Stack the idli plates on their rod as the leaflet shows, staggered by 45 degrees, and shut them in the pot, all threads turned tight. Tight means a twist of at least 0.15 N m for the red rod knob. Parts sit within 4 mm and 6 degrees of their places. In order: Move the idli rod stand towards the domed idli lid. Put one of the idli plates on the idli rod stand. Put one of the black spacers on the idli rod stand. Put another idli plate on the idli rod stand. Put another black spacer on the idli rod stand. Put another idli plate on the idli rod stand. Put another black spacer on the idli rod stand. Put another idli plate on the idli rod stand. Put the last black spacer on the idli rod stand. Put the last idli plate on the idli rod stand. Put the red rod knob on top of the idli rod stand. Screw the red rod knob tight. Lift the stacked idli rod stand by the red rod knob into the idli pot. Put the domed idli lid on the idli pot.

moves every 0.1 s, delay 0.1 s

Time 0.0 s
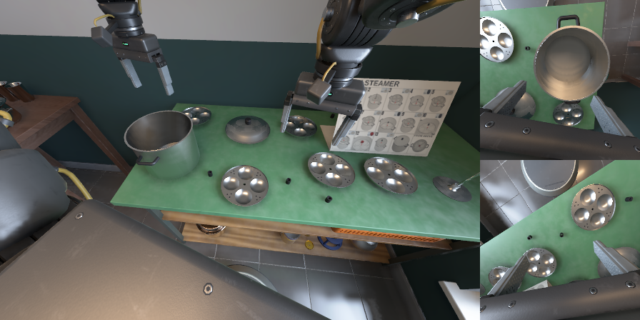C548 R538562325500600500408500538110e563470263 L433554366500600500408500538110e400480313

hold
R500497500 L500497500
R500490500e500491500 L500490500e500490500
R500481500e500482500 L500481500e500481500
R500476499e500476500 L501475499e500476500
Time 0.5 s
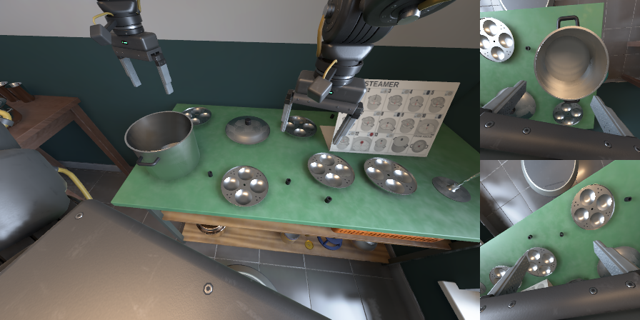C548 R538561325500600500408500538110e563471263 L433553367500600500408500538110e400481312

R500477499e500477500 L500476499e500477500
R500481499e500479501 L500480500e499479501
R500489500e501487501 L500489500e499487501
hold
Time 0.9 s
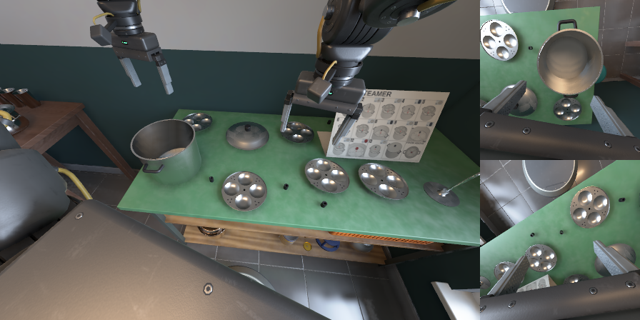C548 R538562325500600500408500538110e563471263 L433553367500600500408500538110e400481313

hold
hold
hold
R512498498501507500500
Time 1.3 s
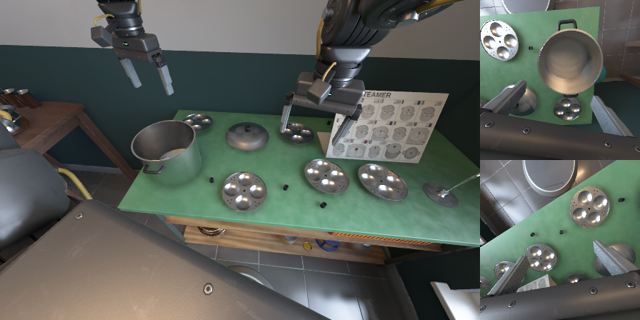C548 R538562325500600500408500538110e564470263 L433554366500600500408500538110e400480312

R525498496503515499500e521497494
R539500495504523499500e538501494
R548504494505528499500e551507496
R555508494506531500500e557511495
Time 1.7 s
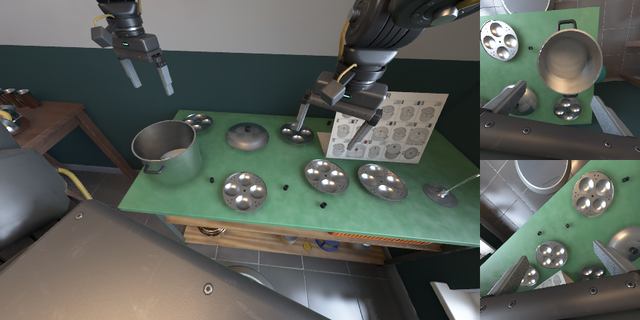C548 R552562323502600505422498563110e578471261 L433554366500600500408500538110e400480313

R556509494507532500500e556514494
R555510496507532500500e554518493 L500500500
R553510497507531501500e549519492
R554511499507532501500e544519490
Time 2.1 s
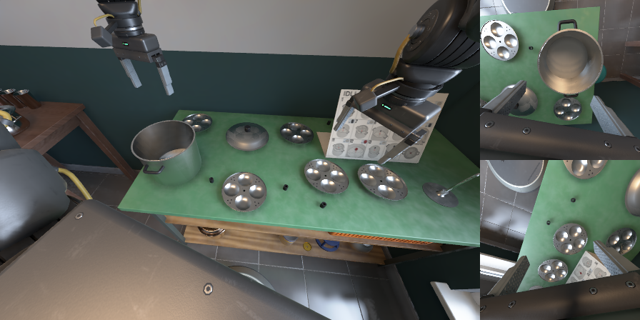C548 R571566322504599512453491588110e595475259 L433554367500600500408500538110e400480313

R555511502507532502500e543522491
R556513504507531503500e540524490
R556513506508531504460e538525490
R556514507508531504460e535526490
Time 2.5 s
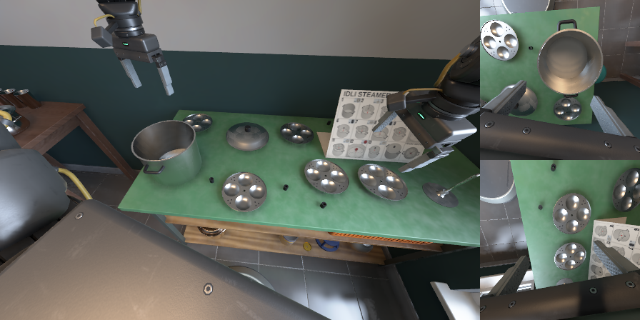C548 R594571323507598519496481598110e613484255 L433554367500600500408500538110e400480313

R555513509508531504460e535531491
R556514509508530505460e532531490
R557514509509530506460
R558513509509530506470
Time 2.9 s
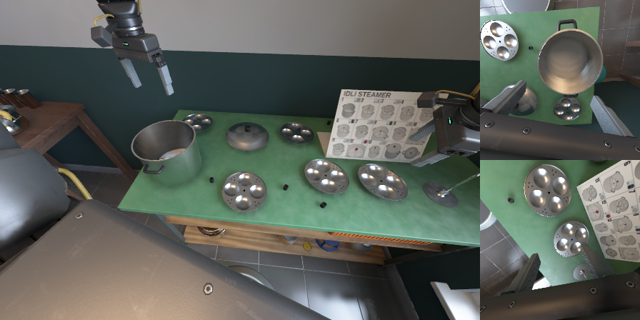C548 R617576326510596526539472588070e628497251 L433554367500600500408500538110e400480313

R559513508510531507500
R558513507510530507500
R559514506510529508500e521531489
R561513506510529508500
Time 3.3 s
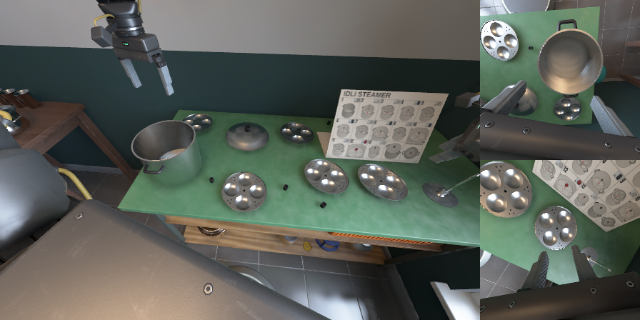C548 R641582329514593534574468559040e637507246 L433554367500600500408500538110e400480313

R562514505510530509500
R562513505510529510500
R562514504511529510500
R563515504511529510500
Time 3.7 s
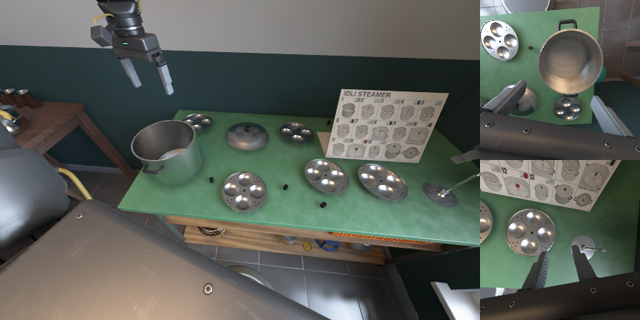C548 R666588331516591539595475519040e643518243 L433553367500600500408500538110e400480313

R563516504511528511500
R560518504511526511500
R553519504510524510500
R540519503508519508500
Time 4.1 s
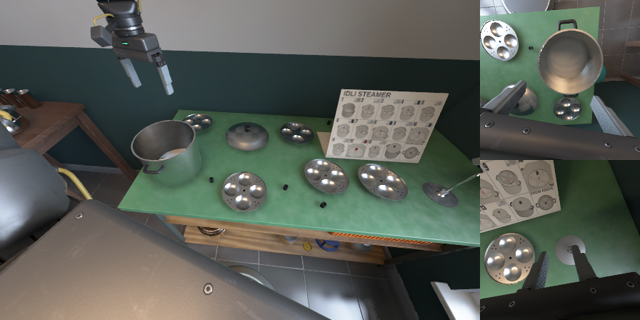C548 R691595332518587545597491478040e645528247 L433553367500600500408500538110e400480313

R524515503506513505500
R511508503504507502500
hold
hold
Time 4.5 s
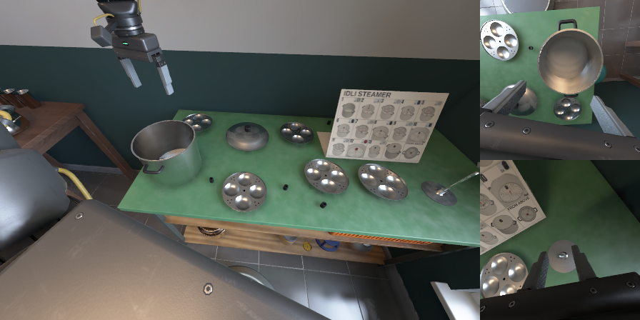C548 R700601332520586548592500462040e644536252 L433553367500600500408500538110e400480312

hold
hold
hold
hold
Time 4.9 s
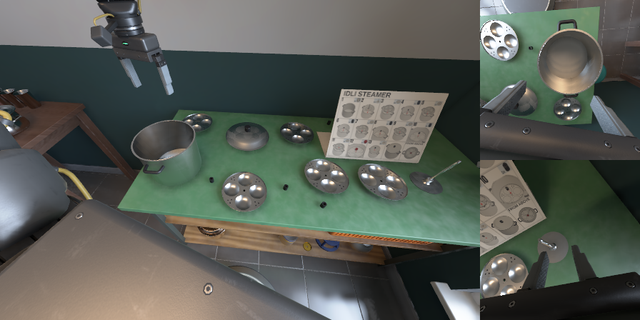C548 R700601332520585548592500462040e644536252 L433553367500600500408500538110e400480313

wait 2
R496497510502504501500
R493493521503510501500
R491491530502515501500
R492491531500518501500
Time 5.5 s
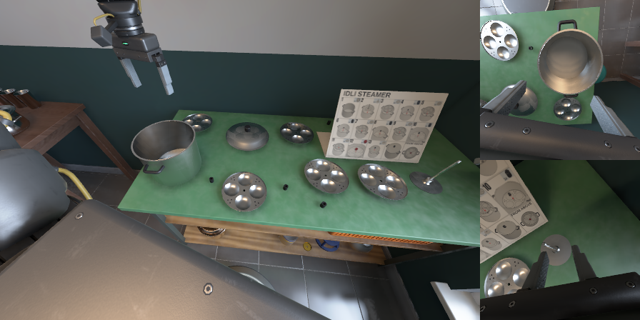C548 R699599337522584549590502456040e643536255 L433553367500600500408500538110e400480313

R493494525499517501500
R494499515499514500500
R498507505499512499500
R501512500498510499500
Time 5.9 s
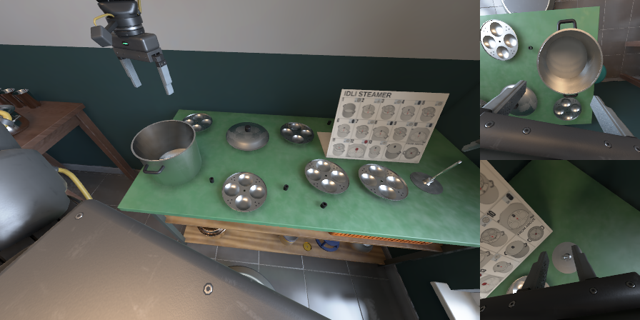C548 R696597346532585542578502437040e634537269 L433554366500600500408500538110e400480312

R502510499498507499500
R500503501
hold
hold
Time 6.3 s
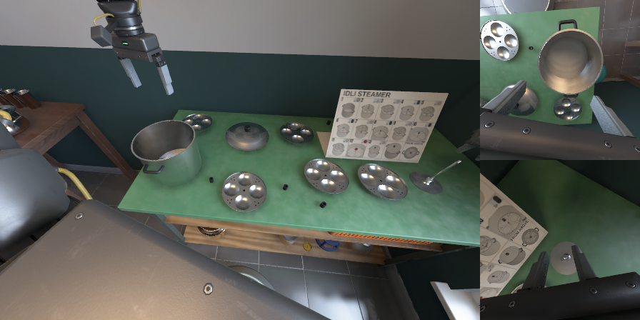C548 R696601347537585537571500429040e630539274 L433554366500600500408500538110e400480312

hold
hold
hold
R500501499
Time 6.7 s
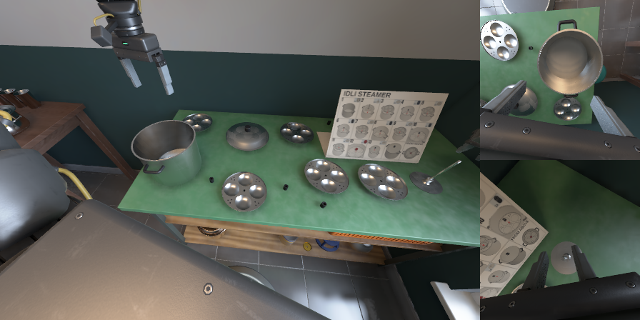C548 R696600347537585537571500429040e630539274 L433553367500600500408500538110e400480313

hold
hold
hold
hold
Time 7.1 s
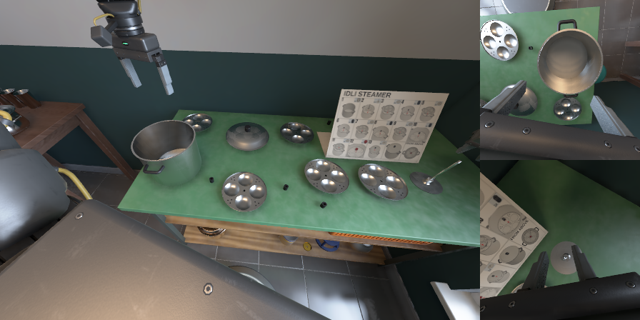C548 R696601346537585537571500429040e631539273 L433553367500600500408500538110e400480313

hold
R500510500
R500520500
R501528500
R501527500
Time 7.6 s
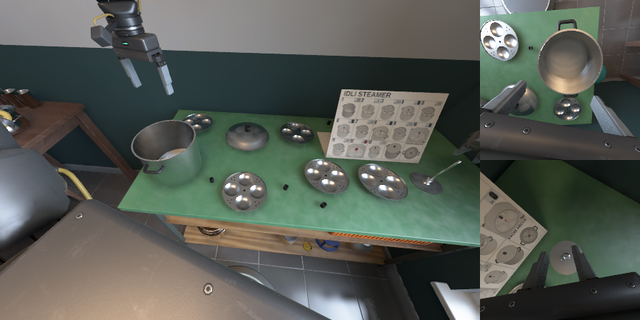C548 R696605346537585537571500429040e631541273 L433554367500600500408500538110e400480313

R500524500
R500517500
R500509500
hold
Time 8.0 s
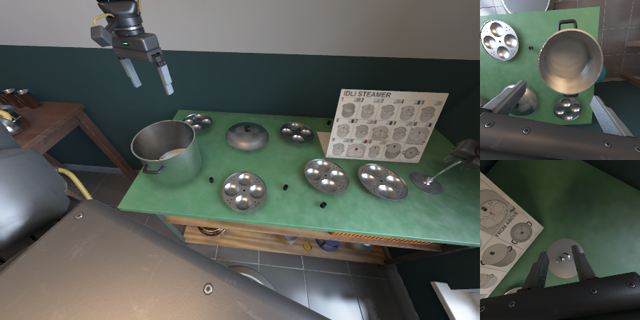C548 R696614346537585537571500429040e631547273 L433553367500600500408500538110e400480313

hold
R500500500500500500460
hold
hold
hold
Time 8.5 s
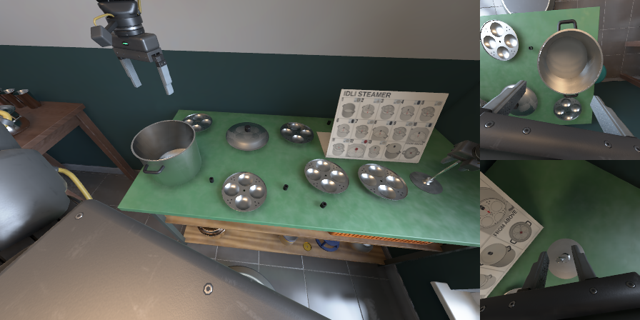C548 R696615346537585537571500429033e631548273 L433553367500600500408500538110e400480313

hold
hold
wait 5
R499499500
hold
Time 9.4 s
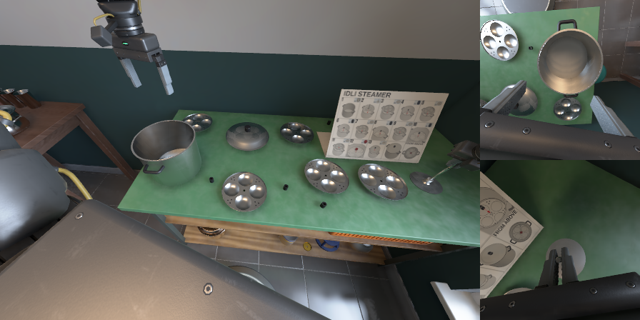C548 R696615346537585537571500429007e631548273 L433553367500600500408500538110e400480313

hold
hold
R498489500500499500500
R492478502500498501500
R478470507500496501500
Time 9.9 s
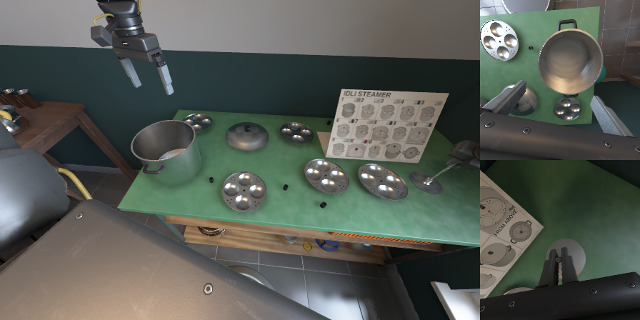C548 R696614346537585537571500430007e632547272 L433553367500600500408500538110e400480312

R462469512500494501500
R448471516499493501500
R441475517499492501500e501476494
R437480519499492501500e497480498
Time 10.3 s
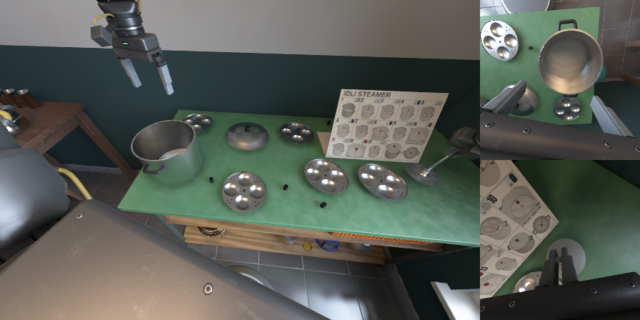C548 R683603351533586539576500435007e634537268 L433553367500600500408500538110e400480313

R436484518499492501500e494484503
R435487517499491501500e491487508
R435489516500491501500e490489510
R433492515500491501500e489492511
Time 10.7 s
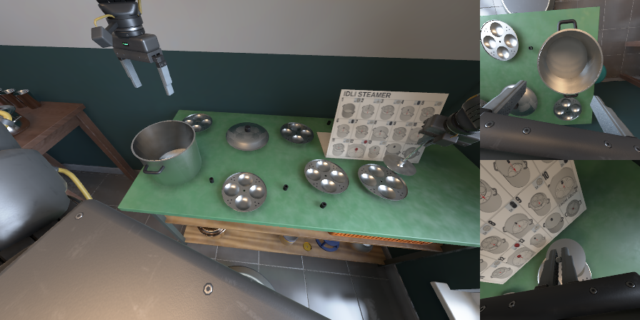C548 R657596358528587541583500444007e632530269 L433554367500600500408500538110e400480313

R433494514500491501500e487493513
R433497512499491501500e484494516
R433499511499491501500e482496518
R433502511500491500500e481498518
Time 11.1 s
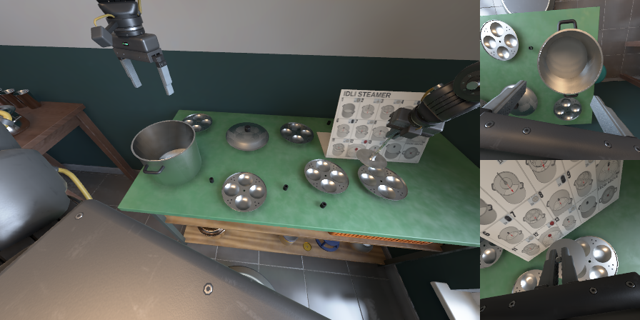C548 R630594363521587544589500455007e627527274 L433554367500600500408500538110e400480313

R433503510500491500500e479499519
R433504509500491500500e478500519
R433505508500490501500e475499521
R433507508501490501500
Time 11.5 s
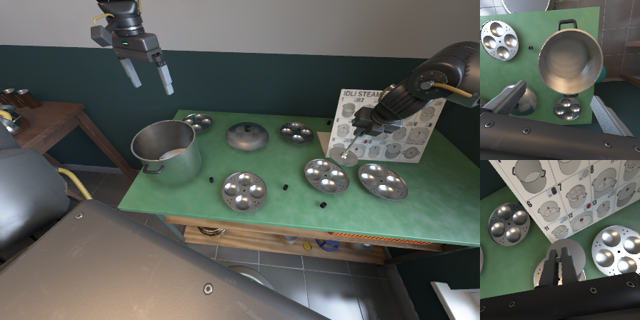C548 R603595367516588546594500467007e618527282 L433554367500600500408500538110e400480312

R434508507501491500500
R434509506501491500500
R434509506501490500500
R434511505501490500500
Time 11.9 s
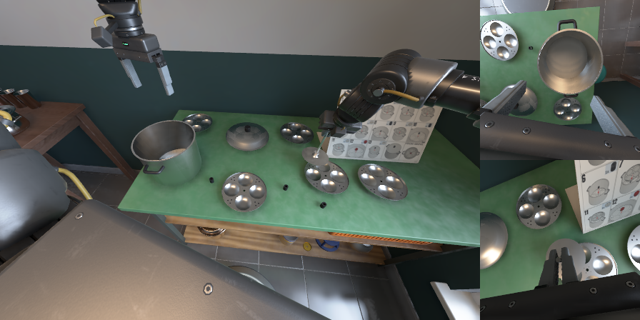C548 R576599370509587548598501479007e607528291 L433554367500600500408500538110e400480313

R436513505501490499500
R441517504501491499500
R448519504502492500500
R464521502502494500500
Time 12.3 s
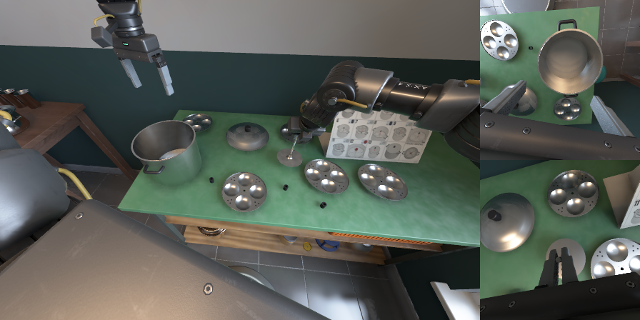C548 R550605373503586551600500493007e592532299 L433554367500600500408500538110e400480313

R481521500501495500500
R493517499
R499512499
R500506500
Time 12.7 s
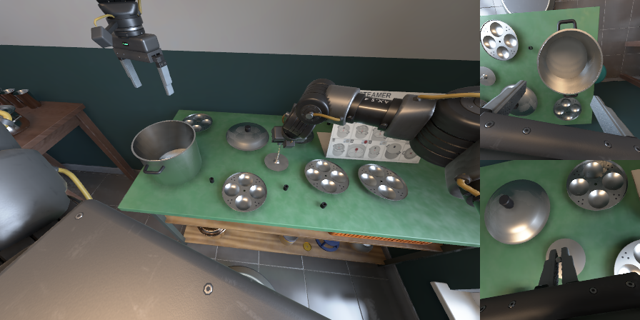C548 R539614373500585552600500500007e586538301 L433554366500600500408500538110e400480312

R500502499
hold
hold
hold
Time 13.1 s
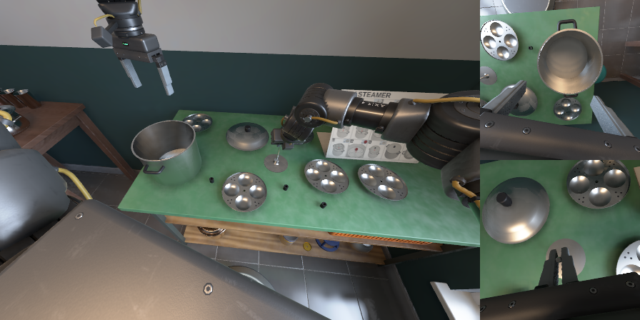C548 R539615373500585552600500500007e586539302 L433554367500600500408500538110e400480313

R500500500500500500527
R500500500
hold
hold
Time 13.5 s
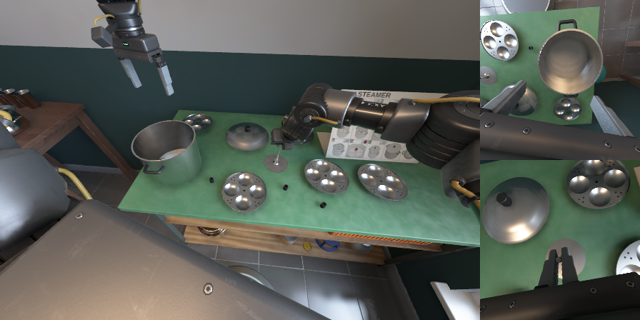C548 R539615374500585552600500500014e586539302 L433554367500600500408500538110e400480313

hold
hold
hold
hold
R500489493
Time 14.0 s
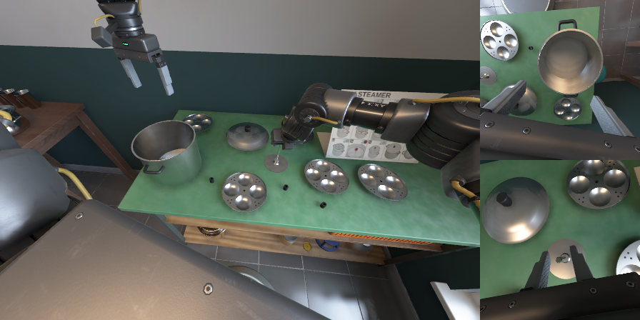C548 R539615373500585552600500500034e586539302 L433554367500600500408500538110e400480313

R501478486e507480495
R506475481497498497500
R513481478494495493490
R526494473490492489500
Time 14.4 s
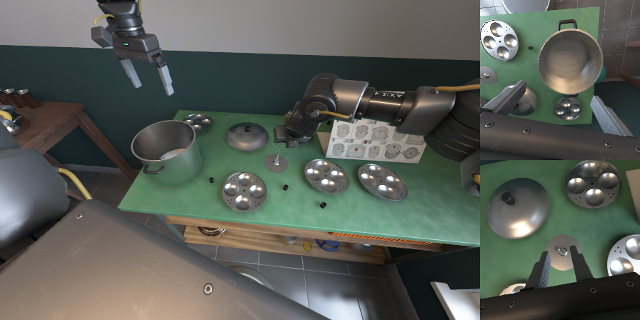C548 R541608368501586550600497502034e588533300 L433554367500600500408500538110e400480313

R539507469487490486500
R547519463484487484500e513487492
R547526459482486483500e508488494
R543532459482486483500e503497498
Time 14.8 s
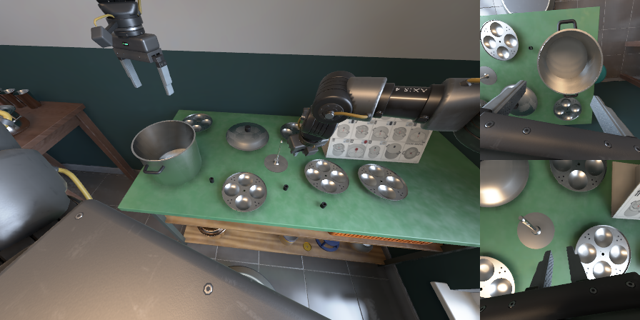C548 R556612354512593535596480520024e593527297 L433554366500600500408500538110e400480312

R535536463483487485500e493501503
R524535473485490488500e488505506
R514529485489493491500
R506518493494496495500
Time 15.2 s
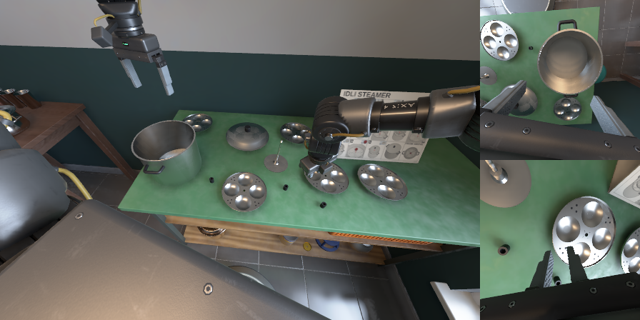C548 R569627341527595516585468542024e591528298 L433554367500600500408500538110e400480313

hold
hold
hold
R500509500
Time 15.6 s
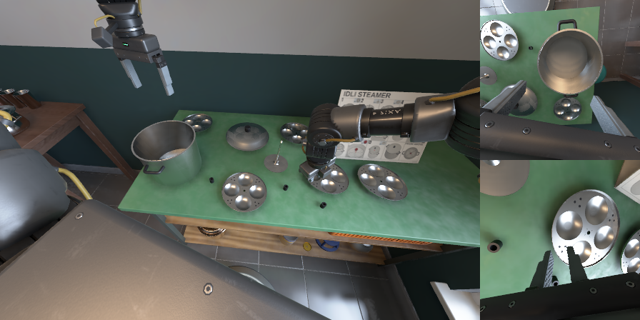C548 R570628341529595515584467544024e590530299 L433554367500600500408500538110e400480313

R500518500
R500523500499499500500
R500522500
R500519499
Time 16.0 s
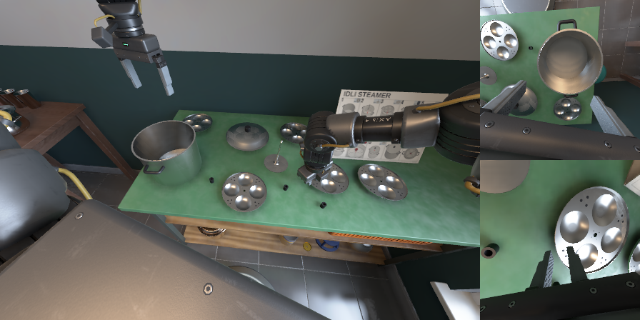C548 R570635341529595515584468545024e589534300 L433554366500600500408500538110e400480313

R500515499
R500508500
R500503500
hold
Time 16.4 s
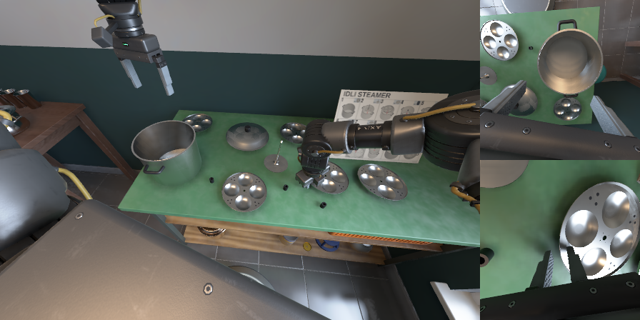C548 R570640341529595515583468545024e589539301 L433554367500600500408500538110e400480313

R500500499500500500476
hold
hold
R500500500
hold
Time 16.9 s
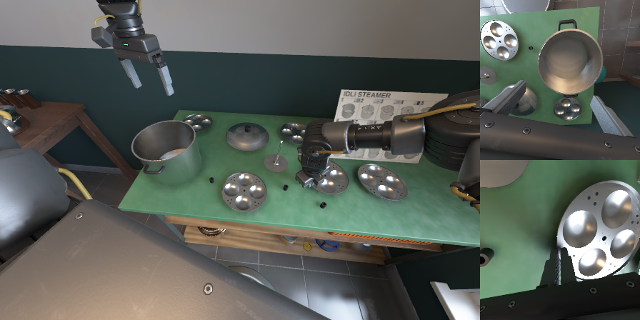C548 R570640340529595515583468545002e589539301 L433554367500600500408500538110e400480313

hold
hold
hold
R500486500500498500500
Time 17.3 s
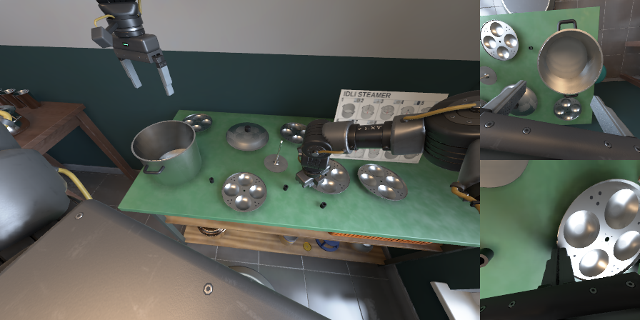C548 R570641340528595515584468545002e589539301 L433554367500600500408500538110e400480313

R499471500499494501500
R497454500498488501500
R494445500496483502500
R488439501496479502500e503452485
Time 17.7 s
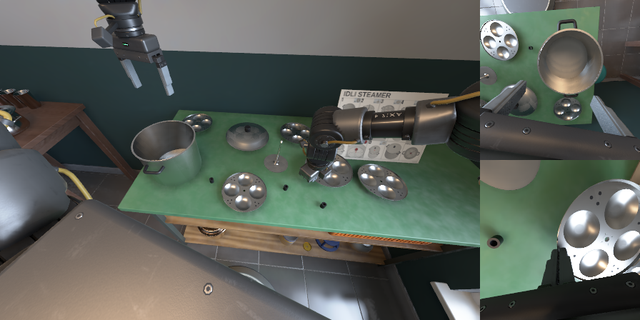C548 R569628340525596516578470555002e591531299 L433554366500600500408500538110e400480313

R482440502495476502500e497453485
R473447505496473502500e489460488
R466456509496472502500
R461467514496471501500
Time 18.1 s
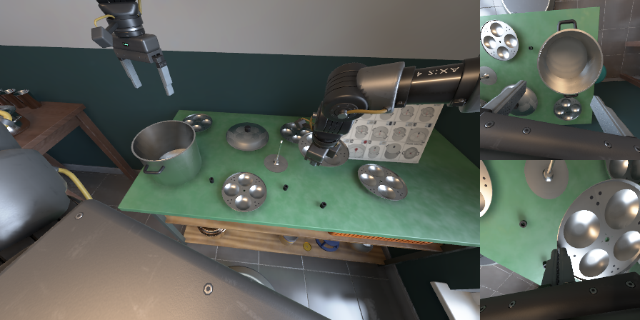C548 R560605342516597517555477581002e591513293 L433554367500600500408500538110e400480313

R460479518497471501500
R461494517498472501500
R466506512499475501500
R476515506500479501500
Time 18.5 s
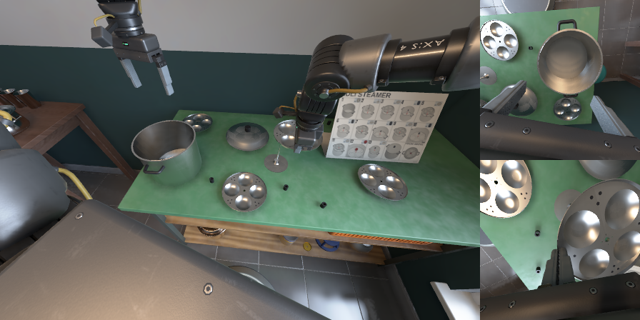C548 R544598348507598517519482597002e580507294 L433554367500600500408500538110e400480313

R486517503501483501500
R495511501501491501500
hold
hold
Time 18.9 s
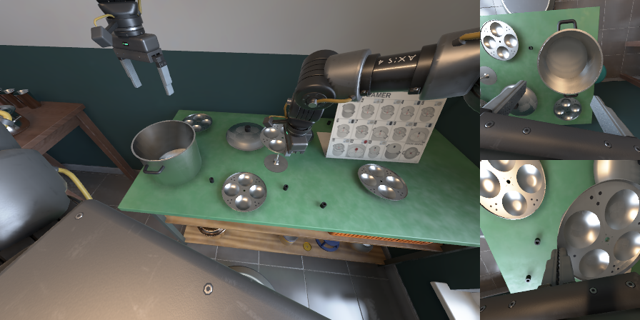C548 R539604349503598518500482598002e577511296 L433554367500600500408500538110e400480313

R500500499
hold
R501501500
R501503500
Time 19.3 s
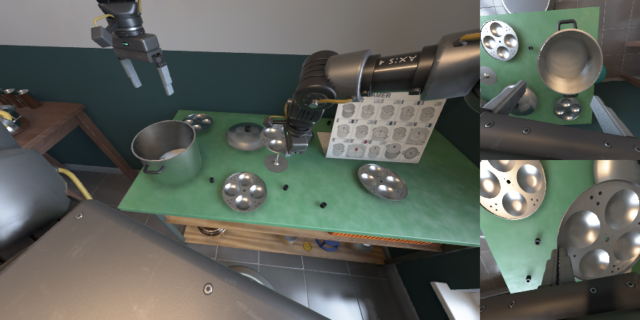C548 R539604349503598518500482598002e578511296 L433554367500600500408500538110e400480313

R501506501501499501500
R501507501
R501505501
R499503499
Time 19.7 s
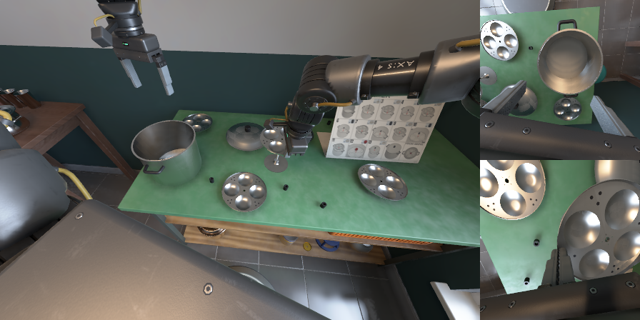C548 R539606350502598518499482598002e578513297 L433554367500600500408500538110e400480313

R499502499
R499503498
R501502498
R502502499
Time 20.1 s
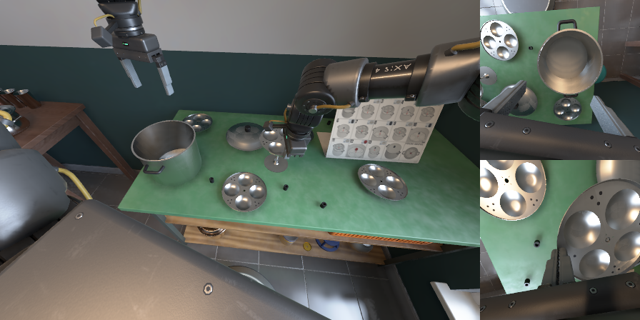C548 R539608349502598518499482598001e578514297 L433554367500600500408500538110e400480313

R502502500
R501503500
R500503500
hold
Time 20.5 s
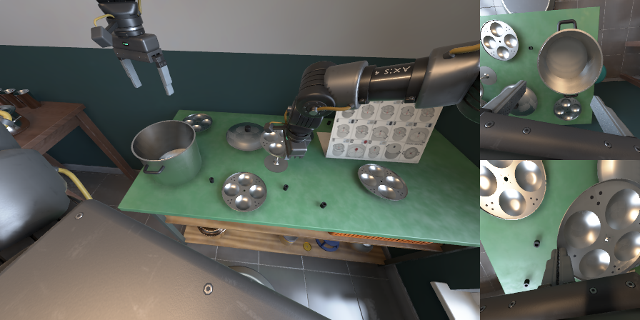C548 R540609349502598518499482598001e579515297 L433554367500600500408500538110e400480313

hold
hold
R500513500
R500528500
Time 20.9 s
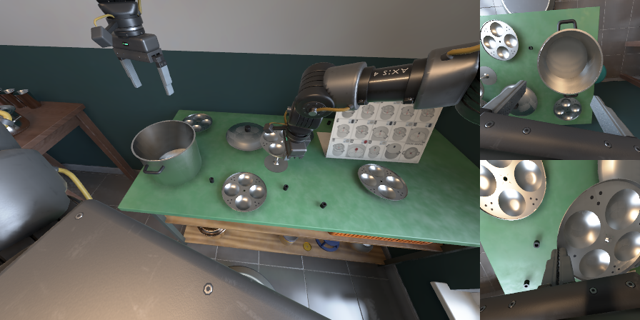C548 R539611350502598519499481598001e579516298 L433554367500600500408500538110e400480313

R500540500
R500542501
R500542500
R500537499
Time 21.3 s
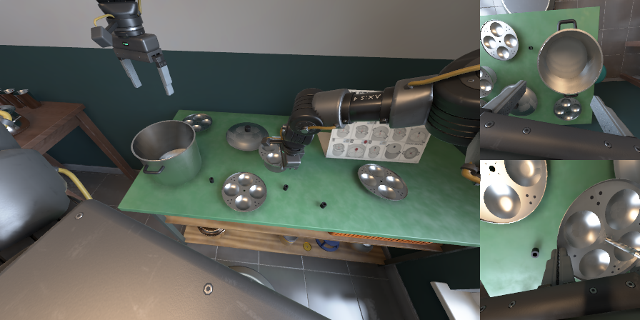C548 R539626349502598518499482598001e578524301 L433554366500600500408500538110e400480312

R500527499
R500516500
R500507500
hold
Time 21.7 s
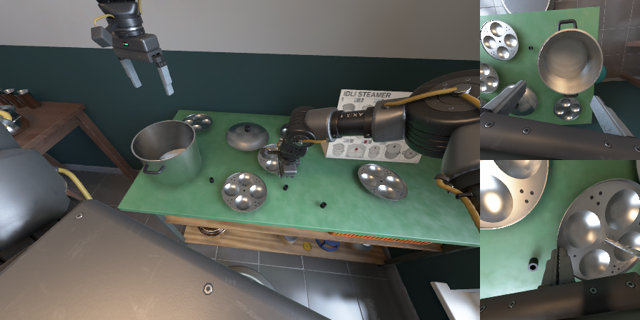C548 R539636349502598518499482598001e578533303 L433554367500600500408500538110e400480313

hold
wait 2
R500500500500500500520
hold
hold
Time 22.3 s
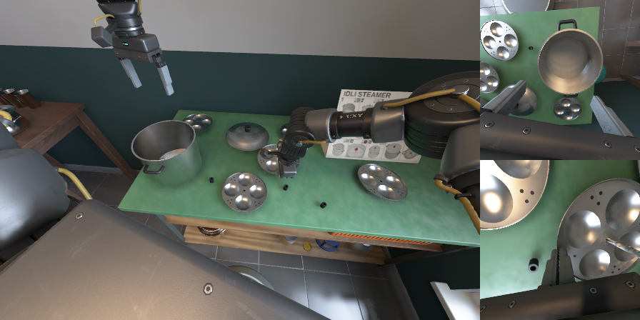C548 R539636349502598518499482598001e578534303 L433554367500600500408500538110e400480313

hold
hold
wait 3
R500488498500501500500
R500478496501503502500
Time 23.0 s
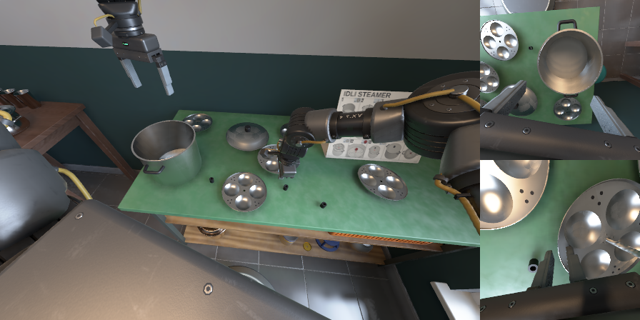C548 R539636349502598518499482598021e578533303 L433554367500600500408500538110e400480313

R500474494503510508500
R501479492504517514521
R504486488504522517500e545498485
R506493484503523519500
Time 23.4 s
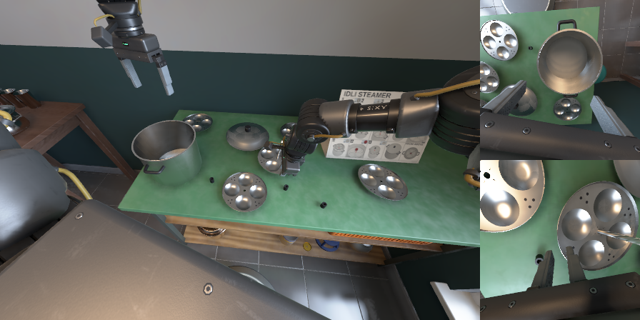C548 R539627347495597522514479597021e587529300 L433554367500600500408500538110e400480313

R506498482503522519500
R506502483502522520500
R506507485501521520500
R506510489500519520500
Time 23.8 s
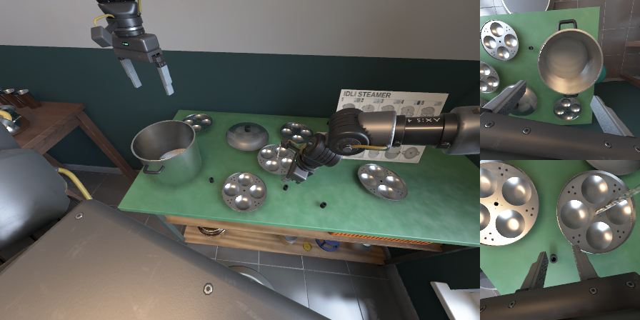C548 R541625341477592531549484586042e606534293 L433554367500600500408500538110e400480313

R504512493499516517500
R501510497499512513500
R499506500499506507500
hold
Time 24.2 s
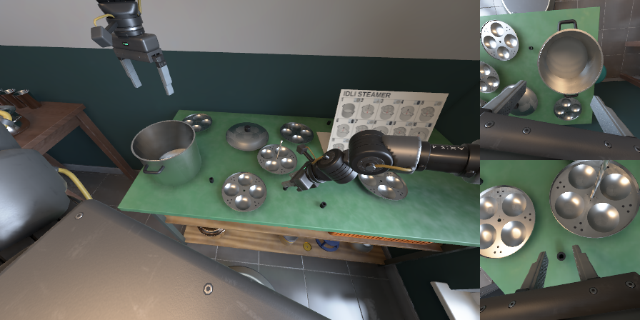C548 R543630338464586537570498572042e618545286 L433554367500600500408500538110e399480313

hold
hold
hold
R501512499501500500500
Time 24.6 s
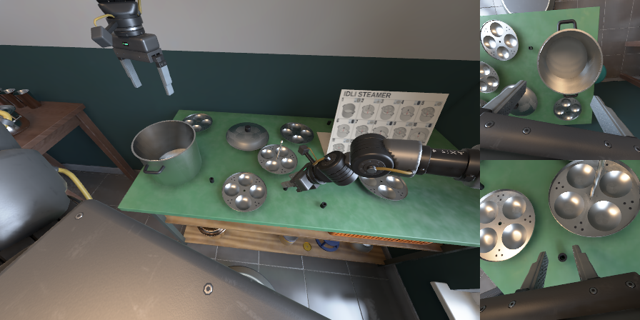C548 R543630338463585537571500571042e619546285 L433554367500600500408500538110e400480313

R501524498
R501529498
R501522500
R500513500
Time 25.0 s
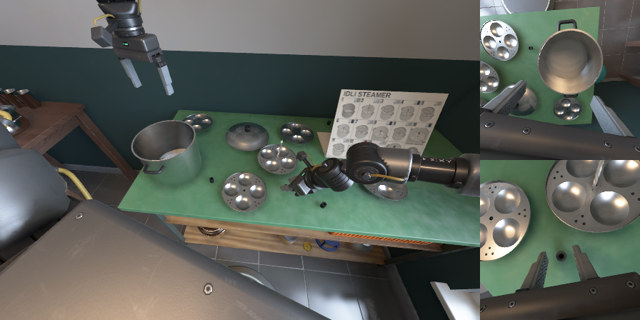C548 R543638337463585538571500571042e619552285 L433554367500600500408500538110e400480313

hold
hold
R500500499500500500460
R500500500500500500460
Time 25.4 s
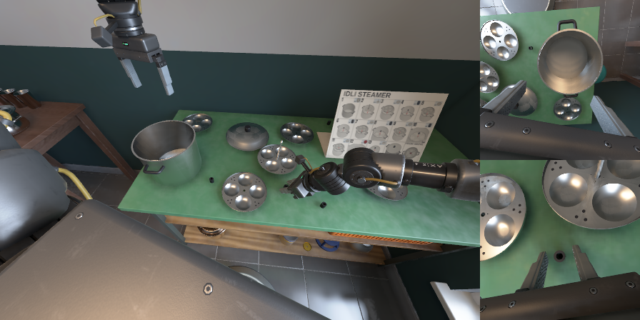C548 R543641337463585538571500571042e619555285 L433554367500600500408500538110e400480313

R500500500500500500460
R500499500500500500470
hold
hold
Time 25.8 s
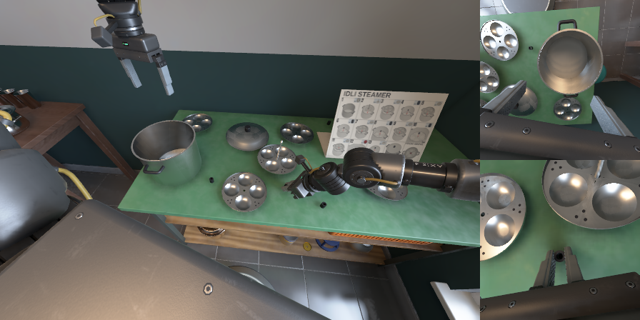C548 R543641337463585538571500571017e619555285 L433554367500600500408500538110e400480313

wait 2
R500487502500503500500e499487502
R500472506499508499500e494474505 Le500500500
R500458519498516498500e484463512
R498453531497522498500e475460516
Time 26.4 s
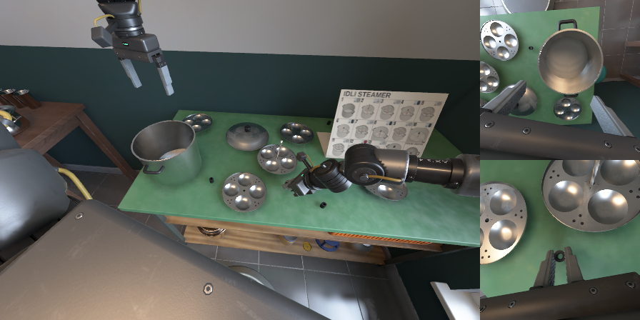C548 R543636338465585539574500567017e618550286 L433554367500600500408500538110e400480313

R496450540498525498500e466459519
R495450542499527499500e460461519
R494451544501528499500
R493455543502526499500
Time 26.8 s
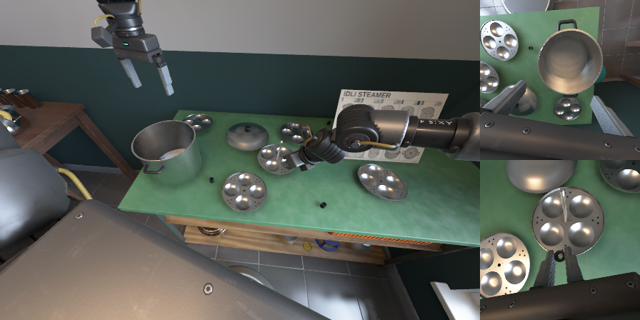C548 R542616353481587546592500539017e606534292 L433554367500600500408500538110e400480313

R494465538502521499500
R495476532503517500500
R497494522502513500500
R499505514502509500500
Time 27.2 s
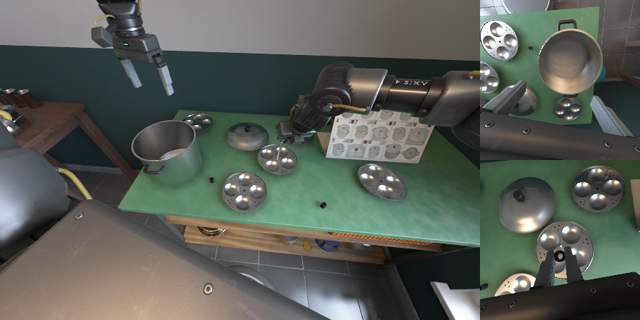C548 R540602368496586551600499509017e590526298 L433554367500600500408500538110e400480313

R501508506501505500500
hold
hold
hold
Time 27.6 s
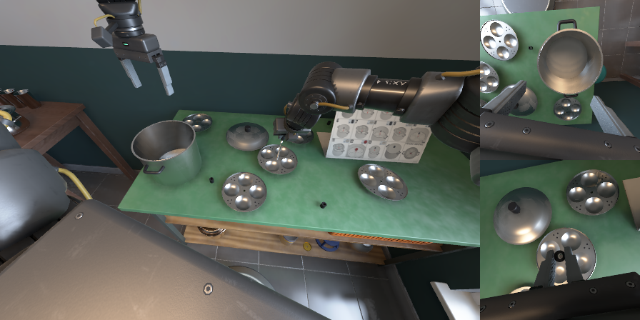C548 R539603372501585553600499500017e585527300 L433554366500600500408500538110e400480313

hold
R500503501
R500505501
R500507501
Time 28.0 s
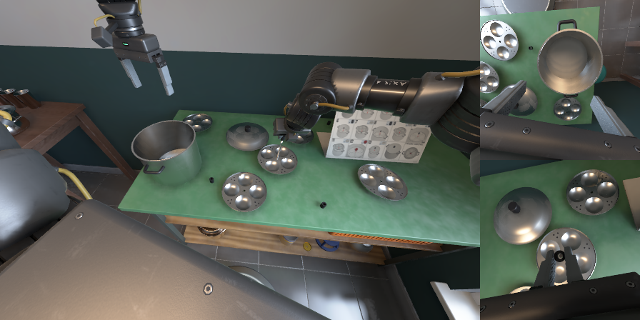C548 R539603372501585553600499500017e585528300 L433554367500600500408500538110e400480313

R500507500
R500508500
R500508500
hold
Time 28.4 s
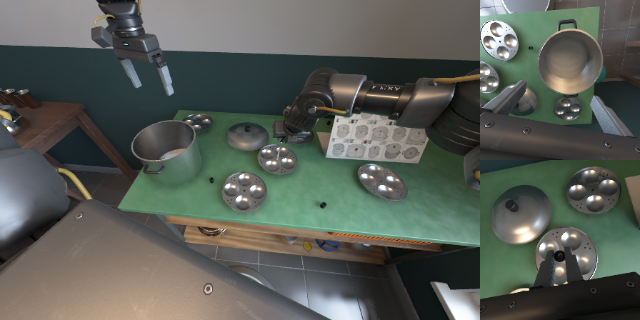C548 R539607372501585553600499500017e585530300 L433554367500600500408500538110e400480313

R500502500
hold
hold
R500513500
R500527500
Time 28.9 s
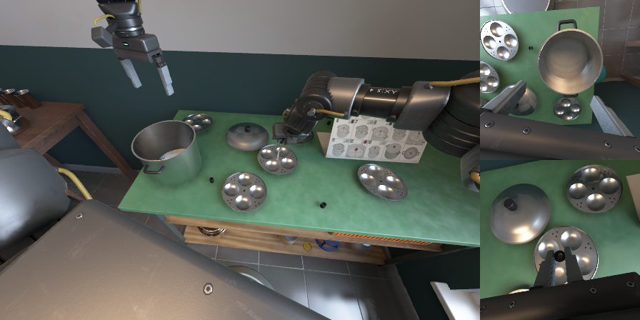C548 R539608372501585553600499500017e585531301 L433554367500600500408500538110e400480313

R500540500
R500542500
R500540500
R501535500
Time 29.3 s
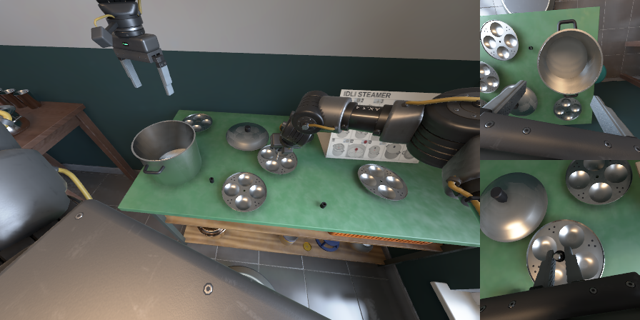C548 R539622372501585552600499500017e585540302 L433554367500600500408500538110e400480313

R501525499e499516501
R500517499e500509500
R500507500e500503500 Le500500500
R500502500e500502500
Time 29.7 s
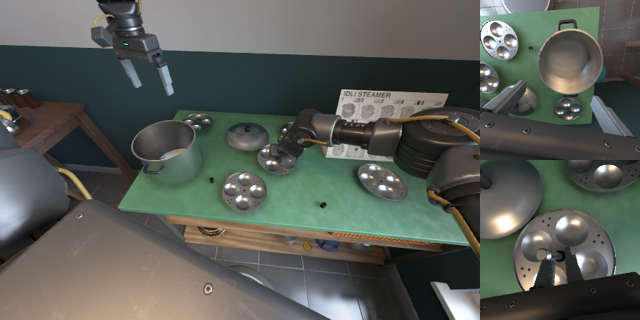C548 R539633372501585553600499500017e584548303 L433555367500600500408500538110e400481313

Re501501500 Le502504498
hold
hold
hold
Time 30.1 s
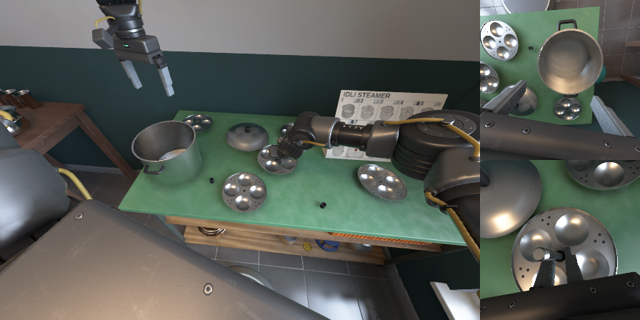C548 R539633372501585553600499500017e584548303 L433554366500600500408500538110e400481313

R500500500
R500500500501500500519
hold
hold
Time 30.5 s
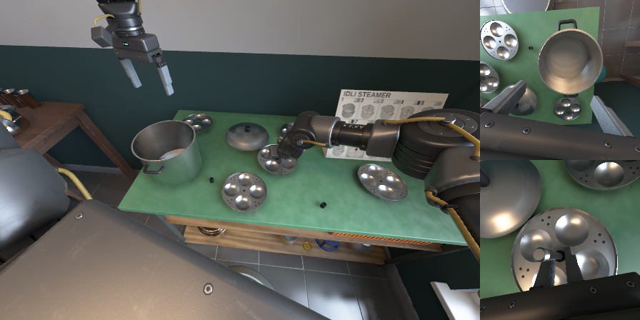C548 R539633372501585553600499500017e584548303 L433554367500600500408500538110e400480313

hold
hold
hold
R500489493
R500479486499499501500
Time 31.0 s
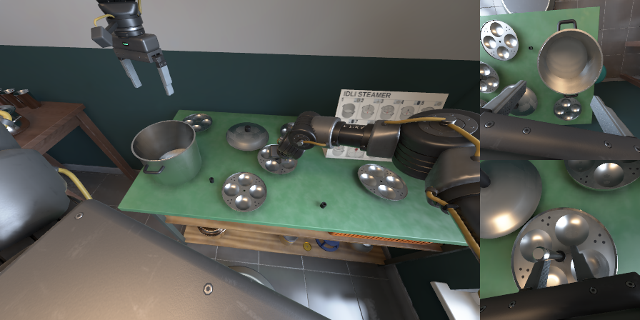C548 R539633372501585553600499500036e584548303 L433554367500600500408500538110e400480313

R499470480497499502500
R495470474493498503488
R487474466488497506500
R478483459483495508500
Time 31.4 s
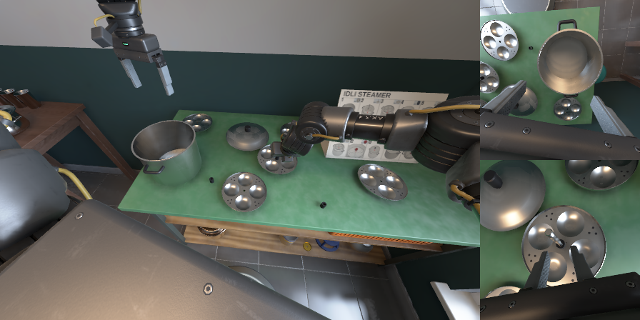C548 R539623365498587550600502502035e589540301 L433554367500600500408500538110e400480313

R474493453479494510500e505491497
R474502450477493511500
R477511452477493512500
R481518460479493512500
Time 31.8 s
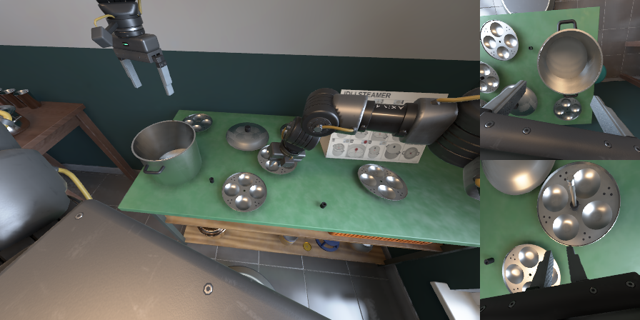C548 R529619347483595525599516507024e592536300 L433554367500600500408500538110e400480313

R487521473483494510500
R492522484486496508500
R497514493492498505500
R499506497
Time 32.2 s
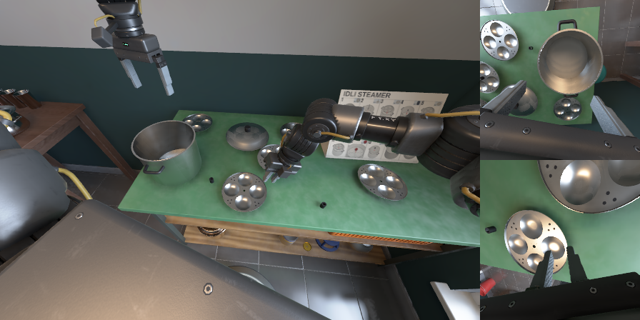C548 R524627335469595500595531509024e593545300 L433554367500600500408500538110e400480313

hold
hold
R499508500499499499500
R499518500
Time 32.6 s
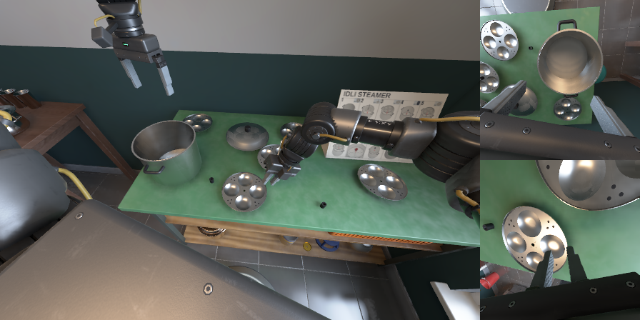C548 R523628334467594497594533509024e594547300 L433554367500600500408500538110e400480313

R499523500
R500523500
R500519500
R500515499
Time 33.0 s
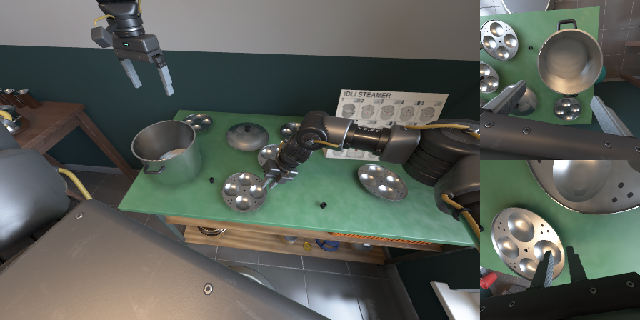C548 R523636334468595496594533509024e592552300 L433554366500600500408500538110e400480313

R500508500
hold
R500500500
R500500499500500500476
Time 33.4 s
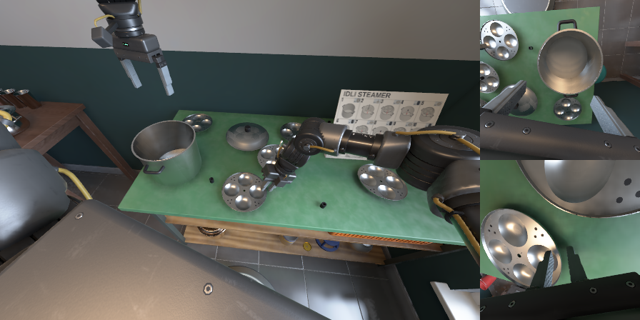C548 R523641334468595496594532509024e591555301 L433554367500600500408500538110e400480313

hold
hold
hold
hold
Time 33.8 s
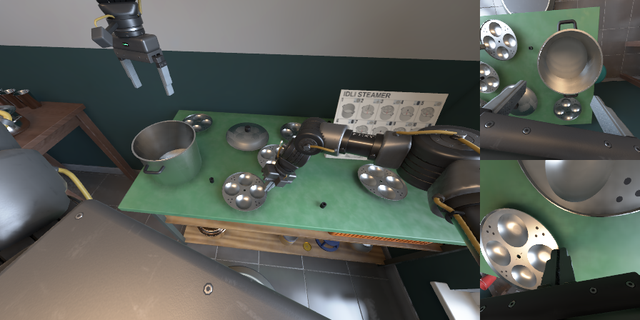C548 R523641334468595496594532509002e591554301 L433554367500600500408500538110e400480313

hold
hold
R501484500500504499500
R501468501499509498500
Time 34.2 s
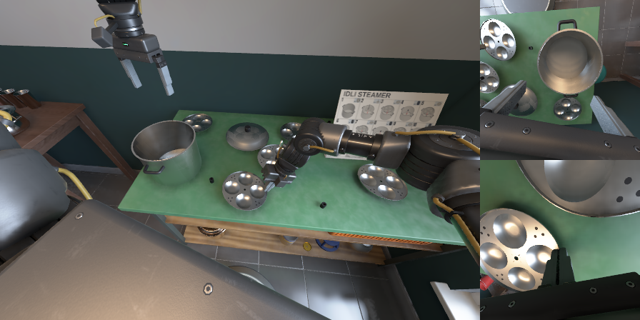C548 R523639334469595496595532507002e591554300 L433554367500600500408500538110e400480313

R503450502497517496500
R505442501495524495500
R509437503496529495500e502453495
R514441504497530495500e501448492
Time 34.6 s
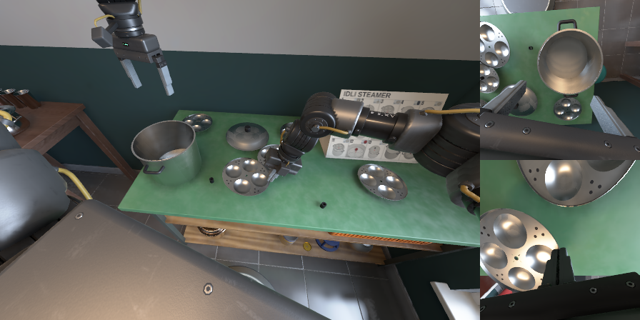C548 R525620335474596500595526482002e592544300 L433554367500600500408500538110e400480313

R521447509497531495500e500447489
R526455514498531495500e500454488
R528468523499531496500e498468491
R528481528500530496500e495478494
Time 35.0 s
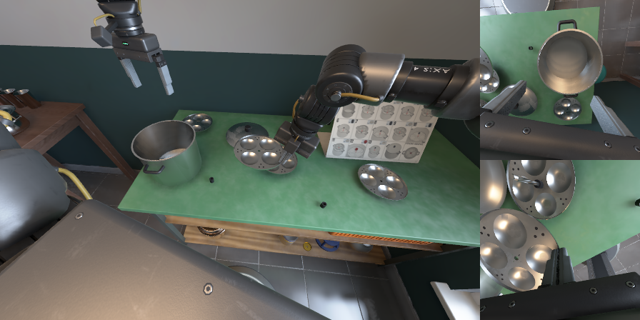C548 R533600339483598507579518442002e592523296 L433554367500600500408500538110e400480313

R530496528502530497500e498491498
R530509524503528497500e503503500
R523518516503524498500
R513520508502519499500
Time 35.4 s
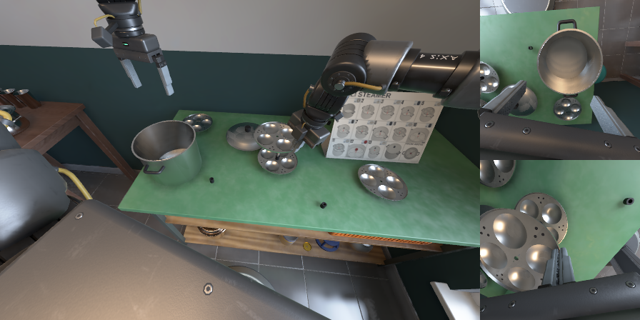C548 R545599350492599514550516415002e591518295 L433554367500600500408500538110e400480313

R505513502502511500500
R501505500
hold
hold
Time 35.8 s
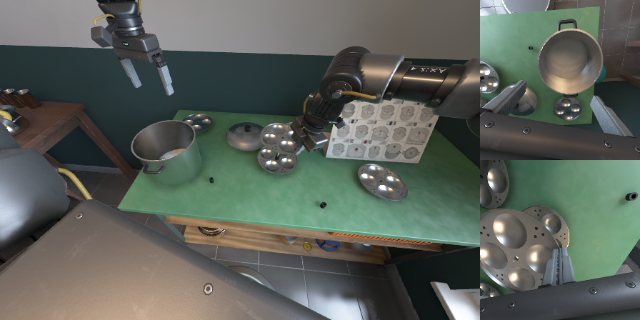C548 R547604351494598517538518409002e592523296 L433554367500600500408500538110e400480313

hold
R501502500
R501504501501500499500
R501505502
R500505502
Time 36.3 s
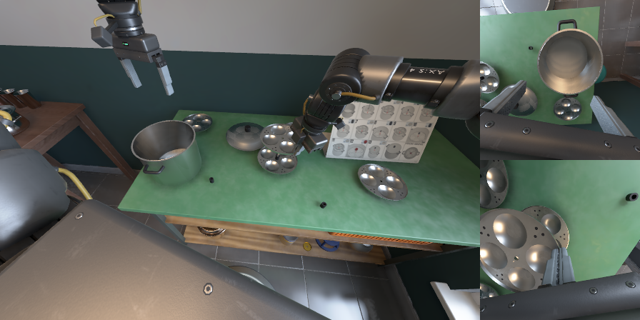C548 R548605351494598517538518409002e592523296 L433554367500600500408500538110e400480313

R499504501
R499503499
R499503498
R500503498
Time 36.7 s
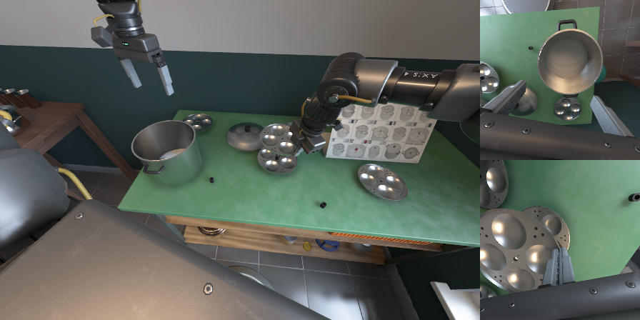C548 R547607352495598518538518409001e592524297 L433554367500600500408500538110e400480313

R501502499
R502502500
R501503500
R500504500
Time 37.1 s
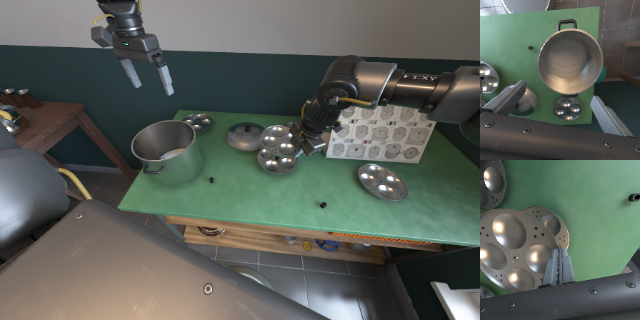C548 R548608351495598517538518409001e593525297 L433554367500600500408500538110e400480313

hold
hold
hold
R500510500
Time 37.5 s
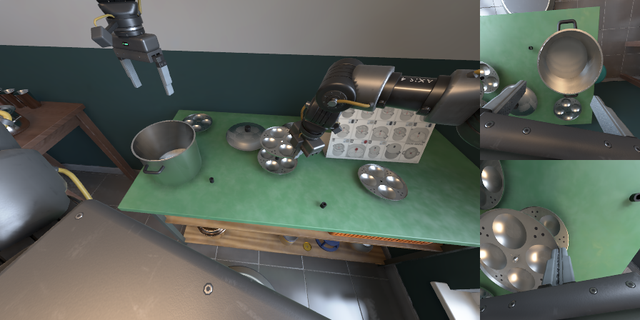C548 R548609351495598517538518409001e592526297 L433554367500600500408500538110e400480313

R500521500
R500532500
R500534501
R500532500
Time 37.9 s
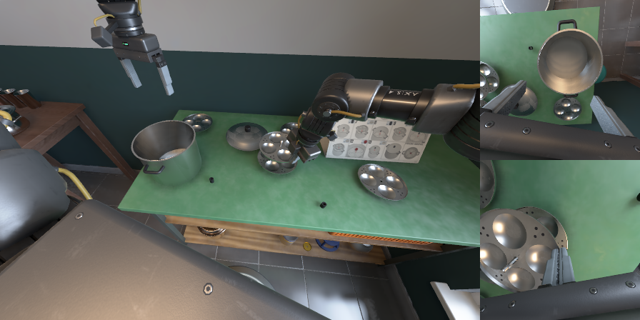C548 R548618352495598517538518409001e593531298 L433554367500600500408500538110e400480313

R500524500
R501518499
R500512500
R500506500
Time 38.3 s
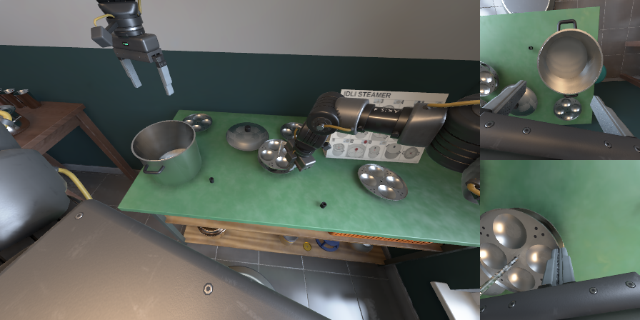C548 R548628352495598517538518409001e592539300 L433554367500600500408500538110e400480313

hold
hold
hold
R500499500500500500520
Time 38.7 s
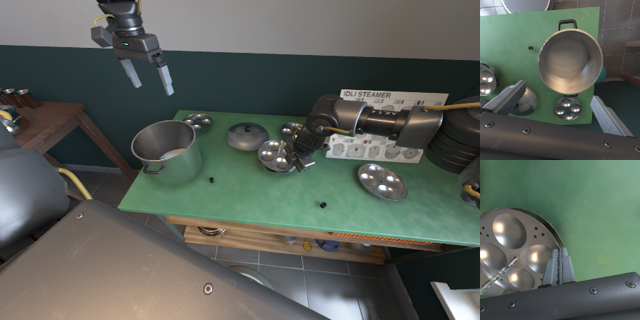C548 R548629352495598517538518409001e592540300 L433554367500600500408500538110e400480313

hold
hold
hold
hold
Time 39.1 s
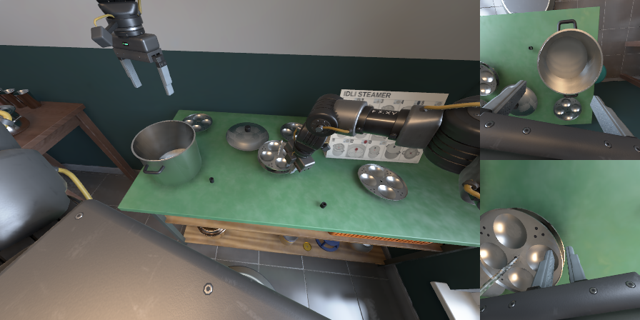C548 R548629352495598517538518409021e592540300 L433554367500600500408500538110e400480313

hold
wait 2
R501488497500499500500
R503476494501497499500e505478495
R508472489503493496500e512474491
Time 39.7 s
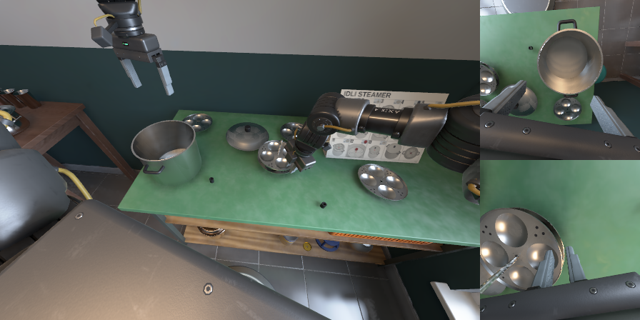C548 R548626351495598518539518410021e593539299 L433554366500600500408500538110e400480312

R516478481506488493521e517476488
R527487471508482489500
R538495462509478486500
R542503457509476484500
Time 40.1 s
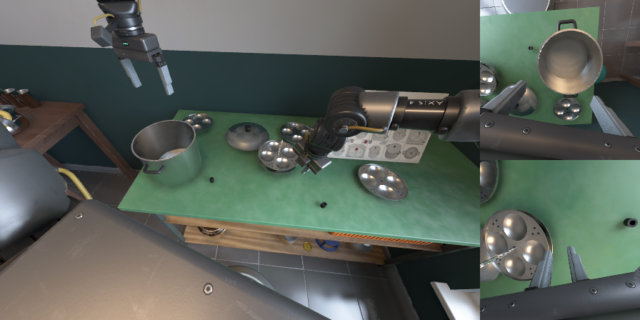C548 R556618342502596527558520421033e600529295 L433554367500600500408500538110e400480313

R541509456509476482500
R536516457508476481500
R530521461507478481500e509509497
R521524473506483484500e497515506
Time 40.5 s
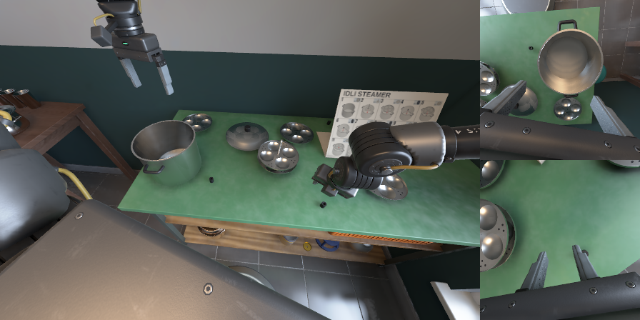C548 R572623325514590541585511448042e612527287 L433553367500600500408500538110e400480313

R512523485504487488500
R505515494502493493500
R502506498
hold
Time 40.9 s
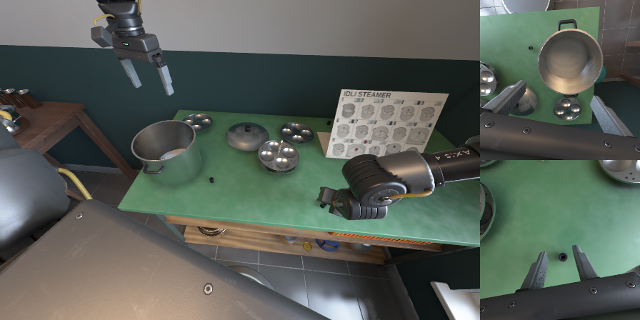C548 R577630319520585549593500462042e611533289 L433554366500600500408500538110e400480312

hold
R499512499
R499523498
R500527498500501500500
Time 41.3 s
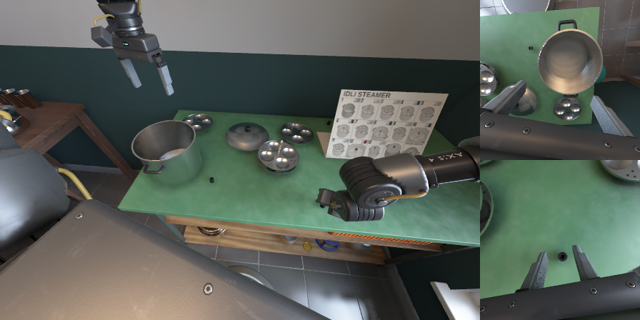C548 R576634319520585549593500462042e610535290 L433554367500600500408500538110e400480313

R501521500
R500512500
hold
hold
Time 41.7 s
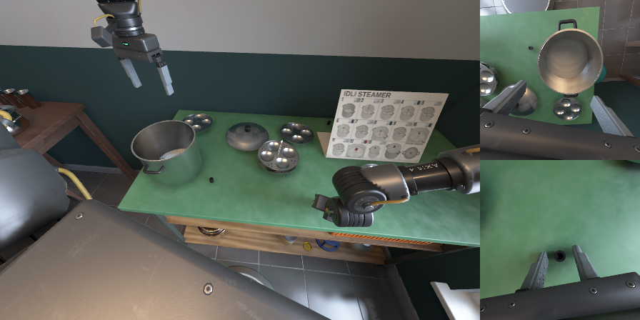C548 R576641318520585549592500461042e610543291 L433554367500600500408500538110e400480313

R500500500500500500460
R500500500500500500460
R501500500500500500460
R500499500500500500470
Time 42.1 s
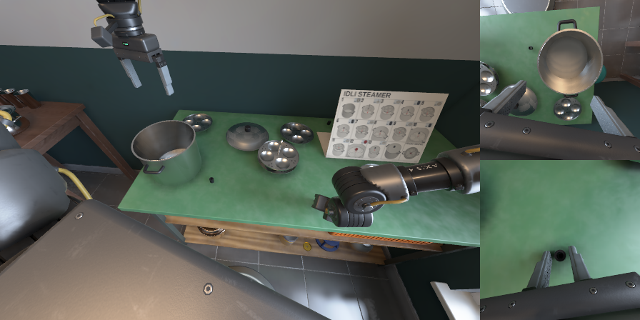C548 R576641318520585549592500461023e610544291 L433554367500600500408500538110e400480313

hold
hold
hold
hold
R499489501500499500500
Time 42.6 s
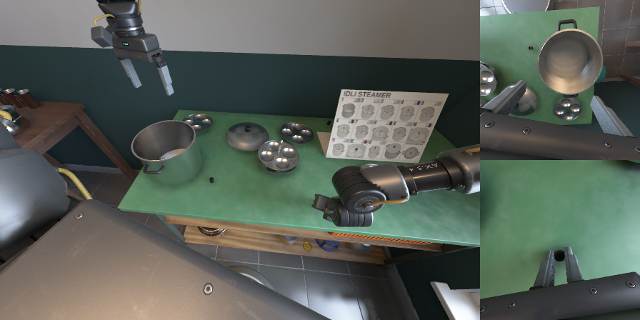C548 R576641318520585549592500461017e610543291 L433554367500600500408500538110e400480313

R496476505500497500500
R488467516499495500500
R480465528499493500500e493467499
R472465538499491500500
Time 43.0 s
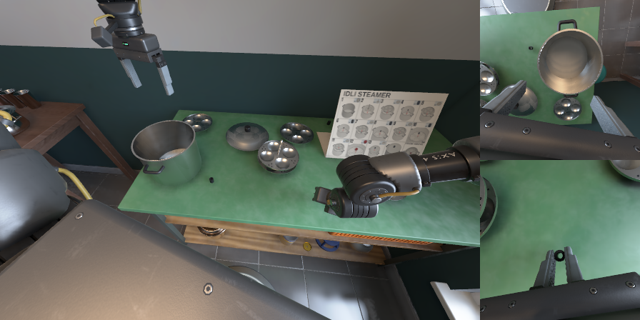C548 R573631323518585549594500466017e610537291 L433554367500600500408500538110e400480313

R469467543499490500500
R467470545499491501500
R467471546500491501500
R467471546501491500500
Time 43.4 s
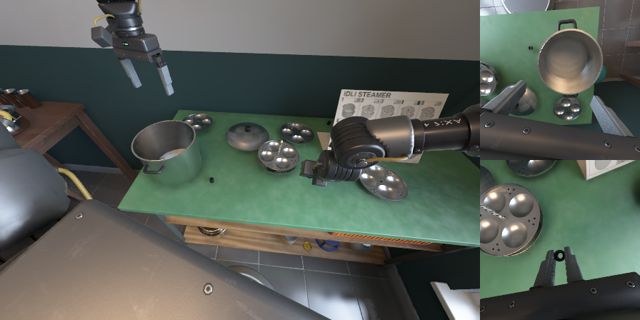C548 R560618340511586549598500478017e604527292 L433554367500600500408500538110e400480313

R467470547501490500500
R469470547501491500500e473488508
R472472545501492501500e473489507
R475477539502493501500
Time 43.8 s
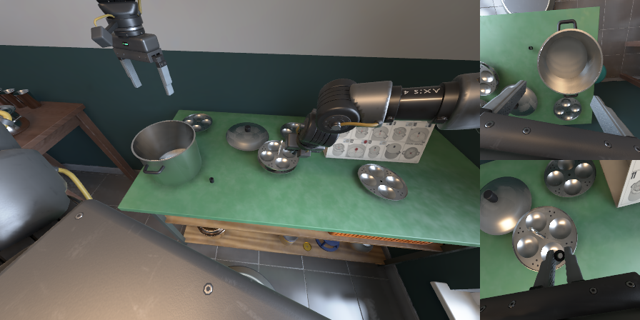C548 R547606359505586551600499491017e594522295 L433554367500600500408500538110e400480313

R480485532502494500500
R487496523501495500500
R492505514501497500500
R497507506
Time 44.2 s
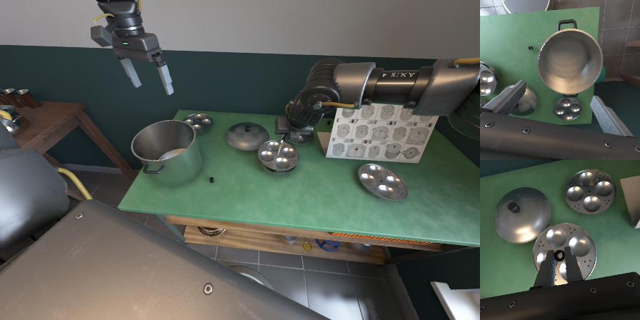C548 R540601371501585552600500499017e584521298 L433554367500600500408500538110e400480313

hold
hold
hold
hold
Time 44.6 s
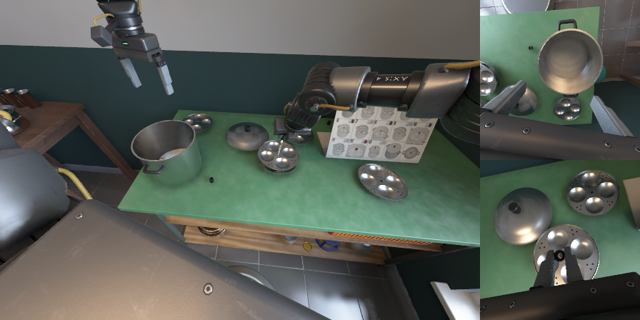C548 R539603372500585553600500500017e584522299 L433553367500600500408500538110e400480313

R501502501
R501505502
R501507501
R501508500
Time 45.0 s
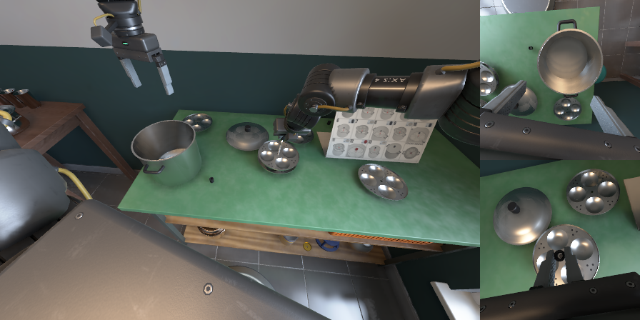C548 R539604373500585553600500500017e584523299 L433554367500600500408500538110e400480313

R500508500500499500500
R500508500
hold
hold
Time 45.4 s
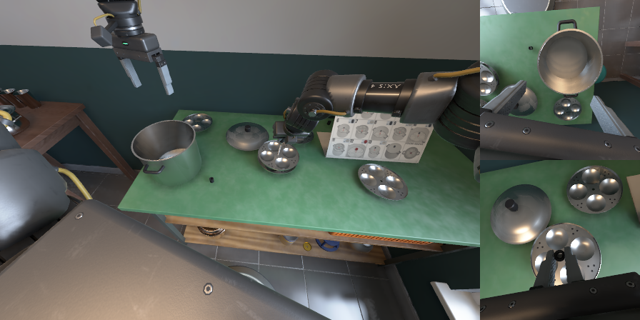C548 R539607373500585553600500500017e584525300 L433554367500600500408500538110e400480313

hold
R500510500
R500521500
R501531500
R501533500
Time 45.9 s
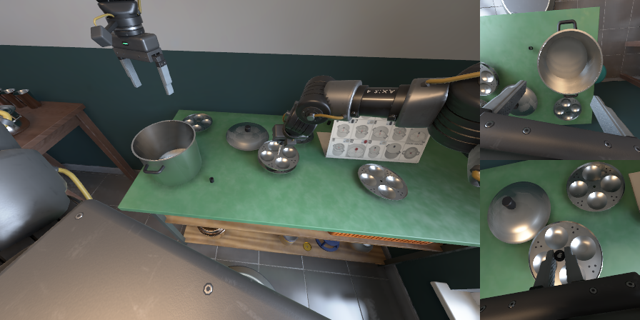C548 R539611373500585553600500501017e584529301 L433553367500600500408500538110e400480313

R500530500
R500525499
R500517500
R500511500
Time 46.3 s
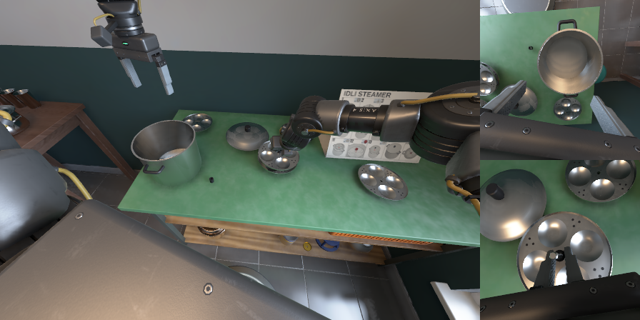C548 R540623373500585553600500500017e583537302 L433554367500600500408500538110e400480312

R500505499
R500502499
hold
R500500500
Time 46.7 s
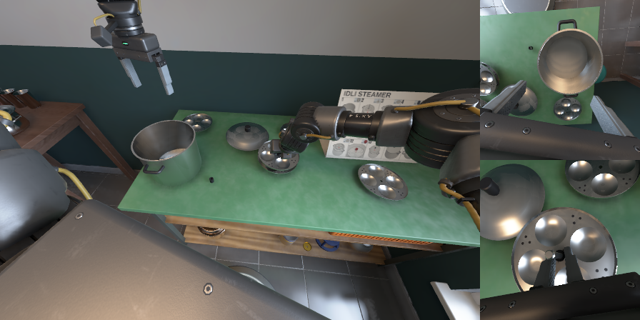C548 R540627373500585553600500500017e583539302 L433554367500600500408500538110e400480313

hold
R500499500500500500519
hold
hold
hold
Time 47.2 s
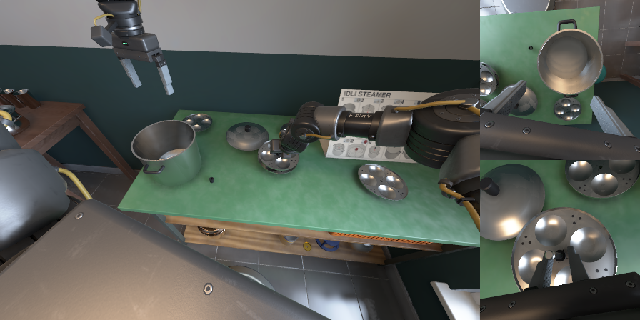C548 R540626373500585553600500500034e583539302 L433554367500600500408500538110e400480313

hold
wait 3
R500489493
R500478486e506477495
R502472482499500500500e507473494
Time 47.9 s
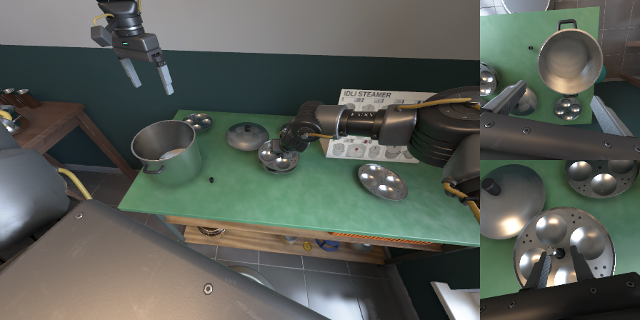C548 R539624371500585553600500500036e584538302 L433554366500600500408500538110e400480312

R506476482498499499500
R520481482497498496500
R535487482495497494500
R551493481493496493500
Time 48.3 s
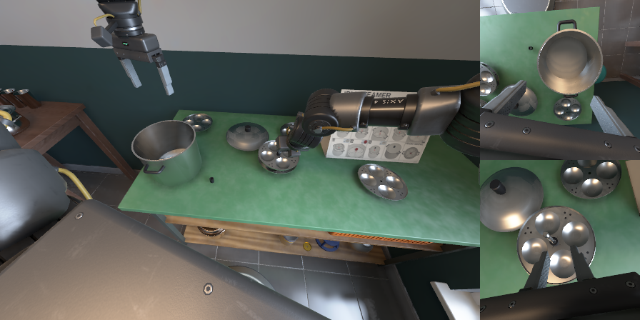C548 R545615364502586551600496502036e589529299 L433554367500600500408500538110e400480313

R559497481492495492488
R564502481491494491500
R564505482491494491500e529492482
R563509483491494491500
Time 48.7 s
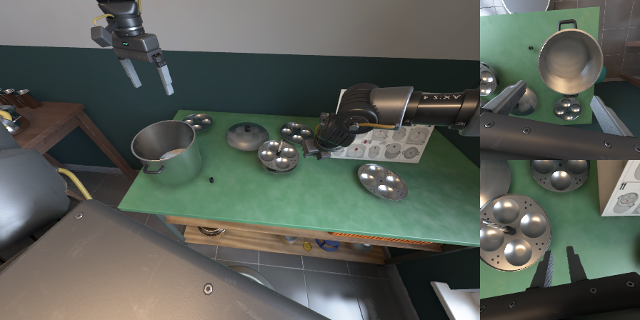C548 R568614356509591541598486511024e602524292 L433554367500600500408500538110e400480313

R563511483491493491500
R562512481490493491500
R562511477490493491500
R562510474490493491500e527509482
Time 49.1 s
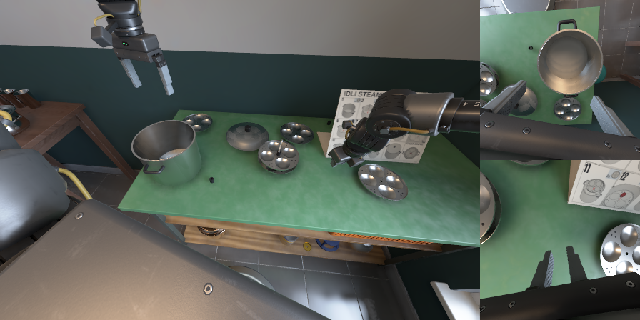C548 R594619349517594530594476523024e613523285 L433554367500600500408500538110e400480313

R559509473490493492500e529516481
R555511475490494492500e523514484
R549514477491494493500e516511488
R535516484493495494500e510513494
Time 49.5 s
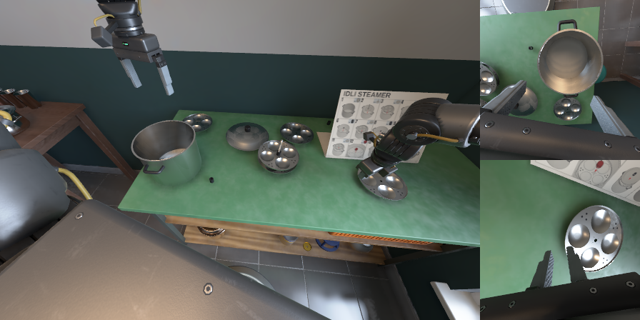C548 R618623338525595519588469536024e623528278 L433554367500600500408500538110e400480313

R521516489495497496500e507517498
R509510495497498497500e504514500
Re501507501
R499500500500500500500
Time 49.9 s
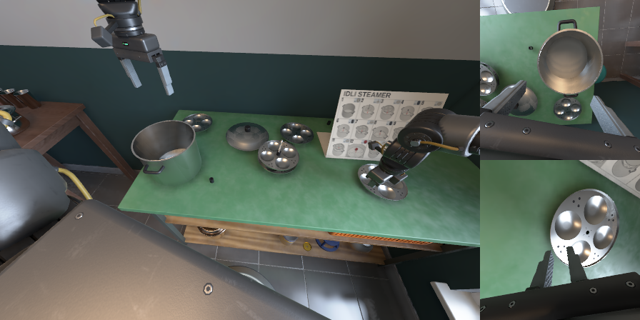C548 R626628334529595514585467542024e627533276 L433554367500600500408500538110e400480313

hold
R500500500
R500505500
R499513500
R498520499
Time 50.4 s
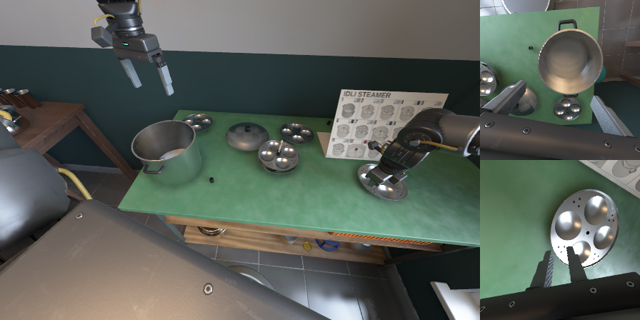C548 R626629335529595514585468542024e627534276 L433554367500600500408500538110e400480313

R499523500
R499521500
R500517500
R500511500
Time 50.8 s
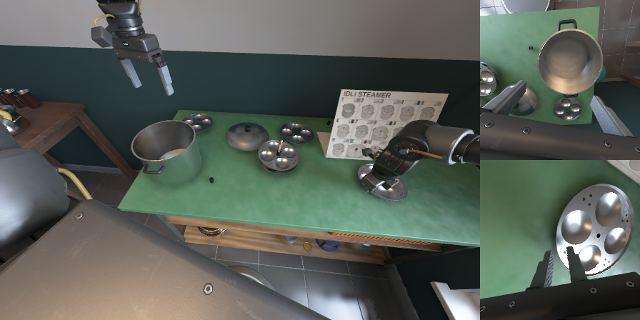C548 R625638334529595514585468542024e627540278 L433554367500600500408500538110e400480313

R500506499
hold
hold
hold
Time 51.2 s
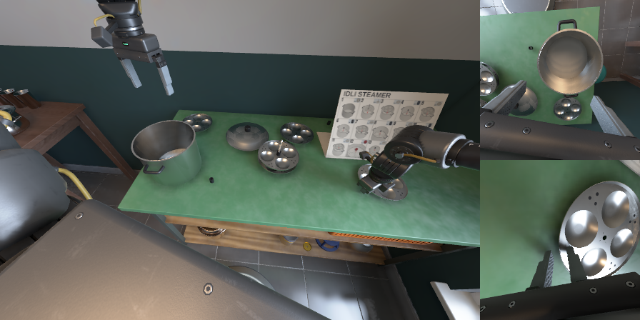C548 R625641334529595514585468542024e627542278 L433554367500600500408500538110e400480313

R500500500500499500476
hold
R500500500500500500500
hold
hold
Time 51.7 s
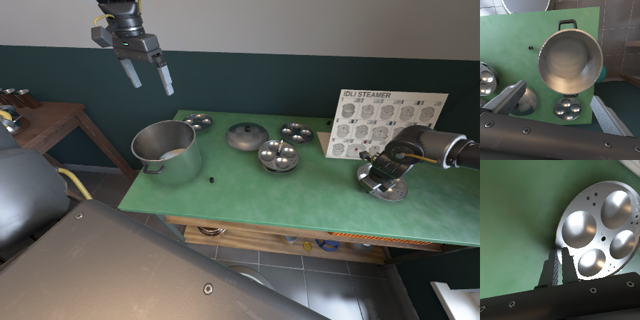C548 R625640334529595515585468542002e627542278 L433554367500600500408500538110e400480313

hold
hold
hold
R497488500500498500500
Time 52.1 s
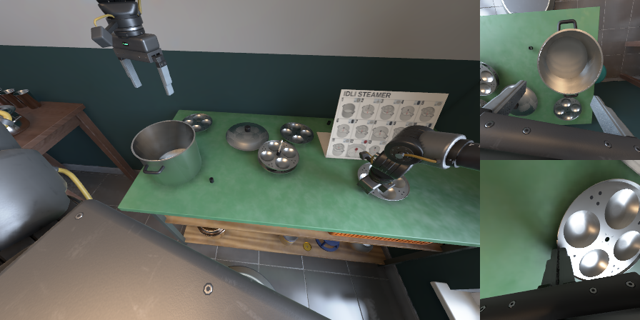C548 R625641334529595514585468542002e627542278 L433554367500600500408500538110e400480313

R492476501499496500500
R478465504498492501500
R462463506497488502500e486472508
R451462508496485502500e480471512
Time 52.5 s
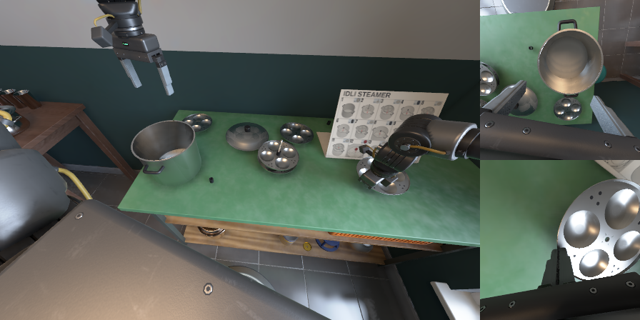C548 R617629336525596515581471552002e624534279 L433554367500600500408500538110e400480313

R445462509496483501500e475471514
R443463510497482502500e473472514
R443463511497481502500
R444462512497480502500
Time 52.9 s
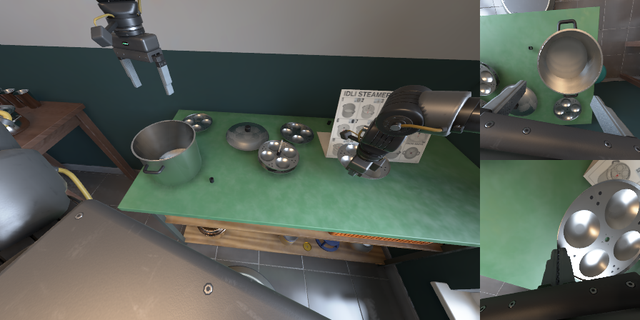C548 R597616339520597515568475569002e617525282 L433554366500600500408500538110e400480312

R445462513497479502500
R445464515497479501500
R443468516498478501500
R438477516499477501500
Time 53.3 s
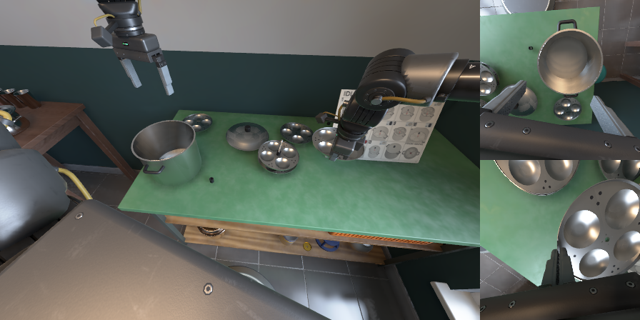C548 R574601344513598516545480587002e604515288 L433554367500600500408500538110e400480313

R436489513499477501500
R437502510499477501500
R443511507500479501500
R459517504500483501500
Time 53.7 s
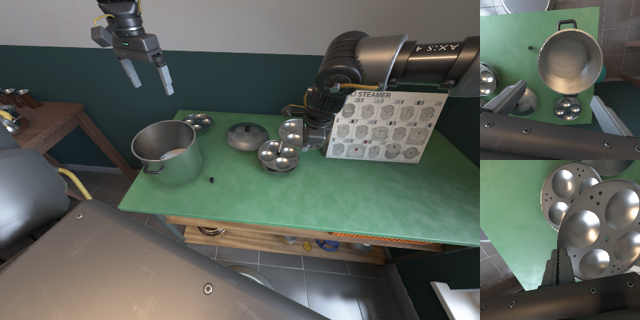C548 R546599349506598517511483598002e583513295 L433554367500600500408500538110e400480313

R476518502501488501500
R490512501501493501500
hold
hold
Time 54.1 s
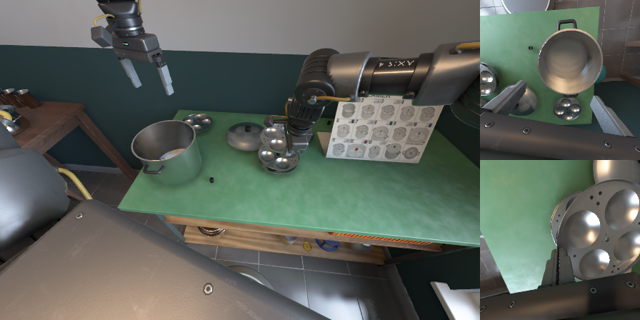C548 R539604350503598517500483598002e580516297 L433554366500600500408500538110e400480312

hold
hold
R500501500
R501504501
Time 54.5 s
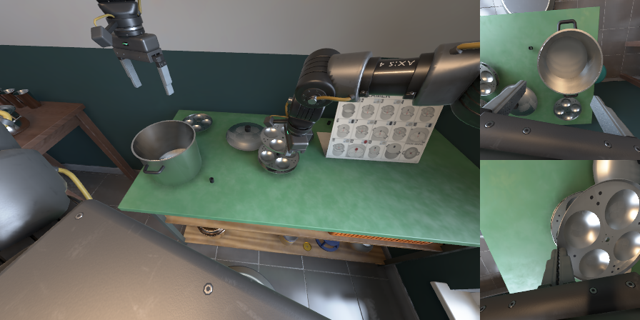C548 R540604350503598518500482598002e580516298 L433554367500600500408500538110e400480313

R501506501
R501506501
R500504500501500500500
R499503499
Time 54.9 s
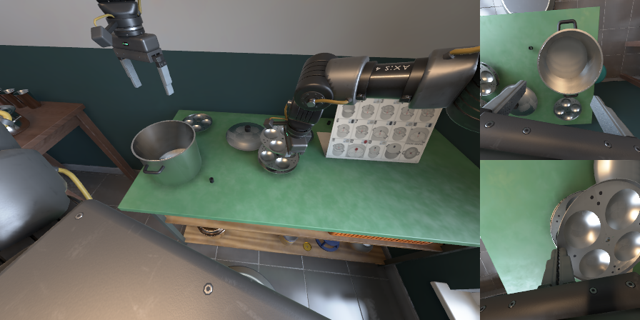C548 R540606350502598518500482598001e580517298 L433554367500600500408500538110e400480313

R499503498
R500503498
R502502499
R502501500
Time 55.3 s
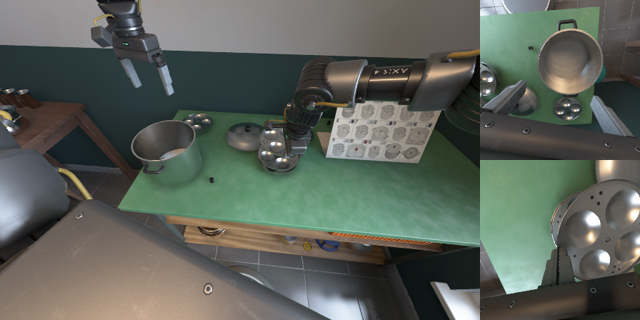C548 R539607350503598518500482598001e580518298 L433554367500600500408500538110e400480313

R502502500
R501504501
hold
R500501500
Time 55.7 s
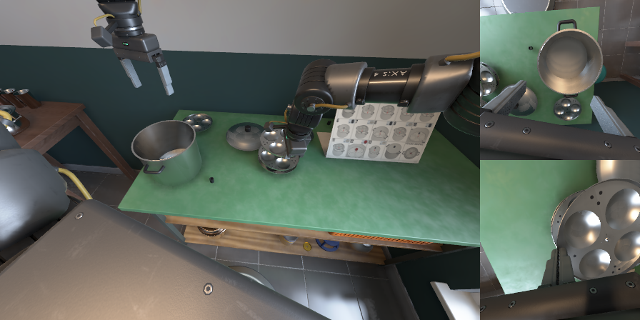C548 R540609350502598518499482598001e581519299 L433554367500600500408500538110e400480313

hold
hold
R500499500499501500500
R500501500498501500500
R500511500498500500500
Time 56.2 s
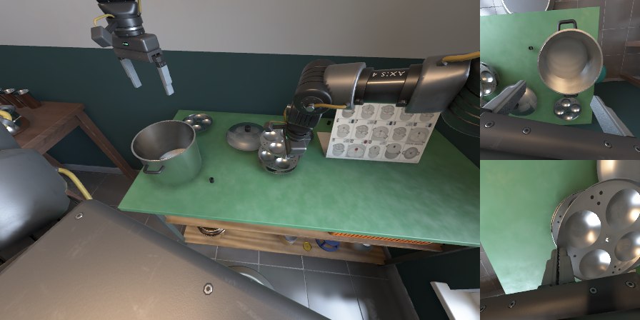C548 R540609350502599517500483599001e580519299 L433554367500600500408500538110e400480313

R500523500
R500528500
R500526501
R501519500
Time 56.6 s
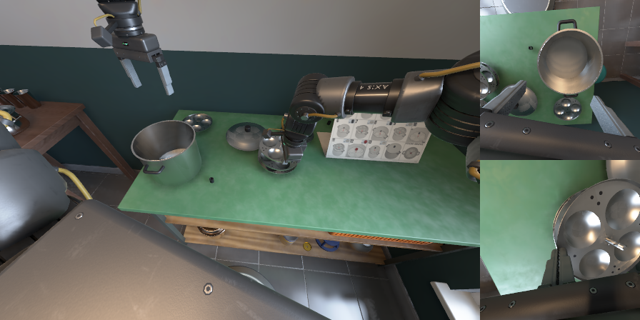C548 R540618350502599515500485599001e579524300 L433554366500600500408500538110e400480312

R500512499
R500506500
R500502500
hold
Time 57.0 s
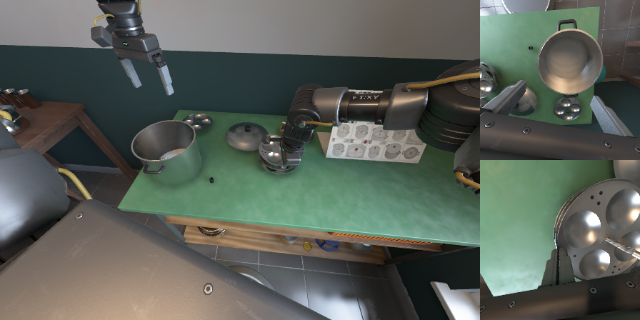C548 R540622350502599516500484599001e579529302 L433554367500600500408500538110e400480313

hold
R500500500500500500520
hold
hold
hold
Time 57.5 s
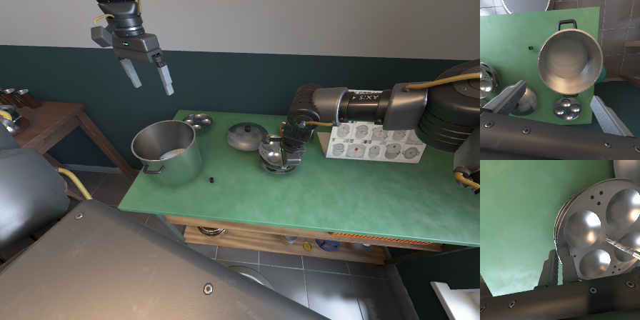C548 R540622350502599515500485599016e579529302 L433554367500600500408500538110e400480313

hold
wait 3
R500488497
R501476495500501500500
R508468489500503500500e510473490
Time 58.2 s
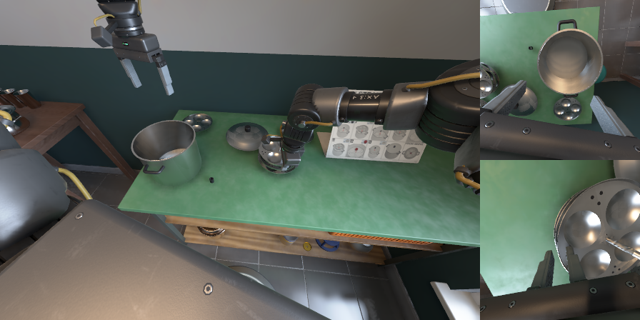C548 R540621350502599515500485599021e580528301 L433554367500600500408500538110e400480312

R517467482500505500500
R529466474500507500500
R538465468500508500500
R543465466500508500500
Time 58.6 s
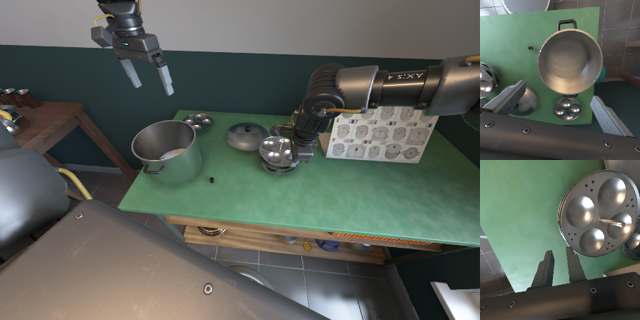C548 R546608343503599516506484599021e588517296 L433554367500600500408500538110e400480313

R543465465499509500500
R542465465499509500500
R542464466500510500500e533467457
R542464466500510500500e529465452
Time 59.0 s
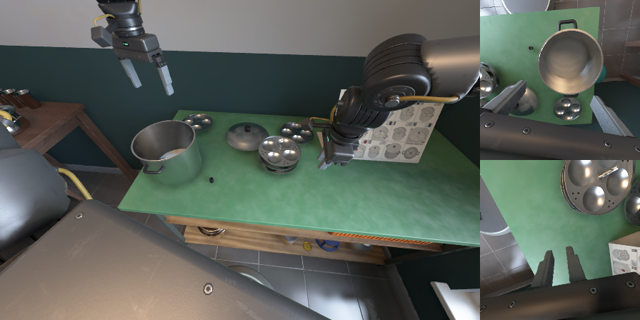C548 R563594329505599515518484597021e605506283 L433554367500600500408500538110e400480313

R541463464500511500500e529471451
R540466461500511501500e528476449
R540469459501512500500e524475444
R539474455501512500500e525482441
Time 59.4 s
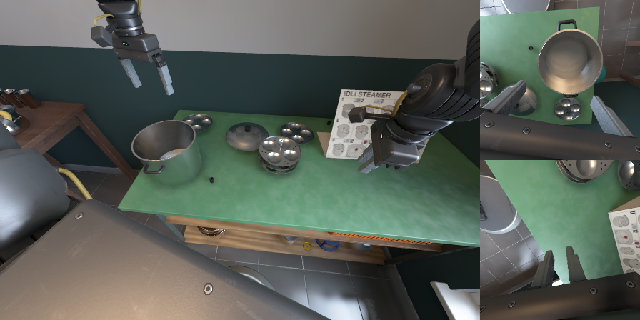C548 R580579315507598516532483593021e617494263 L433554367500600500408500538110e400480313

R537479452501512501500e526492442
R536484451501513501500e526498442
R533488453501512501500e518496442
R527492461501510500500e512498452
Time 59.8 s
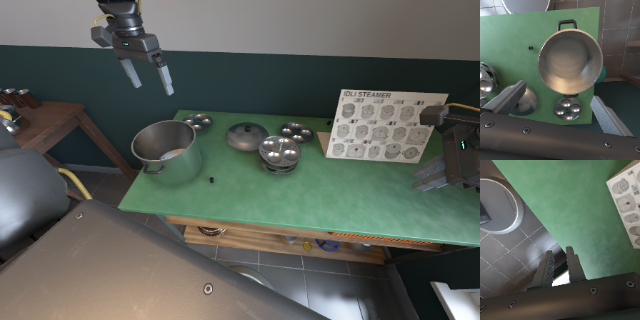C548 R597570294509598517550481585021e630489232 L433554367500600500408500538110e400480313

R518495471500507500500e509501466
R510498484
hold
hold
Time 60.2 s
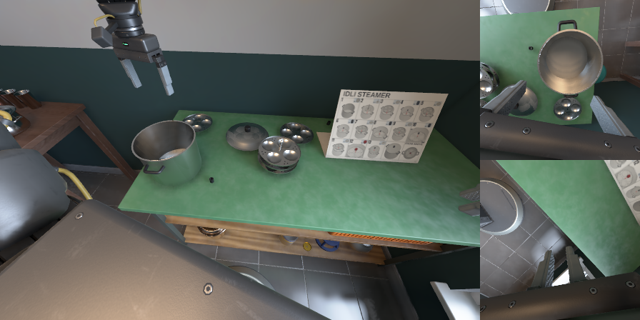C548 R603568284510598518556480580021e632490223 L433554367500600500408500538110e400480313

hold
hold
B500500496
B500500484
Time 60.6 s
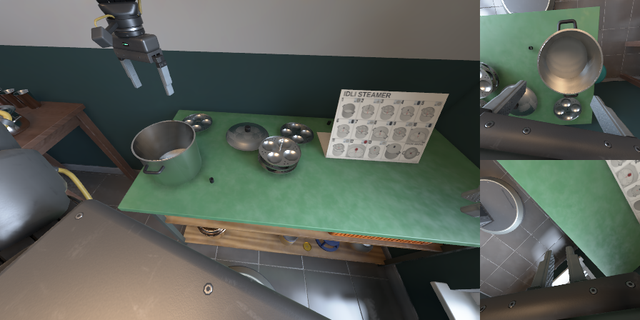C548 R603568284510598517556480580021e632490223 L433554367500600500408500538110e400480313

B500500468
R501500499500501500500 L502500500 B500500451
L504499500 B500500439
R502500498 B500500431
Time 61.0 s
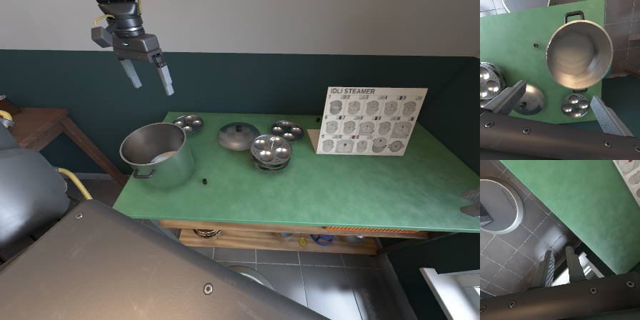C548 R603568284510598516557480580021e633490223 L434554367500600500408500538110e400480312

B500500428
R500500499 B500500431
B500500436
B500500449
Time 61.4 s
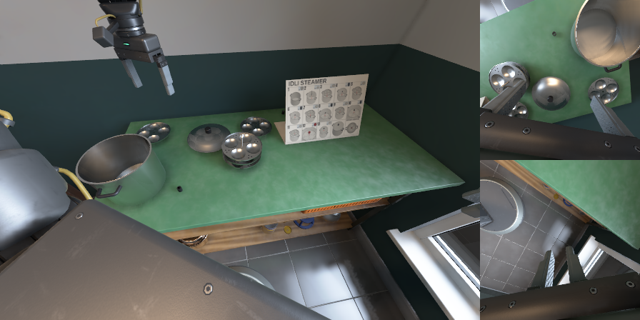C548 R603568284510598517557480580021e632490223 L434554367500600500408500538110e400480313

B500500463
B500500481
R499499501 L497501500
R498499502
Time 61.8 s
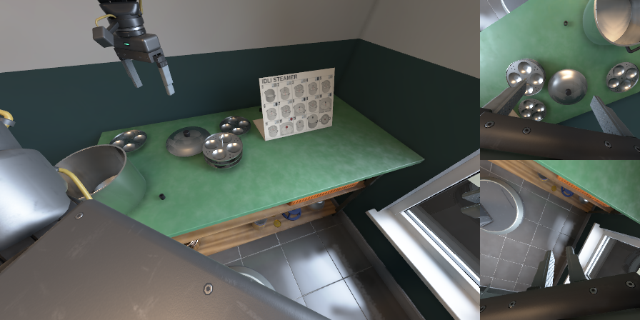C548 R603568284510598517557480580021e632490223 L434554367500600500408500538110e400480313

hold
hold
L501499499
hold
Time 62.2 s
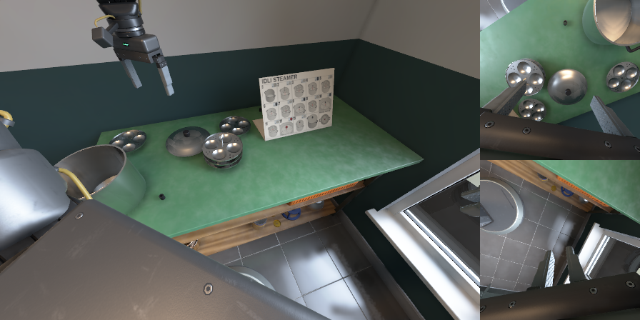C548 R603568284510598517557480580021e633490223 L433554367500600500408500538110e400480313

hold
hold
hold
hold
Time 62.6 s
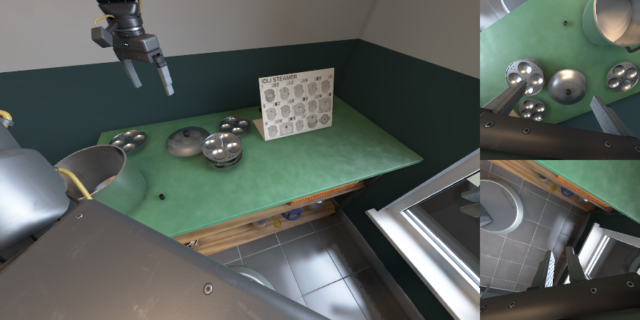C548 R603568284510598517557480580021e632490223 L433554366500600500408500538110e400480313

hold
L500499500
L498498500501500499500
L496497500501500498500
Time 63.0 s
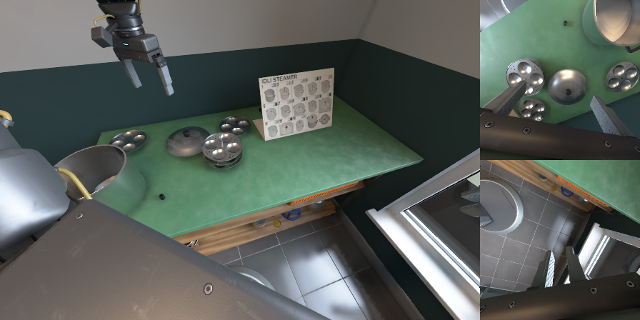C548 R603568284510598517557480580021e632490223 L433554367500600500408500538110e400480313

L495496499501500497500
L494494499502500497500
L492492499503500496500e487499487
L491491499504500495500e484499484
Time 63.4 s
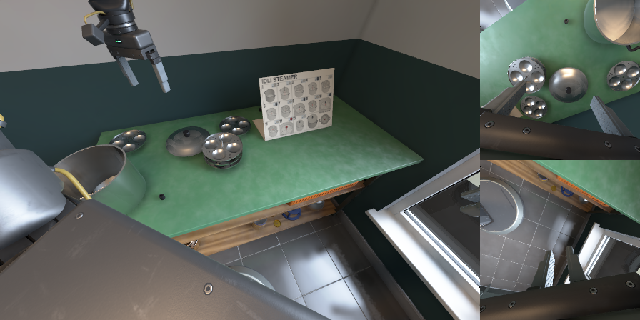C548 R603568284510598517557480580021e632490223 L431552366504600503408503538110e396481311

L489490498504500493500e481502483
L488490498504501492500e478505483
L487490498505501492500e477506482
L488489497505501491500e475508480
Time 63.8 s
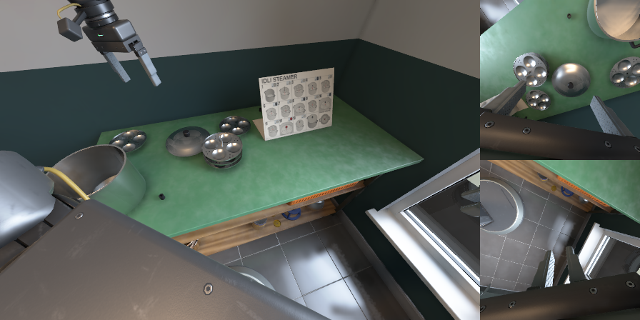C548 R603568284510598517557480580021e632490223 L427548366514599508409510539110e389482304

L488489496506502490500e473510479
L489489496507503489500e472513478
L489489496507503488500e471516478
L490489496507503487500e470520479
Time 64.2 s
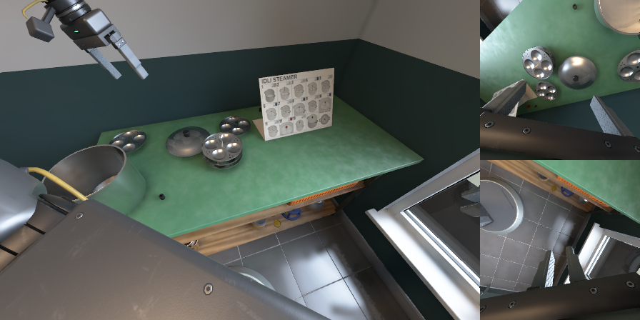C548 R603568284510598517557480580021e632490223 L422543364529594516412519543110e378486295

L492490496508504487500e471523480
L493492496509505487500e471527481
L495494496509506486500e472531483
L496497496508506486500e473534486
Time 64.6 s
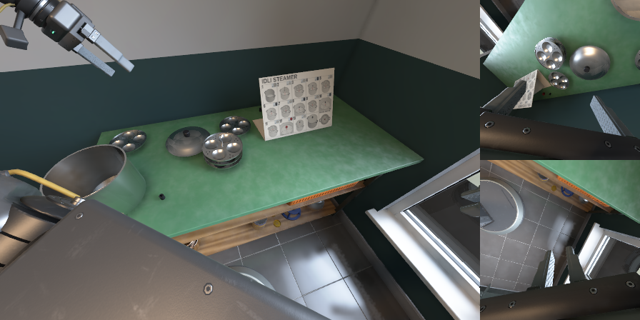C548 R603568284510598517557481580021e632490223 L419540363547585524419529551110e366495287

L497502496507506486500e475538490
L499507497506506487500e477541494
L502513498505506488500e480543499
L506519499504507488500e483545504
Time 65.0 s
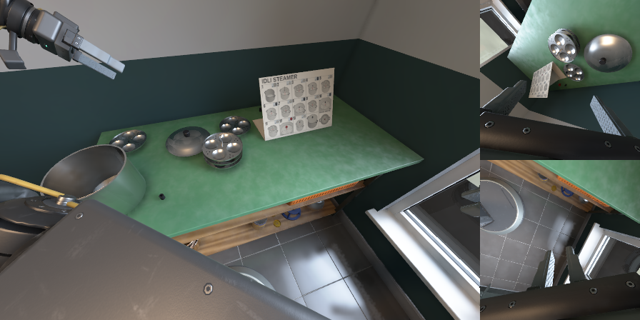C548 R603568284510598517557480580021e632490223 L418542361566570527432539562110e354515282

L512525499502508489500e487547511
L519528500501509491500e492546518
L526528500501510493500e498543524
L533527499501512494500e502538527
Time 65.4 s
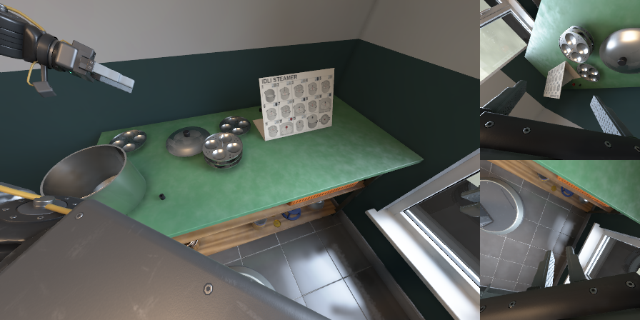C548 R603568284510598517557480580021e633490223 L424551361577560521445545570110e350529286

L540523498502513495500e507535532
L545519496502515496500e511529535
L549515494504516498500e516525539
Re500500501 L550513492504517499500e520517539
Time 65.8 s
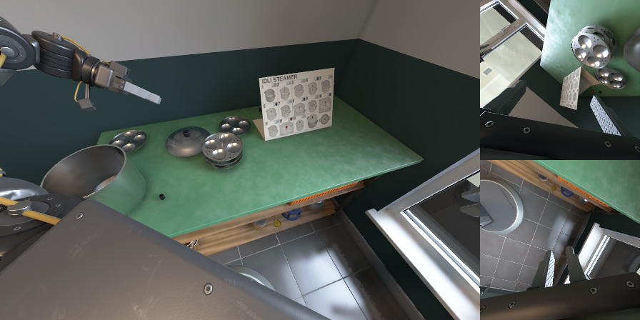C548 R603568284510598517557480580021e632490223 L440560360584554507463546580110e353543299

L550508490506517501500e522508538
L552505487508519503500e526499541
L550504485508519505500e529493541
L545502485509517506500e530488536
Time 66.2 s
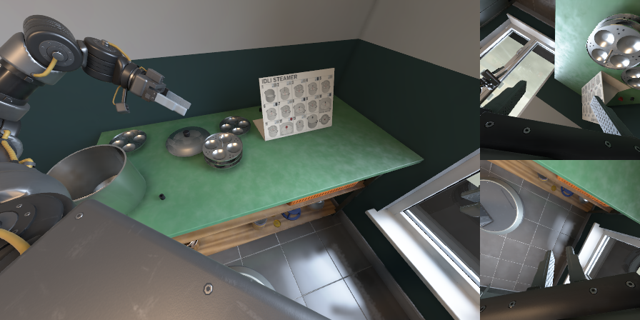C548 R603568284511598517557480580021e632490223 L461564356582557491484538591110e362548315

L540501484510516507500e529481531
L535501483511516509500e531473528
L530501484512515510500e530467523
L525501485512514511500e529465519
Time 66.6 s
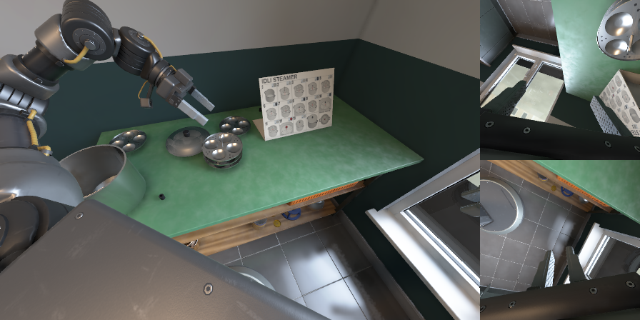C548 R603568284511598517557480580021e632490223 L477564349572567482503524597110e374540329

L520501487513513511500e528464514
L514501489513512512500e527461509
L509500492513511513500e526457504
L504499495513509513500e525457500
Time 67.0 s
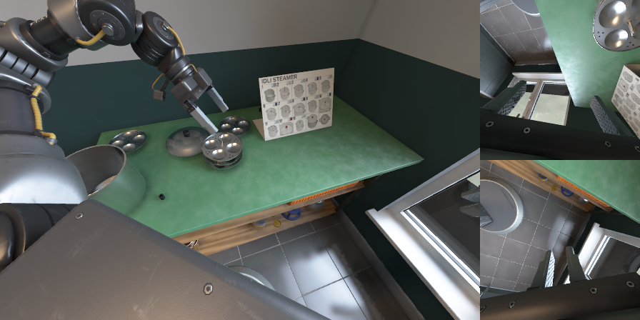C548 R603568284510598517557480580021e632490223 L484565344556581484518508598110e385525335

L501499497513507513500e522459496
L497498499513506513500e521460492
L494497501513505513500e519461489
L492496503512504512500e517464487
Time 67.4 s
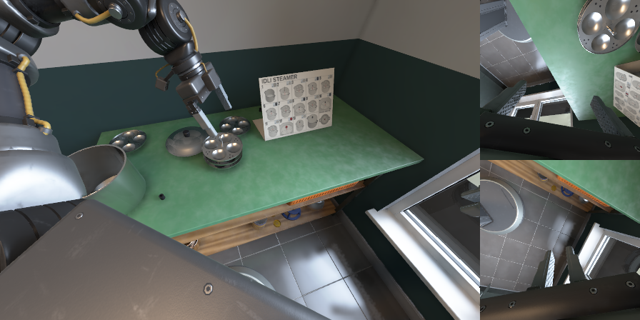C548 R603568284510598517557480580021e632490223 L484564344539592494528494596110e395508334

L490495504511503511500e515466485
L489494505510502510500e513469484
L488493506510502510500e512471484
L488493505509501509500e511475484
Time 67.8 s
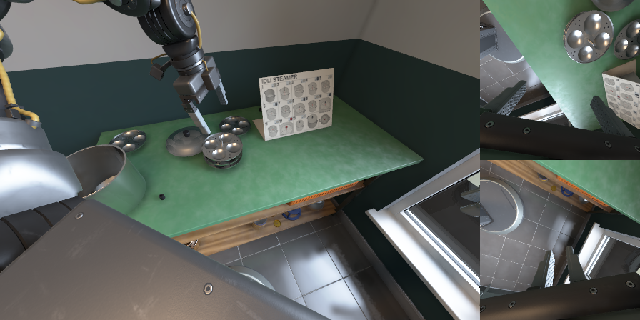C548 R603568284510598517557480580021e632490223 L480562345525597508533484593110e401495328

L489493505508501508500e510478484
L489493505507500507500e508481485
L490493504506500506500e507484487
L491494503505500505500e506487489
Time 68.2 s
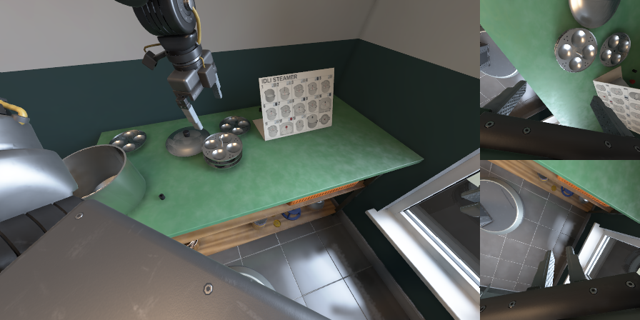C548 R603568284510598517557480580021e632490223 L475559348514597518536478591110e404486322

L493496503504500504500e505491492
L495497502e503494494
L497498501501499502500
hold
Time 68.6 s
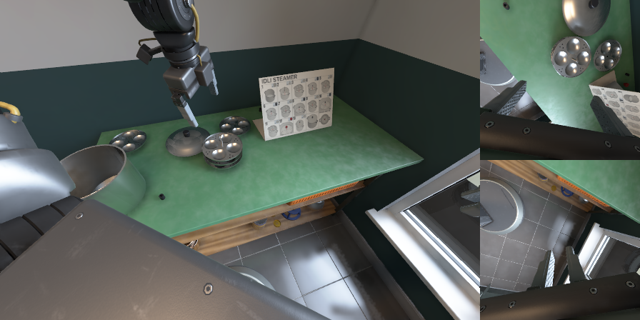C548 R603568284510598517557480580021e632490223 L473558349510597522537476590110e406481318

hold
hold
B500500503
B500500514
B500500531
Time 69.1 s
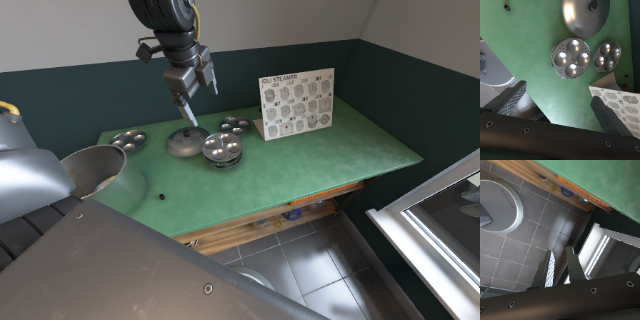C548 R603568284510598517557480580021e632490224 L473558349508597523537476590110e406481317

R499500501 L498500501 B500500548
R497499502 B500500560
B500500569
L498500500 B500500572
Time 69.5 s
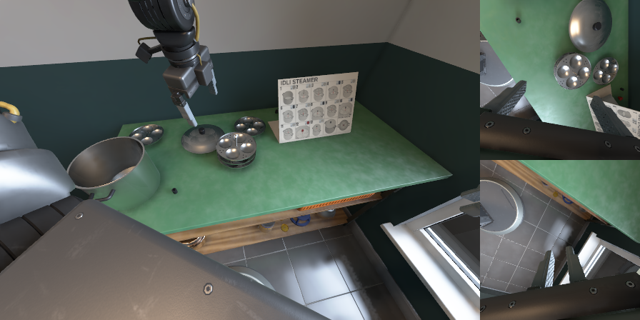C548 R603568284510598517557480580021e632490224 L472558349508597523537476590110e406481318

R500500500 B500500570
B500500563
B500500551
R501500499 L501500499 B500500535
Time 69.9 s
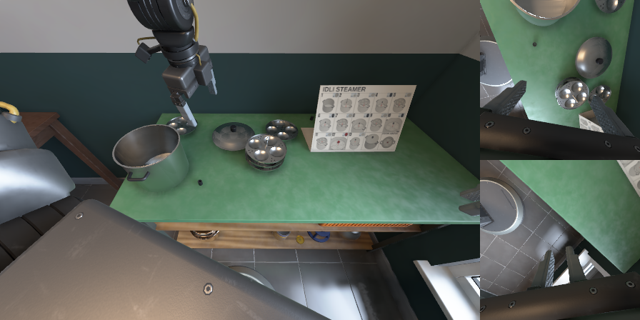C548 R603568284510598517557480580021e632490224 L472558349509597523537476590110e406481317

L502500499 B500500518
R502500498
R502500498 L503499500
L502499500
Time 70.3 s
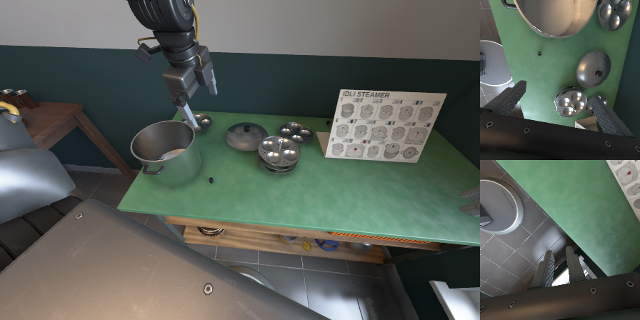C548 R603568284511598516557480580021e632490223 L473558349509597523537476590110e407481317

L500500500
hold
R499500500
hold
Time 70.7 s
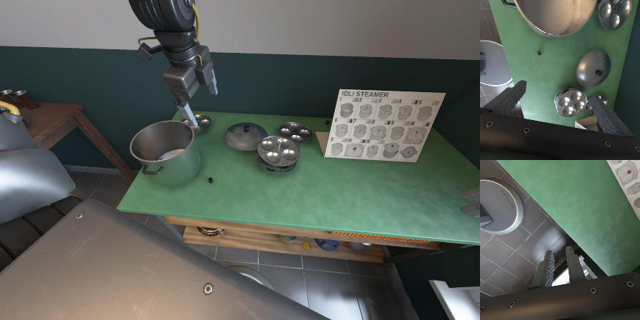C548 R603568284510598517557480580021e632490223 L473558349508597523537476590110e407481318

hold
L501512500498500501500
L500526502496500502500
L500542503495500503500
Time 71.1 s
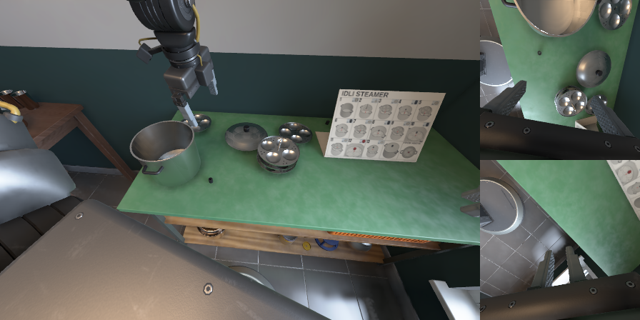C548 R603568284510598517557480580021e632490224 L473559349508597522537476590110e407481319

L500553503494500504500e517519527
L501561500494499506500e525525533
L502562496495499508460e532532537
L502561491497499511460e540533536
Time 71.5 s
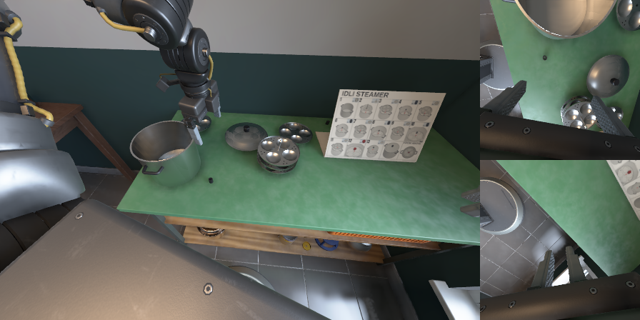C548 R603568284510598517557480580021e633490223 L473579349502599514538486592110e414489330

L499561488499499514460e552529530
L493561490501499517460e561529525
L487560493503499519465e566533521
L484557498505499520500e567540517
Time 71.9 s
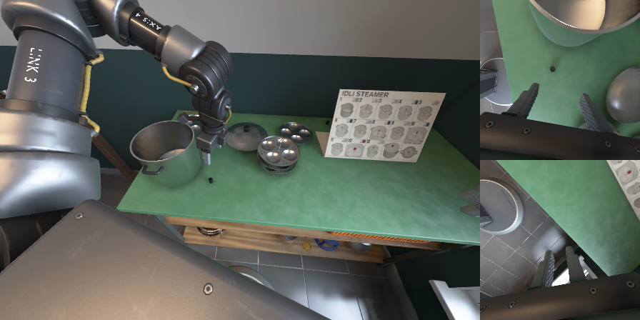C548 R603568284511598517557480580021e632490223 L472605346483598512538496592063e434502343

L484554500506500521500
L488543501506500518500
L493531501505500514500
L497516500
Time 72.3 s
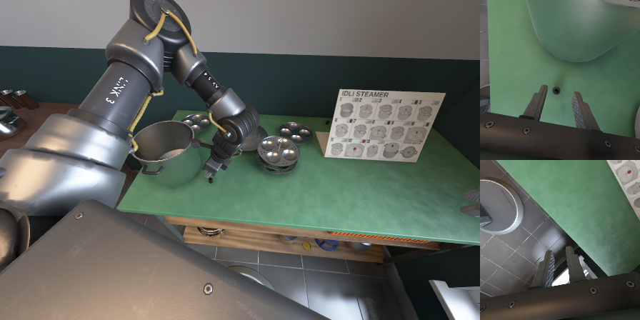C548 R603568284510598517557480580021e632490223 L466626345457588518538500593042e460519348

hold
hold
L499499500500500500500
hold
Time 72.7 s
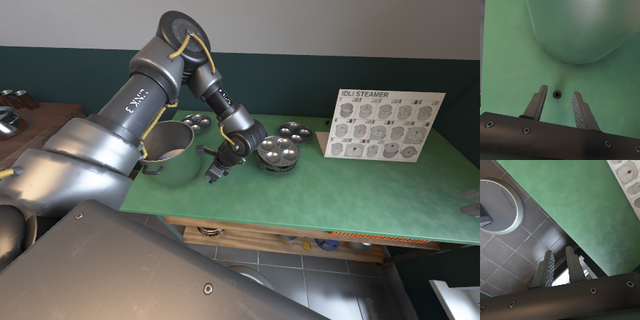C548 R603568284510598517557480580021e632490223 L466630345451585520538500593042e466525349

L499506501
L498518500
L497526500500500501500
L498525500
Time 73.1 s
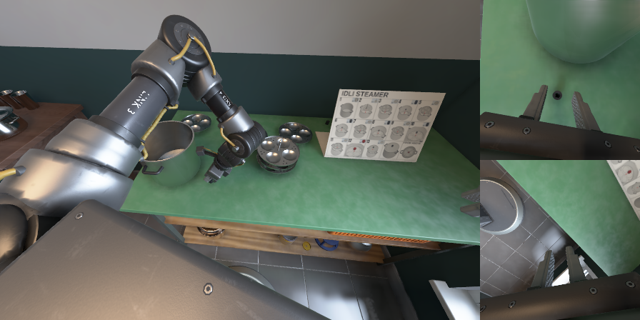C548 R603568284510598517557480580021e632490223 L465633345451585520538500593042e466527349

L500517500
L500508500
hold
hold
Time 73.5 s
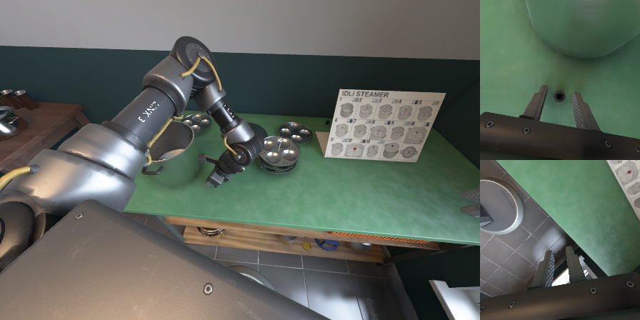C548 R603568284510598517557480580021e632490223 L465641345450584520538500593042e468534350

L500500500500500500460
L500500500500500500460
L500500500500500500460
L500499500500500500465
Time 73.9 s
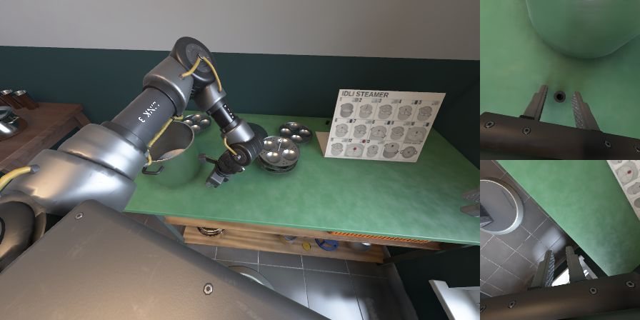C548 R603568284510598517557480580021e632490223 L465641345450584520538500593035e468535350

hold
L500500500
hold
hold
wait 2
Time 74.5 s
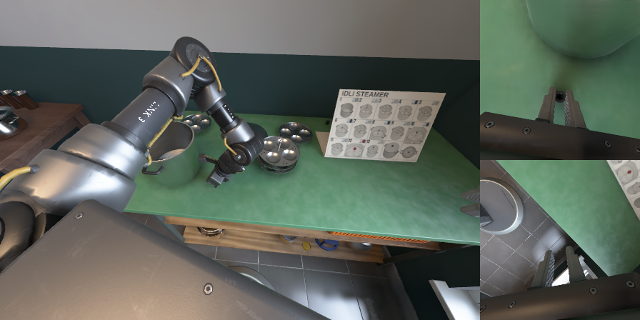C548 R603568284510598517557480580021e632490223 L465641345450584520538500593016e468535350

hold
L503487501499504498500
L509475502497510497500
L521467505495518495500e492463494
L533468508493524494500e495463491
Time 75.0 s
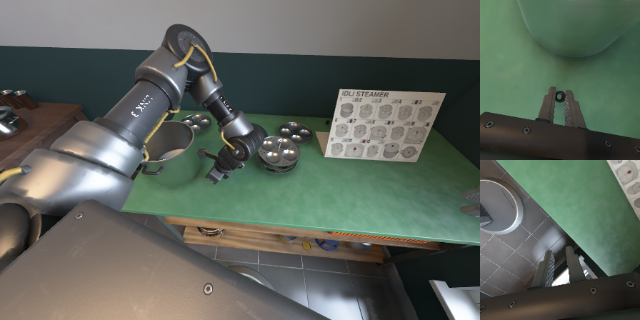C548 R603568284510598517557480580021e632490223 L469633346457587523550502587016e465526349

L542470511494528493500
L546474513495529493500
L549475514497529494500
L550476514499529495500
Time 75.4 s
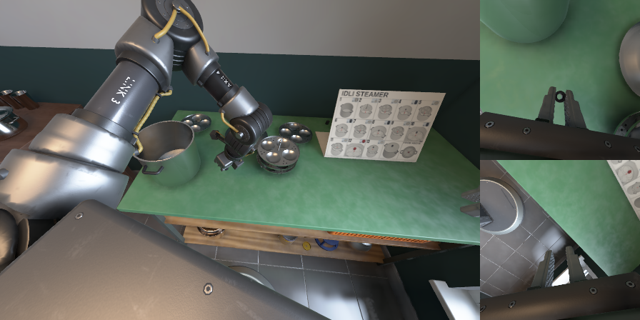C548 R603568284510598517557480580021e632490223 L484623351473592529577502564016e464516346

L550473516501530496500
L549472517502530496500e502480490
L549470520503530497500
L549471522505529498500
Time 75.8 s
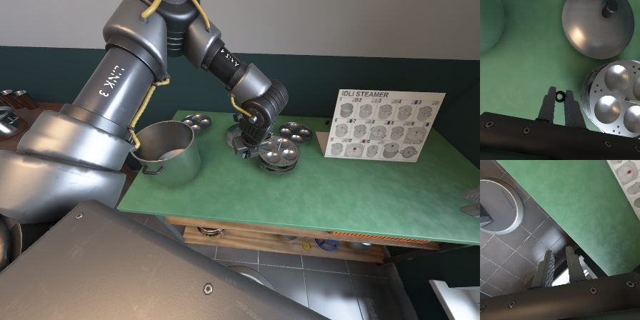C548 R603568284510598517557480580021e632490223 L505612358492592537596497527016e465509342

L551474525506529499500
L554478528508529500500
L551486527509527500500
L547492524509524501500e513513502
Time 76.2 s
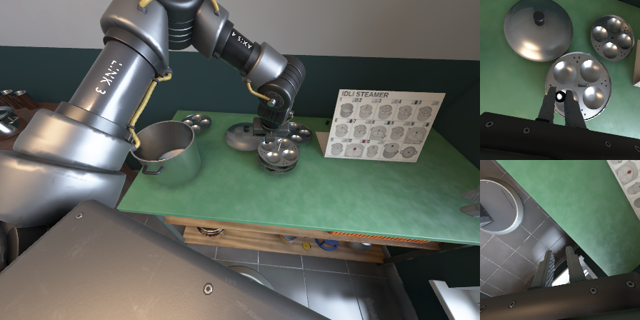C548 R603568284510598517557480580021e632490223 L526602368509589545599497486016e469505339

L534502518508518501500
L520509511506512500500
L508509505503507500500
L502504501
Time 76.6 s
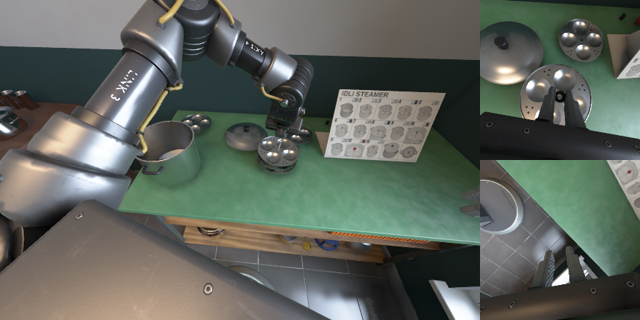C548 R603568284510598517557480580021e632490223 L538603375519585550593500464016e474510340

hold
hold
hold
L500503498500499500500
L500506495
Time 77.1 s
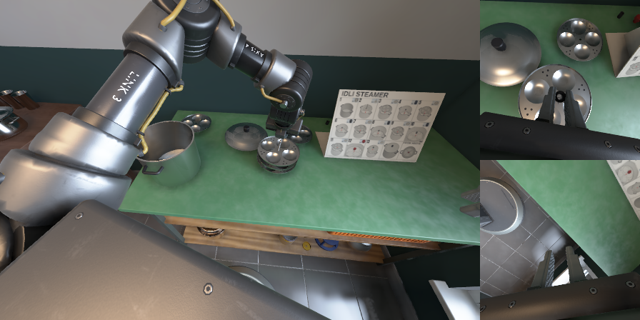C548 R603568284510598517557480580021e632490223 L539603375520584550593501462016e474511340

L500508495
L500508498
L500508500
L500508500
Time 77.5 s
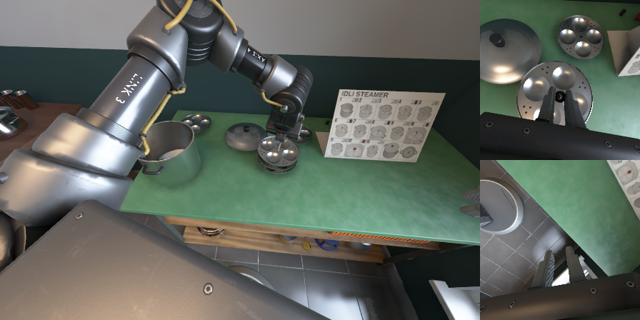C548 R603568284510598517557480580021e632490223 L539606373519584550593501463016e475513341

hold
hold
hold
hold
hold
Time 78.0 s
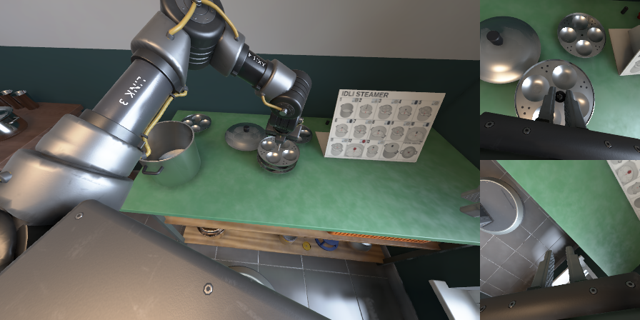C548 R603568284510598517557480580021e632490223 L539608373519584550593501463016e475514341

L499511500
L500522500
L500527500e502523508
L500524501e499525509
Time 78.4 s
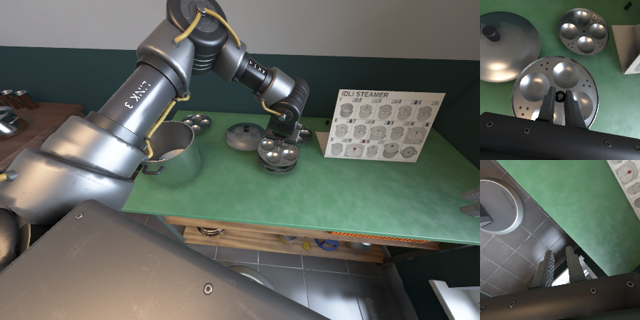C548 R603568284510598517557480580021e632490223 L539614373519585550593501463016e476517342

L499519501
L500513500
L500506499
hold
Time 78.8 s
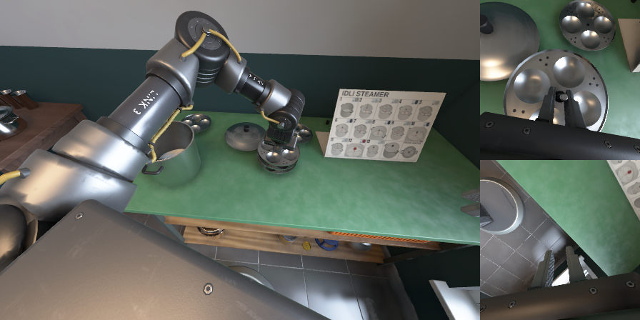C548 R603568284510598517557480580021e632490223 L539620373519584550593501463016e477524344

hold
hold
L500500500500500499520
hold
L500500500500500500500
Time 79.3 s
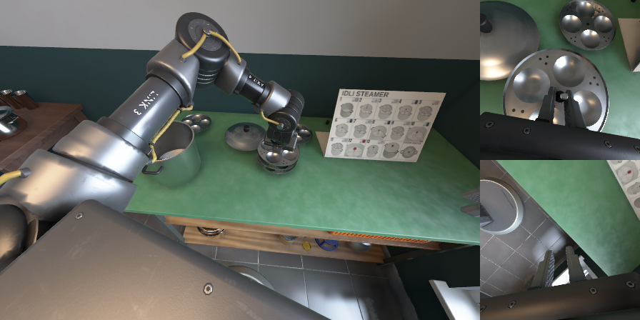C548 R603568284510598517557480580021e632490223 L539620373520584550593500463021e476525345

hold
hold
hold
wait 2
L497488493
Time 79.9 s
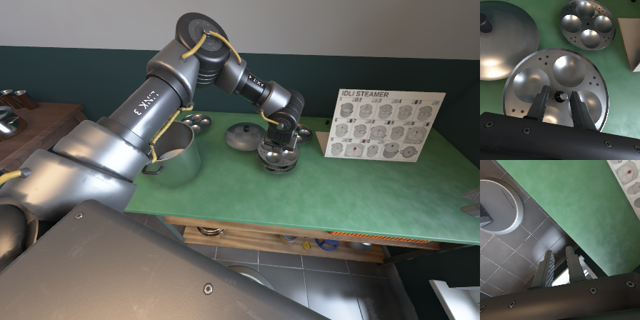C548 R603568284510598517557480580021e632490223 L539620373520584550593500463036e476525345

L494476486
L491472485
L487478488499501502500
L475487497498503504500
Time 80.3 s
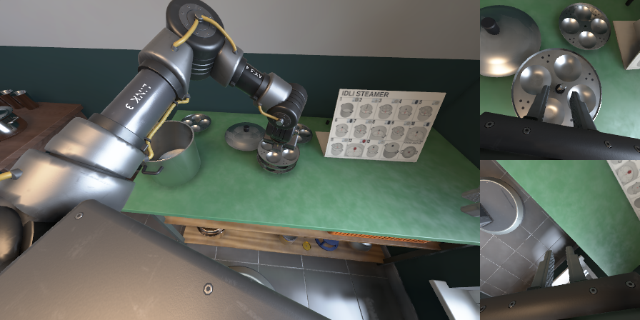C548 R603568284510598517557480580021e632490223 L537613369520584550593500463036e474519344

L462496507497505506500
L447503517496506507500e455492511
L439507522496507508488e447499513
L436508526496508509500e440511515
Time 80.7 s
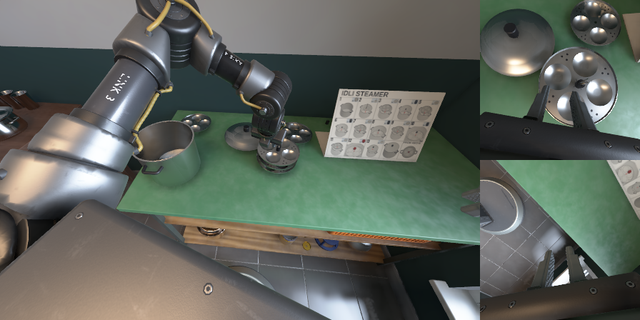C548 R603568284510598517557480580021e632490223 L519611372516588545590506456036e456514347

L437510528495508510500e441517513
L438510531495508510500e444521510
L440510534496508510500e451517505
L442508538496508510500e458519503
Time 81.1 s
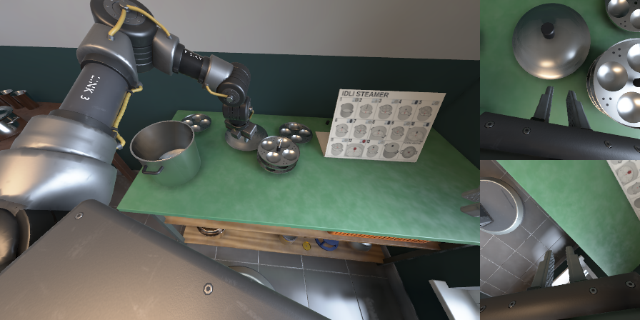C548 R603568284510598517557480580021e632490223 L497614382510592539583514447024e438520351

L444505541496507511500e469515501
L448503545496507511500e479515501
L450503548497508511500e491513502
L452505549497508511500
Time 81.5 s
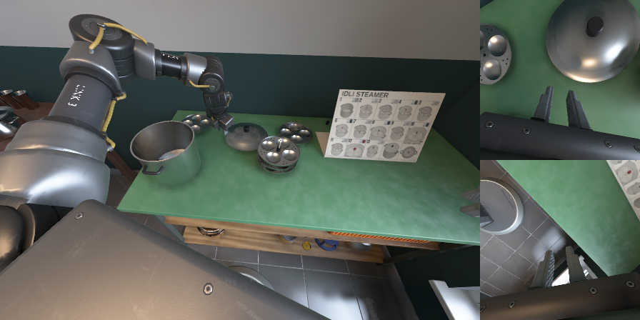C548 R603568284510598517557480580021e633490223 L472617401499595532573523436024e424528352

L452508549497507512500
L454513545497507511500e517521507
L457518541497507511500e521529507
L468522528498505509500e522531507
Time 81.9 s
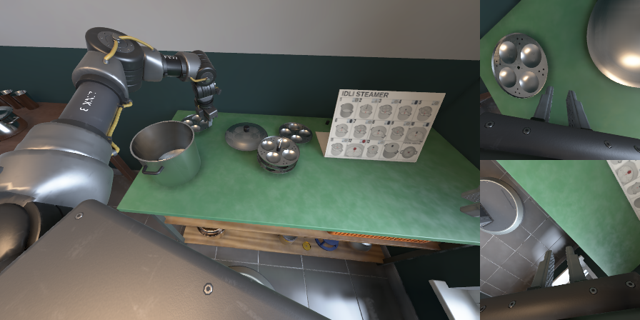C548 R603568284510598517557480580021e632490223 L454620418488595528564529428024e427533354

L482522517499504507500e518525504
L493514507
hold
hold
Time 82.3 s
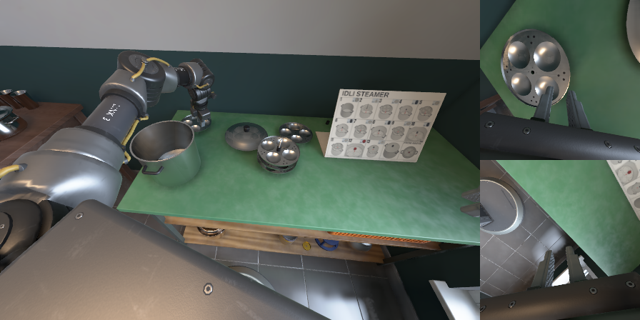C548 R603568284510598517557480580021e632490223 L445628426481595526557532424024e434542355

L501500500
hold
hold
L501509499
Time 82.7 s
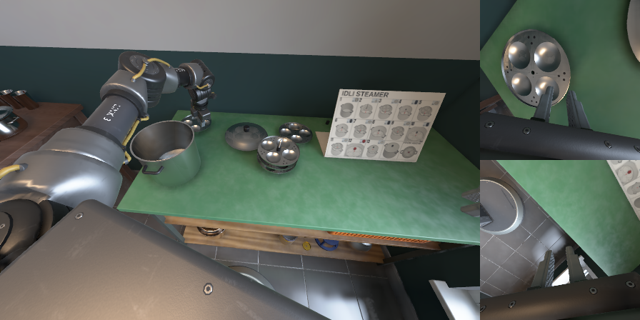C548 R603568284510598517557480580021e632490223 L445628426481595526557532424024e434543355

L502518498499500501500
L502524498
L502523499500500500500
L500520499
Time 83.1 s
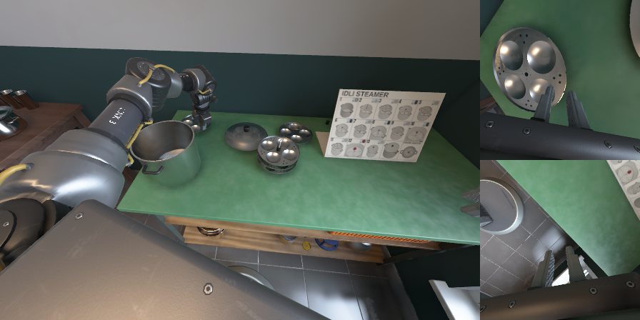C548 R603568284510598517557480580021e632490223 L446634426480595525556532424024e437547356

L499515500
L499508500
hold
hold
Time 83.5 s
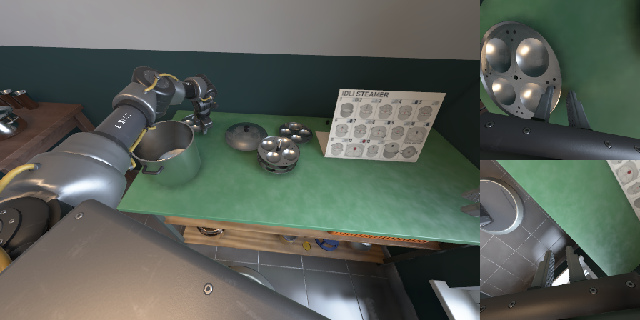C548 R603568284510598517557480580021e632490223 L446641426480595526557532424024e437551356

hold
L500500500500500500476
hold
hold
hold
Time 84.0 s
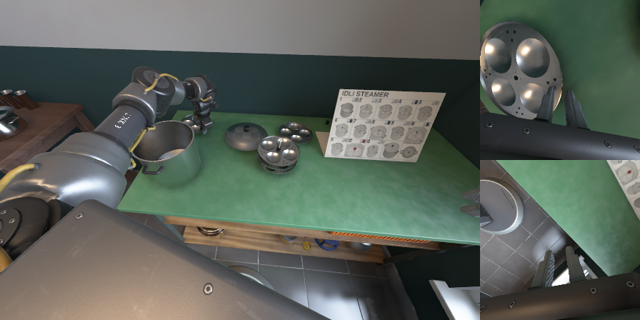C548 R603568284510598517557480580021e632490223 L446640426480595526557532424011e437551356

L500501500
hold
hold
hold
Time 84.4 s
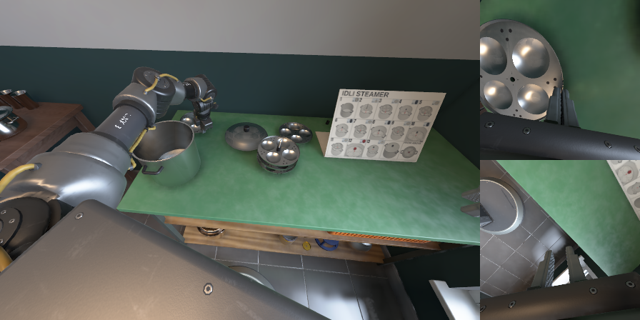C548 R603568284510598517557480580021e632490223 L446641425481595525557532424002e437551356

hold
L502486498499504500500
L506473494498508500500
L516462483497516500500
L526459469496522500500
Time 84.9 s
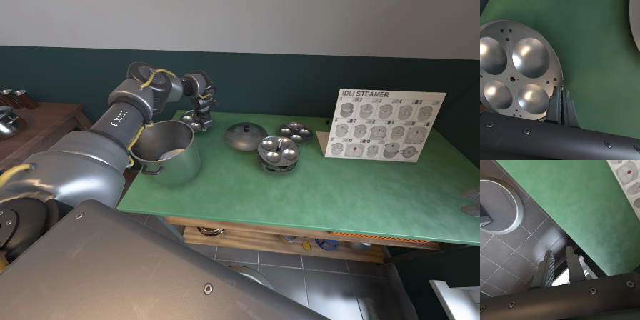C548 R603568284510598516557481580021e632490223 L447634424483595525550530419002e432543355

L534459461495526500500
L538462458495528500500
L541466458495527500500
L545466458496527499500
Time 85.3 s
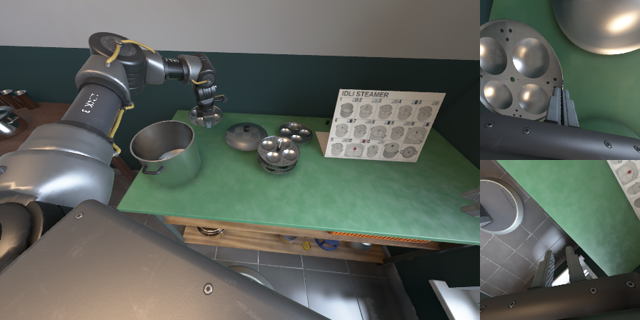C548 R603568284510598517557480580021e632490223 L459620411491597524522526406002e426531353

L547467460496526499500
L550468461497525499500
L552471464498524500500e522476495
L555474464498523500500e528477495
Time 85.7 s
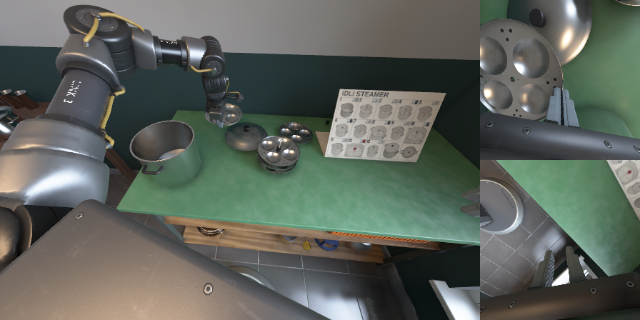C548 R603568284510598517557480580021e632490223 L478607395500598521487521403002e427521351

L556479464498522499500e531482495
L555484462498521499500
L553491458499520499500
L551496455499519499500
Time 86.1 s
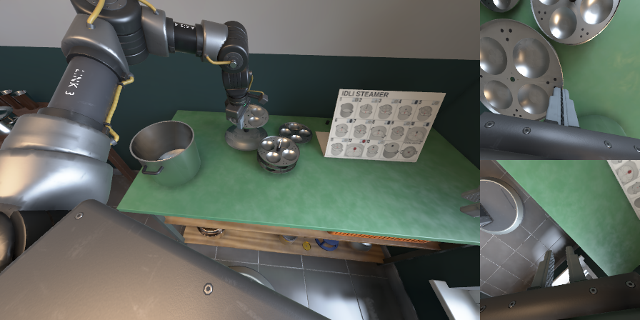C548 R603568284510598517557481580021e632490223 L500598380507598517457519412002e439513349

L546504455499517499500
L539510458499515499500
L527516469499512499500
L516518481499509499500
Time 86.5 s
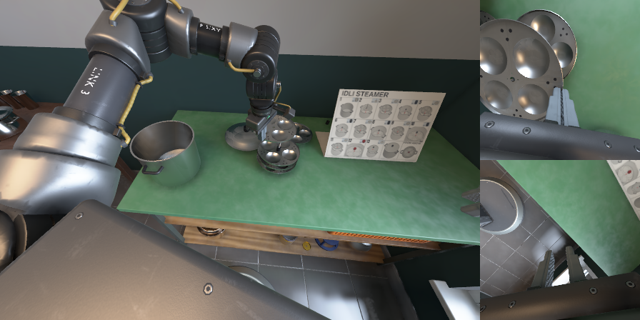C548 R603568284510598517557480580021e632490223 L519599362511598514437518425002e453513347

L507512492
L501505498
L500499500501500499500
hold
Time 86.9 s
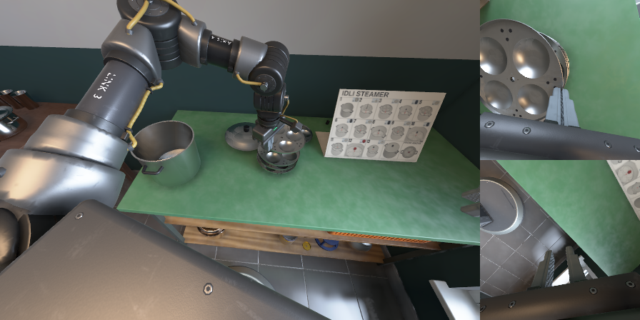C548 R603568284510598517557480580021e632490223 L523604357513599512431517430002e457516348

hold
L499501500
L499502501501500499500
L499504501
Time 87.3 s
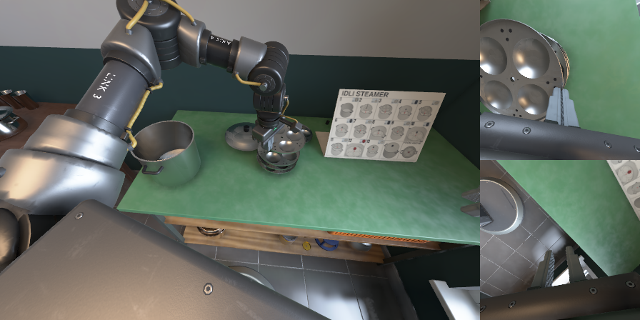C548 R603568284510598517557480580021e632490223 L523604357513598512431518430002e456516348

L500505501
L499505500
L499503499
L499502498
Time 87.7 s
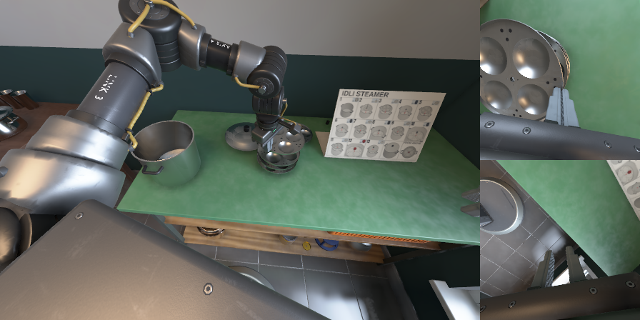C548 R603568284510598517557480580021e632490223 L523606357514598513431519430002e456517349

L500502498
L501502499
L502502500
L501502501
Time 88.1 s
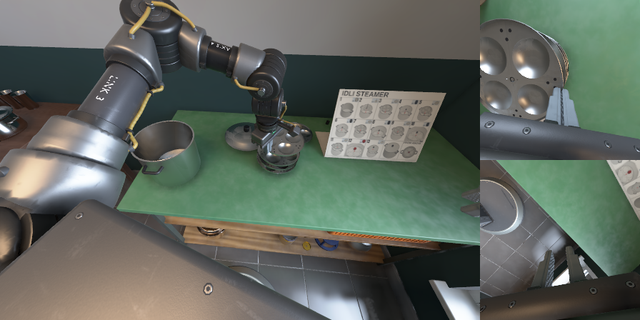C548 R603568284510598517557480580021e632490223 L523608356514598513431519430002e456518349

L499503501
L499502500
hold
hold
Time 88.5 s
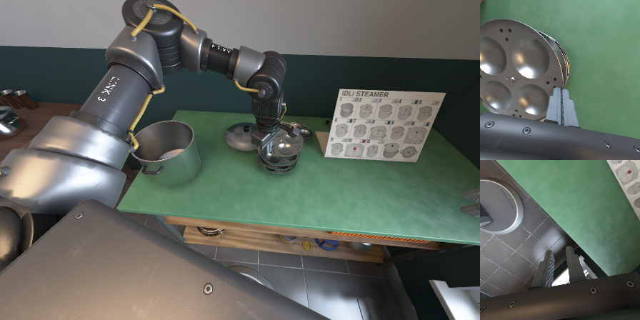C548 R603568284510598517557480580021e632490223 L523609357514598513431519430002e456519349

L500509500
L500518500
L500521500
L500515500e502507502
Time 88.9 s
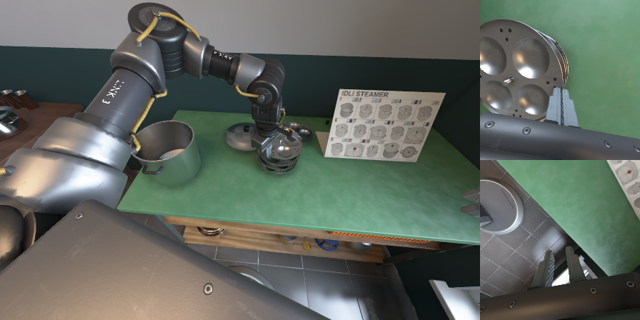C548 R603568284510598517557480580021e632490223 L523614357514598513431519430002e457523350

L500507500e502501500
hold
hold
hold
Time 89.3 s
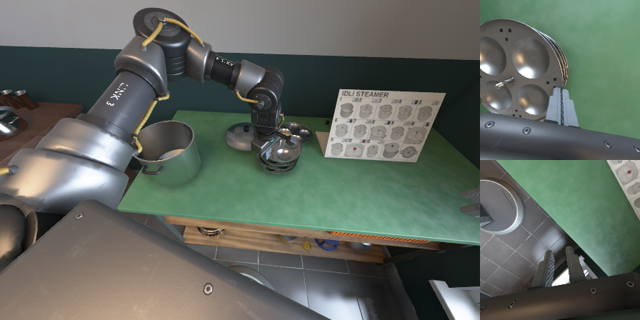C548 R603568284510598517557480580021e632490223 L523617357514598513431519430002e458523350

hold
L499500500500500500520
hold
hold
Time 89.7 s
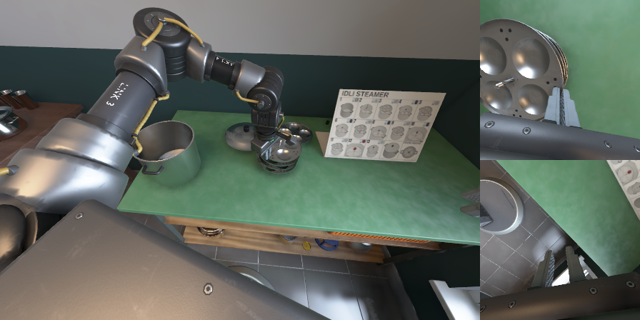C548 R603568284510598517557480580021e632490223 L523617357514598513431519430011e458523350

hold
hold
hold
L498487498500499500500
L495474498500497499500
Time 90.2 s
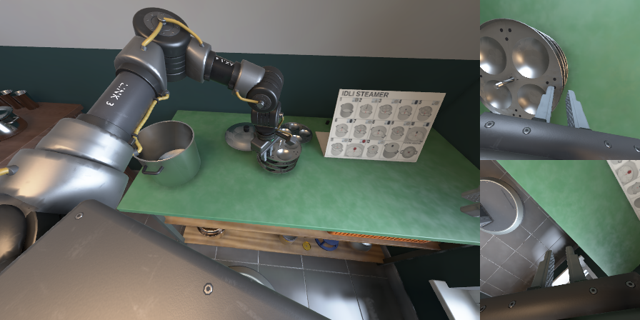C548 R603568284510598517557480580021e632490223 L523616357514598513431519430022e458523350

L486466503502493498500
L476469509503488497521
L462474520505482496500
L452479528505479494500
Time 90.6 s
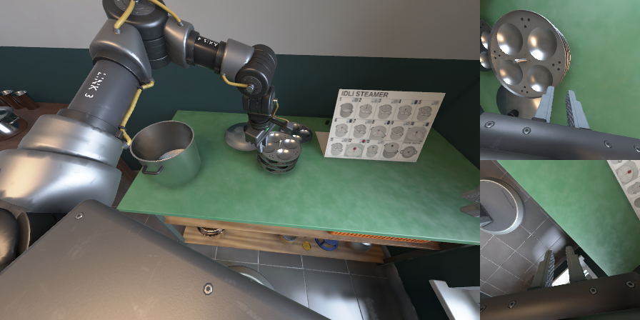C548 R603568284510598517557480580021e632490224 L516604359515597518441523423027e450516349

L447482532505478493500
L449483531505480493500
L458486525504483495500e457496493
L469489518503487496500e469496493
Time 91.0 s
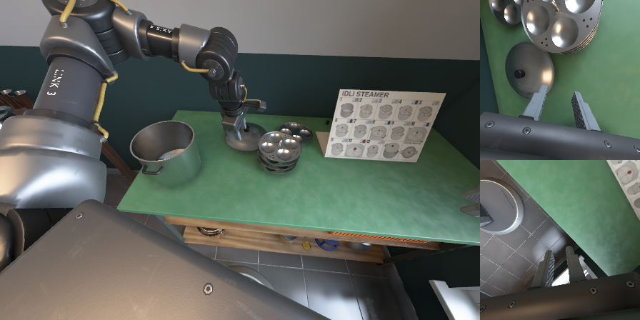C548 R603568284510598517557480580021e633490223 L496596371517594529469534411043e428514348

L485494509
L495498503
hold
hold
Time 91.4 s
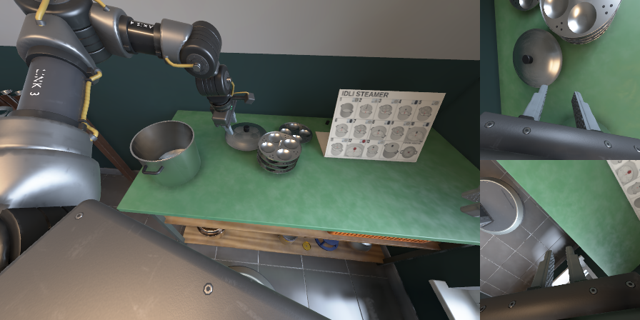C548 R603568284510598517557480580021e632490223 L489594375517593533477536410043e419513346

hold
B500500498
B500500490
B500500477
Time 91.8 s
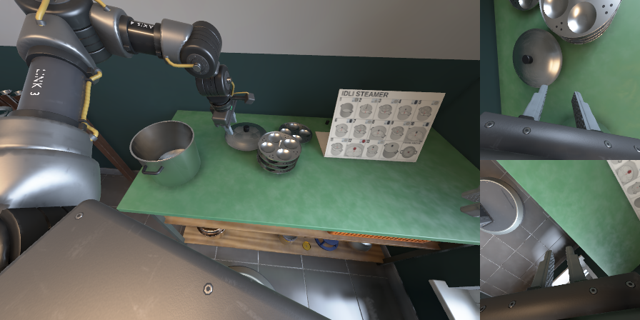C548 R603568284510598517557480580021e632490224 L489594375517593533477536410043e419513346

R501500499 L502500500 B500500464
B500500453
R502500498 B500500443
L502499499 B500500434
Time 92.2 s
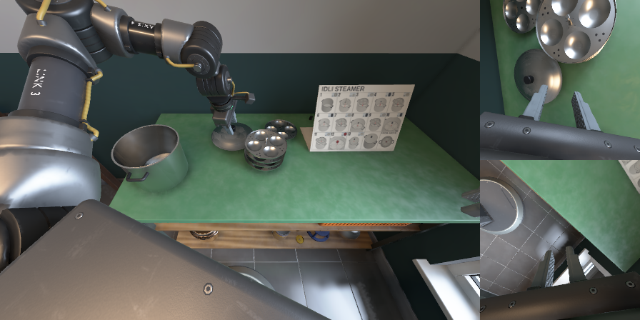C548 R603568284510598516557480580021e632490226 L490594375517593532477536410043e417513345

B500500428
B500500424
B500500421
R500500499 B500500418
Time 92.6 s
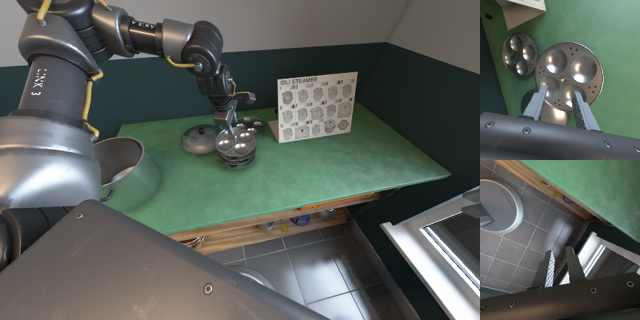C548 R603568284510598517557480580021e632490227 L490594375517593532477536410043e416513344

B500500419
L500500499 B500500422
B500500428
B500500433
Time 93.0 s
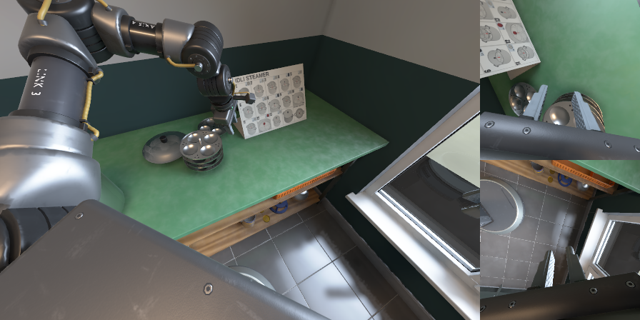C548 R603568284510598517557480580021e632490227 L490594375517593532477536410043e417513344

B500500441
B500500451
L499500500 B500500463
R499499501 L498500500 B500500474
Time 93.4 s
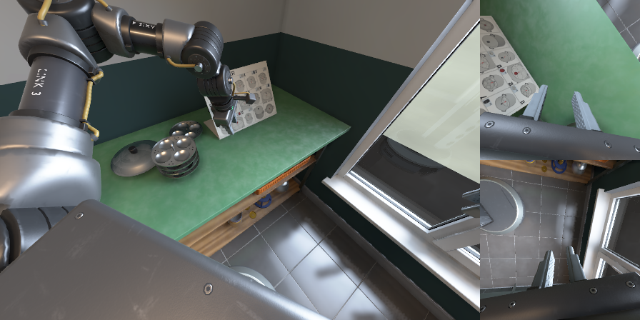C548 R603568284510598517557480580021e632490225 L490594375517593533477536410043e418513345

B500500487
R498500502 L497500501 B505500492
B518500487
B534499475
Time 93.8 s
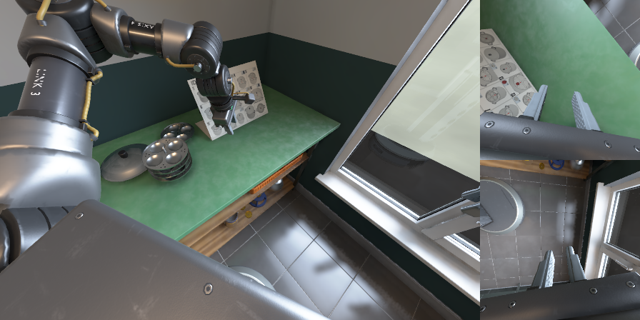C548 R604567284511598517557480580021e634490225 L490594375517593533477536410043e421513348

R504502504 L504503504 B545499467
L506503505 B546499466
B539499471
L499498497 B524499481
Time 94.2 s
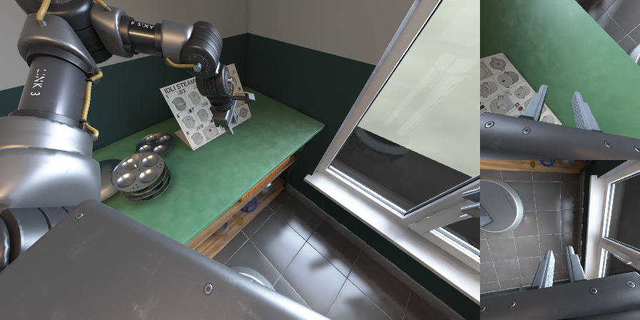C549 R603568284510598516557481580021e631490221 L489595374517593532477535409043e416513342

R495496494 L495496493
hold
hold
hold
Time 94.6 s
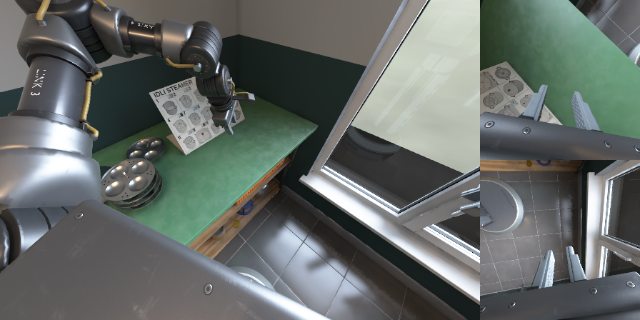C548 R603567284510598517557480580021e633490224 L490594375517593533477536410043e420513347

hold
hold
R500500499
hold
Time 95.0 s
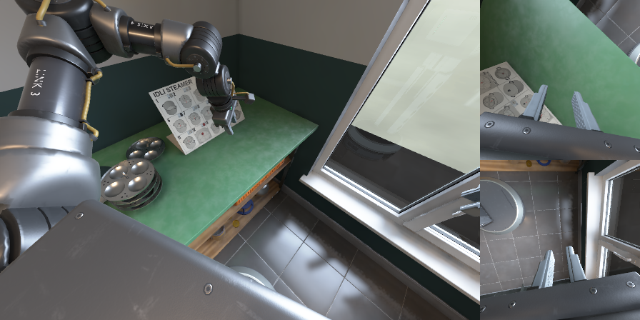C548 R603568284510598516557481580021e632490223 L489595374517593532477536410043e419513345

hold
hold
L498491501498498499500
L492483500496496498500
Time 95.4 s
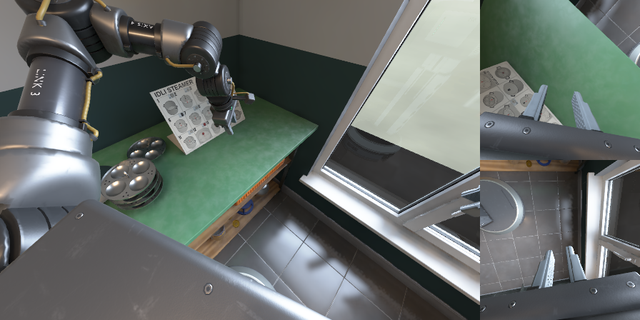C548 R603568284510598517557480580021e632490223 L489594374517593532477536410043e420513346

L478485500494495496500
L464497501493493495500
L450511503492491495500
L441519504490489494500
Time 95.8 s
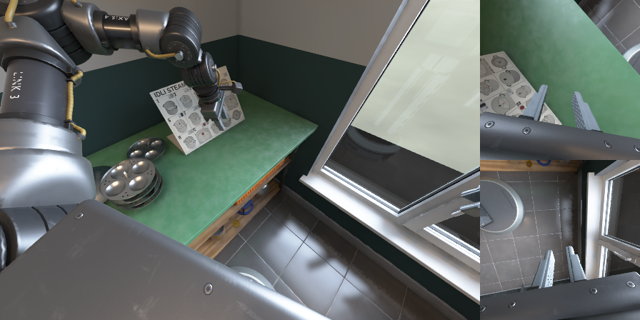C548 R603568284510598517557480580021e632490224 L479590375520594526487529405043e409513344

L435519503490487494500e440525478
L433514503491486494500e443523473
L433506503493485494500e447522469
L432500504495484494500e451522466
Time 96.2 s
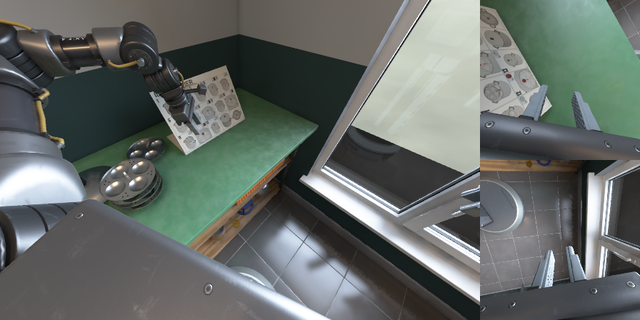C548 R603568284510598517557480580021e633490223 L449597376525595517509515402043e381526332

L432496507497483495500
L432495511499481495500
L434497517501480495500
L436501523503478494500
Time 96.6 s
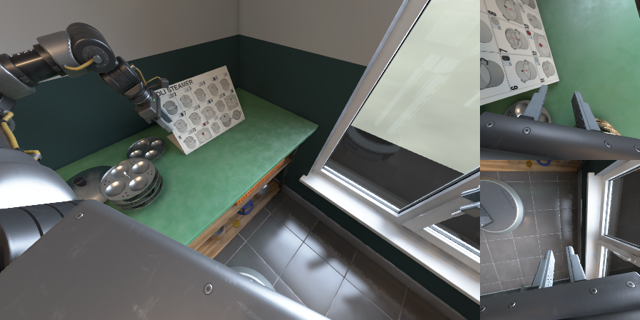C548 R603568284510598517557480580021e632490223 L425596379528594521532511406043e368533321

L441509533506477493500
L447519541508476492500
L458528548511475491500
L468534551513475490500
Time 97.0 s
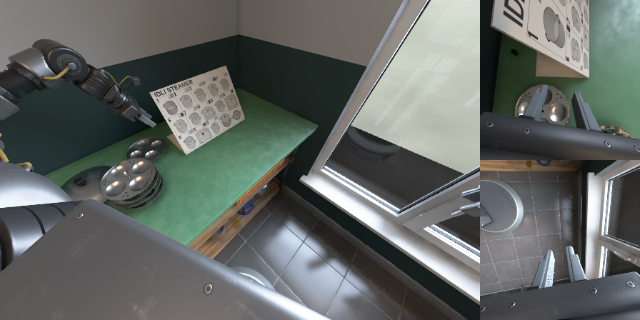C548 R603568284510598517557480580021e633490223 L402601393529588537561513422043e359542312

L477537552514475488500
L483537552515476486500
L489537551517477485500
L494535549517479484500e515511523
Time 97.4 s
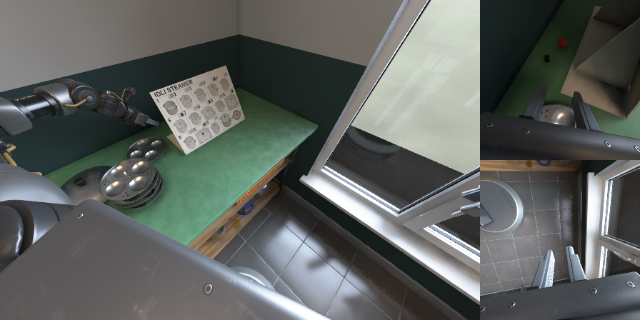C548 R603568284510598517557480580021e632490223 L393616414527574562586511450043e359548311

L499532547516483485500e523516530
L505529544513488487500e528524533
L510526537508493492500e528527529
L511520529e526522524
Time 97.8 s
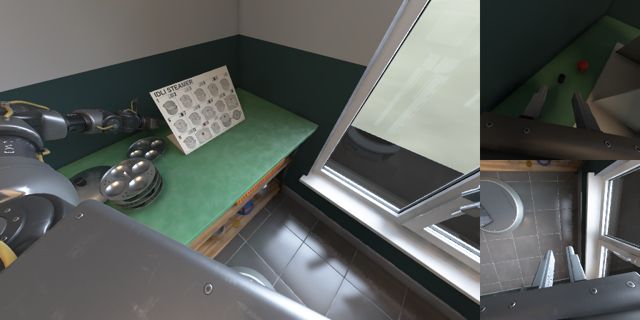C548 R603568284510598517557480580021e632490223 L392630433524556580596500471043e370557325

L509510517e517513516
Le508504507
L503500501
hold
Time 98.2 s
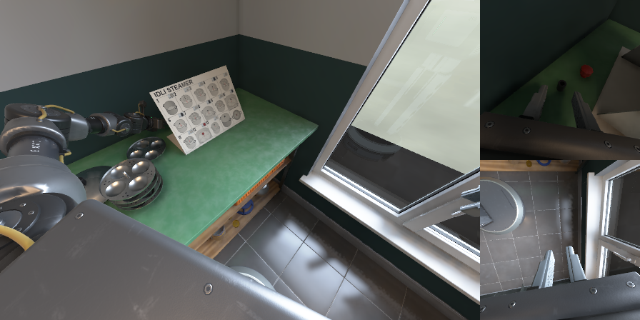C548 R603568284510598517557480580021e632490223 L394633438524555580596500472043e374560329

hold
hold
hold
L501500500
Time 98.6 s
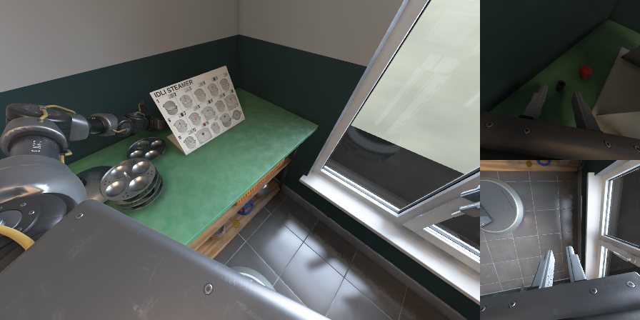C548 R603568284510598517557480580021e632490223 L394633438524554581596500472043e374560329

hold
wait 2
L503506506
L506512512500499499500
L507514516
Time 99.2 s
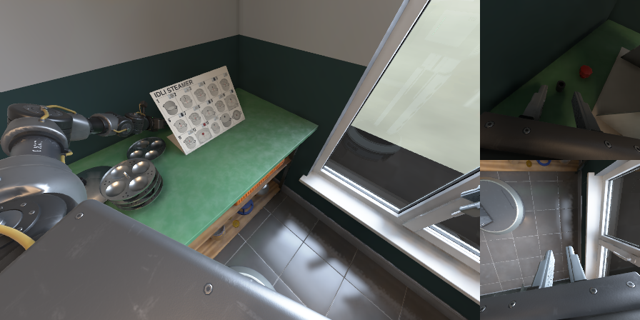C548 R603568284510598517557480580021e632490224 L395634439524554581596500472043e375561330

L506511516
L504509514
L504508512
L502505508
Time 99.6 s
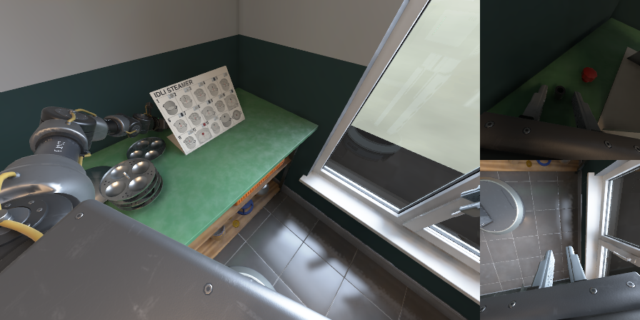C548 R603568284510598517557480580021e632490223 L397639445524554581596499472043e383567335

L502502504501500500500
L500500500
L500499499500500500460
L499499499500500500460
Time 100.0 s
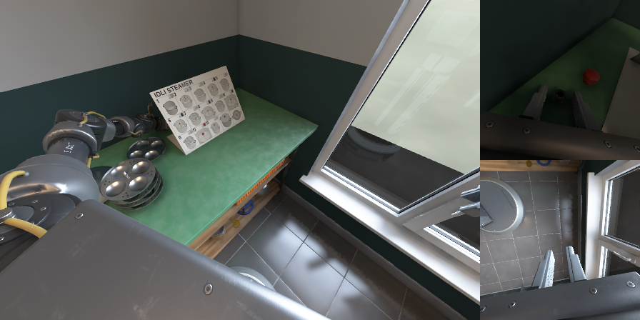C548 R603568284510598517557480580021e632490223 L398641447524554581596499472043e386569337

L500500500500500500460
L500500500500500500461
hold
hold
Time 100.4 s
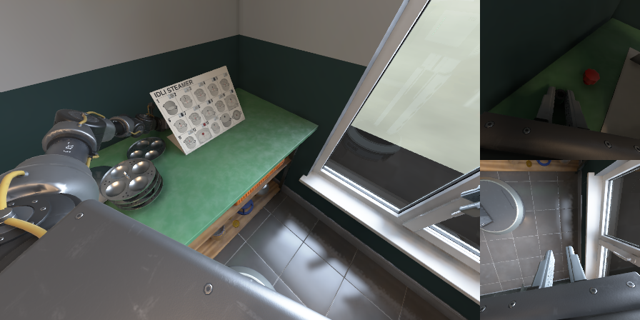C548 R603568284510598517557480580021e632490223 L398641447524554581596499472017e386569337

hold
L500500500
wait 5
L499499500
hold
hold
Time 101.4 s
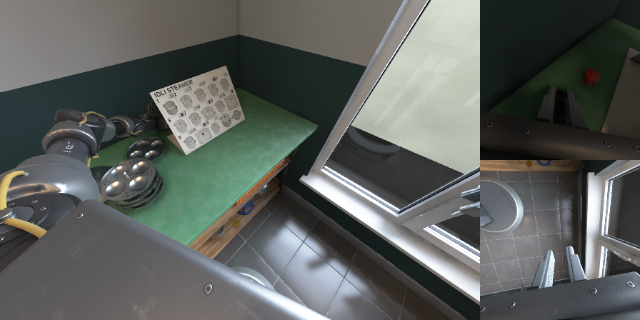C548 R603568284510598517557480580021e632490223 L397640447524554581596499472017e386569337

L500500499
hold
hold
L496492489
L493483476
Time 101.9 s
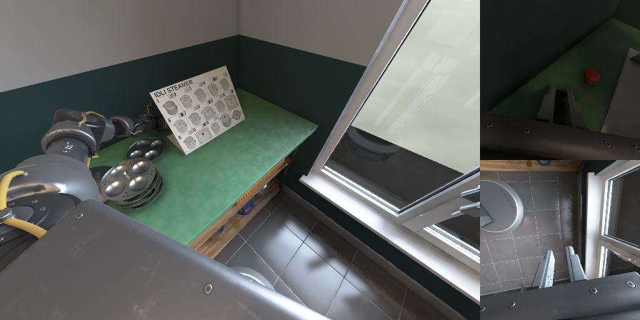C548 R603568284510598517557480580021e632490223 L397640447524554581596499472017e386569337

L489476465
L489475462499502501500
L491478465495509503500
L495483469490517505500
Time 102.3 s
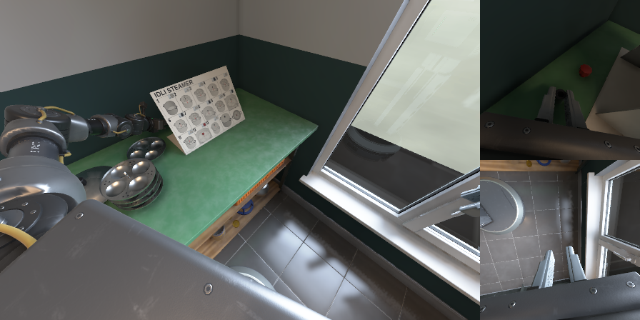C548 R603568284510598517557480580021e633490224 L394633435523554581596500472017e372559327

L497486471488522506500
L498486470488523505500
L498485468489524504500
L499484467490525502500
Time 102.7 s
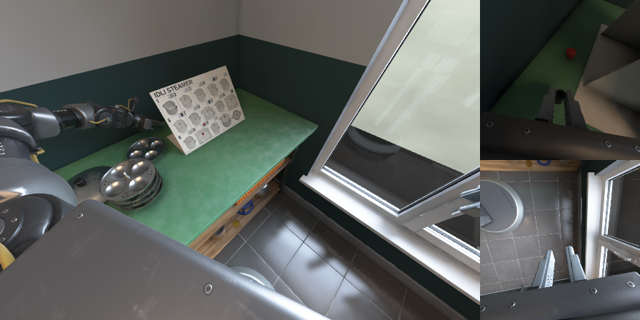C548 R603568284510598517557481580021e632490223 L392626423538567564585501448017e365552319

L501483466491526501500
L504483465492527499500
L509482464494527497500
L513480462495526495500e507494507
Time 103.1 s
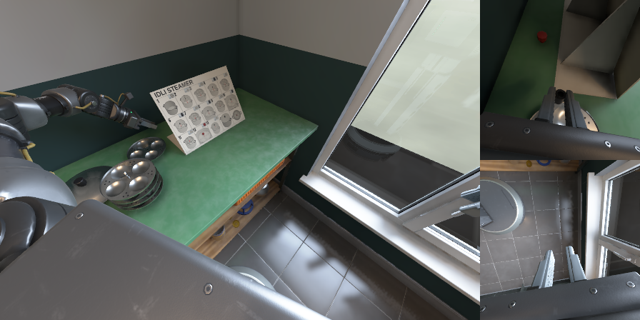C548 R603568284510598517557480580021e633490223 L393620409555574539562495422017e364548319

L518478461496526494500
L522477459497526492500
L527471458499526490500
L531467457501525489500
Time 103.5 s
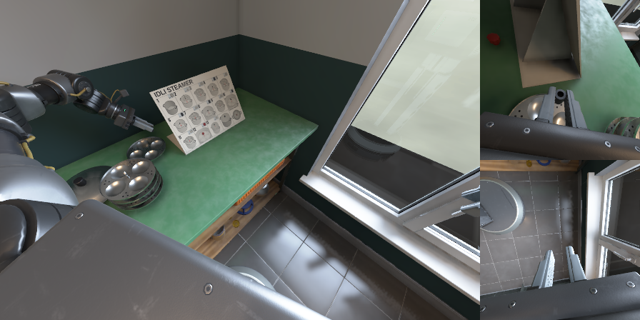C548 R603568284510598517557480580021e632490223 L400610391572569510526487404017e366543321

L539462460502523489500
L547460466503519489500
L555461477504516491500
L559466487505512493500
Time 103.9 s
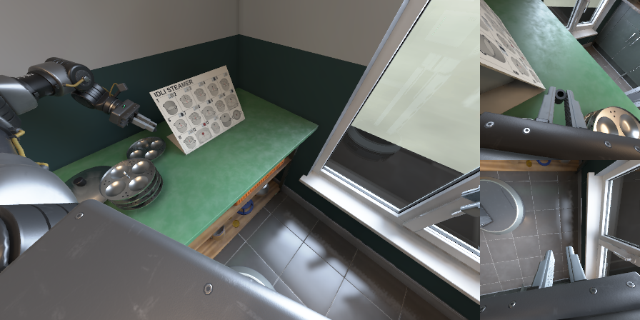C548 R603568284510598517557480580021e632490223 L414597378580559492498489401017e365541319

L560472496505508495500
L557478502505504496500
L543487504504502497500
L529495503503501498500
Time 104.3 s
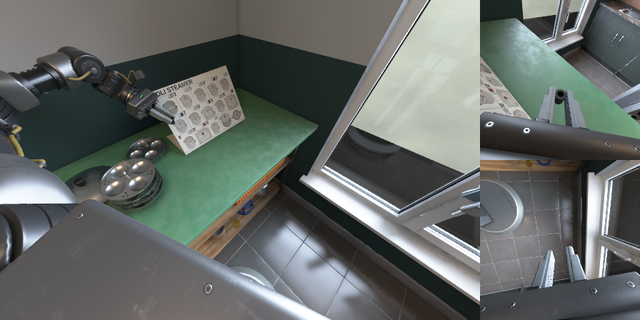C548 R603568284510598517557480580021e632490223 L438586375583555485485496401017e365540320

L515499502
hold
L500500500500500500500
hold
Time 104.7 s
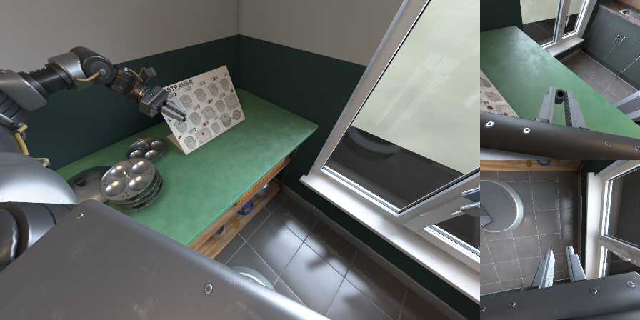C548 R603568284510598517557480580021e632490223 L445584376583554486484499401017e367540321

hold
B496500505
B484500518
B468499534
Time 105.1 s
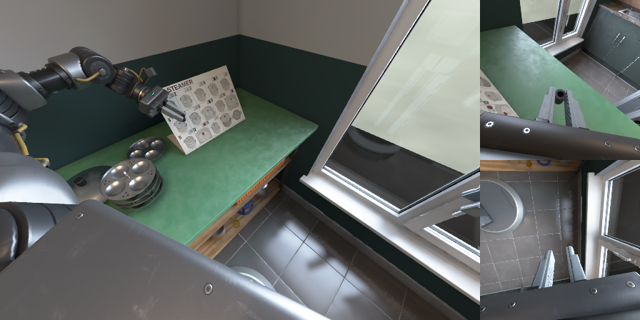C548 R603568284510598517557481580021e632490223 L445584376583554486484499401017e366540321

R495497496 B455499543
L494496494 B448499548
B450499548
L502499499 B460500540
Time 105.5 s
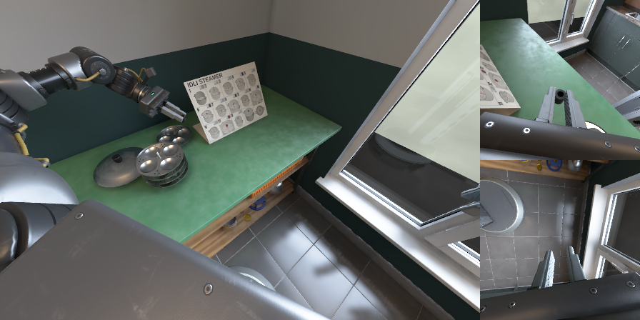C548 R603567284511598516557480580021e633490223 L445585376583553486484499401017e367540321

B474500525
L505503505 B490501510
R504502504 L505502505 B500501508
B502501514
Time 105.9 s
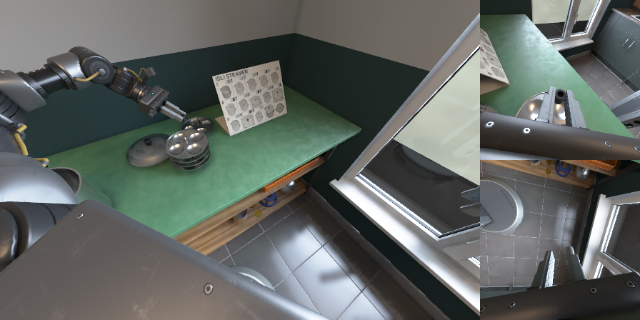C548 R603567284511598517557480580021e633490225 L445584376583553486484499401017e367540322

B501501516
hold
hold
hold
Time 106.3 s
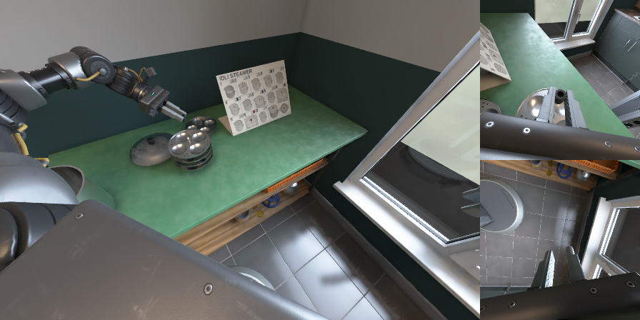C548 R603568284510598516557480580021e633490223 L446584376583554486484499401017e367540321

hold
hold
R499500500
L498500499
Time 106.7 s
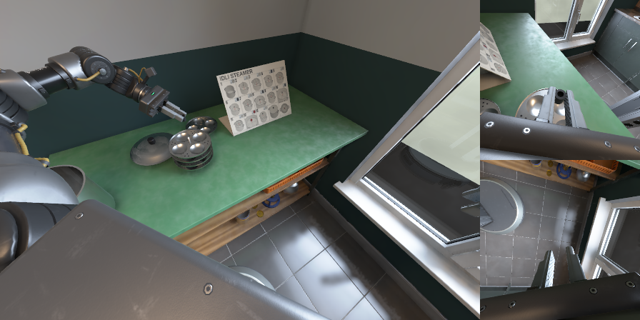C548 R603568284510598517557481580021e632490223 L445584376583554486484499401017e366540321

hold
hold
L501502500 B500500500
L500510500
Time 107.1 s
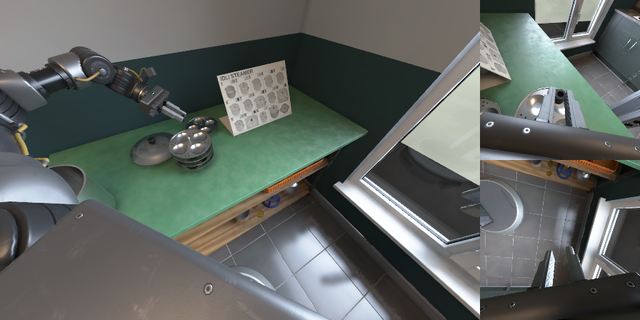C548 R603568284510598517557480580021e632490223 L445584376583554486484499401017e367540321

L499520500
L499531501
L500536501
L500533501
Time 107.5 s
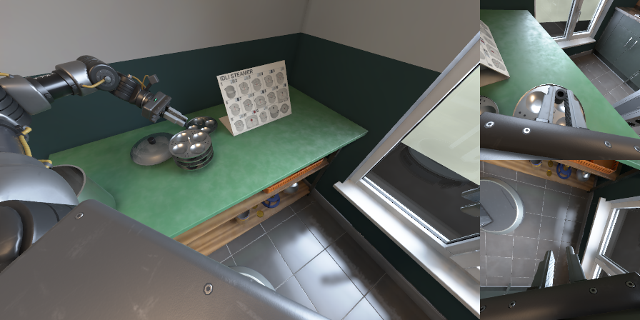C548 R603568284510598517557480580021e632490223 L445592376583554485483499401017e367542322

L500524500
L500513500
hold
hold
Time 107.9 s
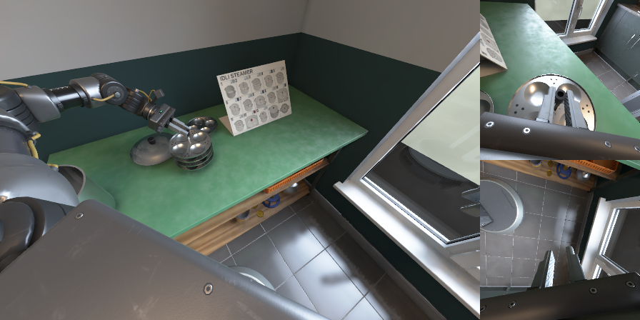C548 R603568284510598517557480580021e632490223 L445602376583554486484499401017e368546323

hold
hold
L499502498501500501500
L499504498
L499506498
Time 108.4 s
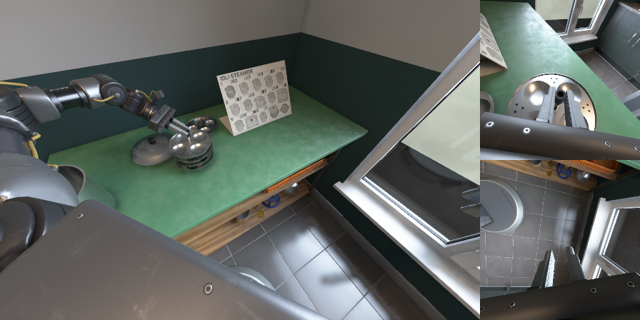C548 R603568284510598517557480580021e632490223 L445603376583554486484500401017e367546323

L500508499
L500509500
L500508500
L500505500
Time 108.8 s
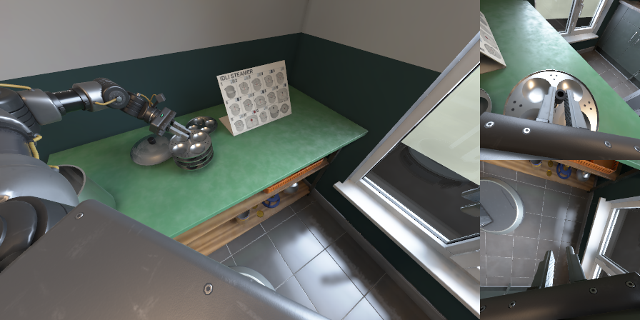C548 R603568284510598517557480580021e632490223 L445606376583554486484500401017e367547323

hold
hold
hold
L500507500
L500515500
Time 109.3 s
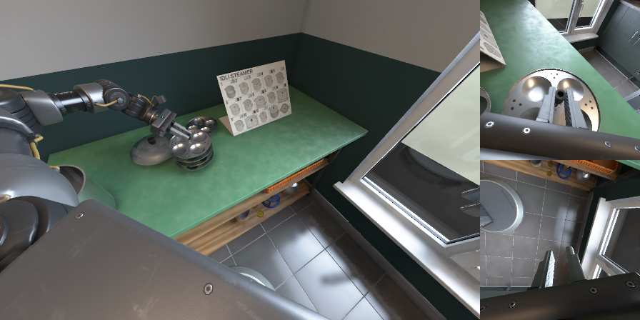C548 R603568284510598517557480580021e632490223 L445607376583555486484500401017e368547323

L500516500
L500512500
L499507500
hold
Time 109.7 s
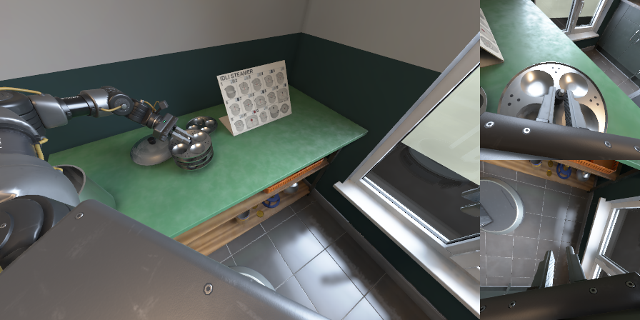C548 R603568284510598517557480580021e632490223 L445613376583554486484499401017e369549324

L500500500
hold
hold
hold
L500500500500500500519
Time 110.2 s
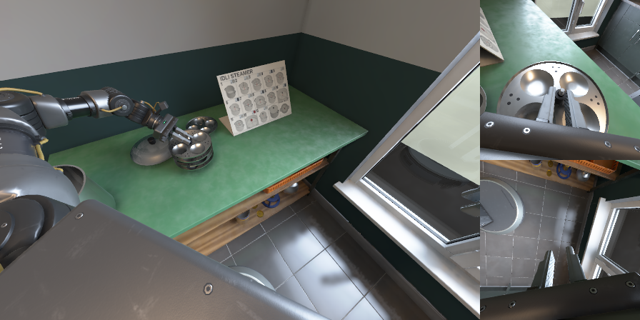C548 R603568284510598517557480580021e632490223 L445613376583554486484500401017e369549324

hold
hold
hold
hold
hold
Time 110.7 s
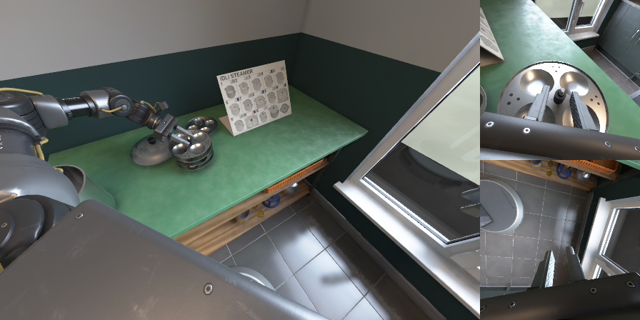C548 R603568284510598517557480580021e632490223 L445613376583554486484500401036e369549324

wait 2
L488492502
L476485504499499500500
L471482506494495503500
L476484507488490507500
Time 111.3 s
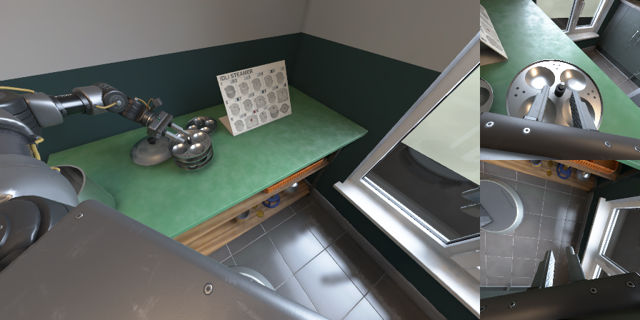C548 R603568284510598517557480580021e632490223 L438609377582555487487497401036e367547322

L482487510484485511500
L489491514482481512500
L494493518481479512500
L497495520480478512500
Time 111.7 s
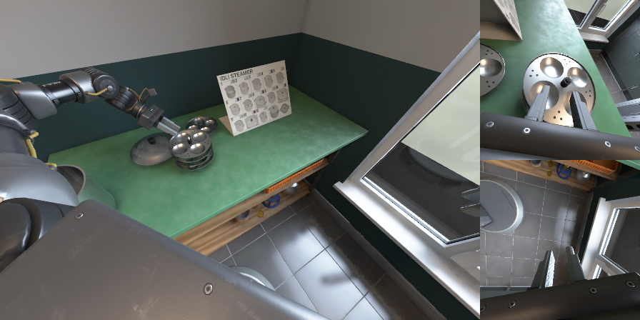C548 R603568284510598517557480580021e632490223 L432604383576565492514472405036e368544324

L499498521482478512500
L500500522483477511488e515488513
L498503522484476510500e515490512
L497504522485476510500e515494513
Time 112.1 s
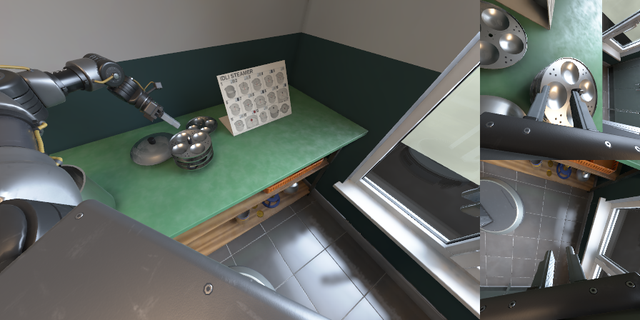C548 R603568284510598517557480580021e632490223 L431604390568573497543456421029e373541328

L496507522485475510500
L495508522486474509500
L495510522487473508500
L495512522488473508500
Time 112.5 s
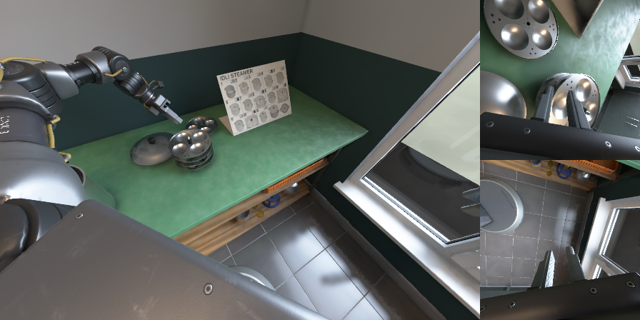C548 R603567284510598517557480580021e632490223 L429606399558581503573450453024e379539334

L496513522488473508500
L496514522489472507500
L496515522490472507500
L496516523492471506500
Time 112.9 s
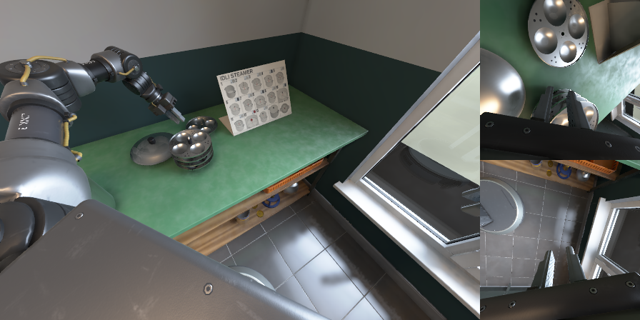C548 R603567284510598517557480580021e632490223 L428612409547588509588454493024e386540339

L497518523493471505500
L497520522493470505500
L497522520494470505500
L498523517495471504500
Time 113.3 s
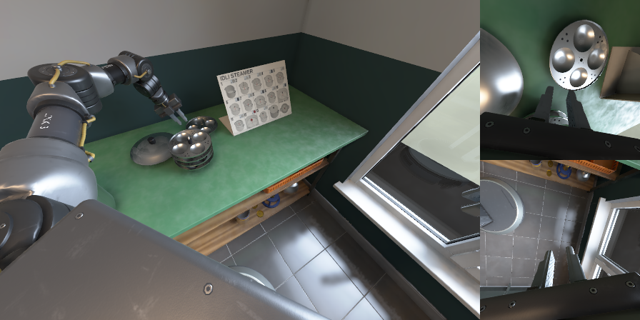C548 R603567284510598517557480580021e632490223 L426620418534592516586462535024e395544344

L498521512497476503500
L498517507498481502500
L499510502499489501500
hold
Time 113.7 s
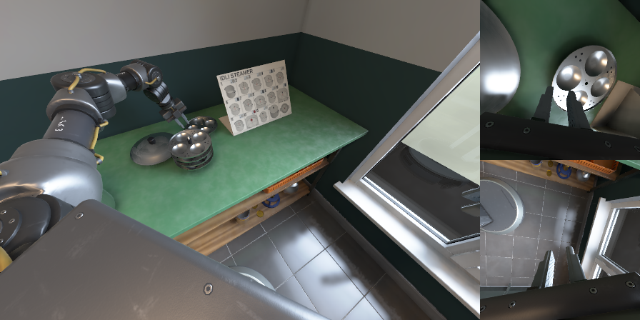C548 R603567284510598517557480580021e632490223 L425628422525595521571467562024e400549347

hold
hold
hold
hold
L500509500
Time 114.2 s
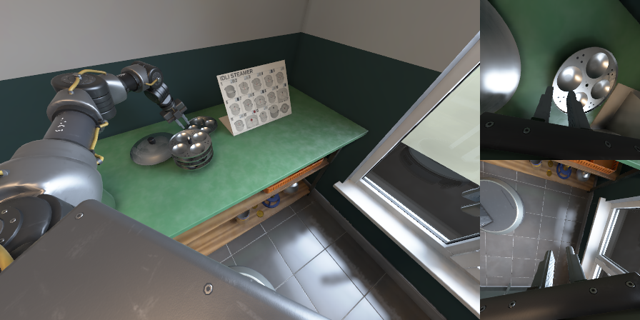C548 R603567284510598517557480580021e632490223 L426628422525595522571467563024e400550347

L500517500
L501523499
L500522499
L500519499
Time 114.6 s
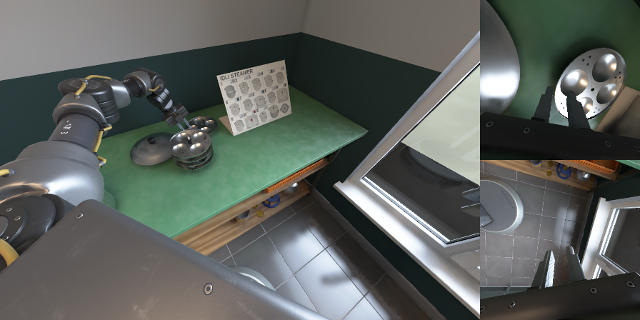C548 R603567284510598517557480580021e632490223 L426635422525595521571467563024e400553347

L500514500
L501509500
hold
hold
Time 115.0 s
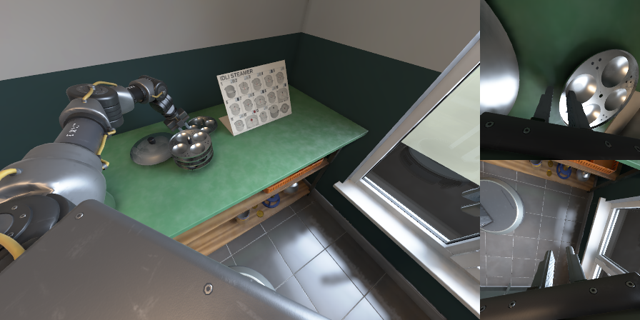C548 R603567284510598517557480580021e632490223 L426640422525595521571467563024e401556348

L500499500500500501476
hold
hold
L499501499500500500500
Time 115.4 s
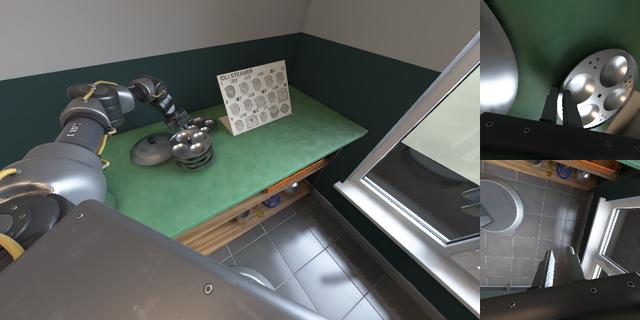C548 R603567284510598517557480580021e632490223 L426640422524595522571468563005e402556348

hold
hold
hold
hold
hold
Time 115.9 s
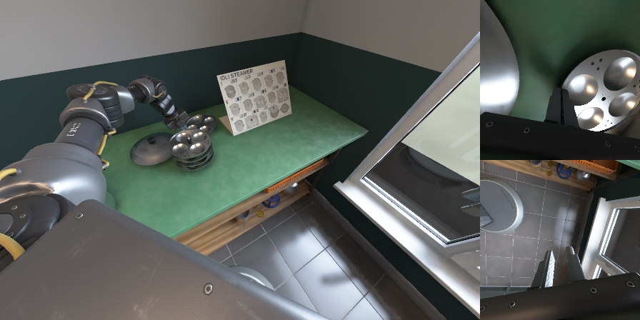C548 R603567284510598517557480580021e632490223 L426640422524595521571468563002e402556348

hold
hold
L501498500
hold
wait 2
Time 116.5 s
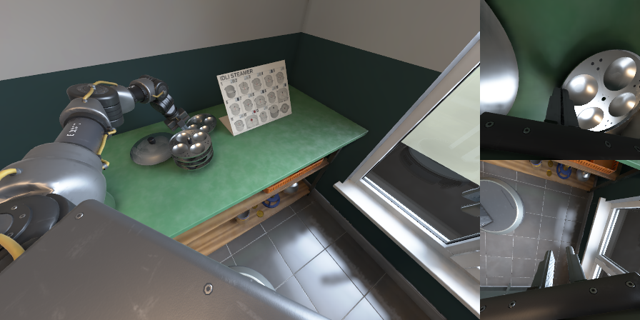C548 R603567284510598517557480580021e632490223 L426640422524595521571468563002e402556348

L500486500500501500500
L500471499500502500500
L500454497501504500500
L500445492501506501500
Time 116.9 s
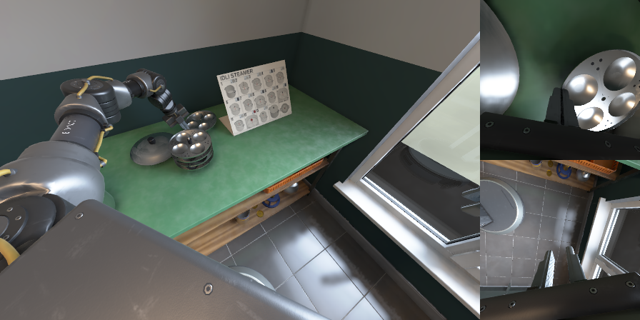C548 R603567284510598516557481580021e632490223 L426633421524595521573468561002e401553347

L501440485500508502500e484463491
L502442478499509502500
L502450467499509502500
L503459457499510502500e470472478
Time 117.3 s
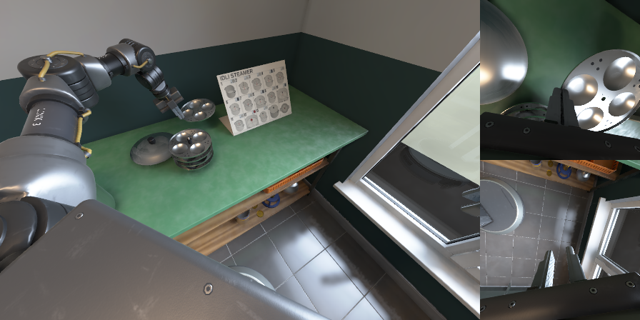C548 R603567284510598517557480580021e632490223 L426609415523595519580470552002e395540344

L504468450498510503500e470471475
L505475446497511503500e474471475
L501485446497511503500e476481476
L495493447497511503500e475493477
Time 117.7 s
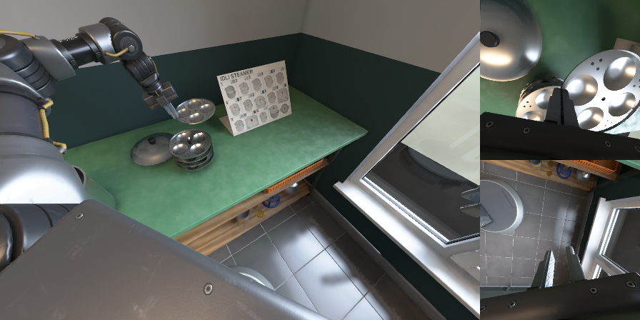C548 R603568284510598517557480580021e632490223 L428597393521597513589476539002e381527332

L489504448496512503500e474505478
L486512452496512503500
L488518465496510503500
L493518479497507502500
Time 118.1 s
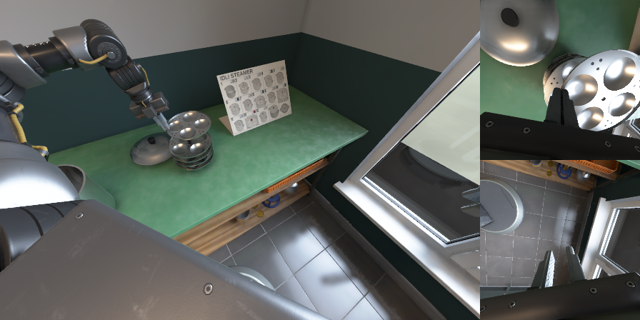C548 R603567284510598517557480580021e632490223 L424599375518598507594481527002e373529326

L497513491
hold
hold
L500499499
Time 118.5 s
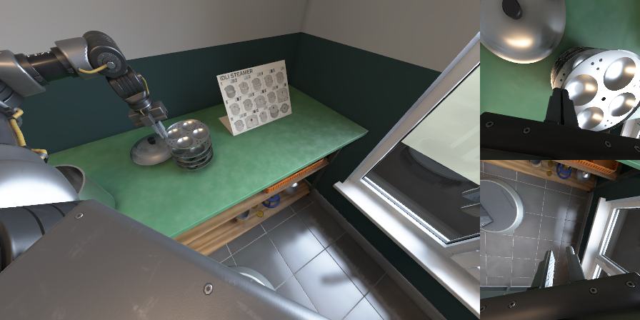C548 R603567284510598517557481580021e632490223 L422604372516599504596483523002e371531324

hold
hold
L501502500501501499500
L501505500
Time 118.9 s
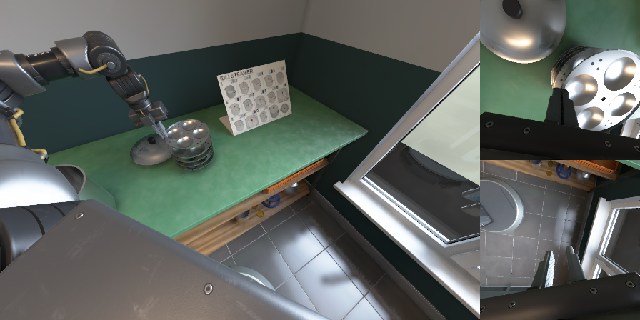C548 R603567284510598517557480580021e632490223 L423604372517599504596483523002e371531324

L501506500
L500506500500500499500
L499505500
L499503499
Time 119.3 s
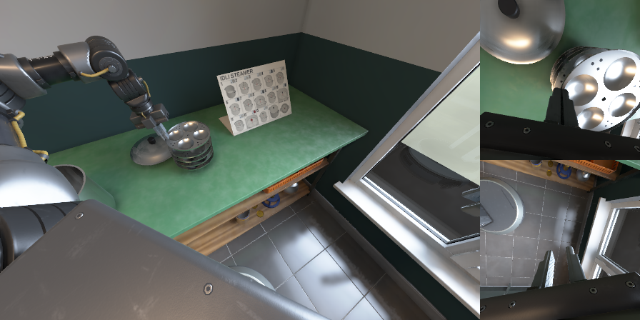C548 R603567284510598517557480580021e632490223 L423606372518598504596482522002e371532324

L500502498
L502502498
L502502500
L502502502
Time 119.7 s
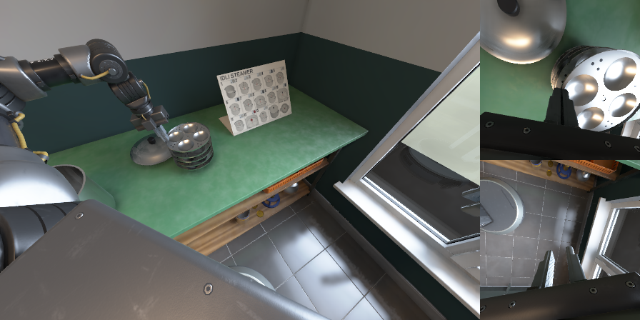C548 R603567284510598517557480580021e632490223 L423607371517598504596482522002e370533324

L501502501
L500503501
hold
L500501500
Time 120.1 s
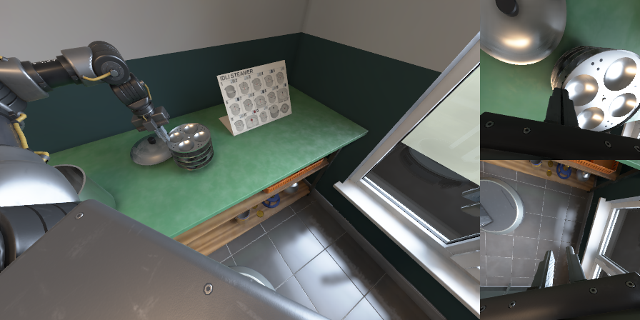C548 R603567284510598517557480580021e632490223 L423609372518598504596482522002e370534324

hold
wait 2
L500502500
L500504500
hold
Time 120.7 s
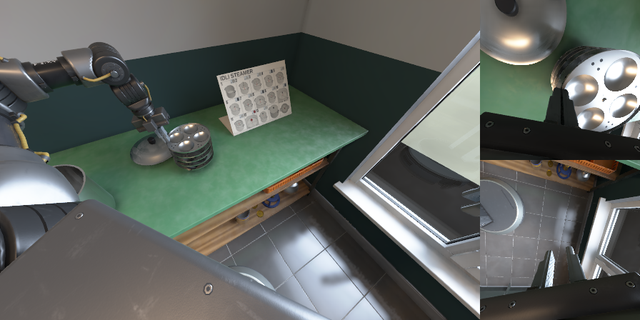C548 R603567284510598517557480580021e632490223 L423609372518598504596482522002e370534324

hold
L501500500
hold
hold
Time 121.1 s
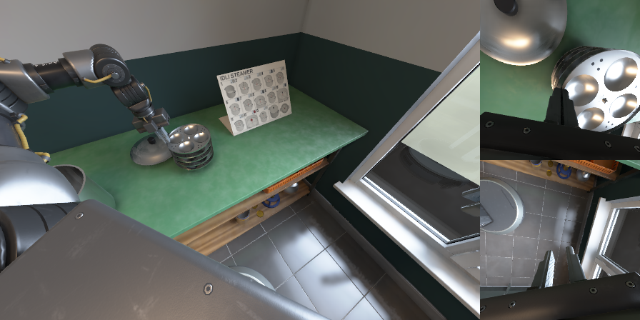C548 R603567284510598517557480580021e632490223 L423610372518598504596482522002e370534324

hold
L501500500500500500520
hold
hold
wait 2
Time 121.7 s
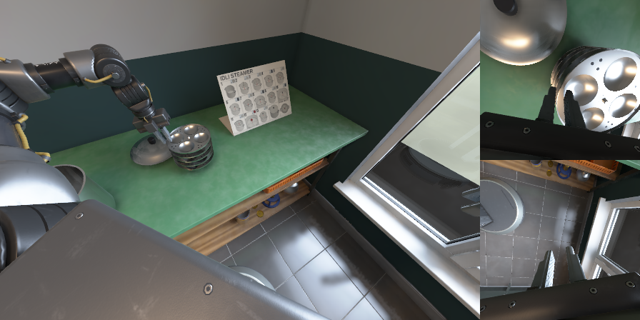C548 R603567284510598517557480580021e632490223 L423610372518598504596482522021e370534324

hold
L499500500
hold
hold
hold
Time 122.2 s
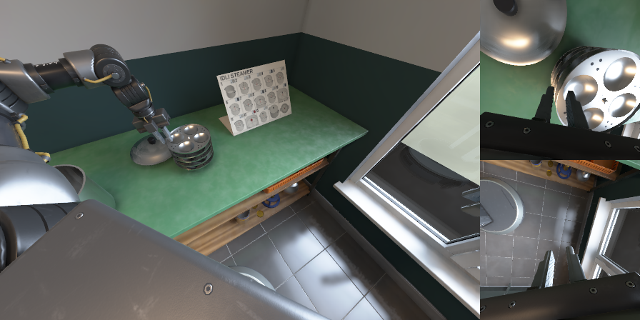C548 R603567284510598517557480580021e632490223 L423610372518598504596482522022e370534324

L501486500501501498500
L502473501502504496500
L508464504506510489500
L514463508510516483533
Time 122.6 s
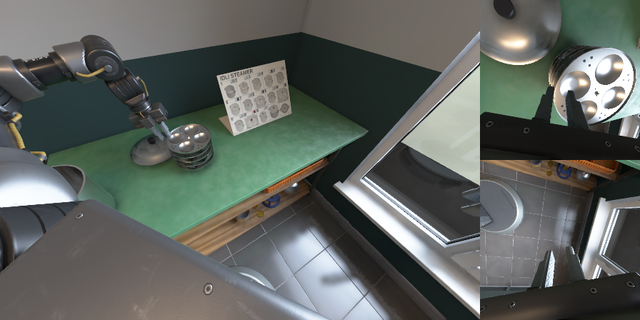C548 R603567284510598517557480580021e632490223 L423603372522597506596477518022e369533323

L519463511513520480500
L521462512515522481500e488503486
L513459507516522483500
L503457501515521487500
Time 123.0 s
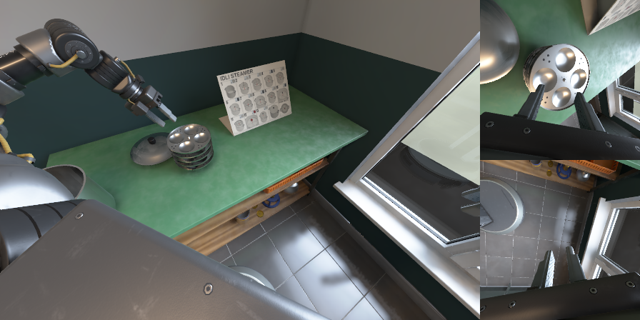C548 R603568284510598517557480580021e633490223 L431588376549586513587453484055e364536317

L493463496513518490500
L488472495511515493500
L491485497506508496500
L496495499502503499500
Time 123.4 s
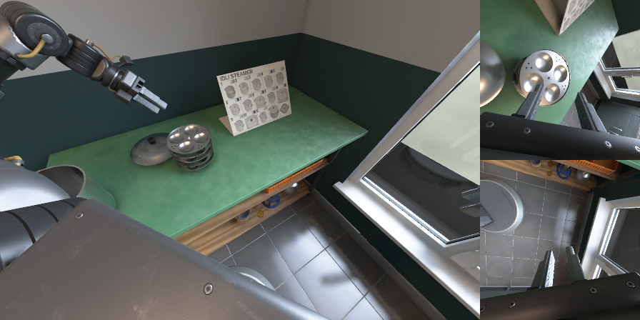C548 R603568284510598517557480580021e632490224 L428574375563577514573448456055e360538312

hold
hold
hold
hold
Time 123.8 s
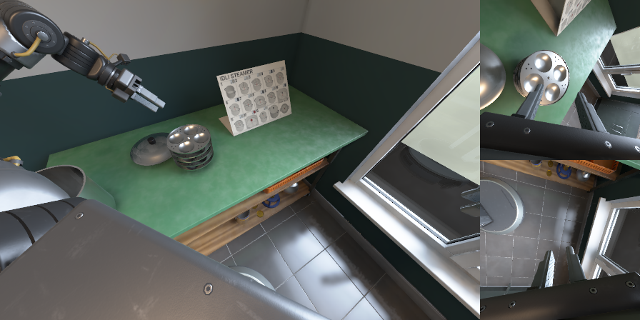C548 R603568284510598517557480580021e632490223 L428574375563576514573448455055e359538311

hold
L500501500
L500501500
hold
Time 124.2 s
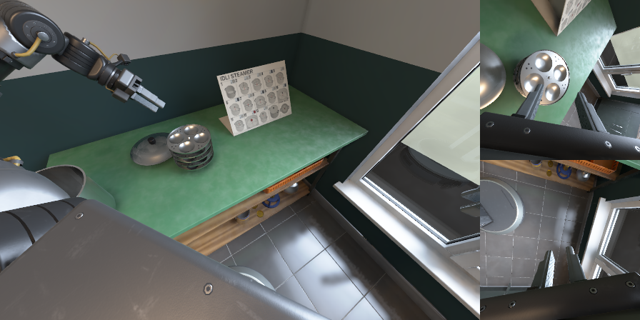C548 R603568284510598517557480580021e632490223 L428574375563576514573448455055e360538311

hold
B500500499
B500500493
B500500481
B500500467
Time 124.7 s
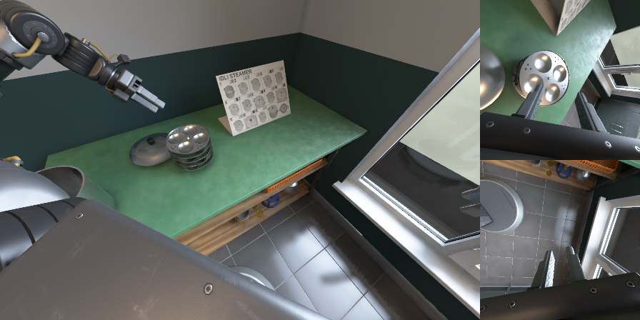C548 R603568284511598517557480580021e633490224 L428574375563576514573448455055e359538310

R502500499 L502499500 B500500453
L503499500 B500500442
R502500498 B500500433
B500500426
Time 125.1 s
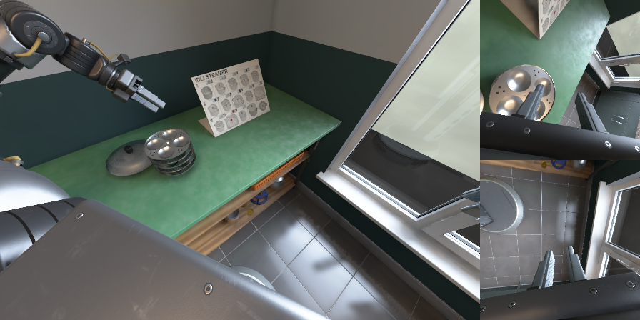C548 R603568284510598517557480580021e632490226 L428574375563576514573448455055e357538308

R500500499 L501500500 B500500422
B500500421
B500500424
B500500427
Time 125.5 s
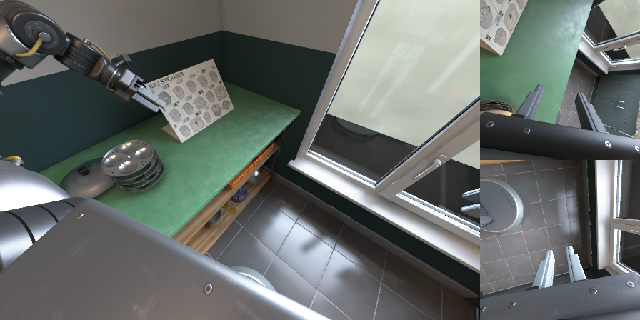C548 R603568284510598517557480580021e632490227 L428574375563576514573448455055e357538307

B500500433
B500500442
B500500453
L498499500 B500500466
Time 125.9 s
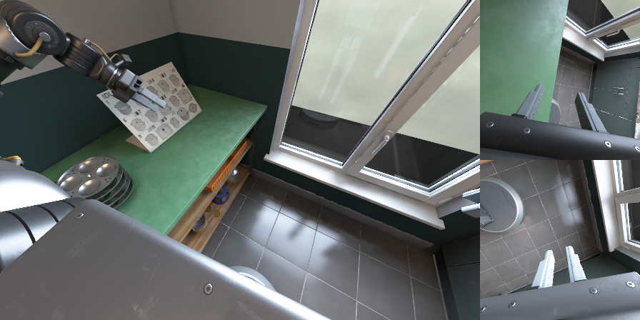C548 R603568284510598517557480580021e632490225 L428574375563576513573448455055e358538309

R499500501 B500500480
L498500499 B502500494
R498499501 L498501499 B510500507
B522500518
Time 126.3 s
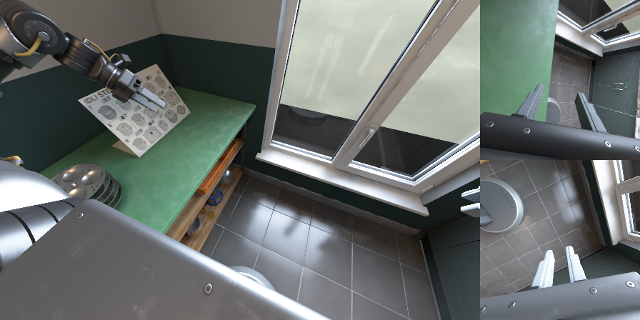C548 R603568284510598517557480580021e632490223 L428574375563576514573448455055e360538311

L500501503 B535501529
R502503507 L501502505 B546502538
B556502545
L499502503 B562503548
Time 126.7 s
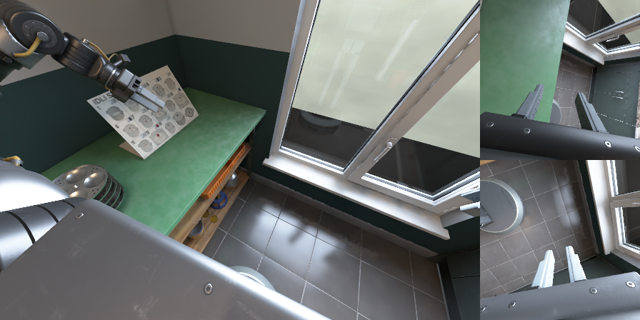C548 R603568285510598517557480580021e631490219 L427574375563576514573448455055e360538311

B565503551
B566503553
B563503549
B558503546
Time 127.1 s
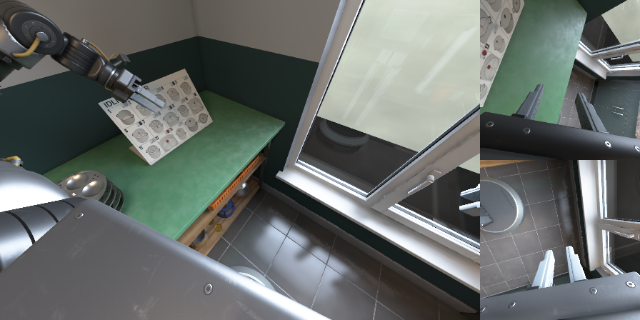C548 R603568284510598517557480580021e631490218 L427574375563576514573448455055e360538310

B549502538
L499499497 B539501528
B526501519
L500498496 B512500510
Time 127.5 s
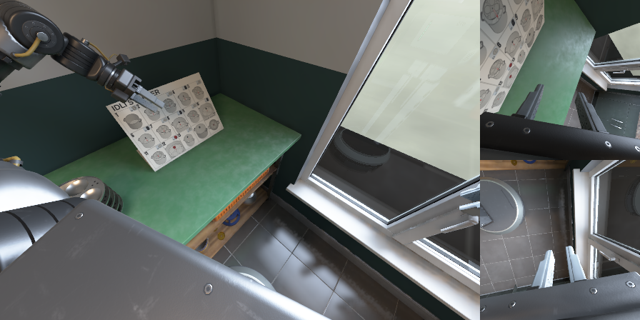C548 R603568284510598516557481580021e632490220 L427574375563576513573448455055e359538309

R500498495
R499498495 L500497497
hold
hold
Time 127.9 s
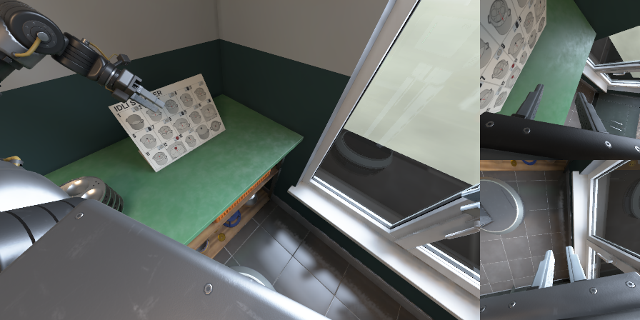C548 R603568284510598517557480580021e633490224 L428574375563576514573448455055e360538312

L501502502
hold
hold
hold
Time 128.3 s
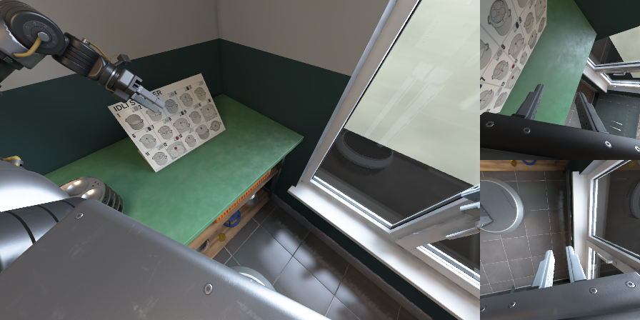C548 R603568284510598517557481580021e632490223 L428574375563576514573448455055e359538311

hold
hold
L498496514502496503500
L496491527504492506500
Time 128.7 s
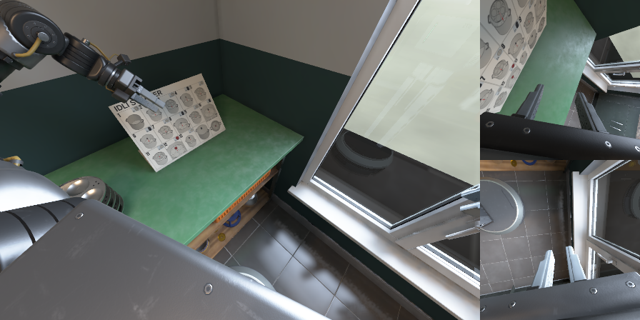C548 R603568284510598517557480580021e632490223 L428574375563577514573448456055e359538311

L493487537506490507500
L489486542508490508500
L483484545509490509500
L478484546510491509500
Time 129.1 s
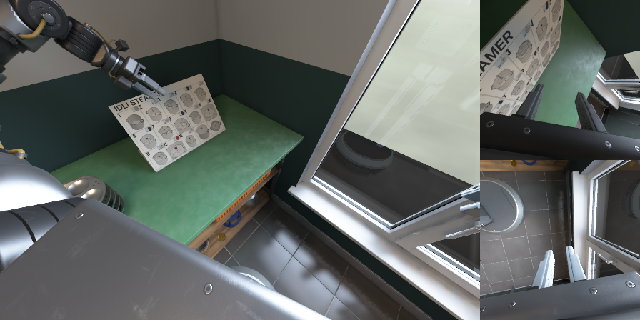C548 R603568284510598517557480580021e632490223 L424569391552580529583460462055e364532316

L472484544511494508500
L466484541511497508500e512484508
L460486536511501508500e510485506
L457488531510504508500
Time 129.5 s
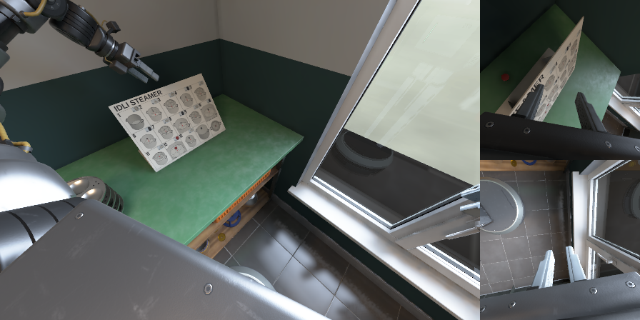C548 R603568284510598517557480580021e632490223 L412562408541580543589475463055e370525321

L454495526510508507500
L453502522510510506500
L455513518511512504500
L461522514511513502500
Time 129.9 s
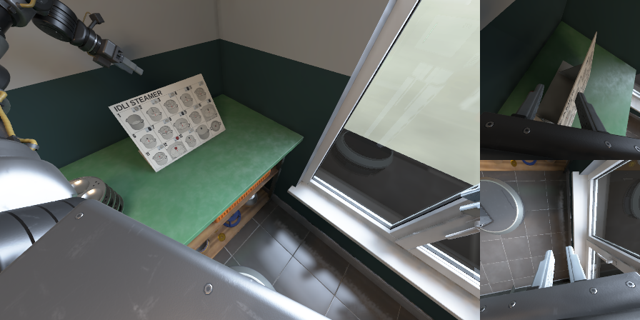C548 R603568284510598517557480580021e632490224 L394561418540577549585488449055e374522324

L470533511512512499500
L479541509512511497500
L487547507512509496500
L492549505511507495500
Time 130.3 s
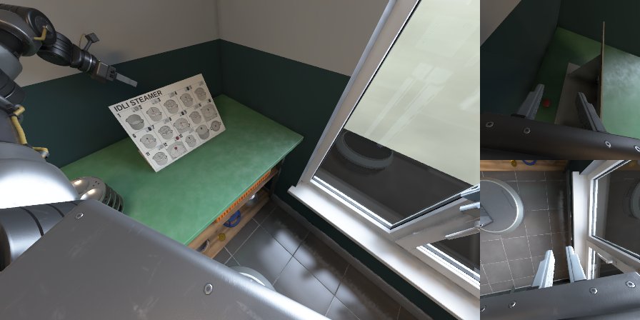C548 R603568284510598517557480580021e632490223 L383578423551567554574497433055e371533325

L497550502510505495500
L499550500509503494500
L501550498508501494500
L501549496507499495500
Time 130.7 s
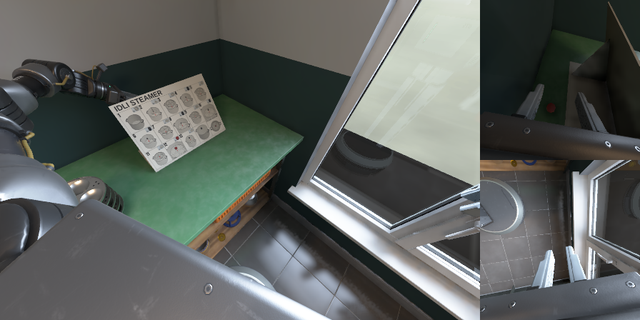C548 R603568284510598517557480580021e632490223 L382596424558558558570500429055e366545321

L501549495505498496500
L500550494503497497500
L498552494501496497500
L497550495501495498500
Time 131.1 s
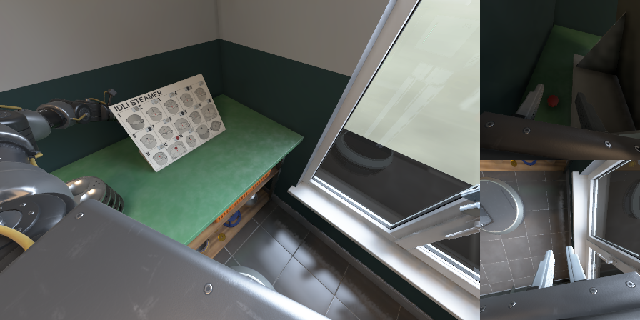C548 R603568284510598517557480580021e633490223 L382616422559552562572501431055e364556318

L496542498500496499500
L495531500500497500500
L497517501
L499506500
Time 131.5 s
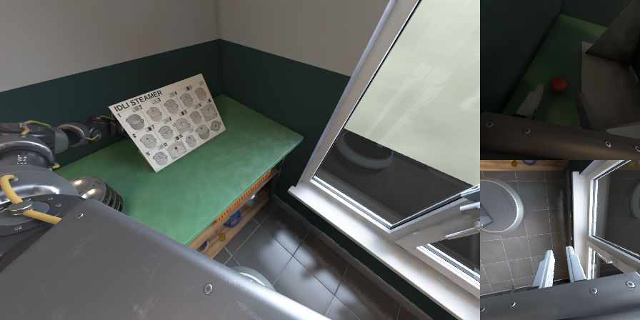C548 R603568284510598517557480580021e633490223 L380633421556551565575500434055e367567320

L500500500
hold
hold
hold
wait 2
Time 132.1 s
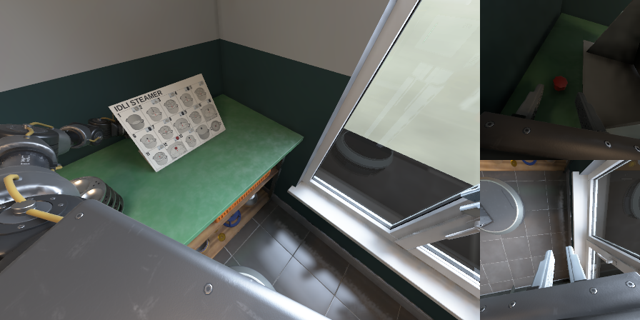C548 R603568284510598517557480580021e632490223 L380633421556551565576500435055e367567320

L501499500
hold
hold
hold
L506506507
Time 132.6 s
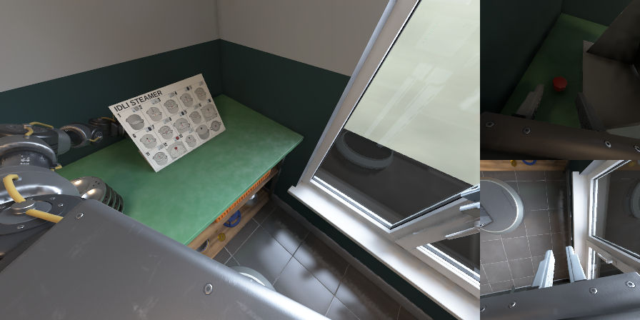C548 R603568284510598517557480580021e632490223 L380633421556551565576500435055e367567320

L512512514500500499500
L515514517
L513512515
L511510513
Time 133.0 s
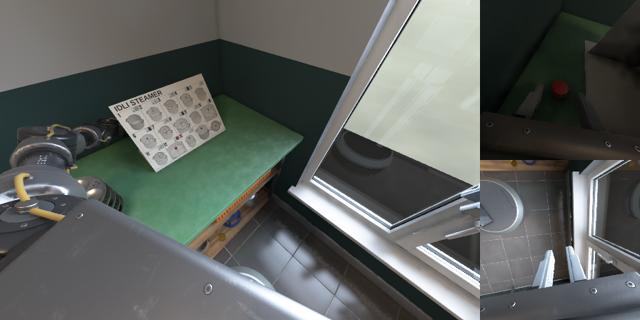C548 R603568284510598517557480580021e632490223 L384637426557550565575499434055e372572324

L510508510
L506505506
hold
hold
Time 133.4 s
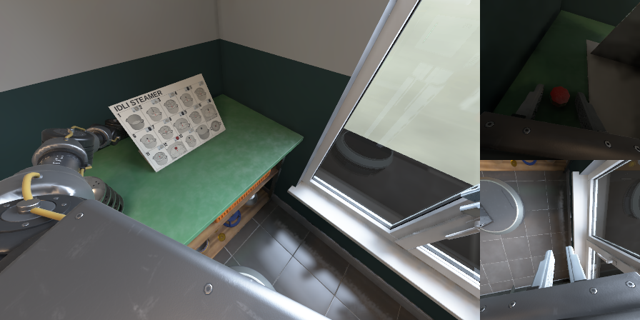C548 R603568284510598517557480580021e632490223 L388640430557550565576499434055e379577329

L500500500500500500460
L500499500500500500460
L500499500500500500460
L500500500500500500460
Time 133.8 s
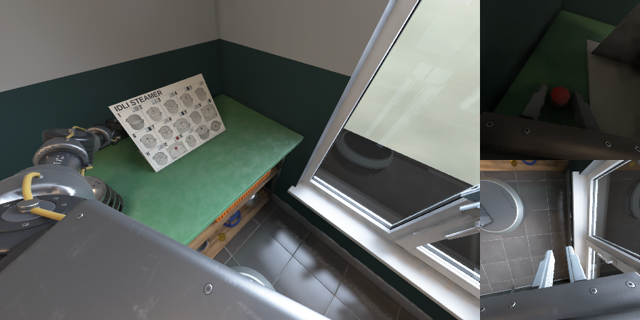C548 R603568284510598517557480580021e632490224 L388640430557550565576499435036e379577329

L500500500500500500470
hold
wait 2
L495487494
L491472488500501500500
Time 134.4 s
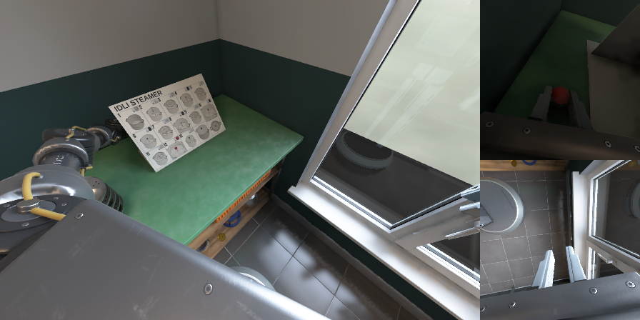C548 R603568284510598517557480580021e632490223 L388640430557550565576499434029e379577329

L488456485500501499500
L491448485500503498500
L494444488499503498500
L497443493499504498500
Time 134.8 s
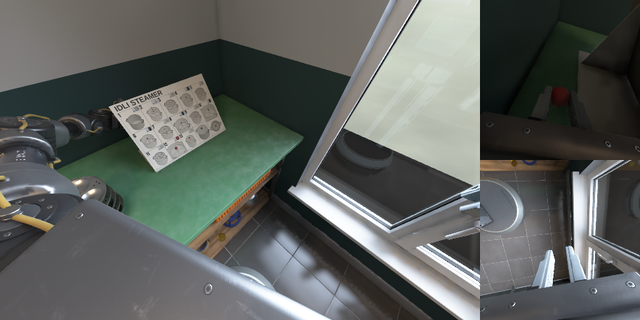C548 R603568284510598517557480580021e633490224 L383619424559550564574498433029e366560320

L499443498500504500500
L500443501500503501500
L503442504500503502500
L505443506500502503500e506472506
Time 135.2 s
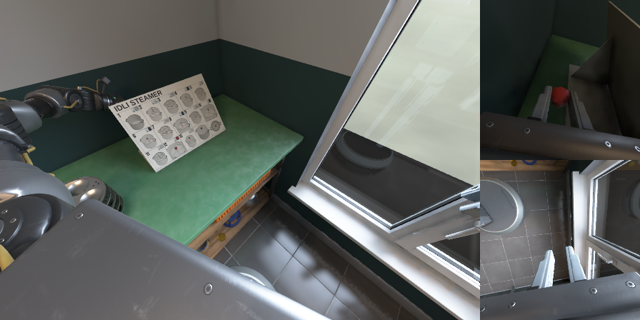C548 R603568284510598517557480580021e632490223 L383599423561550561572498430029e363551317

L509444508499501505500e509469510
L514446507498500506500e510467509
L523449504497498507500e509470506
L531454500495495507500
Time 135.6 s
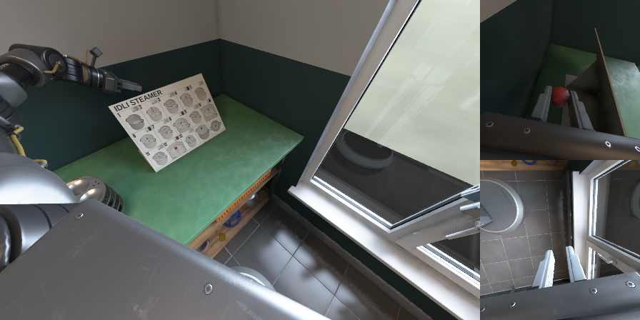C548 R603568284510598516557480580021e632490223 L387577426558555560571502429029e366540320

L539463494494493506500
L545472489493491505500
L549482486493490504500
L551489485494491502500
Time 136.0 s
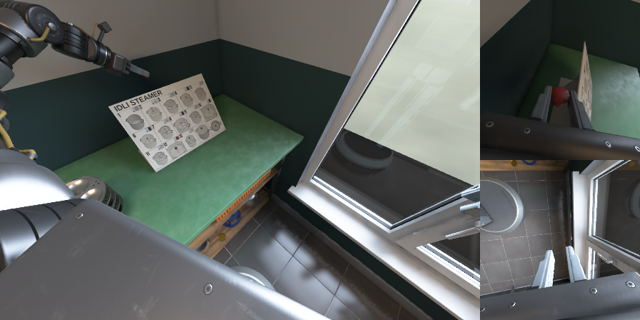C548 R603568284510598517557480580021e632490224 L403563423547564561578502438029e367531320

L553495484496492499500
L553500484497494497500
L553505483498495496500e504495503
L552509482500497496500
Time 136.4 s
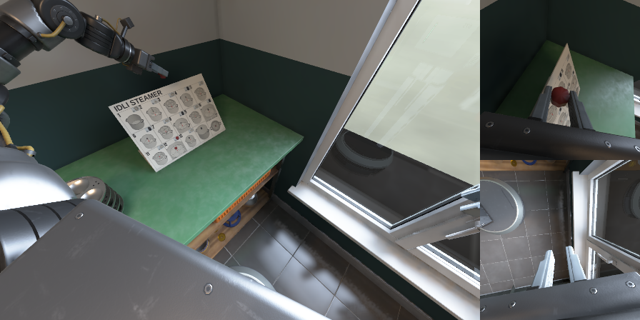C548 R603568284510598517557480580021e632490223 L427562416540567562585498447029e369529321

L552512480502498496500
L551514478503499496500
L550515476503499497500
L548516475504499497500
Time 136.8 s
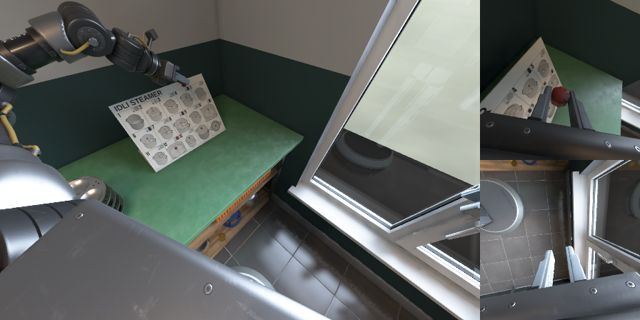C548 R603568284510598517557480580021e632490223 L446567409542563565586496449029e370529323

L548517474504500498500e514496513
L547517474504500498500e517494515
L546517473505500498500e523494519
L545518473505499499500e528493522
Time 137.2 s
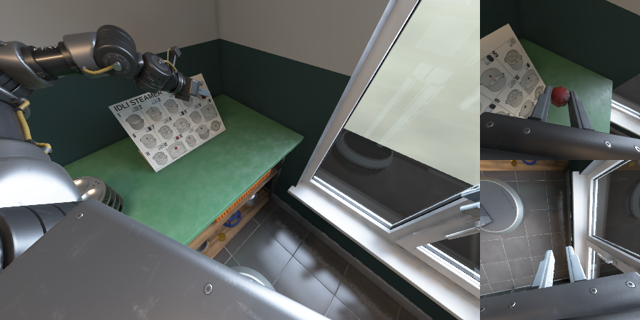C548 R603568284510598517557480580021e632490223 L465574398543558569587496450029e376528328

L544518474505500499500e536492525
L541516476505500499500
L535514478504500500500
L528512481503500500500
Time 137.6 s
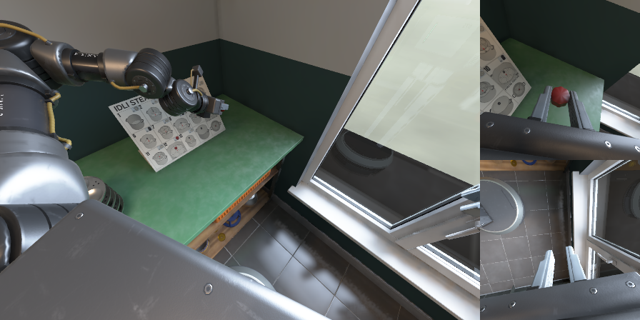C548 R603568284510598517557480580021e632490223 L482581388543552574587498450029e389525338

L516506489502500500500
L506502496
hold
L499500500
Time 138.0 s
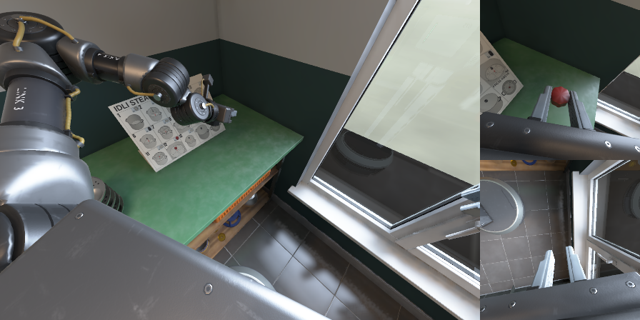C548 R603568284510598517557480580021e632490223 L488583384543551575587500450029e399523343

hold
B498500497
B492500489
B482500477
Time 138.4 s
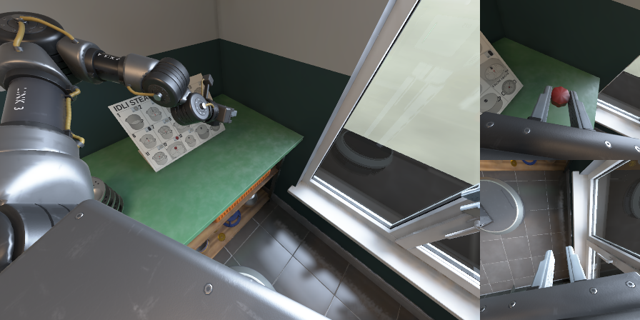C548 R603568284510598516557481580021e632490224 L488583384543551575587500450029e399523343

B472501465
R500498494 L500496496 B463502452
L501497496 B455502442
B449503436
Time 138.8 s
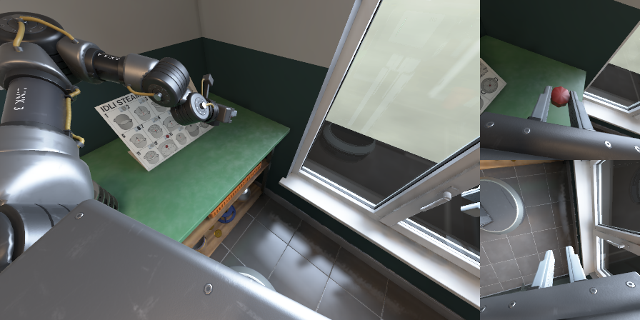C548 R603568284510598516557481580021e633490228 L489583384543551575587499450029e398523343

L500500499 B444504429
R498499499 B439505422
B436505421
L500498498 B435505420
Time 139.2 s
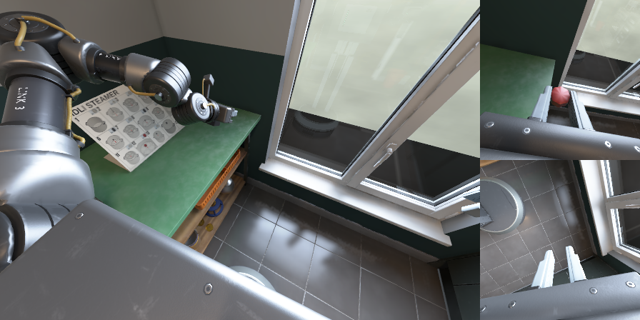C548 R603568284510598516557481580021e633490230 L489583384543551575587500450029e398523343

B434505419
B437505423
B440504427
L498501501 B445504433
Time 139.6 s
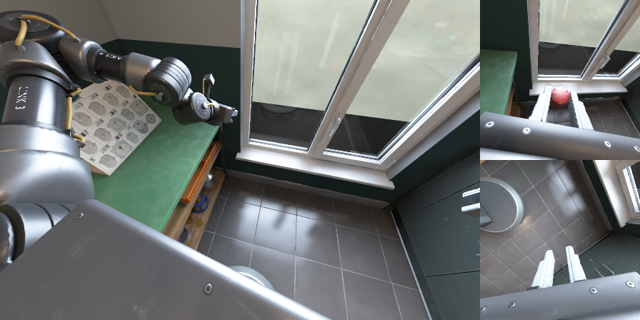C548 R603568284510598517557480580021e632490224 L489583384543550575587500450029e400523344

B451503440
B459503449
L499501502 B467502460
R500501504 B476501471
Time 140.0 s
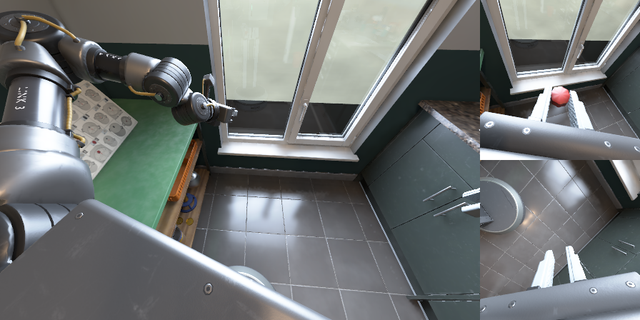C548 R603567284510598517557480580021e633490228 L489583384543550575587500450029e399523344

B485501484
R498500504 L498501502 B494501494
B499501503
L499501502 B501501511
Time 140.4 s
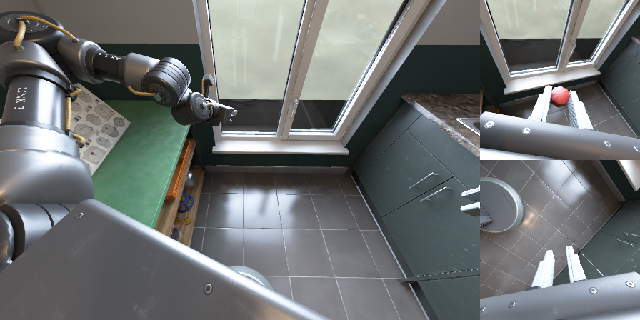C548 R603567284510598517557480580021e633490224 L488583384543550575587500450029e400523344

B501501519
R500500499 B501501527
B500501535
R499500501 L498500500 B500501542
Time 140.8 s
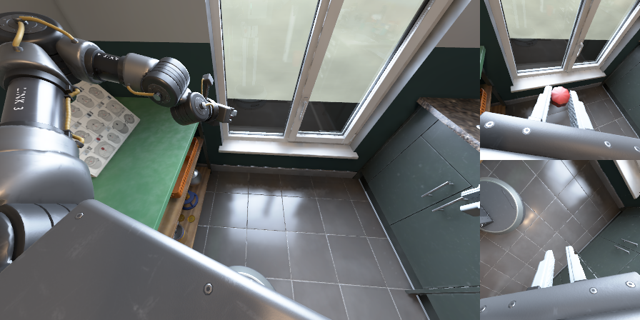C548 R603568284510598517557480580021e632490222 L488583384543551575587500450029e401523344

B500501550
B500501556
L499500500500499500500 B500501562
B500501567
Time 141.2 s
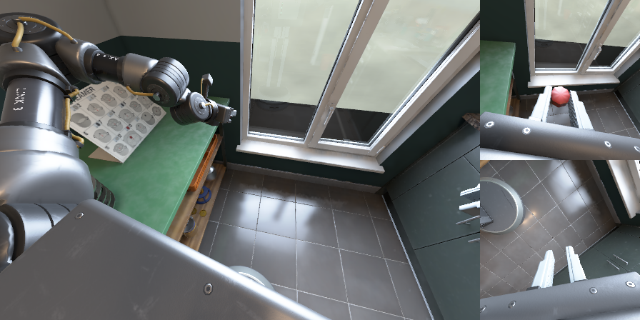C548 R603568284510598517557481580021e632490221 L488583384543551575587500451029e402523345

R499499500 B499501572
B499501577
B500501580
L498500500 B500501583
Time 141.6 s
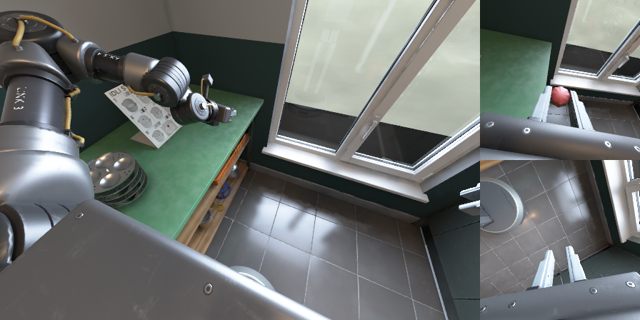C548 R603568285510598517557480580021e632490220 L488583384542551575587500451029e404523346

B499501584
B499501586
B499501588
B499501588
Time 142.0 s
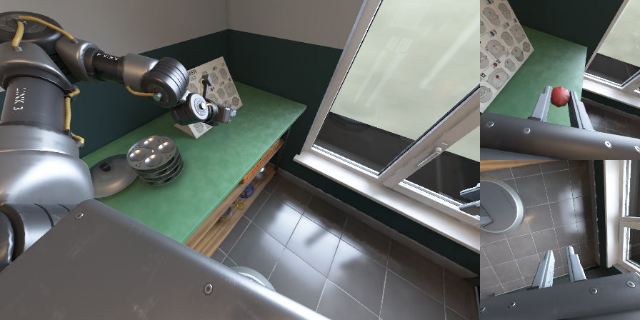C548 R603568285510598517557481580021e632490220 L487583384542551575587500451029e403523346

B499501588
B499501585
B499501583
B499501580
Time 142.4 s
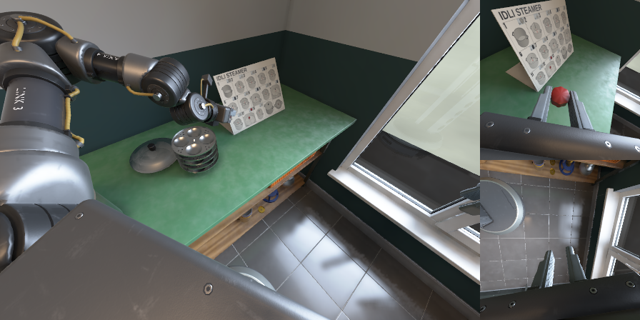C548 R603568285510598516557481580021e632490219 L488583384542551575587500451029e403523345

R500500499 B499501576
B499501572
B499501568
B499501562
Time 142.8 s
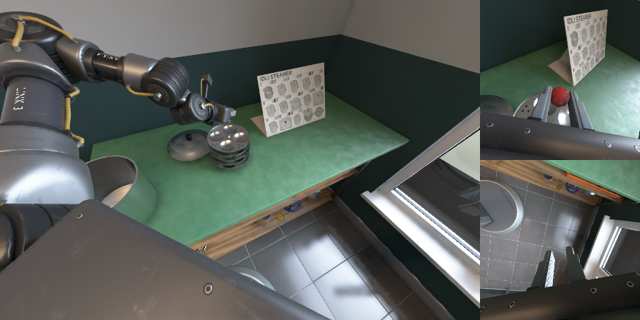C548 R603568285510598516557481580021e632490224 L488583384542551575587500451029e400523343

L501499499 B499501557
B499502550
R501500499 B499502544
R501500499 L501500500 B499502536
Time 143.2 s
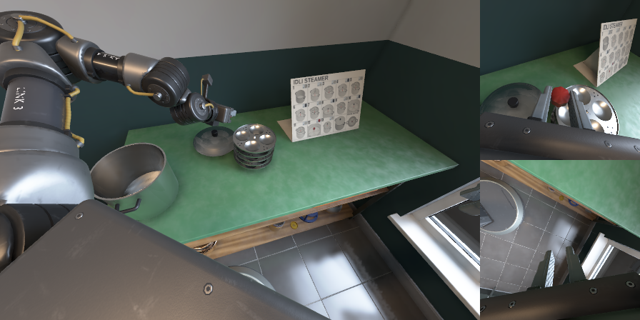C548 R603568285510598517557480580021e632490222 L488583384542551575587499451029e402523344

B499502529
B499502521
R501500499 L501500500 B499502513
R501500498 L502500500 B499502505
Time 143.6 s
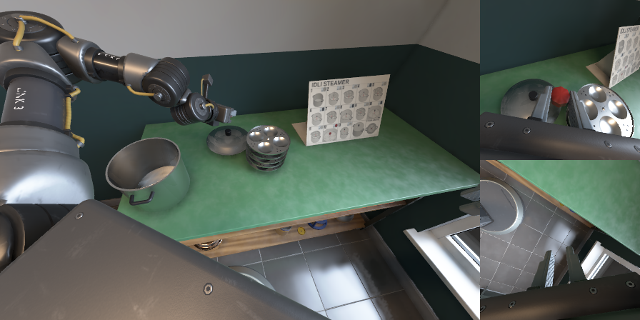C548 R603568284511598517557480580021e633490224 L488583384542551575587499451029e400523343

hold
hold
R500500500
L499500500500501500500
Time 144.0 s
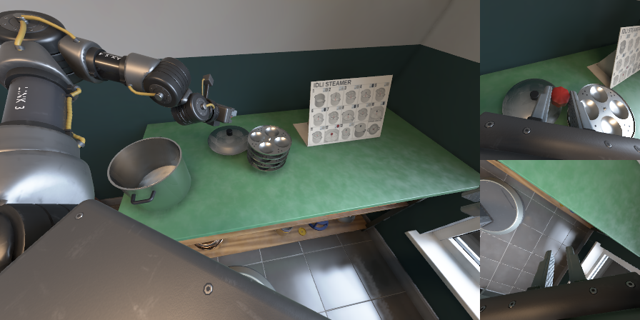C548 R603568284510598517557480580021e632490223 L488583384542551575587500451029e400523343

hold
hold
hold
hold
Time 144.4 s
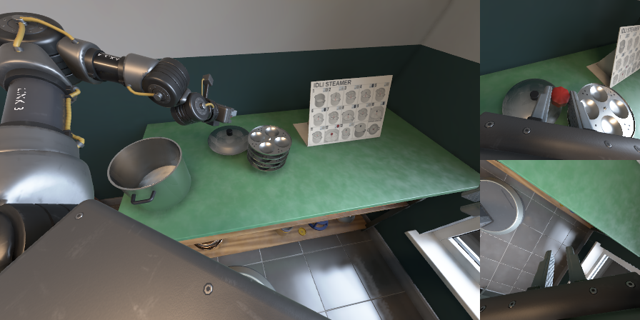C548 R603568284510598517557480580021e633490223 L488583384543551575587500450029e400523343

L512502502 B500500500
L525505504
L539508502501500500500
L548510496
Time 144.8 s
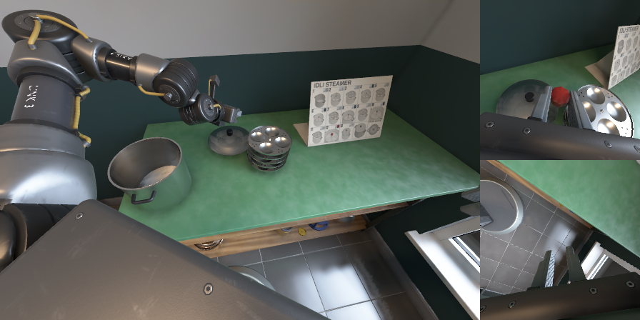C548 R603568284511598517557480580021e633490224 L495585385543551575587499450029e405523345

L554513488e577491514
L556517483e583494509
L552522483e579502504
L545526485e567511501
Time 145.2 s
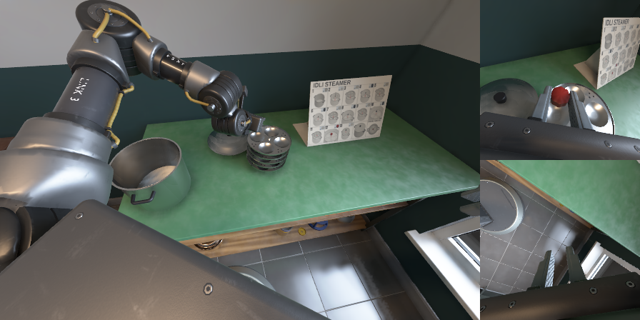C548 R603568284510598517557480580021e632490224 L516591381543550575587500450029e434520351

L532526489
L518523493499500500500
L507514497
hold
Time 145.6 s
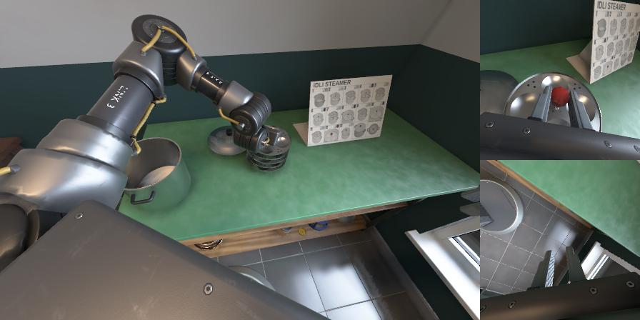C548 R603568284510598517557480580021e632490223 L528601377543550575587500451029e454526351

hold
hold
hold
L500503500500500499500
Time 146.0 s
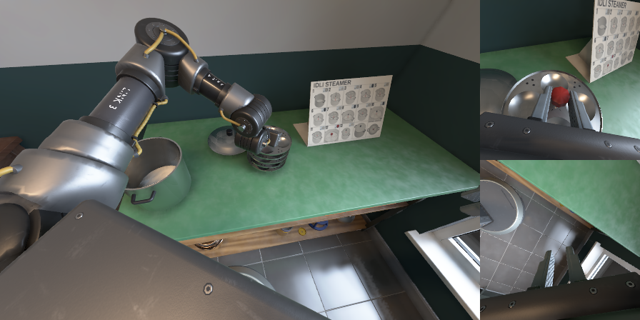C548 R603568284510598517557480580021e632490224 L528601377543551575587500450029e455527352

L499506500
L499509500
L500509500
L500507500
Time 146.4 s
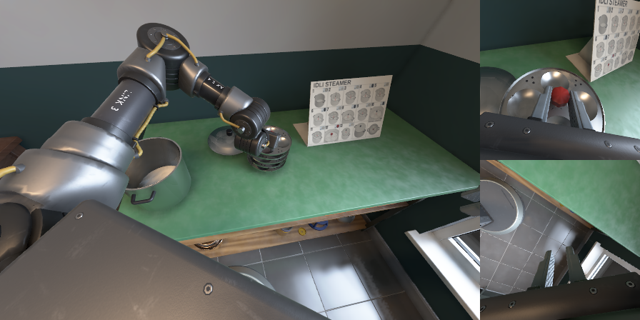C548 R603568284510598517557480580021e633490223 L528604377543550575587499450029e455529352

hold
hold
hold
hold
L501503500499508500500
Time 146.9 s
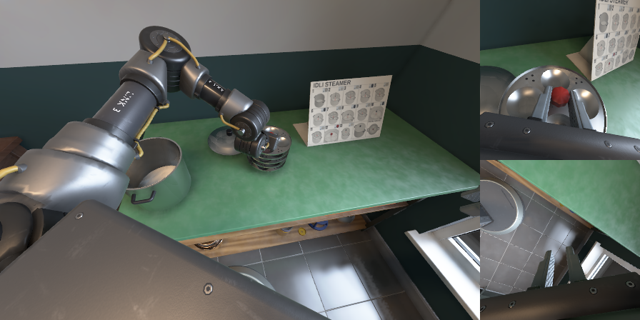C548 R603568284510598517557480580021e633490224 L528605377543550575587500450028e455530353

L501503500499516500500
L500503500499522500500
L500502500499526500500
L500502500499528500500
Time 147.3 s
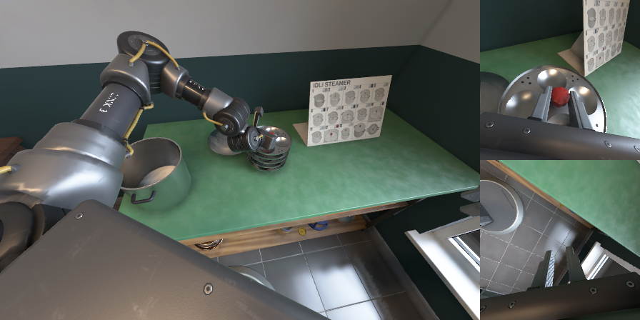C548 R603568284510598517557480580021e633490224 L529605377556550566577500436028e438533355

L500502499499529500500e453520496
L500501499500525500500
L499501500500515500500
hold
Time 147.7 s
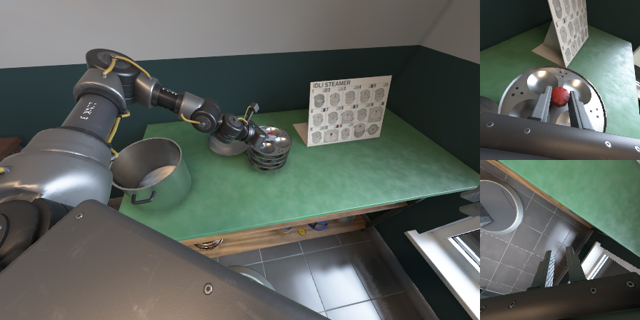C548 R603568284510598517557480580021e633490224 L529605376576550541547499412028e419541353

hold
hold
L499501501499500500514
hold
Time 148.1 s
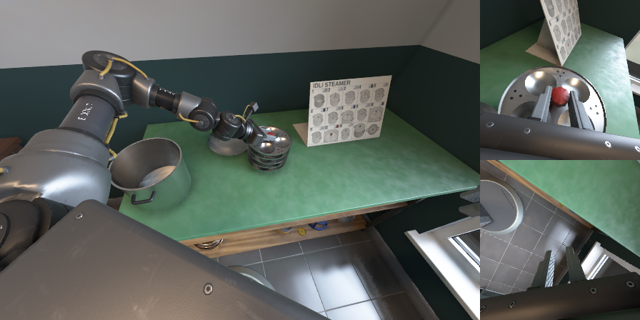C548 R603568284510598517557480580021e632490224 L529605376578550537543500410028e417541353

hold
hold
L501499499500500501500
L501500499497500506500
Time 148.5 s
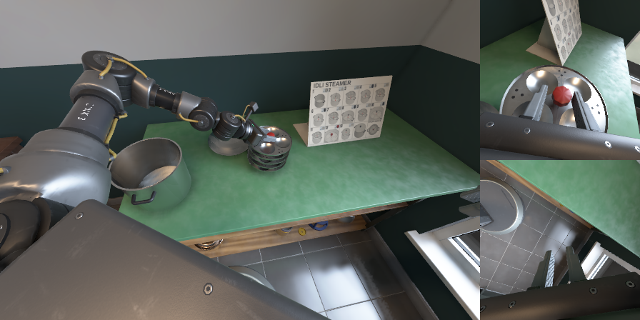C548 R603568284510598517557480580021e633490224 L529606376578550537543499410042e418541353

L501501499494500513500
L501501500491500519500
L501502500489500523500
L500501500488500525500
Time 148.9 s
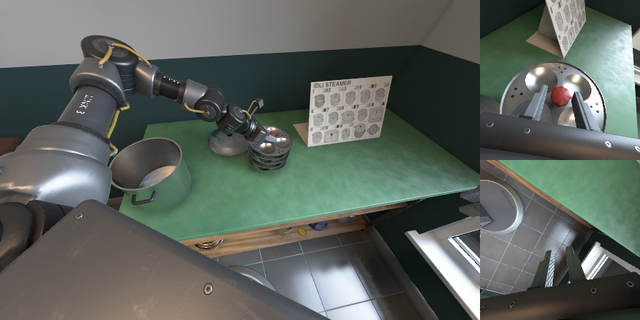C548 R603568284511598517557480580021e633490224 L529606376570564533543499410042e425532353

L499501499488500526500
L498501499489500526500
L497500499489500526500
L498499499488499526500
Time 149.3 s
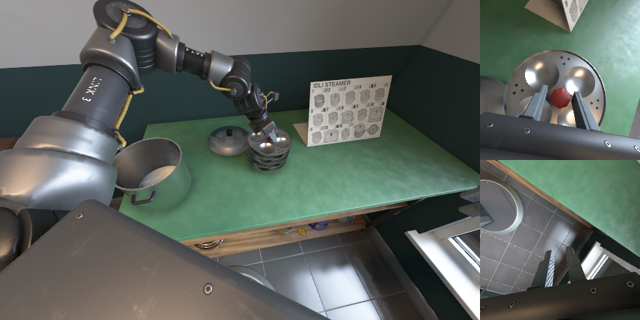C548 R603568284511598517557480580021e633490224 L529607376543588520543499410042e444519351

L498498498488499525500
L499498498490500522500
L499498499492499518500e553506483
L499498499493482512500
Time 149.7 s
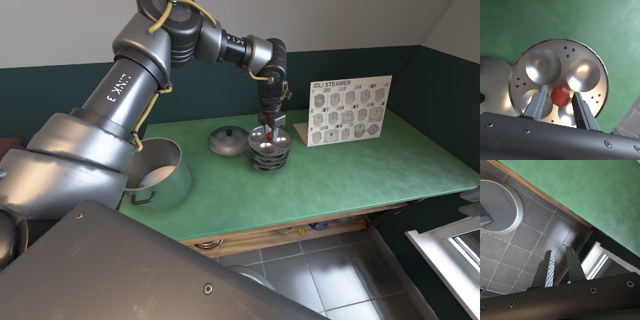C548 R603568284510598517557480580021e632490224 L528606375511599505544500410042e467515345

L499500499496461505500
L499500500499448501500
L499501500500444500500
L500501500500443500500
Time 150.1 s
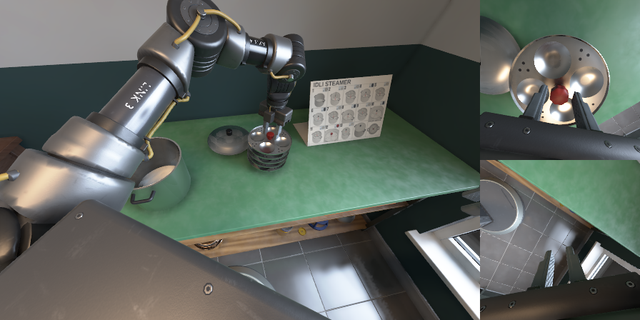C548 R603567284510598517557480580021e632490223 L528605375500600500579500438042e475518343

L500500500500443500500e500506503
L500500500500444501500e500501500
L500499500500443501500e501497498
L500500500500443500500e501501500
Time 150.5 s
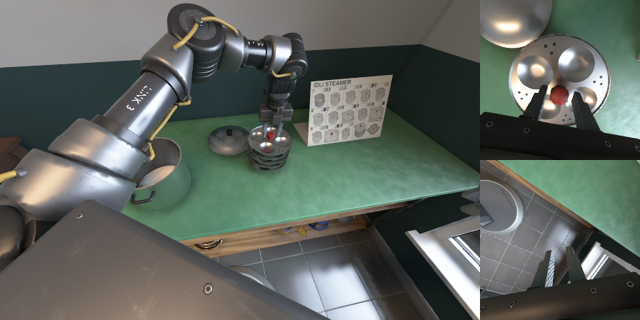C548 R603568284510598517557480580021e632490223 L528605375500600500597500524042e475522344

L499500500500443500500e500500500
L499500500500444500500e500499500
L500500500500444500500e501498499
L500500500500443500500e502498499
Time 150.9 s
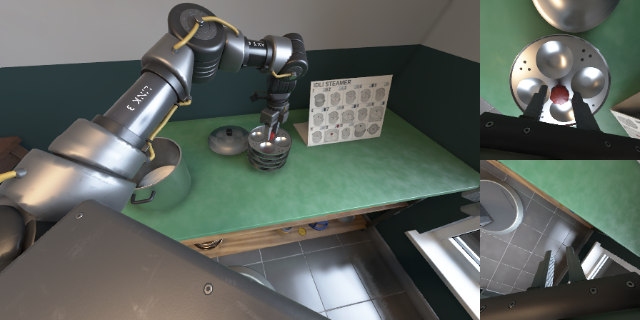C548 R603568284510598517557480580021e632490223 L528605375500600500559500581042e475521344

L500500500500443500500e501499499
L500499500500443500500e500501500
L500500500500443500500e499503501
L500500500500443500500e500500500
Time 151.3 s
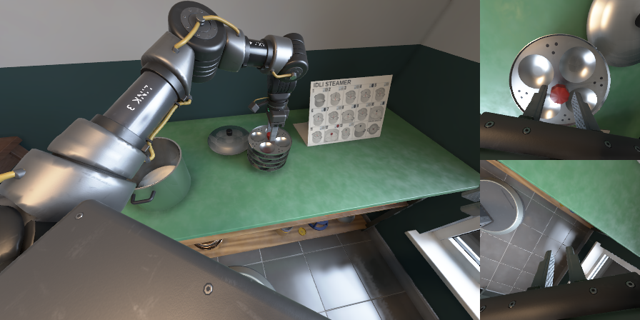C548 R603568284510598517557480580021e632490223 L528605375500600500473500596042e476521344

L500500500500445500500e500498499
L500500499500462500500
L500500499500482500500
hold
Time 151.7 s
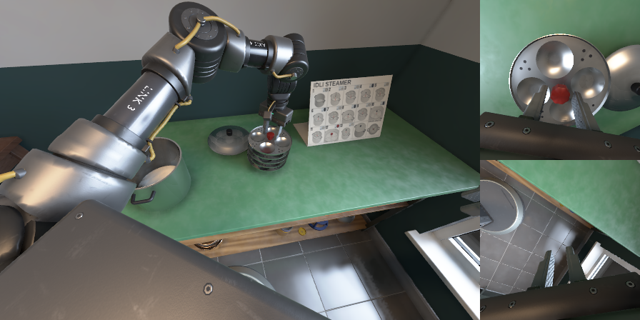C548 R603568284510598517557480580021e632490223 L528605375499600500423499563042e476521344

hold
L499500500500479500500e499501501
L500500500500460500460
L500500500500467500460
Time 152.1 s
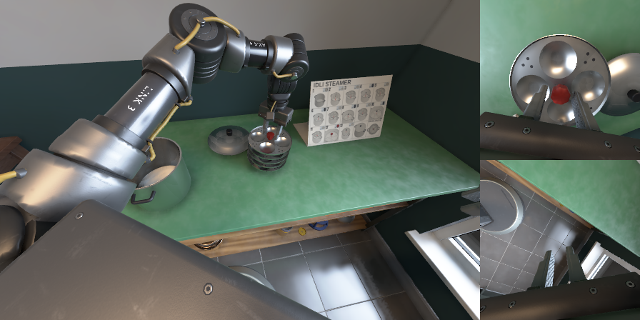C548 R603568284510598517557480580021e632490223 L528605375499600500415499552042e476522344

L500500500500486500460
hold
L500500500500504500500
L500500500500525500500
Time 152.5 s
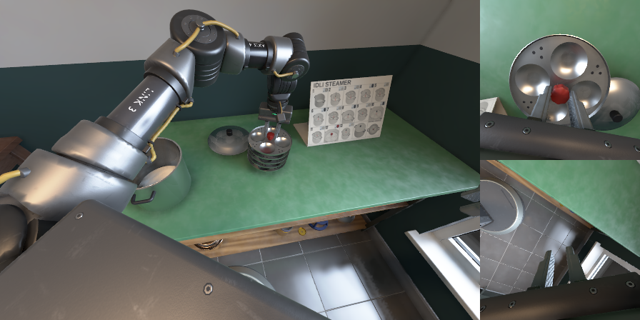C548 R603568284510598517557480580021e633490224 L528605375499600500403499525029e476524345

L500501500500547500500
L500501500500560500500e501485494
L500501500500562500500
L500501500500562500500
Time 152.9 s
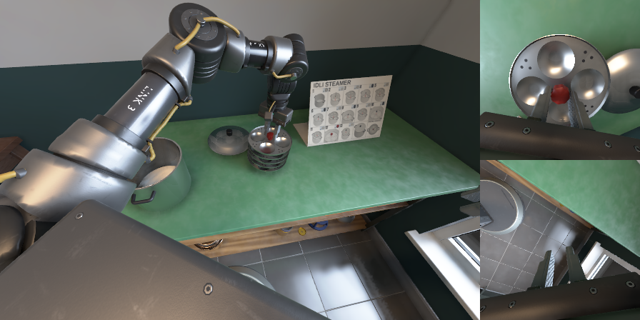C548 R603568284510598517557480580021e633490224 L528605375500600500430500571029e476520344

L500502500500562500500e501494497
L500502500500562500500e500498499
L500502501500562500500e500502501
L500502501500562500500e500501501
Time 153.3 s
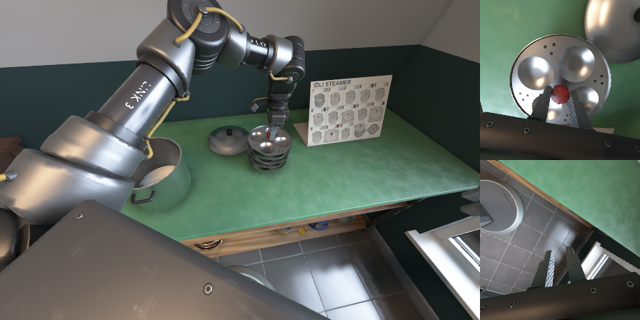C548 R603568284510598517557480580021e632490224 L528605375500600500510500600029e476517342

L500502501500562500500e500501500
L500502501500561500500e500501500
L500502501500561500500e499502501
L500502501500562500500e499502501
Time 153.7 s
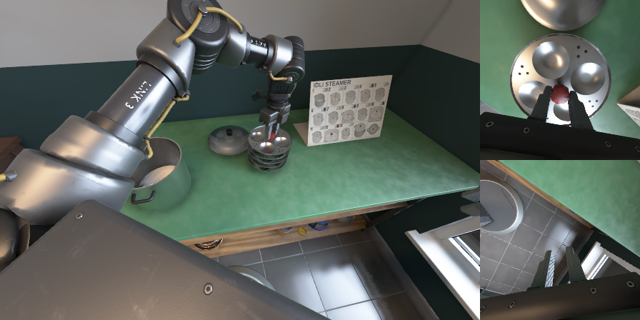C548 R603568284510598517557480580021e632490224 L528605375500600500583500556029e476516342

L500502501500563500500e499502501
L500502501500563500500e500501500
L501502501500562500500e500500500
L501502501501562500500e500500500
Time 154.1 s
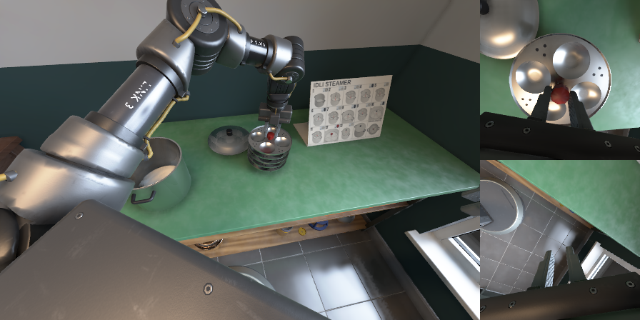C548 R603568284510598517557480580021e632490224 L528605375500600500596500472029e476517342

L501502501500562500500e500501500
L501502501500562500500e500502500
L501502501500562500500e499503501
L501502501500562499500e499501501
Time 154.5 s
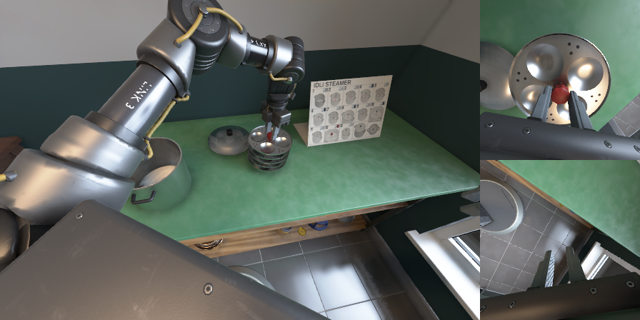C548 R603568284510598517557480580021e633490224 L528605375500600500540500409029e477516342

L501502501500562499500e500500500
L501502501500562500500e501500499
L501502500500562500500e499502501
L501502500500562499500
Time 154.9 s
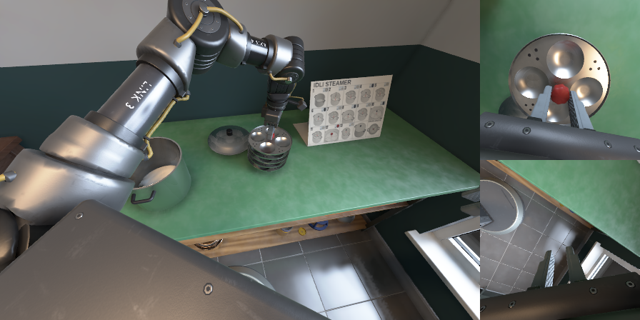C548 R603567284510598517557480580021e633490224 L528605375500600500455500411029e477516342

L501502500500559499500
L501501500500538500500
hold
hold
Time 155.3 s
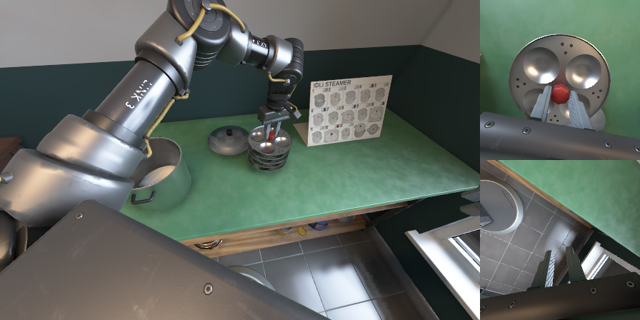C548 R603568284510598517557480580021e633490224 L528605375499600500406499465029e478514340

hold
L501501500500500500513
hold
hold
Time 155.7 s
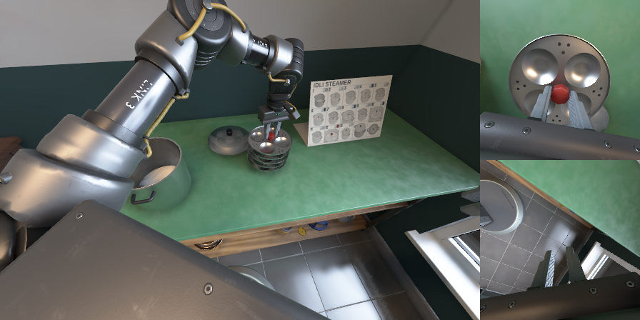C548 R603568284510598517557480580021e633490224 L528605375499600500405499468029e478514340

hold
L500500500
hold
L500499500500487499500
L501499500500464499500
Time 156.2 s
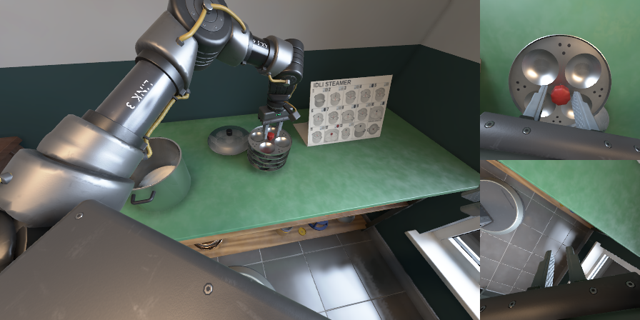C548 R603568284510598517557480580021e632490223 L528606375499600500405499468042e478514340

L500499501500446500500
L500500501500440500500
L500500500500440500500
L500500499500439500500
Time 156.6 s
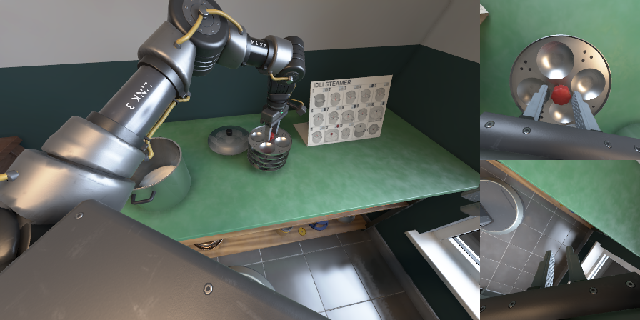C548 R603568284510598517557480580021e632490223 L528605375500600500443500418042e476518342

L499500500500439500500e499509504
L499500500500439500500e500503501
L500500500500438500500e501501500
L500499500500439500500e501501500
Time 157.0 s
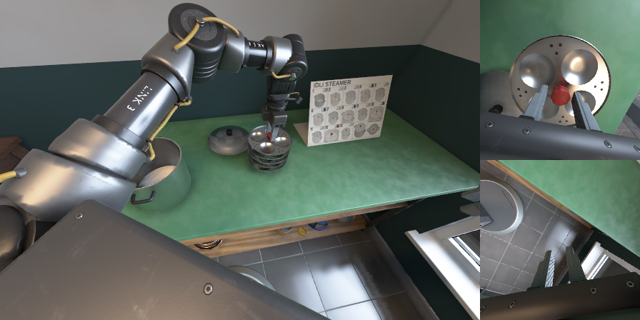C548 R603568284510598517557480580021e632490223 L528605375500600500526500403042e475521344

L500500500500439500500e500500500
L500500500500440500500e500498499
L500500500500440500500e500500500
L500499500500439500500e500501500
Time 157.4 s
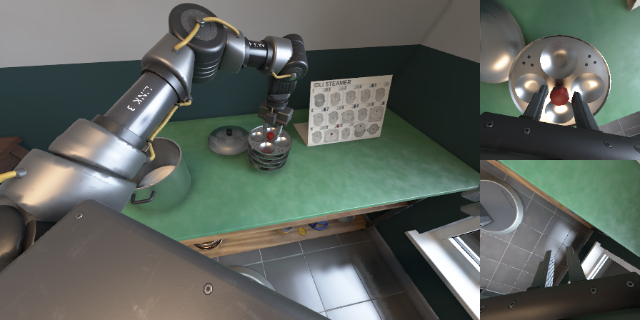C548 R603568284510598517557480580021e632490223 L528605375500600500590500456042e476521344

L500500500500439500500e499501500
L500500500500439500500e500498499
L500500500500439500500e500498499
L500500500500439500500e500501500
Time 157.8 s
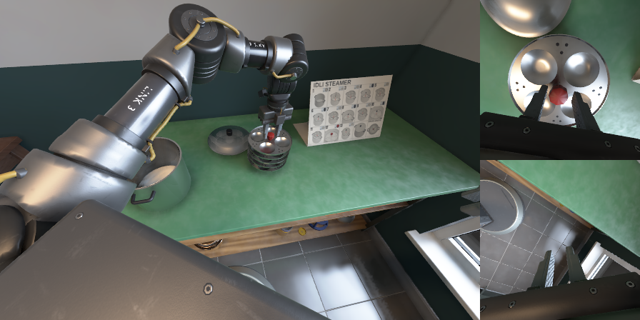C548 R603568284510598517557480580021e632490223 L528605375500600500592500540042e476522344

L499500500500439500500e500501500
L499500500500439500500e500498499
L500500500500440500500e500499499
L500499499500439499500e501501501
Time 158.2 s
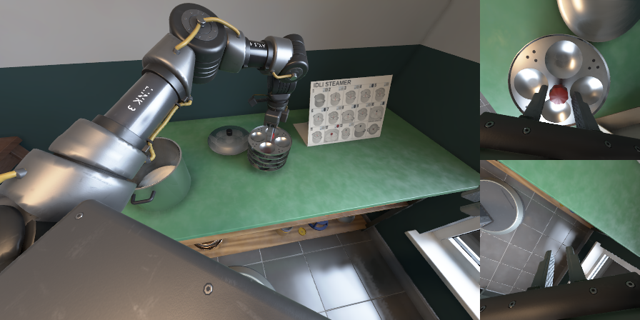C548 R603568284510598517557480580021e632490223 L528605375500600501519500598042e476521344

L500500499500439500500e498503501
L500500500500440500500e499501500
L500500500499439500500e501502500
L499500500499439500500e500500500
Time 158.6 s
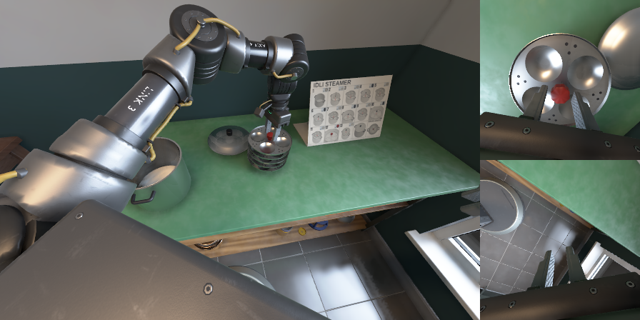C548 R603568284510598517557480580021e632490223 L528605375500600501447499585042e476522344

L500500500500452500460
L500500500500475500460
L500500500500493500460
L499500500500500500463
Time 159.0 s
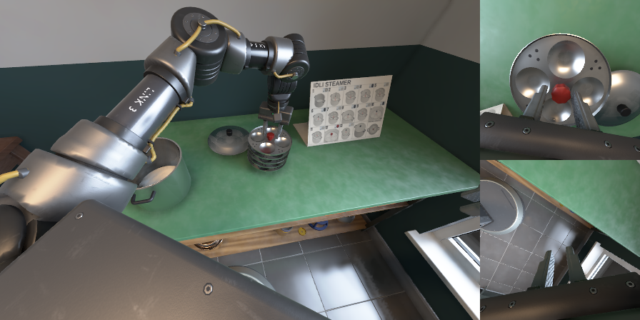C548 R603568284510598517557480580021e632490224 L528605375499600500406500535037e476523344

hold
hold
L500500499500513500500
L500500499500537500500
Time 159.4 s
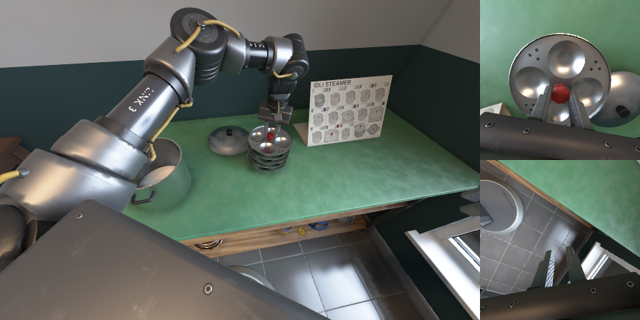C548 R603568284510598517557480580021e632490224 L528605375500600500406500535029e476523344

L500501500500555500500e502486494
L500501500500561500500
L500501500501561500500
L500501500500562500500e500496498
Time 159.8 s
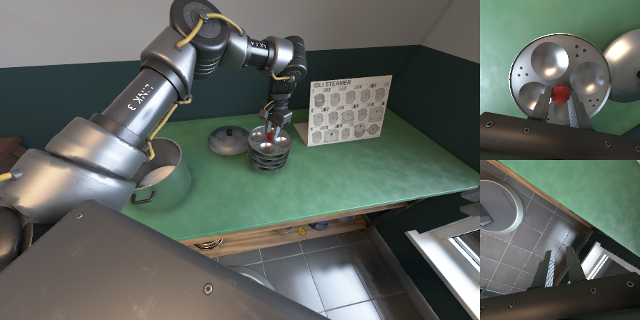C548 R603568284510598517557480580021e632490224 L528606375500600500447500585029e477519343

L499501501500563500500e499500500
L499501501500562500500e498501501
L499501501500562500500e498501501
L500501502500562500500e500501500
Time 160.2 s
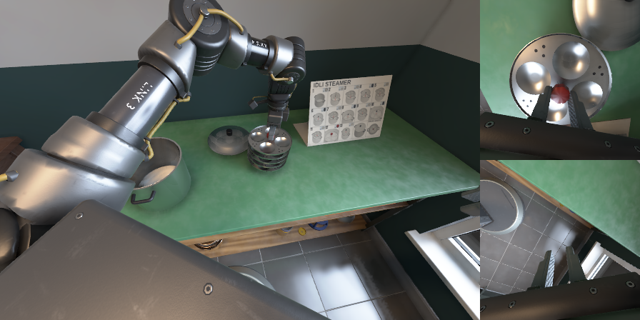C548 R603568284510598517557480580021e632490224 L528605375500600500531500595029e477517342

L500501502500562500500e499501500
L500501502500562499500e499500501
L500502502500562499500e498500501
L501502502500562499500e499500500
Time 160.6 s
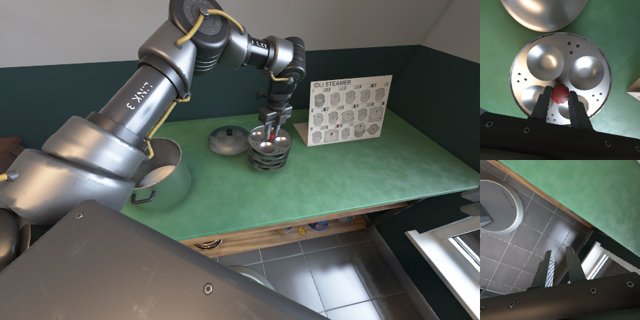C548 R603568284510598517557480580021e633490224 L528605375500600500593500537029e477517342

L501502502501562499500e499501501
L501502502501562499500e499500501
L501501502500562500500e499502501
L501501502500562499500e501502501
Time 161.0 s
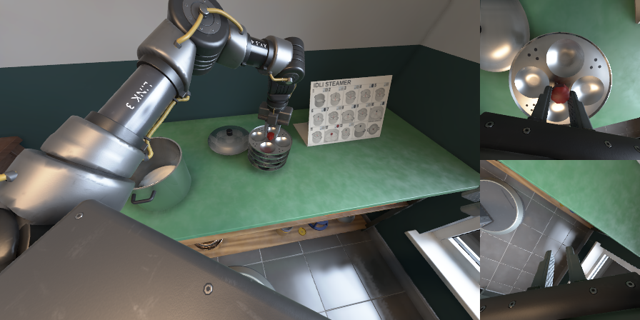C548 R603568284510598517557480580021e633490224 L528605375500600500582500443028e477517342

L501501502500563499500e499501501
L502502501500563499500e500500500
L501501501500562500500e501501500
L501501501500562500500e500503501
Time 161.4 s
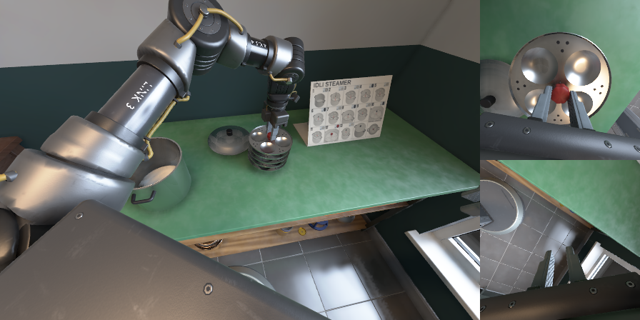C548 R603568284510598517557480580021e633490224 L528606375500600500519500402028e477517342

L501501500500563499500e499502502
L502501500500562500500
L502501499500562500500e503494496
L501501499500562500500
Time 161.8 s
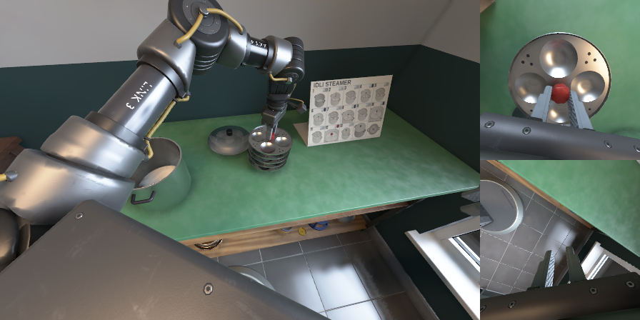C548 R603568284510598517557480580021e633490223 L528606375500600500437500422028e477516341

L501501499500550500500
L500501499500526500500
hold
L500501499500501500500
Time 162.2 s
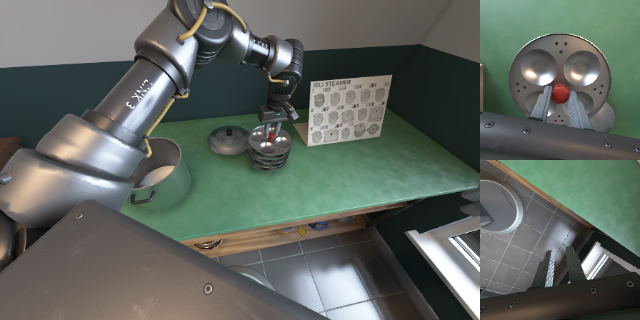C548 R603568284510598517557480580021e632490224 L528606375500600500403500477028e478513340

hold
hold
L500501499500499500514
hold
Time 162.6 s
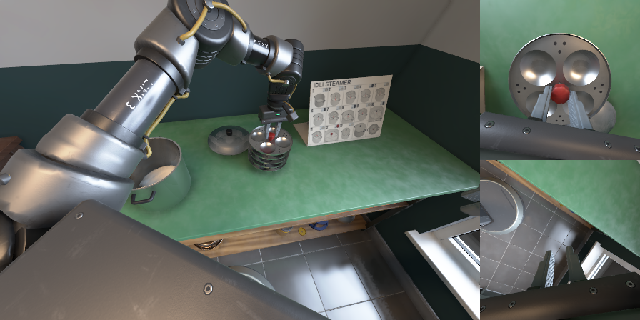C548 R603568284510598517557480580021e632490223 L528606375500600500402500478028e478513339

hold
hold
L500500500500496500500
L501499500500476500500
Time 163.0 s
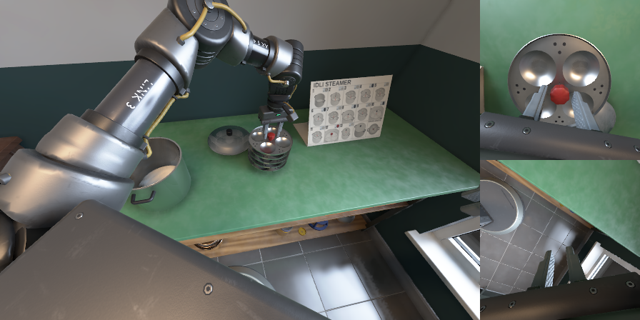C548 R603568284510598517557480580021e632490223 L528606375500600500403500477042e478513340

L502499500500453500500
L501499501500440500500
L500500500500439500500
L500500500500438500500
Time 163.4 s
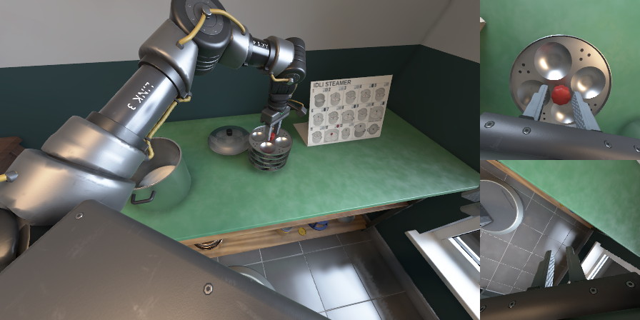C548 R603568284510598517557480580021e632490223 L528606375500600500436500423042e478517341

L500500500500438500500
L500500500500439500500
L499500500500439500500e498504502
L500500500500438500500e499499500
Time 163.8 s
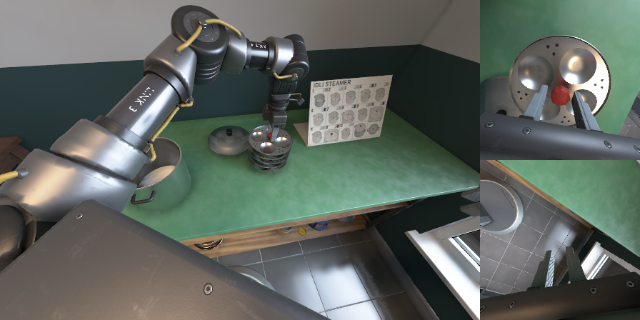C548 R603568284510598517557480580021e632490223 L529606375500600500517500402042e477522344

L500499500500438500500e500497499
L500499499500439500500e500499500
L500500500500439500500e499500500
L500500500500438500500e500500500
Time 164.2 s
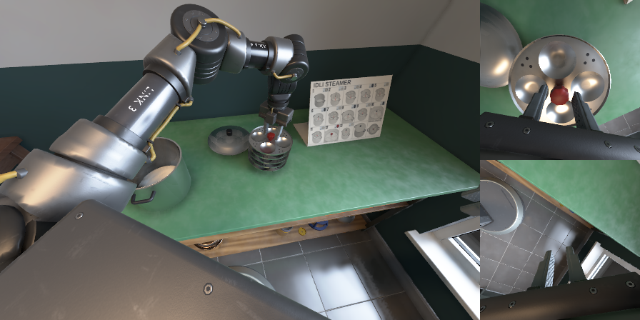C548 R603568284510598517557480580021e632490224 L528606375500600500586500450042e476522344

L500500500500437500500e500501500
L500500500500439500500e499500500
L500500500500438500500e500501500
L500500500500438500500e501500500
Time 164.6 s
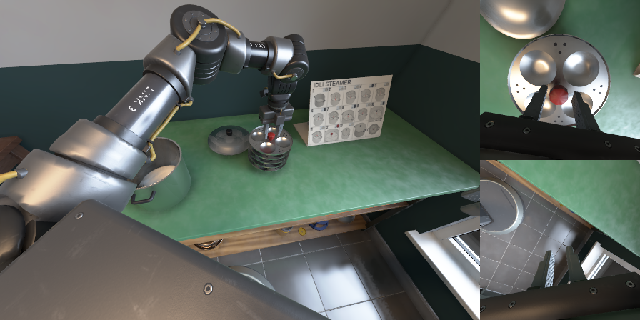C548 R603568284510598517557480580021e632490223 L529606375500600500594500534042e476522344

L500500500500438500500e501501500
L499500500500438500500e501500500
L499500500500438500500e501498499
L499500500500438500500e501498499
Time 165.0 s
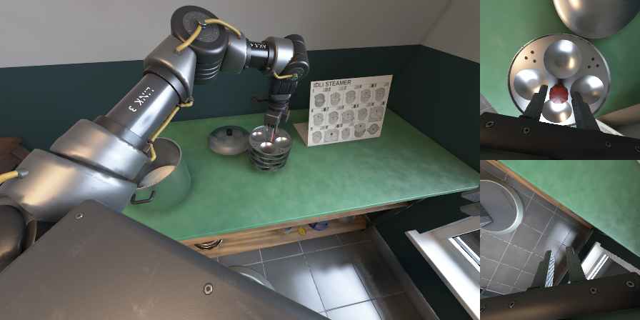C548 R603568284510598517557480580021e632490223 L528606375500600501534500594042e476522344

L500499499500438500500e500501500
L500499499500438500500e500501500
L500500500500438500500e501499499
L500501500499439500500
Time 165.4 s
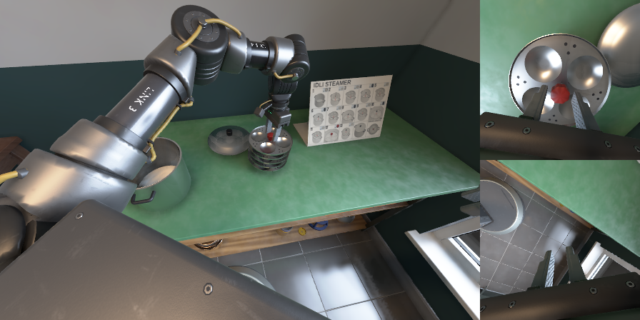C548 R603568284510598517557480580021e632490223 L528605375499600501450499586042e477522344

L500500500500442499460e499504502
L500500500500462499460
L499499500500485500460
L499500500500498500462
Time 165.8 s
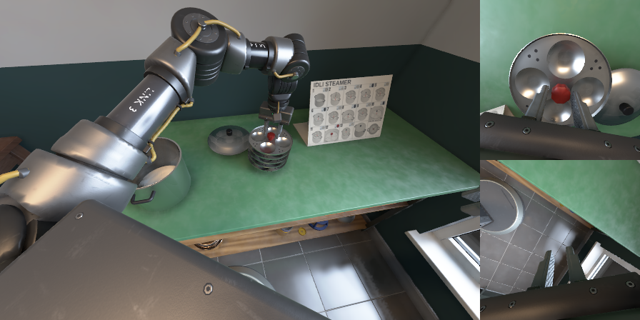C548 R603568284510598517557480580021e632490223 L529605375500600500407500537031e476523344

hold
hold
L500500500500504500500
L500500500500524500500
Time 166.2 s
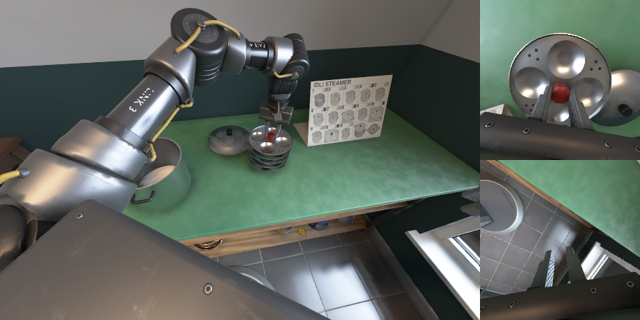C548 R603568284510598517557480580021e632490223 L528605375500600500407500538028e476523344

L500500500500547500500
L500501500500560500500e503486494
L500501500500562500500
L500501500500562500500
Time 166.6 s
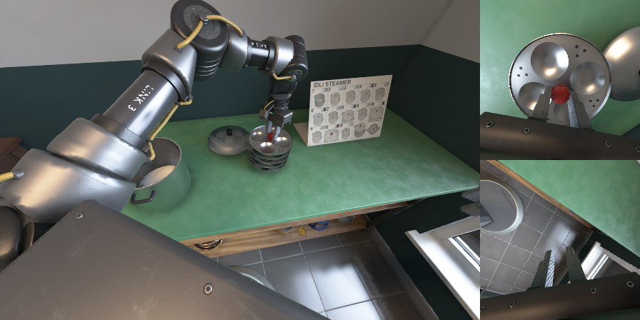C548 R603568284510598517557480580021e632490224 L529606375500600500459500591028e477518342

L499501501500562500500e500497499
L499501501501562500500e499500501
L499501501501562500500e499501501
L500501502501562500500e500500500
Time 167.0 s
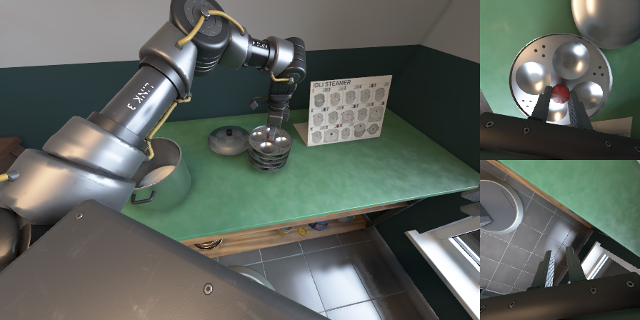C548 R603568284510598517557480580021e632490224 L528606375500600500533500594028e477517342

L500501502501562500500e500501501
L500501502501562500500e499501501
L500501502501562500500e499500500
L500501502500562499500e499499500
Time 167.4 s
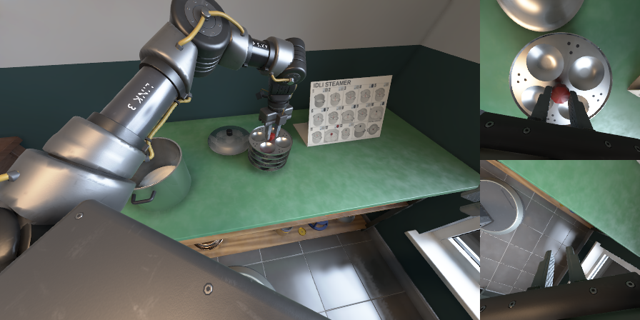C548 R603568284510598517557480580021e633490224 L528606375500600500594500535028e477518342

L501501502500562499500e499501501
L501502502501562499500e499500501
L501502502500562499500e499501501
L501501501500562499500e499501501
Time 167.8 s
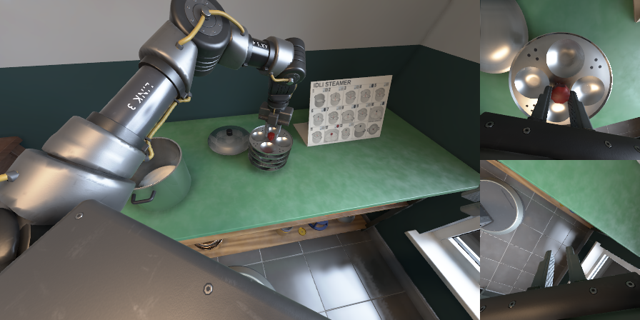C548 R603568284510598517557480580021e633490224 L528606375500600500581500441028e478517342

L501501501500562499500e499501501
L501501501500562499500e499501501
L501501501500563499500e499501501
L501501500500563499500e500501501
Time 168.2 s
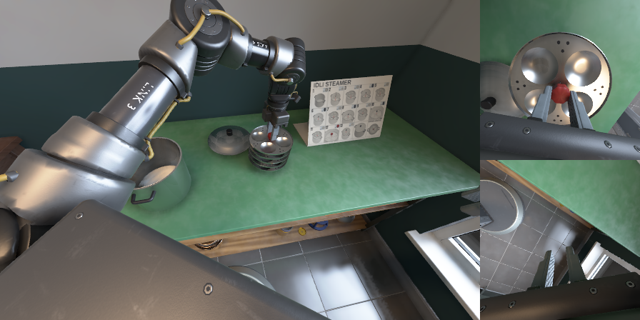C548 R603568284510598517557480580021e633490224 L528606375500600500518500402028e477517342

L501501500500562500500e500502501
L501501500500562500500e500502501
L501502499500563500500
L501501499500562500500
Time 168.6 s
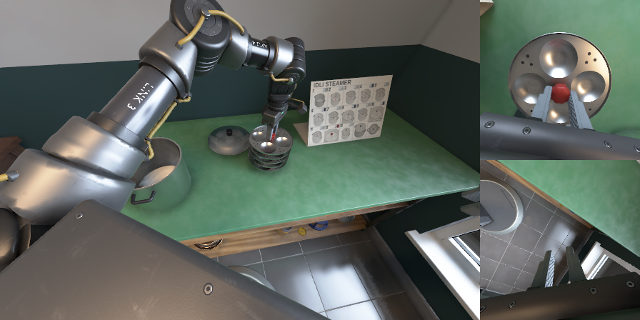C548 R603568284510598517557480580021e632490223 L528606375500600500435500424028e477517342

L501501499500558500500
L501501499500537500500
L500501499500515500500
hold
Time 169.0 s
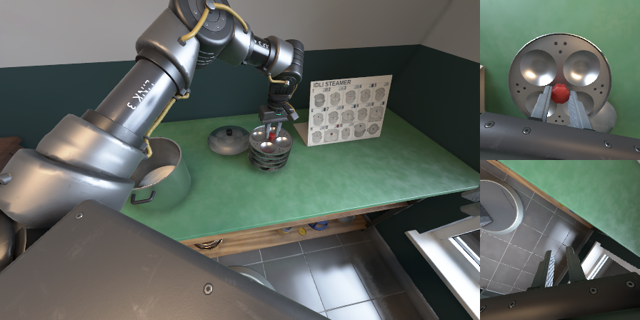C548 R603568284510598517557480580021e632490224 L528606375500600500402500479028e478513339

hold
hold
L500501498500500500514
hold
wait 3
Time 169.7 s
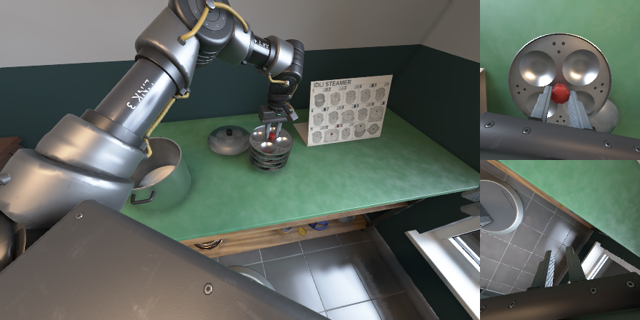C548 R603568284510598517557480580021e632490223 L528606375500600500402500481028e479513339

hold
hold
hold
L500500501500486500500
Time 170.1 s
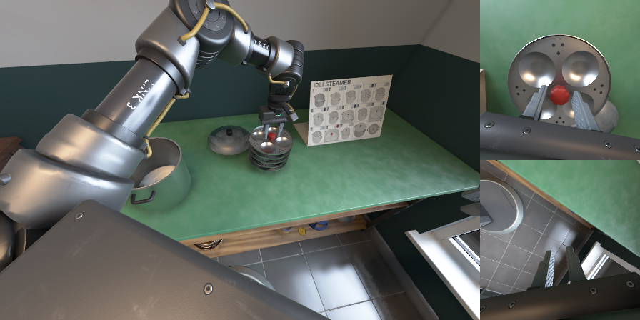C548 R603568284510598517557480580021e632490223 L528606375500600500402500481042e479513339

L501499501500463500500
L502499501499445500500
L501499501500439500500
L500500500500438500500
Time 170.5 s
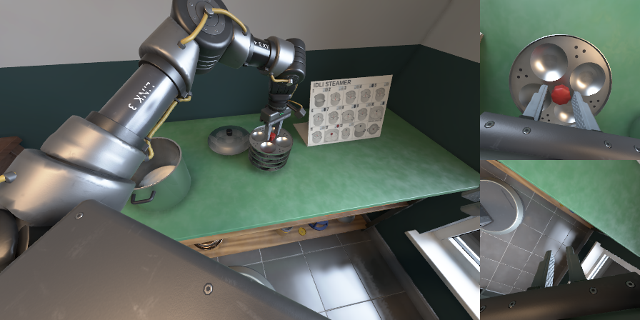C548 R603568284510598517557480580021e632490223 L529606375500600499426500433042e478516341

L500500500500438500500
L499500500500437500500
L500500500500438500500e497509504
L500500500500438500500e499502501
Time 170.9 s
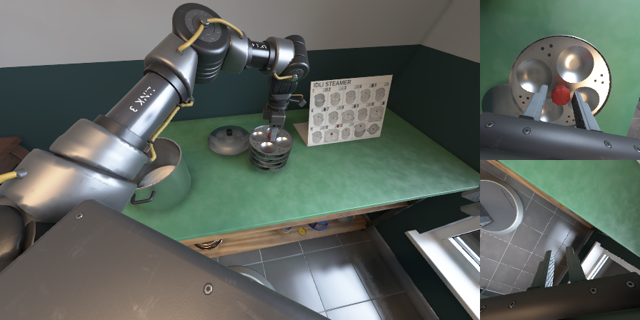C548 R603568284510598517557480580021e632490223 L529606375500600500505500400042e477522343

L500500500500439500500e500498499
L500500499500438500500
L500499499500438500500e500502501
L500500500500438500500e501497499
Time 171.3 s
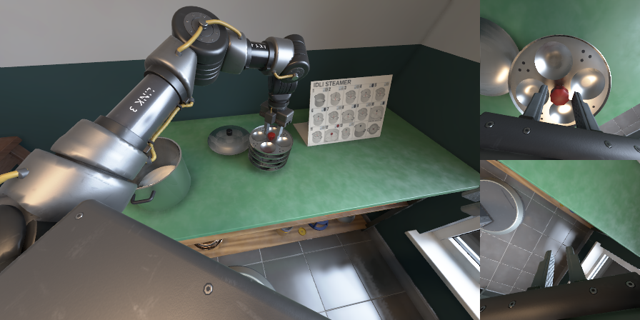C548 R603567284510598517557480580021e632490224 L529606375500600500580500440042e477523344

L500500500500438500500e501497499
L500500500500438500500e500498499
L500499500500438500500
L500500500500439500500e500501500
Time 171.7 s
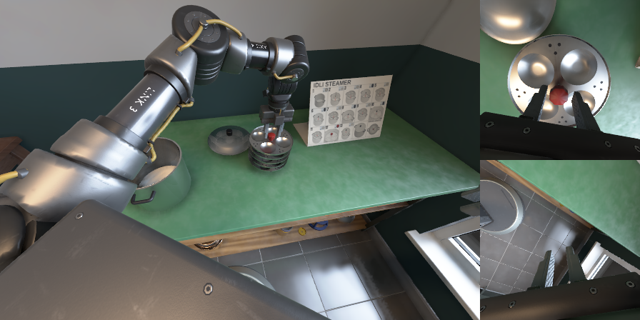C548 R603568284510598517557480580021e632490224 L529606375500600500597500523042e477522344

L499500500500438500500e500500500
L499500500500438500500e501498499
L500500499500438500500e501499499
L500500499500438500500e501501500
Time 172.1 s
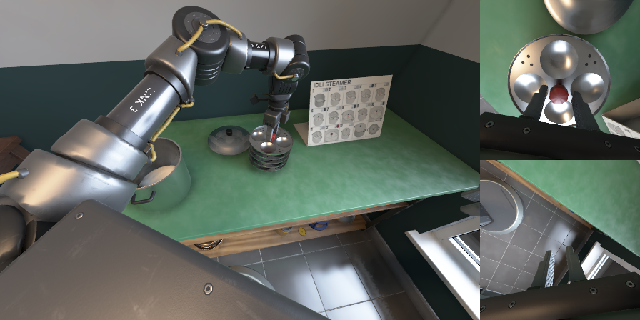C548 R603568284510598517557480580021e632490223 L529606375500600501545500589042e477522344

L500500500500438500500e500501500
L500500500500438499500e500499500
L500500500500439500500e500499499
L500499500499438500500e500501500
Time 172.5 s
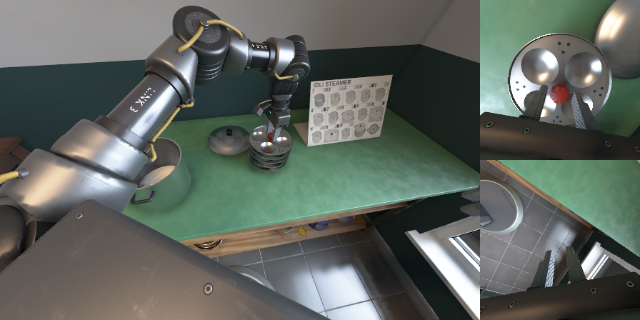C548 R603568284510598517557480580021e632490223 L529606375500600501450499587042e477522343

L500500500499439500500e499501500
L500500500500451500460
L499500500500474500460
L500500500500492500460
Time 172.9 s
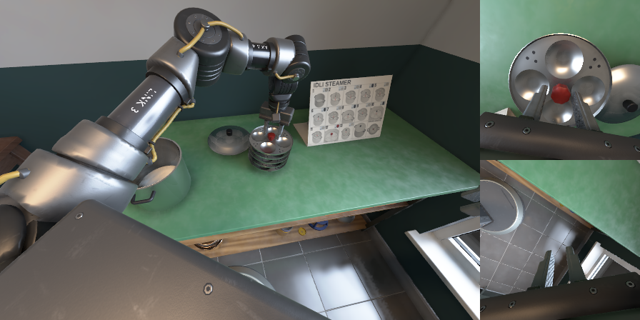C548 R603568284510598517557480580021e632490223 L529606375500600500408500539033e477523344

L499500500500499500467
hold
hold
L500500499500514500500
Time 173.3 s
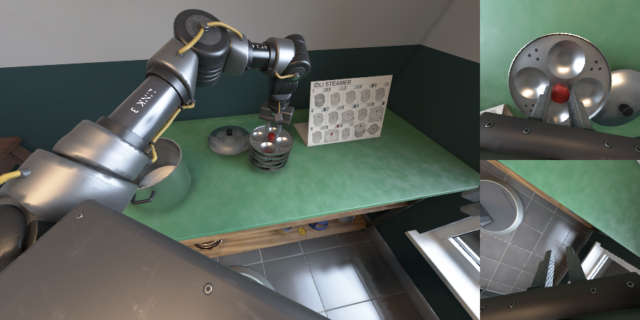C548 R603568284510598517557480580021e632490223 L529606375499600500407500537028e477523344

L500501499500537500500
L500501500500555500500e501487495
L500501500500561500500
L500501500500562500500
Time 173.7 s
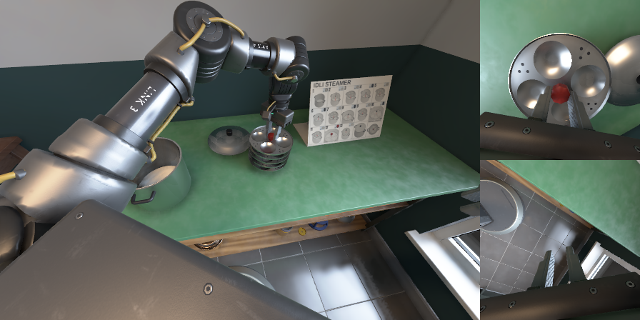C548 R603568284510598517557480580021e632490224 L529606375500600500440500580028e478521343

L499502500500562500500e499497499
L499502501500562500500e498501501
L499502501500562500500
L499502501500562500500e499499500
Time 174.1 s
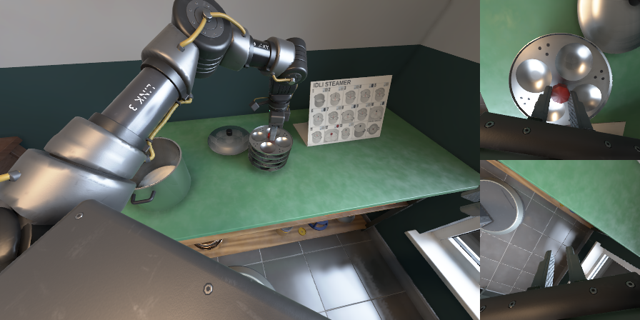C548 R603568284510598517557480580021e632490224 L529606375500600500524500597028e478518342

L499502502500562500500e499502501
L500502502500562500500e499503501
L500502502500562500500e499503501
L500502502501562500500e499502501
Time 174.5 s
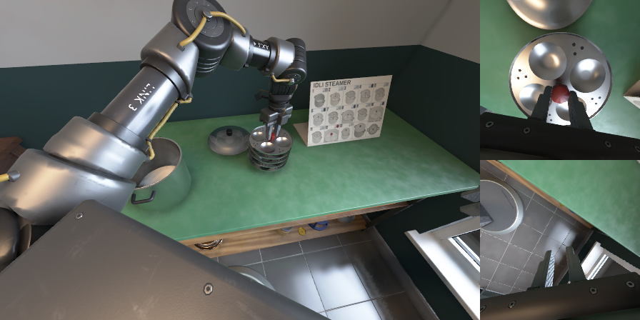C548 R603568284510598517557480580021e633490224 L529606375500600500590500544028e478518342

L501502503500562499500
L501502502500562500500e501499499
L501502501500561500500e499502501
L501502502500561499500e498503502
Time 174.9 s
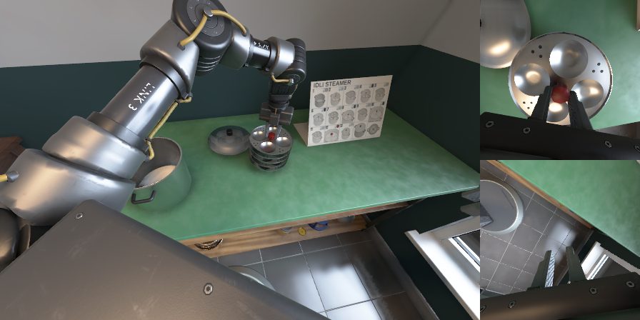C548 R603568284510598517557480580021e632490224 L529606375500600500591500459028e478517342

L501502501500563500500e500503501
L501502501500563500500e500503501
L501502500500561500500e500502501
L502502500500561500500e500501500
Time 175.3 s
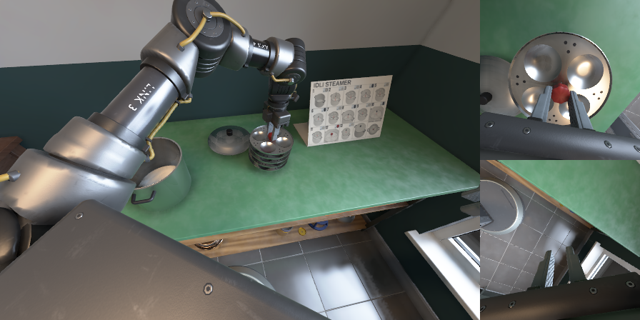C548 R603568284510598517557480580021e633490224 L529606375500600500527500404028e478518342

L502502500500563500500e501502500
L502502499500563500500e501501500
L502502499500562500500
L502502498500562500500
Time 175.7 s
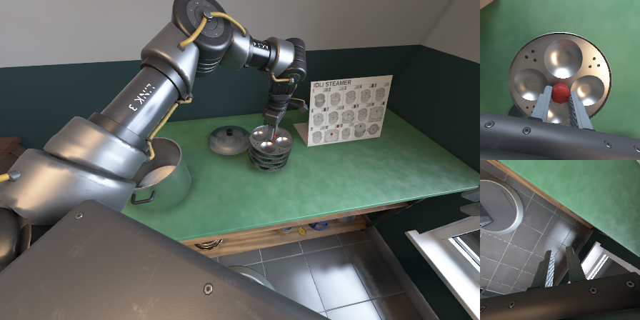C548 R603568284510598517557480580021e633490223 L529606375500600500435500424028e478517341

L501502498500562500500
L500502499500549500500
L499502500500526500500
hold
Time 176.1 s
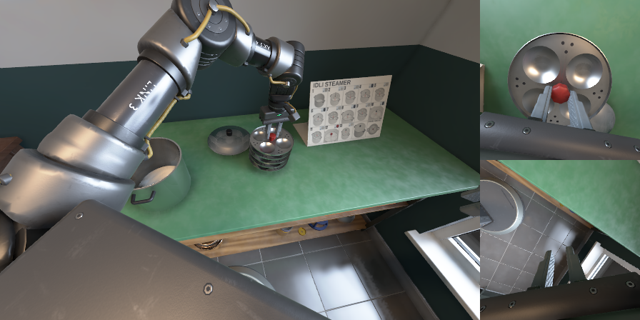C548 R603568284510598517557480580021e632490224 L529606375500600500402500479028e479514339

L499502500500501500500
hold
hold
L499502500500499500514
hold
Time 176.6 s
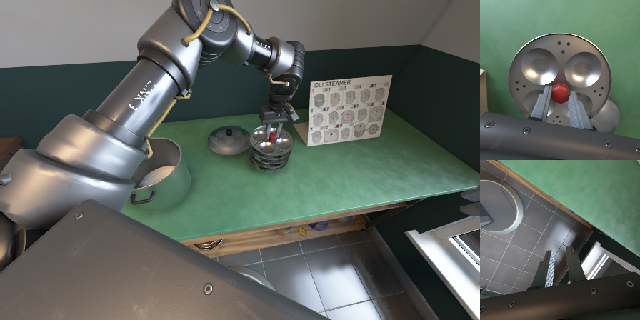C548 R603568284510598517557480580021e632490224 L529606375500600500402500482028e480513339

hold
hold
L500499500500496500500
L502498499500476500500
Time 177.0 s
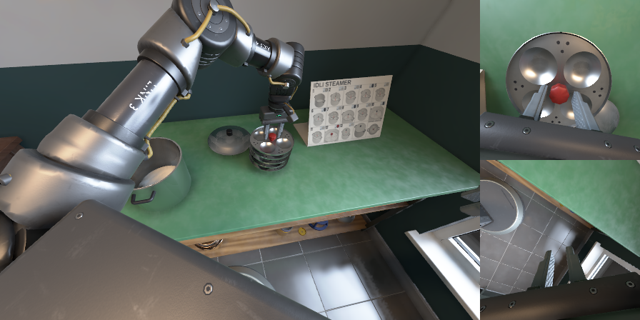C548 R603568284510598517557480580021e633490223 L529607375500600500402500481042e480513339

L503498499500454500500
L502499500500442500500
L500500501500440500500
L500500500500439500500
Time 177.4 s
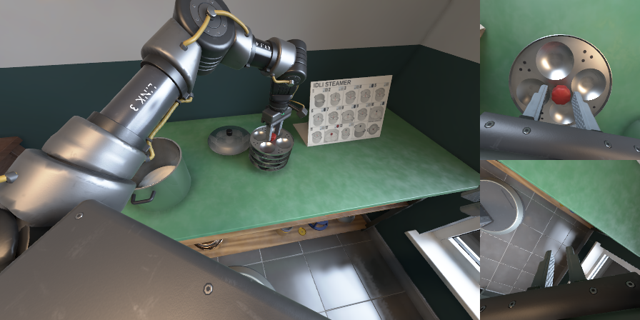C548 R603568284510598517557480580021e632490224 L530606375500600500432500427042e479516340

L500500500500439500500
L500500499500440500500
L500500500500440500500
L500500500500440500500e500503501
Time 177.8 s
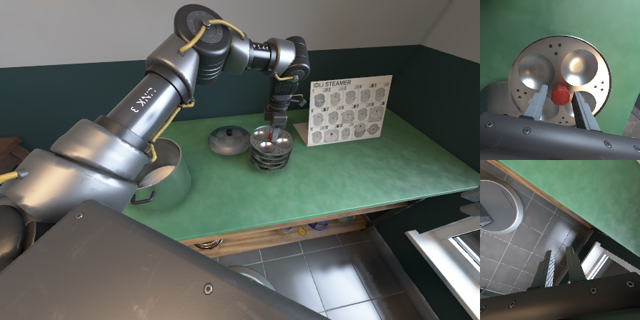C548 R603568284510598517557480580021e632490224 L530606375500600500511500401042e478522343

L500500500500439500500e501498499
L500500499500439500500e501498499
L500500499500440500500e501500500
L500500500500440500500e501500500
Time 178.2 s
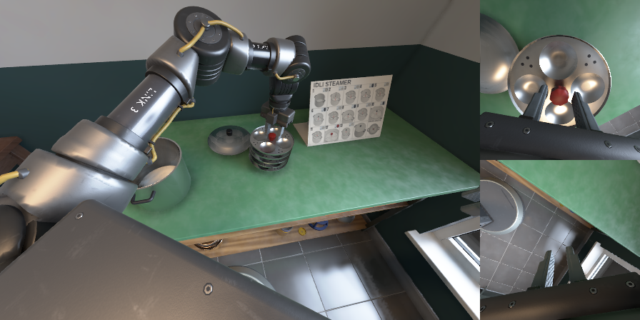C548 R603568284510598517557480580021e632490224 L530606375500600500582500443042e478522343

L500500501500439500500e501498499
L500500500500439500500
L499500500500444500460e500500500
L499500500500464500460
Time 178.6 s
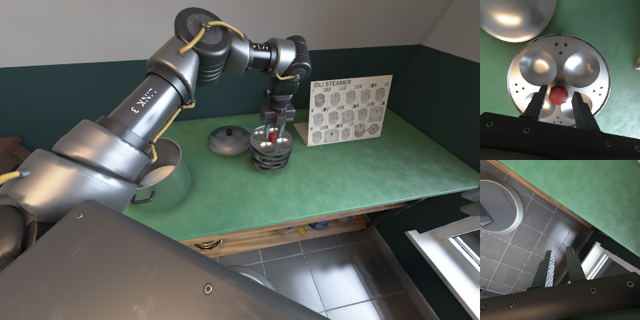C548 R603568284510598517557480580021e632490223 L530606375500600500597500524042e478523343

L499500500500485500460
hold
L501499499500504500500
L501500499500521500500
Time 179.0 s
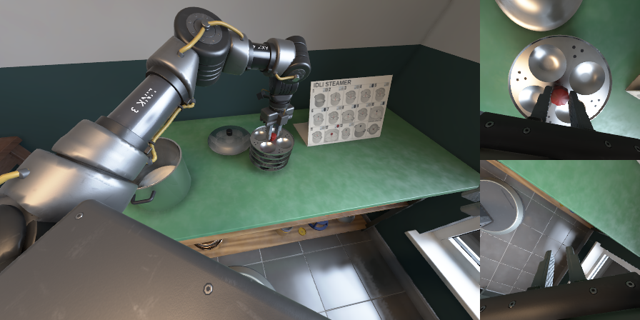C548 R603568284510598517557480580021e632490223 L530606375500600500589500545029e478523343

L501500500500540500500
L501500499500551500500
L501500499500554500500
L500501499500554500500
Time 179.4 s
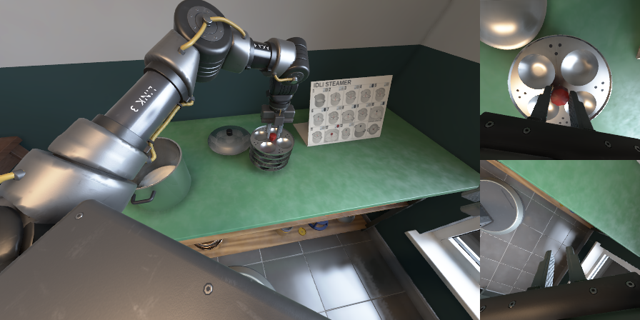C548 R603568284510598517557480580021e632490224 L530606375500600500600500492029e478520342

L500501500500554500500e501496498
L499501500500553500500e500500500
L499501500500553500500e500501501
L499501500500553500500e500502501
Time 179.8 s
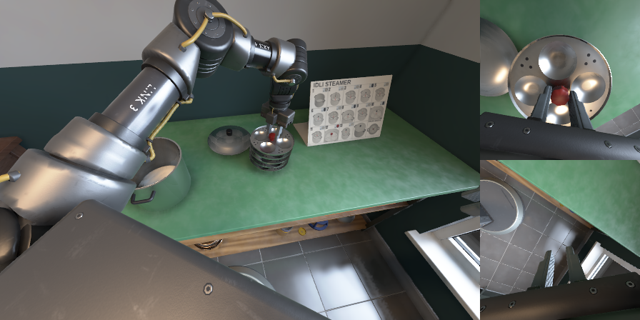C548 R603568284510598517557480580021e632490224 L530606375500600500567500425029e478518341

L499501500500551500500e500502501
L499502501500541500500
L499503501500530500500e500501500
L499504501500525500500
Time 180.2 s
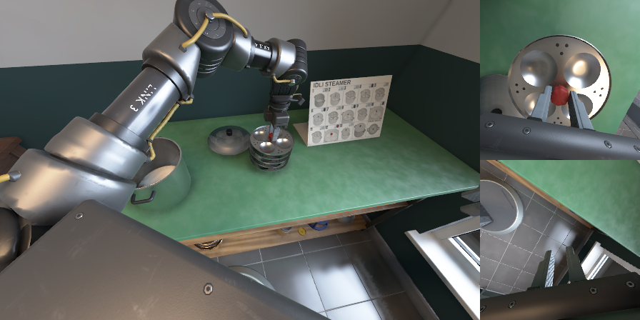C548 R603568284510598517557480580021e632490224 L530606375500600500504500400029e479518341

L499505501500523500500e499504502
L499506501500523500500e499504502
L499507501500523500500e500503501
L499507501500524500500e499504502
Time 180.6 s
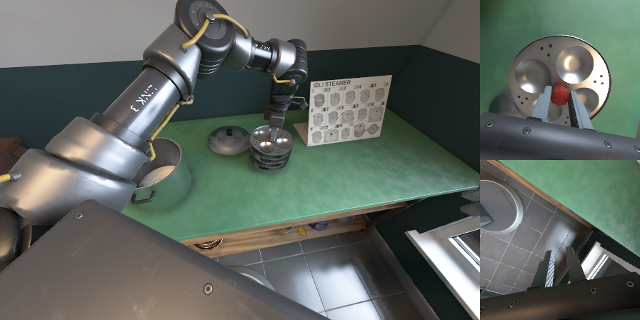C548 R603568284510598517557480580021e632490224 L530606375500600500476500403029e479518342

L499507501500522500500e499504502
L499507501500515500500e499504502
hold
hold
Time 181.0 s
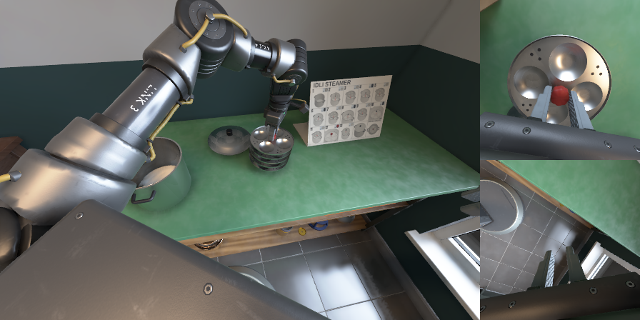C548 R603568284510598517557480580021e632490224 L530606375500600500453500412029e479518342

hold
L500497501
L499486501
L498473500500499500500
L496460498501497500500
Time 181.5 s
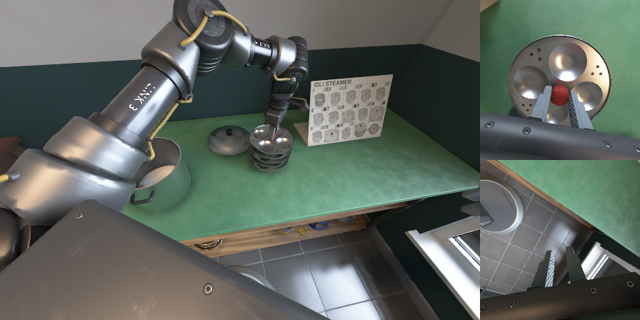C548 R603568284510598516557481580021e632490223 L529604374500600499452499412029e478517340

L490450492501496500500
L483448489501495500500
L476451487500495499500
L470456486500495499500
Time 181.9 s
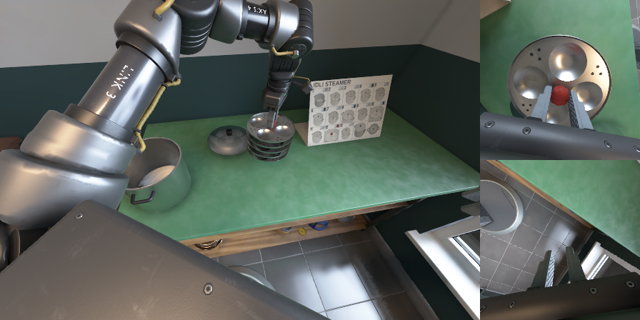C548 R603568284510598517557481580021e632490223 L523584371500600500458500409029e470503337

L466458484500495500500
L465459482500496500500
L465460481500496500500e460470488
L465460480500495500500e461469483
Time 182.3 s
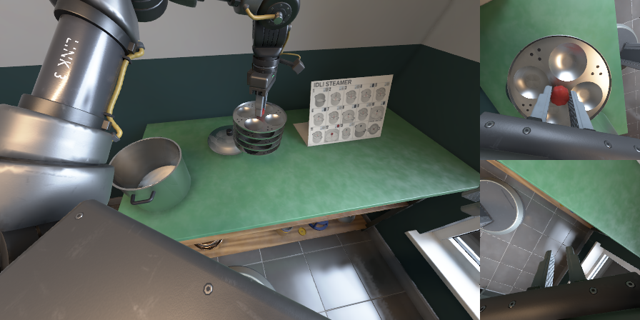C548 R603568284510598516557481580021e632490223 L512571366500600499463500407029e459494335

L465460481500495500500e463471480
L466461482500495500500e465472477
L467462483500496500500e468472474
L470465484500496500500e471476475
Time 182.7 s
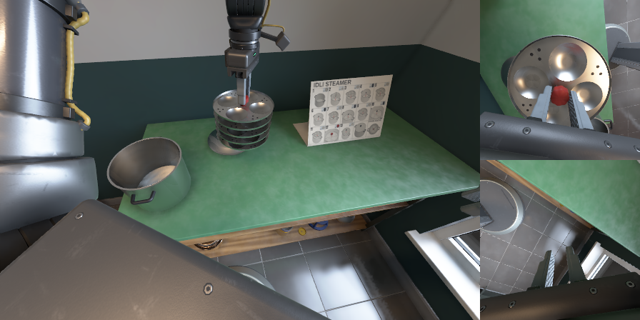C548 R603568284510598516557481580021e632490223 L498556358500600499469499405029e444483328

L476472486501497500500e477484480
L482478490501497500500e483489485
L490487495e491494491
L497493498e497497496
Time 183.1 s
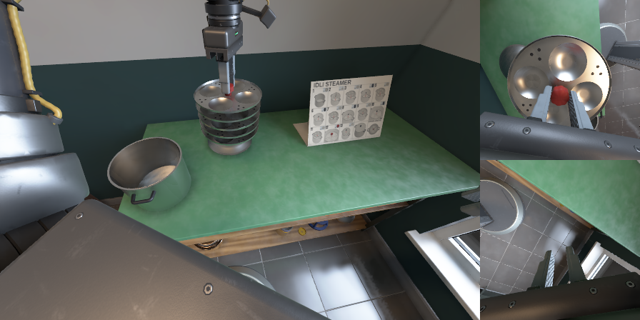C548 R603568284510598517557480580021e633490223 L489547354500600500473500404029e434476320

Le500499499
hold
hold
hold
hold
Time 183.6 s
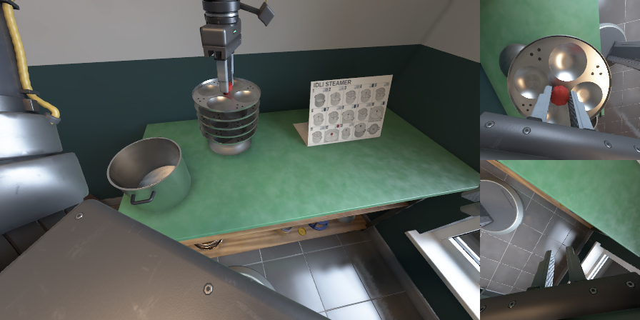C548 R603568284510598517557480580021e632490223 L488546354500600500473500404029e433475320

L500496498
hold
hold
L499497498
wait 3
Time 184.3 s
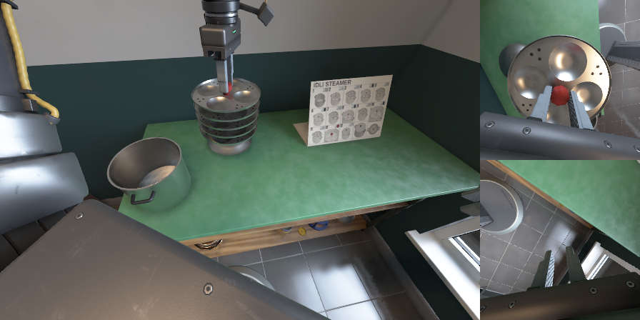C548 R603568284510598517557481580021e632490223 L488546353500600500473500404029e433475320

B500500504
B500500517
B500500536
R498499500 B500500553
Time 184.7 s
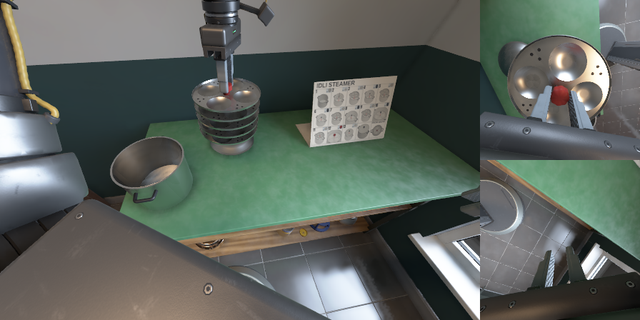C548 R603568284510598517557481580021e632490224 L488546353500600500473500404029e432475320

L495497500 B500500562
R497499501 B500500565
B500500564
L501496497500500500500 B500500554
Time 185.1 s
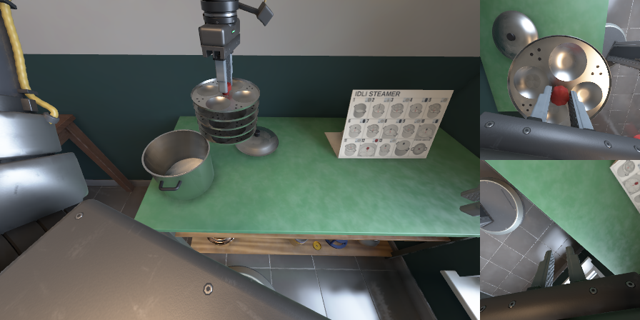C548 R603568284510598516557481580021e633490220 L488546353500600500473500404029e435475320

B500500539
L502496498 B500500519
L503496499
R502500497
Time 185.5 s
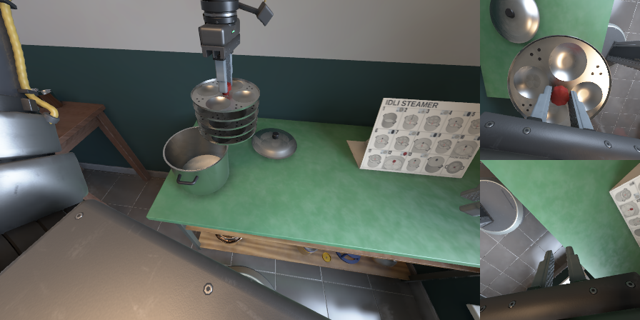C548 R603568284511598516557481580021e633490223 L488546353500600499473500404029e433475319

L503496498
hold
L499497499
hold
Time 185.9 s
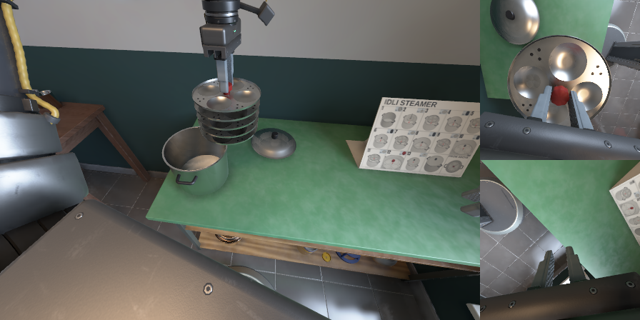C548 R603568284510598517557481580021e632490223 L488546353500600500473500404029e433475320

hold
hold
L491499499500498500500
L479502499500496500500
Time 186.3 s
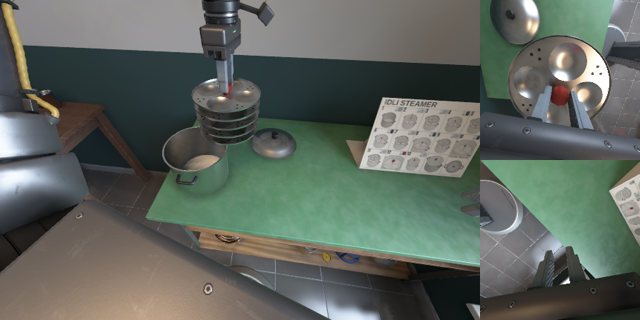C548 R603568284510598517557481580021e632490223 L488546353500600500473500404029e433475320

L467508498500494500500
L460512498500493500500
L456513498500492500500
L456510499500492500500
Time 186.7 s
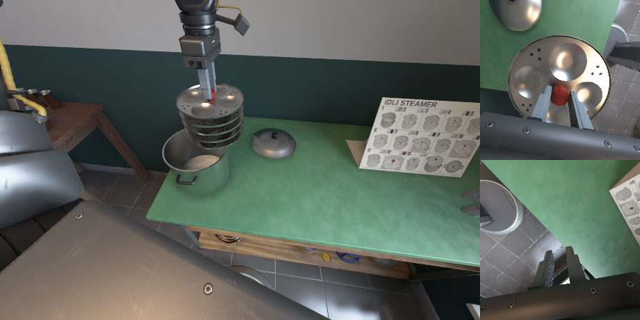C548 R603568284510598517557481580021e633490223 L475551353500600500482500402029e422478321

L460505502499493500500
L466503504499494500500
L477506504500495500500
L487510502501496500500e488507501
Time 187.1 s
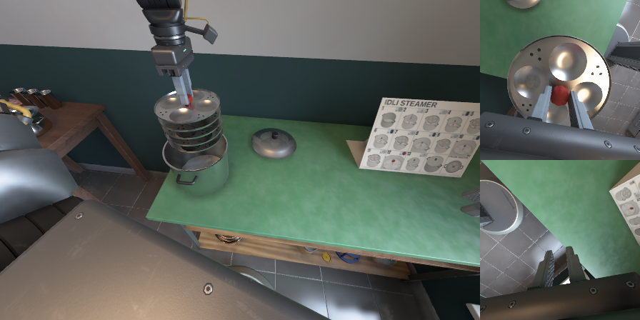C548 R603568284510598517557480580021e633490223 L459555354500600499492499400029e407483320

L496507500500497500500e495504501
Le499501500
L501496499
hold
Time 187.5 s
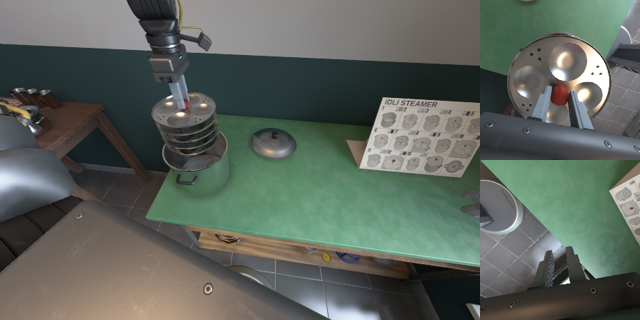C548 R603568284510598516557481580021e633490223 L457559355501600500495500400029e404485321

hold
hold
L500508499
L501521499
L500534499e496516513
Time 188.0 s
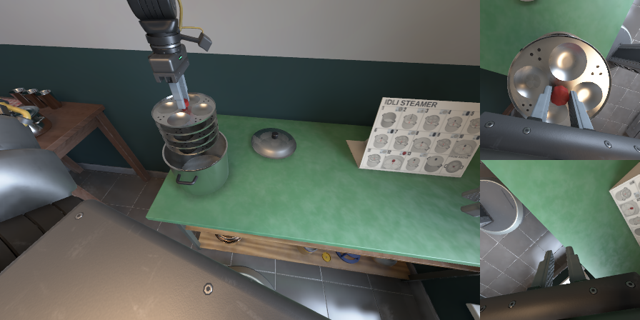C548 R603568284510598517557480580021e633490223 L457560355501600500495500400029e404486322

L500540499e497518515
L499545499e498521518
L500546498e500522518
L500544498e501525519
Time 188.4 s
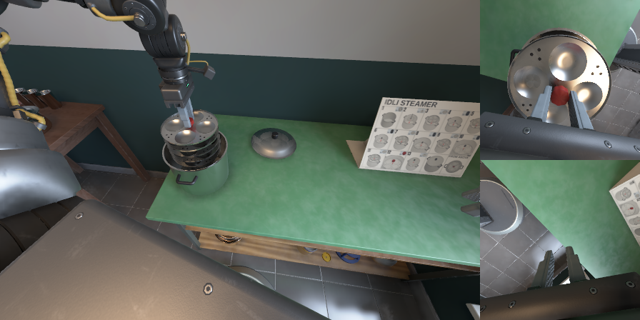C548 R603568284510598517557480580021e633490223 L457577355501600500495500400029e402494328

L500539498e500531520
L500530499e500526516
L500522498e502517510
L500510499e502506504
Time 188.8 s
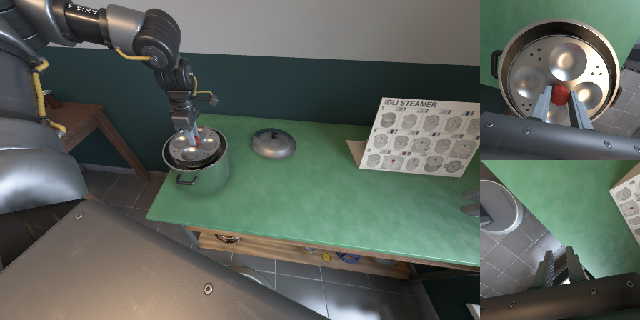C548 R603568284510598517557481580021e633490223 L457595355500600500495500400029e401506336

L500501498e501501501
Le501498499
hold
hold
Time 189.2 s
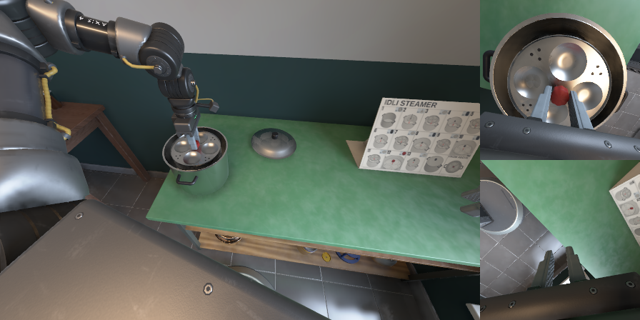C548 R603568284510598517557480580021e633490223 L457599355500600500495500400029e402508337

hold
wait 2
L501496500
hold
hold
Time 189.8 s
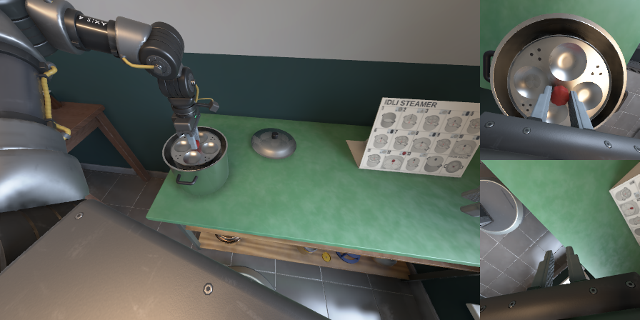C548 R603568284510598517557480580021e633490223 L457598355500600500495500400029e402508337

hold
L499503499
L498508499
L498511498
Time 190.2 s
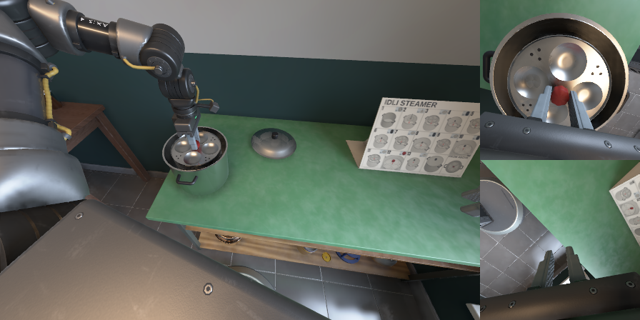C548 R603568284510598517557480580021e633490223 L457600355501600500495500400029e402508337

L499509499500501500500
L500507499
L500503499
L501500499
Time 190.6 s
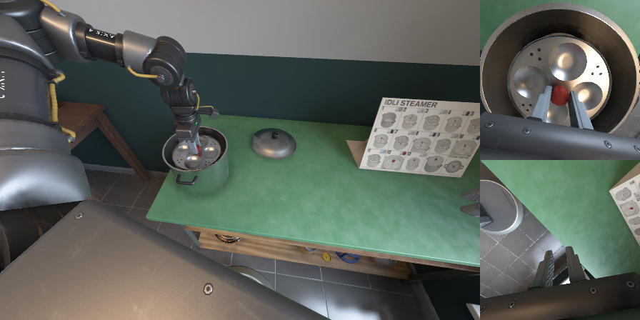C548 R603568284510598516557480580021e633490223 L456605355501600500494500400029e402511339

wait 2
L500497499
hold
L500500499500500500515
hold
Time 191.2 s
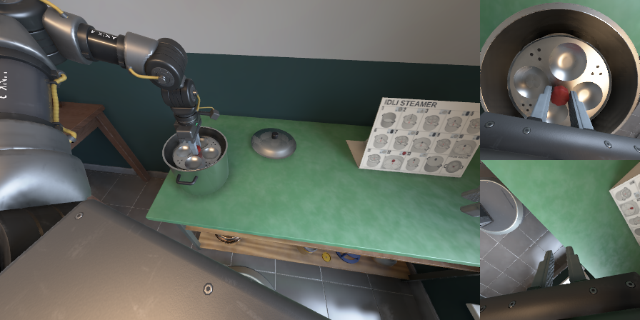C548 R603568284510598517557480580021e633490223 L457605355500600500494500400029e402512339

hold
hold
hold
hold
hold
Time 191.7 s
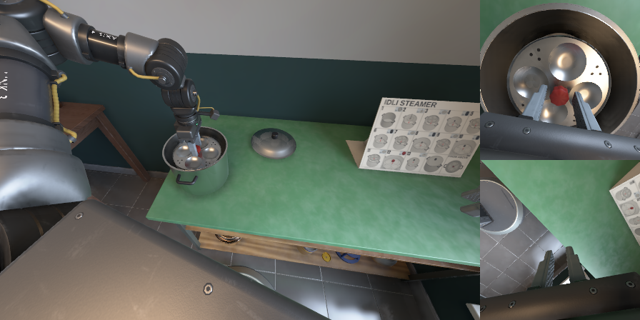C548 R603568284510598517557480580021e633490223 L457605355500600500494500400044e402512340

hold
L500488500
L501476501500499500500
L507472506501497499500
L516477512501494499500
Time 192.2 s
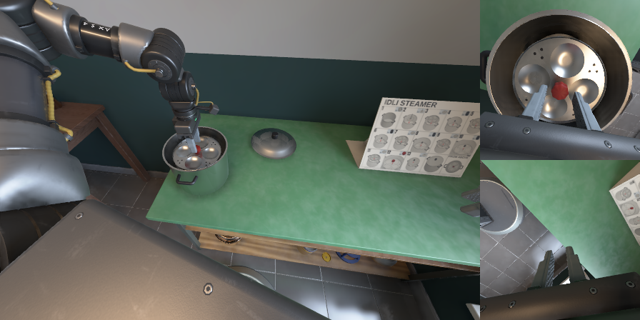C548 R603568284510598517557480580021e633490223 L457599356501600500495500400044e401510338

L529483523502490498500
L542487534502488498500
L550492540503486497500
L553496542503485496510
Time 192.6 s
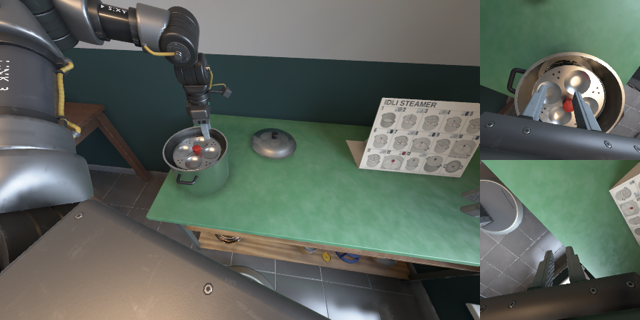C548 R603568284511598517557480580021e633490224 L470593366503600503509503400044e411506340

L552502542503485495500
L552508542503485495500
L552517538504486495500
L554524534504486495500
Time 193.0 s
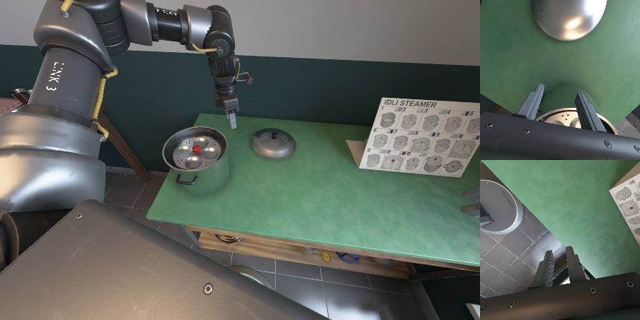C548 R603568284511598517557480580021e633490224 L491594383508599507530504405054e431509346

L557526529503485494500
L559524526503485493500
L560522524503486493500
L559522523503486493500
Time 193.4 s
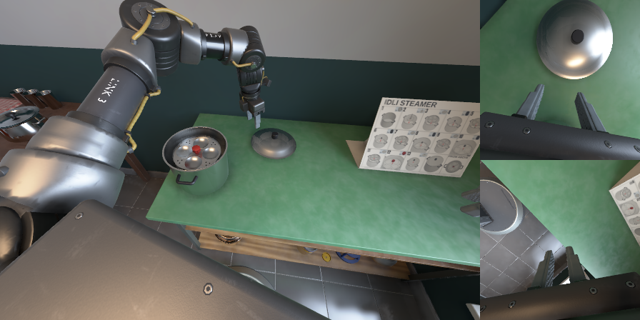C548 R603568284511598517557480580021e632490223 L514604395514598513550504413054e453520350

L557523522503486493500
L551525520503487493500
L538524515502490495500
L524521510502493496500
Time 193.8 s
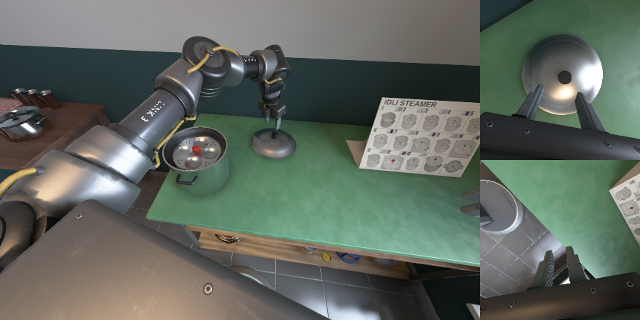C548 R603568284510598517557480580021e632490223 L536613403520596518565501424054e476534347

L510513505
hold
L499500501
hold
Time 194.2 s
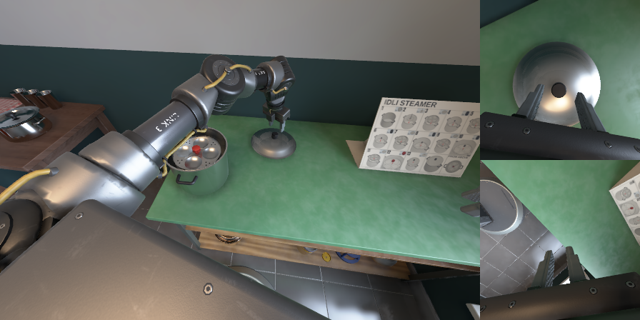C548 R603568284510598517557480580021e632490223 L540618405521596520568500427054e484541344

hold
hold
hold
L499501501
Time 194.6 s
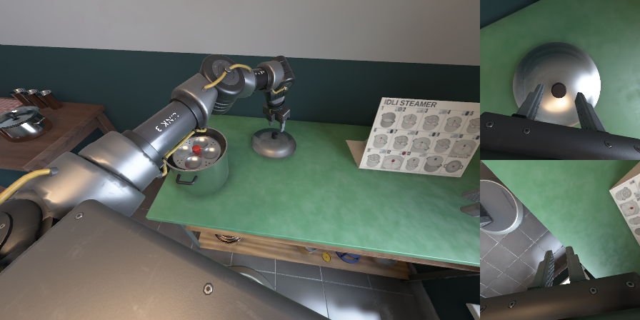C548 R603568284510598517557480580021e632490223 L540618405521596520568501427054e484541344

hold
hold
L500500500500499500500
hold
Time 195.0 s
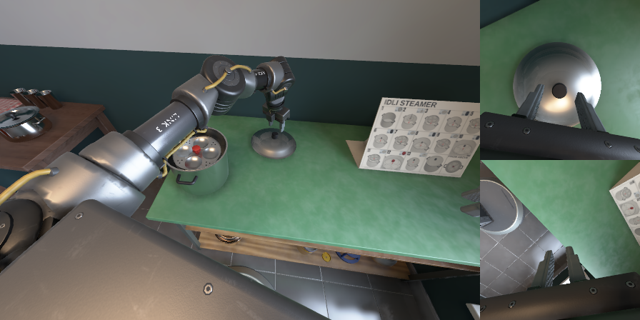C548 R603568284510598517557480580021e632490223 L540618405521596520568500427054e484541344

hold
L500513499
L500526498
L501531498499501500500
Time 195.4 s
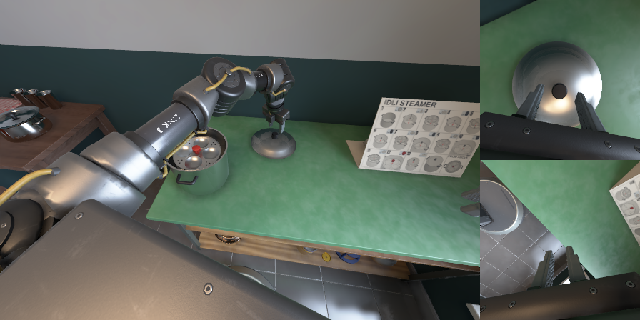C548 R603568284510598517557480580021e633490224 L540622405521596520569500427054e485542344

L501524501
L500514500500500499500
L500505499
hold
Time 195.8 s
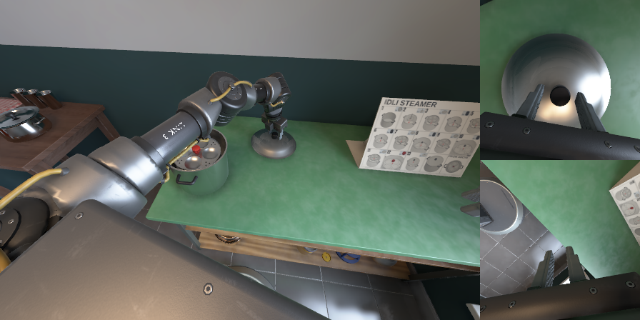C548 R603568284510598517557480580021e632490223 L540630405522596520568499427054e485549343

L499499500500500500460
L500500500500500500460
L500500501500500500460
L500500500500500500460
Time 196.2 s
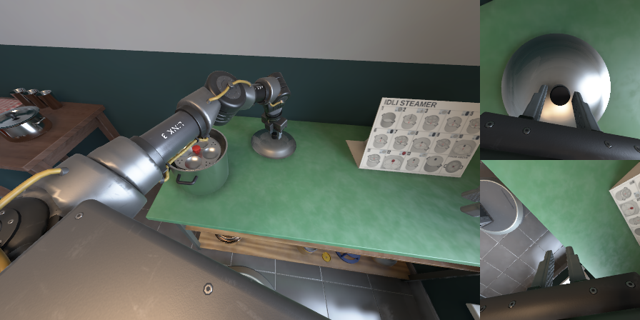C548 R603568284510598517557480580021e632490223 L541630405522595520568499427036e485549344

L500500500500500500469
hold
hold
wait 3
L497486499500501501500
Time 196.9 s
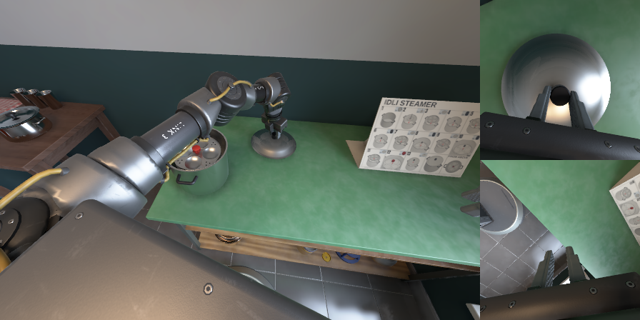C548 R603568284510598517557480580021e632490223 L541630405522596520568499427031e485549344

L494472498
L485456497499503500500
L476449493498504500500
L467443491499505500500
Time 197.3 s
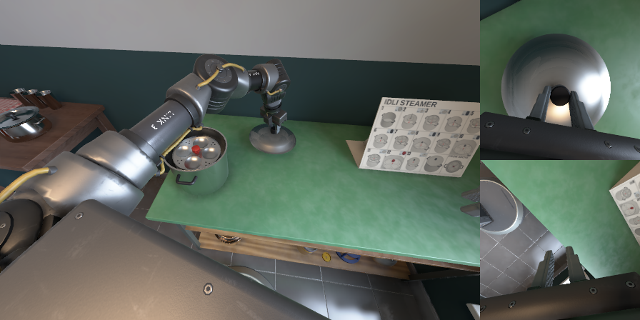C548 R603568284510598517557481580021e632490223 L536618404522596518566499425031e480541346

L465445489499506501500e454452506
L463446488499506501500e454453501
L462448486498505501500
L460450483498505500500
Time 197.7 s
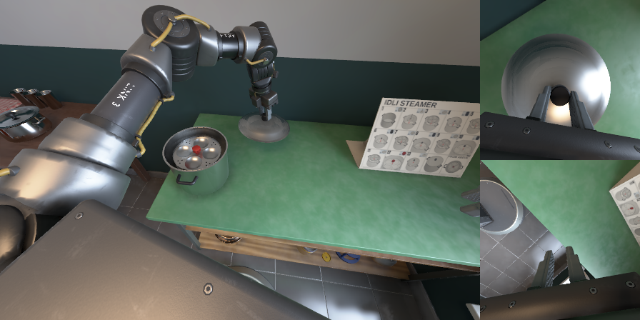C548 R603568284510598517557481580021e633490223 L522597399522596516561499420031e462522349

L458454479499506500500
L454463473499506500500
L452473467499506500500
L449483464499506500500
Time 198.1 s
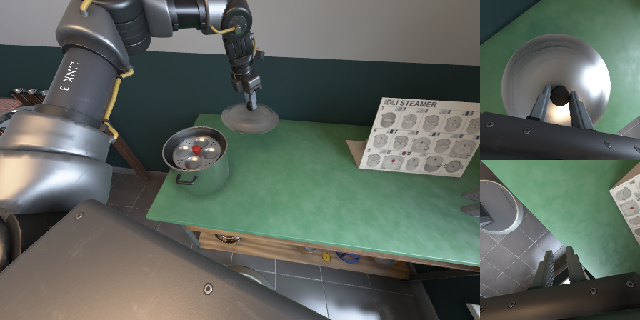C548 R603568284510598517557481580021e632490223 L505580390523597513554498416031e441509347

L448490462500507499500
L447496462500507499500
L447498463500506499500e437503481
L446501463500506500500e439506478
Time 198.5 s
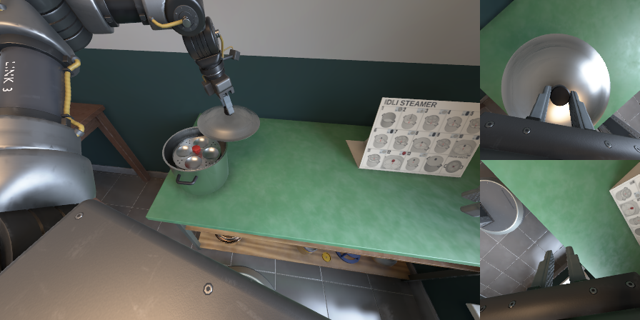C548 R603568284510598517557481580021e633490223 L484577375525596512546499411031e414507342

L448504463500506499500e441511476
L451507465500506499500
L457510470500506499500
L469513479500505500500
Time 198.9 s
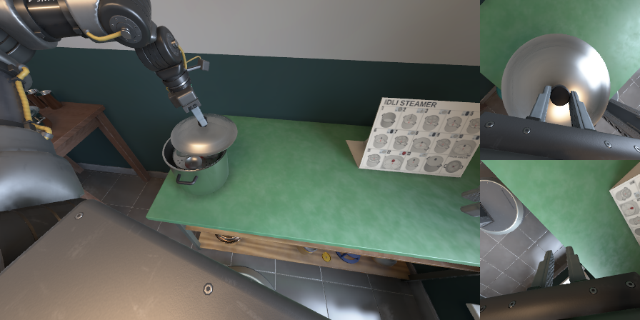C548 R603568284510598517557481580021e633490223 L464579361527596510539499408031e390511332

L482514487500503500500
L493509494
L498503497
hold
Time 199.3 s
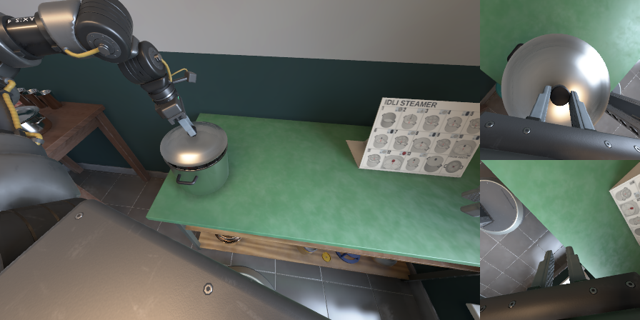C548 R603568284510598517557480580021e633490223 L457584356528596510536499407031e380517328

hold
hold
hold
L501506500
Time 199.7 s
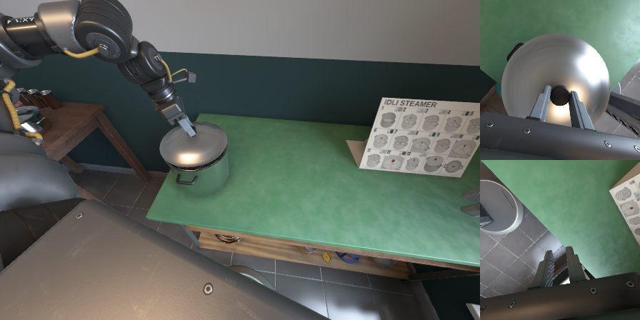C548 R603568284510598517557480580021e633490223 L457584356528596510536499407031e380517328

L501512500501501500500
L500514499
L500510499
L500505499
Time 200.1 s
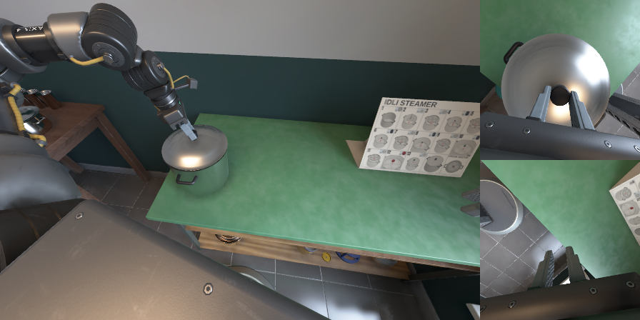C548 R603568284510598517557480580021e632490223 L457588356528596510535500406031e380519328

hold
hold
L500499500
hold
L500500500500500500519
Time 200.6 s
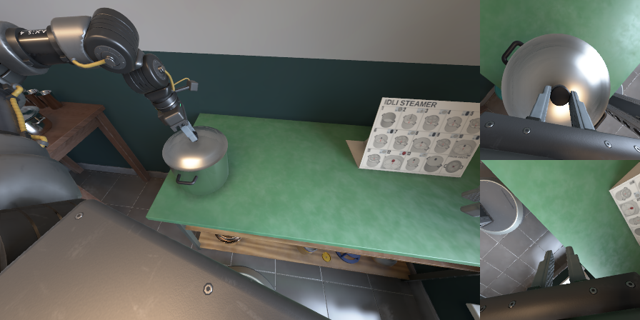C548 R603568284510598517557480580021e632490223 L457589356528596510535500406031e380520329

hold
hold
hold
L497493499
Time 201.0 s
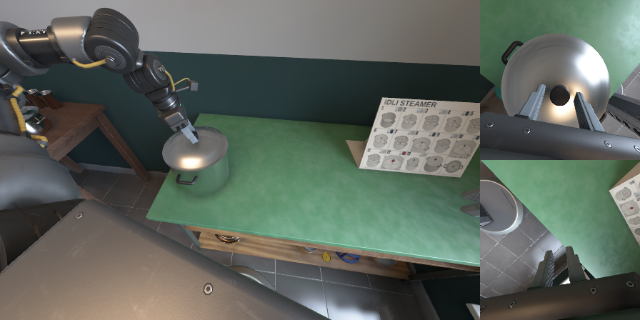C548 R603568284510598517557480580021e632490223 L457589356528596510535500406050e380520329

L493479498
L490465496e492485486
L487454495e492475480
L487454494500500500500e494475480
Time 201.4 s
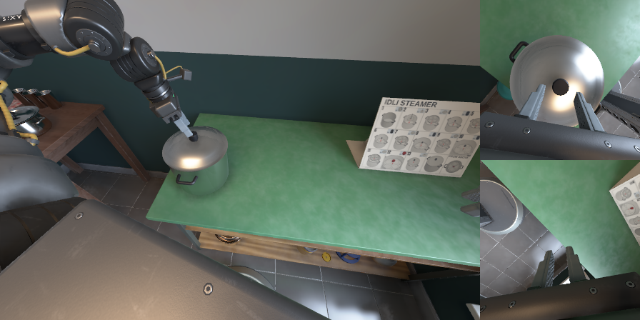C548 R603568284510598517557481580021e633490223 L454579355528595510535500406050e378517326

L489461495e496478483
L493475497e499483487
L497488500
hold
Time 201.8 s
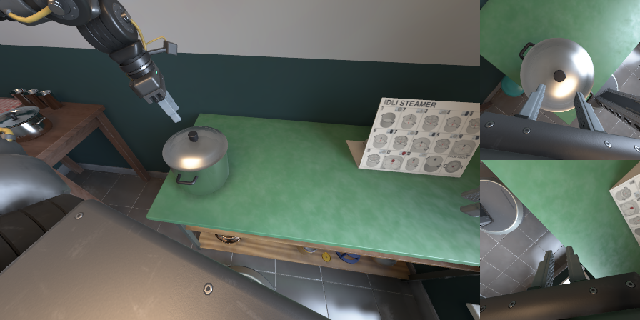C548 R603568284510598517557480580021e632490224 L450565354528595510535500406050e376508318

hold
hold
hold
hold
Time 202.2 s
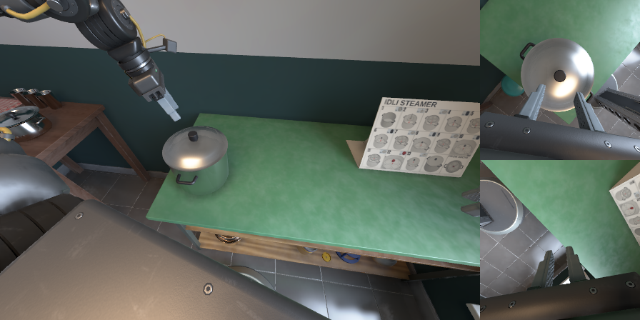C548 R603568284510598517557480580021e632490223 L450565354528595510535500406050e376508318

hold
hold
hold
hold
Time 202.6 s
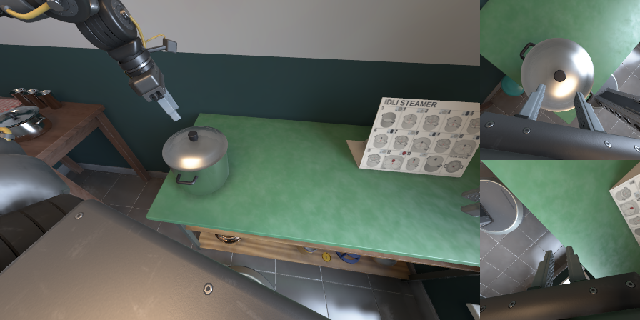C548 R603568284510598517557480580021e632490223 L450565354528595510535500406050e376508318

hold
hold
hold
hold
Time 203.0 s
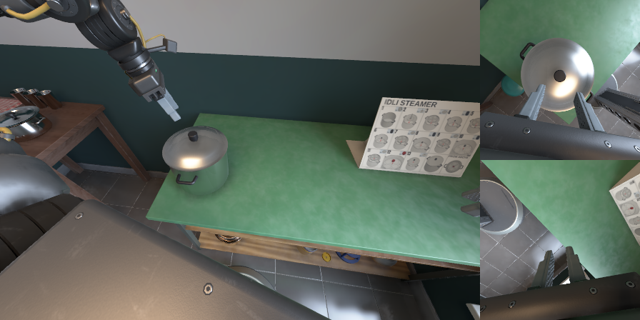C548 R603568284510598517557480580021e632490223 L450565354528595510535500406050e376508318

done
